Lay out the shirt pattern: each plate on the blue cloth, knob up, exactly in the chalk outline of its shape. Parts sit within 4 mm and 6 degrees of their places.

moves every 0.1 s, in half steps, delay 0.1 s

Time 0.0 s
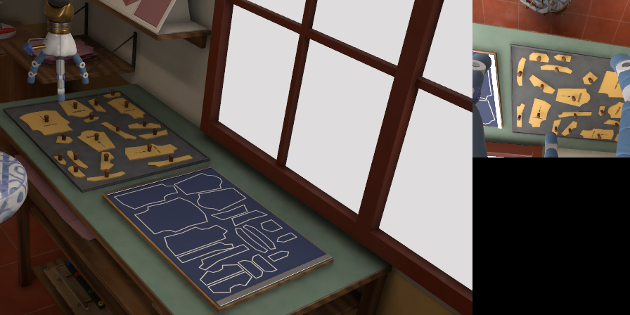C528 R403670650500600500473500596142t500418647i571541647m429541647e362579585

hold
B503498503
B509493512
B519487524
B528482536
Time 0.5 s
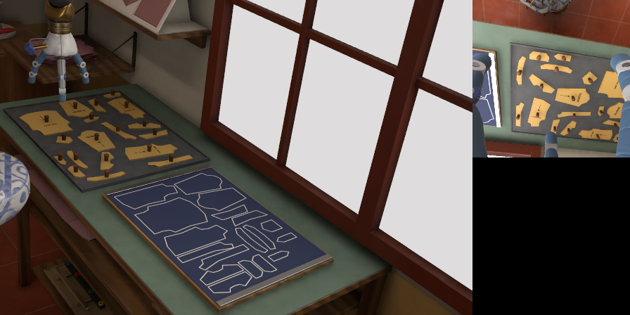C528 R404669650500600500469500595142t500418647i571541647m429541647e367579584

B535477545
B540474551
B543472554
B543472555
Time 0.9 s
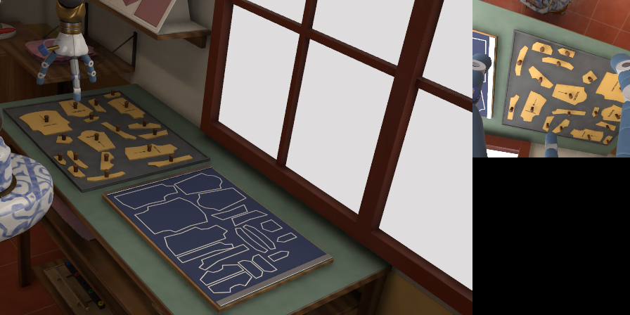C528 R410670653500600501457500590142t500418647i571541647m429541647e379579582

B542472554
B539475549
B533478542
B526483533
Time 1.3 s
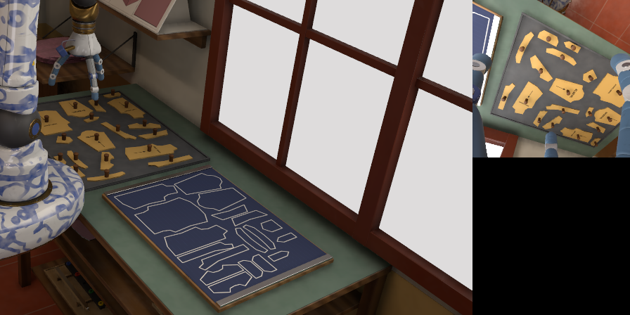C528 R418670657500600501443500582142t500418647i571541647m429541647e398579583

B517488522
B508495510
hold
hold
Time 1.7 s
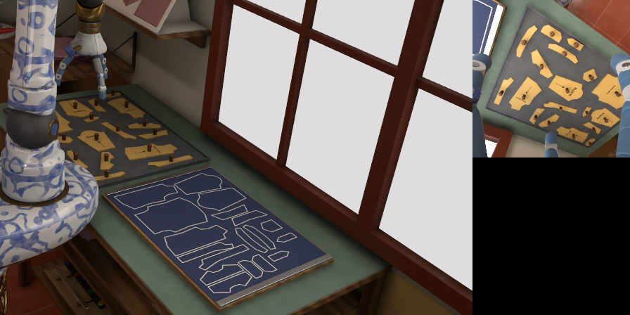C528 R420670659500600501439500579142t500418647i571541647m429541647e407579584

hold
hold
hold
R494510513500502500500t500502500i499499500m501499500
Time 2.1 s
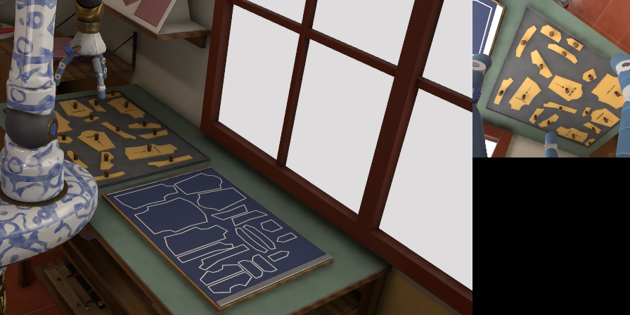C528 R420670659500600501439500579142t500418647i571541647m429541647e407579584

R491524529500506500500t500507500i494497500m506497500
R483542551500510500500t500512500i490494500m510494500
R476554569500512500500t500511500i490495500m510495500
R473564582500514500500t500509499i491495499m509495499
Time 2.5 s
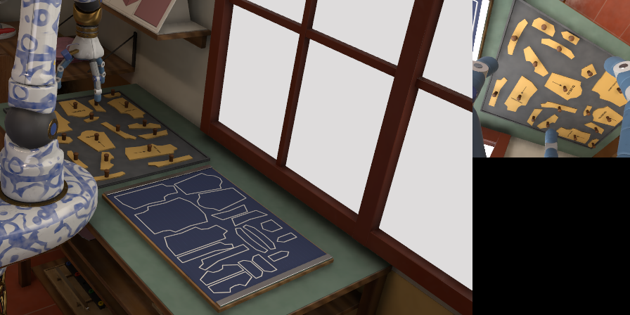C528 R416678670500600500444500583125t500430647i561535647m439535647e409581597

R470572588503516500500t500506500i491495500m509495500
R468574591503518500500t500505500i491494500m509494500
R468574591502518501500t500505500i490494500m510494500
R468570593502516501500t500507500i490494500m510494500
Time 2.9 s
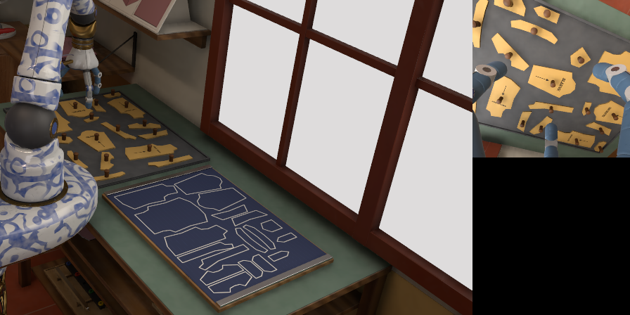C528 R410692687500600499454501589106t500436647i552530647m448530647e409588613

R468562593503516500500t500508500i490494500m510494500
R467538595503518500500t500508500i490494500m510494500
R468514593503518500500t500508500i490494500m510494500
R475502576503514500500t500508500i489494500m511494500
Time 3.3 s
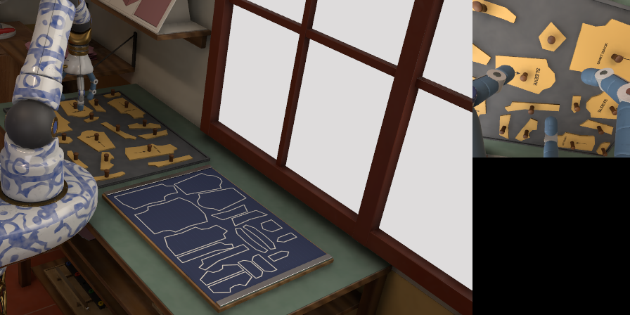C528 R403703708500600499466501594082t500446647i540523647m460523647e407603633

R482498553503510500500t500508500i489494500m511494500
R491498526t500511500i489494500m511494500
R498500509t500512500i489494500m511494500
Rt500512500i494496500m506496500
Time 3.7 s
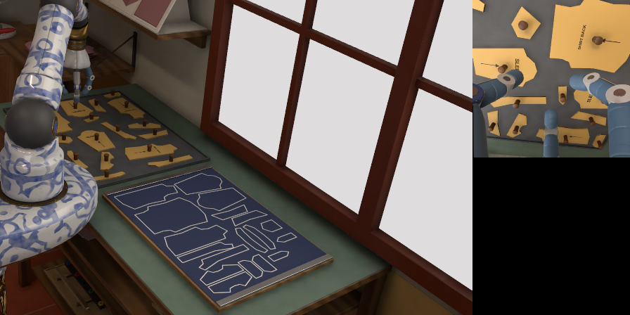C528 R400703717500600500472500596051t500459647i526515647m474515647e404613641

Rt500512500i495497500m505497500
R500498500t500512500i496498500m504498500
Rt500502499i496498499m504498499
Rt500504498i492495497m508495497
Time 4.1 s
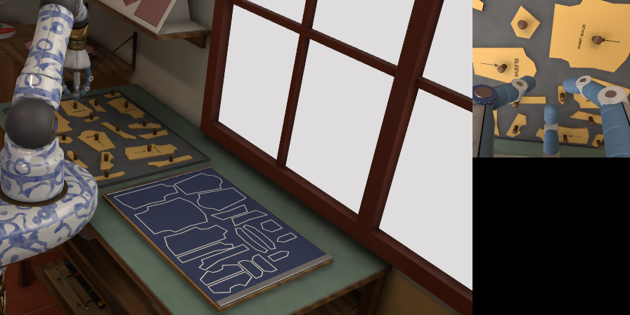C528 R400703718500600500472500596034t500472647i520512647m480512647e404613641

R494504500t500505500i499500500m501500500
R481516504t500504500i498499499m502499499
R463532510t500504499i496498498m504498498
R446550514500502500500t500501501i503501501m498501501
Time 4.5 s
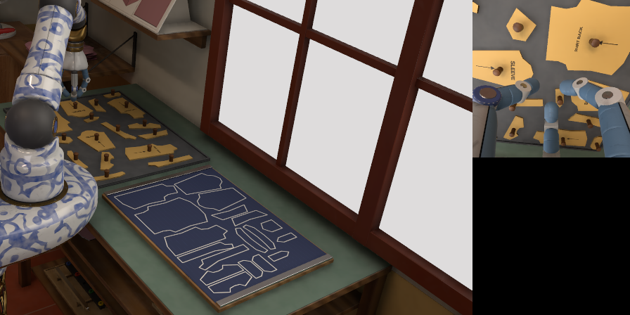C528 R397705718500600500472500596027t500476646i517510646m483510646e403614642

R430556517t500501501
R418550520
R425540518
R451530511
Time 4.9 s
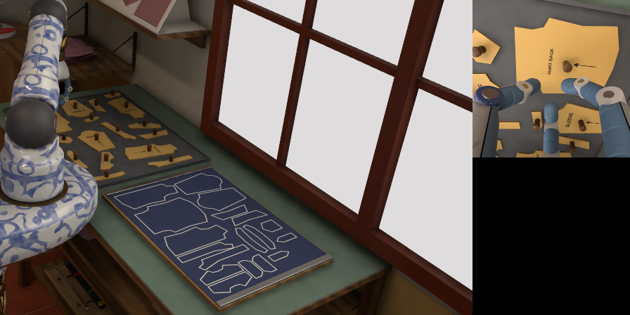C528 R379718723500600500473501596029t500477647i520511647m481511647e394626648

R476518506
R493508502m499500500
hold
hold
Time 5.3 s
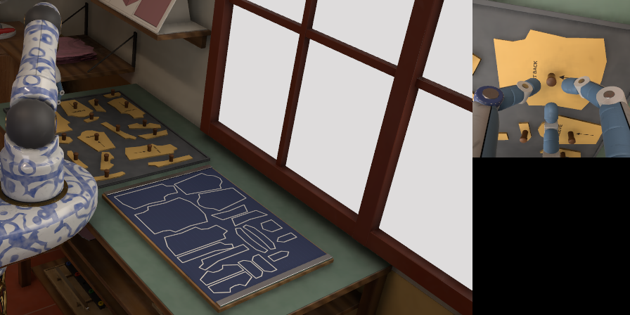C528 R376720724500600500473500596030t500477647i520511647m481511647e392629649

R500498500
hold
R500508500t500505500i495498500m505497500
R500526500
R502536501t500505500i495497500
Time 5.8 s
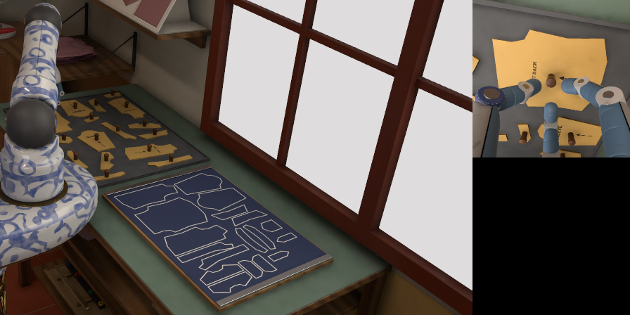C528 R376722724500600500473500596026t500479647i518511647m482510647e392629650

R502534501t500505500i495497500m505497500
R500526500t500505500i495497500m505497500
R500516500t500505500i495497500m505497500
Rt500501500i497498500m505497500
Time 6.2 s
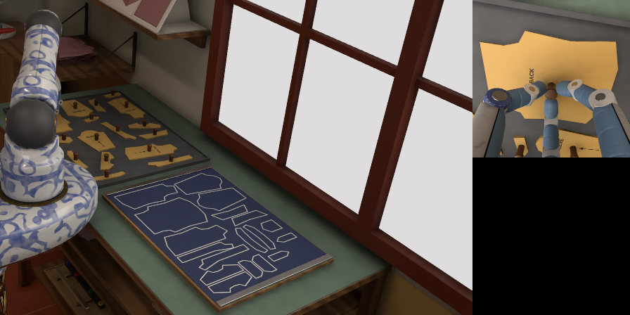C528 R376729724500600500473500596013t500485647i513508647m488507647e392633651

R501502498t500502499i497498498m503498498
Rt500505497i493496496m507496496
Rt500507497i492496495m507496495
Rt500506497i493496496
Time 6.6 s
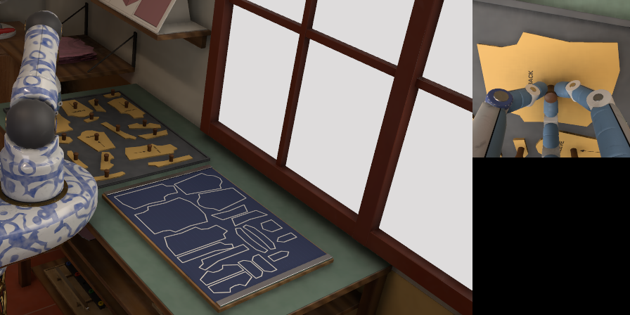C528 R376729724500600500473500596009t500487646i511506646m490505646e392633651

hold
hold
R500490500
R500478500
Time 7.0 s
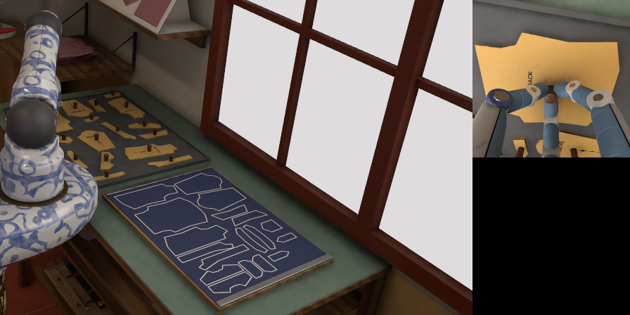C528 R376729724500600500473500596009t500487646i511506646m490505646e392633651

R500468500
R501460498
R506458492500502500500
R517460480500506500500
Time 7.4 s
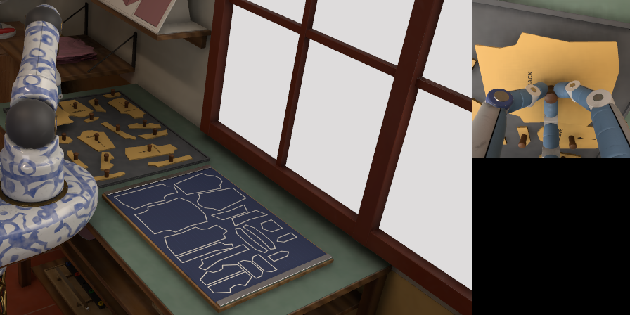C528 R377722724500600500473500596009t500487646i511506646m490505646e392630650

R543476455500518500500
R568492429500528500500e523422457
R584498414500534500500
R589498407497536500500
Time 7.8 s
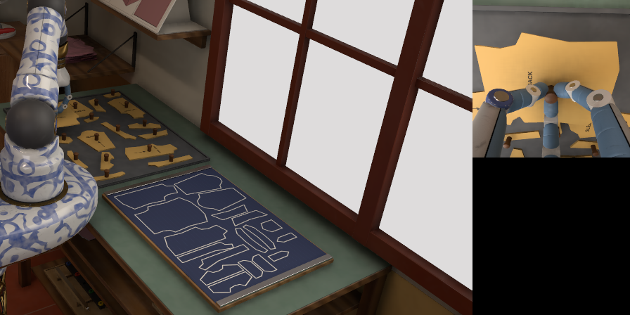C528 R388718712500600501488499599008t500487646i511506646m490506646e396616643

R591498404497536500500
R590498403498536499500
R590498403498536499500
R590498406497536500500
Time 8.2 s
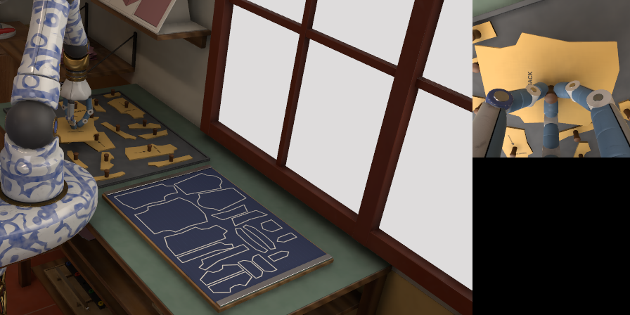C528 R407718691500600501516499599008t500487646i511506646m490506646e403602631

R590498406497536500500
R589500405497536500500
R590498406497536500500
R590498406498536499500
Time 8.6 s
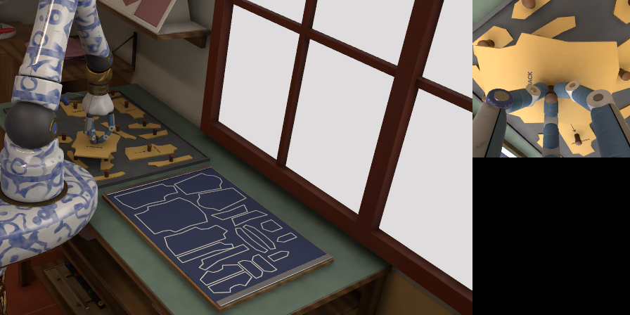C528 R427718669499600501543499590008t500487646i511506646m490505646e411593621

R590498406498536499500
R590498406497536500500
R590500406497536500500
R589500408498536499500
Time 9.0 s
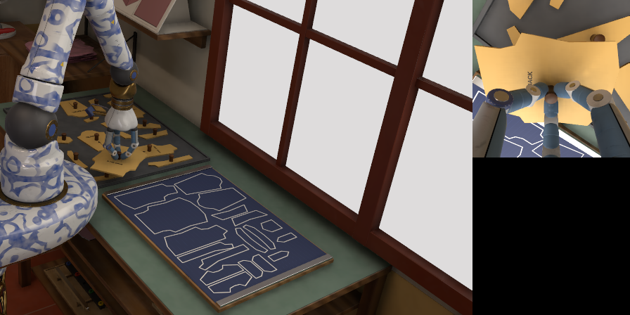C528 R447717648499600501566500575008t500487646i511506646m490505646e419589611

R589498408498538499500
R590498406498536499500i494496497m505496497
R590500406498536499500e537502481
R590500409498536499500e539506485
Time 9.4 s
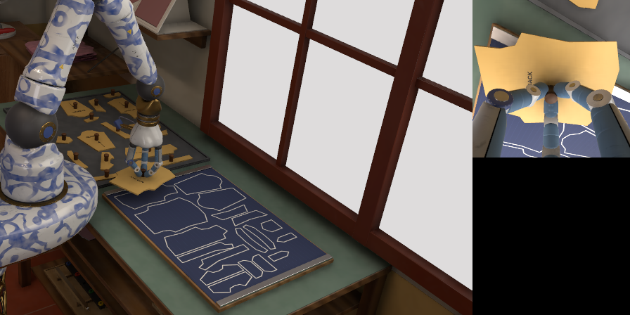C528 R469717624500600501587500550008t500487646i511506646m490505646e430587602

R588500412498534499500
R580500418498532499500
R563500435498524499500
R543500455498516499500
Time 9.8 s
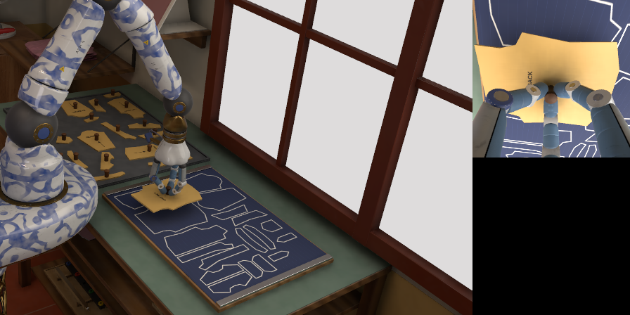C528 R485717608500600501595500530008t500487646i511506646m490505646e437589599

R521500478498510499500
hold
R500498500
hold
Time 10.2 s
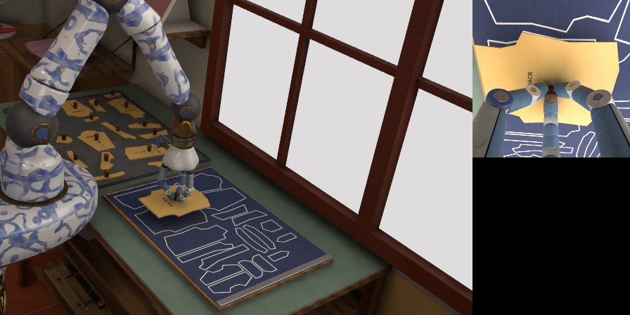C528 R489717604500600500597500524008t500487646i511506646m490505646e440590598

R500502500
R495522493500502497500
R493540486501504496500
R496542489
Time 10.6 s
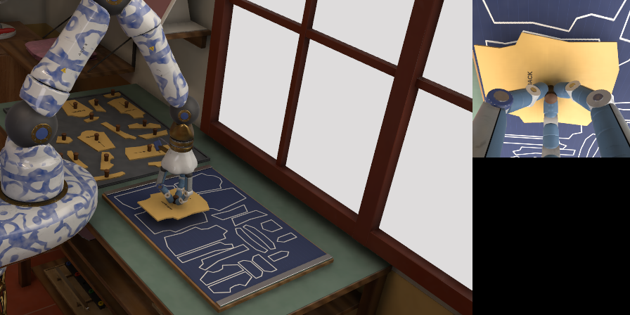C528 R488721603502600500597499523008t500487646i511506646m490505646e441591598

R498534496
R499522502
R500512500
R500506500
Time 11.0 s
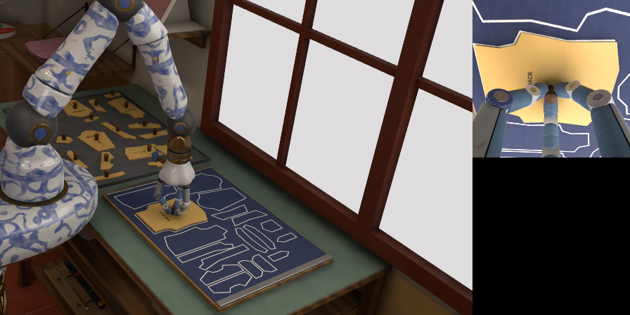C528 R488728602502600500597498522008t500487646i511506646m490505646e447594599

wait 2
Rt500502499i497498499m502499499
Rt500501500i500500501m501500500
Rt500499500i501500500m499500500
Rt500498500i502501500m499501500
Rt500498500m498501500
Rt500497500i503502500m497501500
Rt500490500i509505500m492505500
Rt500489500i510506500
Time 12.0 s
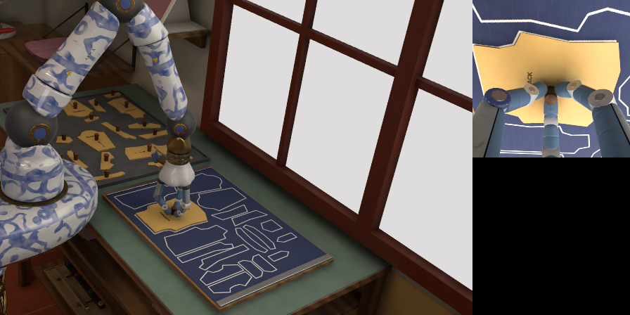C528 R488728602502600500597498522013t500485646i512507646m488506646e447594599

Rt500489500i510506500
Rt500493501i503502501
R500496500t500497501
R500488500t500501500i497498499m503499499
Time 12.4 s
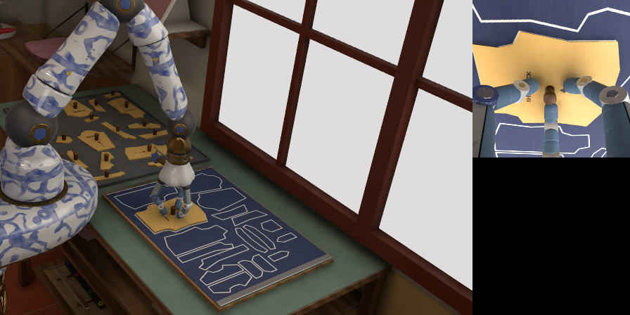C528 R488728602502600500597498522033t500473646i522513646m481511646e447594599

R498478499t500506498i493496497m507496497
R498468499
R496464505t500502501i501501501m497502501
R490464515t500499501i500500501m498501501
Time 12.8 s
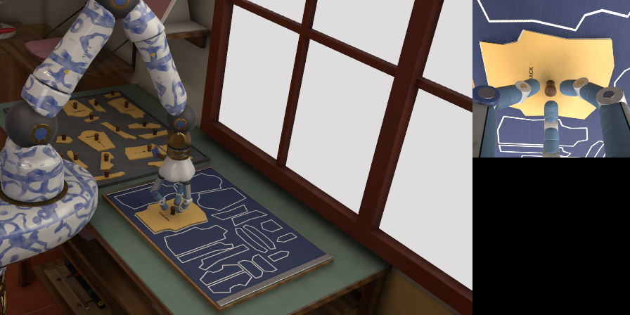C528 R488722602502600501597498522022t500478645i516509644m486508644e442591598

R475472539500498500500t500498502i504502502m494503503
R452486572499496502500t500500501
R435496595499496502500
R429500605500496500500
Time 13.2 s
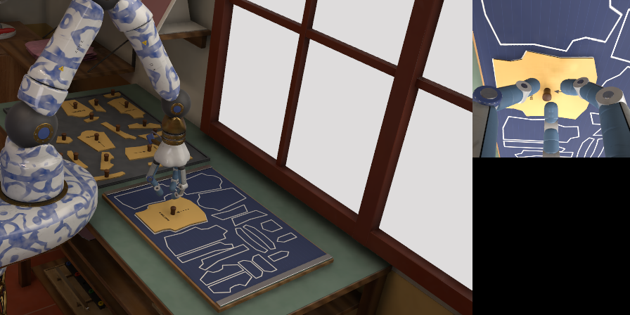C528 R482718611502600500597498524029t500476647i519511646m481511646e435588600

R426500605502494501500
R427500608502494501500
R427500608502496501500
R424500608500496503500
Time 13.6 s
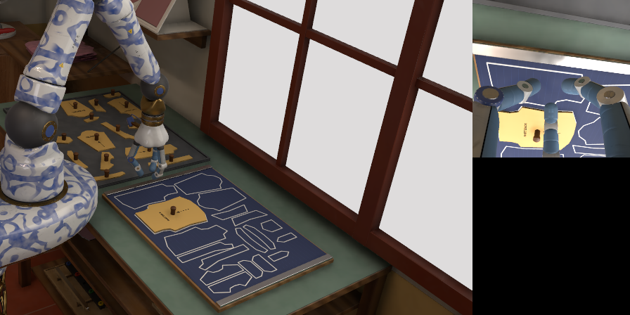C528 R466718634502600500596498528030t500477647i520511646m480511647e426589609

R427500608502494501500
R427500608502494501500e456520546
R427500608502494501500
R427500608
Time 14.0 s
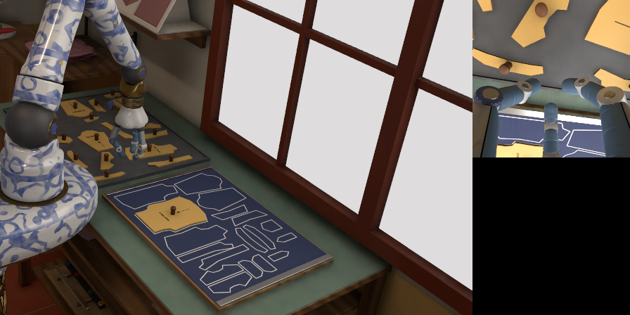C528 R448718662501600500595499532030t500477647i520511646m480511647e413594622

R428500607502496501500
R427500608502494501500
R428500607502494501500
R432500599502496501500
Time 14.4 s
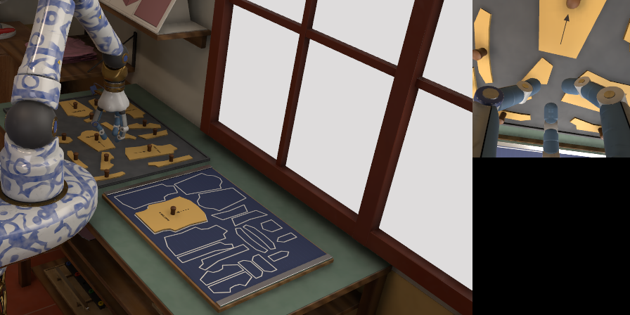C528 R433718683501600500594499535030t500477647i520511646m480511647e407600630

R446506580502496501500
R467516551
R486516525
hold
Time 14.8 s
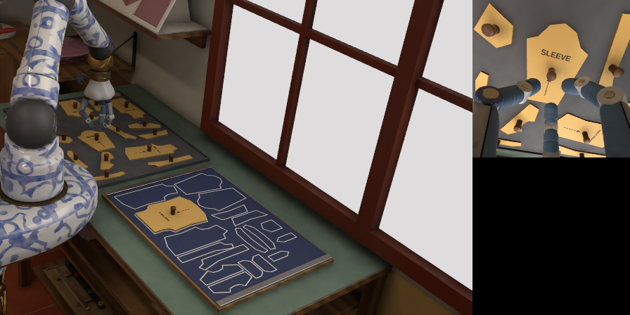C528 R421719701500600499593500537030t500477647i520511646m480511647e402609638

R500500500
hold
hold
R501518496t500505500i496498500m505498500
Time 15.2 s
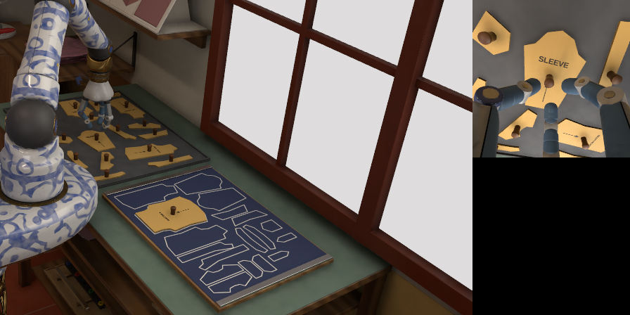C528 R421720702500600500593500537030t500477647i520511646m480511647e402610639

R501536493
R501538496t500506500i496498500m505497500
R501530498t500505500i496498500m505497500
R501520498t500505500i496498500m505497500
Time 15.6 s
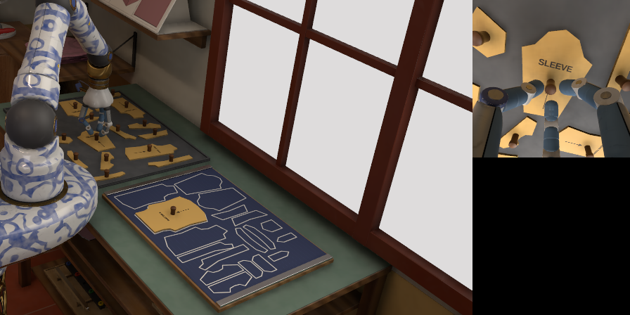C528 R421726701500600500593500537021t500482647i517510646m484509647e402612641

R500510500t500506500i496498500m505497500
Rt500506500i496497500m505497500
Rt500501499i498499500m501499499
R500500500t500503498i495497498m506497497
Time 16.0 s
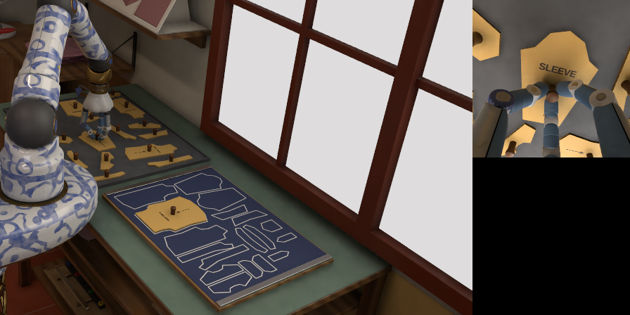C528 R421729701500600500593500537011t500488648i513508647m489507648e402614642

Rt500505496i492495495m509495494
Rm508496495
Rt500505498i493497496m507497496
Ri494497497m506497497
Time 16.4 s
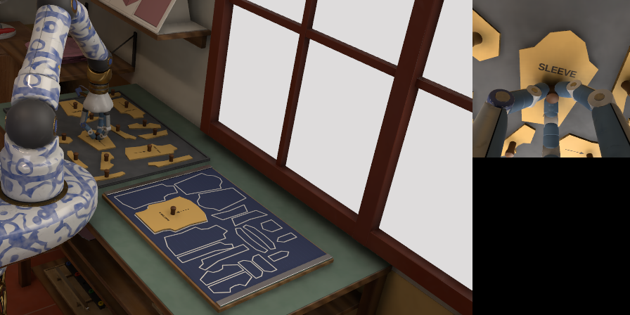C528 R421729701500600500593500537008t500488646i512507646m490505646e402614642

R498490499
R498478499
R501468498
R503462500
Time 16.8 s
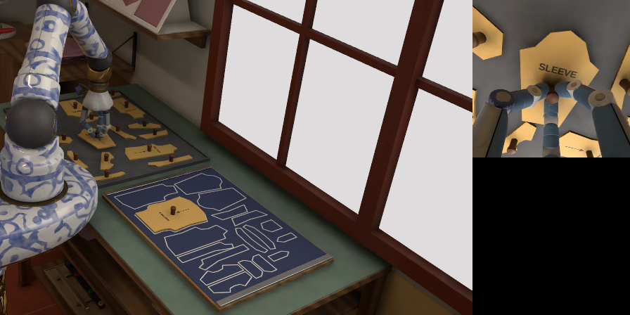C528 R421727701500600500593500537008t500489646i512507646m490505646e402612641

R507458495500504500500
R518462489500510500500
R547476469500524500500
R578492451500540500500
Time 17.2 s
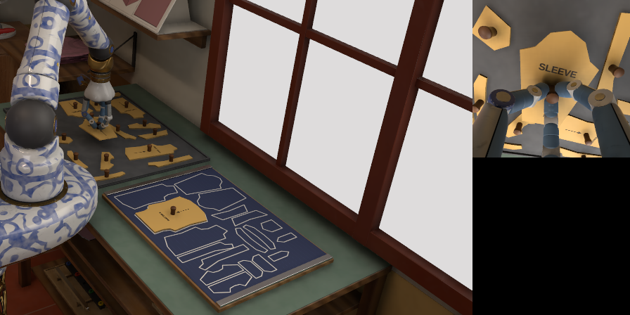C528 R423719700500600501594500534008t500489646i512507646m490505646e402608637

R594498441500550500500
R601498436498554499500e529488488
R602500432497554500500e530492489
R602500432500554500500
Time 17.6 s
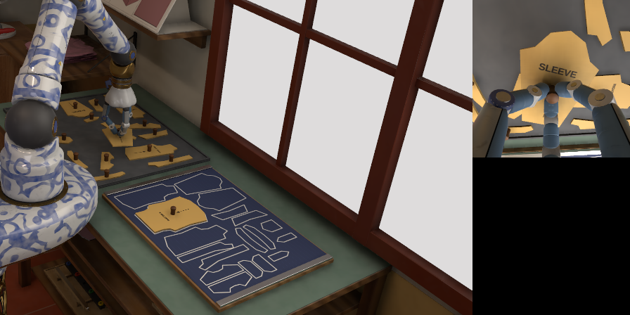C528 R445718685500600500600500494008t500489646i512507646m490505646e411603633

R604498433500556500500
R602498435498556499500
R602500435498554499500
R604500433498554499500
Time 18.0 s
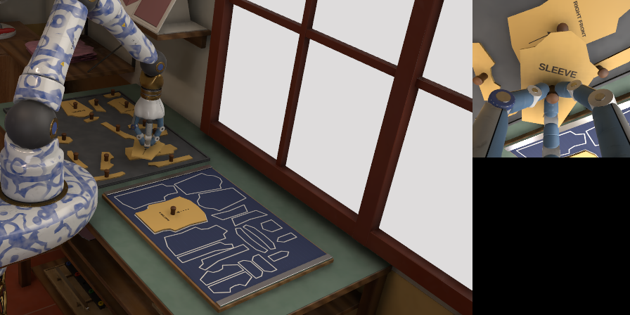C528 R468718670500600500588500453008t500489646i512507646m490505646e421603631

R602500435498554499500
R600500435498554499500
R597500438501552498500
R589500442501546498500i493497497m506498498
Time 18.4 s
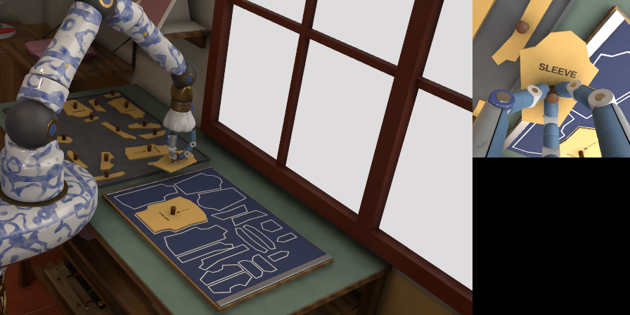C528 R488718657500600500565500424008t500489646i512507646m490505646e429605630

R569498456498536499500
R546498471498524499500
R523500485500512500500
R507500495
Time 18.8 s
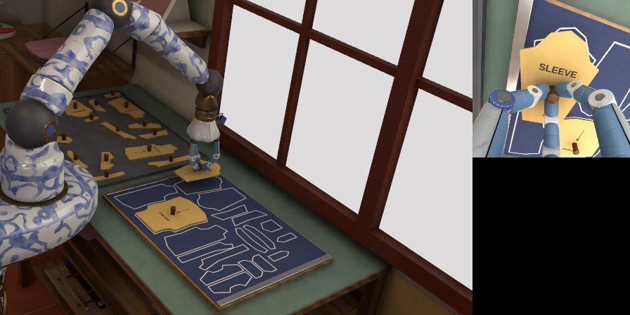C528 R504718647500600500540500408008t500489646i512507646m490506647e439609629

R500500500500500497500
hold
hold
R500518500496502502500
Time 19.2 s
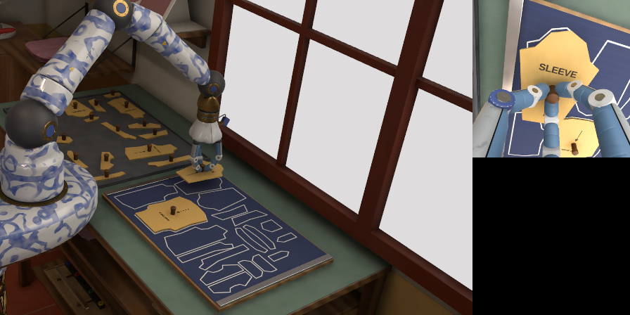C528 R504718646501600500540500408008t500489646i512507646m490506647e439609629

R500538500493502502500
R502540501
R500532500499500502500
R500524500
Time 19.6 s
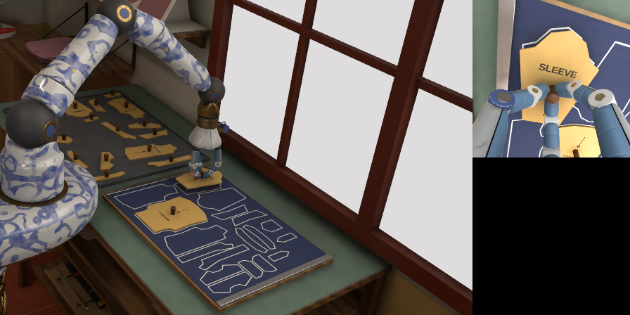C528 R504724646500600497539497408008t500489646i512507646m490506647e440614632

R502514501
R500506500
hold
hold
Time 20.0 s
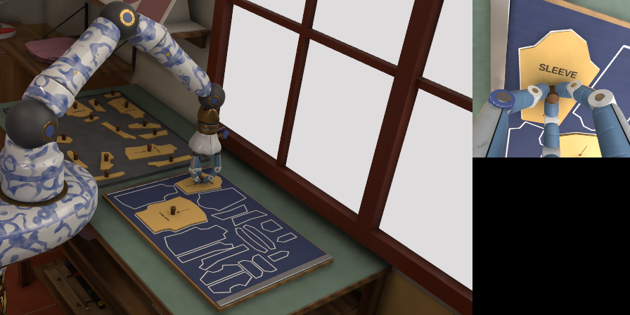C528 R504727647499600496539497408008t500489646i512507646m490506647e442616633

Rt500502499i496498498m503498498
Rt500499500i500499500m500500501
Ri501500500m499501500
Rt500498500i502501500m499501500
Rt500498500m498501499
Rt500497500i502502500m497502500
Rt500490500i507504500m492505500
Rt500488500m492504500
Rt500489500
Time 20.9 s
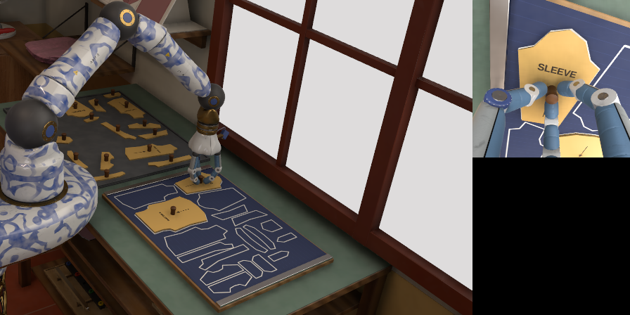C528 R504728646499600496539497408022t500482646i517510646m484509647e442616633

Rt500492500i502501500
R500496500
R500488500t500501500i497498499m503498499
R500478500t500507499i493496497m507496497
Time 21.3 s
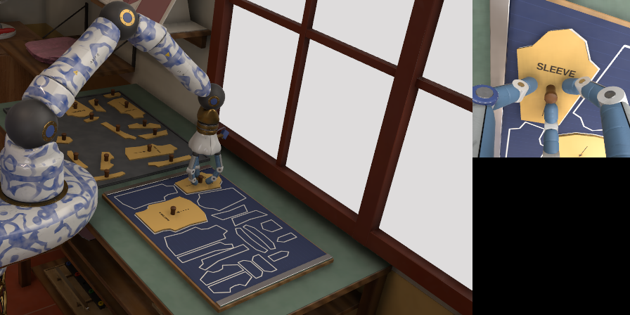C528 R504727647499600496539497408034t500472646i520512646m480511647e441615633

R500468500t500508499m507496497
R496464505t500501501i502501501m497502501e480484499
R487464512500496500500t500499501
R469472534500488500500
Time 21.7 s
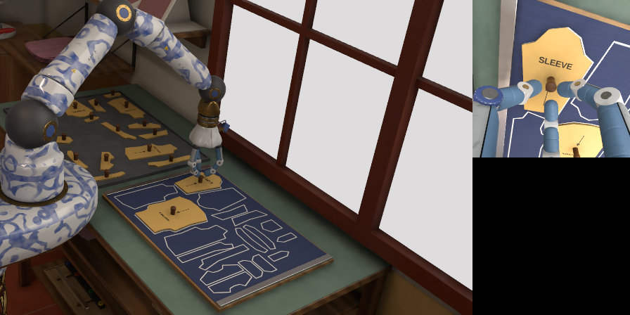C528 R504721647499600497539497408021t500479645i515509644m485508645e439613632

R444486563500480500500
R425498586503474500500
R416500594503470500500
R414500595503468500500
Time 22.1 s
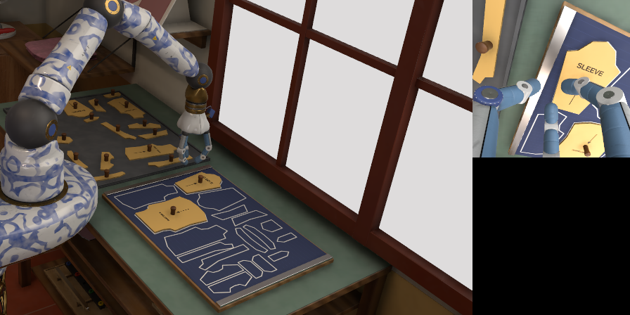C528 R493718660500600497551498414029t500477646i519511646m480511647e431610634

R413500597503468500500
R415500594502470501500
R419500589503472503500
R435506571503476503500
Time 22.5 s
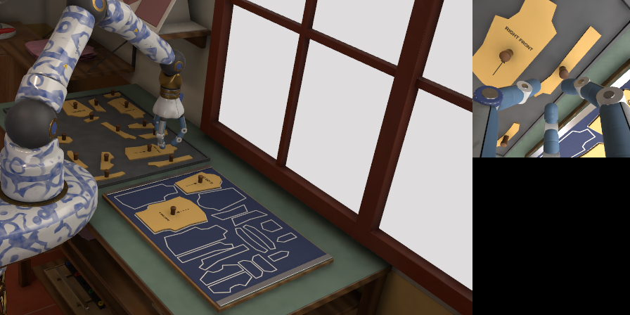C528 R474717681501600499570498429030t500477646i519511646m480512647e420611638

R460516544502486501500
R481516523502494501500
R495508506
hold
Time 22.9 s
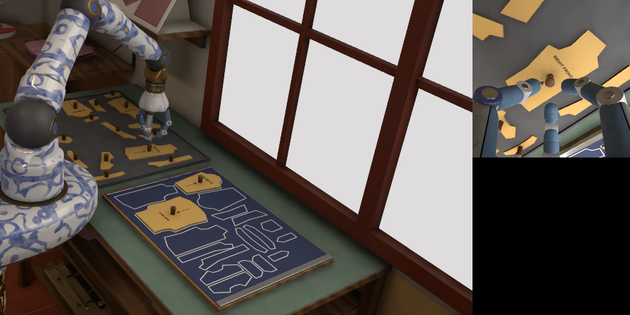C528 R464720693500600500579500438030t500477646i519511646m480512647e417615642

hold
hold
R500518497t500504500i496498500m504497500
R498536493
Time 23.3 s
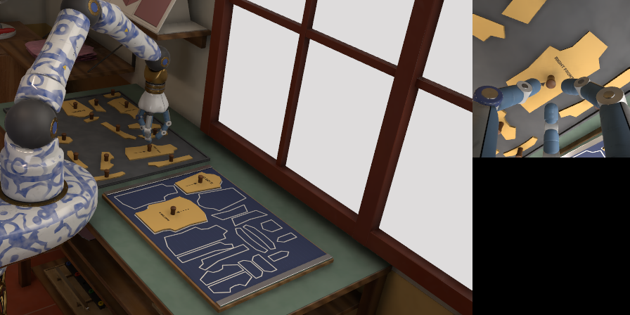C528 R464721692500600500579500438029t500477646i519511646m480511647e417615642

R497538495t500504500i496498500m505497500
R500530497t500504500i496497500m505498500
R501520498t500504500i496498500m505498500
R500510500t500504500i496497500m505497500
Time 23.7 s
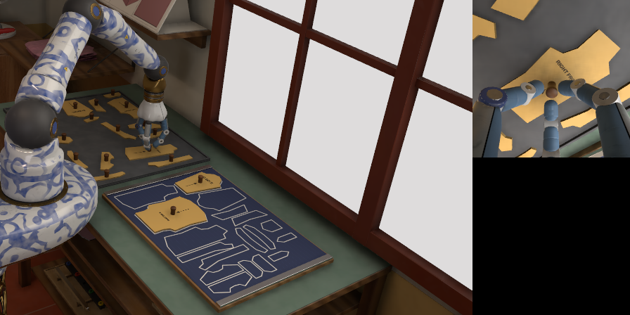C528 R463728691500600500579500438018t500483646i514508647m486508647e418618644

Rt500504500i496497500m505497500
Rt500504500i496497500m505497500
R500500500t500501499i497499498m503498498
Rt500504497i493496495m507496495
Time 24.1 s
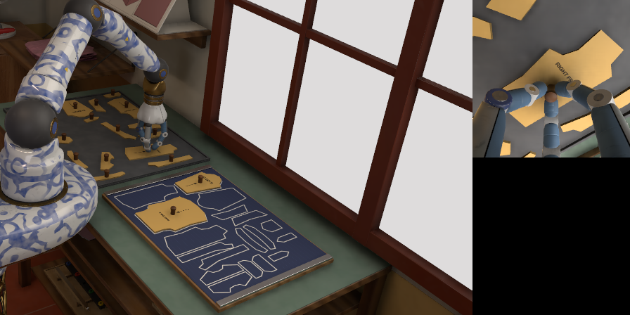C528 R463729692500600500579500438011t500486647i512507647m489507648e418619644

Rt500505497m507496495
Ri494497497
R500498500
R500490500
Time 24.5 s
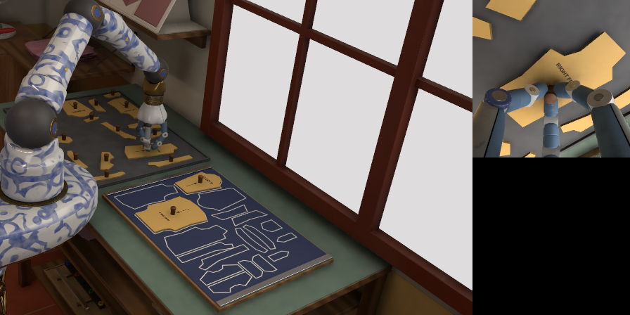C528 R463729692500600500579500438009t500486646i511506646m490505646e418619644

R498478499
R498466499m505497497
R501460498e486482491
R506458490e488478487
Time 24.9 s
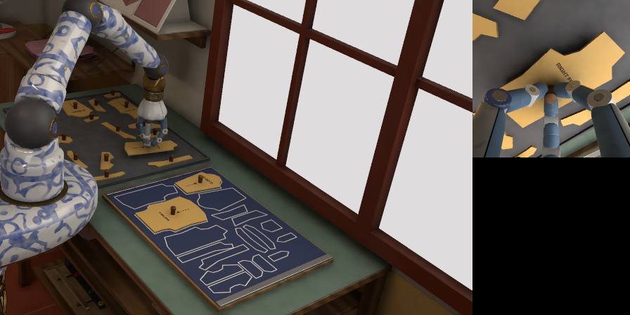C528 R463724692500600500579500438009t500486646i511506646m490505646e416615642

R509464477500498500500e497472479
R521476442500496500500
R535492406500496500500
R543498387500496500500
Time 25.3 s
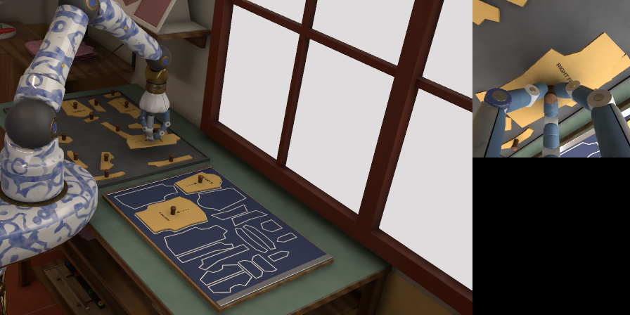C528 R466718685500600500579500439009t500486646i511506646m490505646e417610638

R544498380498494499500
R545498378497494500500
R545500378499494502500
R545500378
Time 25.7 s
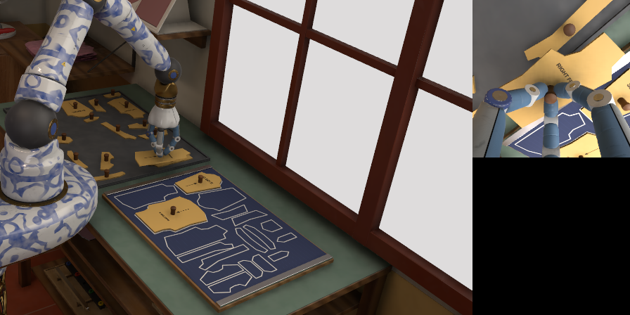C528 R476718655500600501582500443009t500486646i510506646m490505646e425599624

R545498378498496499500
R545498378497494500500i496496497
R545500378499494502500
R545500378500494500500
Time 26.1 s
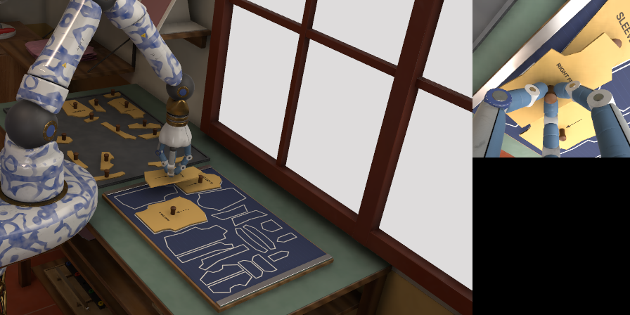C528 R485718631500600500584500446009t500486646i511506646m490505646e432595616

R545498378498494499500
R544498380497496500500
R546500381499496502500
R543500384500496500500e544508461
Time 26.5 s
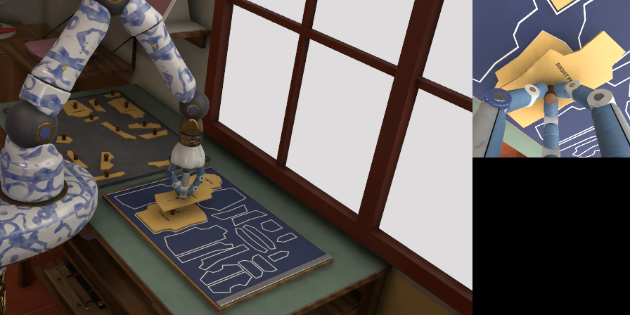C528 R495717604500600500586500449009t500486646i511506645m490505646e442593604

R539500392498496499500
R530500418498496499500
R522500443
R510500472
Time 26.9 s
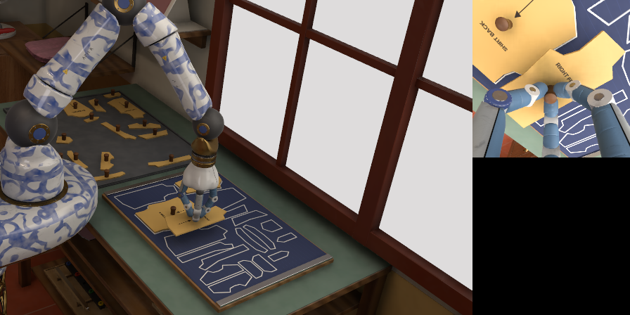C528 R503718581500600501588501452009t500486646i511505645m490505646e450595596

hold
R500498500
hold
R500502500
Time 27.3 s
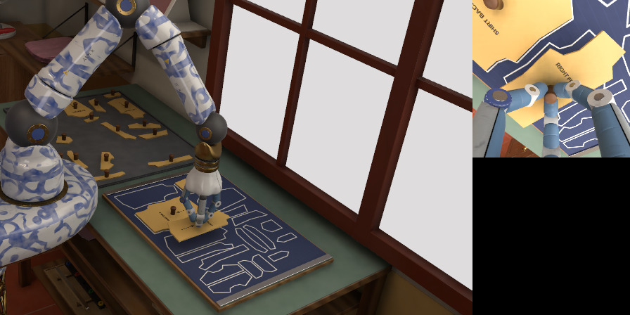C528 R504718578500600500588500452009t500486646i511506645m490505646e452595594

R498520499
R497538497499504502500
R497542497i495497498m504498498
R498534499
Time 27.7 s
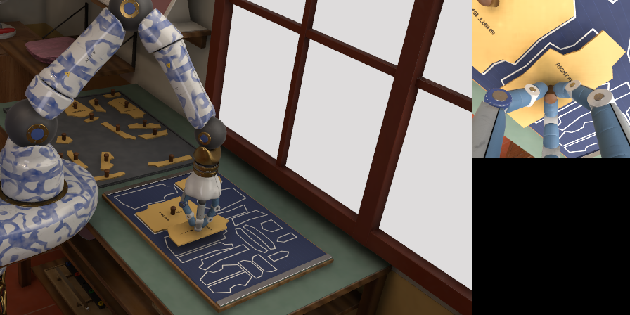C528 R504722577499600500587501451009t500486646i511505645m490505646e454598595

R500522500
R500512500
R500506500
hold
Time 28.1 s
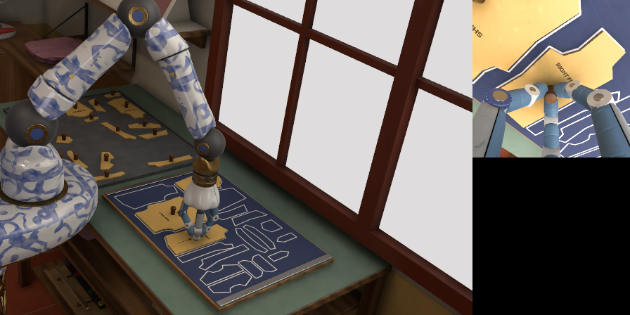C528 R504728577499600499587501451009t500486646i511506646m490505646e458601595

hold
Rt500502499i498499499m502499499
Rt500501500i499500500m501500500
Rt500499500i501500500m499500500
Rt500498500i502501500m498501500
Rt500497500i502501500m498501500
Rt500497500i503502500m497502500
Rt500493500i507504500m492505500
hold
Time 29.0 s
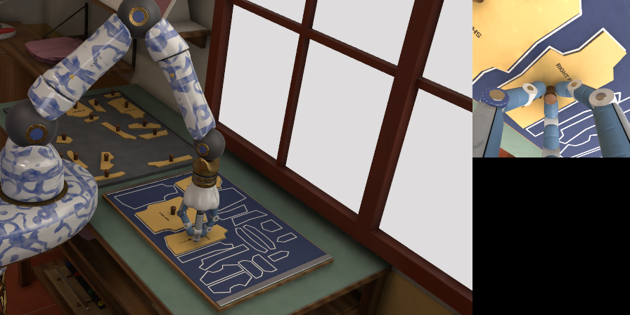C528 R504728577499600499587501451016t500482646i514507646m487507646e458601595

Ri505503501
Rm497502501
R500496500
R500488500t500500501i501502501
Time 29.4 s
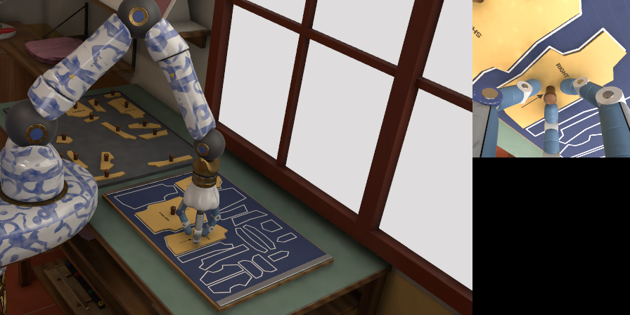C528 R504728577499600499587501451028t500477646i519510646m481511646e458601595

R500478500i501501500
R500470500
R496464505500496500500
R488462511500490500500
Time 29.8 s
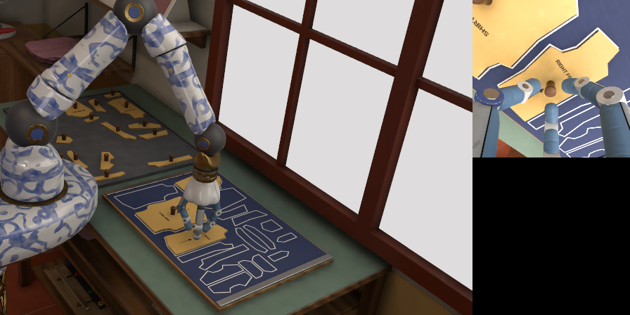C528 R504722577499600500587500451030t500477647i520512647m480512647e454597595

R471472531500474500500
R445486558500452500500
R427496580500434500500
R417500589500424500500
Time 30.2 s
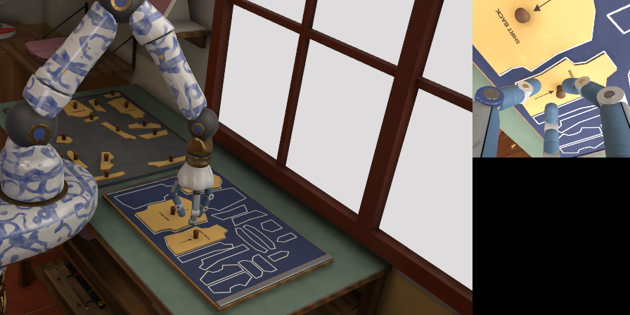C528 R497718584500600499595500470030t500477647i520512647m480512647e446592595

R413500594500422503500
R413500594500422503500
R413500594502420501500
R413498594502420501500
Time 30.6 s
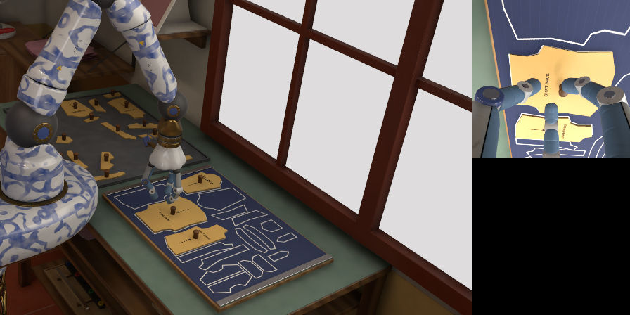C528 R478718605500600499596500529030t500477647i520512647m480512647e435587597

R414498592502422501500
R414500595502422501500
R414500595500422503500
R413500594500422503500
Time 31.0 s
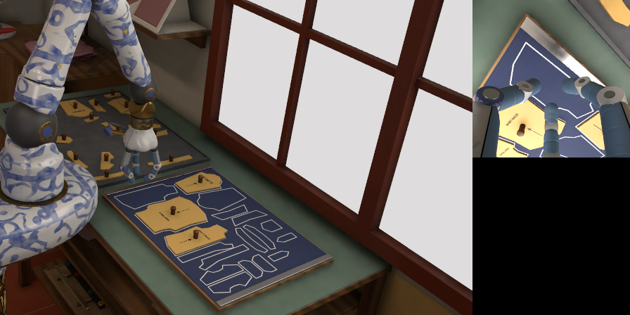C528 R457718629501600499555500583030t500477647i520512647m480512647e424585602

R413500594500422503500
R414500595502422501500
R416500594503422503500
R414500595502422504500e479518543
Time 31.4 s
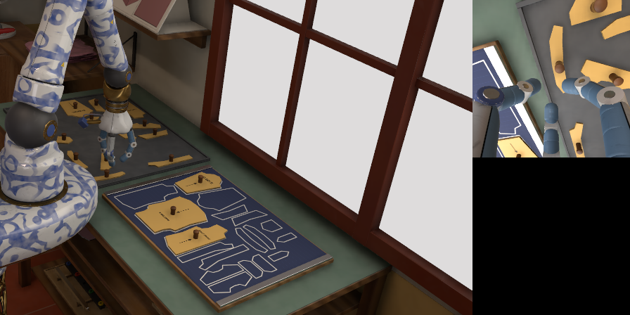C528 R438718650501600499497501600030t500477647i520512647m480512647e419588610

R414500595502422501500e480522546
R413500594502422501500e484526547
R416500594502422501500
R416500594502422501500
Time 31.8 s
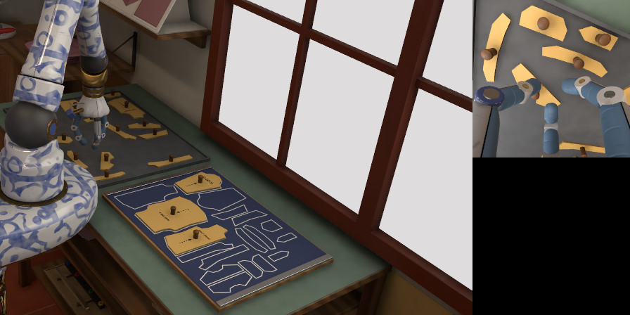C528 R418718671501600499440501580030t500477647i520512647m480512647e415594621

R417500592502424501500
R421500587502428501500
R436506569502442501500
R461516543502464501500
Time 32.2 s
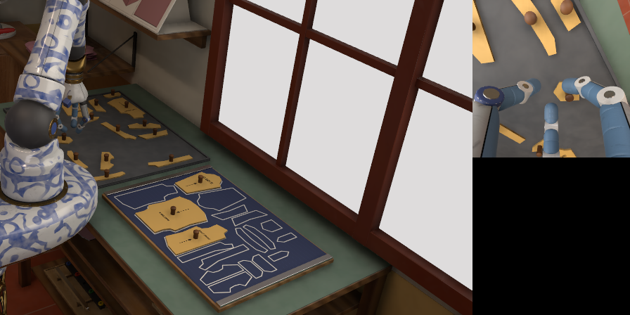C528 R402718689501600499409501541030t500477647i520512647m480512647e412601630

R483516520502484501500
R495508506
R500502500502500501500
R501500498
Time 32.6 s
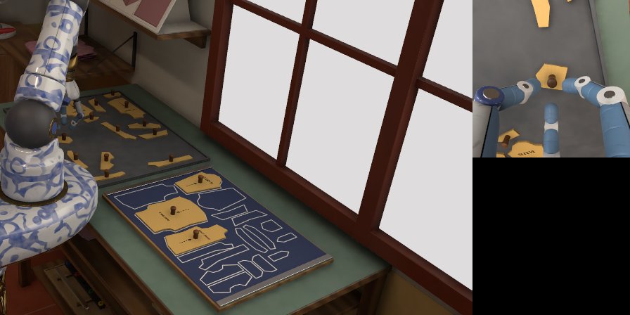C528 R397720695500600499403501524030t500477647i520512647m480512647e411606635

hold
R500508500t500506500i496497500m505497500
R499526502
R497536503t500506500i495498500m505497500
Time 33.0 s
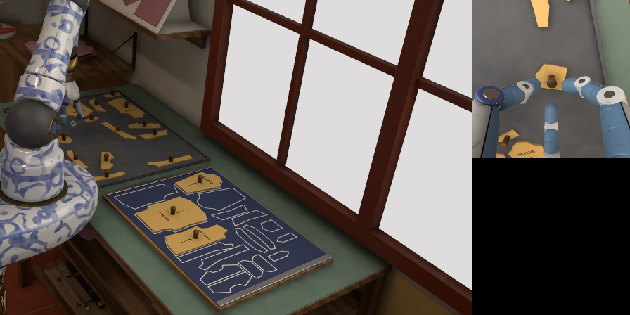C528 R397721695500600500403500524028t500478647i520511647m481511647e412606635

R499534502t500506500i495498500m505497500
R501526498t500506500i495498500m505497500
R501514498t500506500i495497500m505497500
R500506500t500506500i495497500
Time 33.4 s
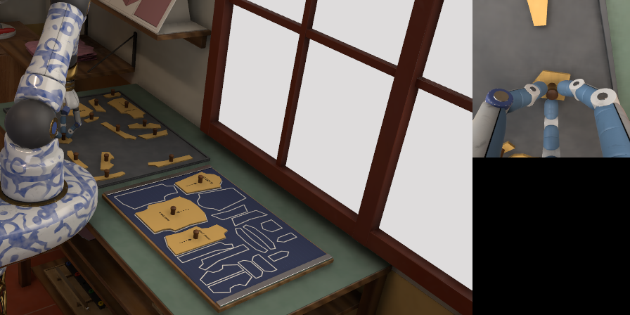C528 R396729695500600500403500524013t500487647i514508647m487508647e411610639

Rt500503498i496497497m505497497
Rt500505496i492495495m509495495
Ri493496495
Ri493498497m507497496
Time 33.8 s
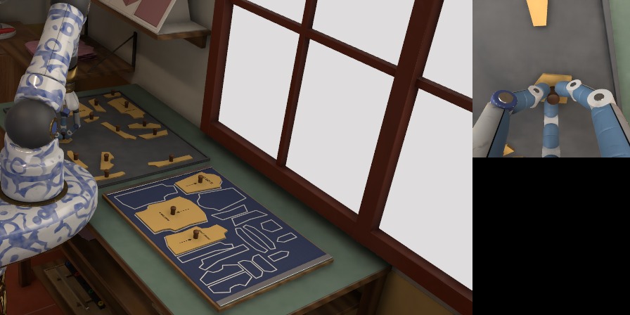C528 R396729695500600500403500524008t500490646i512506646m489506647e411610639

hold
hold
R500490500
R500480500
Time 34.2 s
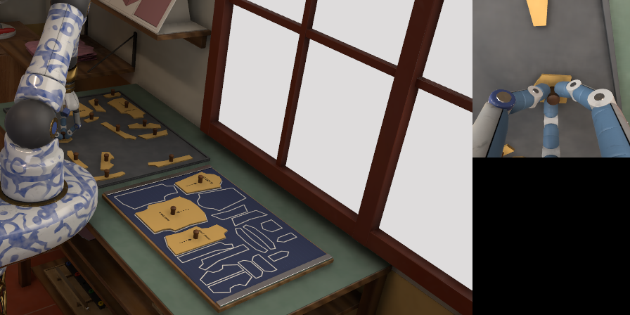C528 R396729695500600500403500524008t500490646i512506646m489506646e411610639

R501470498
R503462500
R510458495500504500500
R522460487500510500500
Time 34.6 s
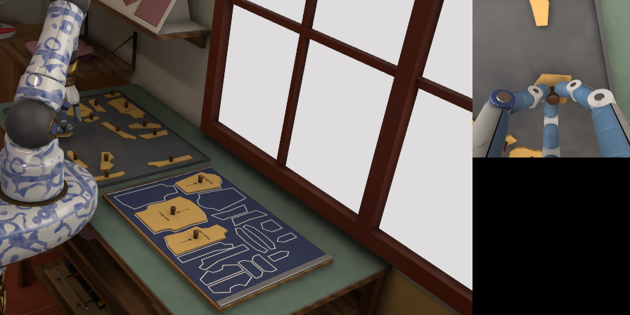C528 R397723695500600500403500524008t500490646i512506646m489506646e412607636

R551476467500526500500
R585492449500542500500
R606498437499550502500
R612500433497554500500
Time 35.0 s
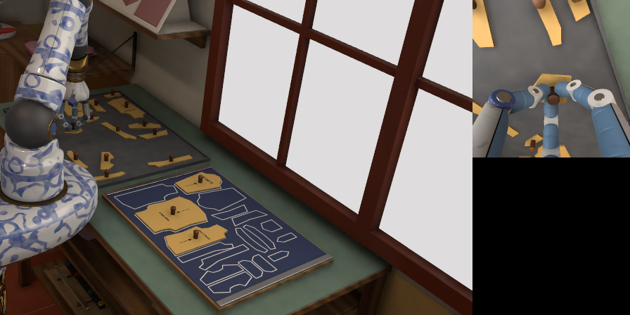C528 R411718687500600501412500547008t500490646i512507646m489506646e418598626

R615500432498556499500
R615500432498556499500
R613498431498556499500
R612500433500556500500
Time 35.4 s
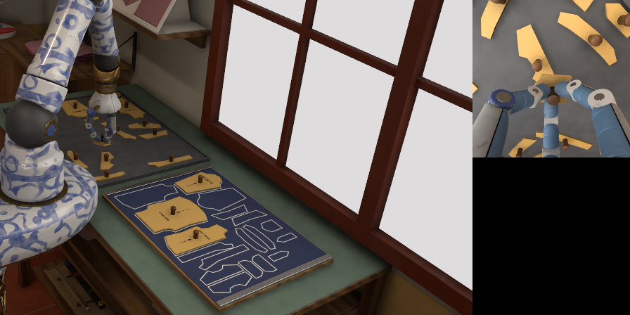C528 R433718673500600500435500576008t500490646i512507646m489506646e424595620

R612500433500554500500t500503499i492498496
R615500432498554499500e529498478
R614500434498556499500
R614498434498556499500
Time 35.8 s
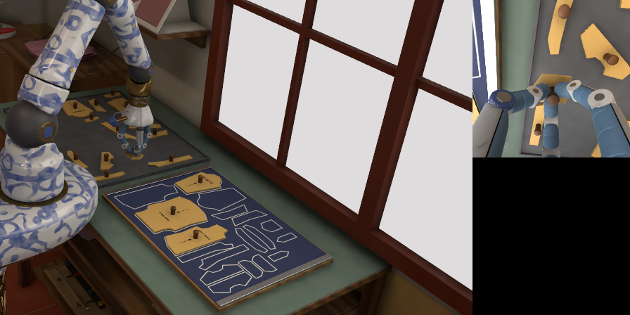C528 R461718656500600501478499598008t500490646i511507646m489506646e434593611

R613498431498554499500
R612500433498554499500
R614502434500556500500
R614500434500556500500
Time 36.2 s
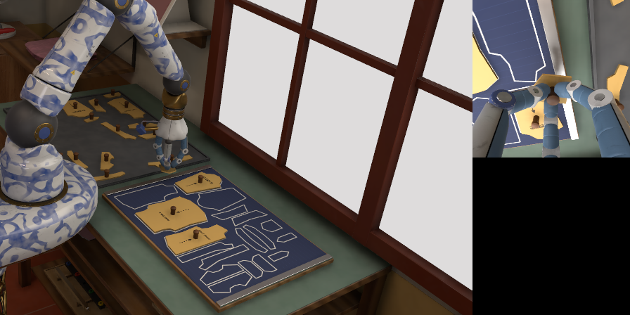C528 R483718642499600500516500599008t500490646i511507646m489506646e441595608

R613500431498554499500
R612500433498554499500
R614500434500556497500
R615500432500556497500
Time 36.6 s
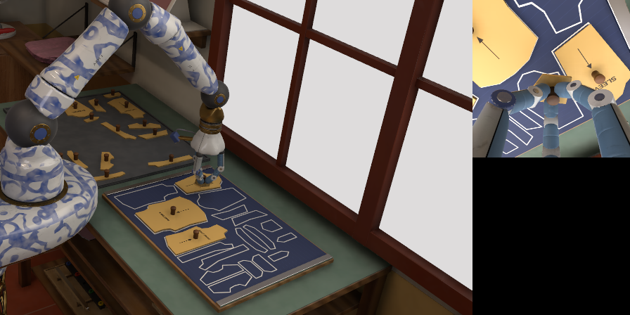C528 R509718627499600500555501583008t500490646i511507646m489506646e453601605

R613500431498556499500
R612500433498554499500
R610500436500552497500
R600500441500548497500
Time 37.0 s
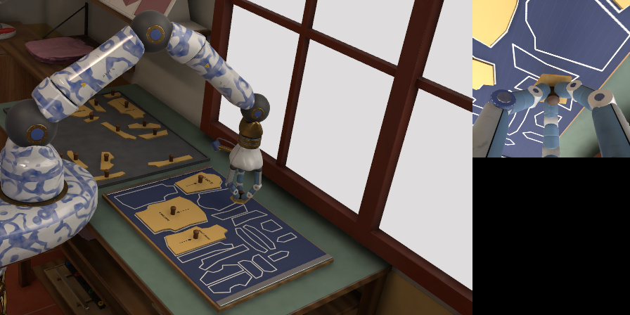C528 R537718610499600500588501548008t500490646i511507646m489506646e470616600

R578502454501538498500
R553502469501526498500
R526500485500514497500
hold
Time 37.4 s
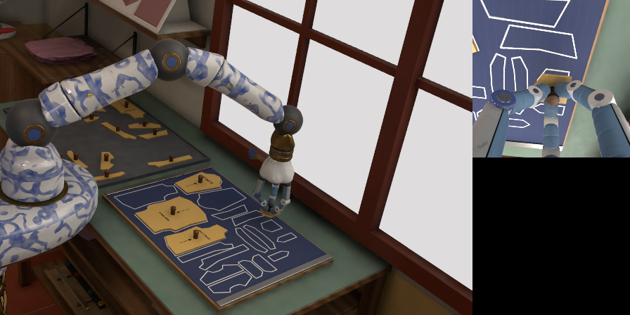C528 R552718601499600500597501525008t500490646i511507646m489506646e477625597

R500498500m508498496
hold
R500500500
hold
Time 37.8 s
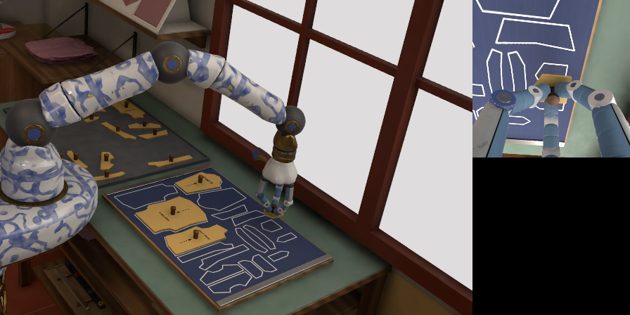C528 R553718601500600500597500523008t500490646i511507646m489506646e477625596

R500510500
R501530498500500497500
R503542497498500496500
R501538498
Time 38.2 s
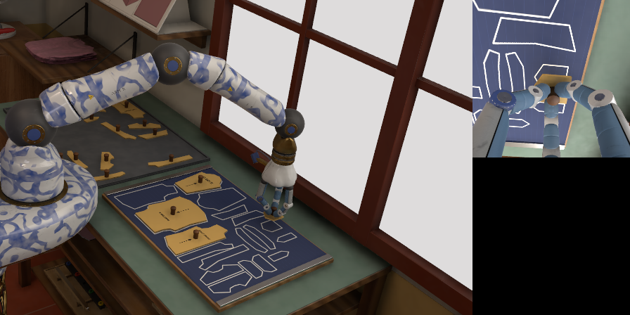C528 R553722600501600500597499523008t500490646i512507646m489506646e478628597

R498528499
R498518499
R499510502
hold
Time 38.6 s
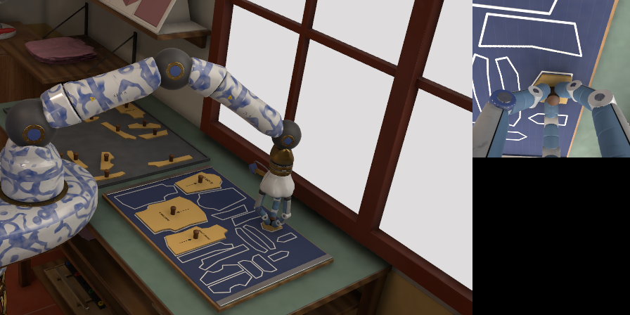C528 R553728600502600499597498523008t500490646i511507646m489506646e479630597

hold
Rt500502500i495499498m506498498
Rt500501500i498500499m502499499
R500502500t500499500i501500500m499500500
Rt500498500i501501500m499501500
Rt500497500i502501500m499501500
Rt500497500i502501500m498502500
Rt500491500i505503500m495504500
Rt500487500i508504500m491506500
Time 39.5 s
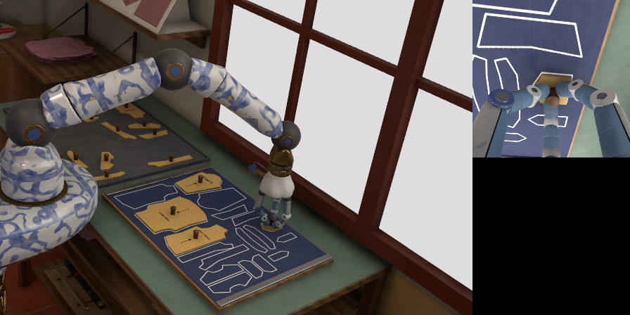C528 R553728600502600499597498523013t500488646i514508646m487507646e479630597

Rt500486501i509505501m490506501
Rt500489501i508505501m491505500
R500498500t500497501i506504501m495503501
R500492500t500502500i505503501m499500500
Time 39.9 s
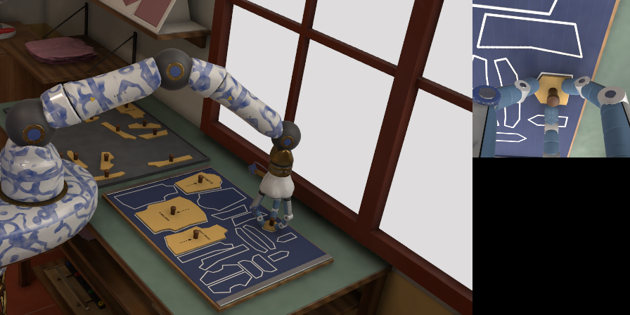C528 R553728600502600499597498523034t500474646i521512646m478513646e479630597

R500484500t500504500i503502501m503498500
R500472500t500503500i498499500
R499466502i496497500m503498500
R494464508i495497500
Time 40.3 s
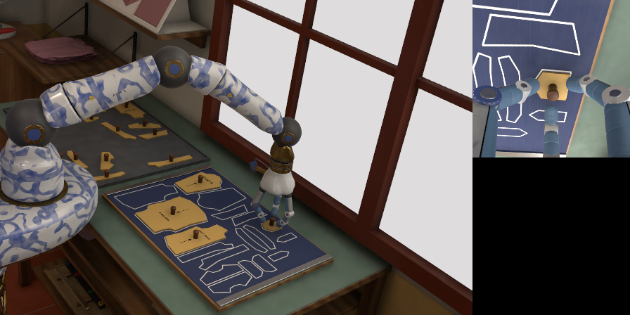C528 R553724600502600499597498523036t500476646i525514647m478513646e478628597

R483464517500498500500e481472516
R459478542501494498500
R435492568500490497500
R422498583500488497500
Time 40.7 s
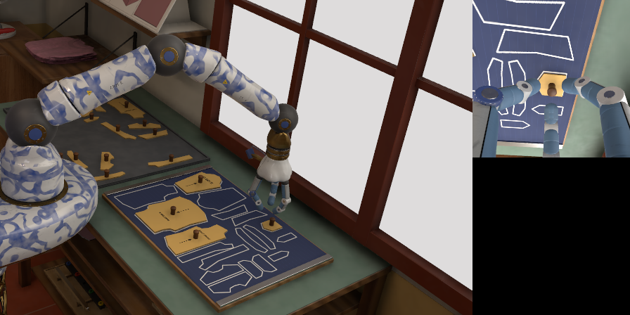C528 R548718605503600500597497525030t500477647i520511647m480512646e473621600

R418500590503488497500
R415500594503488497500
R417498592501488496500
R418498593501488496500
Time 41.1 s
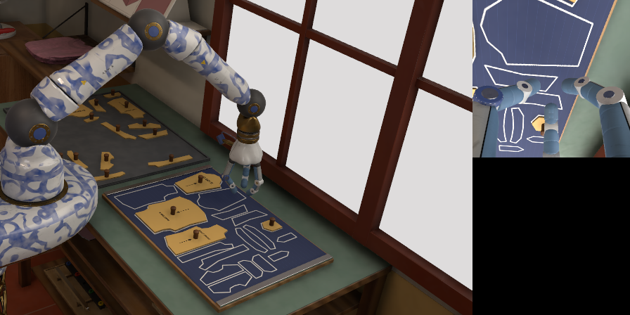C528 R531718625506600501594494534030t500477647i520511647m480511646e461610609

R418500593503488497500
R420500595503488497500
R421498596503488497500
R423498597503488497500
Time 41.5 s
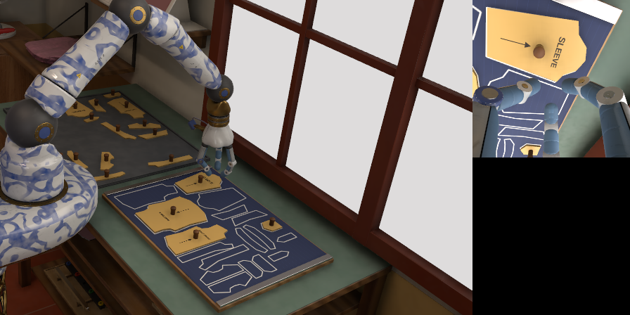C528 R511718649510599504589490544030t500477647i520511647m480511646e446605619

R424500596503488497500
R426500597504488495500
R427500598504488495500e449510541
R427500598503488497500
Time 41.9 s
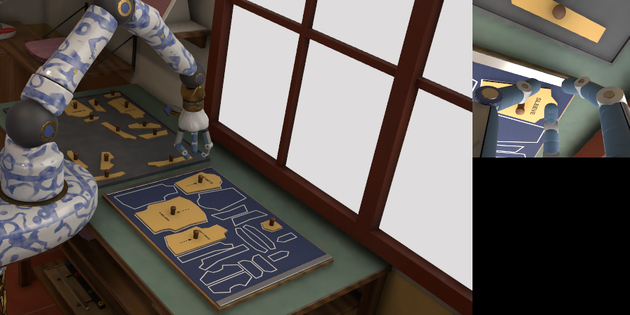C528 R496718668512599506585486550030t500477647i520511647m480511646e438605625

R426500600503488497500
R427500601504488495500
R430500601505486497500
R430500601505486497500
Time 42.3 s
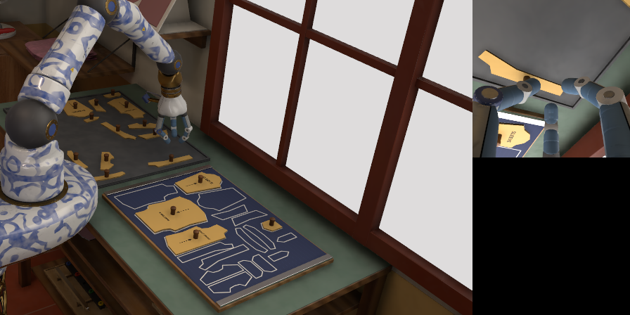C528 R478718694515598510579482559030t500477647i520511647m480511646e426611636

R432500602505488497500
R431500604504488495500
R435500602504488495500
R439500597505488497500
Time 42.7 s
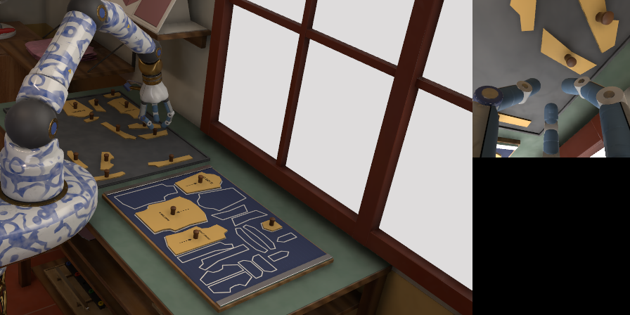C528 R465718714516598513573479565030t500477647i520511647m480511646e420618643

R446502588504490498500
R464512561504492498500
R483522530
R494514510
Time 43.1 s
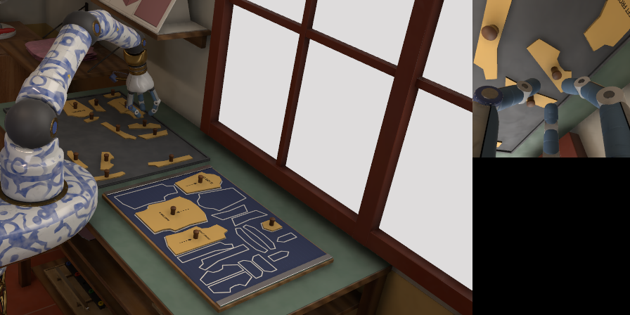C528 R453719733517597517567476570030t500477647i520511647m480511646e415632651

R500504503
hold
hold
hold
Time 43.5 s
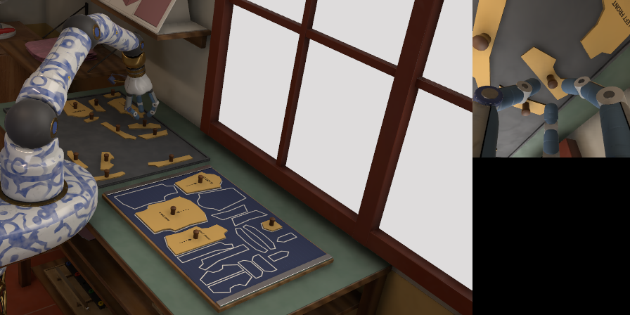C528 R452721734517597517567476570030t500477647i520511647m480511646e416632651

hold
R506516502t500505500i496498500m504498500
R510532506
R510536506t500505500i495497500m504498500
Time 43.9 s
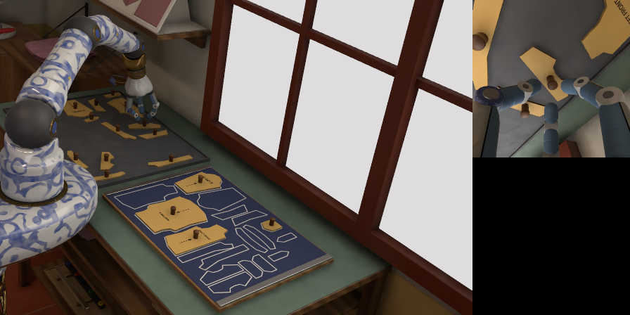C528 R453723734517597517567476570026t500479647i518511647m482511646e416633652

R506528505t500505500i495497500m504498500
R503518503t500505500i495497500m504498500
R502510501t500505500i495497500m504498500
Rt500505500i495497500m504497500
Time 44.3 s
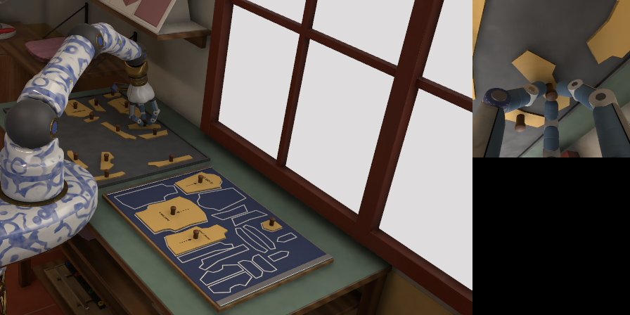C528 R455729735517597517567476570014t500485647i513507647m486508647e418639653

R500500500t500503500i497498500m504497500
Rt500502498i495497497m504498498
Rt500505497i492495495m507496496
Ri492496495m507496495
Ri493497496
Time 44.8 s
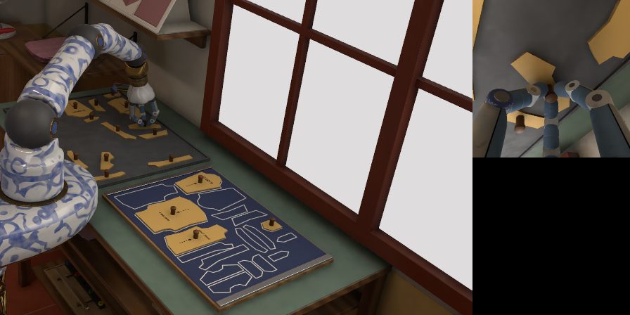C528 R455729735517597517567476570011t500487646i511506647m488507647e418639653

R500498500
R500486500m506497497
R500472500
R500456500
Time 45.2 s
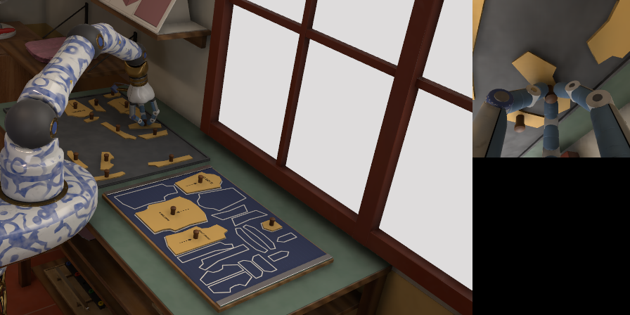C528 R455727736517597517567476570010t500487646i510506646m488507646e418638653

R498448496
R489460482
R484478466
R501490438500496500500
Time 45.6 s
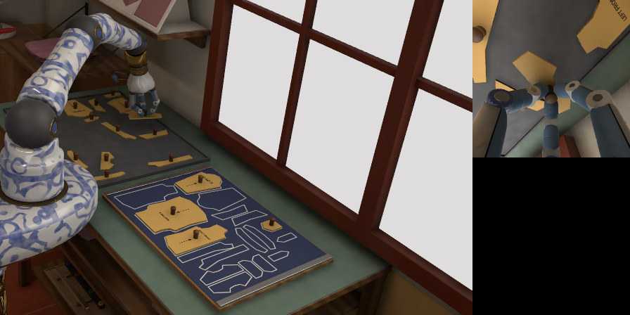C528 R453718733517597518567476570010t500487646i510506646m488507646e415628649

R525496411500494500500
R540498395499494502500e512426452
R543500384499494502500
R544500380497494500500
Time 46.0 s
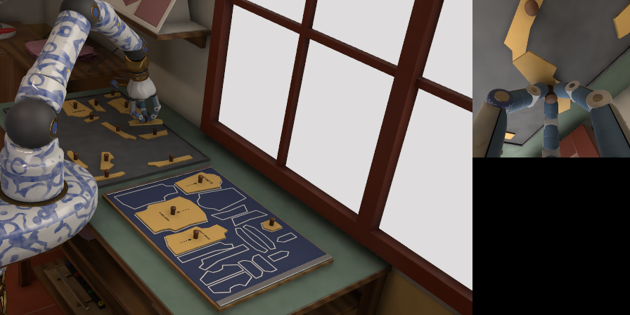C528 R459718713516597519564475572010t500487646i510506646m488507646e418611639

R545500378497494500500
R546500381497492500500
R546500381499492502500
R546500381499494502500
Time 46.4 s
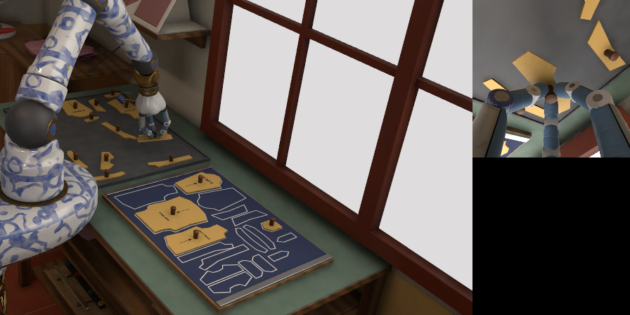C528 R468717686515597520560475576010t500487646i510506646m488507646e426599625

R546498381497494500500
R546498381497494500500
R546498381499494502500i494496497
R546498381499494502500
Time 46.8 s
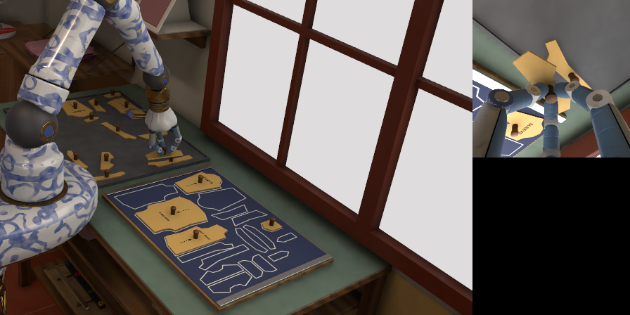C528 R477717663515597520557475579010t500487646i510506646m488507646e433594613

R544498383499492502500
R544498383500492500500
R547498383500494500500
R547498380499494502500
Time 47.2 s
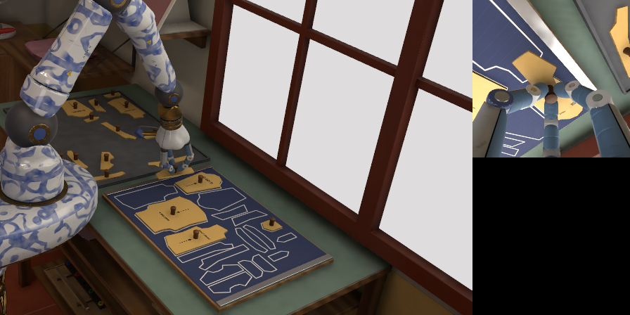C528 R486717637513597521552475582010t500487646i511506647m488507646e441590595

R546498381499494502500
R546496381498494499500
R546498381498494499500
R546500381500494500500
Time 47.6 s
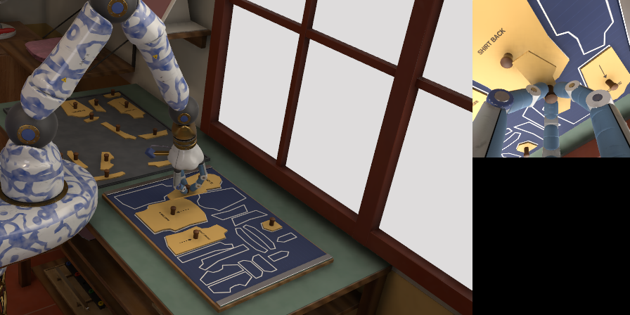C528 R497716607512597521547475585010t500487646i511506647m488507646e447589574

R546500381500494500500
R546498381498492499500
R546500381498492499500
R546500381500494500500e519522450
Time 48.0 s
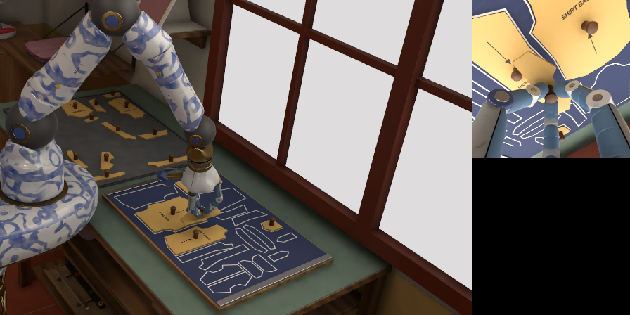C528 R507716581511597522542475587010t500487646i511506647m488507646e451593560

R544500383500494500500e519524453
R542500389498494499500e520528452
R538502396497494500500e519528453
R530500421
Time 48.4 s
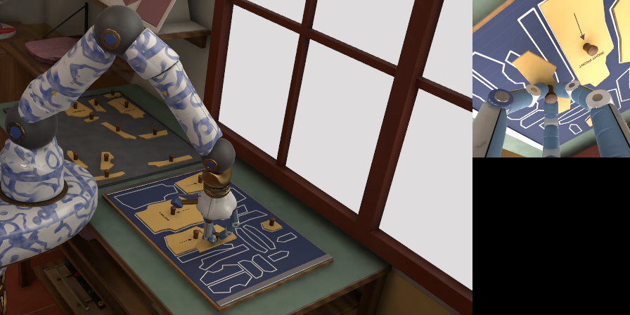C528 R516716558510597523538475589010t500487646i511506647m488507646e454597551

R521500447498498499500
R510500472
hold
hold
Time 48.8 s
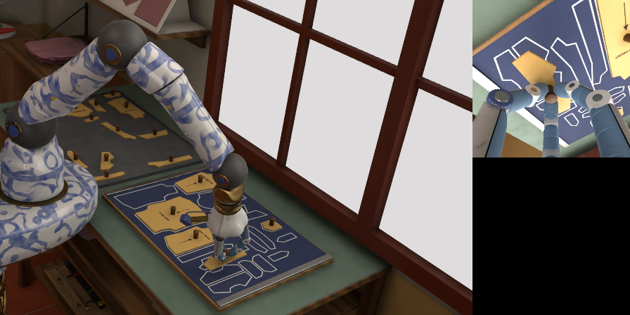C528 R520717545509597523536476590010t500487646i511506647m488507646e456601545

hold
hold
R499522502494500500500
R497544503490502502500
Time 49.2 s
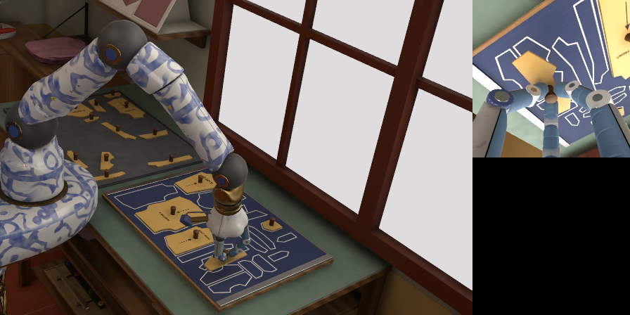C528 R520717545509597522536476590010t500487646i511506647m488507646e456601545

R497546503
R497536500497500500500
R498524499
R500514500
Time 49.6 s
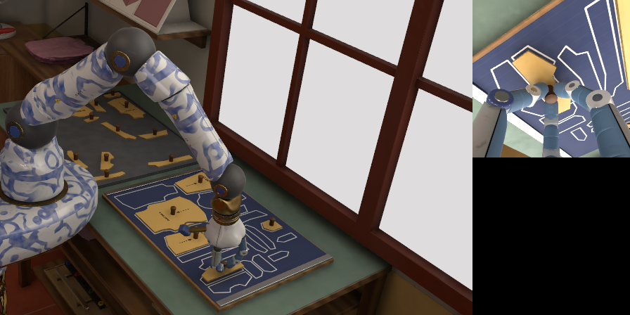C528 R520726545508598518537480591010t500487646i511506647m488507646e461605546

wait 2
R502502501
hold
Rt500503499i495497498m504497498
Rt500501499i498499499m501499499
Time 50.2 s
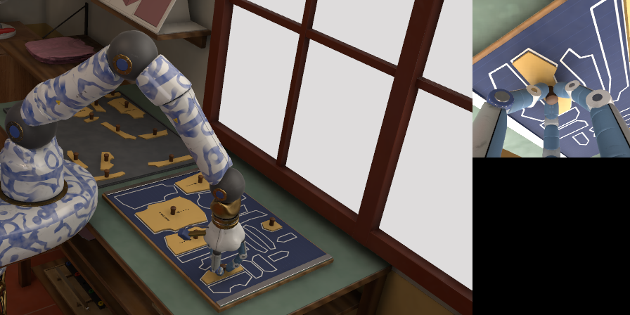C528 R520727545508598517537481591010t500488646i511506647m488508646e462606546

Rt500499500i501500500m499500500
Rt500498500i501501500m499501500
Rt500497500i502501500m498501500
Ri502501500m498501500
Rt500493501i506504500m495503500
Rt500491501i506504500m496502500
Rt500490501
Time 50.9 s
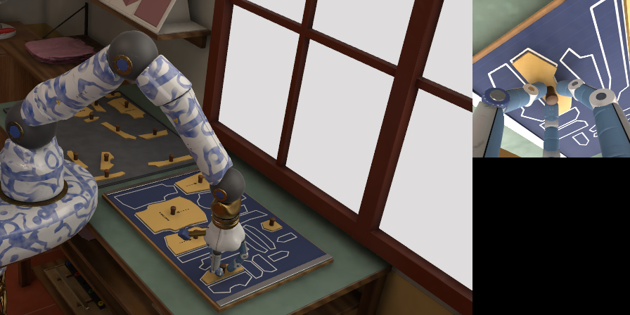C528 R520727545508598517537481591019t500484645i515508647m484510646e462606546

Rt500491502
R498500499t500493502
R498492499t500494502
R500484500
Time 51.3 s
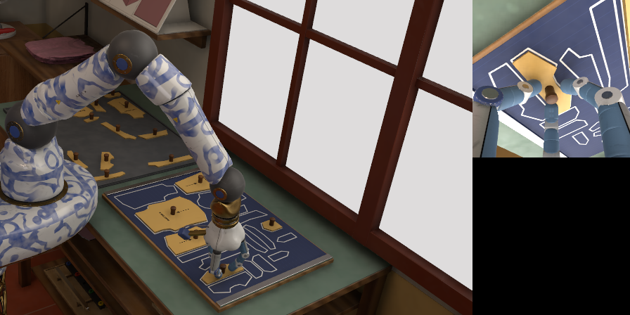C528 R520727545508598517537481591027t500477646i519511647m482511646e461606546

R500472500t500500501
R499464504t500503500
R496466515t500504499
R488470532500502500500
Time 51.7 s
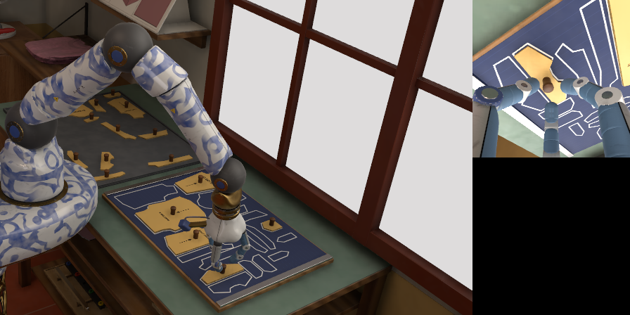C528 R519720546508598517537481591028t500477647i519511647m482511646e458601548

R474482565497504500500
R460494594496506502500t500501500
R449498609497508503500
R445500611497508503500
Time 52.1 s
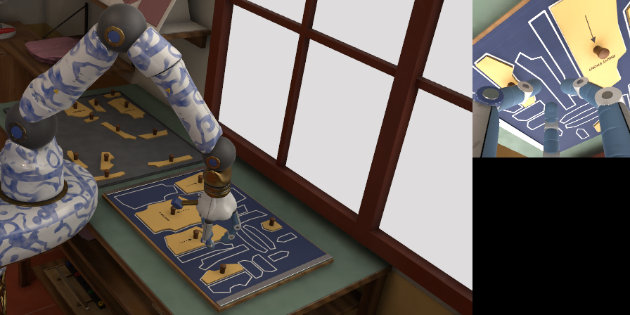C528 R511718565509599515541483589027t500478646i519511647m482511646e453594559

R442500611497508503500
R438500610497508503500
R432498608497508503500
R429498605497506503500
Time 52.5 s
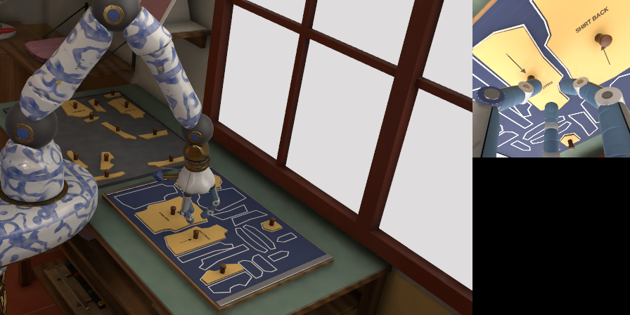C528 R498718590508599512547486587027t500478646i519511647m482511646e447589574

R426500603496506505500
R422500599496508505500
R417500595497508503500
R412500591497508503500
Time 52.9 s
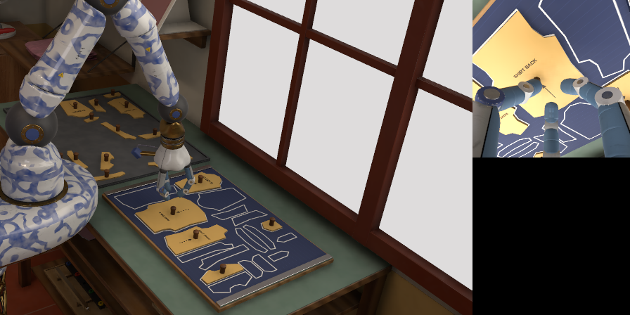C528 R480718612507599508553489584027t500478646i519511647m482511646e438586587

R411498590497508503500
R408500587497508503500
R403500580497508503500
R400498578497508503500
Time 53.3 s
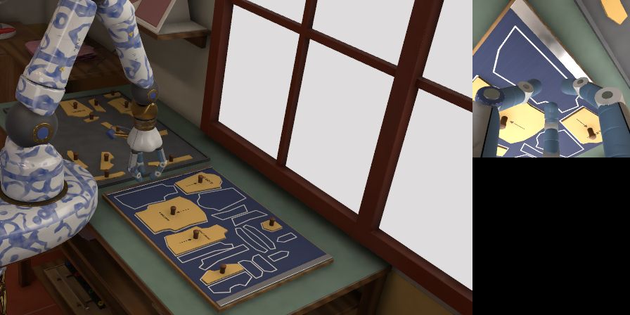C528 R460718631506600505558492581027t500478646i519511647m482511646e428585598

R397498575499508504500
R395500571499508504500
R392500566496508505500
R387500562496508505500
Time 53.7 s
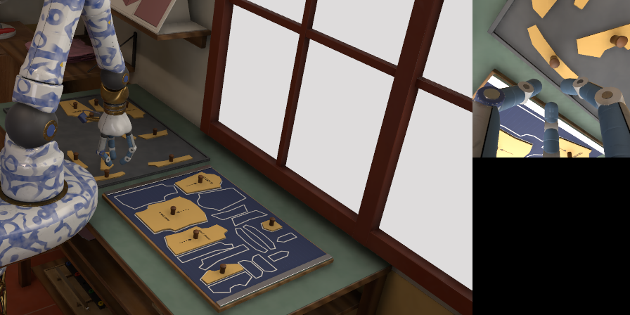C528 R440717645504600503562495578027t500478646i519511647m482511646e420585604

R386500558499508504500
R387500553499508504500
R391500549499508504500
R400502541499506504500
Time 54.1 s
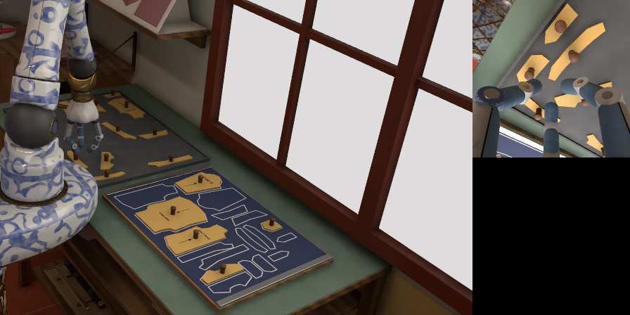C528 R415718657502600501567498574027t500478646i519511647m482511646e409587611

R430510527500504503500
R461518515500502503500
R485512506
hold
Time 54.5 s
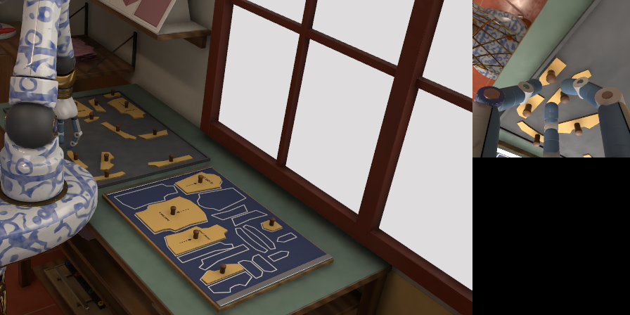C528 R401720663500600500569500572027t500478646i519511647m482511646e402590617

hold
hold
R500518500t500502500i497498500m502499500
R498536499t500505500i495497500m504498500
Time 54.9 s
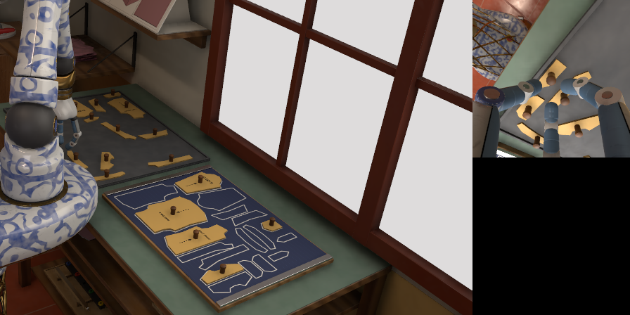C528 R401721663500600500569500572027t500479646i519511647m482511646e402590617

R498538499
R500530500t500505500i495497499m504497500
R500520500t500505500i495497499m504497500
R500510500t500505500i495497500m504497500
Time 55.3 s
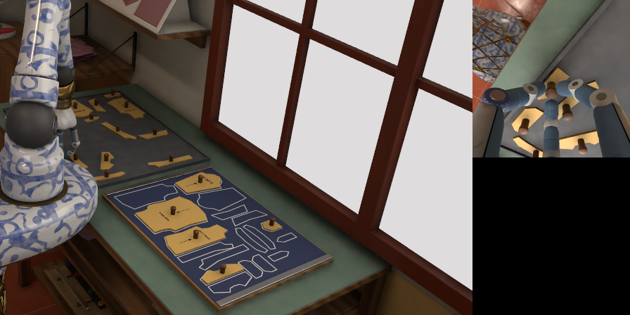C528 R401728663500600500569500572016t500484646i513508647m486508646e402594623

Rt500505500i496498500m504498500
Rt500502498i497498498m503498498
Rt500505497i493496495m507496496
hold
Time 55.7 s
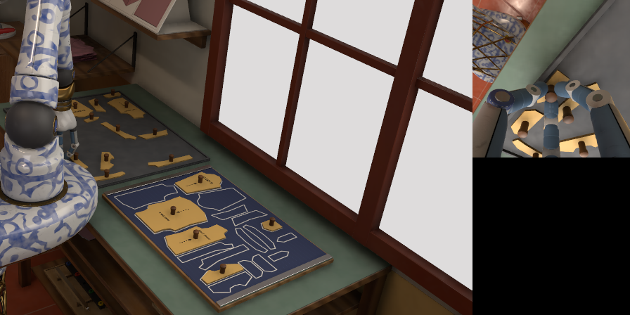C528 R401729663500600500569500572012t500486647i511507647m487507647e402595624

hold
R500490500i494497497
R500480500
R500468500
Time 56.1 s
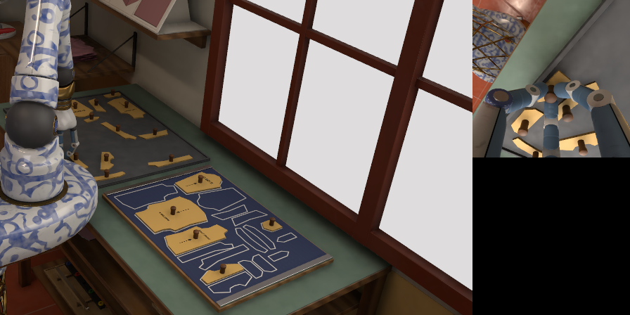C528 R401728663500600500569500572011t500487646i511506646m488507646e402594623

R501462498
R510460495500504500500
R525464489500508500500
R558478475500516500500
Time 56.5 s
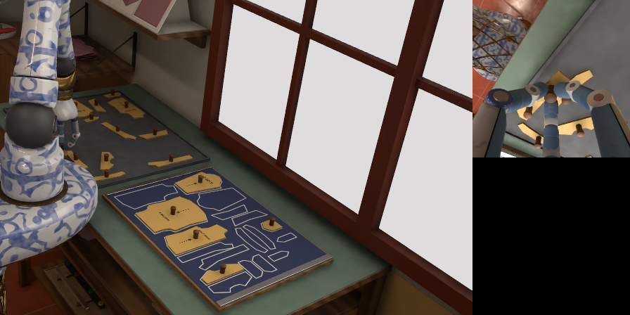C528 R403719662500600501571500570011t500487646i511506646m488507646e403589615

R592492460498524499500
R609498451498530499500
R615500448500532500500
R618500448500532500500
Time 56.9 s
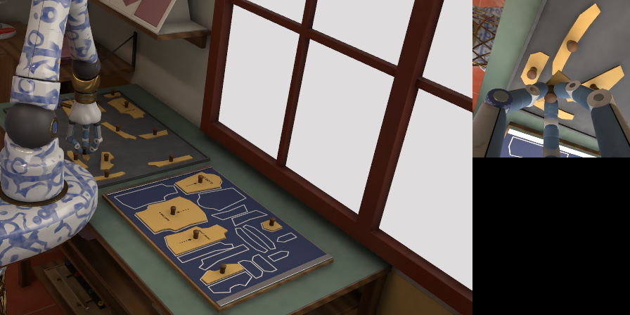C528 R423718653500600500583500556011t500487646i511506646m488507646e409587611

R618500448498532499500
R618500448498532499500
R618500448498532499500
R621500447498532499500
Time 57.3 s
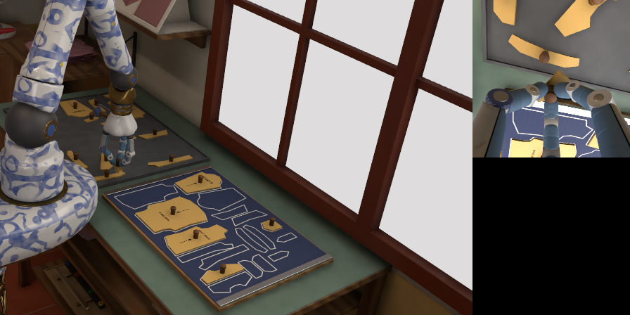C528 R449718641499600500594500534011t500487646i511506646m488507646e420586607

R618500448498532499500
R618500448501532498500
R618500448501532498500
R618500448498532499500
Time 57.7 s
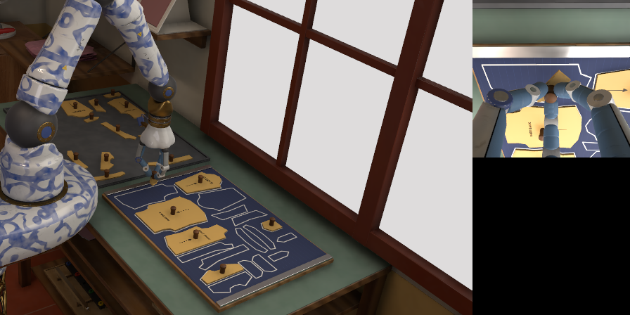C528 R478718627499600501600501506011t500487646i511506646m488507646e436590604

R619500449498532499500
R616500449500532497500e556532503
R618500448500532497500
R618500448500532497500
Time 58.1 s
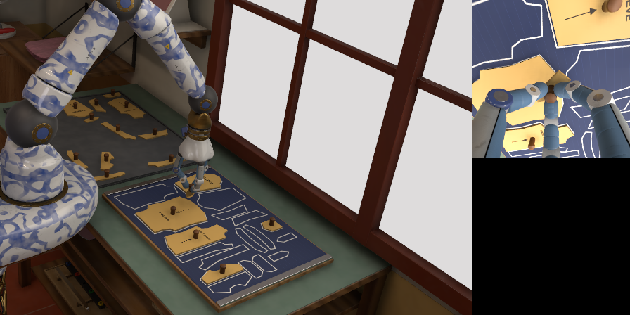C528 R501718617499600500599501485011t500487646i511506646m488507646e445595604

R618500448498532499500
R618500448498532499500
R618500448500532497500
R618500448501532498500i495497497m506496496
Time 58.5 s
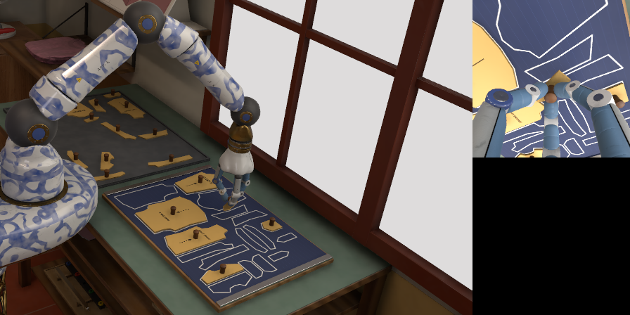C528 R528718605499600500592501460011t500487646i511506646m488507646e460606603

R616500449501532498500
R614502452500530497500
R604502457500528497500
R582500465500522497500
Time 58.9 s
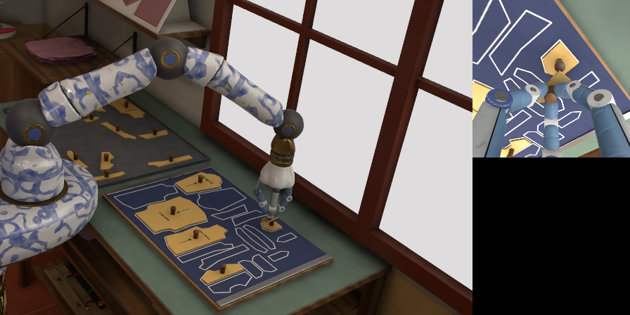C528 R553718593499600500580501440011t500487646i511506646m488507646e476623597

R555500476500516497500
R527500489
hold
R502500501
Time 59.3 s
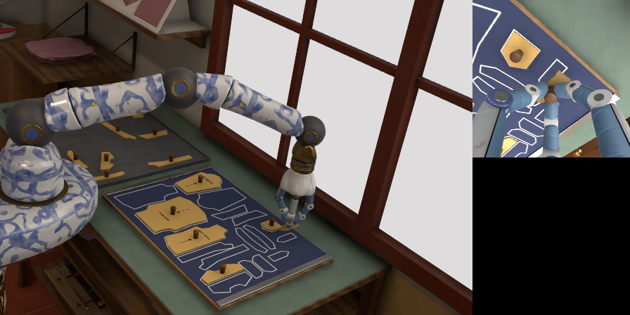C528 R563718589499600500574500433011t500487646i511506646m488507646e484638590

R502500501501500498500
R502502501500500500500
R500518500498500506500
R499536502497498510500
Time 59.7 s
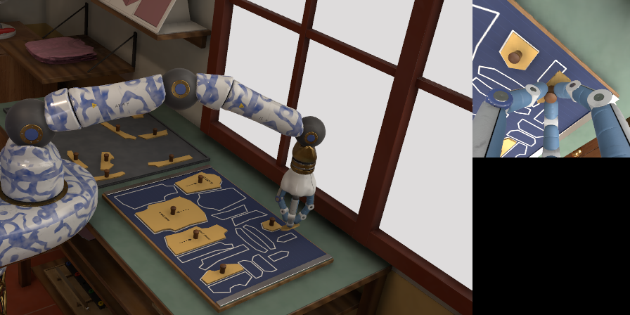C528 R563718589499600500574500433011t500487646i511506646m488507646e484638590

R500542500498498509500
R498536499
R498524499
R499514502
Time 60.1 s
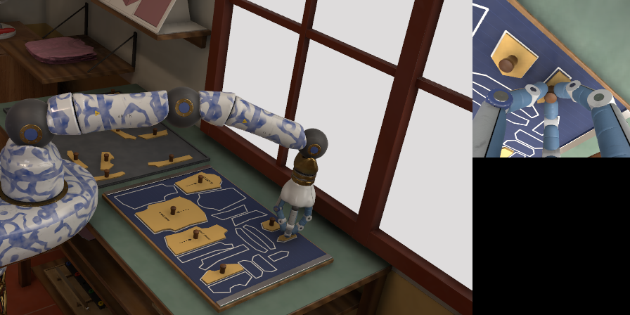C528 R563727589494600498574503433010t500487646i511506646m488507645e487649588

R500506500
hold
Ri497497499m505498498
hold
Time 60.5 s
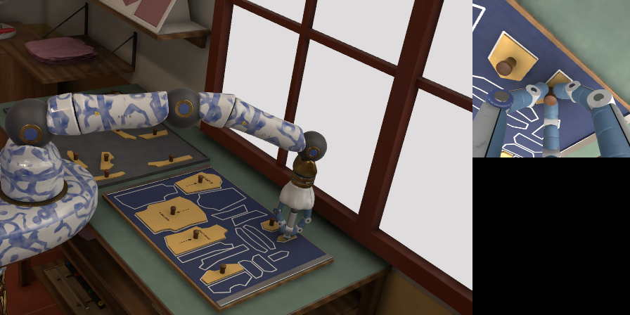C528 R563728589494600498574503433009t500487646i510506645m489506645e487649588

Rt500503498i497498499m504498499
Rt500501499i499499499m501499499
Rt500499500i500501500m499500500
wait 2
R500492500
R500482500t500496500i503502500m497502500
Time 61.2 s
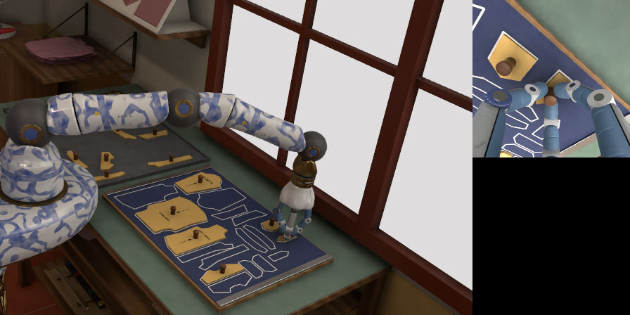C528 R563728589494600498574503433011t500486646i511506646m487507646e487649588

R500472500t500490500i509505500m492505500
R499466502m491505500
R489462509500494500500t500495501i506504501m495503501
R478466523500486500500
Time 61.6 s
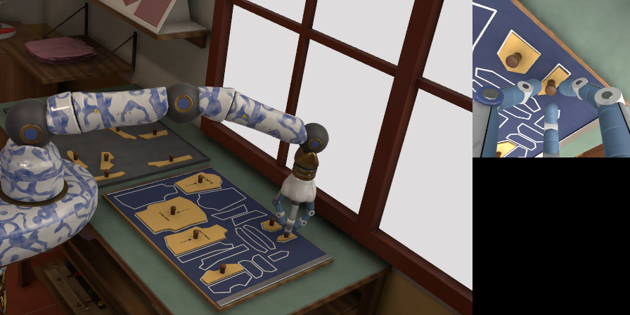C528 R563721589495600498575503434028t500477646i518510646m480511645e486646588

R453478552500468500500i501501501
R430492580501452498500
R414498592501444498500i501500500
R411498595500440500500
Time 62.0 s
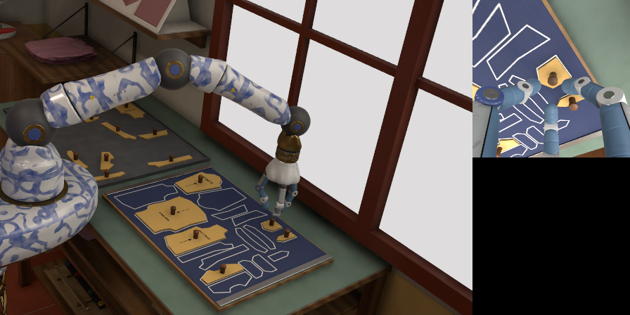C528 R549718605497600498593502462030t500477647i519512647m480511646e475625601

R410500597500438500500
R409500598500438500500
R410498597502440501500
R410498597502440501500
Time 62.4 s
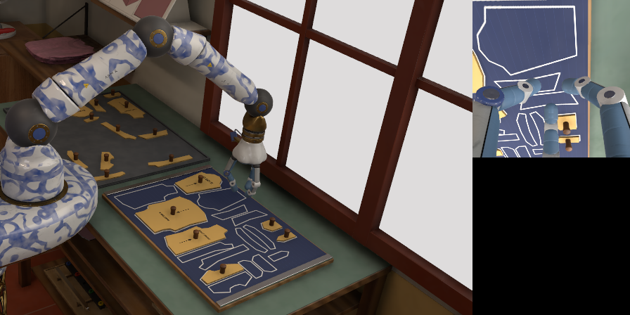C528 R531718624499600497600501504030t500477647i520512646m480511646e465615608

R410500597502440501500e450474534
R410500597502440501500
R413500597502440501500
R413498597503440503500
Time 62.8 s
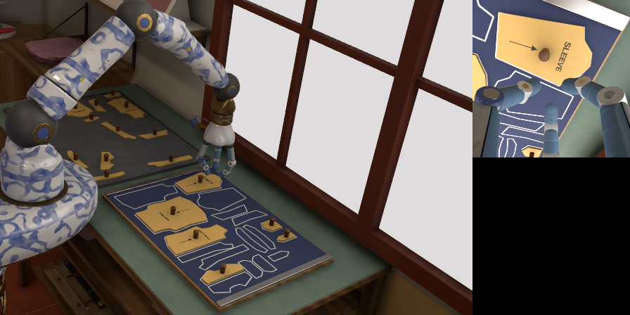C528 R511718646501600497588501548030t500477647i520512646m480511646e454609615

R412500598503440503500
R411500595502440501500
R415500591502442501500
R423500584503448503500
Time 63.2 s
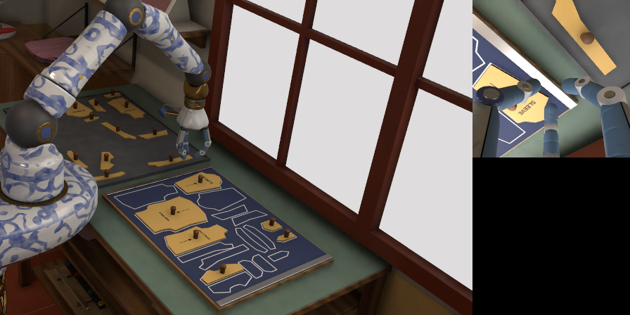C528 R492718668501600499556501583030t500477647i520512646m480511646e446607621

R447508560503464503500
R470516532502480501500
R487514512500490500500
R497504503
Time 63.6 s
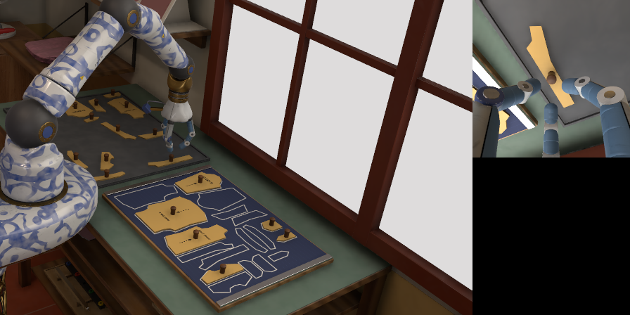C528 R482720679500600500534500594030t500477647i520512646m480511646e443609626

hold
hold
R500500500
hold
R501510498t500506499i496498500m504498500
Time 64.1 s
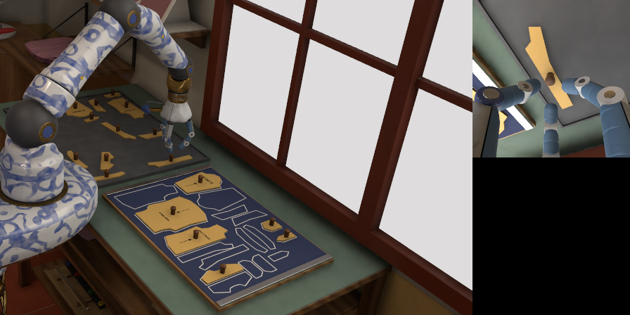C528 R482720679500600500534500594030t500477647i520512646m480511646e443610627

R501528496
R500538497t500505500i496498500m504498500
R498534499t500504500i496497500m504498500
R500524500t500504500i496497500m504498500
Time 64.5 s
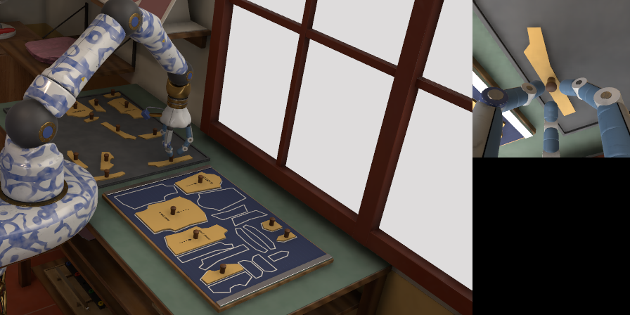C528 R482726679500600499534500594021t500483646i516510647m484509646e444613629

R500516497t500505500i496497500m504498500
Rt500504500i496498500m504498500
R500502500t500504500i495498500m504498500
Rt500501499i497499499m502499499
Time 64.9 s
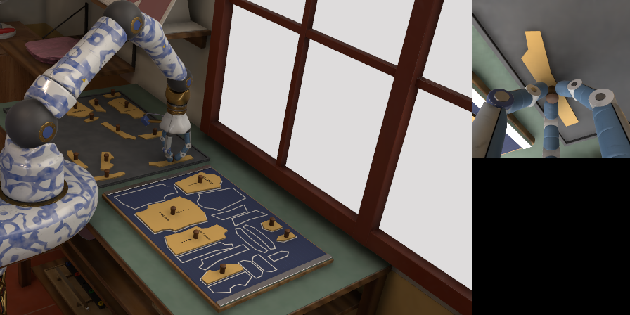C528 R482729679500600500534500594012t500487647i513507647m487508647e445614629

Rt500504497i494496496m506496496
Rt500504497i493496495m507496495
Rt500505498i493496496m507496496
Ri494497497
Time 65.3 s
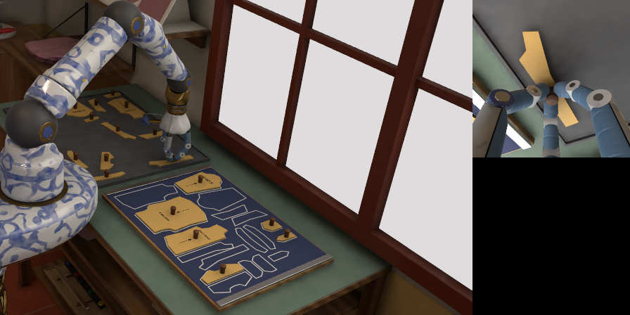C528 R482729679500600500534500594009t500489646i511506646m488506646e445614629

R500492500
R500480500
R500466500
R500452500
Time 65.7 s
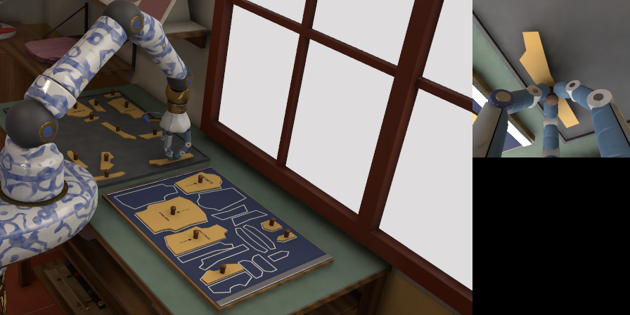C528 R482727679500600500534500594008t500489646i511506646m488506646e444613629

R502454488500508500500
R507468470500524500500
R516482440500546500500
R525492411500570500500
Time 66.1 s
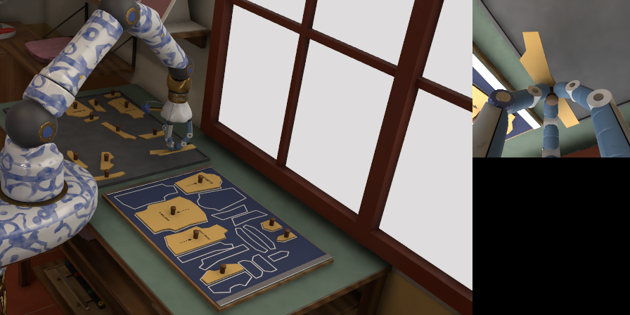C528 R482719676500600500542500591008t500489646i511506646m488506646e442607625

R529498391500586500500
R531500382499592502500
R531498382499594502500
R531498382499594502500
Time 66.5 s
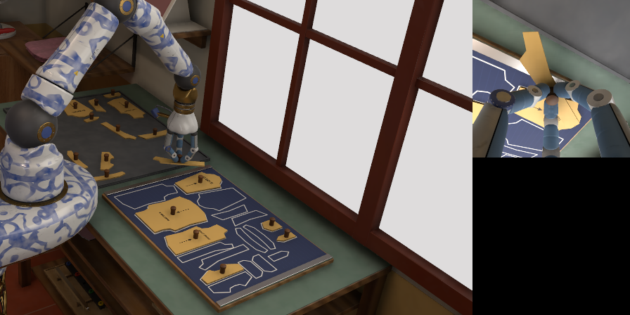C528 R488718653500600500587500550008t500489646i511506646m488506646e441600616

R531500382498594499500
R533500384497592500500
R533500384499592502500
R531500382498592499500i493498497m507498497e513498482
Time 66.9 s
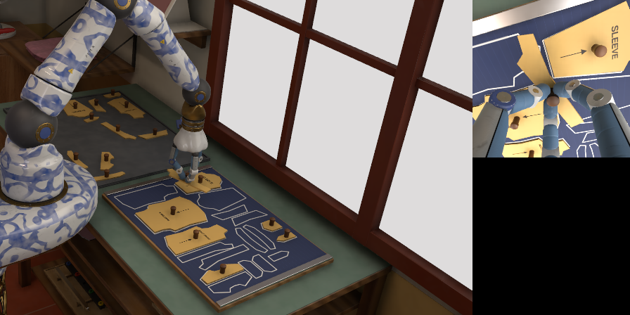C528 R496718624500600501596501471008t500490646i511505646m488506646e443596607

R531500382497592500500e514502486
R532500385499592502500
R533500384500592500500
R533500381498594499500
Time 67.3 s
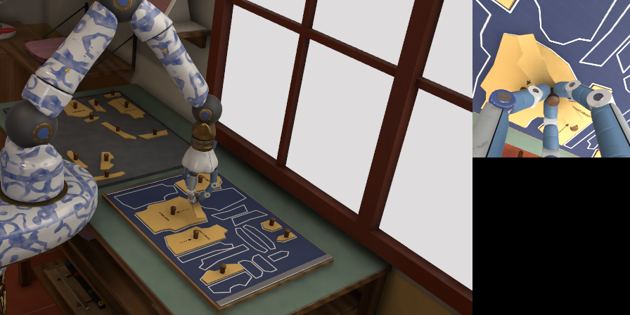C528 R502718601499600501560501420008t500490646i511505646m488506646e447596604

R532500385497590500500
R529498391497586500500
R524500407497572500500
R518500432498554499500
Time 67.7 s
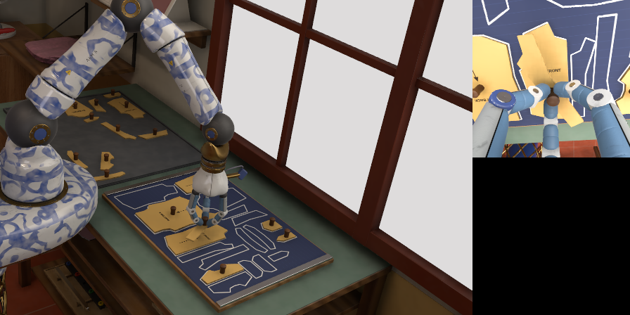C528 R509718573500600501487501401008t500490646i511506646m488506646e456601599

R512500461500532500500
R504500485500512500500
R500500497498502499500i492498497m508498497
hold
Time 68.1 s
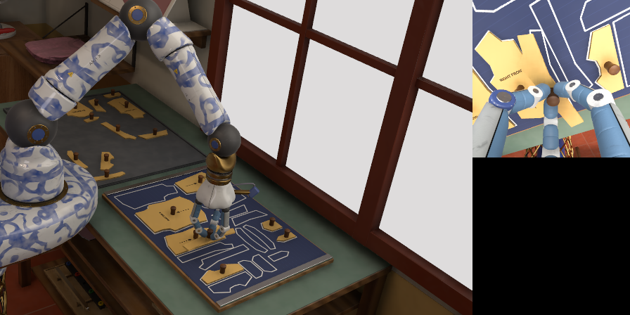C528 R512718565500600501467501406008t500490646i511506646m488506646e459602597

hold
R496510505496512499500
R494522508494524498500
R496530505494518498500
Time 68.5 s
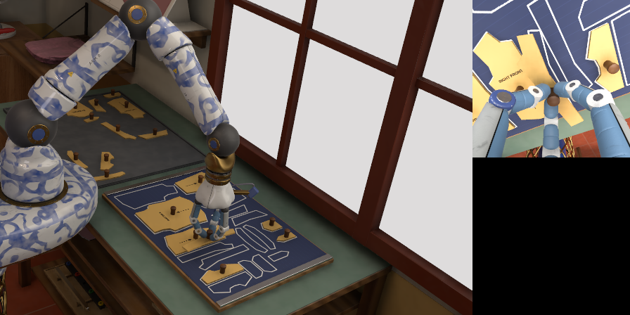C528 R511719566501600499461499408008t500490646i511506646m488506646e459604600

R499532502
R500530500500500500500
R500526500
R500518500
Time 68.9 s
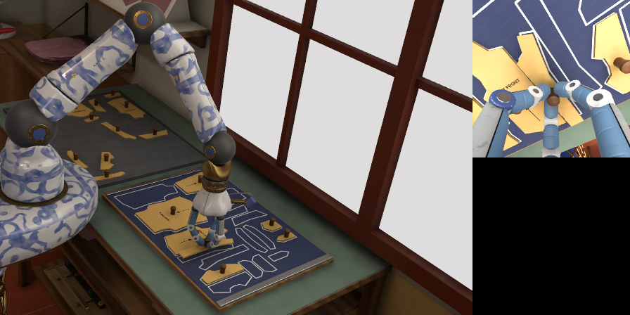C528 R511726566501600497456498410008t500490646i511506646m488506646e461606601

R500510500
R500504500
hold
hold
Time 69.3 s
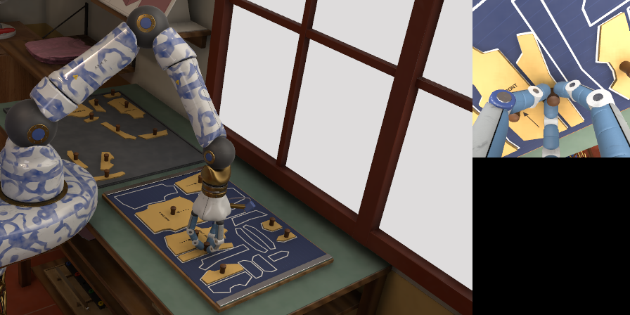C528 R511728566501600497456498410010t500490645i512506647m488507646e463608600

Rt500501499i496499498m504499498
Rt500499500i499500500m501500500
Ri501501500m499501500
Rt500498500i501501500m498501500
Rt500497500i502501499m498502500
Rt500496501i502501500m497502501
Rt500488501i507504500m491506501
Rt500486501m489507501
Rt500485501i505504500m489507501
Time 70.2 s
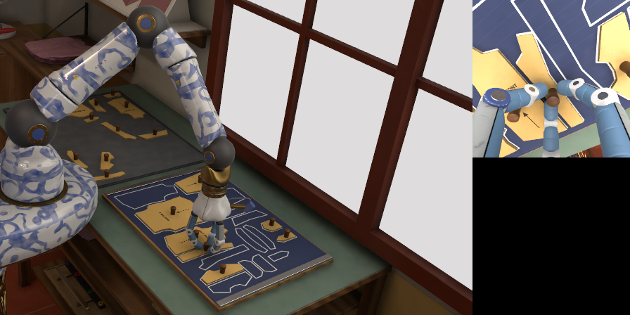C528 R511728566501600497456498410019t500484645i516509646m484509645e463608600

Rt500489502m491505501
R500496500t500495502m497502501
R500488500t500500501i497498499m502499500
R500478500t500506499i493496497m508495498
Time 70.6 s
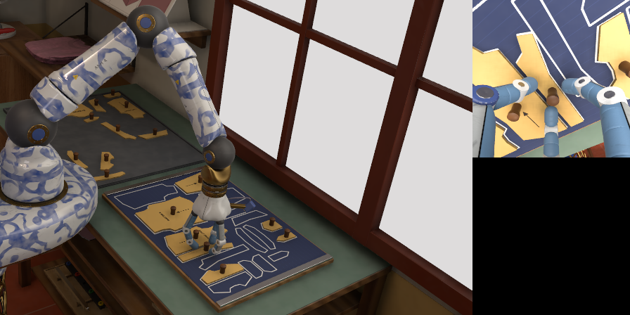C528 R511727566501600497456498410036t500473647i520512646m476514646e463607600

R500468500t500506498
R496464505500496500500t500501500i503502501m500500501
R492462512500490500500t500499501i503502502m499501501
R476470535503474500500t500502500i499499500m503499500
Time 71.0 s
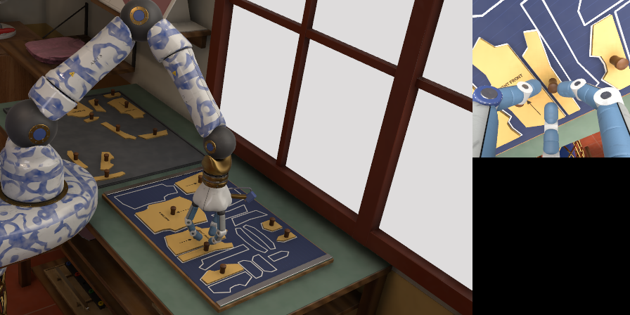C528 R510721567501600497458498409026t500478645i516509645m481511645e459604601

R457486566503452500500t500499500i501500500m501500500
R439496587503434500500t500500501i503501501m499501501
R429500597504424501500m497501501
R423500597505422504500
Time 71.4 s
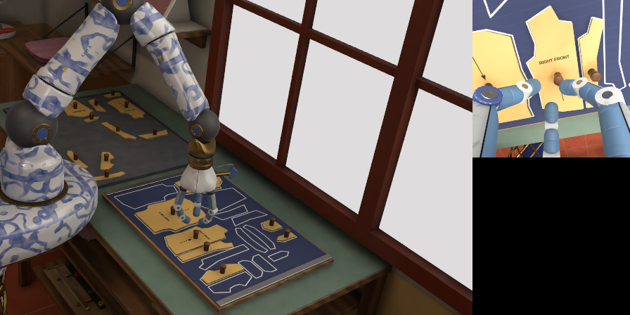C528 R500718582503600500497500400028t500477646i518510646m482511646e448596601

R421500596505420504500i501501500
R418500593505420504500
R414498589505420504500
R411498587505420504500
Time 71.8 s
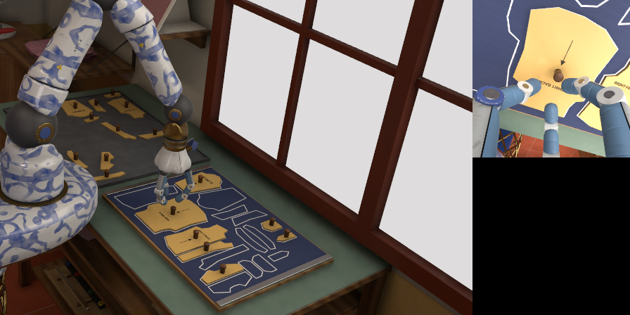C528 R479718606499600503562503422030t500477647i520511646m480511646e434588600

R408500584503418505500
R406500580502418507500
R404500576500420506500
R400500575500420506500
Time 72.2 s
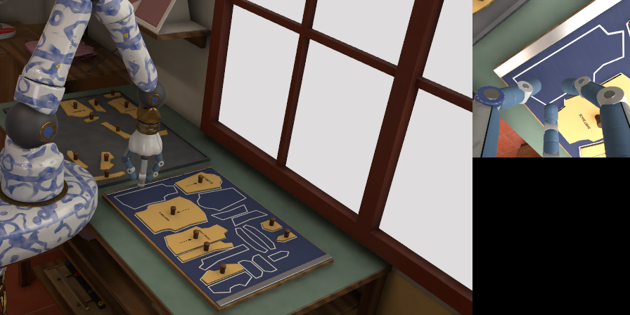C528 R461718622495600502594506466030t500477647i520511646m480511646e427586601

R397500572502420507500
R395500568500422506500
R393498564500422506500
R393498559499424507500
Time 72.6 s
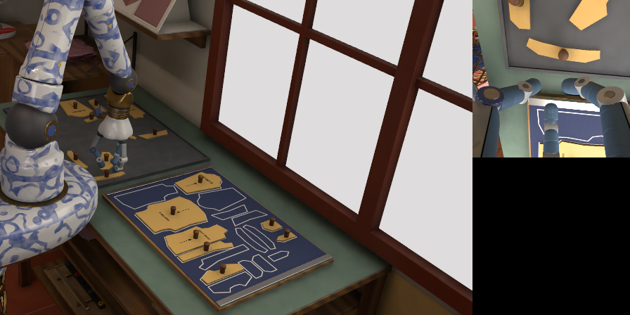C528 R438718638492600498596508526030t500477647i520511646m480511646e419586605

R398500552498428506500
R417506542497444503500
R448514527500466503500
R475516511500484503500
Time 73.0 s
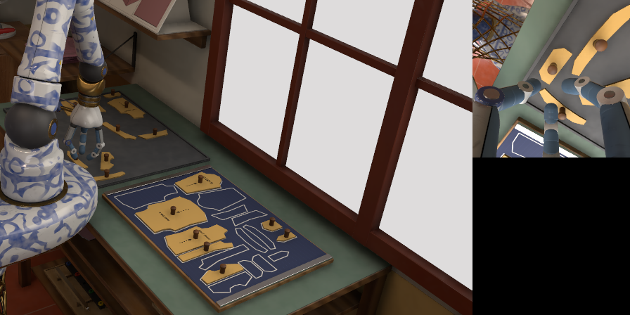C528 R417719649492599491571512570030t500477647i520511646m480511646e412588612

R492508504500494503500
hold
hold
hold
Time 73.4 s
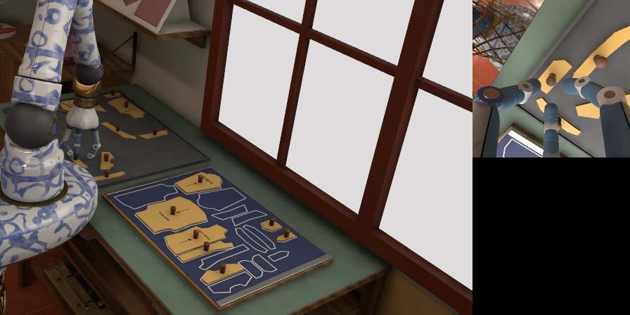C528 R416720649491599491569512572030t500477647i520511646m480511646e412589613

hold
R498518499t500506499i496498500m504498500e494508516
R497536497
R494538498t500505500i496498500m504498500
R497530497t500504500i496498500m504498500
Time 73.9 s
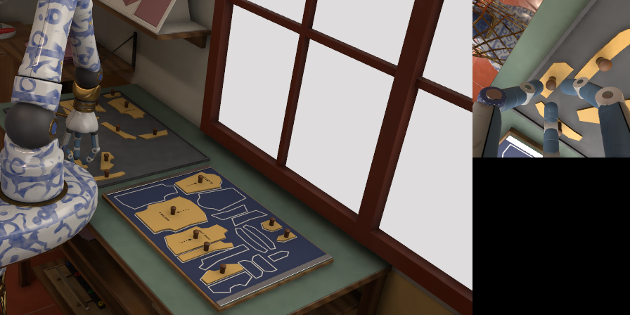C528 R416725649491599491569512571022t500482646i517510646m483510646e412592618

R498520499t500504500i496498500m504498500
R498510499t500505500i496498500m504498500
Rt500504500i496497500m504498500
Rt500504500i496497500m504497500
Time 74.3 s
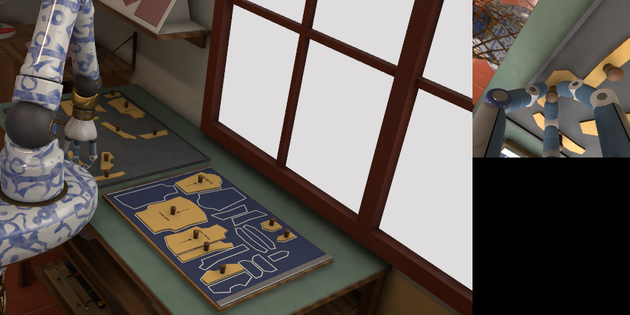C528 R415729648491599491569512571014t500487646i513508647m486508647e413593621

Rt500501499i497498498m503498498
Rt500504497i493496496m507496496
Rt500505497
hold
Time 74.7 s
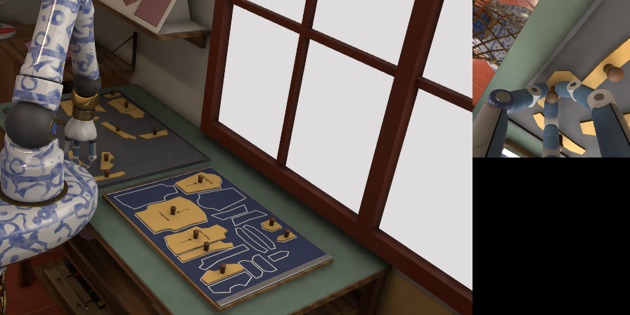C528 R415729648491599491569512571011t500488646i512507646m488507646e413593621

Ri494497497
R500490500
R500480500
R500468500
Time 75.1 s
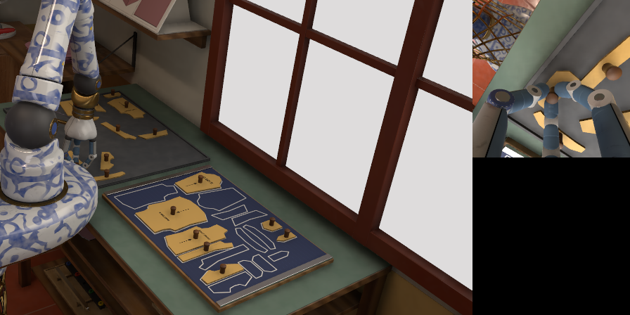C528 R415727648491599491569512571010t500489646i512507646m488507646e412592619

R501462498
R510460495500504500500
R523464491500514500500
R555478476500534500500
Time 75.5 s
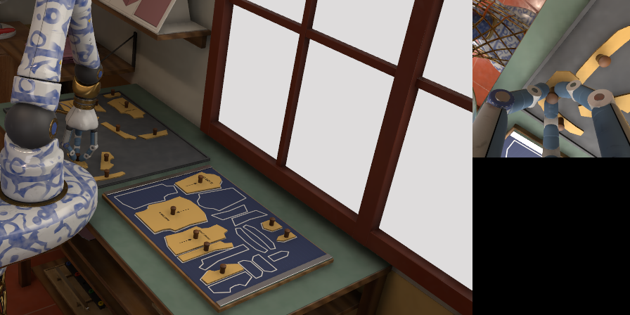C528 R417719648491599492571512570010t500489646i512507646m488507646e411588613

R586492460498552499500
R604498452498564499500
R609500446500570500500
R610500441500570500500
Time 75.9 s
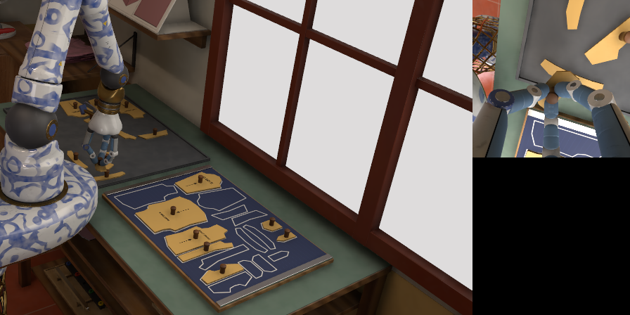C528 R436718639488599496593512535010t500489646i512507646m488507646e417586607

R610500438498570499500
R608500437498572499500
R605500435498572499500
R605502432498572499500
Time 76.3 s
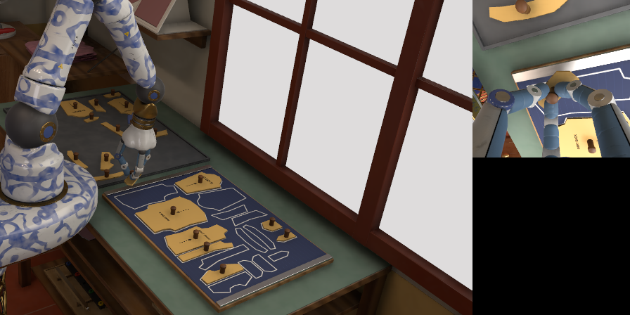C528 R463718623487599504596513474010t500489646i512507646m488507646e430587602

R605502429498572499500
R602500426498572499500
R599498427500572497500
R599500424500572497500
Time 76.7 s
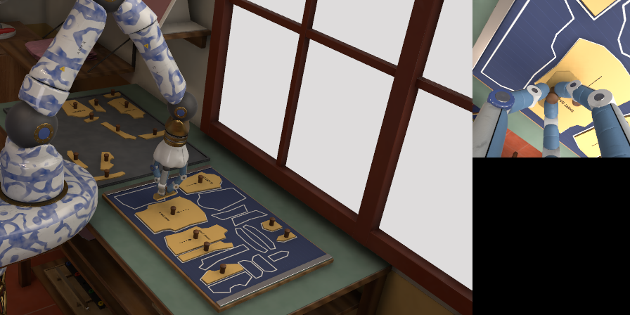C528 R483718609490599509572513432010t500489646i512507646m488507646e438590601

R596500421498572499500
R594500420498570499500
R591500417498572499500
R590500416498572499500
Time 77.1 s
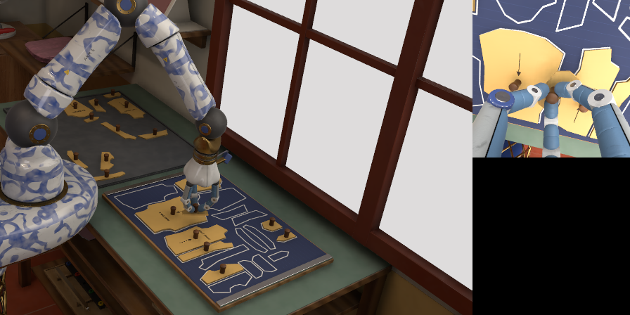C528 R504718591496599512525513404010t500489646i512507646m488507646e450596598

R588500415498570499500
R586502411498570499500
R583502411500570497500
R578500414500568497500e551550483
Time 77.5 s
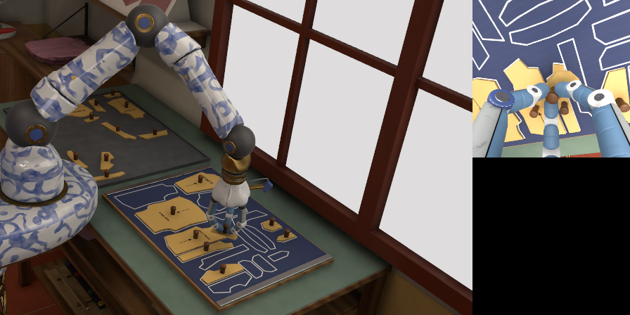C528 R524718571503599512470512405010t500489646i512507646m488507646e463605595

R571500419498562499500
R555500439498548499500
R535500459498532499500
R517500480498516499500
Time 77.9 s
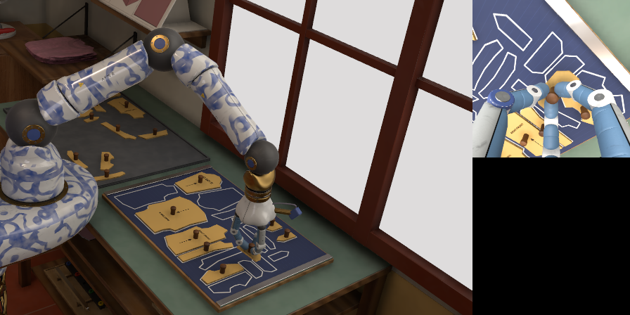C528 R538718554508599509433512427010t500489646i512507646m488507646e474617589

hold
R502500501500500497500
hold
hold
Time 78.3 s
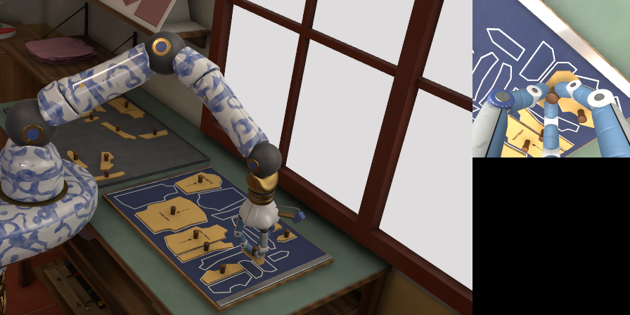C528 R539718553509599509431513429010t500489646i512507646m488507646e474617589

R497518500504500498500
R497536500508502496500
R498540499507502495500
R498534499
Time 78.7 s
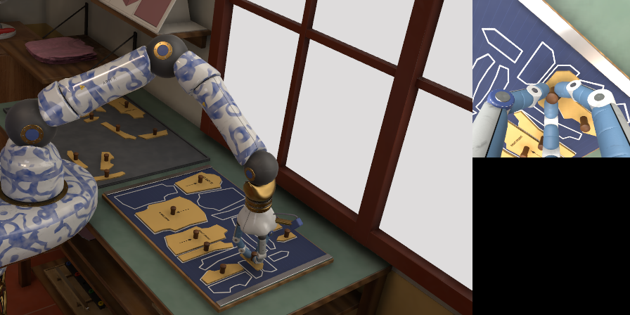C528 R539723553511599513431516430010t500489646i512507646m488507646e476618587

R500522500
R500514500
hold
hold
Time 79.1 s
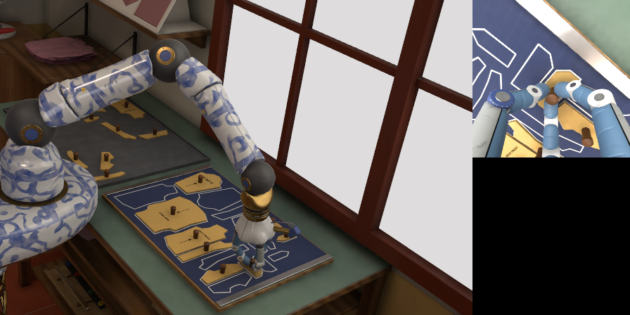C528 R539727553512598513431517430010t500488646i512506646m488506646e477621586

hold
Rt500502500i497499499m503499499
Rt500499500i499500500m501500500
Ri501501500m499501500
Rt500498500i502501500m498501500
Rt500498500i502501500m498501500
Rt500497500i503502500m497502500
Rt500492500i508505500m492505500
Rt500492500i509506500m491506500
Ri509506501
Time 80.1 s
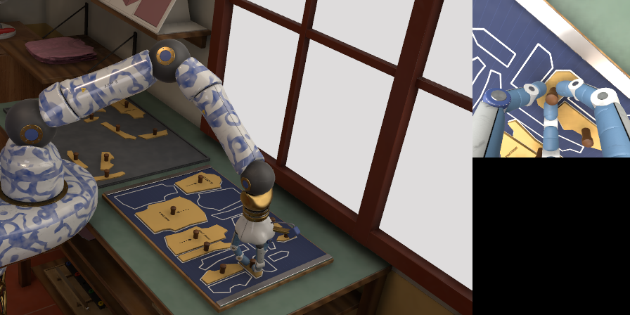C528 R539727553512598513431517430018t500483646i515508646m485508646e477621586

Rt500497500i507505501m495503501
R500496500m497502501
R500490500m501500500
R500478500i500500501m503499500
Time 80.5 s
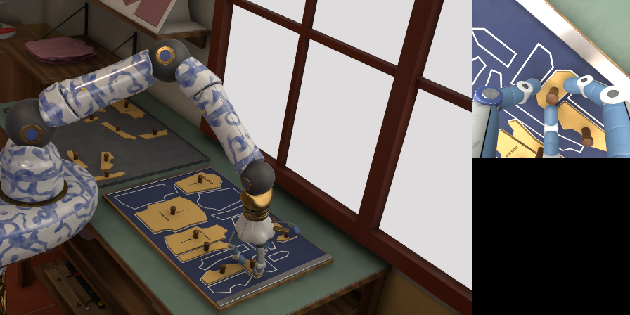C528 R539727553512598513431517430034t500477646i523513646m477513646e477620586

R500468500i496498500
R495466506500498503500i496497500m502499500
R487466512500494503500
R469474534499486502500
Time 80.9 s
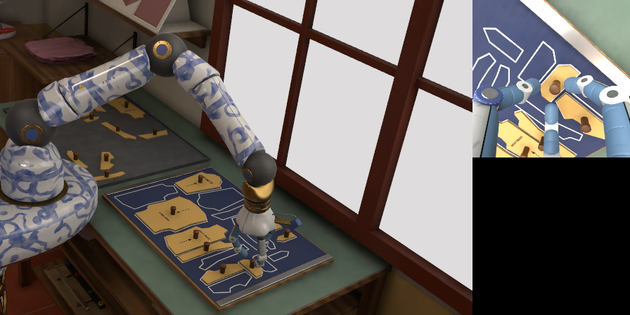C528 R538721554511599513431517429032t500477646i522513646m480512646e475617587

R444486563497474500500
R427496583497466500500
R419500589497462503500
R417500589496462505500
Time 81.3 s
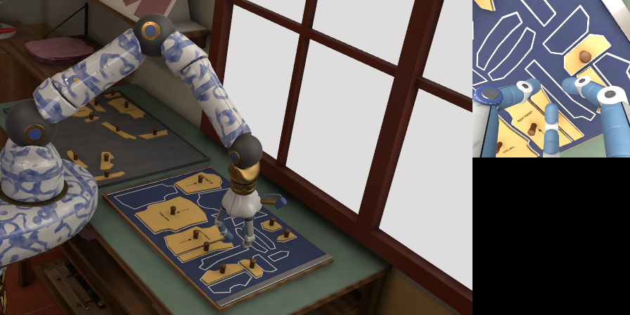C528 R527718566509599513445516418030t500477646i520511646m480512646e466608593

R415500594496460505500
R416498594497460503500
R417498592496462502500e436468535
R416500594496462502500e437474534
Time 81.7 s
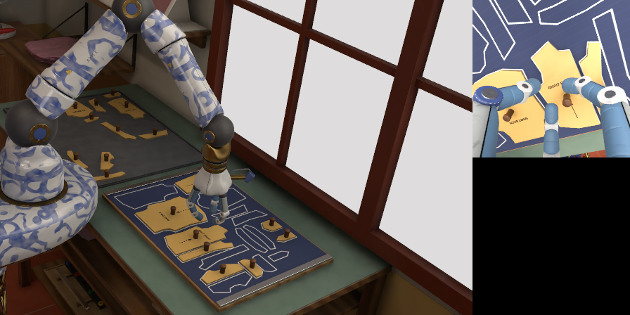C528 R508718587503599512471513405030t500477646i520511646m480512646e452598600

R416500594496460502500
R417500592496460502500
R417500592496462502500
R415500591497462500500
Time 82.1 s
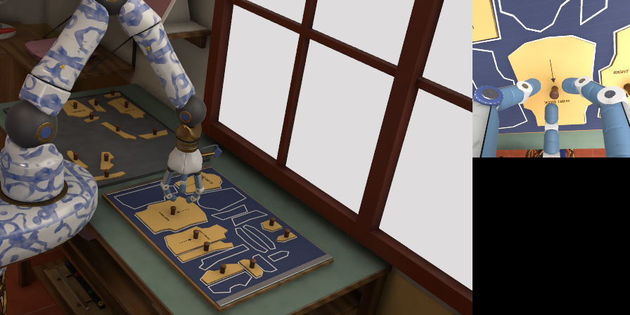C528 R490718607500600509501509400030t500477646i520511646m480512646e438592607

R414500592497462500500
R417498592497462500500
R417500592497462500500
R417500592497462500500
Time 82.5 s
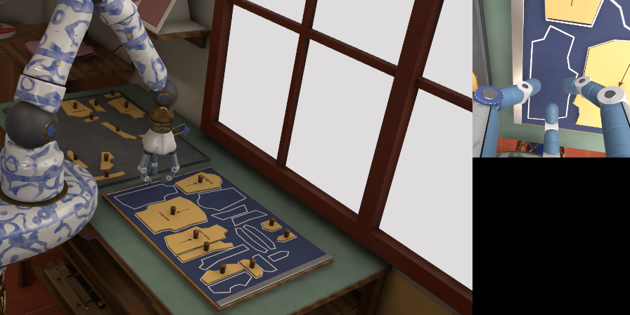C528 R469718631498600505534505406030t500477646i520511646m480512646e422590612

R417498592497460500500
R417500592498462499500
R415500591498462499500
R417500589498462499500
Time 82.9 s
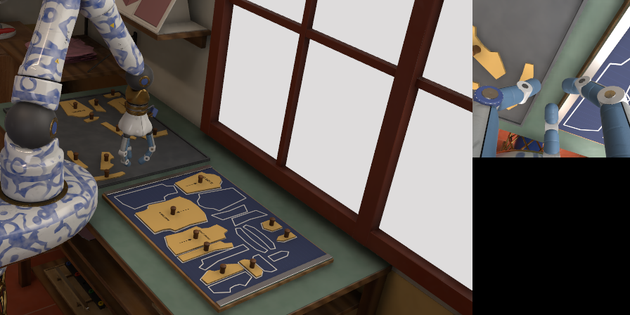C528 R453718649498600502557503418030t500477646i520511646m480512646e414591617

R422500586498464499500
R437504568498472499500
R464514540501484498500
R484516518503492500500
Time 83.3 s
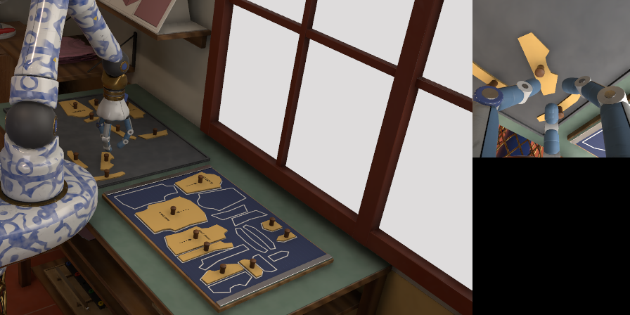C528 R435719668500600499577499437030t500477646i520511646m480512646e404595624

R495508506
hold
hold
hold
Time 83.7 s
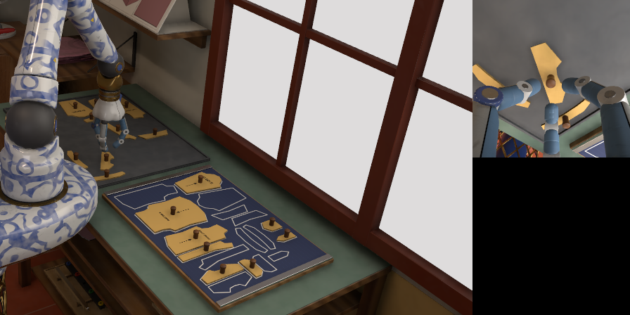C528 R434720669500600500579500439030t500477646i520511646m480512646e404596625

hold
R498518499t500504500i496498500m503498500
R497536497
R498538496t500504500i496498500m504497500
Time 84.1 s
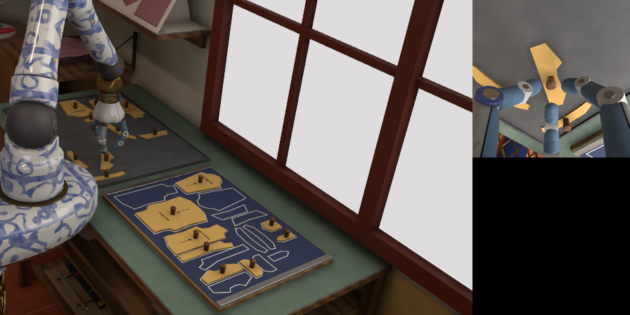C528 R433723669500600500579500439027t500479646i519511647m481511646e404597626

R500530497t500504500i496498500m504497500
R500520500t500504500i496498500m504498500
R500510500t500504500i496498500m504498500
R500504500t500504500i496498500m504498500
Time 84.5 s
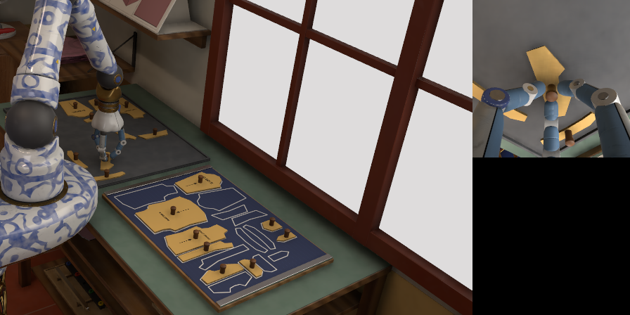C528 R433729669500600500579500439017t500484646i514508647m486508646e406600630

Rt500504500i496498500m504498500
Rt500505500i496497500m504497500
Rt500502499i497498498m503498498
Rt500504497i493496495m507496495
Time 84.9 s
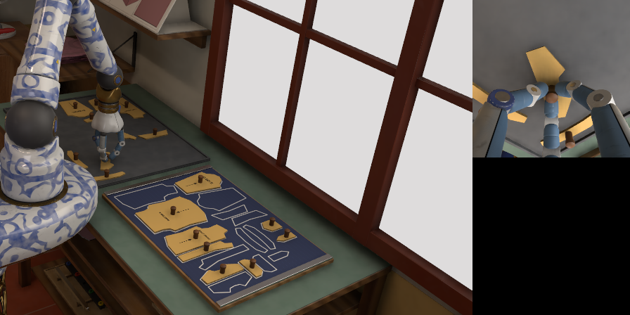C528 R433729669500600500579500439010t500488647i512507647m488507647e406600630

hold
R500498500t500504498i494497497m506497497
R500490500
R501480498
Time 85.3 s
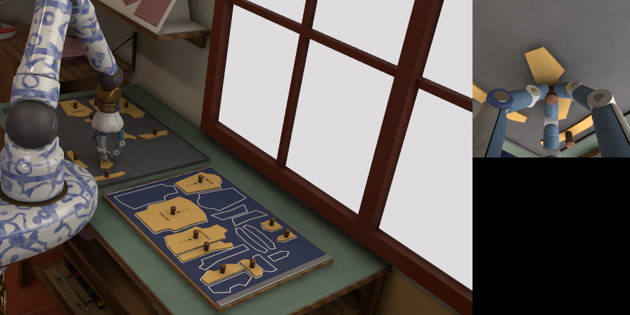C528 R433729669500600500579500438009t500488646i511506646m489506646e406600630

R501468498
R501460498
R504460493497502500500
R513462482499504502500
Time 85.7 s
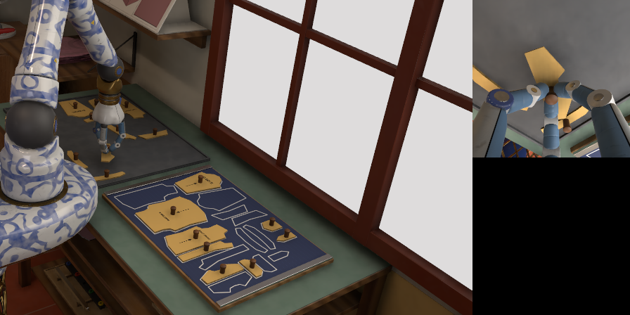C528 R434721668500600500578500438009t500488646i511506646m489506646e404596625

R534476453500510500500
R556492422500518500500
R569498406500522500500
R574500400498522499500
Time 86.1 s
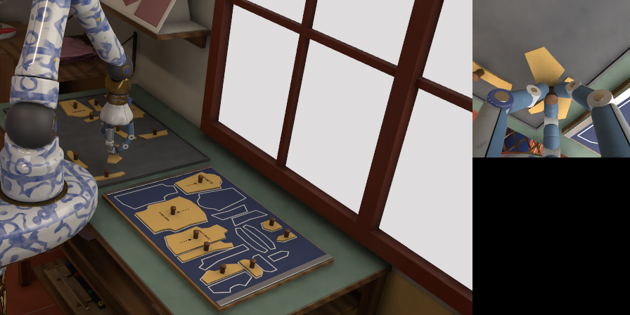C528 R445718653500600501570501429009t500488646i511506646m489506646e410591617

R574500397498522499500
R575500396498524499500
R575500396498524499500e539494475
R575500396500524500500e542498478
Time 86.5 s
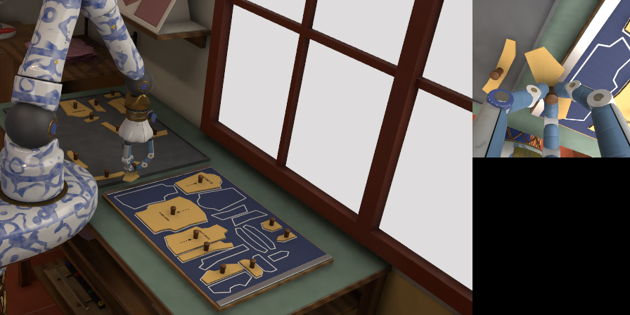C528 R459718633500600501559500419009t500488646i511506646m489506646e417588611

R575500396499524502500e547502479
R575500396497524500500
R575500399498522499500
R577500397498524499500
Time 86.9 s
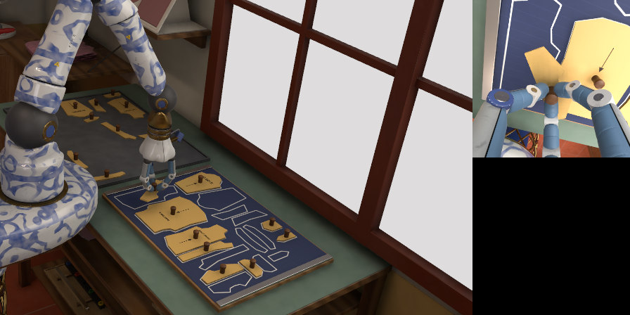C528 R475718610499600501543501410009t500488646i511506646m489506646e427588606

R577500397498524499500
R574500397498524499500
R574500397498522499500
R575500396498522499500
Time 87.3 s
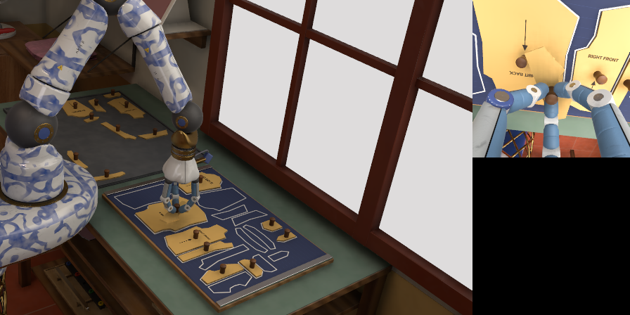C528 R492718586500600501525501403009t500488646i511506646m489506646e441591601

R575500396498524499500
R574500397498524499500
R574500397498524499500
R574500397498524499500
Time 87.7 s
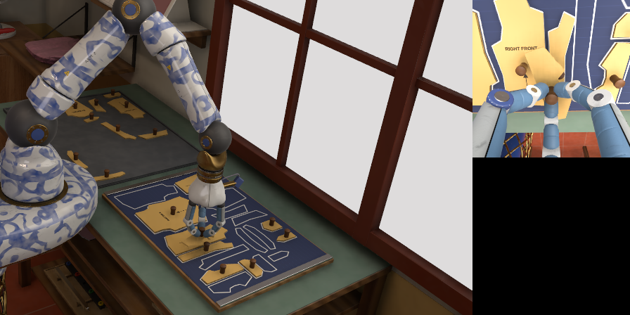C528 R508718563499600500508501400009t500488646i511506646m489506646e455598594

R571500403500522497500
R565500411500520497500
R551500431498516499500
R534500453498510499500
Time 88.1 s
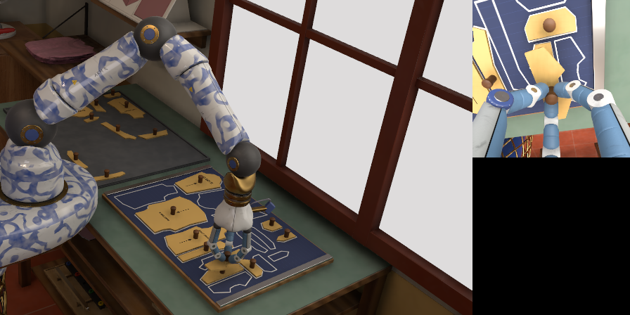C528 R524718541499600500490500400009t500488646i511506646m489506646e471611583

R517498477500506497500
R505498494
hold
hold
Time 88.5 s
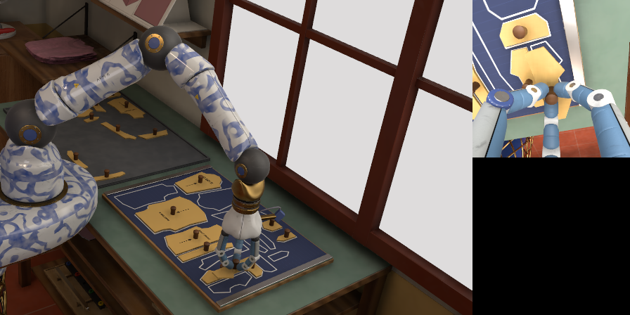C528 R526718538500600500487500401009t500488646i511506646m489506646e472612581

R497520500
R497540500497502500500
R497542500
R499536502500502500500
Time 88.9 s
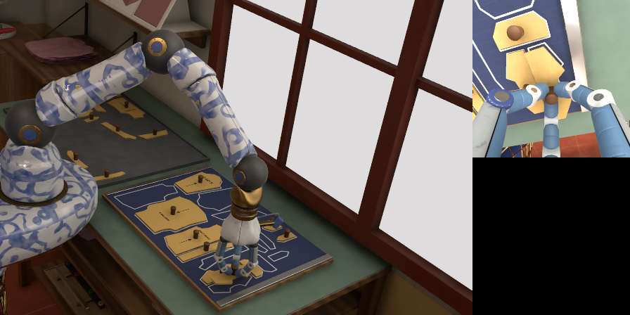C528 R526723538500600499487499401009t500488646i511506646m489506646e474614581

R500524500
R500514500
hold
hold
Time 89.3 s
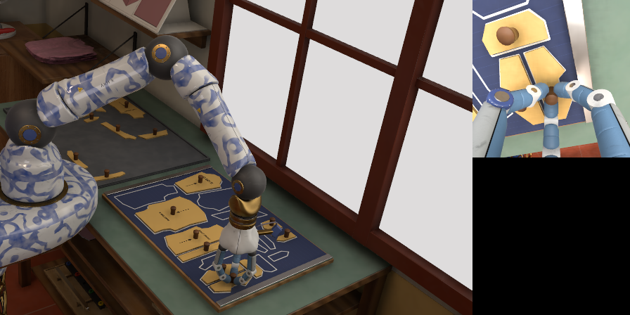C528 R526728538500600500486500401008t500488646i511506646m489506646e476617580

hold
R500496500
R500492500
R503492503
R506496505498498499500t500504498i494498497m505498497
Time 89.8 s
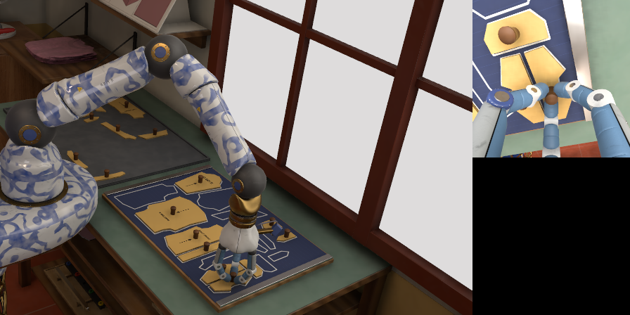C528 R526727538500600500486500401009t500488646i511506646m489506646e475617580

R507502504
R502506501
R500506500
R500504500
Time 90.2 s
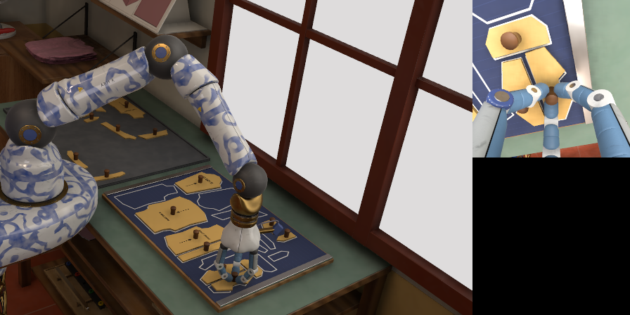C528 R527727538501600499487499401009t500488646i511506646m489506646e475617581

R500502500
hold
hold
R500496500
R498490499
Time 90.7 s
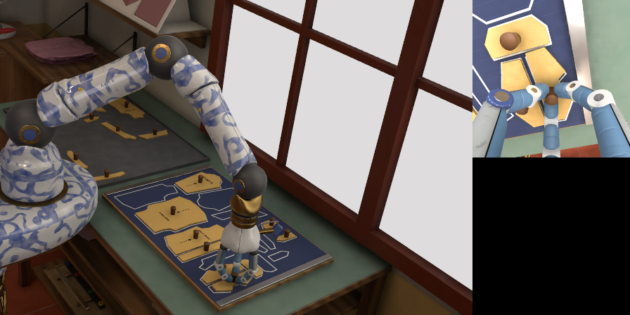C528 R527728538501600499487499401008t500488646i511506646m489506645e476617581

R494492498498500499500
R493498496497498497500
R494504498
R498506499
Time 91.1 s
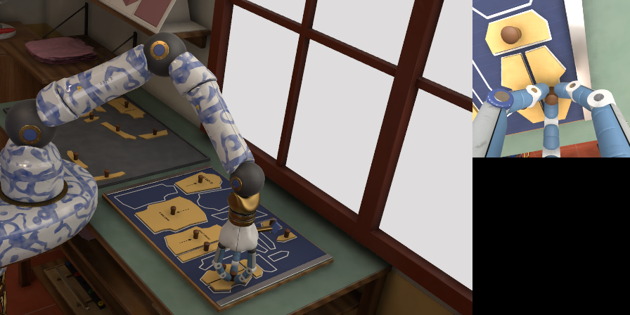C528 R526727538502600498488498401008t500488646i511506646m489506645e475616581

R500506500
R500504500
hold
hold
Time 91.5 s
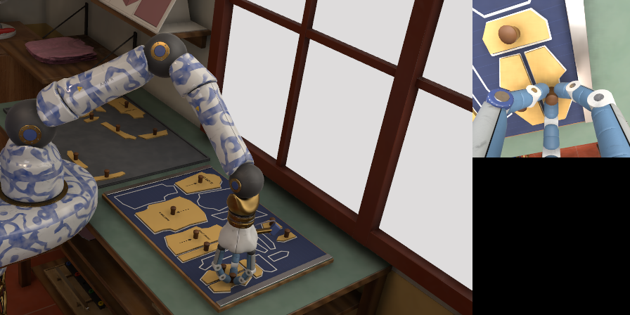C528 R526728538502600498488498401010t500488646i511507646m488507646e475616581

Rt500502499i497499499m503499499
Rt500501500i499500500m500500501
Rt500499500i501500500m499500500
R500502500i501500500
Rm500500499
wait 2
R500492500t500494500i505503500m495503500
R500482500t500489501i509505500m492505501
R500472500i508504500m493504501
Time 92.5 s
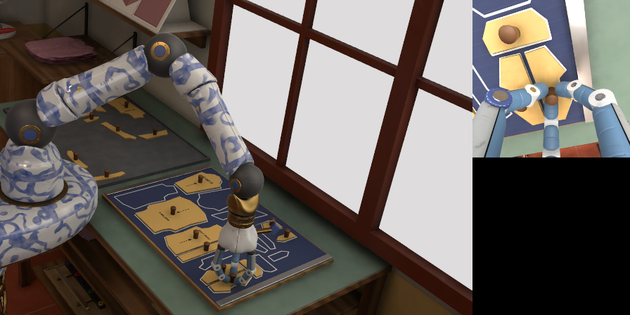C528 R526727538502600498488498401013t500486646i513507646m487507646e475616581

R499466502t500495501i504502501
R495464512500492500500
R487466528499478502500
R472478560500450500500
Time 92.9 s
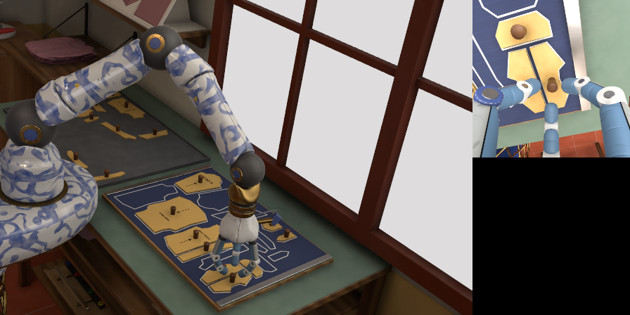C528 R526720539502600498490498401030t500477647i520511647m481511646e472612582

R456492592502424501500
R445498608502410501500
R440500614502404501500
R438500613500404503500
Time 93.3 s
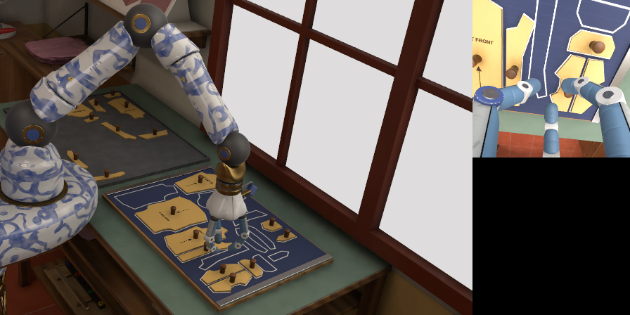C528 R515718560503600499549498413030t500477647i520511647m480511647e458599588

R435498610500404503500
R432498608502402501500
R431500604502404501500
R426500603500404503500
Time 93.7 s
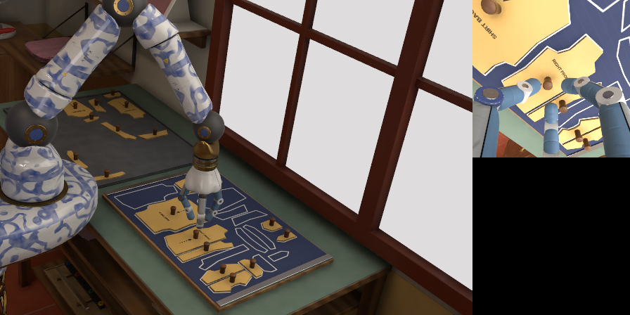C528 R503718582503600500592498461030t500477647i520511647m480511647e449593590

R425500601500404503500
R423500597500404503500
R420500595500404503500
R417498592502404501500
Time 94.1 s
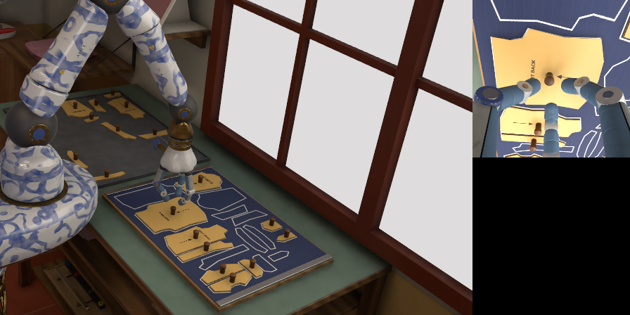C528 R484718607501600501590499543030t500477647i520511647m480511647e438588594

R415498591502404501500
R411500587500404503500
R409500586500406503500
R406500583502406501500
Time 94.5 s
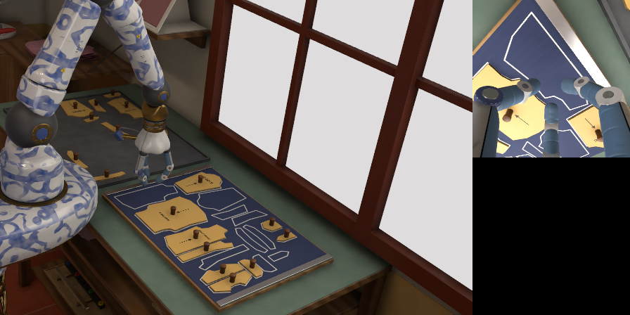C528 R467718625500600501545499589030t500477647i520511647m480511647e433587597

R405500582502404501500e471500531
R402500579500404500500e474504533
R398500577500404500500e478506532
R395500574500404503500
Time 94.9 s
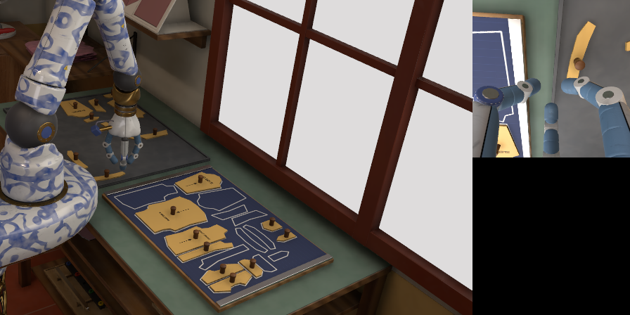C528 R443718646500600500463500593030t500477647i520511647m480511647e425587606

R394500573500406503500
R395500565502408501500
R402500556502416501500
R430510540502442501500
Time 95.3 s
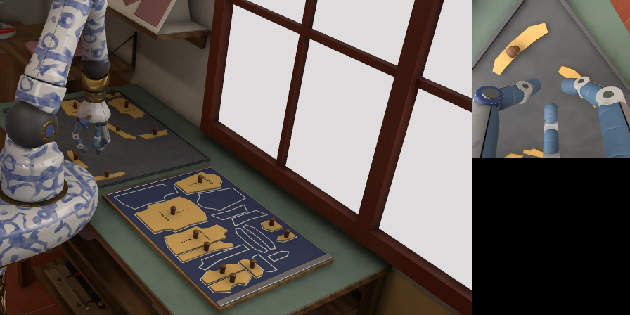C528 R422718659500600499415500553030t500477647i520511647m480511647e422589612

R459518523502468501500
R484512510502486501500
hold
hold
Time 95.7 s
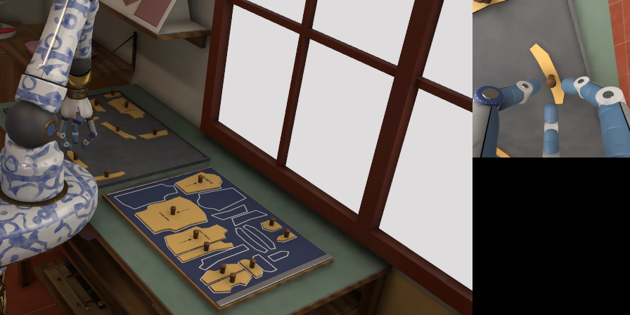C528 R411720666500600500403500524030t500477647i520511647m480511647e421593618

hold
R501500498500500500500
R500510500t500505500i495497500m504498500
R500528503
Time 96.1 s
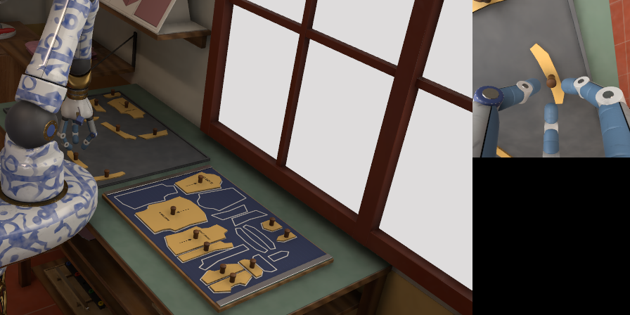C528 R412721665500600500403500524029t500477647i519511647m480511647e421593618

R500538503t500506500i495497500m504498500
R500536503t500505500i494497500m504497500
R500526500t500505500i495497500m504497500
R500514500t500505500i494497499m504497500
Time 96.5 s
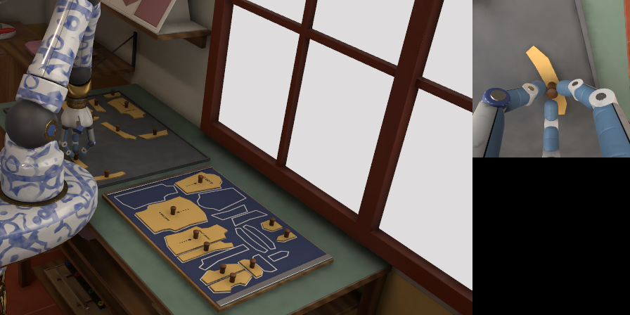C528 R412729666500600500403500524014t500485647i512507647m486508647e421597624

Rt500505500i494497499m505498500
R500500500t500502499i497498499m503499499
R500500500t500505497i493496496m507496496
Ri493496495m507495495
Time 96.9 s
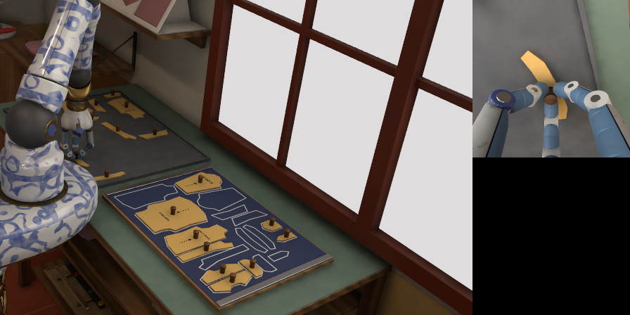C528 R412729666500600500403500524009t500488647i510505647m488507647e421598625

hold
Ri494497497
Rm506497497
R500494500
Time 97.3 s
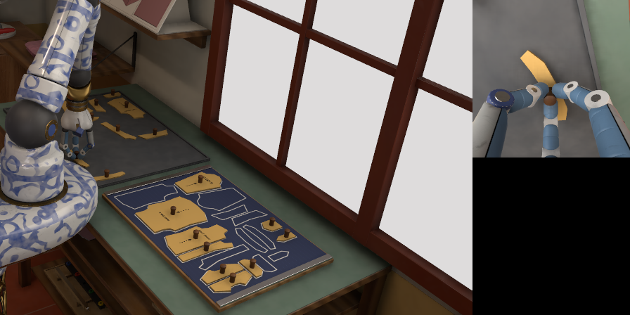C528 R412729666500600500403500524008t500488646i509505646m488506646e421598625

R500486500
R501476498
R500466500
R501460498500502500500
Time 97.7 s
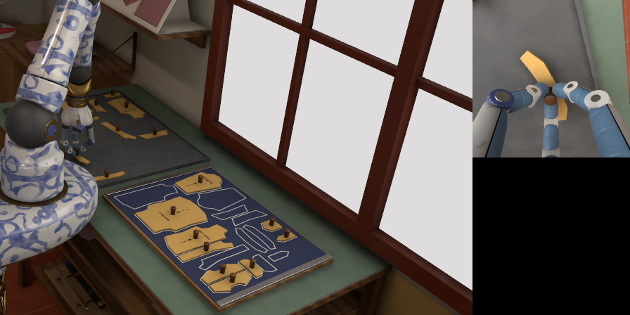C528 R412725666500600500403500524008t500488646i509505646m488507646e421596622

R508458494500506500500
R531468482500520500500
R564484465500542500500
R588496452499558502500
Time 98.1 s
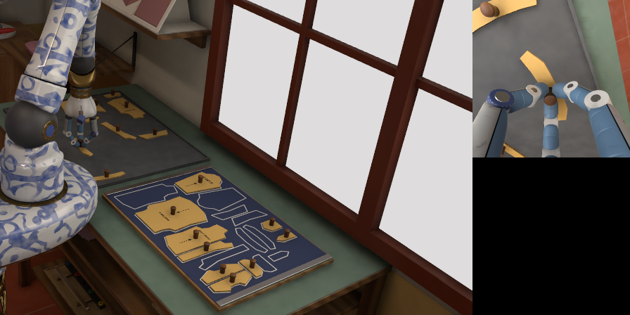C528 R419718662500600501409500540008t500488646i509505646m488507646e422590613

R600500441499568502500
R605500437498572499500
R607498439498574499500
R607500439498574499500
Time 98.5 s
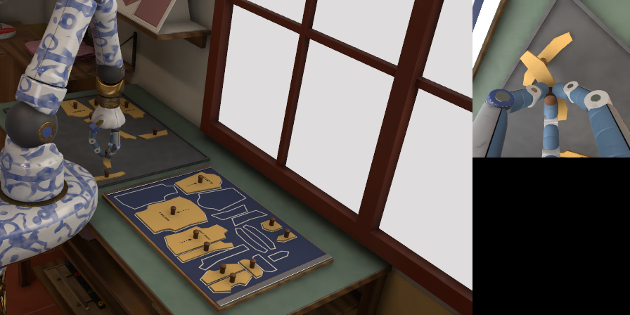C528 R442718648499600500443499582008t500488646i509505646m488507646e428588605

R610500438498572499500t500505498m506496497
R607500439498572499500
R607500439498572499500
R607500439498572499500
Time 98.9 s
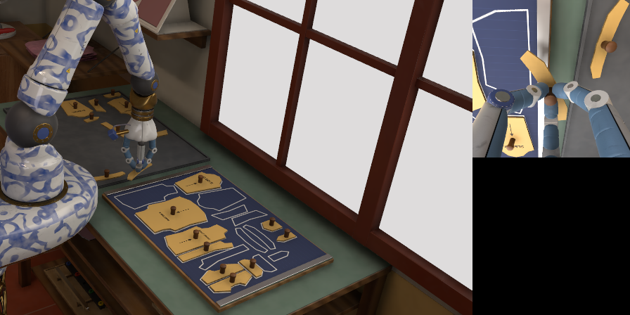C528 R463718636499600500489500599008t500488646i509505646m488507646e433588601

R607500439498574499500
R607498439500572497500
R607500439500572497500
R607500439498572499500i495498497m506495496
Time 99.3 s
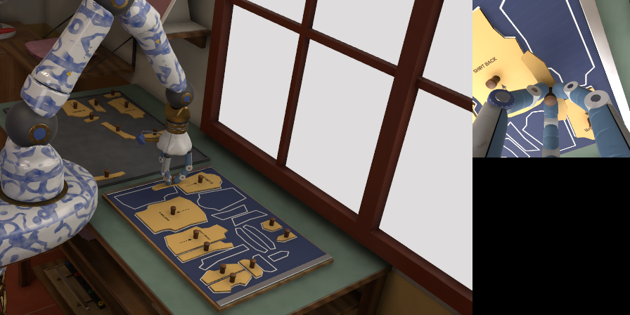C528 R487718622500600500544500590008t500488646i509505646m488507646e442591597

R607500439498572499500
R606500440498572499500
R607500439498572499500e549538504
R607500439500572497500
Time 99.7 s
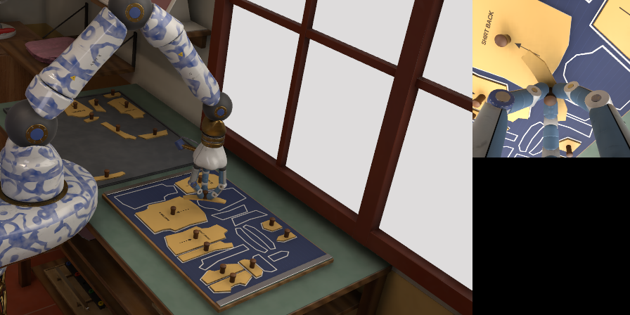C528 R513718606499600500589501546008t500488646i509505646m488506646e456599597

R606500440500572497500
R603500440498572499500
R599500445498566499500m506498497
R583500455500556497500
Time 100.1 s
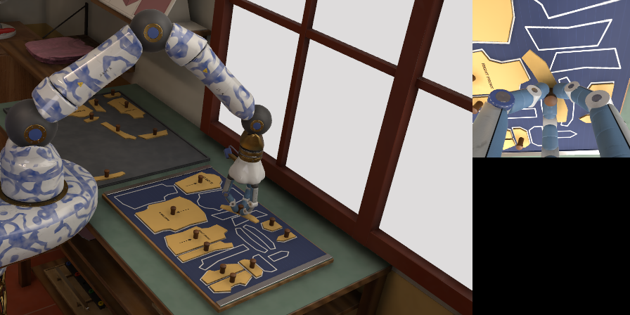C528 R534718595499600500600501500008t500488646i509506646m487505646e465608596

R560500467500542497500
R535500480500524497500
R515500492
hold
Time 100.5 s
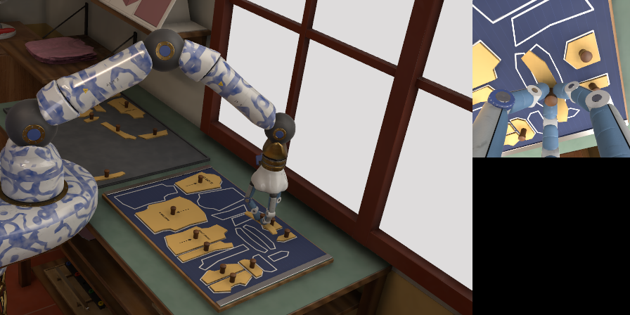C528 R545718588500600500596500473008t500488646i509506646m488506646e473618594

Ri495496497m507498497
hold
R500512500503502500500
R503530497508504499500
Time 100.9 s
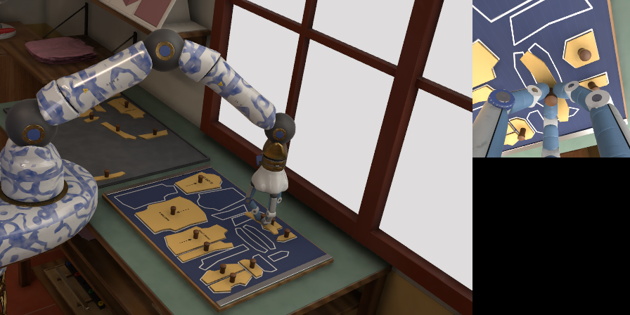C528 R545718588500600500596500473008t500488646i510505646m488506646e473618594

R503540497508504499500
R501540498
R500530500
R498518499
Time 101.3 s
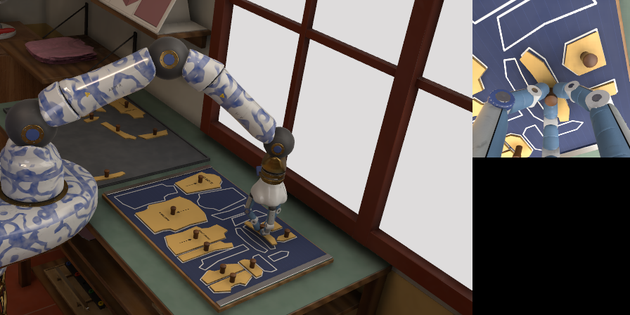C528 R546726588500600504596501471008t500488646i510505646m488506646e476621592

R500508500t500504497m507499497
hold
hold
hold
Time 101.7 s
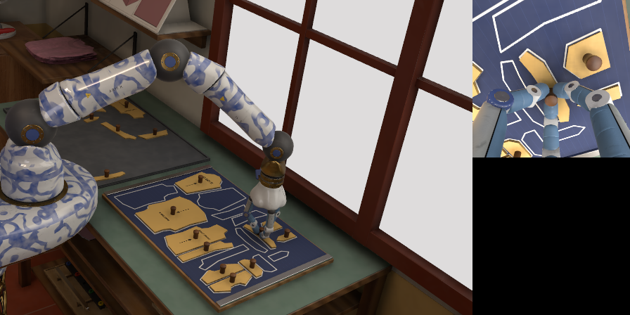C528 R546728588500600504596501471008t500488645i510505646m488506645e477622592

R500500500502500501500t500503498i496498498m505499498
Rt500501500i498499500m502500500
Rt500499500i501500500m499500500
Rt500499500i501501500m499501500
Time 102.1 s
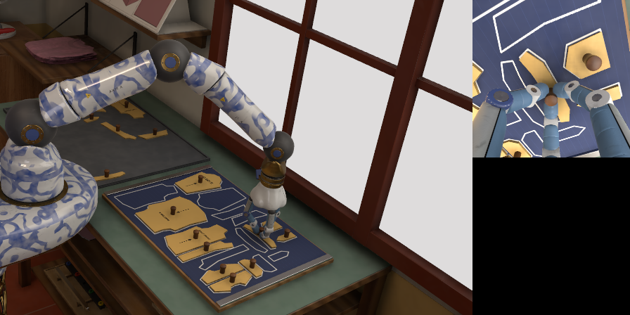C528 R546728588500600505596502471010t500487646i511506647m487507646e477623591

R500502500t500498500i502501500m498501500
Rt500498500i502501500m498502500
Rt500494500i506504500m494504501
Rt500492500i508505500m490506501
Rt500493501m489507502
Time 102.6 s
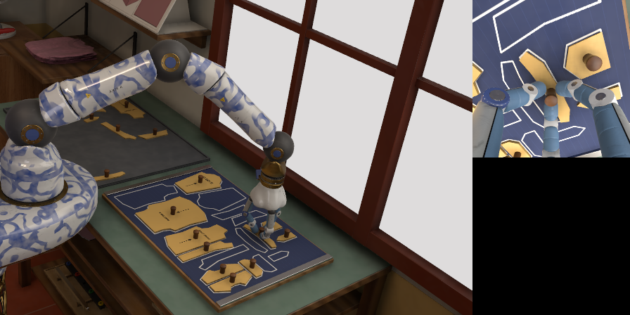C528 R546728588500600505596502471018t500483646i514508646m485508645e477623591

Rm490507502
R500500500m491506502
R500492500
R498484499
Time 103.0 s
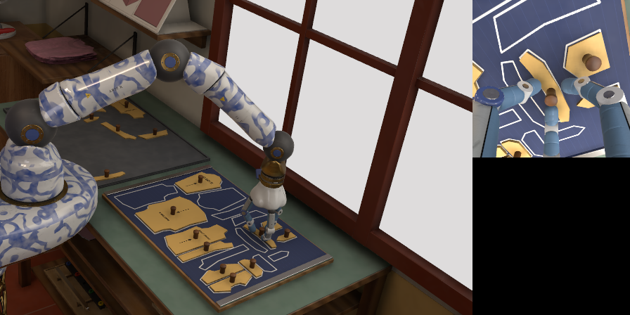C528 R546727588500600505596502471034t500477647i520511647m475515646e477622591

R498472499m501499501
R499466502m506496500
R492464506
R480466517
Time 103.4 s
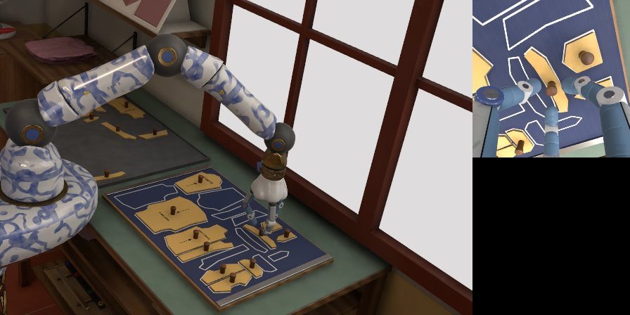C528 R545721588500600505596501471032t500477647i520511647m477514647e475620591

R454478542
R429492565
R413498578497498500500
R407500581
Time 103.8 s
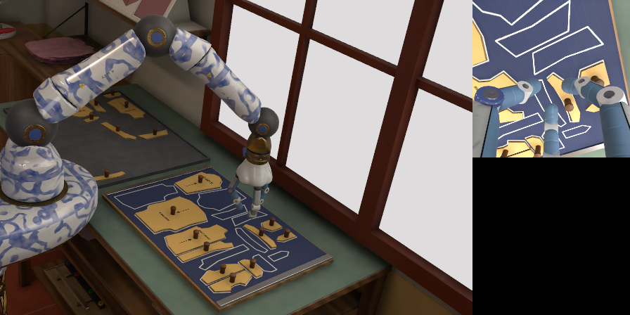C528 R534718599500600505596501471030t500477647i520511647m479512647e468611596

R406500583
R406498583499498502500
R407498581
R407500581
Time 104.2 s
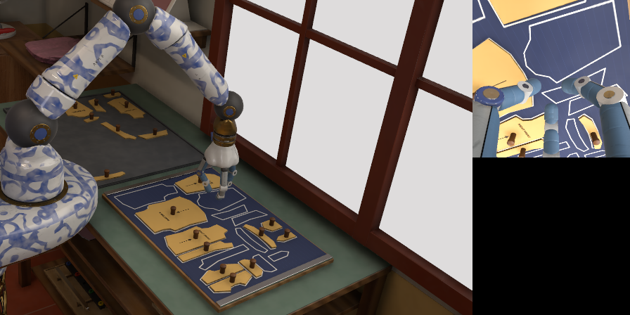C528 R510718620501600504596500472030t500477647i520511647m480512647e451600606

R406500583499500502500
R406500583499498502500e441486539
R409500583
R408500584
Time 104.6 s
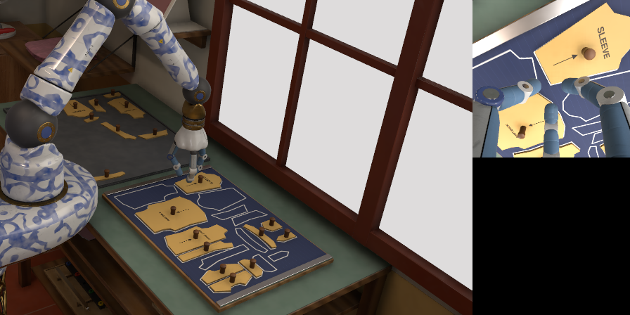C528 R492718636501600503596500473030t500477647i520511647m480512647e441597612

R407498581499498502500
R407498581
R406500583
R408500584500500500500
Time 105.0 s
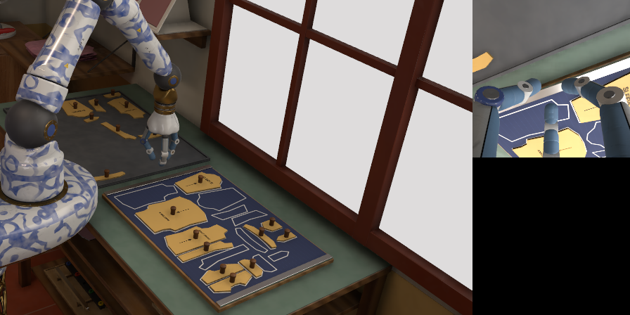C528 R469718657500600502596500474030t500477647i520511647m480512647e425596621

R409500583
R407500581499498502500
R406500583
R408500584500498500500
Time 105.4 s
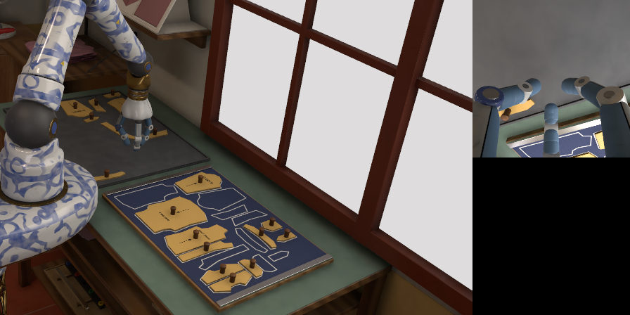C528 R451718673500600501597500474030t500477647i520511647m480512647e416598626

R407500581
R409500580500498500500
R413500578
R418500572
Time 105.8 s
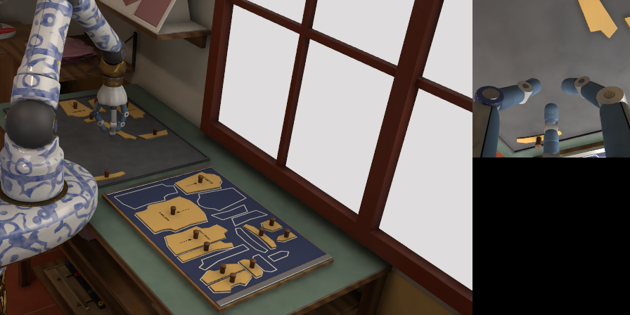C528 R430718692500600500597500476030t500477647i520511647m480512647e405603633

R437500556
R458500538
R480500517
R496498505
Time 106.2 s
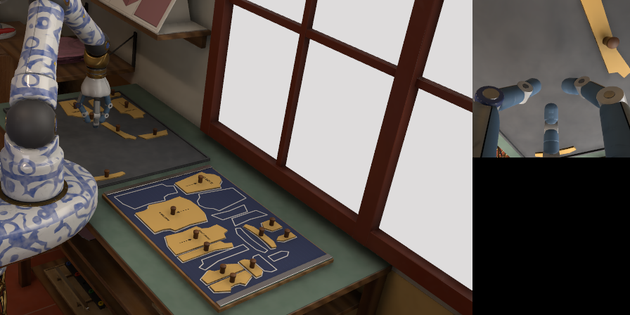C528 R418718703500600500597500476030t500477647i520511647m480512647e398609638

hold
hold
R500500500
hold
B500502500
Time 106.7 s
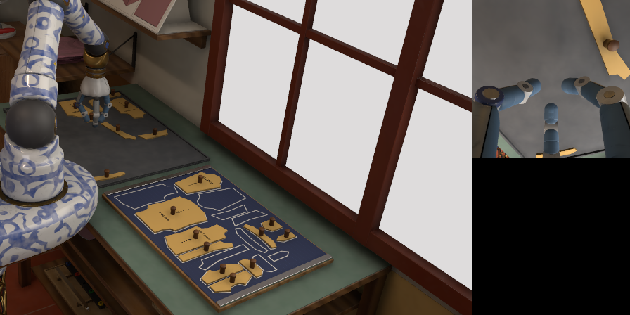C528 R418718703500600501597500476030t500477647i520511647m480512647e398609638

B502509500
B504518500
B505526500
B507533500
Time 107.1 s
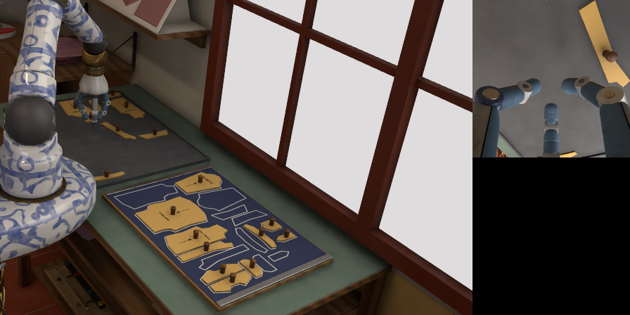C528 R415718708500600501597500476030t500477647i520511647m480512647e396609642

B508540501
B509545501
B510548500
B510549500
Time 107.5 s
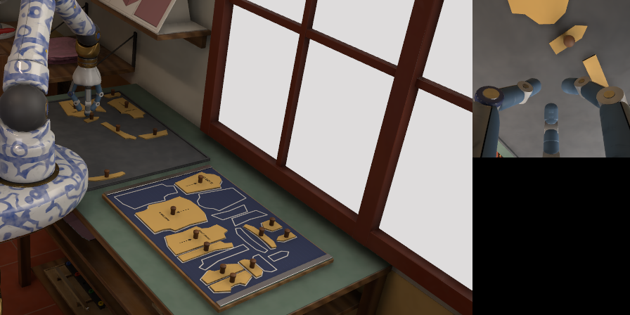C528 R406718727500600501597500476030t500477647i520511647m480512647e386609663

B510549500
B509546501
B509542501
B508536500
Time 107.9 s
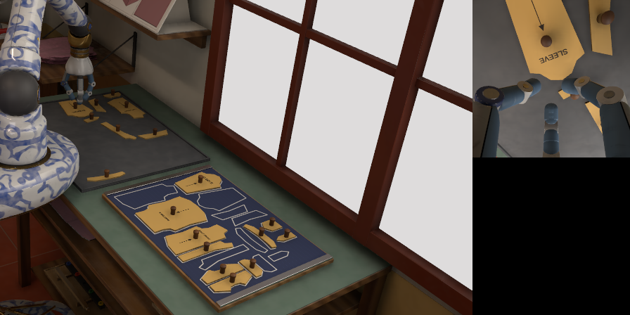C528 R397718744500600500597500476030t500477647i520511647m480512647e379609677

B506530500
B504522500
B502513500
hold
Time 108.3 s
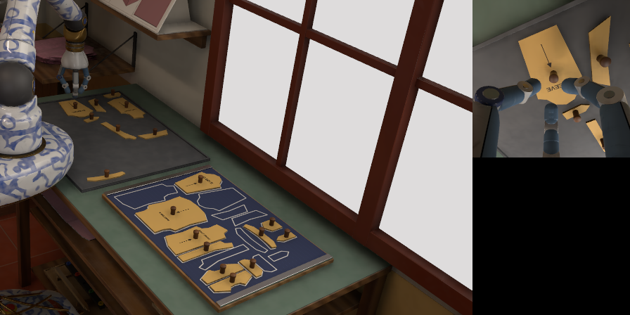C528 R391718756500600500597500476030t500477647i520511647m480512647e372609690

hold
hold
hold
R506528500t500502500i499500500m501499500
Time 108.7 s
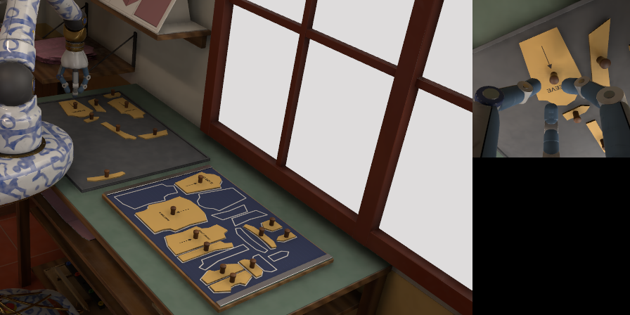C528 R391718756500600501597500476030t500477647i520511647m480512647e372609691

R510554498t500505500i496498500m505497500
R506554500t500505500
R500536500t500505500i496498500m505497500
R500520500500500500500t500505500i496497500m505497500
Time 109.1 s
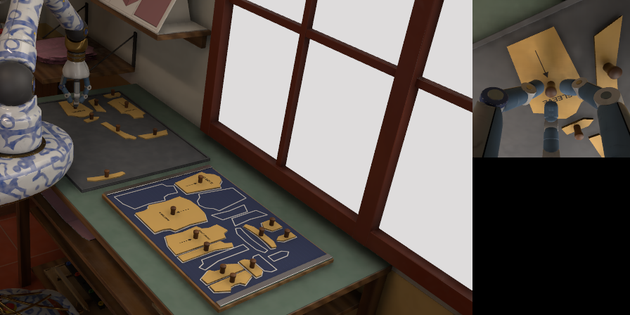C528 R392728755500600500597500476021t500483647i516510647m484509647e373615695

R500510500t500505500i496497500m505497500
Rt500505500i496497500m505497500
Rt500505500i495498500m505497500
Ri495498500m501499500
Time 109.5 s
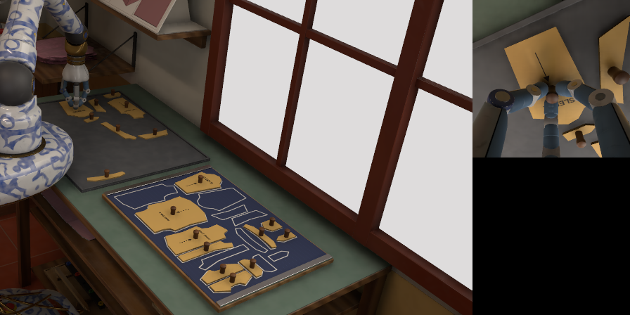C528 R392729756500600500597500476011t500487647i513507647m488507647e373616695

Rt500503498i496498497m505497497
Rt500505496i493495495m509495494
hold
Ri493496496m507496496
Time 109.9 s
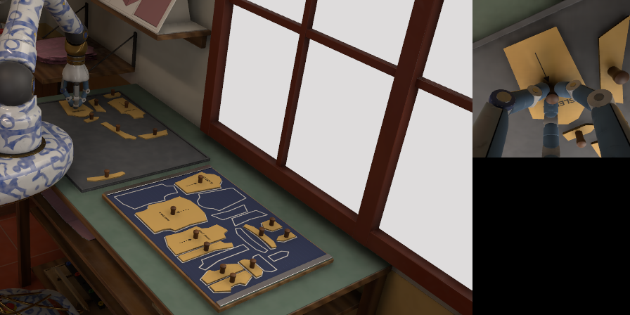C528 R392729756500600500597500476008t500489646i512506646m490506646e373615695

R501490498t500505498i493497497
R501478498
R500466500m507497497
R501460498
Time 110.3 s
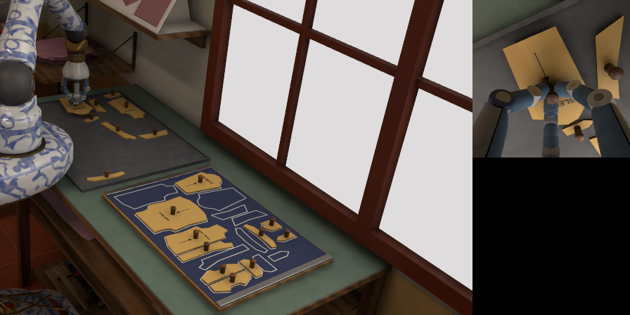C528 R393726755500600500597500476008t500489646i512506646m490505646e373614694

R506458492500502500500
R518464482500506500500
R545478457500516500500
R571492432499524502500
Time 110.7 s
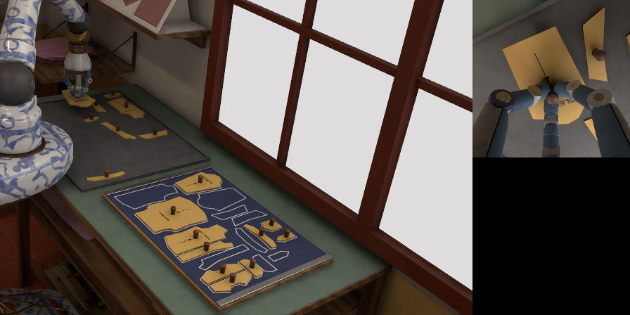C528 R396718752500600501596500472008t500489646i512506646m490506647e373609690

R587498416499528502500
R589500411498532499500
R592498408498532499500
R592498408498532499500
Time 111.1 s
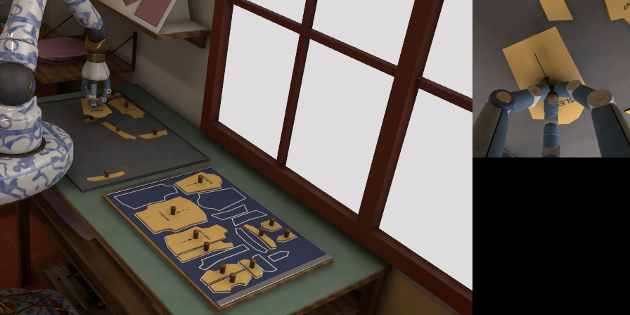C528 R417718731500600501586500449008t500489646i512506646m490506647e383600682

R593500409498532499500
R592500410498532499500
R592498410500532500500
R592500408500532500500
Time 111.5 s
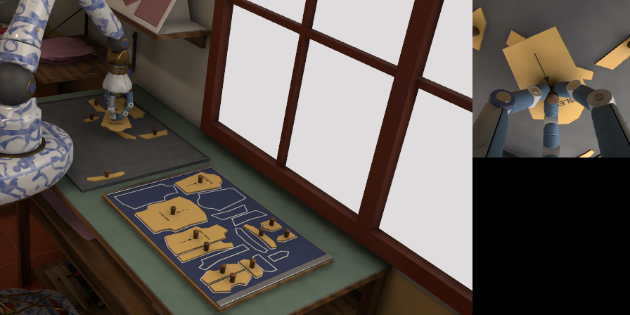C528 R435718713500600501573500431008t500489646i512506646m490506647e390597677

R592500408497530500500
R592498410497530500500
R592498410498532499500
R592500410498532499500
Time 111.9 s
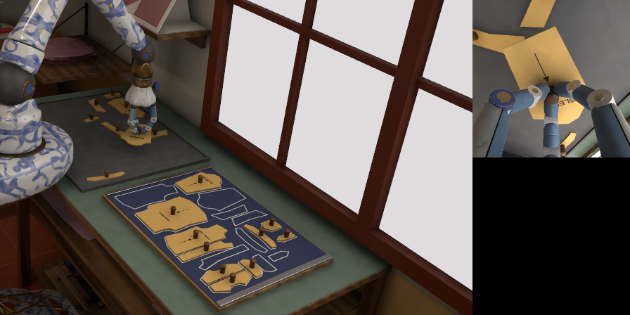C528 R456718692500600500554500416008t500489646i512506646m490506647e402596672

R593500409498532499500
R592500410500532500500
R592500408501532498500
R591500409500530497500e558528484
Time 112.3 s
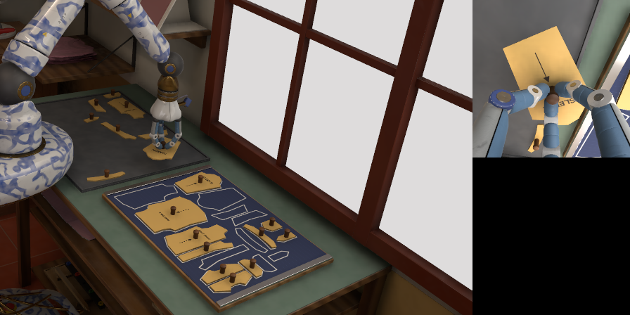C528 R476718672499600500531501405008t500489646i512507647m490506647e415599668

R592500410498532499500t500504498i493495496
R592500410498532499500
R592500408498532499500
R591500409500532500500
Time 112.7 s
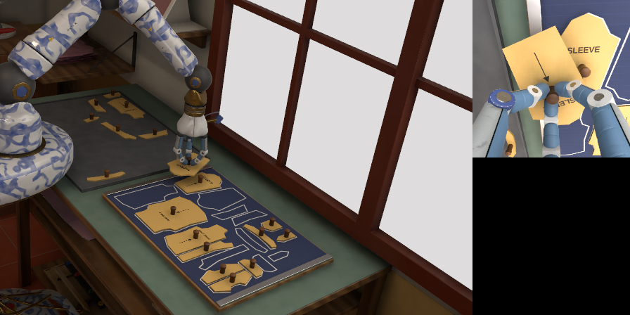C528 R496718651500600500507500400008t500489646i512506647m490506646e429607663

R588500415501530498500
R582500420500528497500i494496496m505498497
R562498437500522497500i493495496m506497497
R543500458500514497500
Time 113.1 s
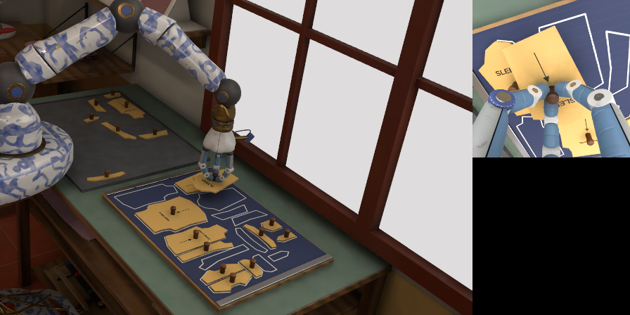C528 R516718631499600500483500401008t500489646i512506646m490506646e446620652

R523500480i494496497m505498498
R507500495498502499500t500503499i495497497m504499498
hold
hold
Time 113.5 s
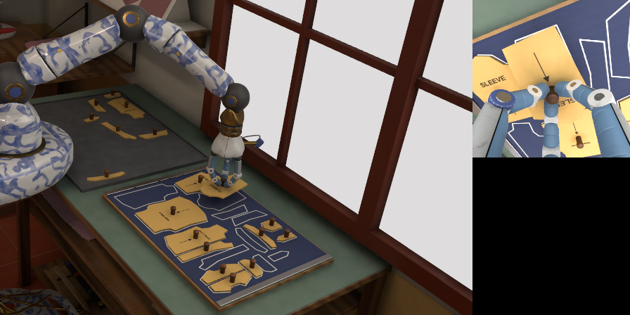C528 R519718629500600500480500402009t500489646i512506646m490506646e448622651

R497516500496506499500
R496534502493512499500
R497538503496510499500
R500532500
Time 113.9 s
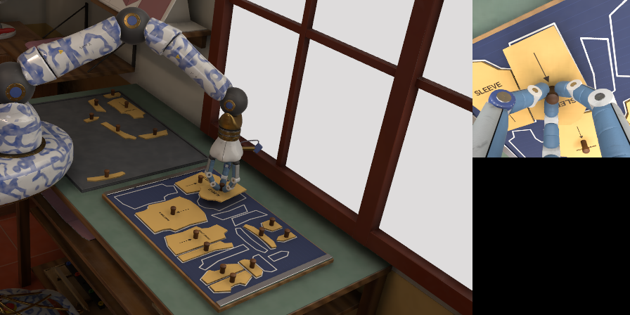C528 R519723629500600496475497403009t500489647i512506646m490506646e448624653

R500524500
R500514500
R500506500
hold
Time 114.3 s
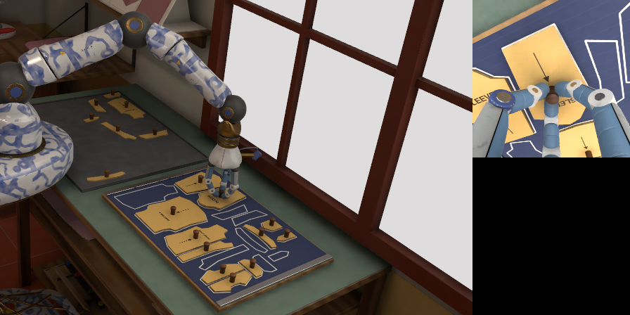C528 R519727629501600496474497404009t500489646i512506646m490506646e450627653

hold
Rt500502499i496497498m502498499
Rt500501500i499499500m501499500
Rt500499500i501500500m499500500
Rt500499500i501501500m499501500
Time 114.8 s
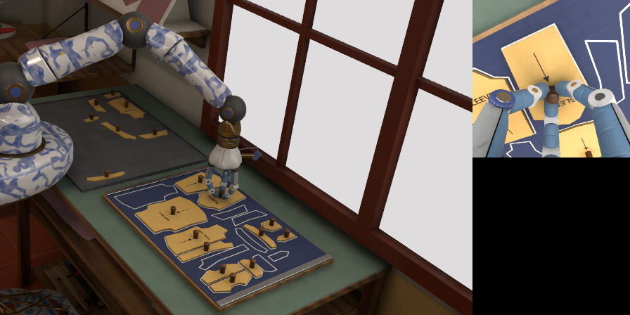C528 R519728629501600496474497403010t500488647i513507647m490506647e450627653

Rt500498500i502501500m498501500
Rt500497500m498502500
Rt500493500i505503500m495503500
Rt500491500i507504500m492504500
Ri505503500
Ri502502500
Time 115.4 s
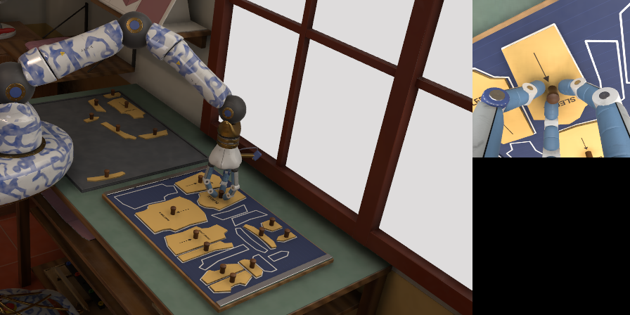C528 R519727629501600496474497403022t500481647i518510647m485509647e450627653

hold
Rm499501500
hold
R500492500
R500482500
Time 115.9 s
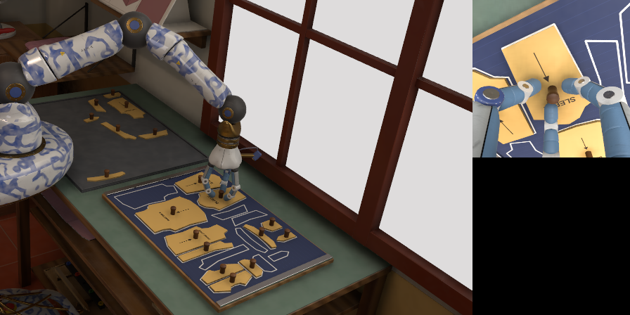C528 R519727629501600496474497403030t500478647i520511647m480511647e450627653

R500474500
R499468502
R492464509500498500500
R482466521500492500500
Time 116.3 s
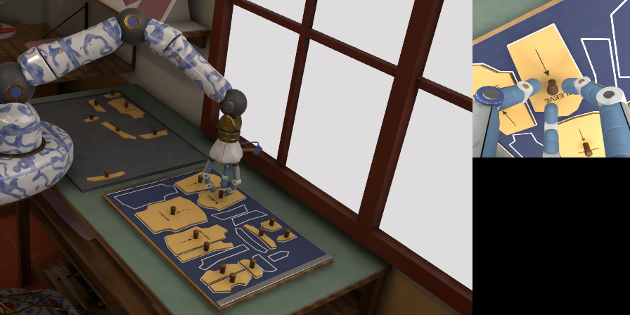C528 R519722629501600496474497403030t500477647i520511647m480512647e448624653

R457478550500482500500
R435492579498474499500
R422498594498470499500
R418500596498468499500e432460549
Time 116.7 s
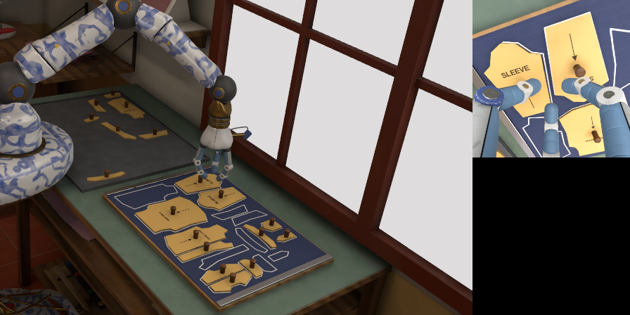C528 R508718643503600496489496401030t500477647i520511647m480512647e436612662

R418500599500466500500
R417498600500466500500
R417498600498466499500
R417500600498466499500
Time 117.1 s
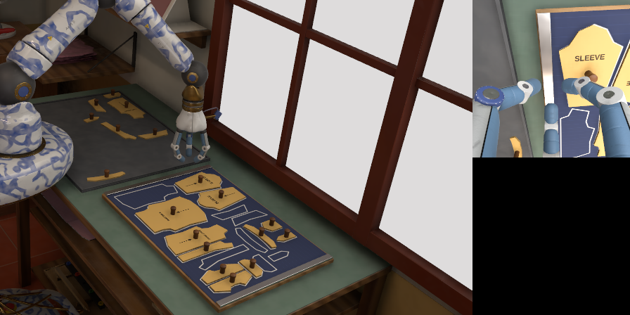C528 R490717665505600497515496401030t500477647i520511647m480512647e420604670

R417500600500468500500
R418500599500468500500
R417500600500466500500
R416500599501466498500
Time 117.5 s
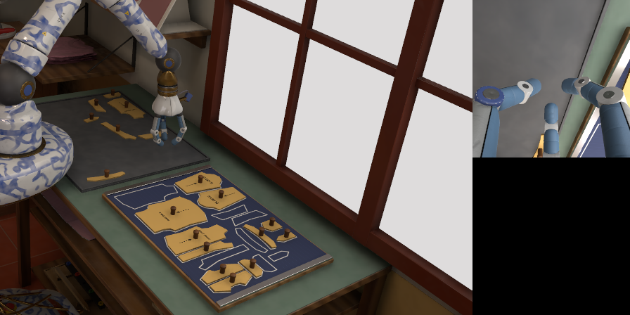C528 R474717684507600497537495407030t500477647i520511647m480512647e409601674

R417500597501466498500
R418500599502466501500
R419500602503468500500
R418500599501468498500
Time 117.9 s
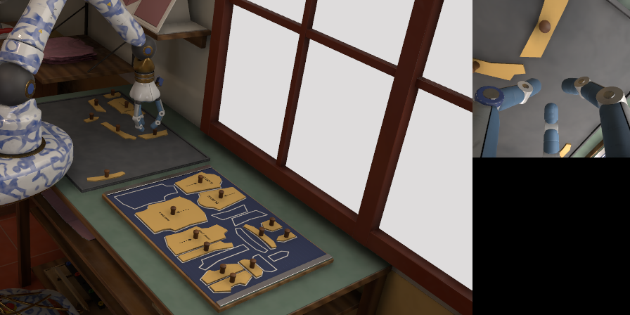C528 R455718707508600500560495420030t500477647i520511647m480512647e397600679

R417500597501466498500
R418500599501466498500
R418500599503466500500
R418500599503466500500
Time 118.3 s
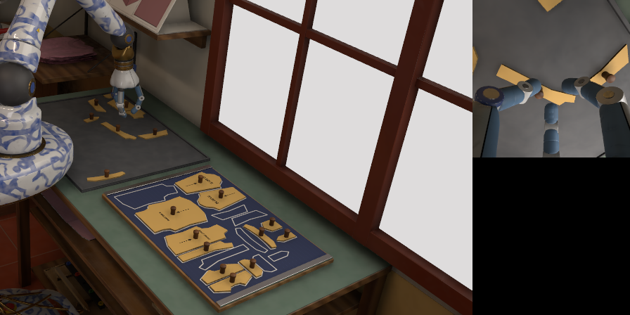C528 R437718729510599502578494438030t500477647i520511647m480512647e387602684

R418500599503468500500
R418500599503468500500
R420500594503468500500
R429502584503470500500
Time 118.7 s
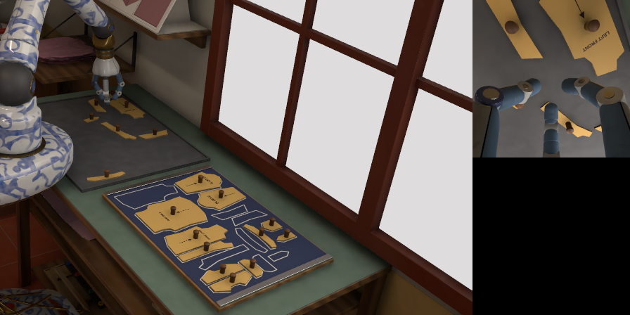C528 R419718752509599506591494460030t500477647i520511647m480512647e380609690

R452510559503480500500
R476518532503490500500
R490514512
R497504503502498501500
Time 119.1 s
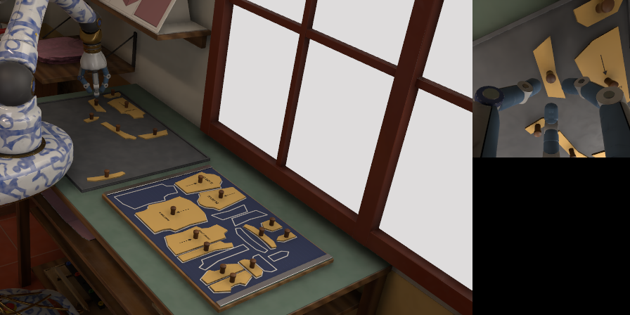C528 R407720766509599508597493475030t500477647i520511647m480512647e376616696

hold
hold
hold
hold
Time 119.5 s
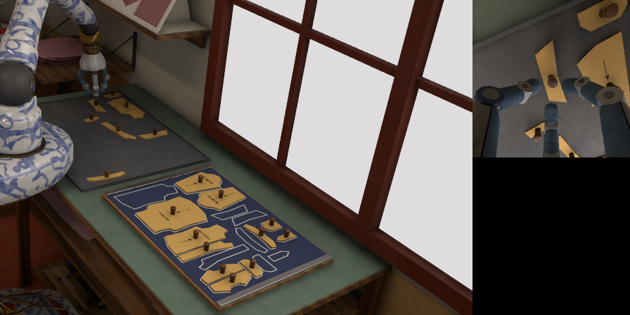C528 R407720766508599509597494476030t500477647i520511647m480512647e377616696

R503516500t500505500i495497500m505497500
R506534502
R505538504t500505500i495497500m505497500
R503530503t500505500i495497500m505497500
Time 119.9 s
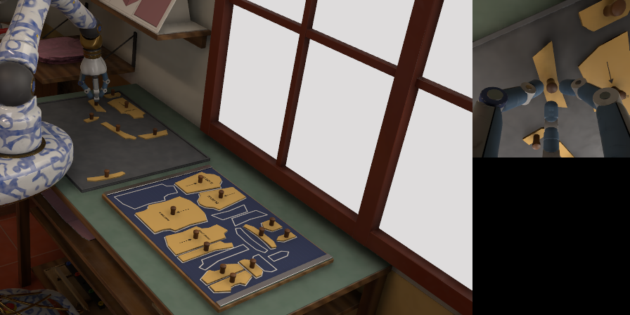C528 R408725767508599508597494476021t500482647i516509647m484509647e377618697

R503520500t500505500i495497500m505497500
R502510501t500505500i495497500m505497500
Rt500505500i495497500m505497500
Rt500503498i496498497m504498497
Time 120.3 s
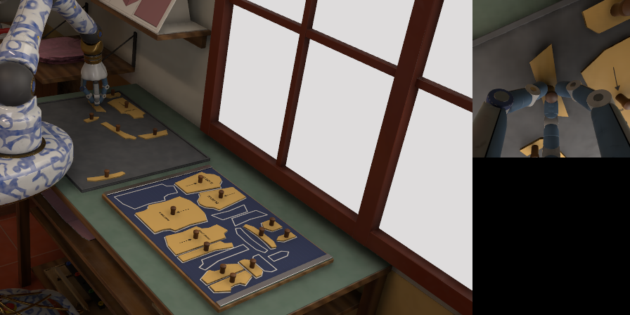C528 R408729767508599509597494476012t500486647i512507648m488507648e378621699

Rt500505497i492495495m508495495
hold
Ri494497496m506496496
Ri494497497
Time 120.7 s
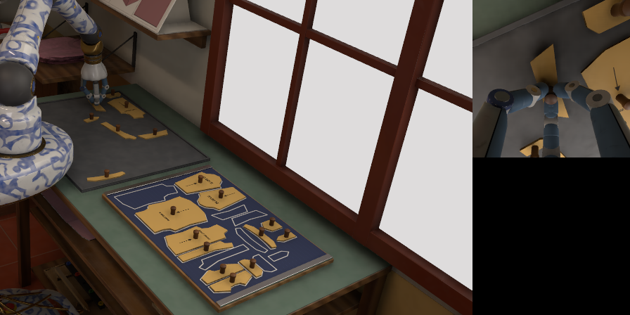C528 R408729767508599509597494476009t500488646i510506646m489506646e378621699

R501498498
R501490498m506497497
R500480500
R498470499
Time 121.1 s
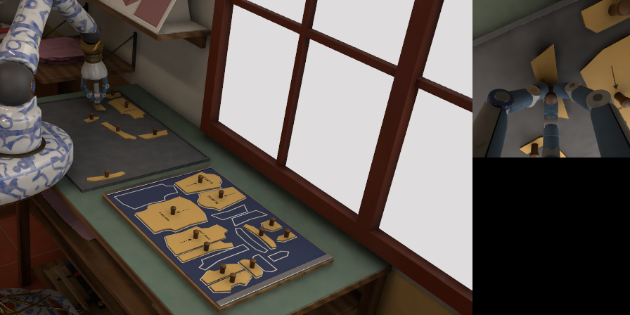C528 R408727767508599509597494476009t500488646i510506646m489506646e378620698

R501462498
R505458494500502500500
R514462483500504500500
R536476455500512500500
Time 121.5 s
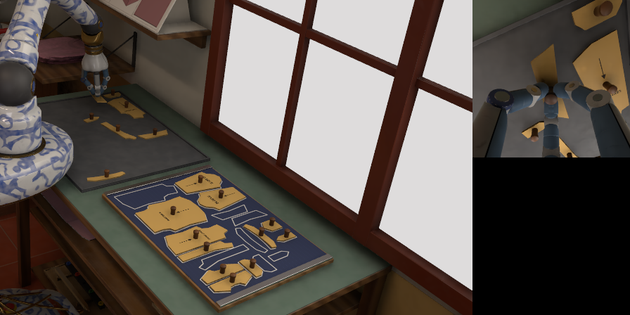C528 R410719765509599509596494474009t500488646i510506646m489506646e378615695

R559490427500520500500e512462474
R575498412500522500500
R580500406498524499500
R582498401498526499500
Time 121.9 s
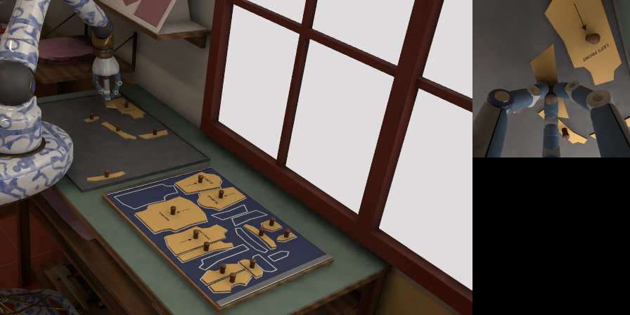C528 R425718746510599508591494458009t500488646i510506646m489506646e382606688

R582498401500526500500
R582500401499526502500
R583500403497526500500
R582498401498524499500
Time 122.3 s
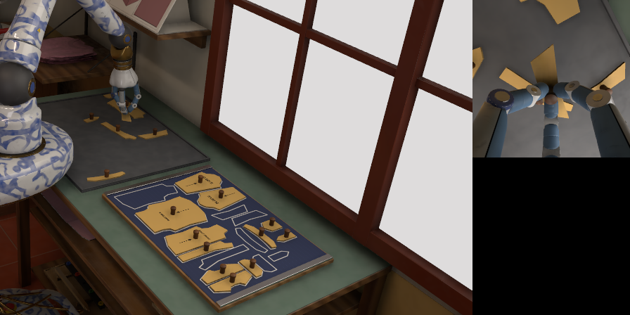C528 R441718727511599506582495443009t500488646i510506646m489506646e389601683

R582498401498524499500
R582500401500526500500
R583500403500526500500
R582498401498524499500
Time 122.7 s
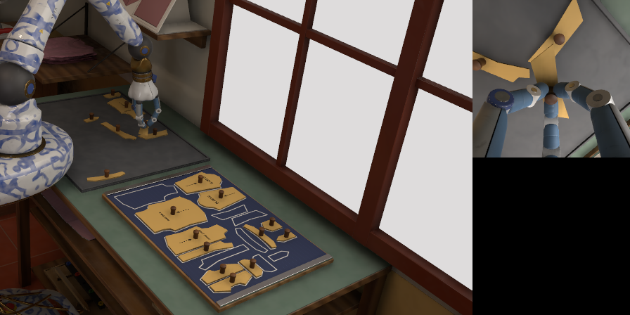C528 R461718702512599504568495427009t500488646i510506646m489506646e402598674

R580498403498524499500
R582500404499526502500
R583500403499526502500
R582498401498526499500
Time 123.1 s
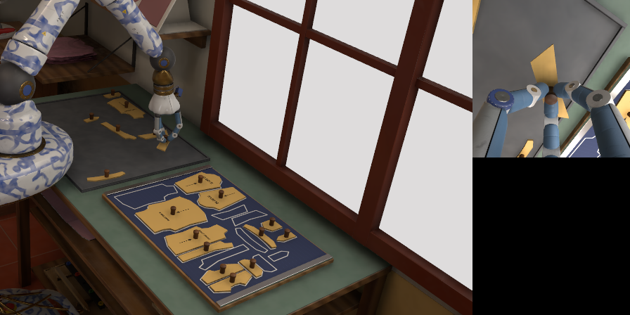C528 R477717683511599501555495416009t500488646i510506646m489506646e411599670

R582498401500526497500
R582500401498524499500
R583500403500524500500
R582500404500526500500
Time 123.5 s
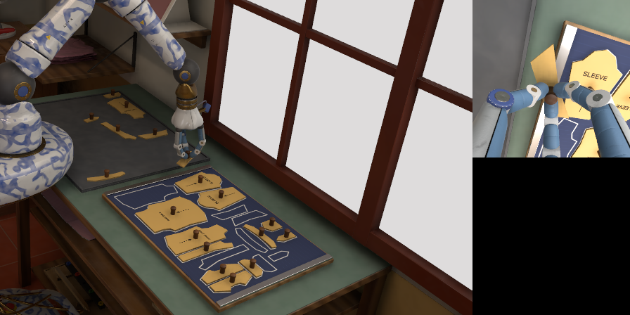C528 R495717660511599498537494407009t500488646i510506646m489506646e423602664

R580500403498526499500t500505497i495497497m505496497
R580500403500526497500
R582498401500524497500
R582498401500524500500
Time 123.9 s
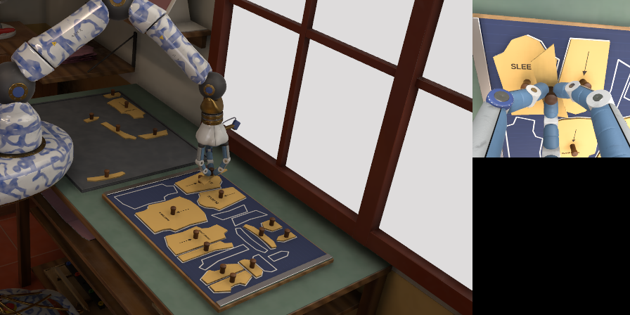C528 R516717635511599496516494401008t500488646i510506646m489506646e441613654

R582500404500526500500
R578500409500524497500
R571500413500522497500
R554500433500516497500
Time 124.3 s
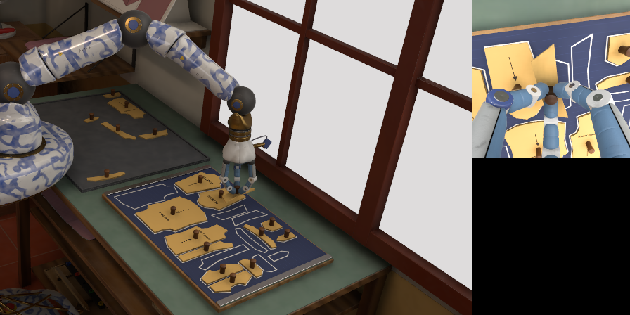C528 R531717617510599494500494400008t500488646i510506646m489506646e451623645

R539500454500512497500
R519500477
hold
R502498501
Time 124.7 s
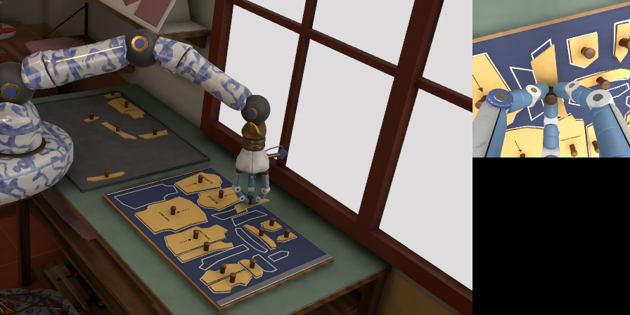C528 R538717608510599494492494400008t500488646i510506646m489506646e457633636

hold
hold
R500522500502500510500
R501544498503500518500
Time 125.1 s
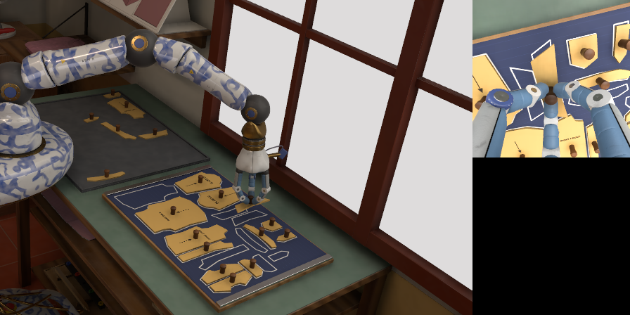C528 R538718608509599494492494400008t500488646i510506646m489506646e457632636

R503546497501500514500
R500536500
R499524502
R498514499
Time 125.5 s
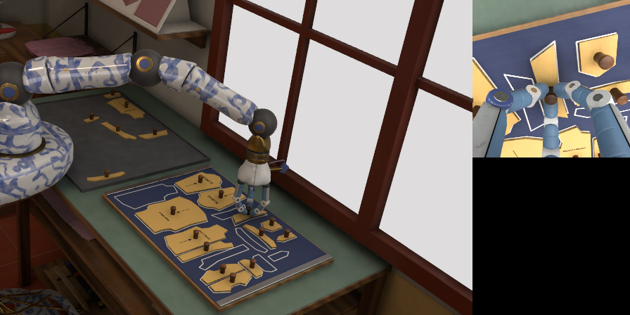C528 R538727608501600495493495400008t500488646i510506646m489506646e461644632

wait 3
Rt500502499i498499499m503498499
Rt500500501i500500501m501500500
Rt500499500i501500500m499500500
Rt500498500i501501500m498501500
Rt500497499i502501499
R500502500t500497500i503502500m497502500
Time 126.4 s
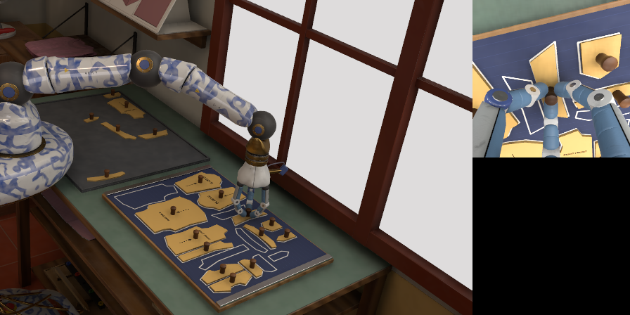C528 R538728608501600495493495400011t500487645i512506646m488507646e461644632

Rt500491501i507504500m493504500
Rt500489502i507504501m492505501
Rt500488502
Rt500490502
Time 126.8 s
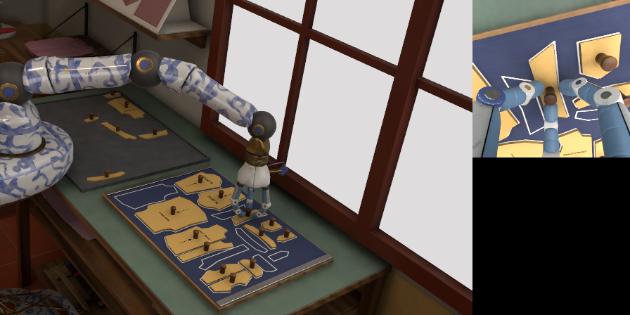C528 R538728608501600495493495400025t500480645i518510646m481510646e461644632

R500498500t500492502m499501500
R500490500t500493502i501501500
R500478500t500498501
R500466500t500503499i497499499m503498499
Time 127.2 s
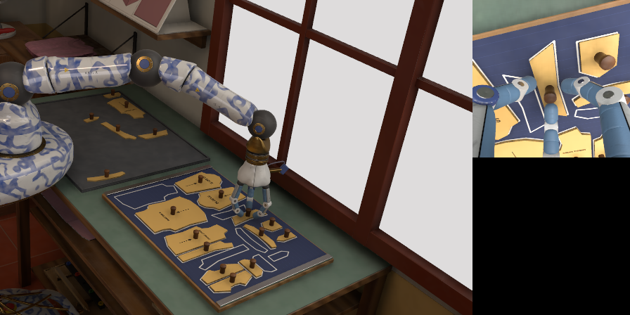C528 R538725608501600495493495400034t500471647i520511647m480512647e461643632

R498462506t500508497i493496497m507496497
R489464517500496500500t500503499i501500500m500501500
R473470540501492498500t500503499i498499499m502499499e477448546
R452486572503486497500t500499501i504502501m496502501e462430570
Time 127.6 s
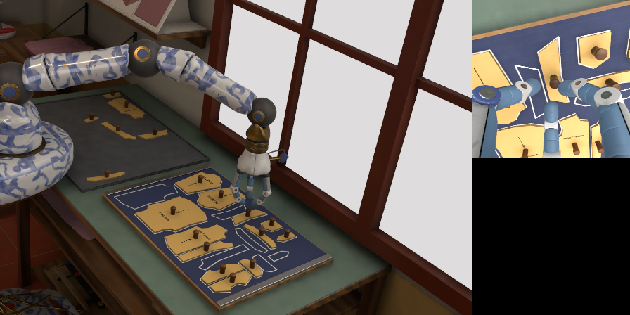C528 R535718613502600495496495400027t500476646i517510645m483510645e457635637

R435496595504480495500i499500500m500499500e451422576
R427498604505478497500t500503499i496498498m505497498
R426498605505480497500i495497498
R426500608505480497500t500501500i503502501m497502501
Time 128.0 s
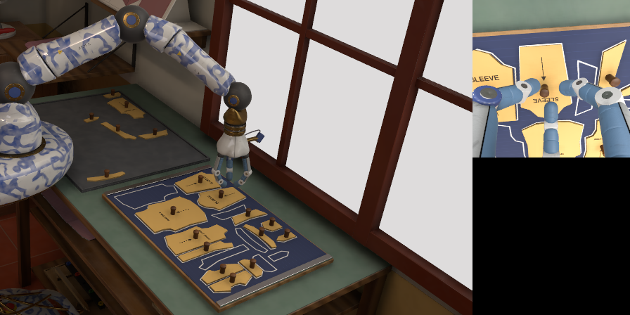C528 R522718632506600499509498400023t500477646i515509645m484509645e449622649

R426500608505478497500t500499501
R426500605505478497500
R426500605507478498500t500499501
R428500606507478498500
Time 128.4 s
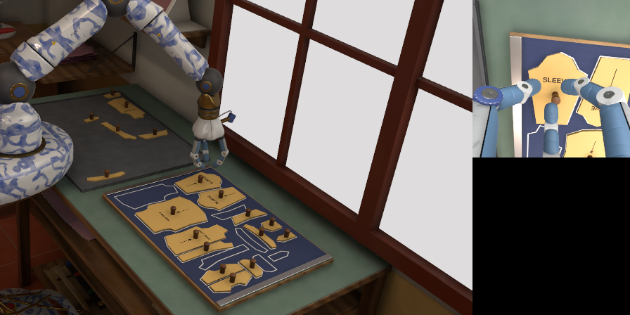C528 R504718659510599505528502404029t500477646i519511646m480511646e432607661

R428498606507478498500
R428498606507478498500
R428500606507478498500
R429500605507478498500
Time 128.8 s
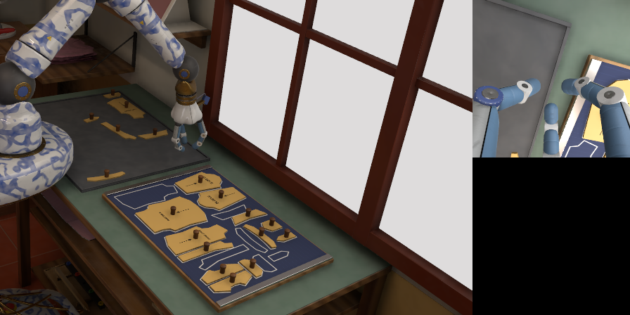C528 R488718683511599512544506410030t500477647i519512646m480511646e421602666

R426500605508478499500
R428500606508480499500
R430500603508480499500
R434500599508480499500
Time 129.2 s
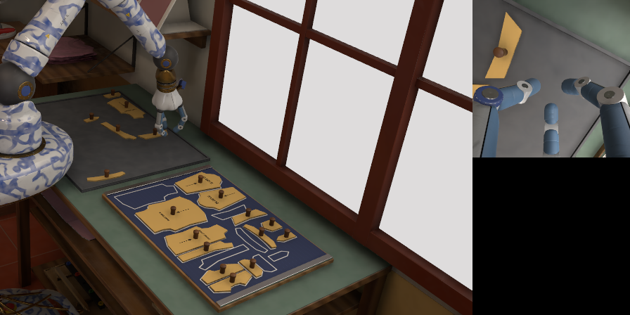C528 R474718705510598518556509418030t500477647i519512646m480511646e414600670

R447504578506484500500
R467516548503490500500
R483518523503494500500
hold
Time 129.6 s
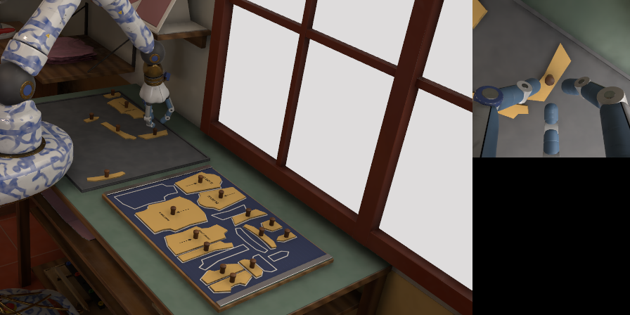C528 R464720719509597522565511424030t500477647i519512646m480511646e410601675

hold
R501500498
hold
hold
R502518501t500503500i499499501m501499501
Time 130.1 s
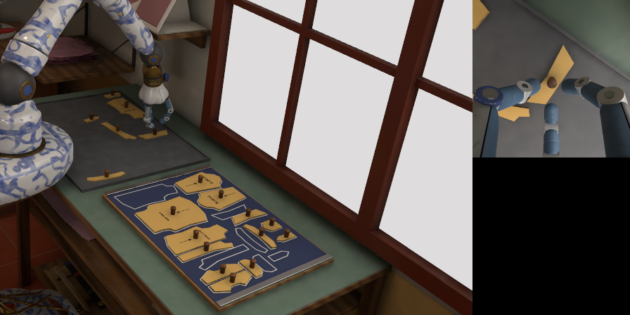C528 R464720720509597523565512425030t500477647i519512646m480511646e410602675

R503536503t500505500i497498501m503498501
R503538505t500505500i496498500m504498500
R502530507t500505500i495497500m505497500
R502518504t500505500i495497500m505497500
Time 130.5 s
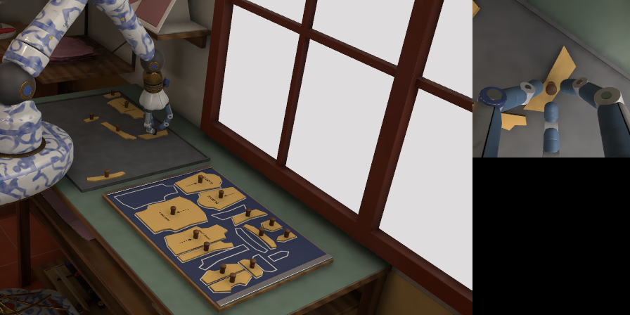C528 R464727720508597523565512425024t500481647i517510647m482510647e413605677

R502510501t500505500i495497500m505497500
Rt500505500i495497500m505497500
Rt500505500i495497500m505497500
Rt500502499i497498498m503499498
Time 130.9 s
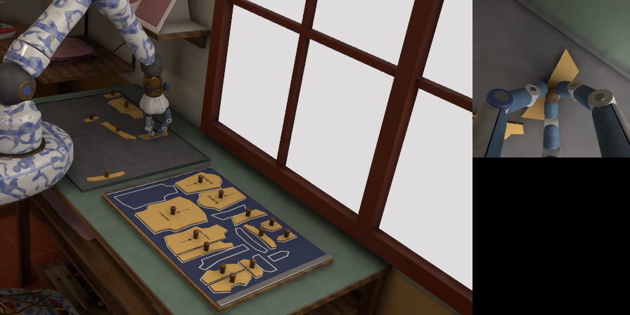C528 R465729721509597523565512425012t500487647i512507648m487507647e415607678

Rt500504497i493496496m506496496
Rt500506497i492495495m508496495
Rm507496496
R500498500t500505498
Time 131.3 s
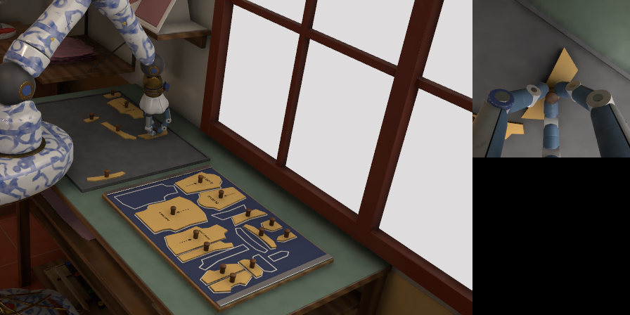C528 R464729721509597523565512425009t500488646i511506647m489506646e414607678

R500490500
R500480500
R500468500i494497496
R501460498
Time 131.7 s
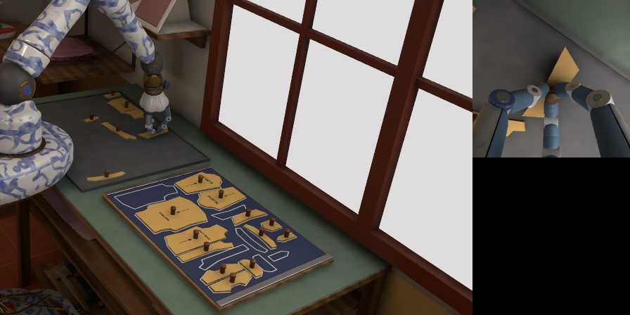C528 R464726721509597523565512425008t500488646i511506646m489506646e413605677

R504458493
R510464482
R530478452
R545492423
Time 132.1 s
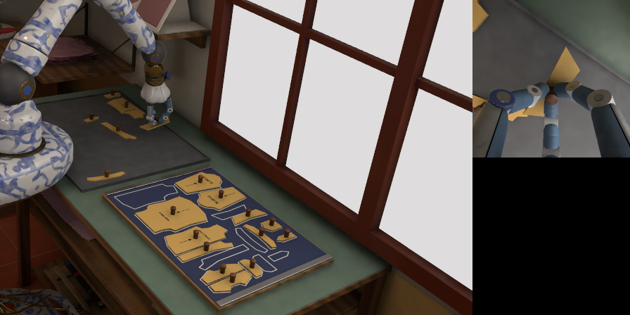C528 R465719719509597523565512425008t500488646i511506646m489506646e410601674

R555498405e537492460
R561498397e538494459
R561500394
R562500393
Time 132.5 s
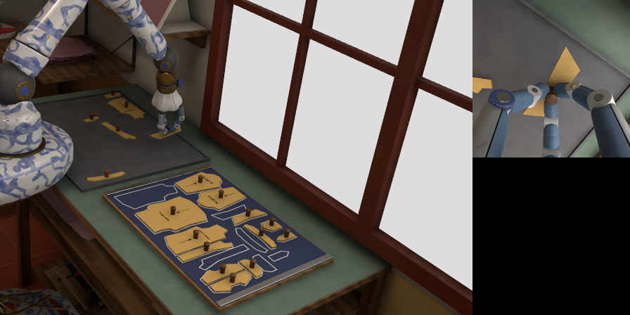C528 R477717699509597523565512425008t500488646i511506646m489506646e418599665

R561498394
R561498394
R561496394
R561496394
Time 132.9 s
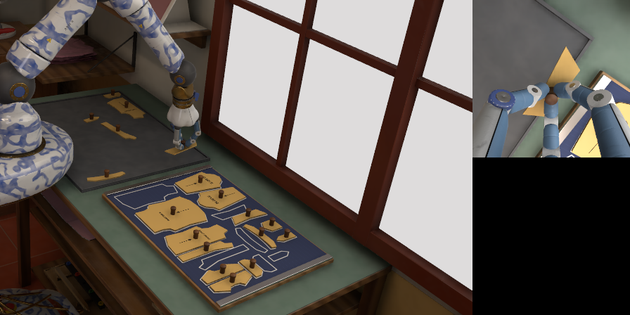C528 R490717676508597523565512425008t500488646i511506646m489506646e427600654

R561498394
R561498394
R561498394
R560498396
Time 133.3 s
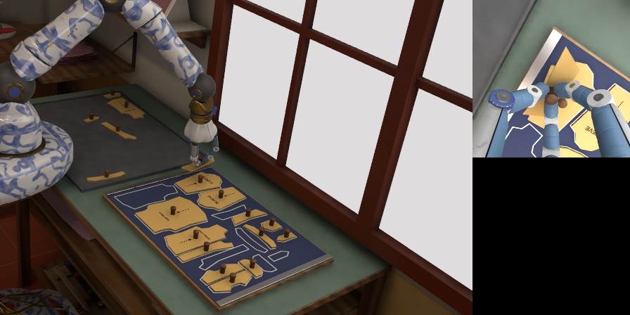C528 R504717652508597523565512425008t500488646i510506646m489506646e436604644

R561498394t500505497i494498498
R561500394
R559500400
R552500411
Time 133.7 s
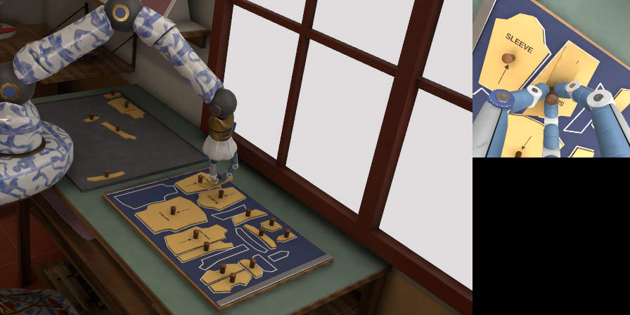C528 R517716628508597523565512425008t500489646i510507646m489506646e446612632

R540500432
R527500452
R512500476
R504500493
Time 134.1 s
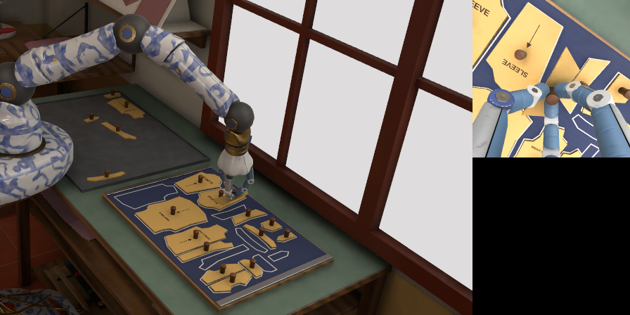C528 R527716612508597522565512425008t500489646i510507646m489506646e452621623

hold
hold
R500524503483502501500
R499548504469500505500
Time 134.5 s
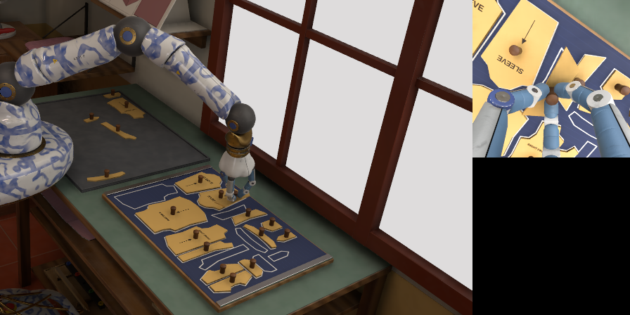C528 R527716611508597522565512425008t500489646i510507646m489506646e452621623

R500548506478500505500
R500536500
R498522499
R499514502
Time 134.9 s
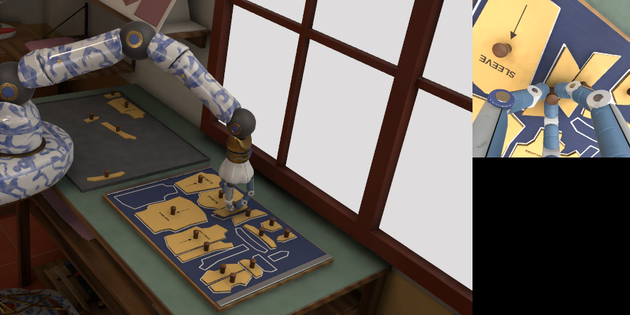C528 R527726611506599508564502424008t500489646i510507646m489506646e455626630

hold
R500502500
hold
Ri494496497m505497498
Rt500503499i496497498m504498499
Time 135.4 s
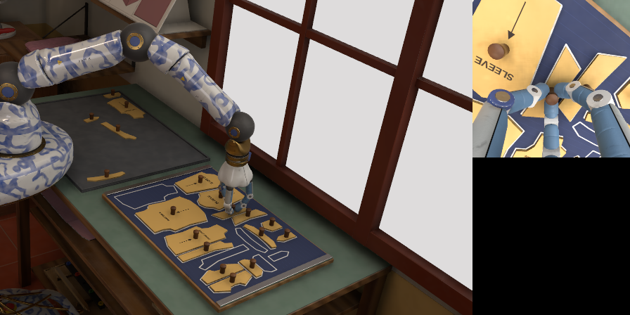C528 R527728611506600508564502424010t500487646i511507647m488506646e455627630

Rt500501499i498499499m501499499
Rt500499500i500501500m499500500
Rt500499500i501501500m499501500
Rt500498500i502501500m498501500
Rt500498500i502501500m497502500
Rt500494500i505503500m494504501
Rt500493500i506503500m492505501
Rm491505502
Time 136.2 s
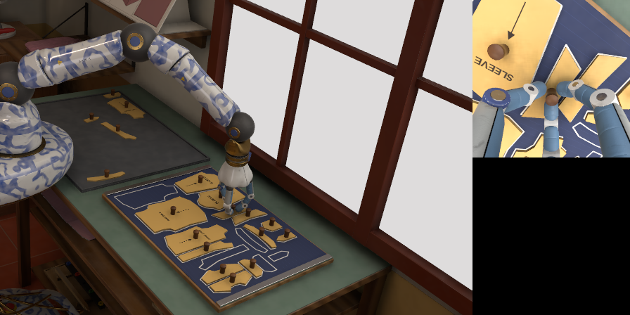C528 R527728612506600508564502424019t500482646i515509646m486508645e455627630

Rm491505502
R501500498m492505502
R501492498t500499501m493504503
R498484499m494504503
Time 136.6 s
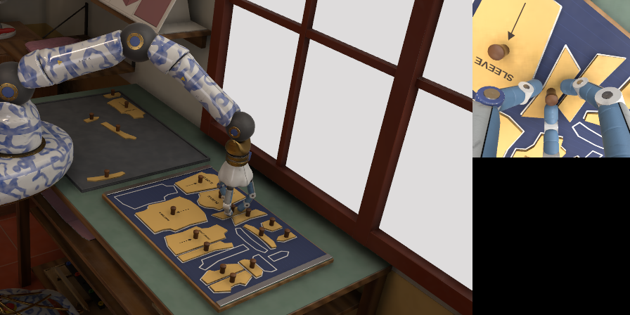C528 R527727611506600508564502424027t500479646i518511647m480511646e455627630

R500472500m499500501
R499464502m504498499
R492464509m505497499
R482466524
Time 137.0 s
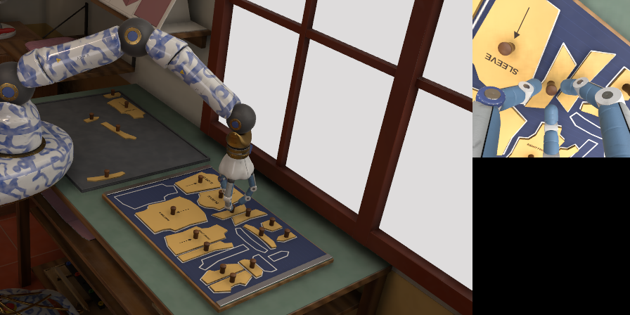C528 R526721612506599508564502423029t500478647i518511647m478513647e454624630

R462480551502502501500e470460538
R441494578503502500500e460450550
R431498593504502498500e454446550
R427498601506504500500
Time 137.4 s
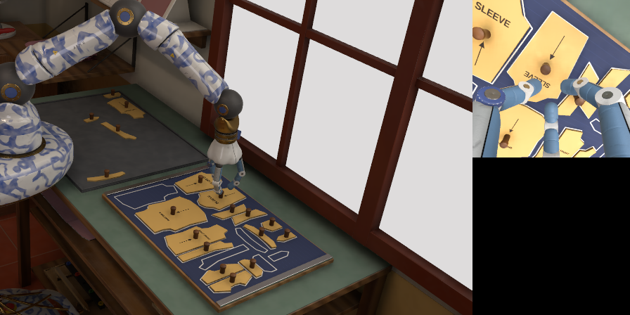C528 R517718625507599509564503423027t500478647i518511647m481511647e447615637

R426500602504504501500
R427500601504504501500
R427498601504504501500
R429498602504502501500
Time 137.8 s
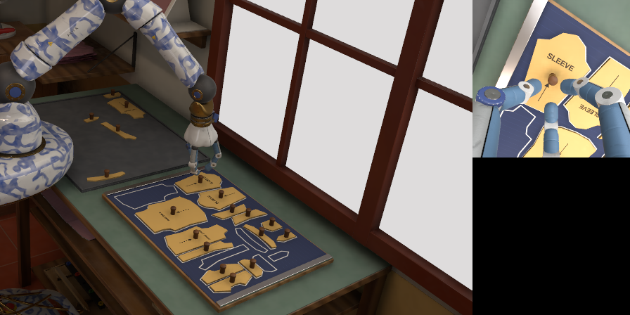C528 R501718648508599513561505421027t500478647i518511647m481511647e435604647

R430500603506502500500
R430500603506504500500
R430500603503504500500
R430500603503504500500
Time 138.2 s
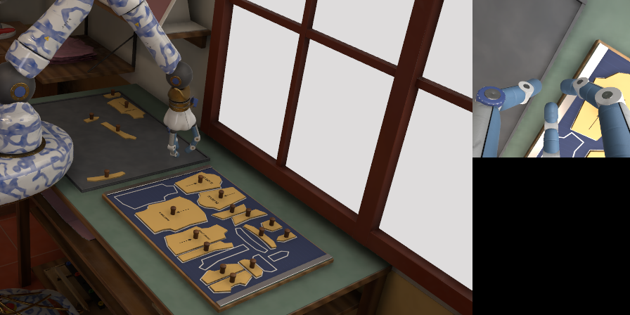C528 R483718674510598516559507419027t500478647i518511647m481511647e421597658

R432498605506504500500
R433500603506502500500
R433500606504502498500
R433500606504504498500
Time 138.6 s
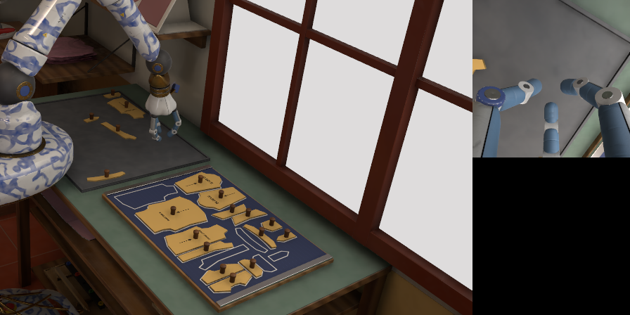C528 R468718698511598519557509418027t500478647i518511647m481511647e411596666

R435500607506504500500
R436500606506502500500
R436500606504502498500
R435498607504504498500
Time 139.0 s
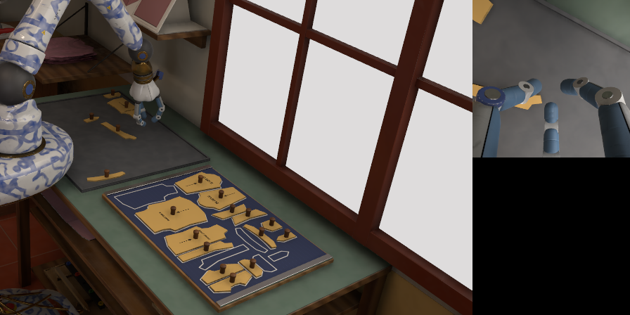C528 R454718722512597521555511417027t500478647i518511647m481511647e400598676

R436498609506504500500
R439500608507504498500
R440500607505504497500
R439500608504502498500
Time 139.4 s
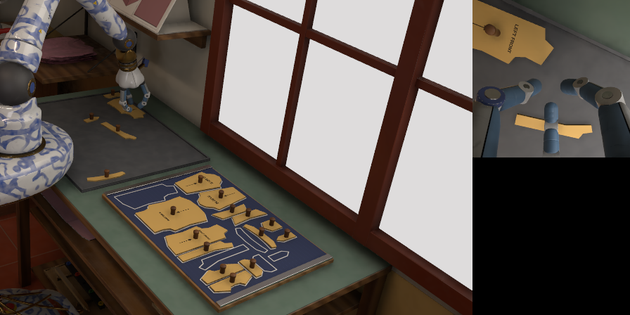C528 R442718743514596524552513416027t500478647i518511647m481511647e391603684

R439500608504502498500
R442500608507504498500
R442500611507504498500
R443500609505504497500
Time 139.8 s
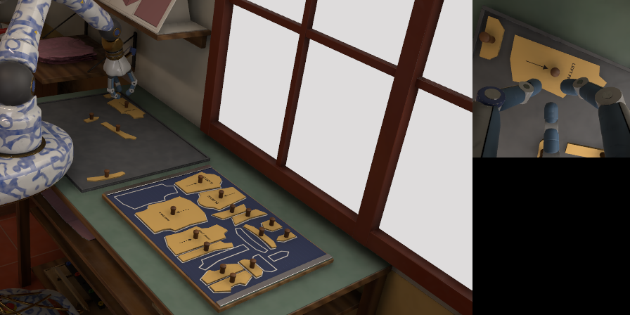C528 R427717771516595527550515415027t500478647i518511647m481511647e378617696

R447502605505502497500
R453504592506502500500
R472518558
R489530525503500500500
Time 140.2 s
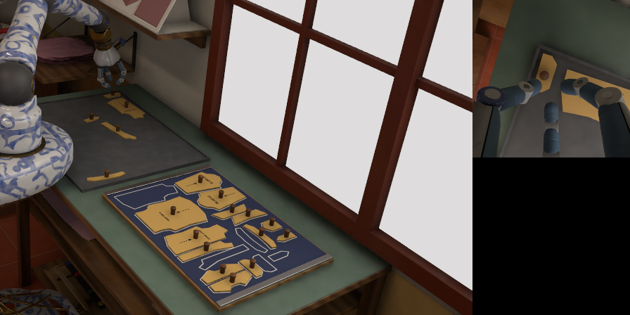C528 R417719790518594528549516414027t500478647i518511647m481511647e374631704

R499520507
R502506501
hold
hold
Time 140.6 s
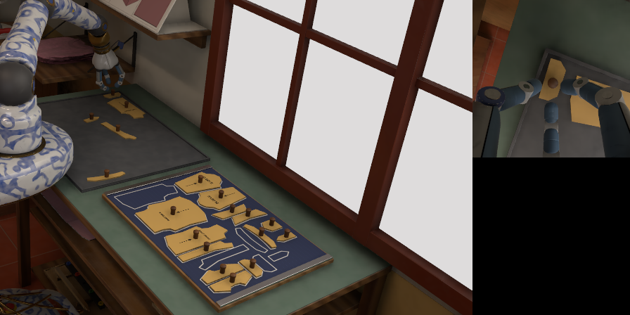C528 R417722791518594529549517414027t500478647i518511647m481511647e374633704

hold
hold
R501498498
hold
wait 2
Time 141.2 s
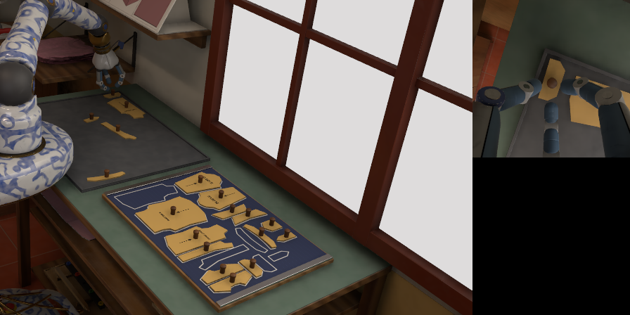C528 R417722791518594529549517414027t500478647i518511647m481511647e374633704

R505512504t500506500i496497500m505497500
R508524506
R508528509t500506500i496497500m505497500
R506524508t500506500i495498500m505497500
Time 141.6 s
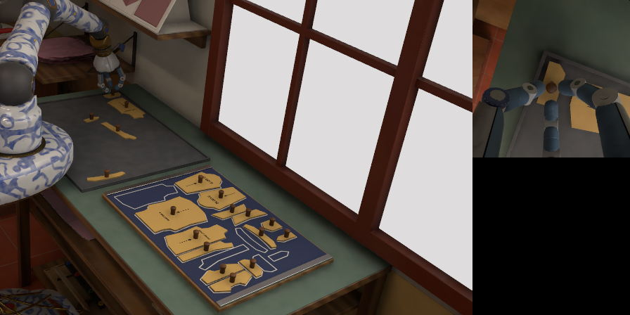C528 R418726793518594529549517414017t500484647i515508647m485508647e375637706

R505516504t500506500i495498500m505497500
R502508501t500506500i495498500m505497500
Rt500503498i497498498m504498498
R500502500t500505496i493495495m508496495
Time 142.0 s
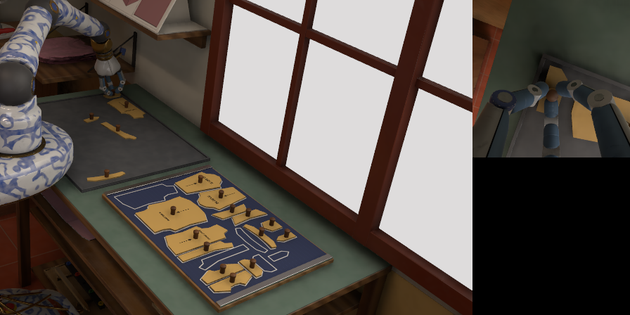C528 R419728793518594529549517414011t500488648i513508648m488507648e376639706

Rt500506496i492495495
Rt500504498i495497497m504498497
hold
hold
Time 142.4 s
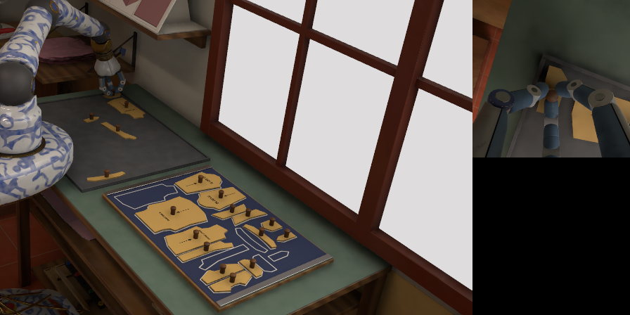C528 R419729793518594529549517414011t500488647i512507647m488507646e376639706

R500488500m505498498
R500474500
R500458500m505497498
R497452497
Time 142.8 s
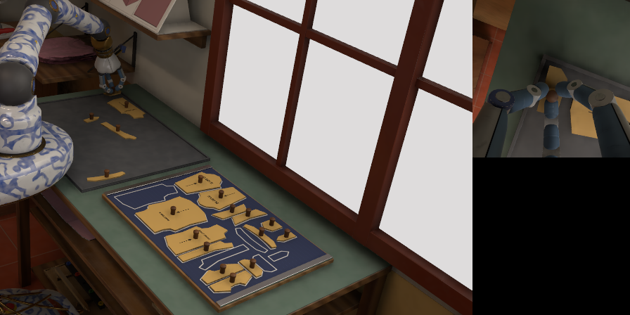C528 R419723793518594529549517414011t500488647i512507646m488507646e376636706

R485464484i494496497
R478478471500502500500m506497497
R501488453500508500500e472460481
R532494435498514499500t500505498e487458478
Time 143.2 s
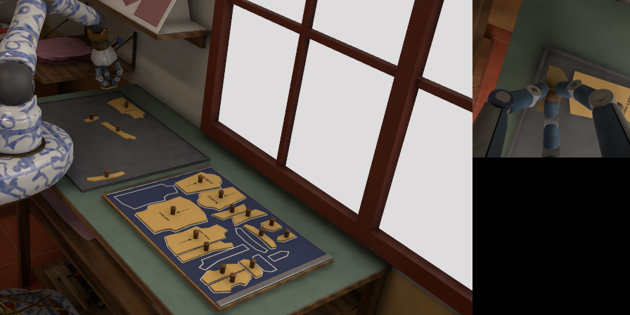C528 R416718789518594529548518414011t500488647i512507646m488507646e373630703

R559496419498518499500e505452475
R575498406500520500500i493496497m507497497e516450475
R580498400500522500500
R580500400497522500500i493496496
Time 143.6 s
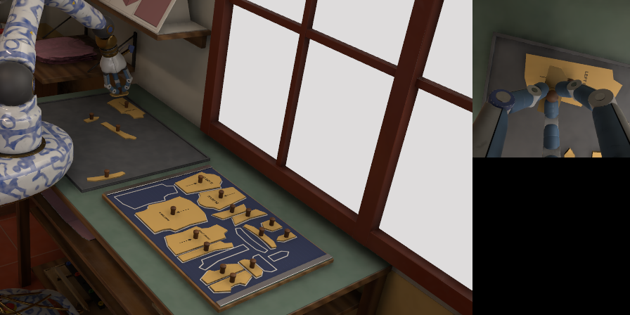C528 R430718770522594527535518408011t500488647i512507646m488507646e373619697

R582500401497522500500
R583498403498522499500
R583498403500524500500
R582500404499524502500
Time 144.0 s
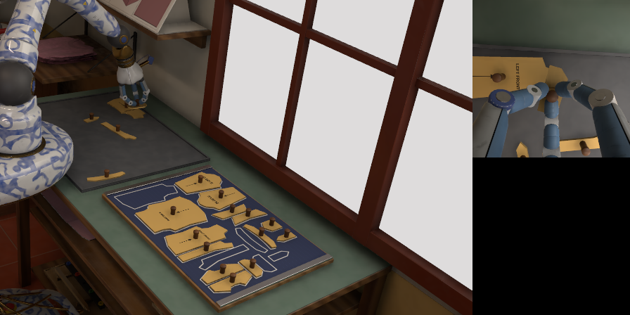C528 R448717747527594522519518403011t500488647i512507646m489507647e380610692

R582500404497522500500
R580498403498522499500
R580500403500522500500
R582500401500522500500
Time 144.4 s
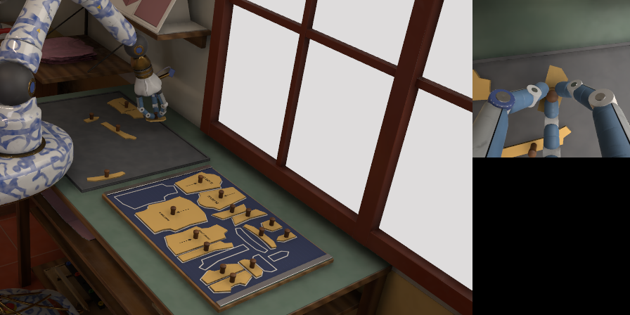C528 R466717725530594517502518402010t500488647i512507646m489507647e391606687

R580498403498522499500
R579498402498522499500
R577498400500522500500
R577498400500524500500
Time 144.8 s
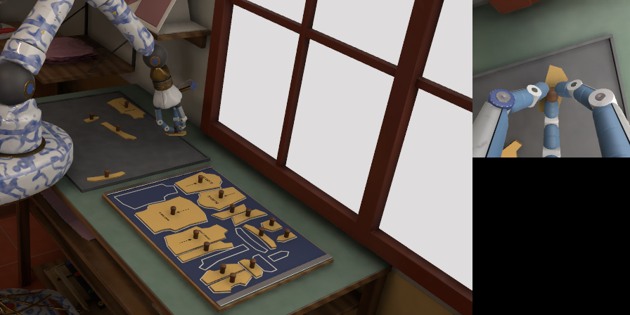C528 R484717703532594512485517403010t500488647i512507646m489507647e403604681

R576498399500524500500
R574500398498522499500
R573500396498522499500
R571498395500522500500
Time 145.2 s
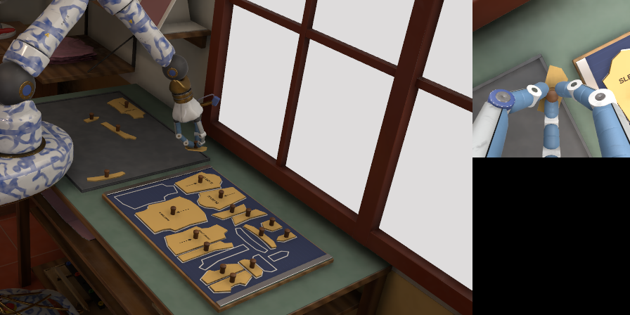C528 R500717680534594506468517407010t500488647i512507646m489507647e416605674

R570498394500522500500
R568498392498522499500m506496497
R564500391498522499500
R562500390500524500500
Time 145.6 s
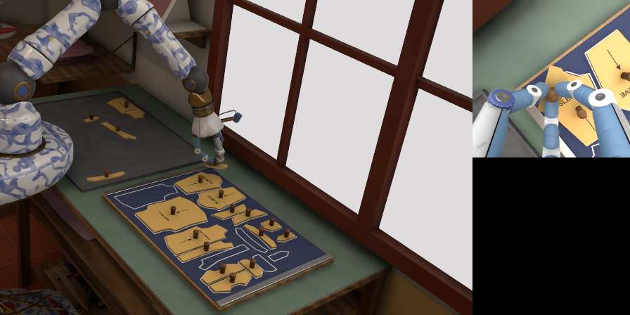C528 R515717656534594500453517414010t500488647i512507646m488507647e428609668

R559498387500524500500
R555498386498522499500
R552500387500522497500
R549500384501522498500
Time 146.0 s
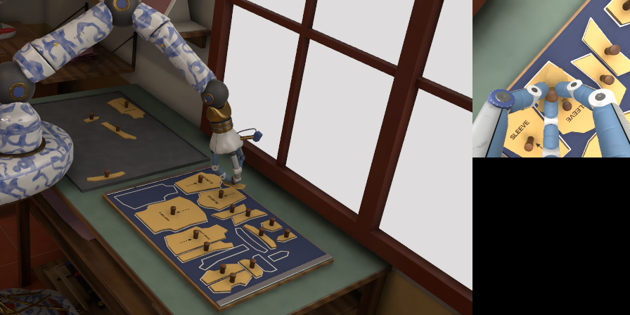C528 R528717630533594494438517423010t500488647i512507646m488507647e440615659

R546500381500522500500
R542500380498522499500
R539498381500522497500
R536498378500522497500
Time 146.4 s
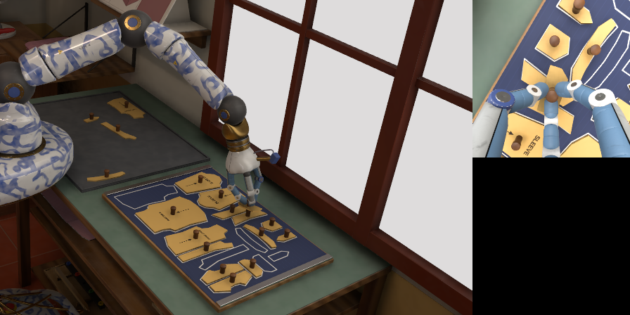C528 R539717600531594488425517437010t500488647i512507646m488507647e453626643

R530500376498522499500
R526500377500520500500
R522500382501520498500
R517500391500518497500
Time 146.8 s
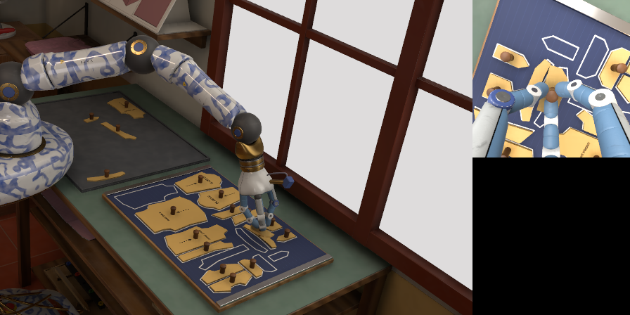C528 R544717573529594483415517450010t500488647i512507646m488507647e459637625

R510498414498514499500
R505498441498510499500
R502500470
hold
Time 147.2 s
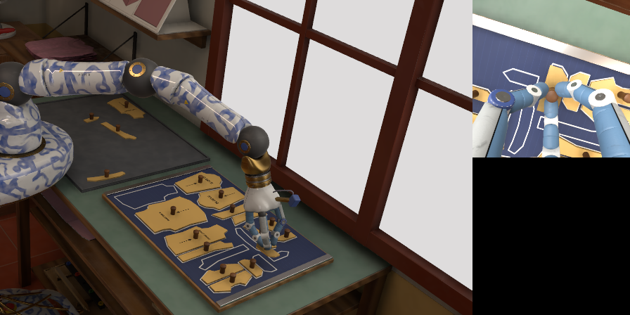C528 R546717559528594481412517456010t500488647i512507646m488507647e460644614

hold
hold
R500518500507500504500
R498536499515500507500
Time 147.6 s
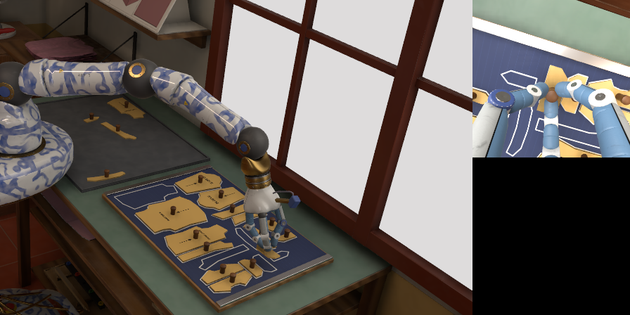C528 R546717559528594481412517456010t500488647i512507646m488507647e460644614

R498540496512500505500
R498534499
R500522503
R500514500t500506497i494497497
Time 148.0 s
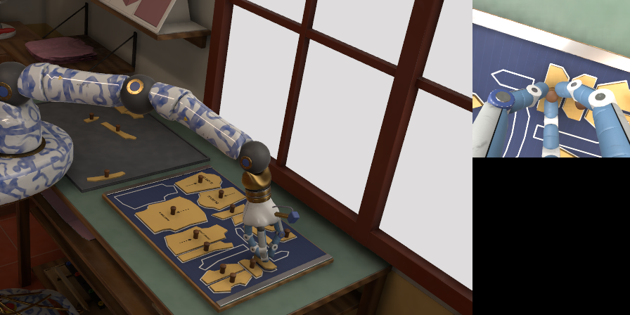C528 R545726559525596487411517458010t500488647i512507646m488507647e460652607

hold
R500504500
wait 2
Rt500504498i496497498m505498498
Rt500501499i498499499m502499499
Rt500499500i501500500m499500500
Rt500499500i501501500m499501500
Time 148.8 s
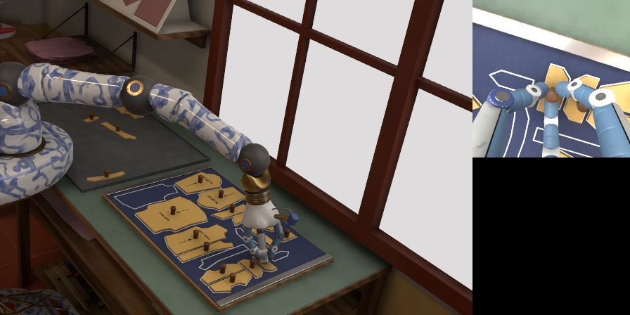C528 R545727559525596488411518458012t500487646i513507646m488507646e460652607

Rt500498500i501501500m498501500
Rt500498500i502501500m497502500
Rt500494500i505503500m494504500
Rt500492500i506504500m491506501
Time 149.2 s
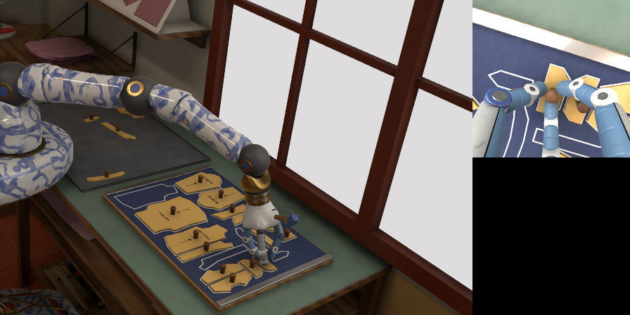C528 R546727559525596487411517458015t500485647i515508646m487507646e460653607

Ri504503500m491506501
Rt500496500m491505501
R498500499m492505502
R498492499m493504502
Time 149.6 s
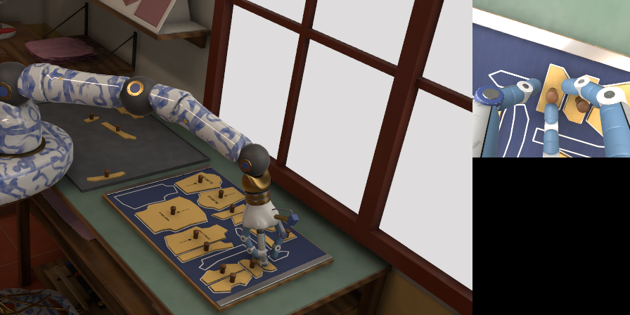C528 R545727559525596487411517458030t500477647i519511646m480511645e460652607

R500482500
R502472501m499501501
R500464503m503498500
R491466516499494502500m504497500
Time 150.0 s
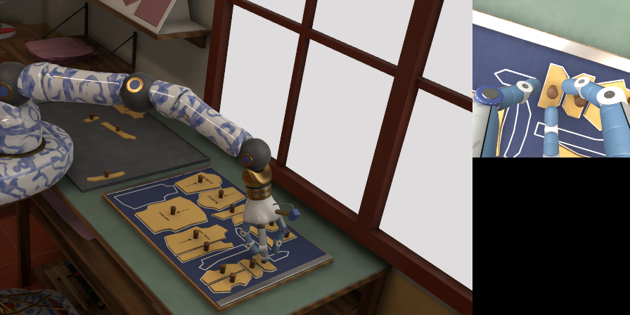C528 R545721559525596488411518458033t500477647i519511646m476514647e460649607

R479474537499486502500m504498500e500448555
R462484570497476503500
R447492596496468505500
R438498613496464505500
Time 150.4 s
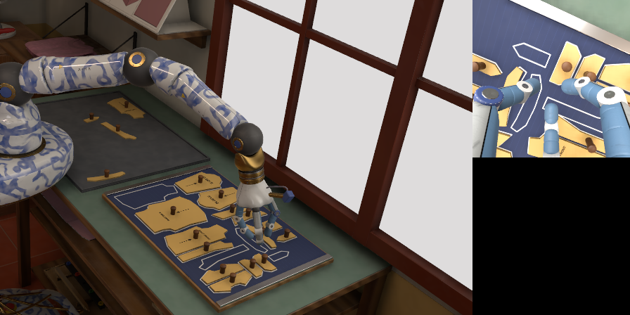C528 R539717570525596489418516446030t500477647i519512646m480512647e459639619

R435500616496462505500
R435500616496460505500
R437500614495460506500
R437500614495462506500
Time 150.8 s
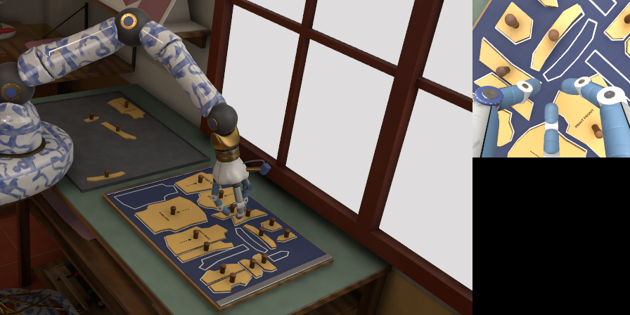C528 R525717595526596493437512424030t500477647i519512646m480512647e451620637

R437500614495462503500
R437498614495462503500
R437498614495462503500
R438500616496460502500
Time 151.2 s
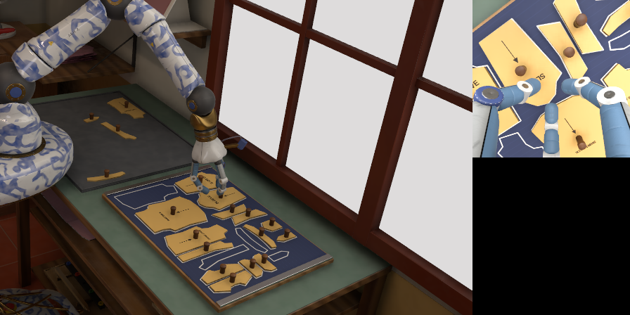C528 R510717624526597497465506407030t500477647i519512646m480512647e435605651

R438500613496462502500
R438500613496462502500
R438500613494462500500
R438500613494462500500
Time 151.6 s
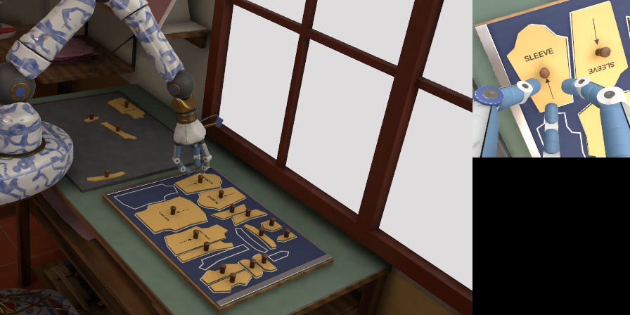C528 R496717649526596500494502400030t500477647i519512646m480512647e423599658

R438500613494462500500
R437500611496462499500
R435500613496462499500
R437498614496462499500
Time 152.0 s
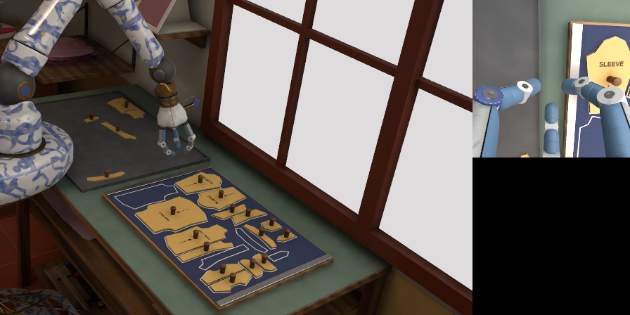C528 R484717672527596504520498402030t500477647i519512646m480512647e414597664

R438500613496462499500
R438500613497462497500
R438500610497462497500
R437500611497462497500
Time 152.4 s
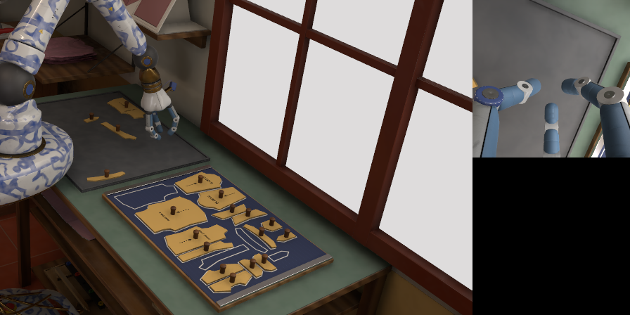C528 R468717700527596508550493414030t500477647i519512646m480512647e400597675

R438500613498462496500
R438500613498462496500
R438500613498462496500
R437500611498462496500
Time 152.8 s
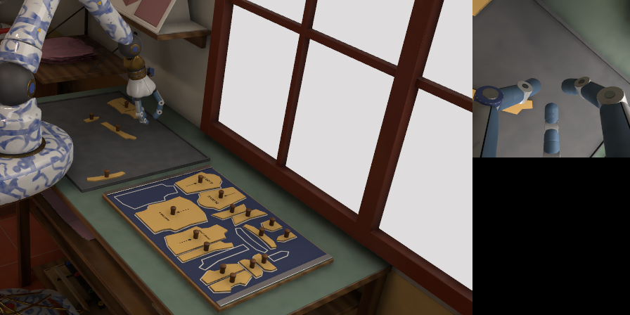C528 R456717723527595513570490430030t500477647i519512646m480512647e393600680

R437500611500462494500
R439500611500462494500
R439500611500462494500
R440500607501464496500
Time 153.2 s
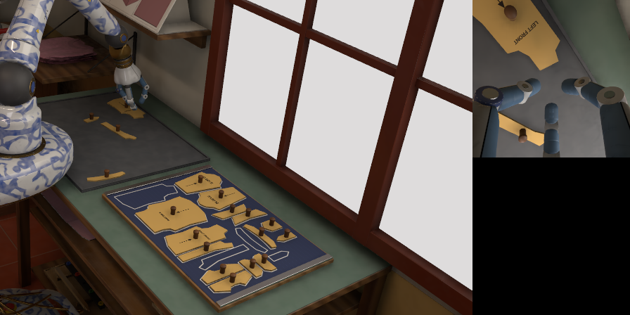C528 R442718748526595519587485453030t500477647i519512646m480512647e385606688

R447502596501466496500
R464512564501476496500
R483520533501488498500
R495514512
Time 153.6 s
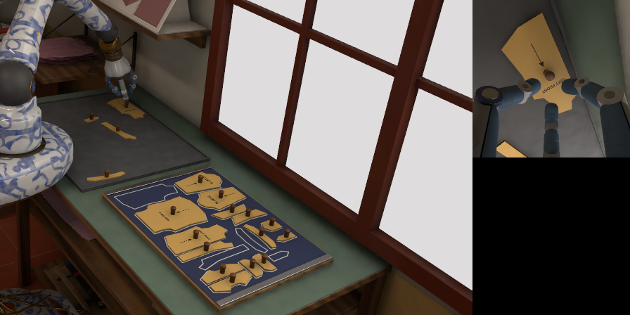C528 R432719766524594524595482473030t500477647i519512646m480512647e381614694

R499506502
hold
hold
R507516504t500503500i499499501m503498500
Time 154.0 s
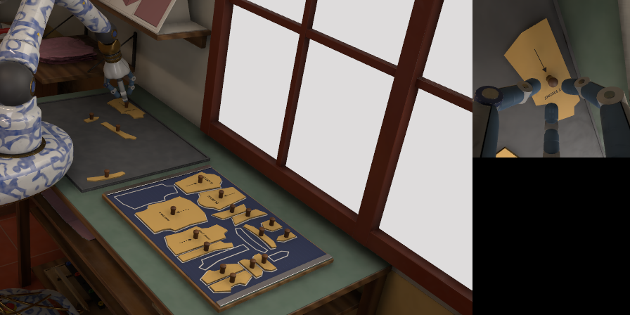C528 R432721767524594524595483474030t500477647i519512646m480512647e382615695

R510534506t500505500i497498501m505497500
R512536508t500505500i496498500m505497500
R508528506t500505500i495497500m505497500
R505520504t500505500i495497500m505497500
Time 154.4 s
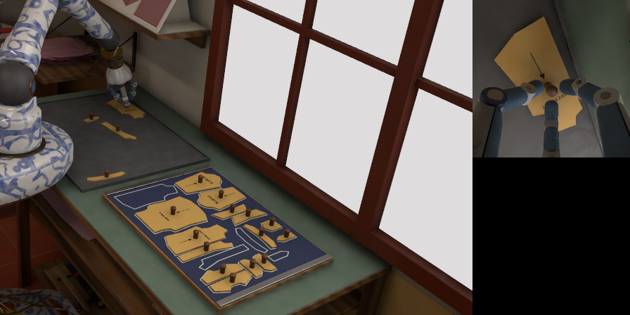C528 R434727768524594524595483474021t500482647i517510647m484509647e383619698

R503510503t500505500i495497500m505497500
Rt500505500i495497500m505497500
Rt500505500i495497499m505496499
Rt500502498i496497497m504497497
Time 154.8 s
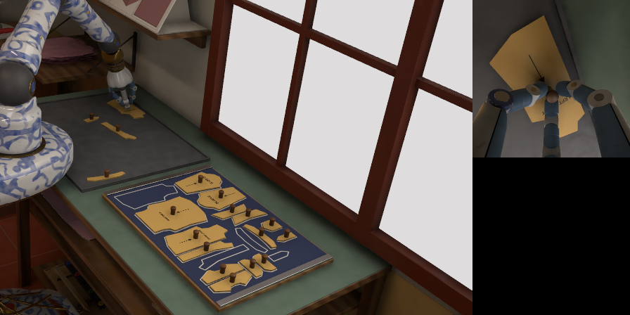C528 R434729769524594524595483474011t500487647i512507648m489507648e384621699

Rt500505497i492495495m508495495
hold
Ri493496496m507496496
R500498500
R500488500
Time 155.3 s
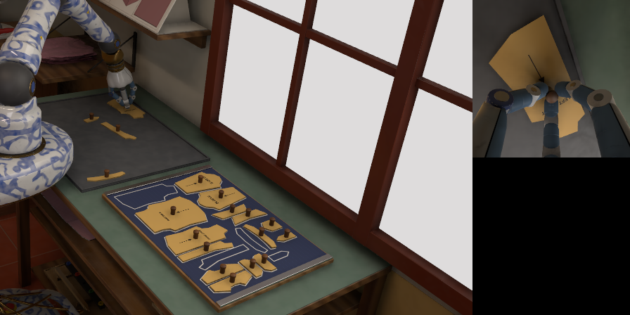C528 R434729769524594524595483474010t500487646i512507647m490506647e384621699

R500478500
R500468500
R501460498
R505458491500498500500
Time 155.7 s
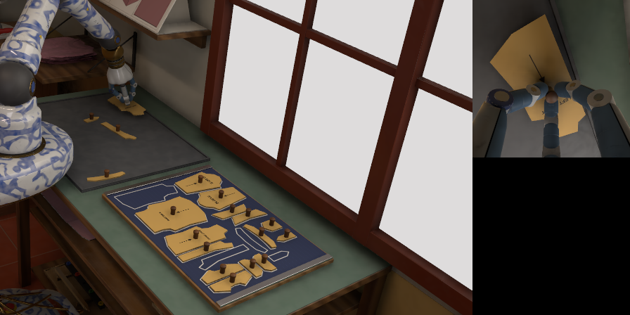C528 R435725769524594524595483474010t500487647i511506646m489506647e384619697

R511462478500492500500
R528478445500482500500
R543492416500474500500
R556498398499468502500
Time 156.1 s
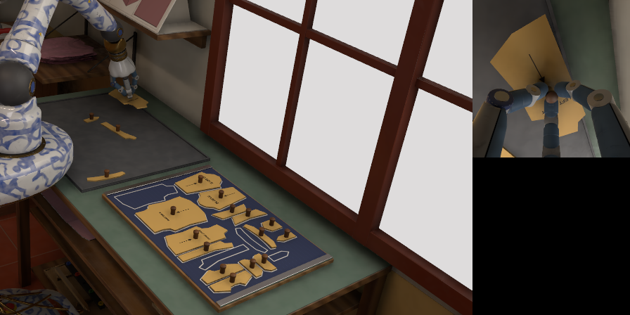C528 R438718763523594526596482480010t500487647i511506646m489506647e387611691

R562498393499464502500
R565498390500464503500
R565498390500464503500
R565498390500464500500
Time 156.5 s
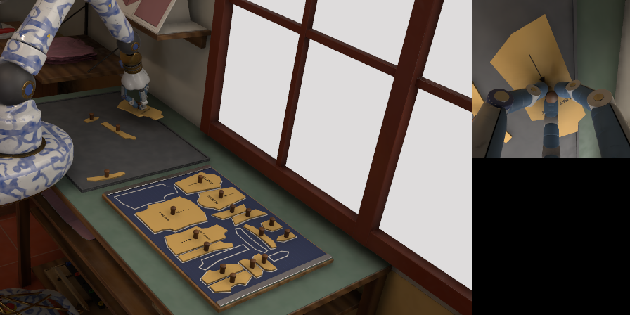C528 R450717739515594531598483506010t500487647i511506646m489506647e407600675

R565496390500464500500
R563494389499464502500t500506497i494497497
R560494386499464502500e553498414
R556494385499464502500
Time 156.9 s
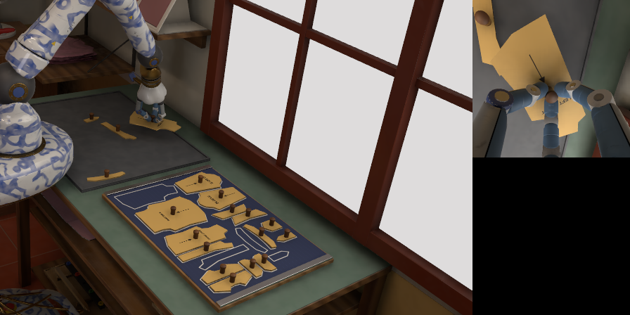C528 R465717712505594534592482536009t500487646i511506646m489506647e426597649

R552494384500464500500
R547494380500464500500
R539492378500464500500
R529494377499462502500
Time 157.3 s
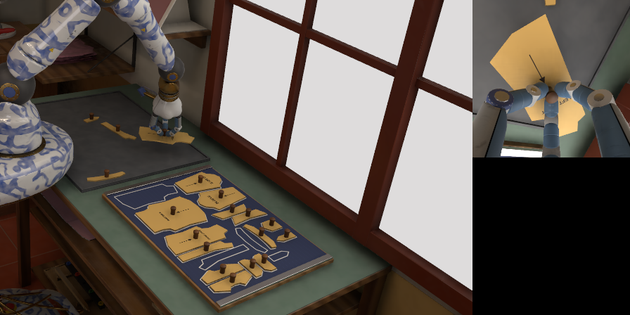C528 R475715689497594534580482557009t500487646i511507646m489506647e432597635

R521496376499462502500
R511498376500464500500
R500500374500464500500
R489500375497466500500
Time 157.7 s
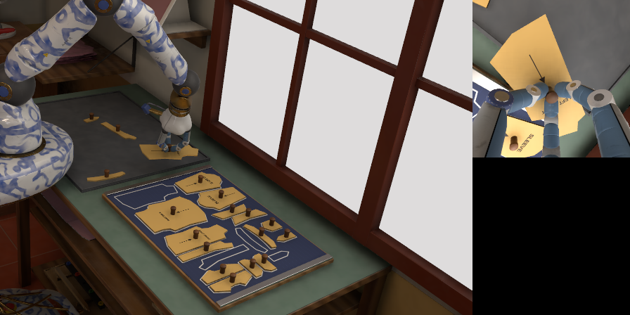C528 R479714661487594532561482577009t500487646i511507646m489506647e434598619

R479500377497466500500
R470500385500468500500
R465500396499472502500
R470500422497480500500
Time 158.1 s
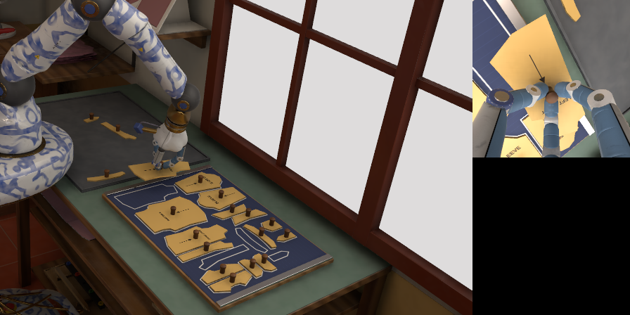C528 R474714634480594528539482590009t500487646i511507646m489506647e430598607

R478500449497486500500
R488500474
R497500492
hold
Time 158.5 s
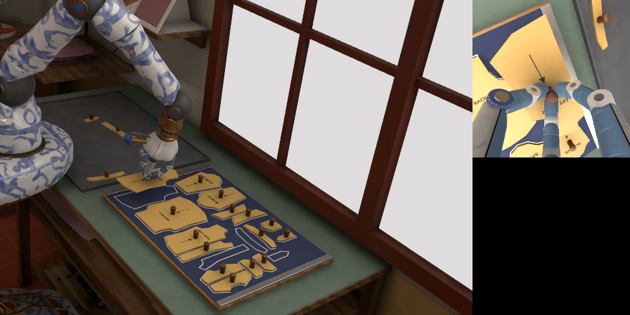C528 R469714621477594525529483594009t500487646i511507646m489506647e427597603

hold
hold
R500532506495500493500
R499562510492500488500
R499558507493502489500
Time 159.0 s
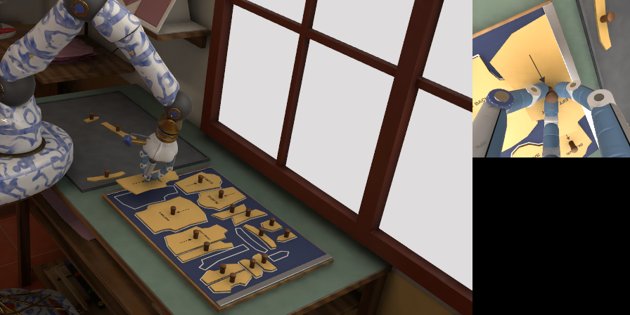C528 R469719622479595522528484595009t500487646i511507646m489506647e430599604

R499540502
R500522500
R500514500
hold
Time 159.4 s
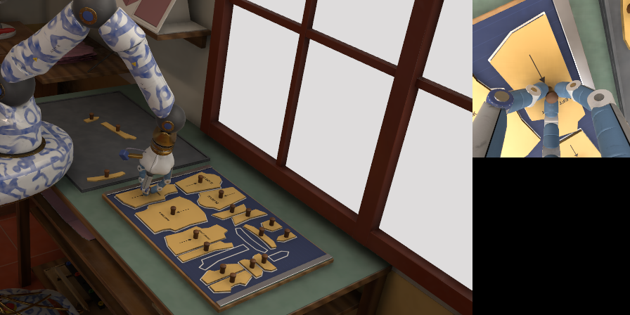C528 R469727622483596521529485595009t500487646i511507646m489506647e433601604

hold
hold
R500498500i495496497m506494496
R500492500
R498492499
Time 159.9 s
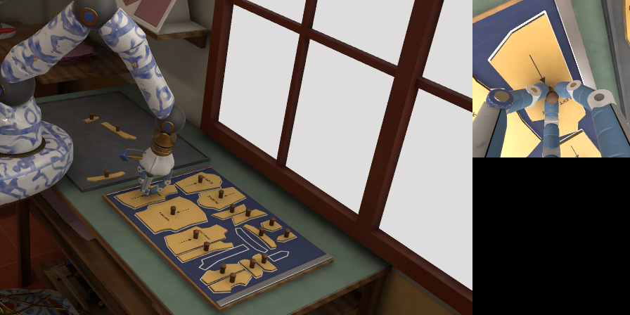C528 R469727622483596520529485595009t500488646i512507646m490506646e432601604

R496496499t500504498i495497498m506496497
R497502500i497498499m505496498
R499506502
R500508500t500504498m505496497
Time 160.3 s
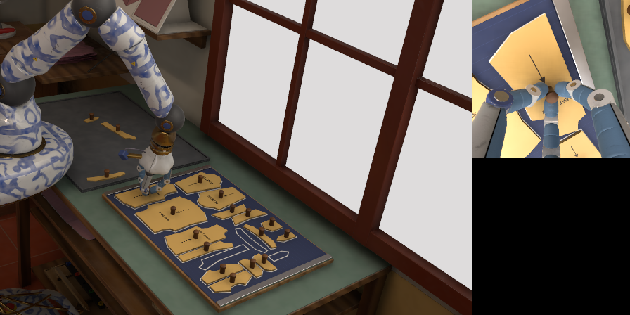C528 R468727622483596520529485595010t500487646i512507647m489506647e432601604

Ri496498498
R500504500
Ri494497497m505495497
Rm506495497
Rt500505498i493496496
Rt500503499i495497498m505496498
Rt500501499i498499499m502499499
Rt500499500i501500500m499500500
Rt500498500i501501500m499501500
Rt500498500i502501500m498501500
Rt500497500i502501499m497501500
Rt500493501i505503500m492504501
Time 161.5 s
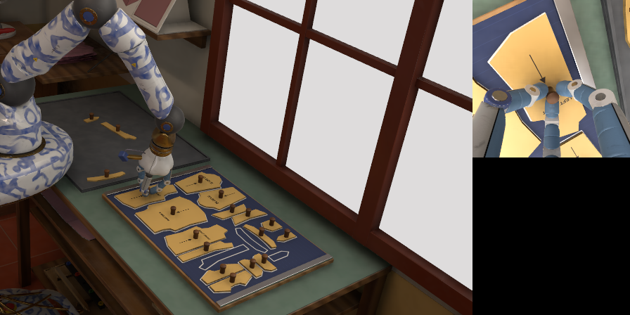C528 R468728622483596520529485595012t500487645i514508647m490507646e433601604

Rt500488502i506504500m489505501
Rt500487502m488506501
Rt500487503m489505501
R498502499t500488503m491504502
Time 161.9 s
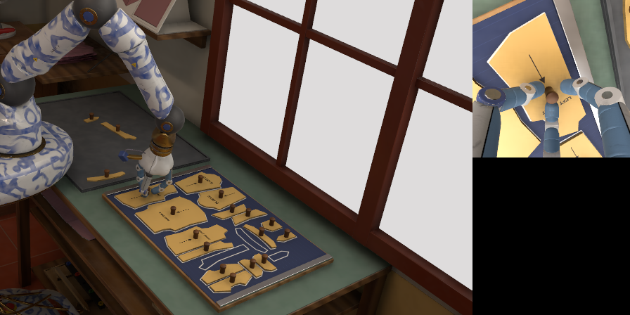C528 R468728623483596520529485595027t500480644i519511647m482511645e433601604

R498494499t500493503m495501502
R498484499t500499501i496497498m502498500
R500472500t500507498i492495497m509495497
R499464502i493496497
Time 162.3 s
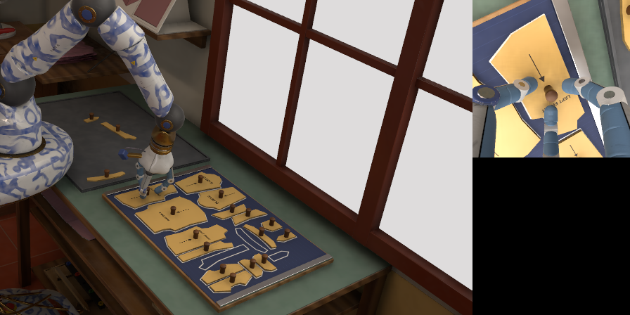C528 R468726622483596520529485595035t500473647i519511646m477513647e431600604

R494464513t500501501i503502502m500500501
R487468528498500499500i506503502
R471482559497498497500
R453494589495496496500t500499500
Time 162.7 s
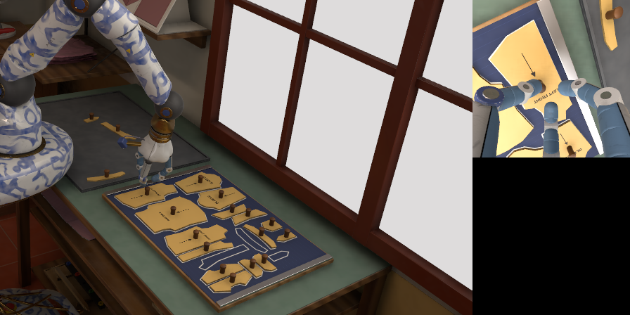C528 R466718627484597519528486595028t500478647i518510646m481511646e425593609

R445498605495496496500i501501500
R443498609495496496500
R442500611495496496500
R442500611495496496500
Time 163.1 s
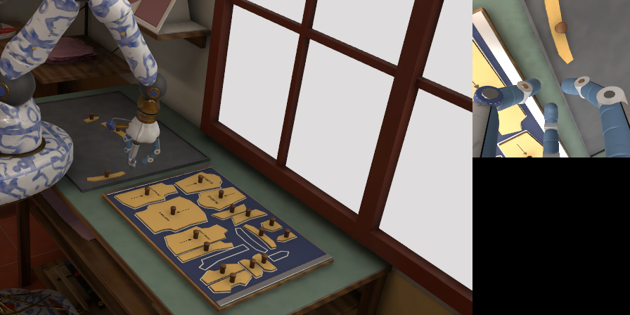C528 R454718650487598515525489596030t500477646i520511646m480511647e420589623

R442498611497496495500
R442498611497496495500
R442500611495496496500
R443500609495496496500
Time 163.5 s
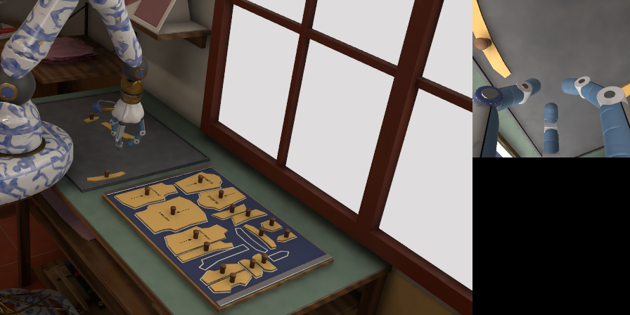C528 R443717672490599511522491597030t500477646i520512646m480511647e417588634

R442500611497496495500
R442500611497496495500
R442500611497496495500
R442500611495496493500
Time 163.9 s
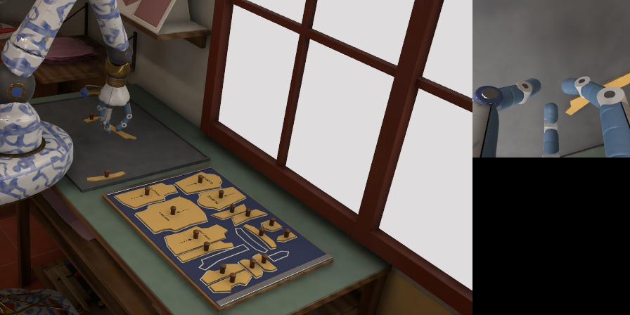C528 R429718700494600506518495598030t500477646i520512646m480511647e411590655

R441498613495496493500
R442500611497496495500
R446500604498496496500
R451502595498496496500
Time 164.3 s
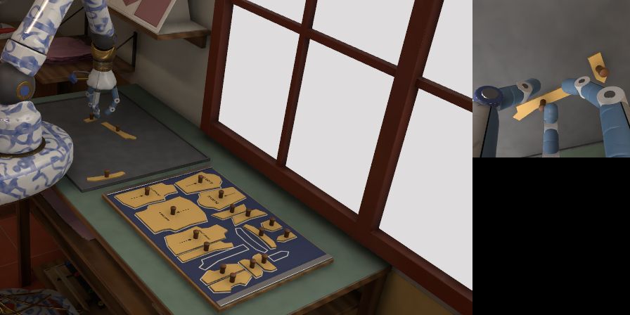C528 R418718722498600502516498599030t500477646i520512646m480511647e406595668

R465510565497498497500
R481518534
R494512513
hold
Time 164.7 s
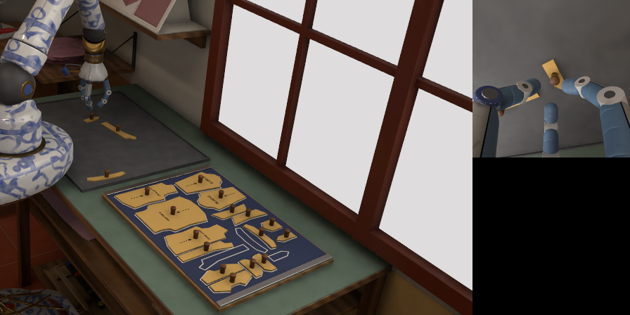C528 R410720737500600499514501599030t500477646i520512646m480511647e403601679

hold
hold
R500520500501500498500t500502500i498499500m503499500
R500538500t500505500i496498500m505498500
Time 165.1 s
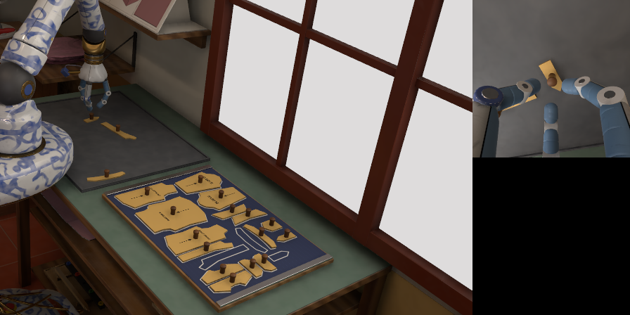C528 R410721737500600500514500599030t500477646i520512646m480511647e403603680

R500538500m505497500
R501530498t500505500i496498500m505497500
R501520498t500505500i496498500m505497500
R500510500t500505500i496498500m505497500
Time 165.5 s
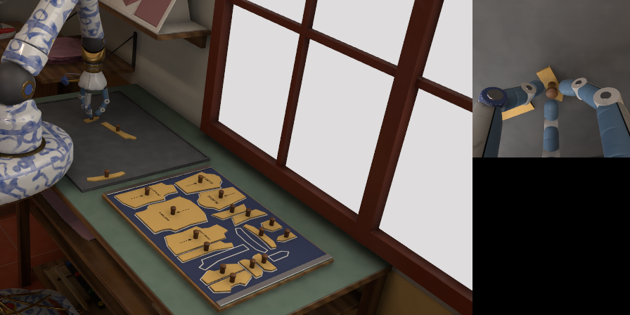C528 R410728737500600500514500599020t500482646i516510646m485509647e404606683

Rt500505500i496497500m505497500
R500500500t500505500i496497500m505497500
Rt500501499i498499499m503498498
Rt500503498i495497497m506496496
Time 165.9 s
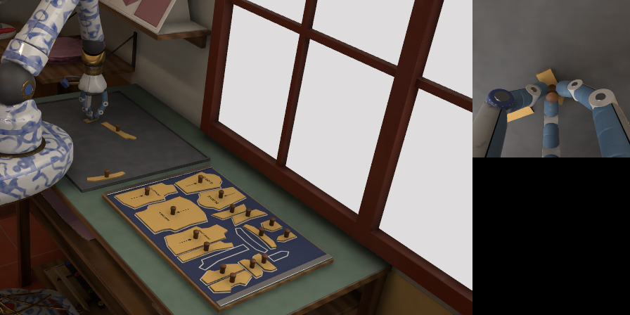C528 R410729737500600500514500599010t500488647i513507647m490506648e404606683

Rt500504497i493496496m507496495
hold
R500498500i494497497m506498497
R500490500
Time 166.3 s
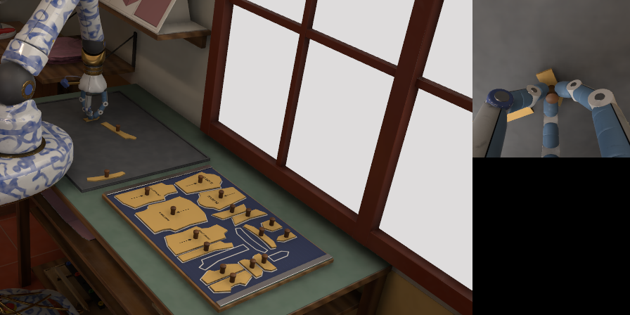C528 R410729737500600500514500599008t500488646i512507646m491505646e404606683

R500480500
R500470500
R501460498
R506458492
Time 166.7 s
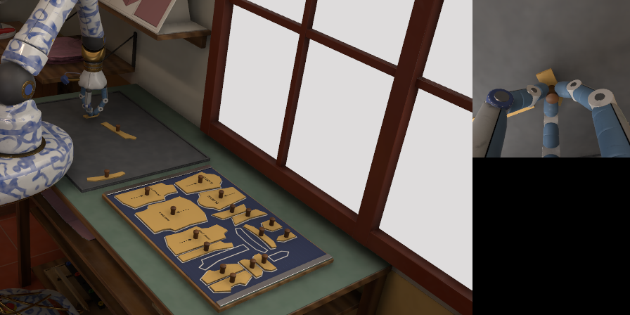C528 R410725737500600500514500599008t500488646i512507646m491505646e403604681

R517460483
R545476457
R572492430499502502500
R588498415
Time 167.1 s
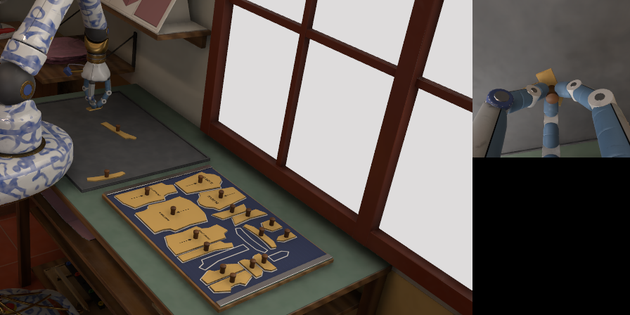C528 R415718732501600501514499599008t500488646i512507646m491505646e404599674

R592500410500502500500
R593500409
R596500409498504499500
R596500409
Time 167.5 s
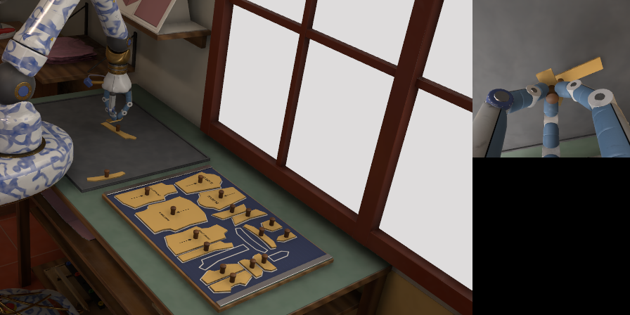C528 R435718713500600501515499599008t500488646i512507646m491505646e413595663

R595500410500502500500
R596500409500502500500
R596500409
R595498410498502499500
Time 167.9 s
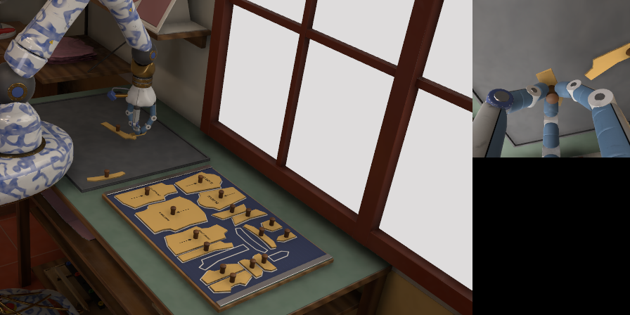C528 R456718692500600501518499598008t500488646i512507646m491505646e421594651

R593498409498504499500
R595500407
R595500407498502499500
R595500410498504499500
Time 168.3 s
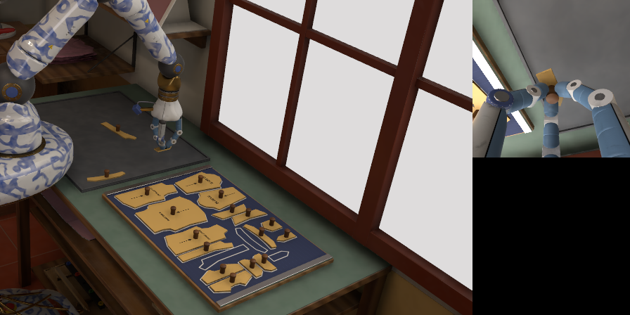C528 R477718671500600501519500598008t500488646i512507646m491505646e429597641

R595500410i494496496m505497497
R595500410501502498500
R593500409501502498500
R593500409498504499500
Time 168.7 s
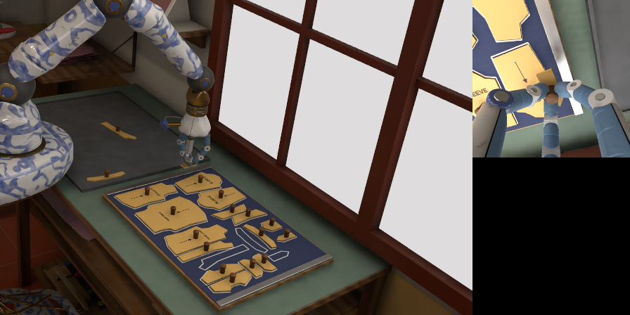C528 R501717648500600501522499598008t500488646i512506646m491505646e441606628

R595500410
R592500413500502497500
R583500418500502497500
R564500437
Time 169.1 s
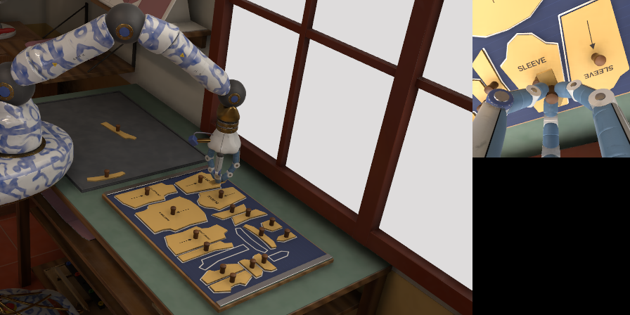C528 R519717631500600500523500597008t500488646i512506646m491505646e449615621

R545500460
R523500480500502497500
hold
hold
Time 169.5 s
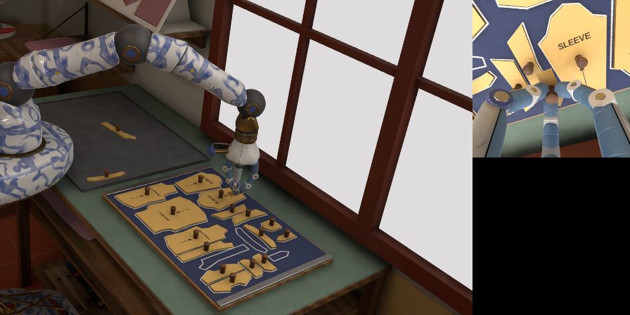C528 R529718620501600500524499597008t500488646i512506646m491505646e454624617

hold
hold
Ri495497498m505498498
hold
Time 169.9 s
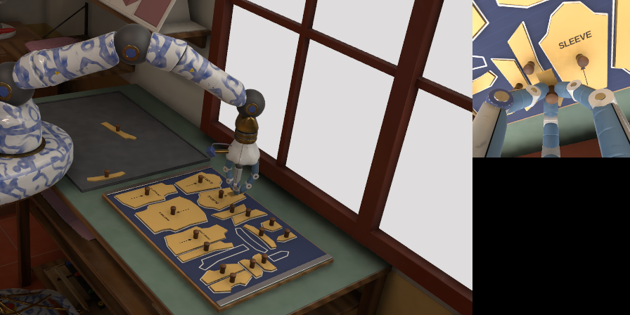C528 R529718620501600500525499597008t500488646i512506646m491505646e453624617

R500500503
hold
hold
hold
B500498500
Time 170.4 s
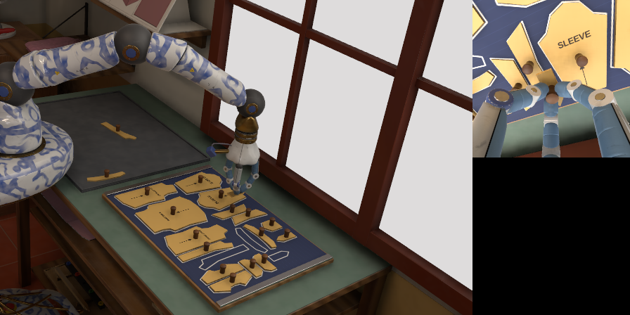C528 R529718621501600500525499597008t500488646i512507646m491505646e454624617

B499493500
B497485500
B495477500
B494470500
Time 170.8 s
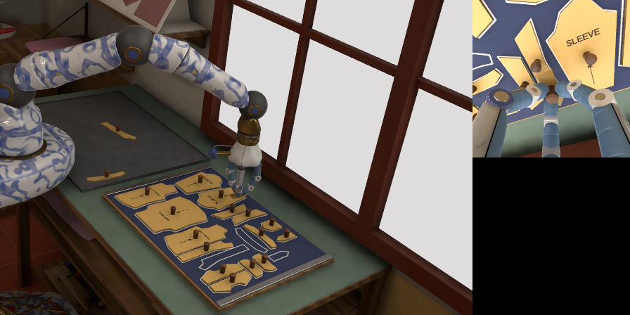C528 R532718615501600500524500597008t500488646i512507646m491505646e456624612

B493464500
B492460500
B491457500
B491455500
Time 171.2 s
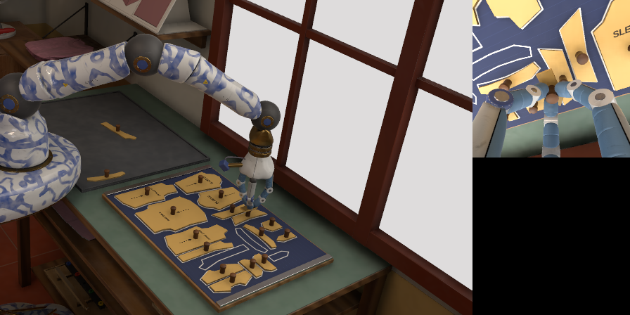C528 R540718599501600500525500597008t500488646i512507646m491505646e464624596

B491454500
B491455500
B492457500
B493461500
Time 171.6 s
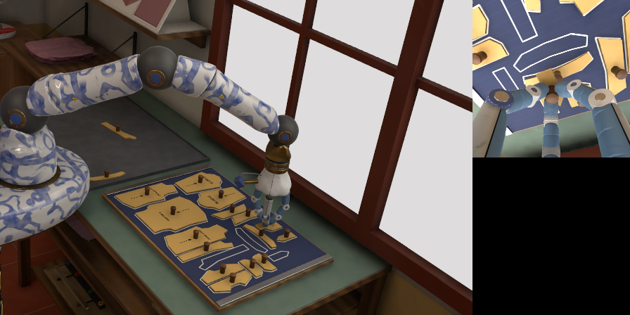C528 R548718583501600500525499597008t500488646i512507646m491505646e471624582

B493466500
B494472500
B496479500
B498487500
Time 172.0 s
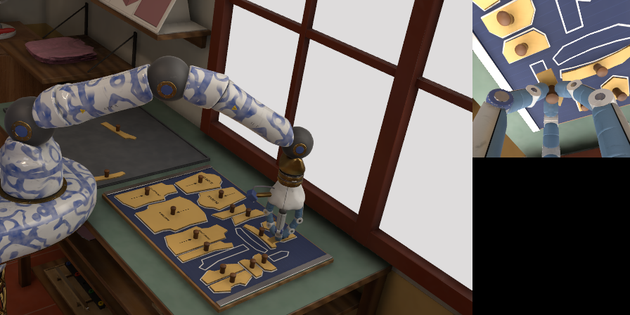C528 R555718570501600500524499597008t500488646i512507646m491505646e479624568

B499494500
hold
hold
hold
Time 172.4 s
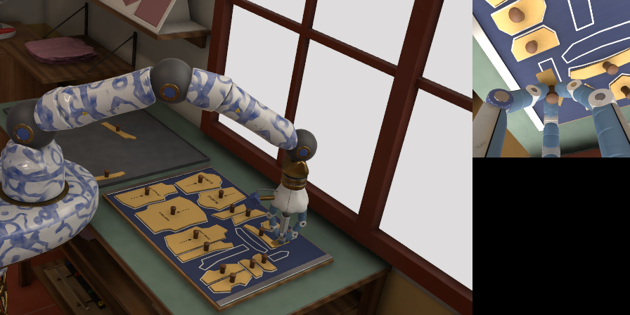C528 R556718568501600500524499597008t500488646i512507646m491505646e480624565

hold
R501520498503502500500
R504540498503504500500
R504542498t500504498i494496497m504498498
R500534500
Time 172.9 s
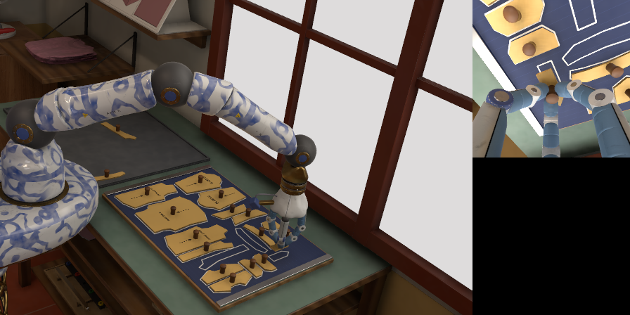C528 R557722568501600502526498597008t500488646i512507646m491505646e482627564

R499522502
R500514500
R500506500
hold
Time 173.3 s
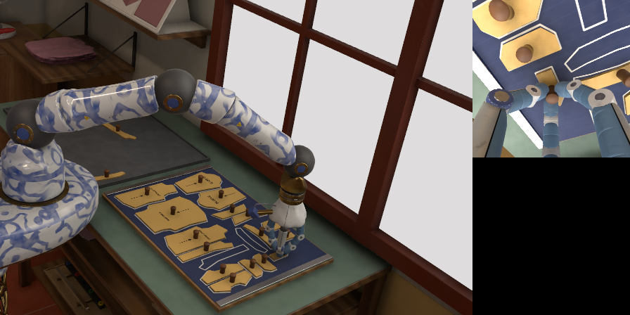C528 R557728568501600502526498597008t500488646i512506646m491505646e483630564

hold
Rt500502499i497498498m502499499
Rt500500501i500500501m501500500
Rt500499500i501501500m499500500
Rt500499500i501501500m499501500
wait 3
R500492500t500495500i504502500m495503500
R500482500t500491500i507504500m489506500
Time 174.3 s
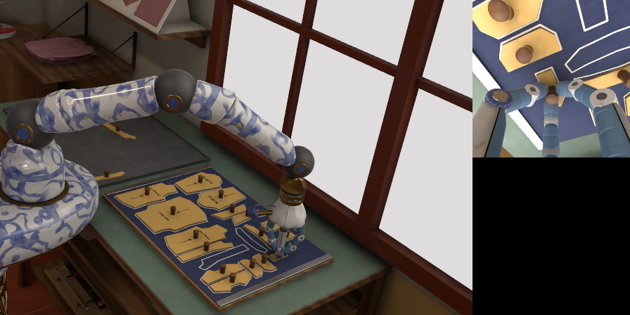C528 R557728568501600501526498596012t500487646i513508646m489506646e483630565

R500472500m491505500
R499466502m495503500
R492464509
R481466523502502501500
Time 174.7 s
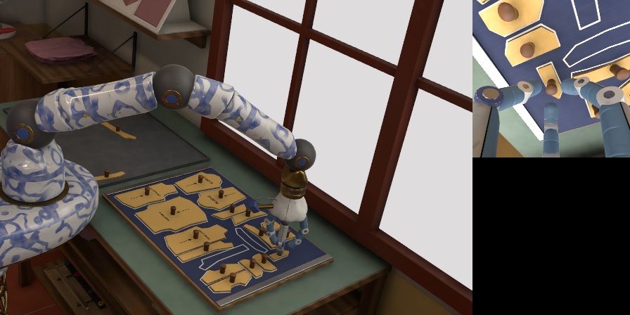C528 R556721568501600502526498596029t500478646i520511646m480511646e481625565

R457478553502506501500
R434492580500508500500
R421498596499508502500
R417498600499510502500
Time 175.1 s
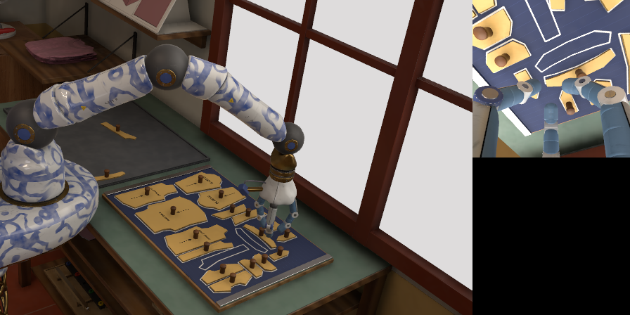C528 R545718582502600502531498595030t500478646i520511646m480511646e474613572

R416498602499510502500
R416498605500510503500
R417500603502510501500
R416500602500510500500
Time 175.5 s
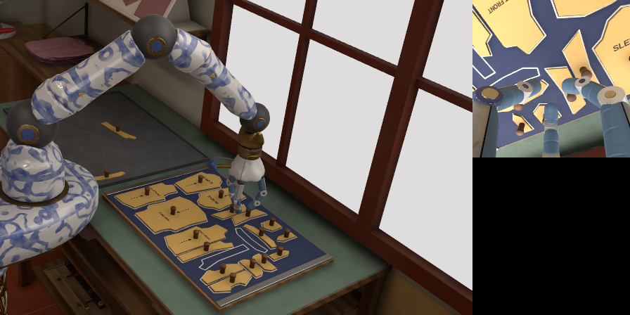C528 R529717602501600501537498593030t500478646i520511646m480511646e467605581

R416500602499508502500
R417500603500508503500
R419500602500510503500
R416498602500510500500
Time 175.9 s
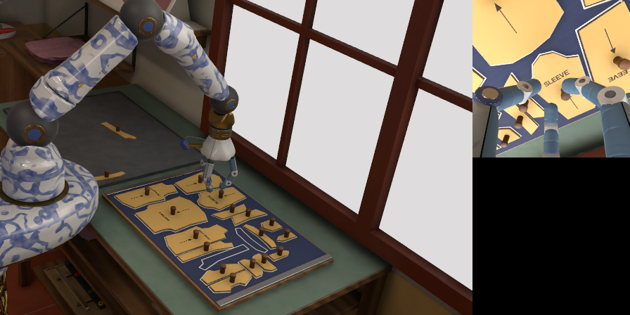C528 R511718625501600501544499590030t500478646i520511646m480511646e459600594

R416498602500510500500
R417500600500510503500
R419500602500510503500
R417500603502510501500
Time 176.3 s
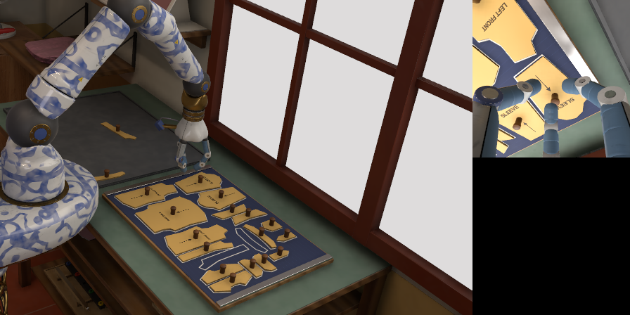C528 R490717651501600500552500586030t500478646i520511646m480511646e448599609

R416500602500508500500
R416498602500508500500
R417500603502510501500
R417500603502510501500
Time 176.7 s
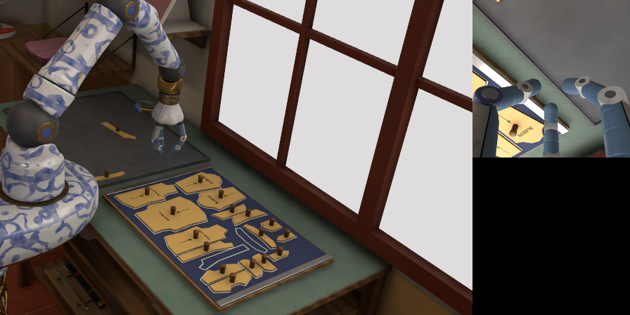C528 R474717671501600500557500582030t500478646i520511646m480511646e442602619

R419500602500510500500
R417500600500510500500
R416500602503508500500
R417500603503508500500
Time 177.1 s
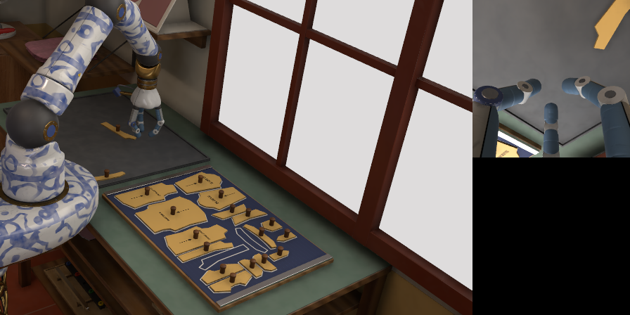C528 R453717697500600499564500577030t500478646i520511646m480511646e430611635

R421500598502510501500
R428502588502510501500
R450510562
R473518535501502498500
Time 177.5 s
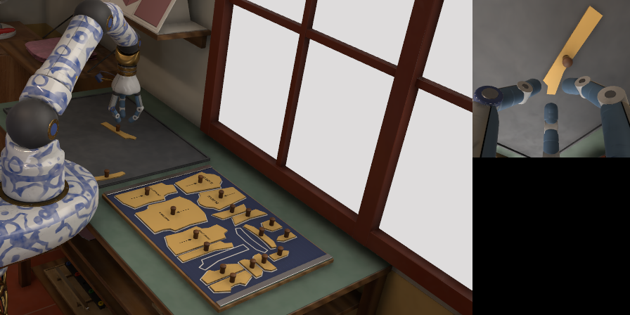C528 R436718718500600500569501573030t500478646i520511646m480511646e422623646

R491512513
R497504503
R498500499502500501500
hold
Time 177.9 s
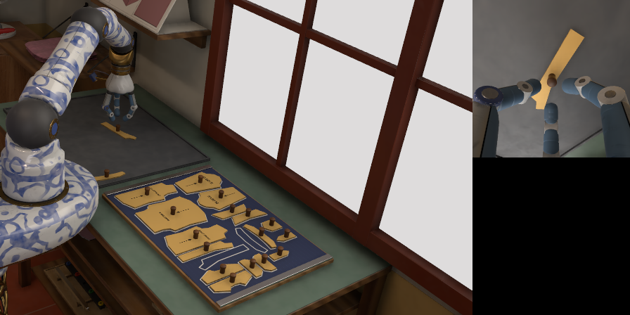C528 R434720721500600500569500572030t500478646i520511646m480511646e421626647

R503502500t500501500i498499500m502499500
R503518500t500504500i496498500m504498500
R503534500
R503538500t500504500i496498500m504498500
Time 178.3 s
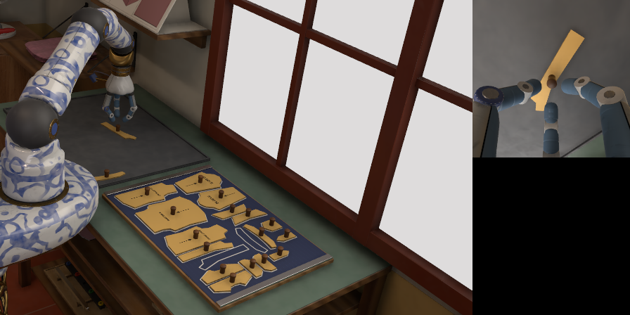C528 R434722721500600500569500572027t500479646i519511646m482510646e422626648

R501530498t500504500i496498500m504498500
R500520500i496498500m504498500
R500510500t500504500i496498500m504498500
Rt500504500i496498500m504498500
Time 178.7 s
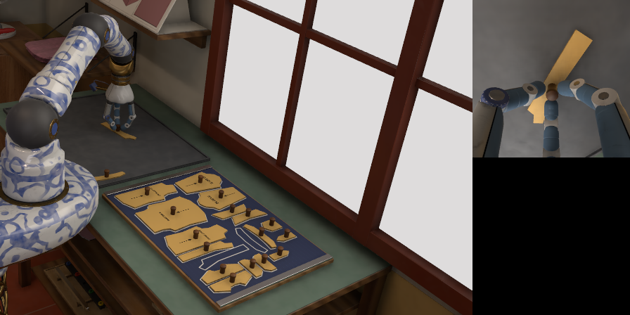C528 R434729721500600500569500572017t500484646i514508646m486508647e422630649

Ri496498500m504497500
R500500500t500500499i499499499m502499499
Rt500503498i495497496m506497496
Rt500504498i493496496m507496496
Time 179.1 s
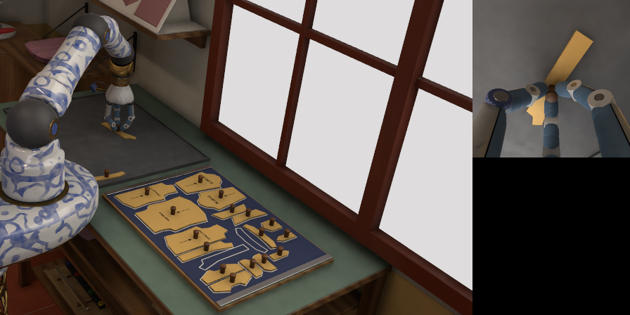C528 R435729721500600500569500572012t500486646i512507647m488507647e422630649

Rt500505498
R500498500m505497497
R500492500i495497497
R500484500
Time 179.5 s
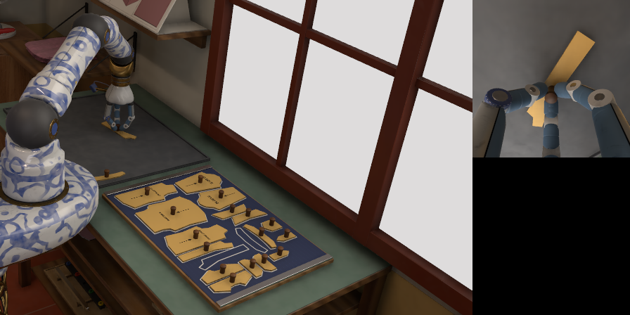C528 R435729721500600500569500572010t500487646i511506646m489506646e422630649

R500476500
R500468500
R503460497
R506456490500502500500
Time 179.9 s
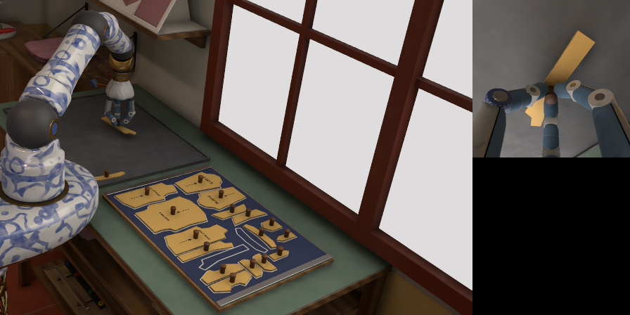C528 R435724721500600500569500572009t500487646i511506645m490506645e422628648

R519468466500512500500
R535484438500520500500
R548494412499526502500
R556498398497532500500
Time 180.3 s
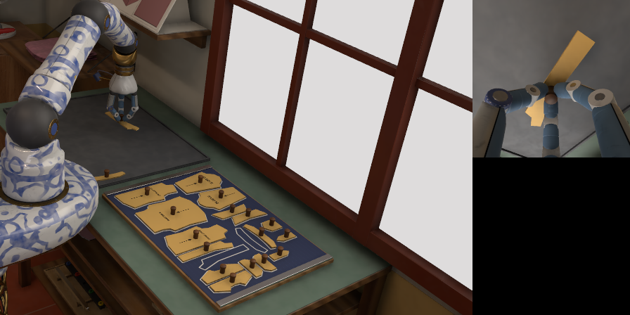C528 R440718711500600501577500564009t500487646i511506645m490506645e425614639

R561498392498534499500
R561498392500534500500
R562498390499534502500
R562498390497534500500
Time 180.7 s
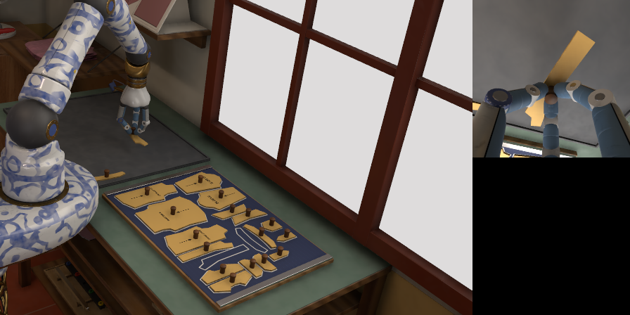C528 R452717690500600501589499545009t500487646i511506645m490506645e428604630

R562500390497534500500
R558500392497534500500
R561500392498534499500
R561500392500534500500
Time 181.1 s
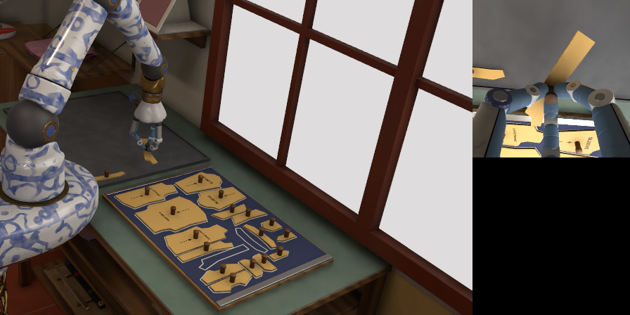C528 R465717665500600500598500520009t500487646i511506645m490506645e432597619

R561498392499534502500
R561498392497534500500
R561500392498534499500i496497498m505498498
R561500392498534499500
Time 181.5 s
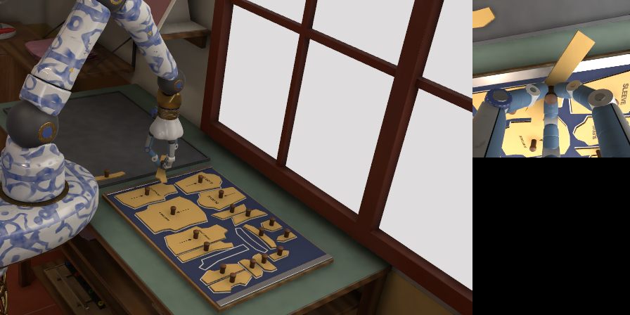C528 R480717638500600501600500490009t500487646i511506645m490506645e438592606

R561500392497534500500
R561500392499534502500
R562500390500534500500
R561500392498534499500
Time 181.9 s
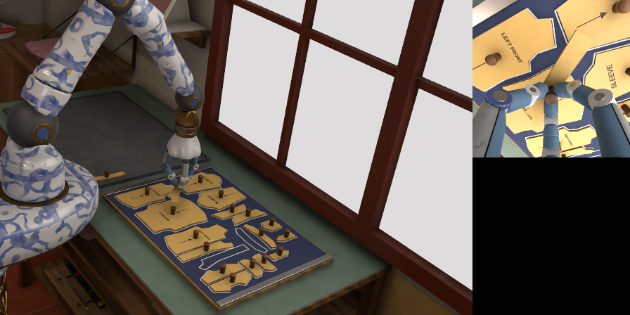C528 R492717616499600500595501468009t500487646i511506645m490506646e444592600

R561500392498534499500
R561500392498534499500
R561500392498532499500
R560500393498532499500
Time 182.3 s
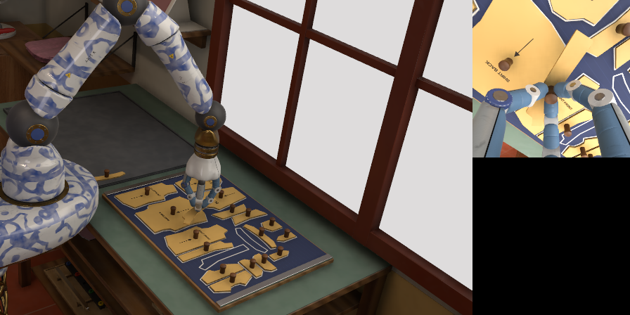C528 R505718592500600501583501444009t500487646i511506645m490506646e452594591

R559500397498532499500
R554498406500530500500
R541500427500524500500
R527500450498516499500
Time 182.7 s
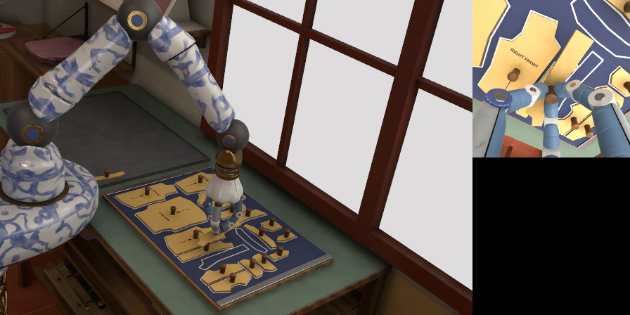C528 R518717569499600501567501426009t500487646i511506645m490506646e461599583

R514500475
hold
hold
hold
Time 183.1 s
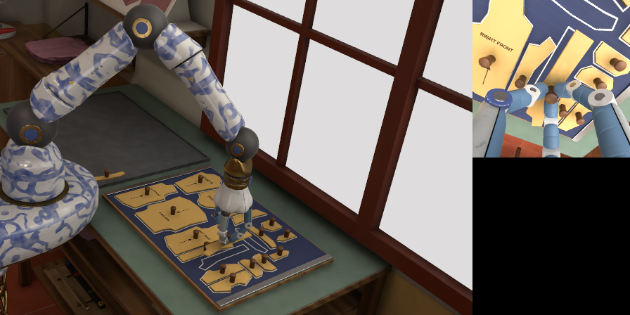C528 R522718562500600500561500421009t500487646i511506645m490506646e463602581

R497520500500502503500
R496542499500504506500
R498544499t500505498i496498499m504497498
R500534500
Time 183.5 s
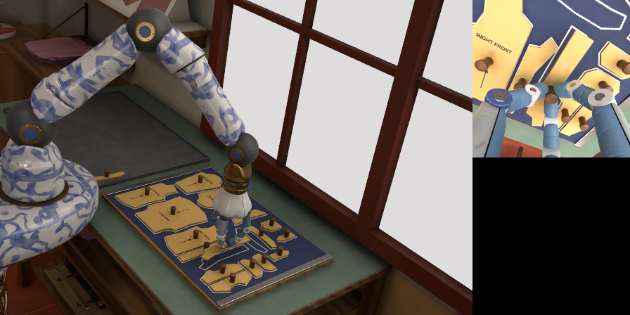C528 R521722562498600500560502420009t500487646i511506645m490506646e466604581

R500522500
R500514500
R500506500
hold
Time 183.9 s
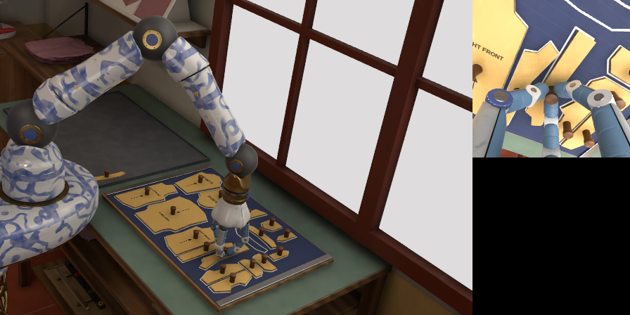C528 R521728562497600500560502420009t500488645i511506646m490506646e469607581

R500502500
hold
Rt500503498m503498498
Rt500501500i499499500m501499500
Rt500499500i501500500m499500500
Ri501501500
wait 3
R500492500t500494500i506504501m494504500
R500482500t500489500i510506501m491506500
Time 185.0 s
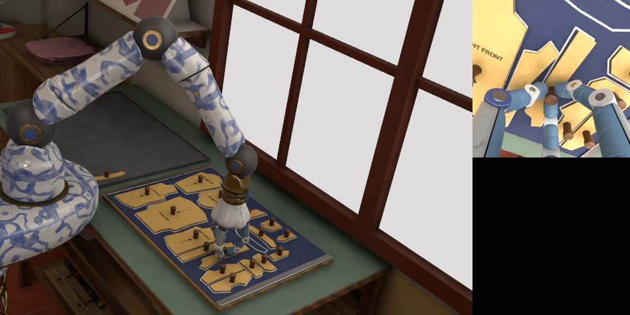C528 R521728562497600500560502420011t500486646i512507646m488506646e469607581

R500472500t500491501i508505501m492506501
R499464502500498500500t500496501i504502500m496503501
R492462509500492500500
R483464523500482500500
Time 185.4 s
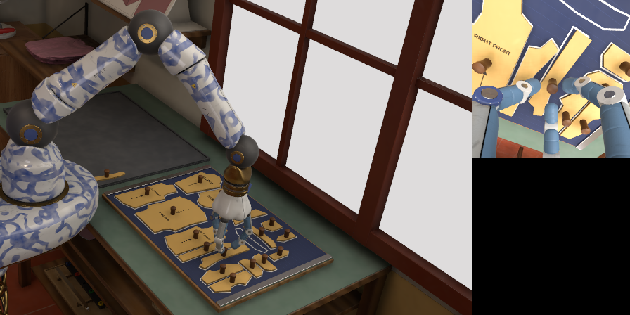C528 R521720563498600500562501422030t500477646i520511646m480512647e465603581

R462478551500458500500
R440494580500434500500
R427500595500420500500
R421498598500414500500
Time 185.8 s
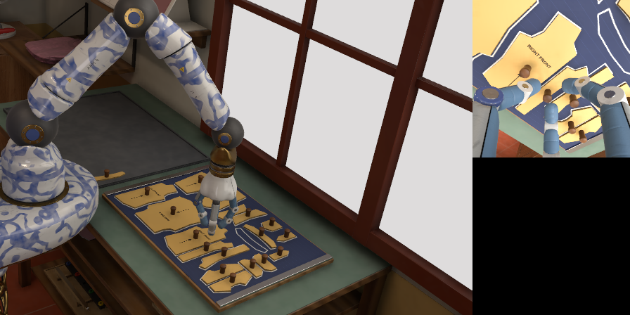C528 R511718576499600499586501450030t500477647i520511646m480512647e458597584

R416498599502412501500
R414500598502412501500
R412500594502414501500
R411500592502414501500
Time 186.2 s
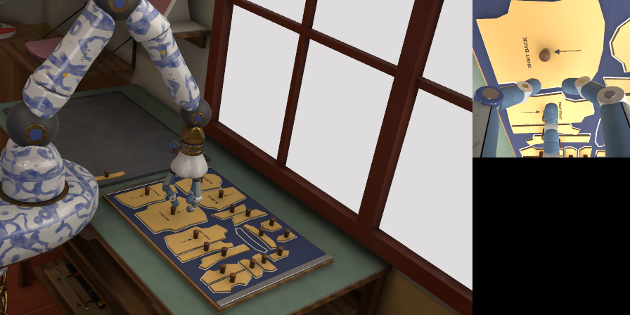C528 R492718598500600498599500515030t500477647i520511646m480511647e446590588

R409500591502414501500
R408500590502412501500
R406498588502412501500
R403498586500414503500
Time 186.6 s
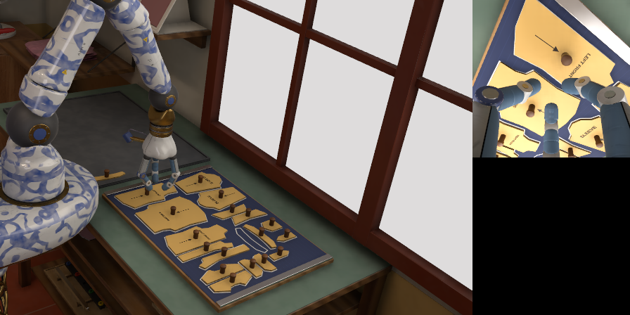C528 R469718621501600499561500580030t500477647i520511646m480511647e435586594

R402500584502414504500
R402500582502414504500
R404500576503418503500
R412502567502426501500
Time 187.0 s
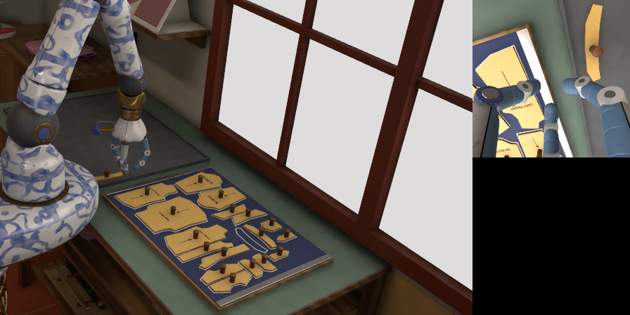C528 R450717637501600499507501600030t500477647i520511646m480511647e431586598

R437510546502450501500
R465518525500472503500
R487514510500488503500
hold
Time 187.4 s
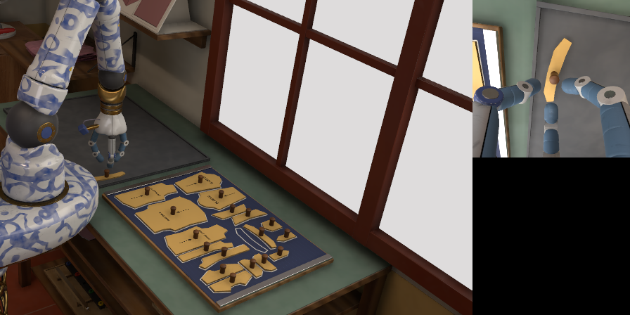C528 R438720646500600499472501596030t500477647i520511646m480511647e429588605

hold
hold
hold
R497518500t500503500i498499500m502499500
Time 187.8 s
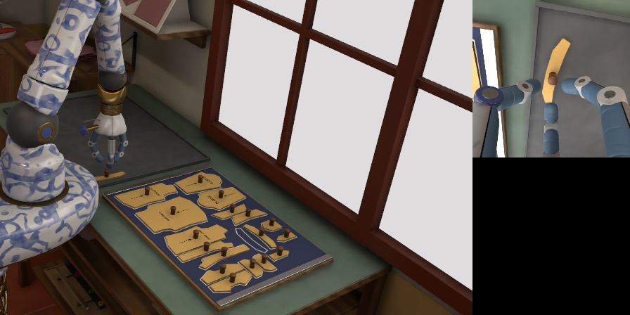C528 R438720646500600500472500596030t500477647i520511646m480511647e429588605

R496536499t500505500i496498500m504497500
R497538500t500505500m504497500
R498530499t500505500i496498500m504497500
R501520498t500505500i496498500m505498500
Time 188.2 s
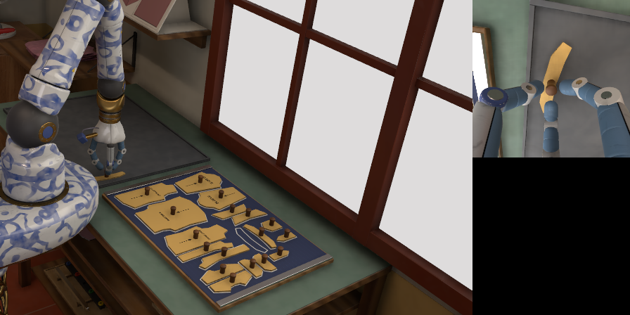C528 R437727646500600500473500596021t500482647i517510646m484509647e431591610

R500510500t500505500i496498500m505498500
R500504500t500505500i496498500m505498500
Rt500505500i496498500m505497500
Rt500501499i498499499m502498499
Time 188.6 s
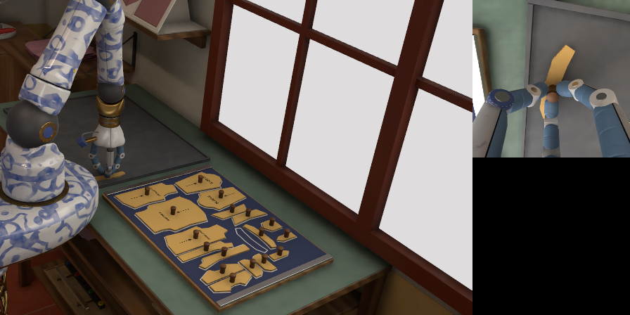C528 R438729646500600500473500596012t500488647i513508647m488507648e432593613

Rt500504497i494496496m506496496
Rt500505497i493495496m507496495
Ri494496497
R500498500i494497497
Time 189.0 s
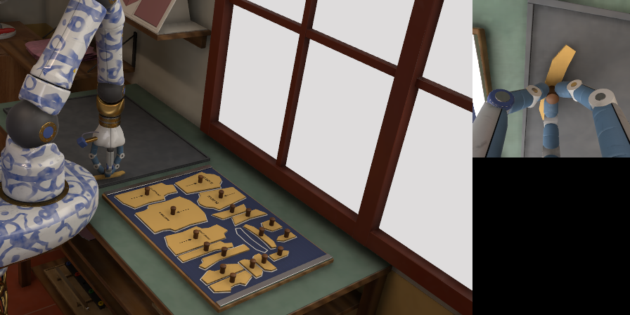C528 R438729646500600500473500596008t500489646i512507646m490506646e432593613

R500488500
R500474500
R500462497
R503456497
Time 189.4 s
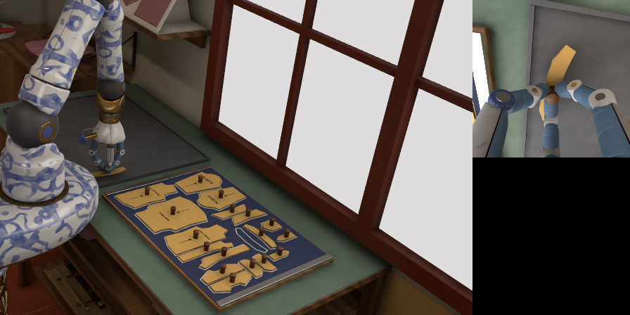C528 R438725646500600500473500596008t500489646i512507646m490506646e431591610

R513460490500506500500
R531470482500514500500
R561486463500524500500
R589496445500536500500
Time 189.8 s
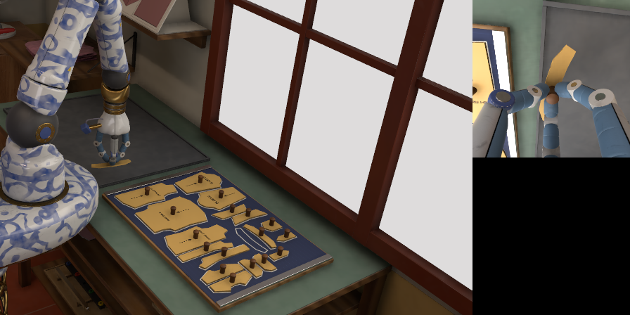C528 R445718641500600500483500599008t500489646i512507646m490506646e430586600

R601500437500542500500
R605500435500544500500
R607500433498544499500
R607500431498544499500
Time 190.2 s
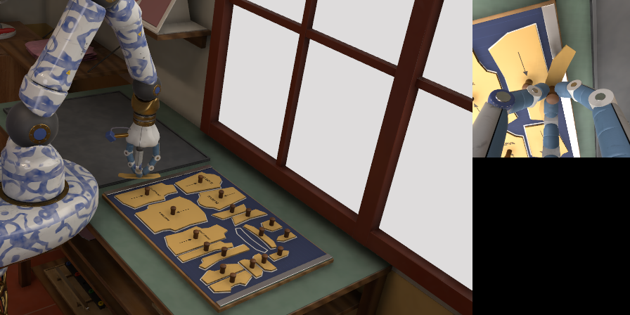C528 R465718628499600501512500599008t500489646i512507646m490506646e436587595

R605500432498542499500
R607500433498542499500
R605500435498544499500
R605500435498544499500
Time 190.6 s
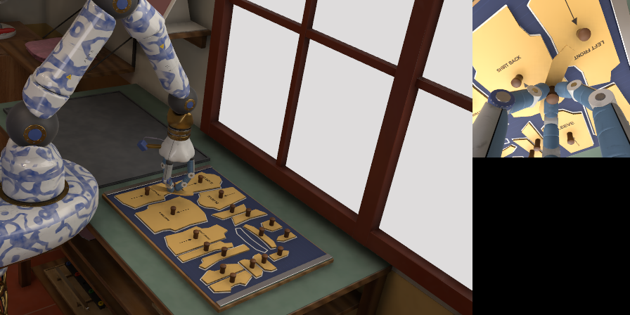C528 R492718611499600500548500588008t500489646i512507646m490506646e448591588

R605500435500544497500i494496497m506498498e549526473
R607500433500544497500
R605500432498544499500
R603500435498542499500
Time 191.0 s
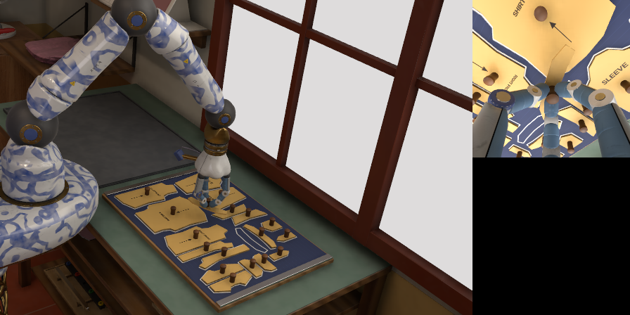C528 R512718598499600500572501570008t500489646i512507646m490506646e456596583

R600500438500540497500
R593500443501538498500
R572500456501530498500
R547500469500520497500
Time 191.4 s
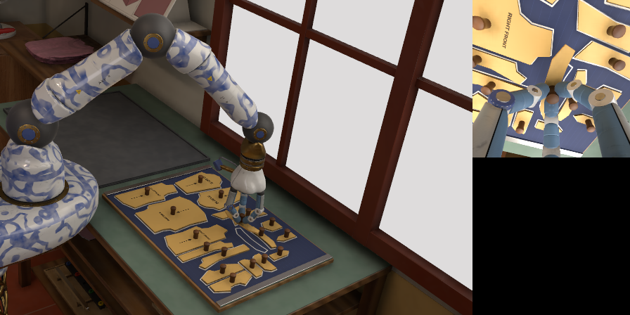C528 R535718583499600501590501544008t500489646i512507646m490506646e469608579

R523498485
R507500498498502499500
hold
hold
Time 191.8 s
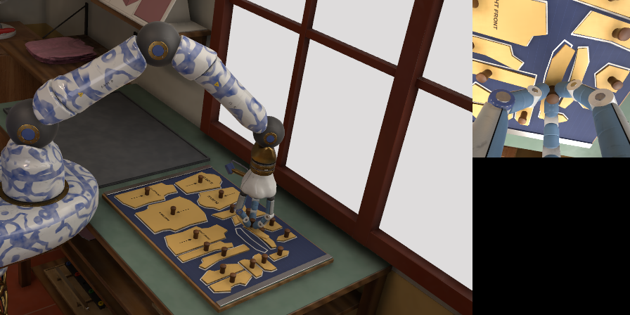C528 R538718581500600500592500540008t500489646i512507646m490506646e471609578

R503518500497504500500
R503538500494508500500
R503542500
R500534500
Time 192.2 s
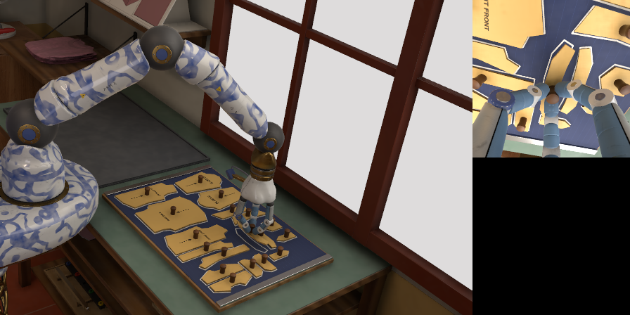C528 R538723581499600498593502536008t500489646i512507646m490506646e473612580

R500522500500500500500
R499514502
hold
hold
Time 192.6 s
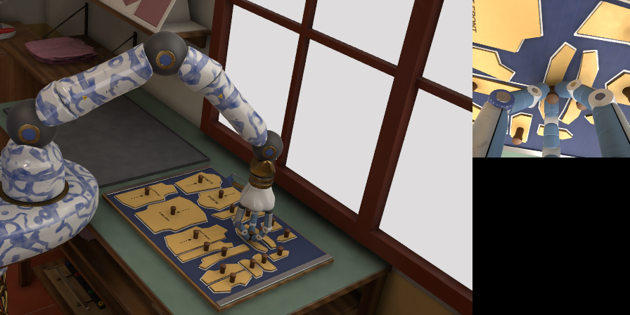C528 R538728581499600497593502536008t500489646i512506646m490506646e475615580

hold
Rt500503498i496498498m504498498
Rt500501499i499499499m501499499
Rt500499500i501500500m499500500
Rt500499500i501501500m499501500
Rt500498500i502501500m498501500
Rt500497500i502501500m498502500
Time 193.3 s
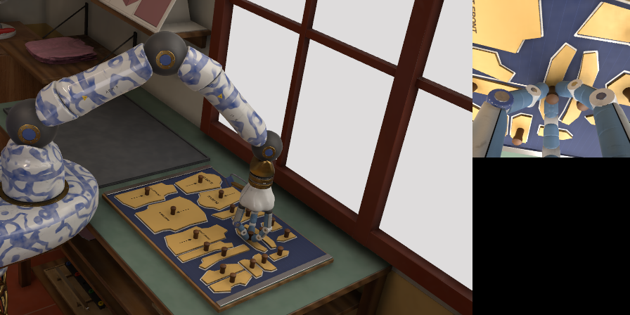C528 R538728581499600498593502536011t500487646i513507646m489506646e475615580

Rt500494500i505503500m494504500
Rt500491500i506504500m492504500
hold
Rm496502500
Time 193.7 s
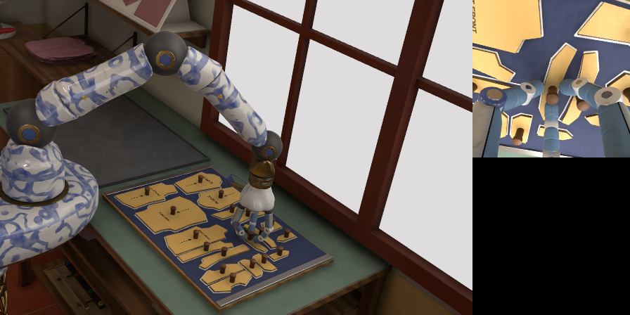C528 R538728581499600498593502536025t500480646i518510646m483510646e475615580

Ri501501501
R500492500
R500482500
R500474500
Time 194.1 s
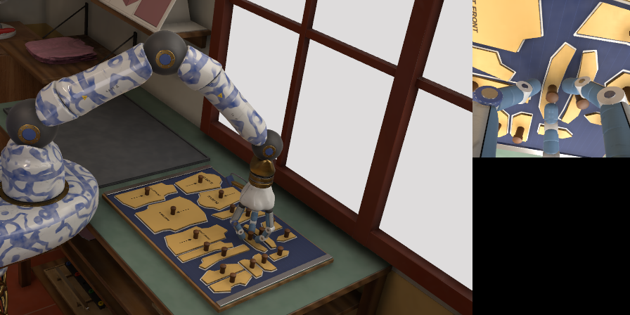C528 R538726581499600498593502536030t500477646i520512647m480511646e475615580

R500468497t500500501
R497464492
R490466478
R474476447
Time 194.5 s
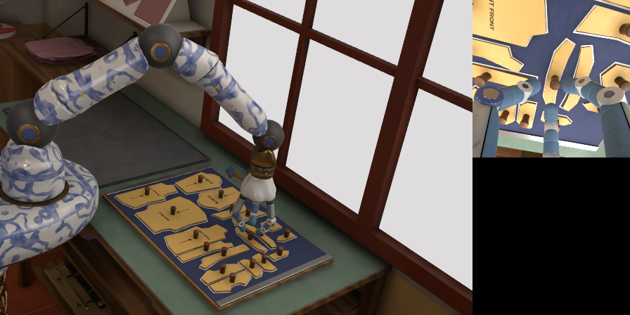C528 R538719580499600498593501536030t500477647i520512647m480511646e472611580

R459486418
R456468410
R456444413
R455430414
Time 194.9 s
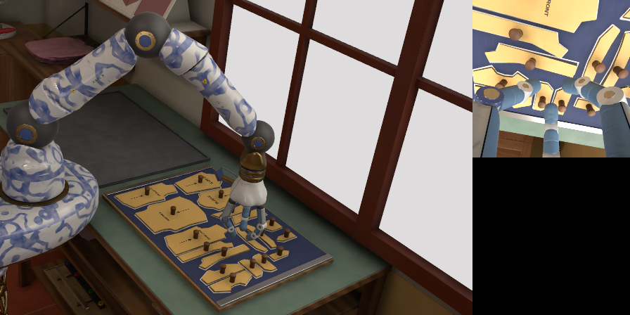C528 R529713563500600498593501536030t500477647i520512647m480511646e466603572

R458430414
R457452411500500503500
R457478411
R464492428
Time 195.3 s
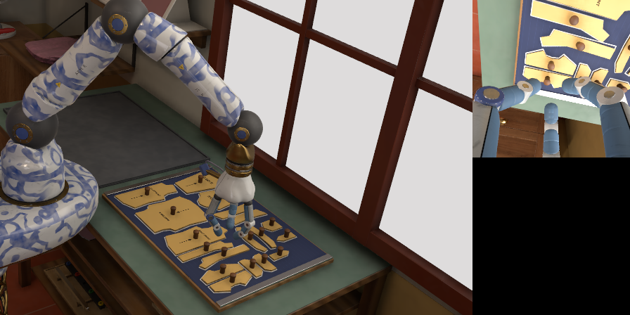C528 R519701543499600498593501536030t500477647i520512647m480511646e455594564

R476498451
R488500477
hold
hold
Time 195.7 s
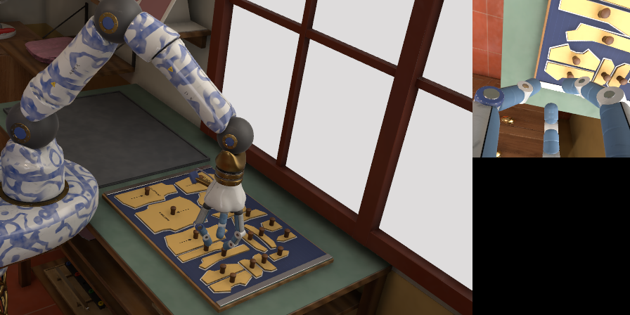C528 R514700534499600498593502536030t500477647i520512647m480511646e452593560

R500500500
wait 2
Rt500495500i504502500m495503500
Rt500489500i509505500m491506500
Rt500484500i513508500m487508501
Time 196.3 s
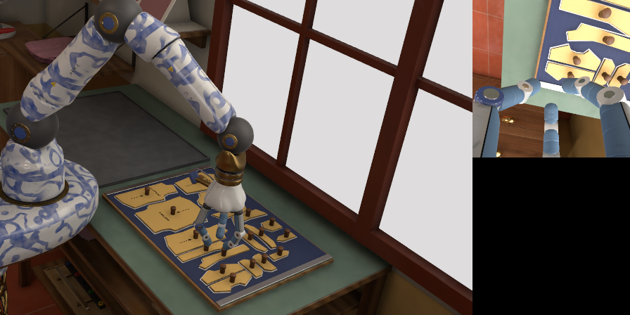C528 R514700534499600498593502536032t500476647i521512647m479512646e452593560

Rt500483500i516509500m485509501
Rt500482500i516509500m484509500
Rt500486500i514508500m486508500
Rm491505499
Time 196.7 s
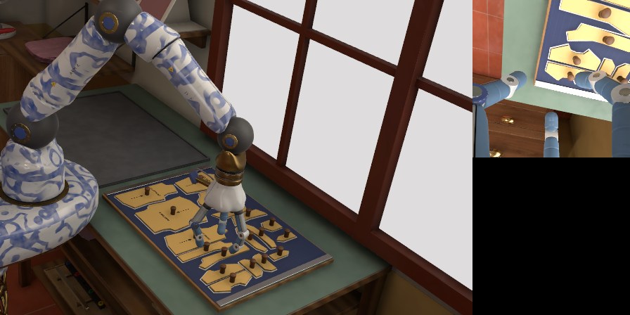C528 R514700534499600498593502536070t500456647i537521647m463521647e452593560

Rt500496499
hold
hold
hold
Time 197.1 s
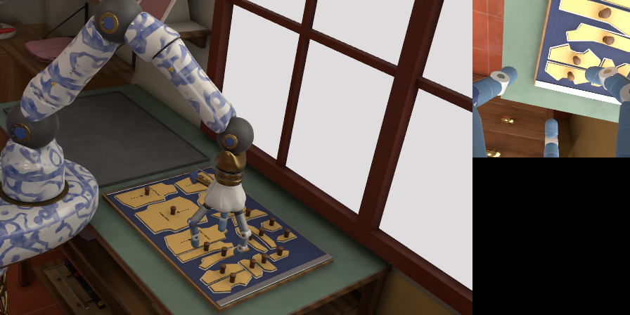C528 R514700534499600498593502536089t500447646i546526647m455526646e452593560

hold
hold
hold
hold
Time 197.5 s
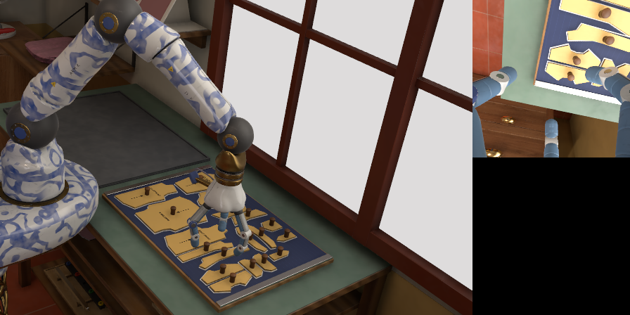C528 R514700534499600498593502536090t500447646i546526647m455526646e452593560

hold
hold
hold
hold
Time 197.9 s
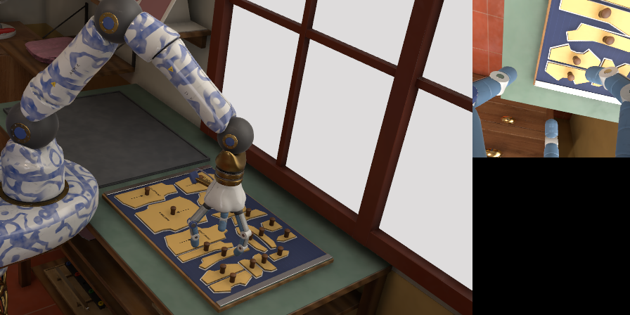C528 R514700534499600498593502536090t500447646i546526647m455526646e452593560

done
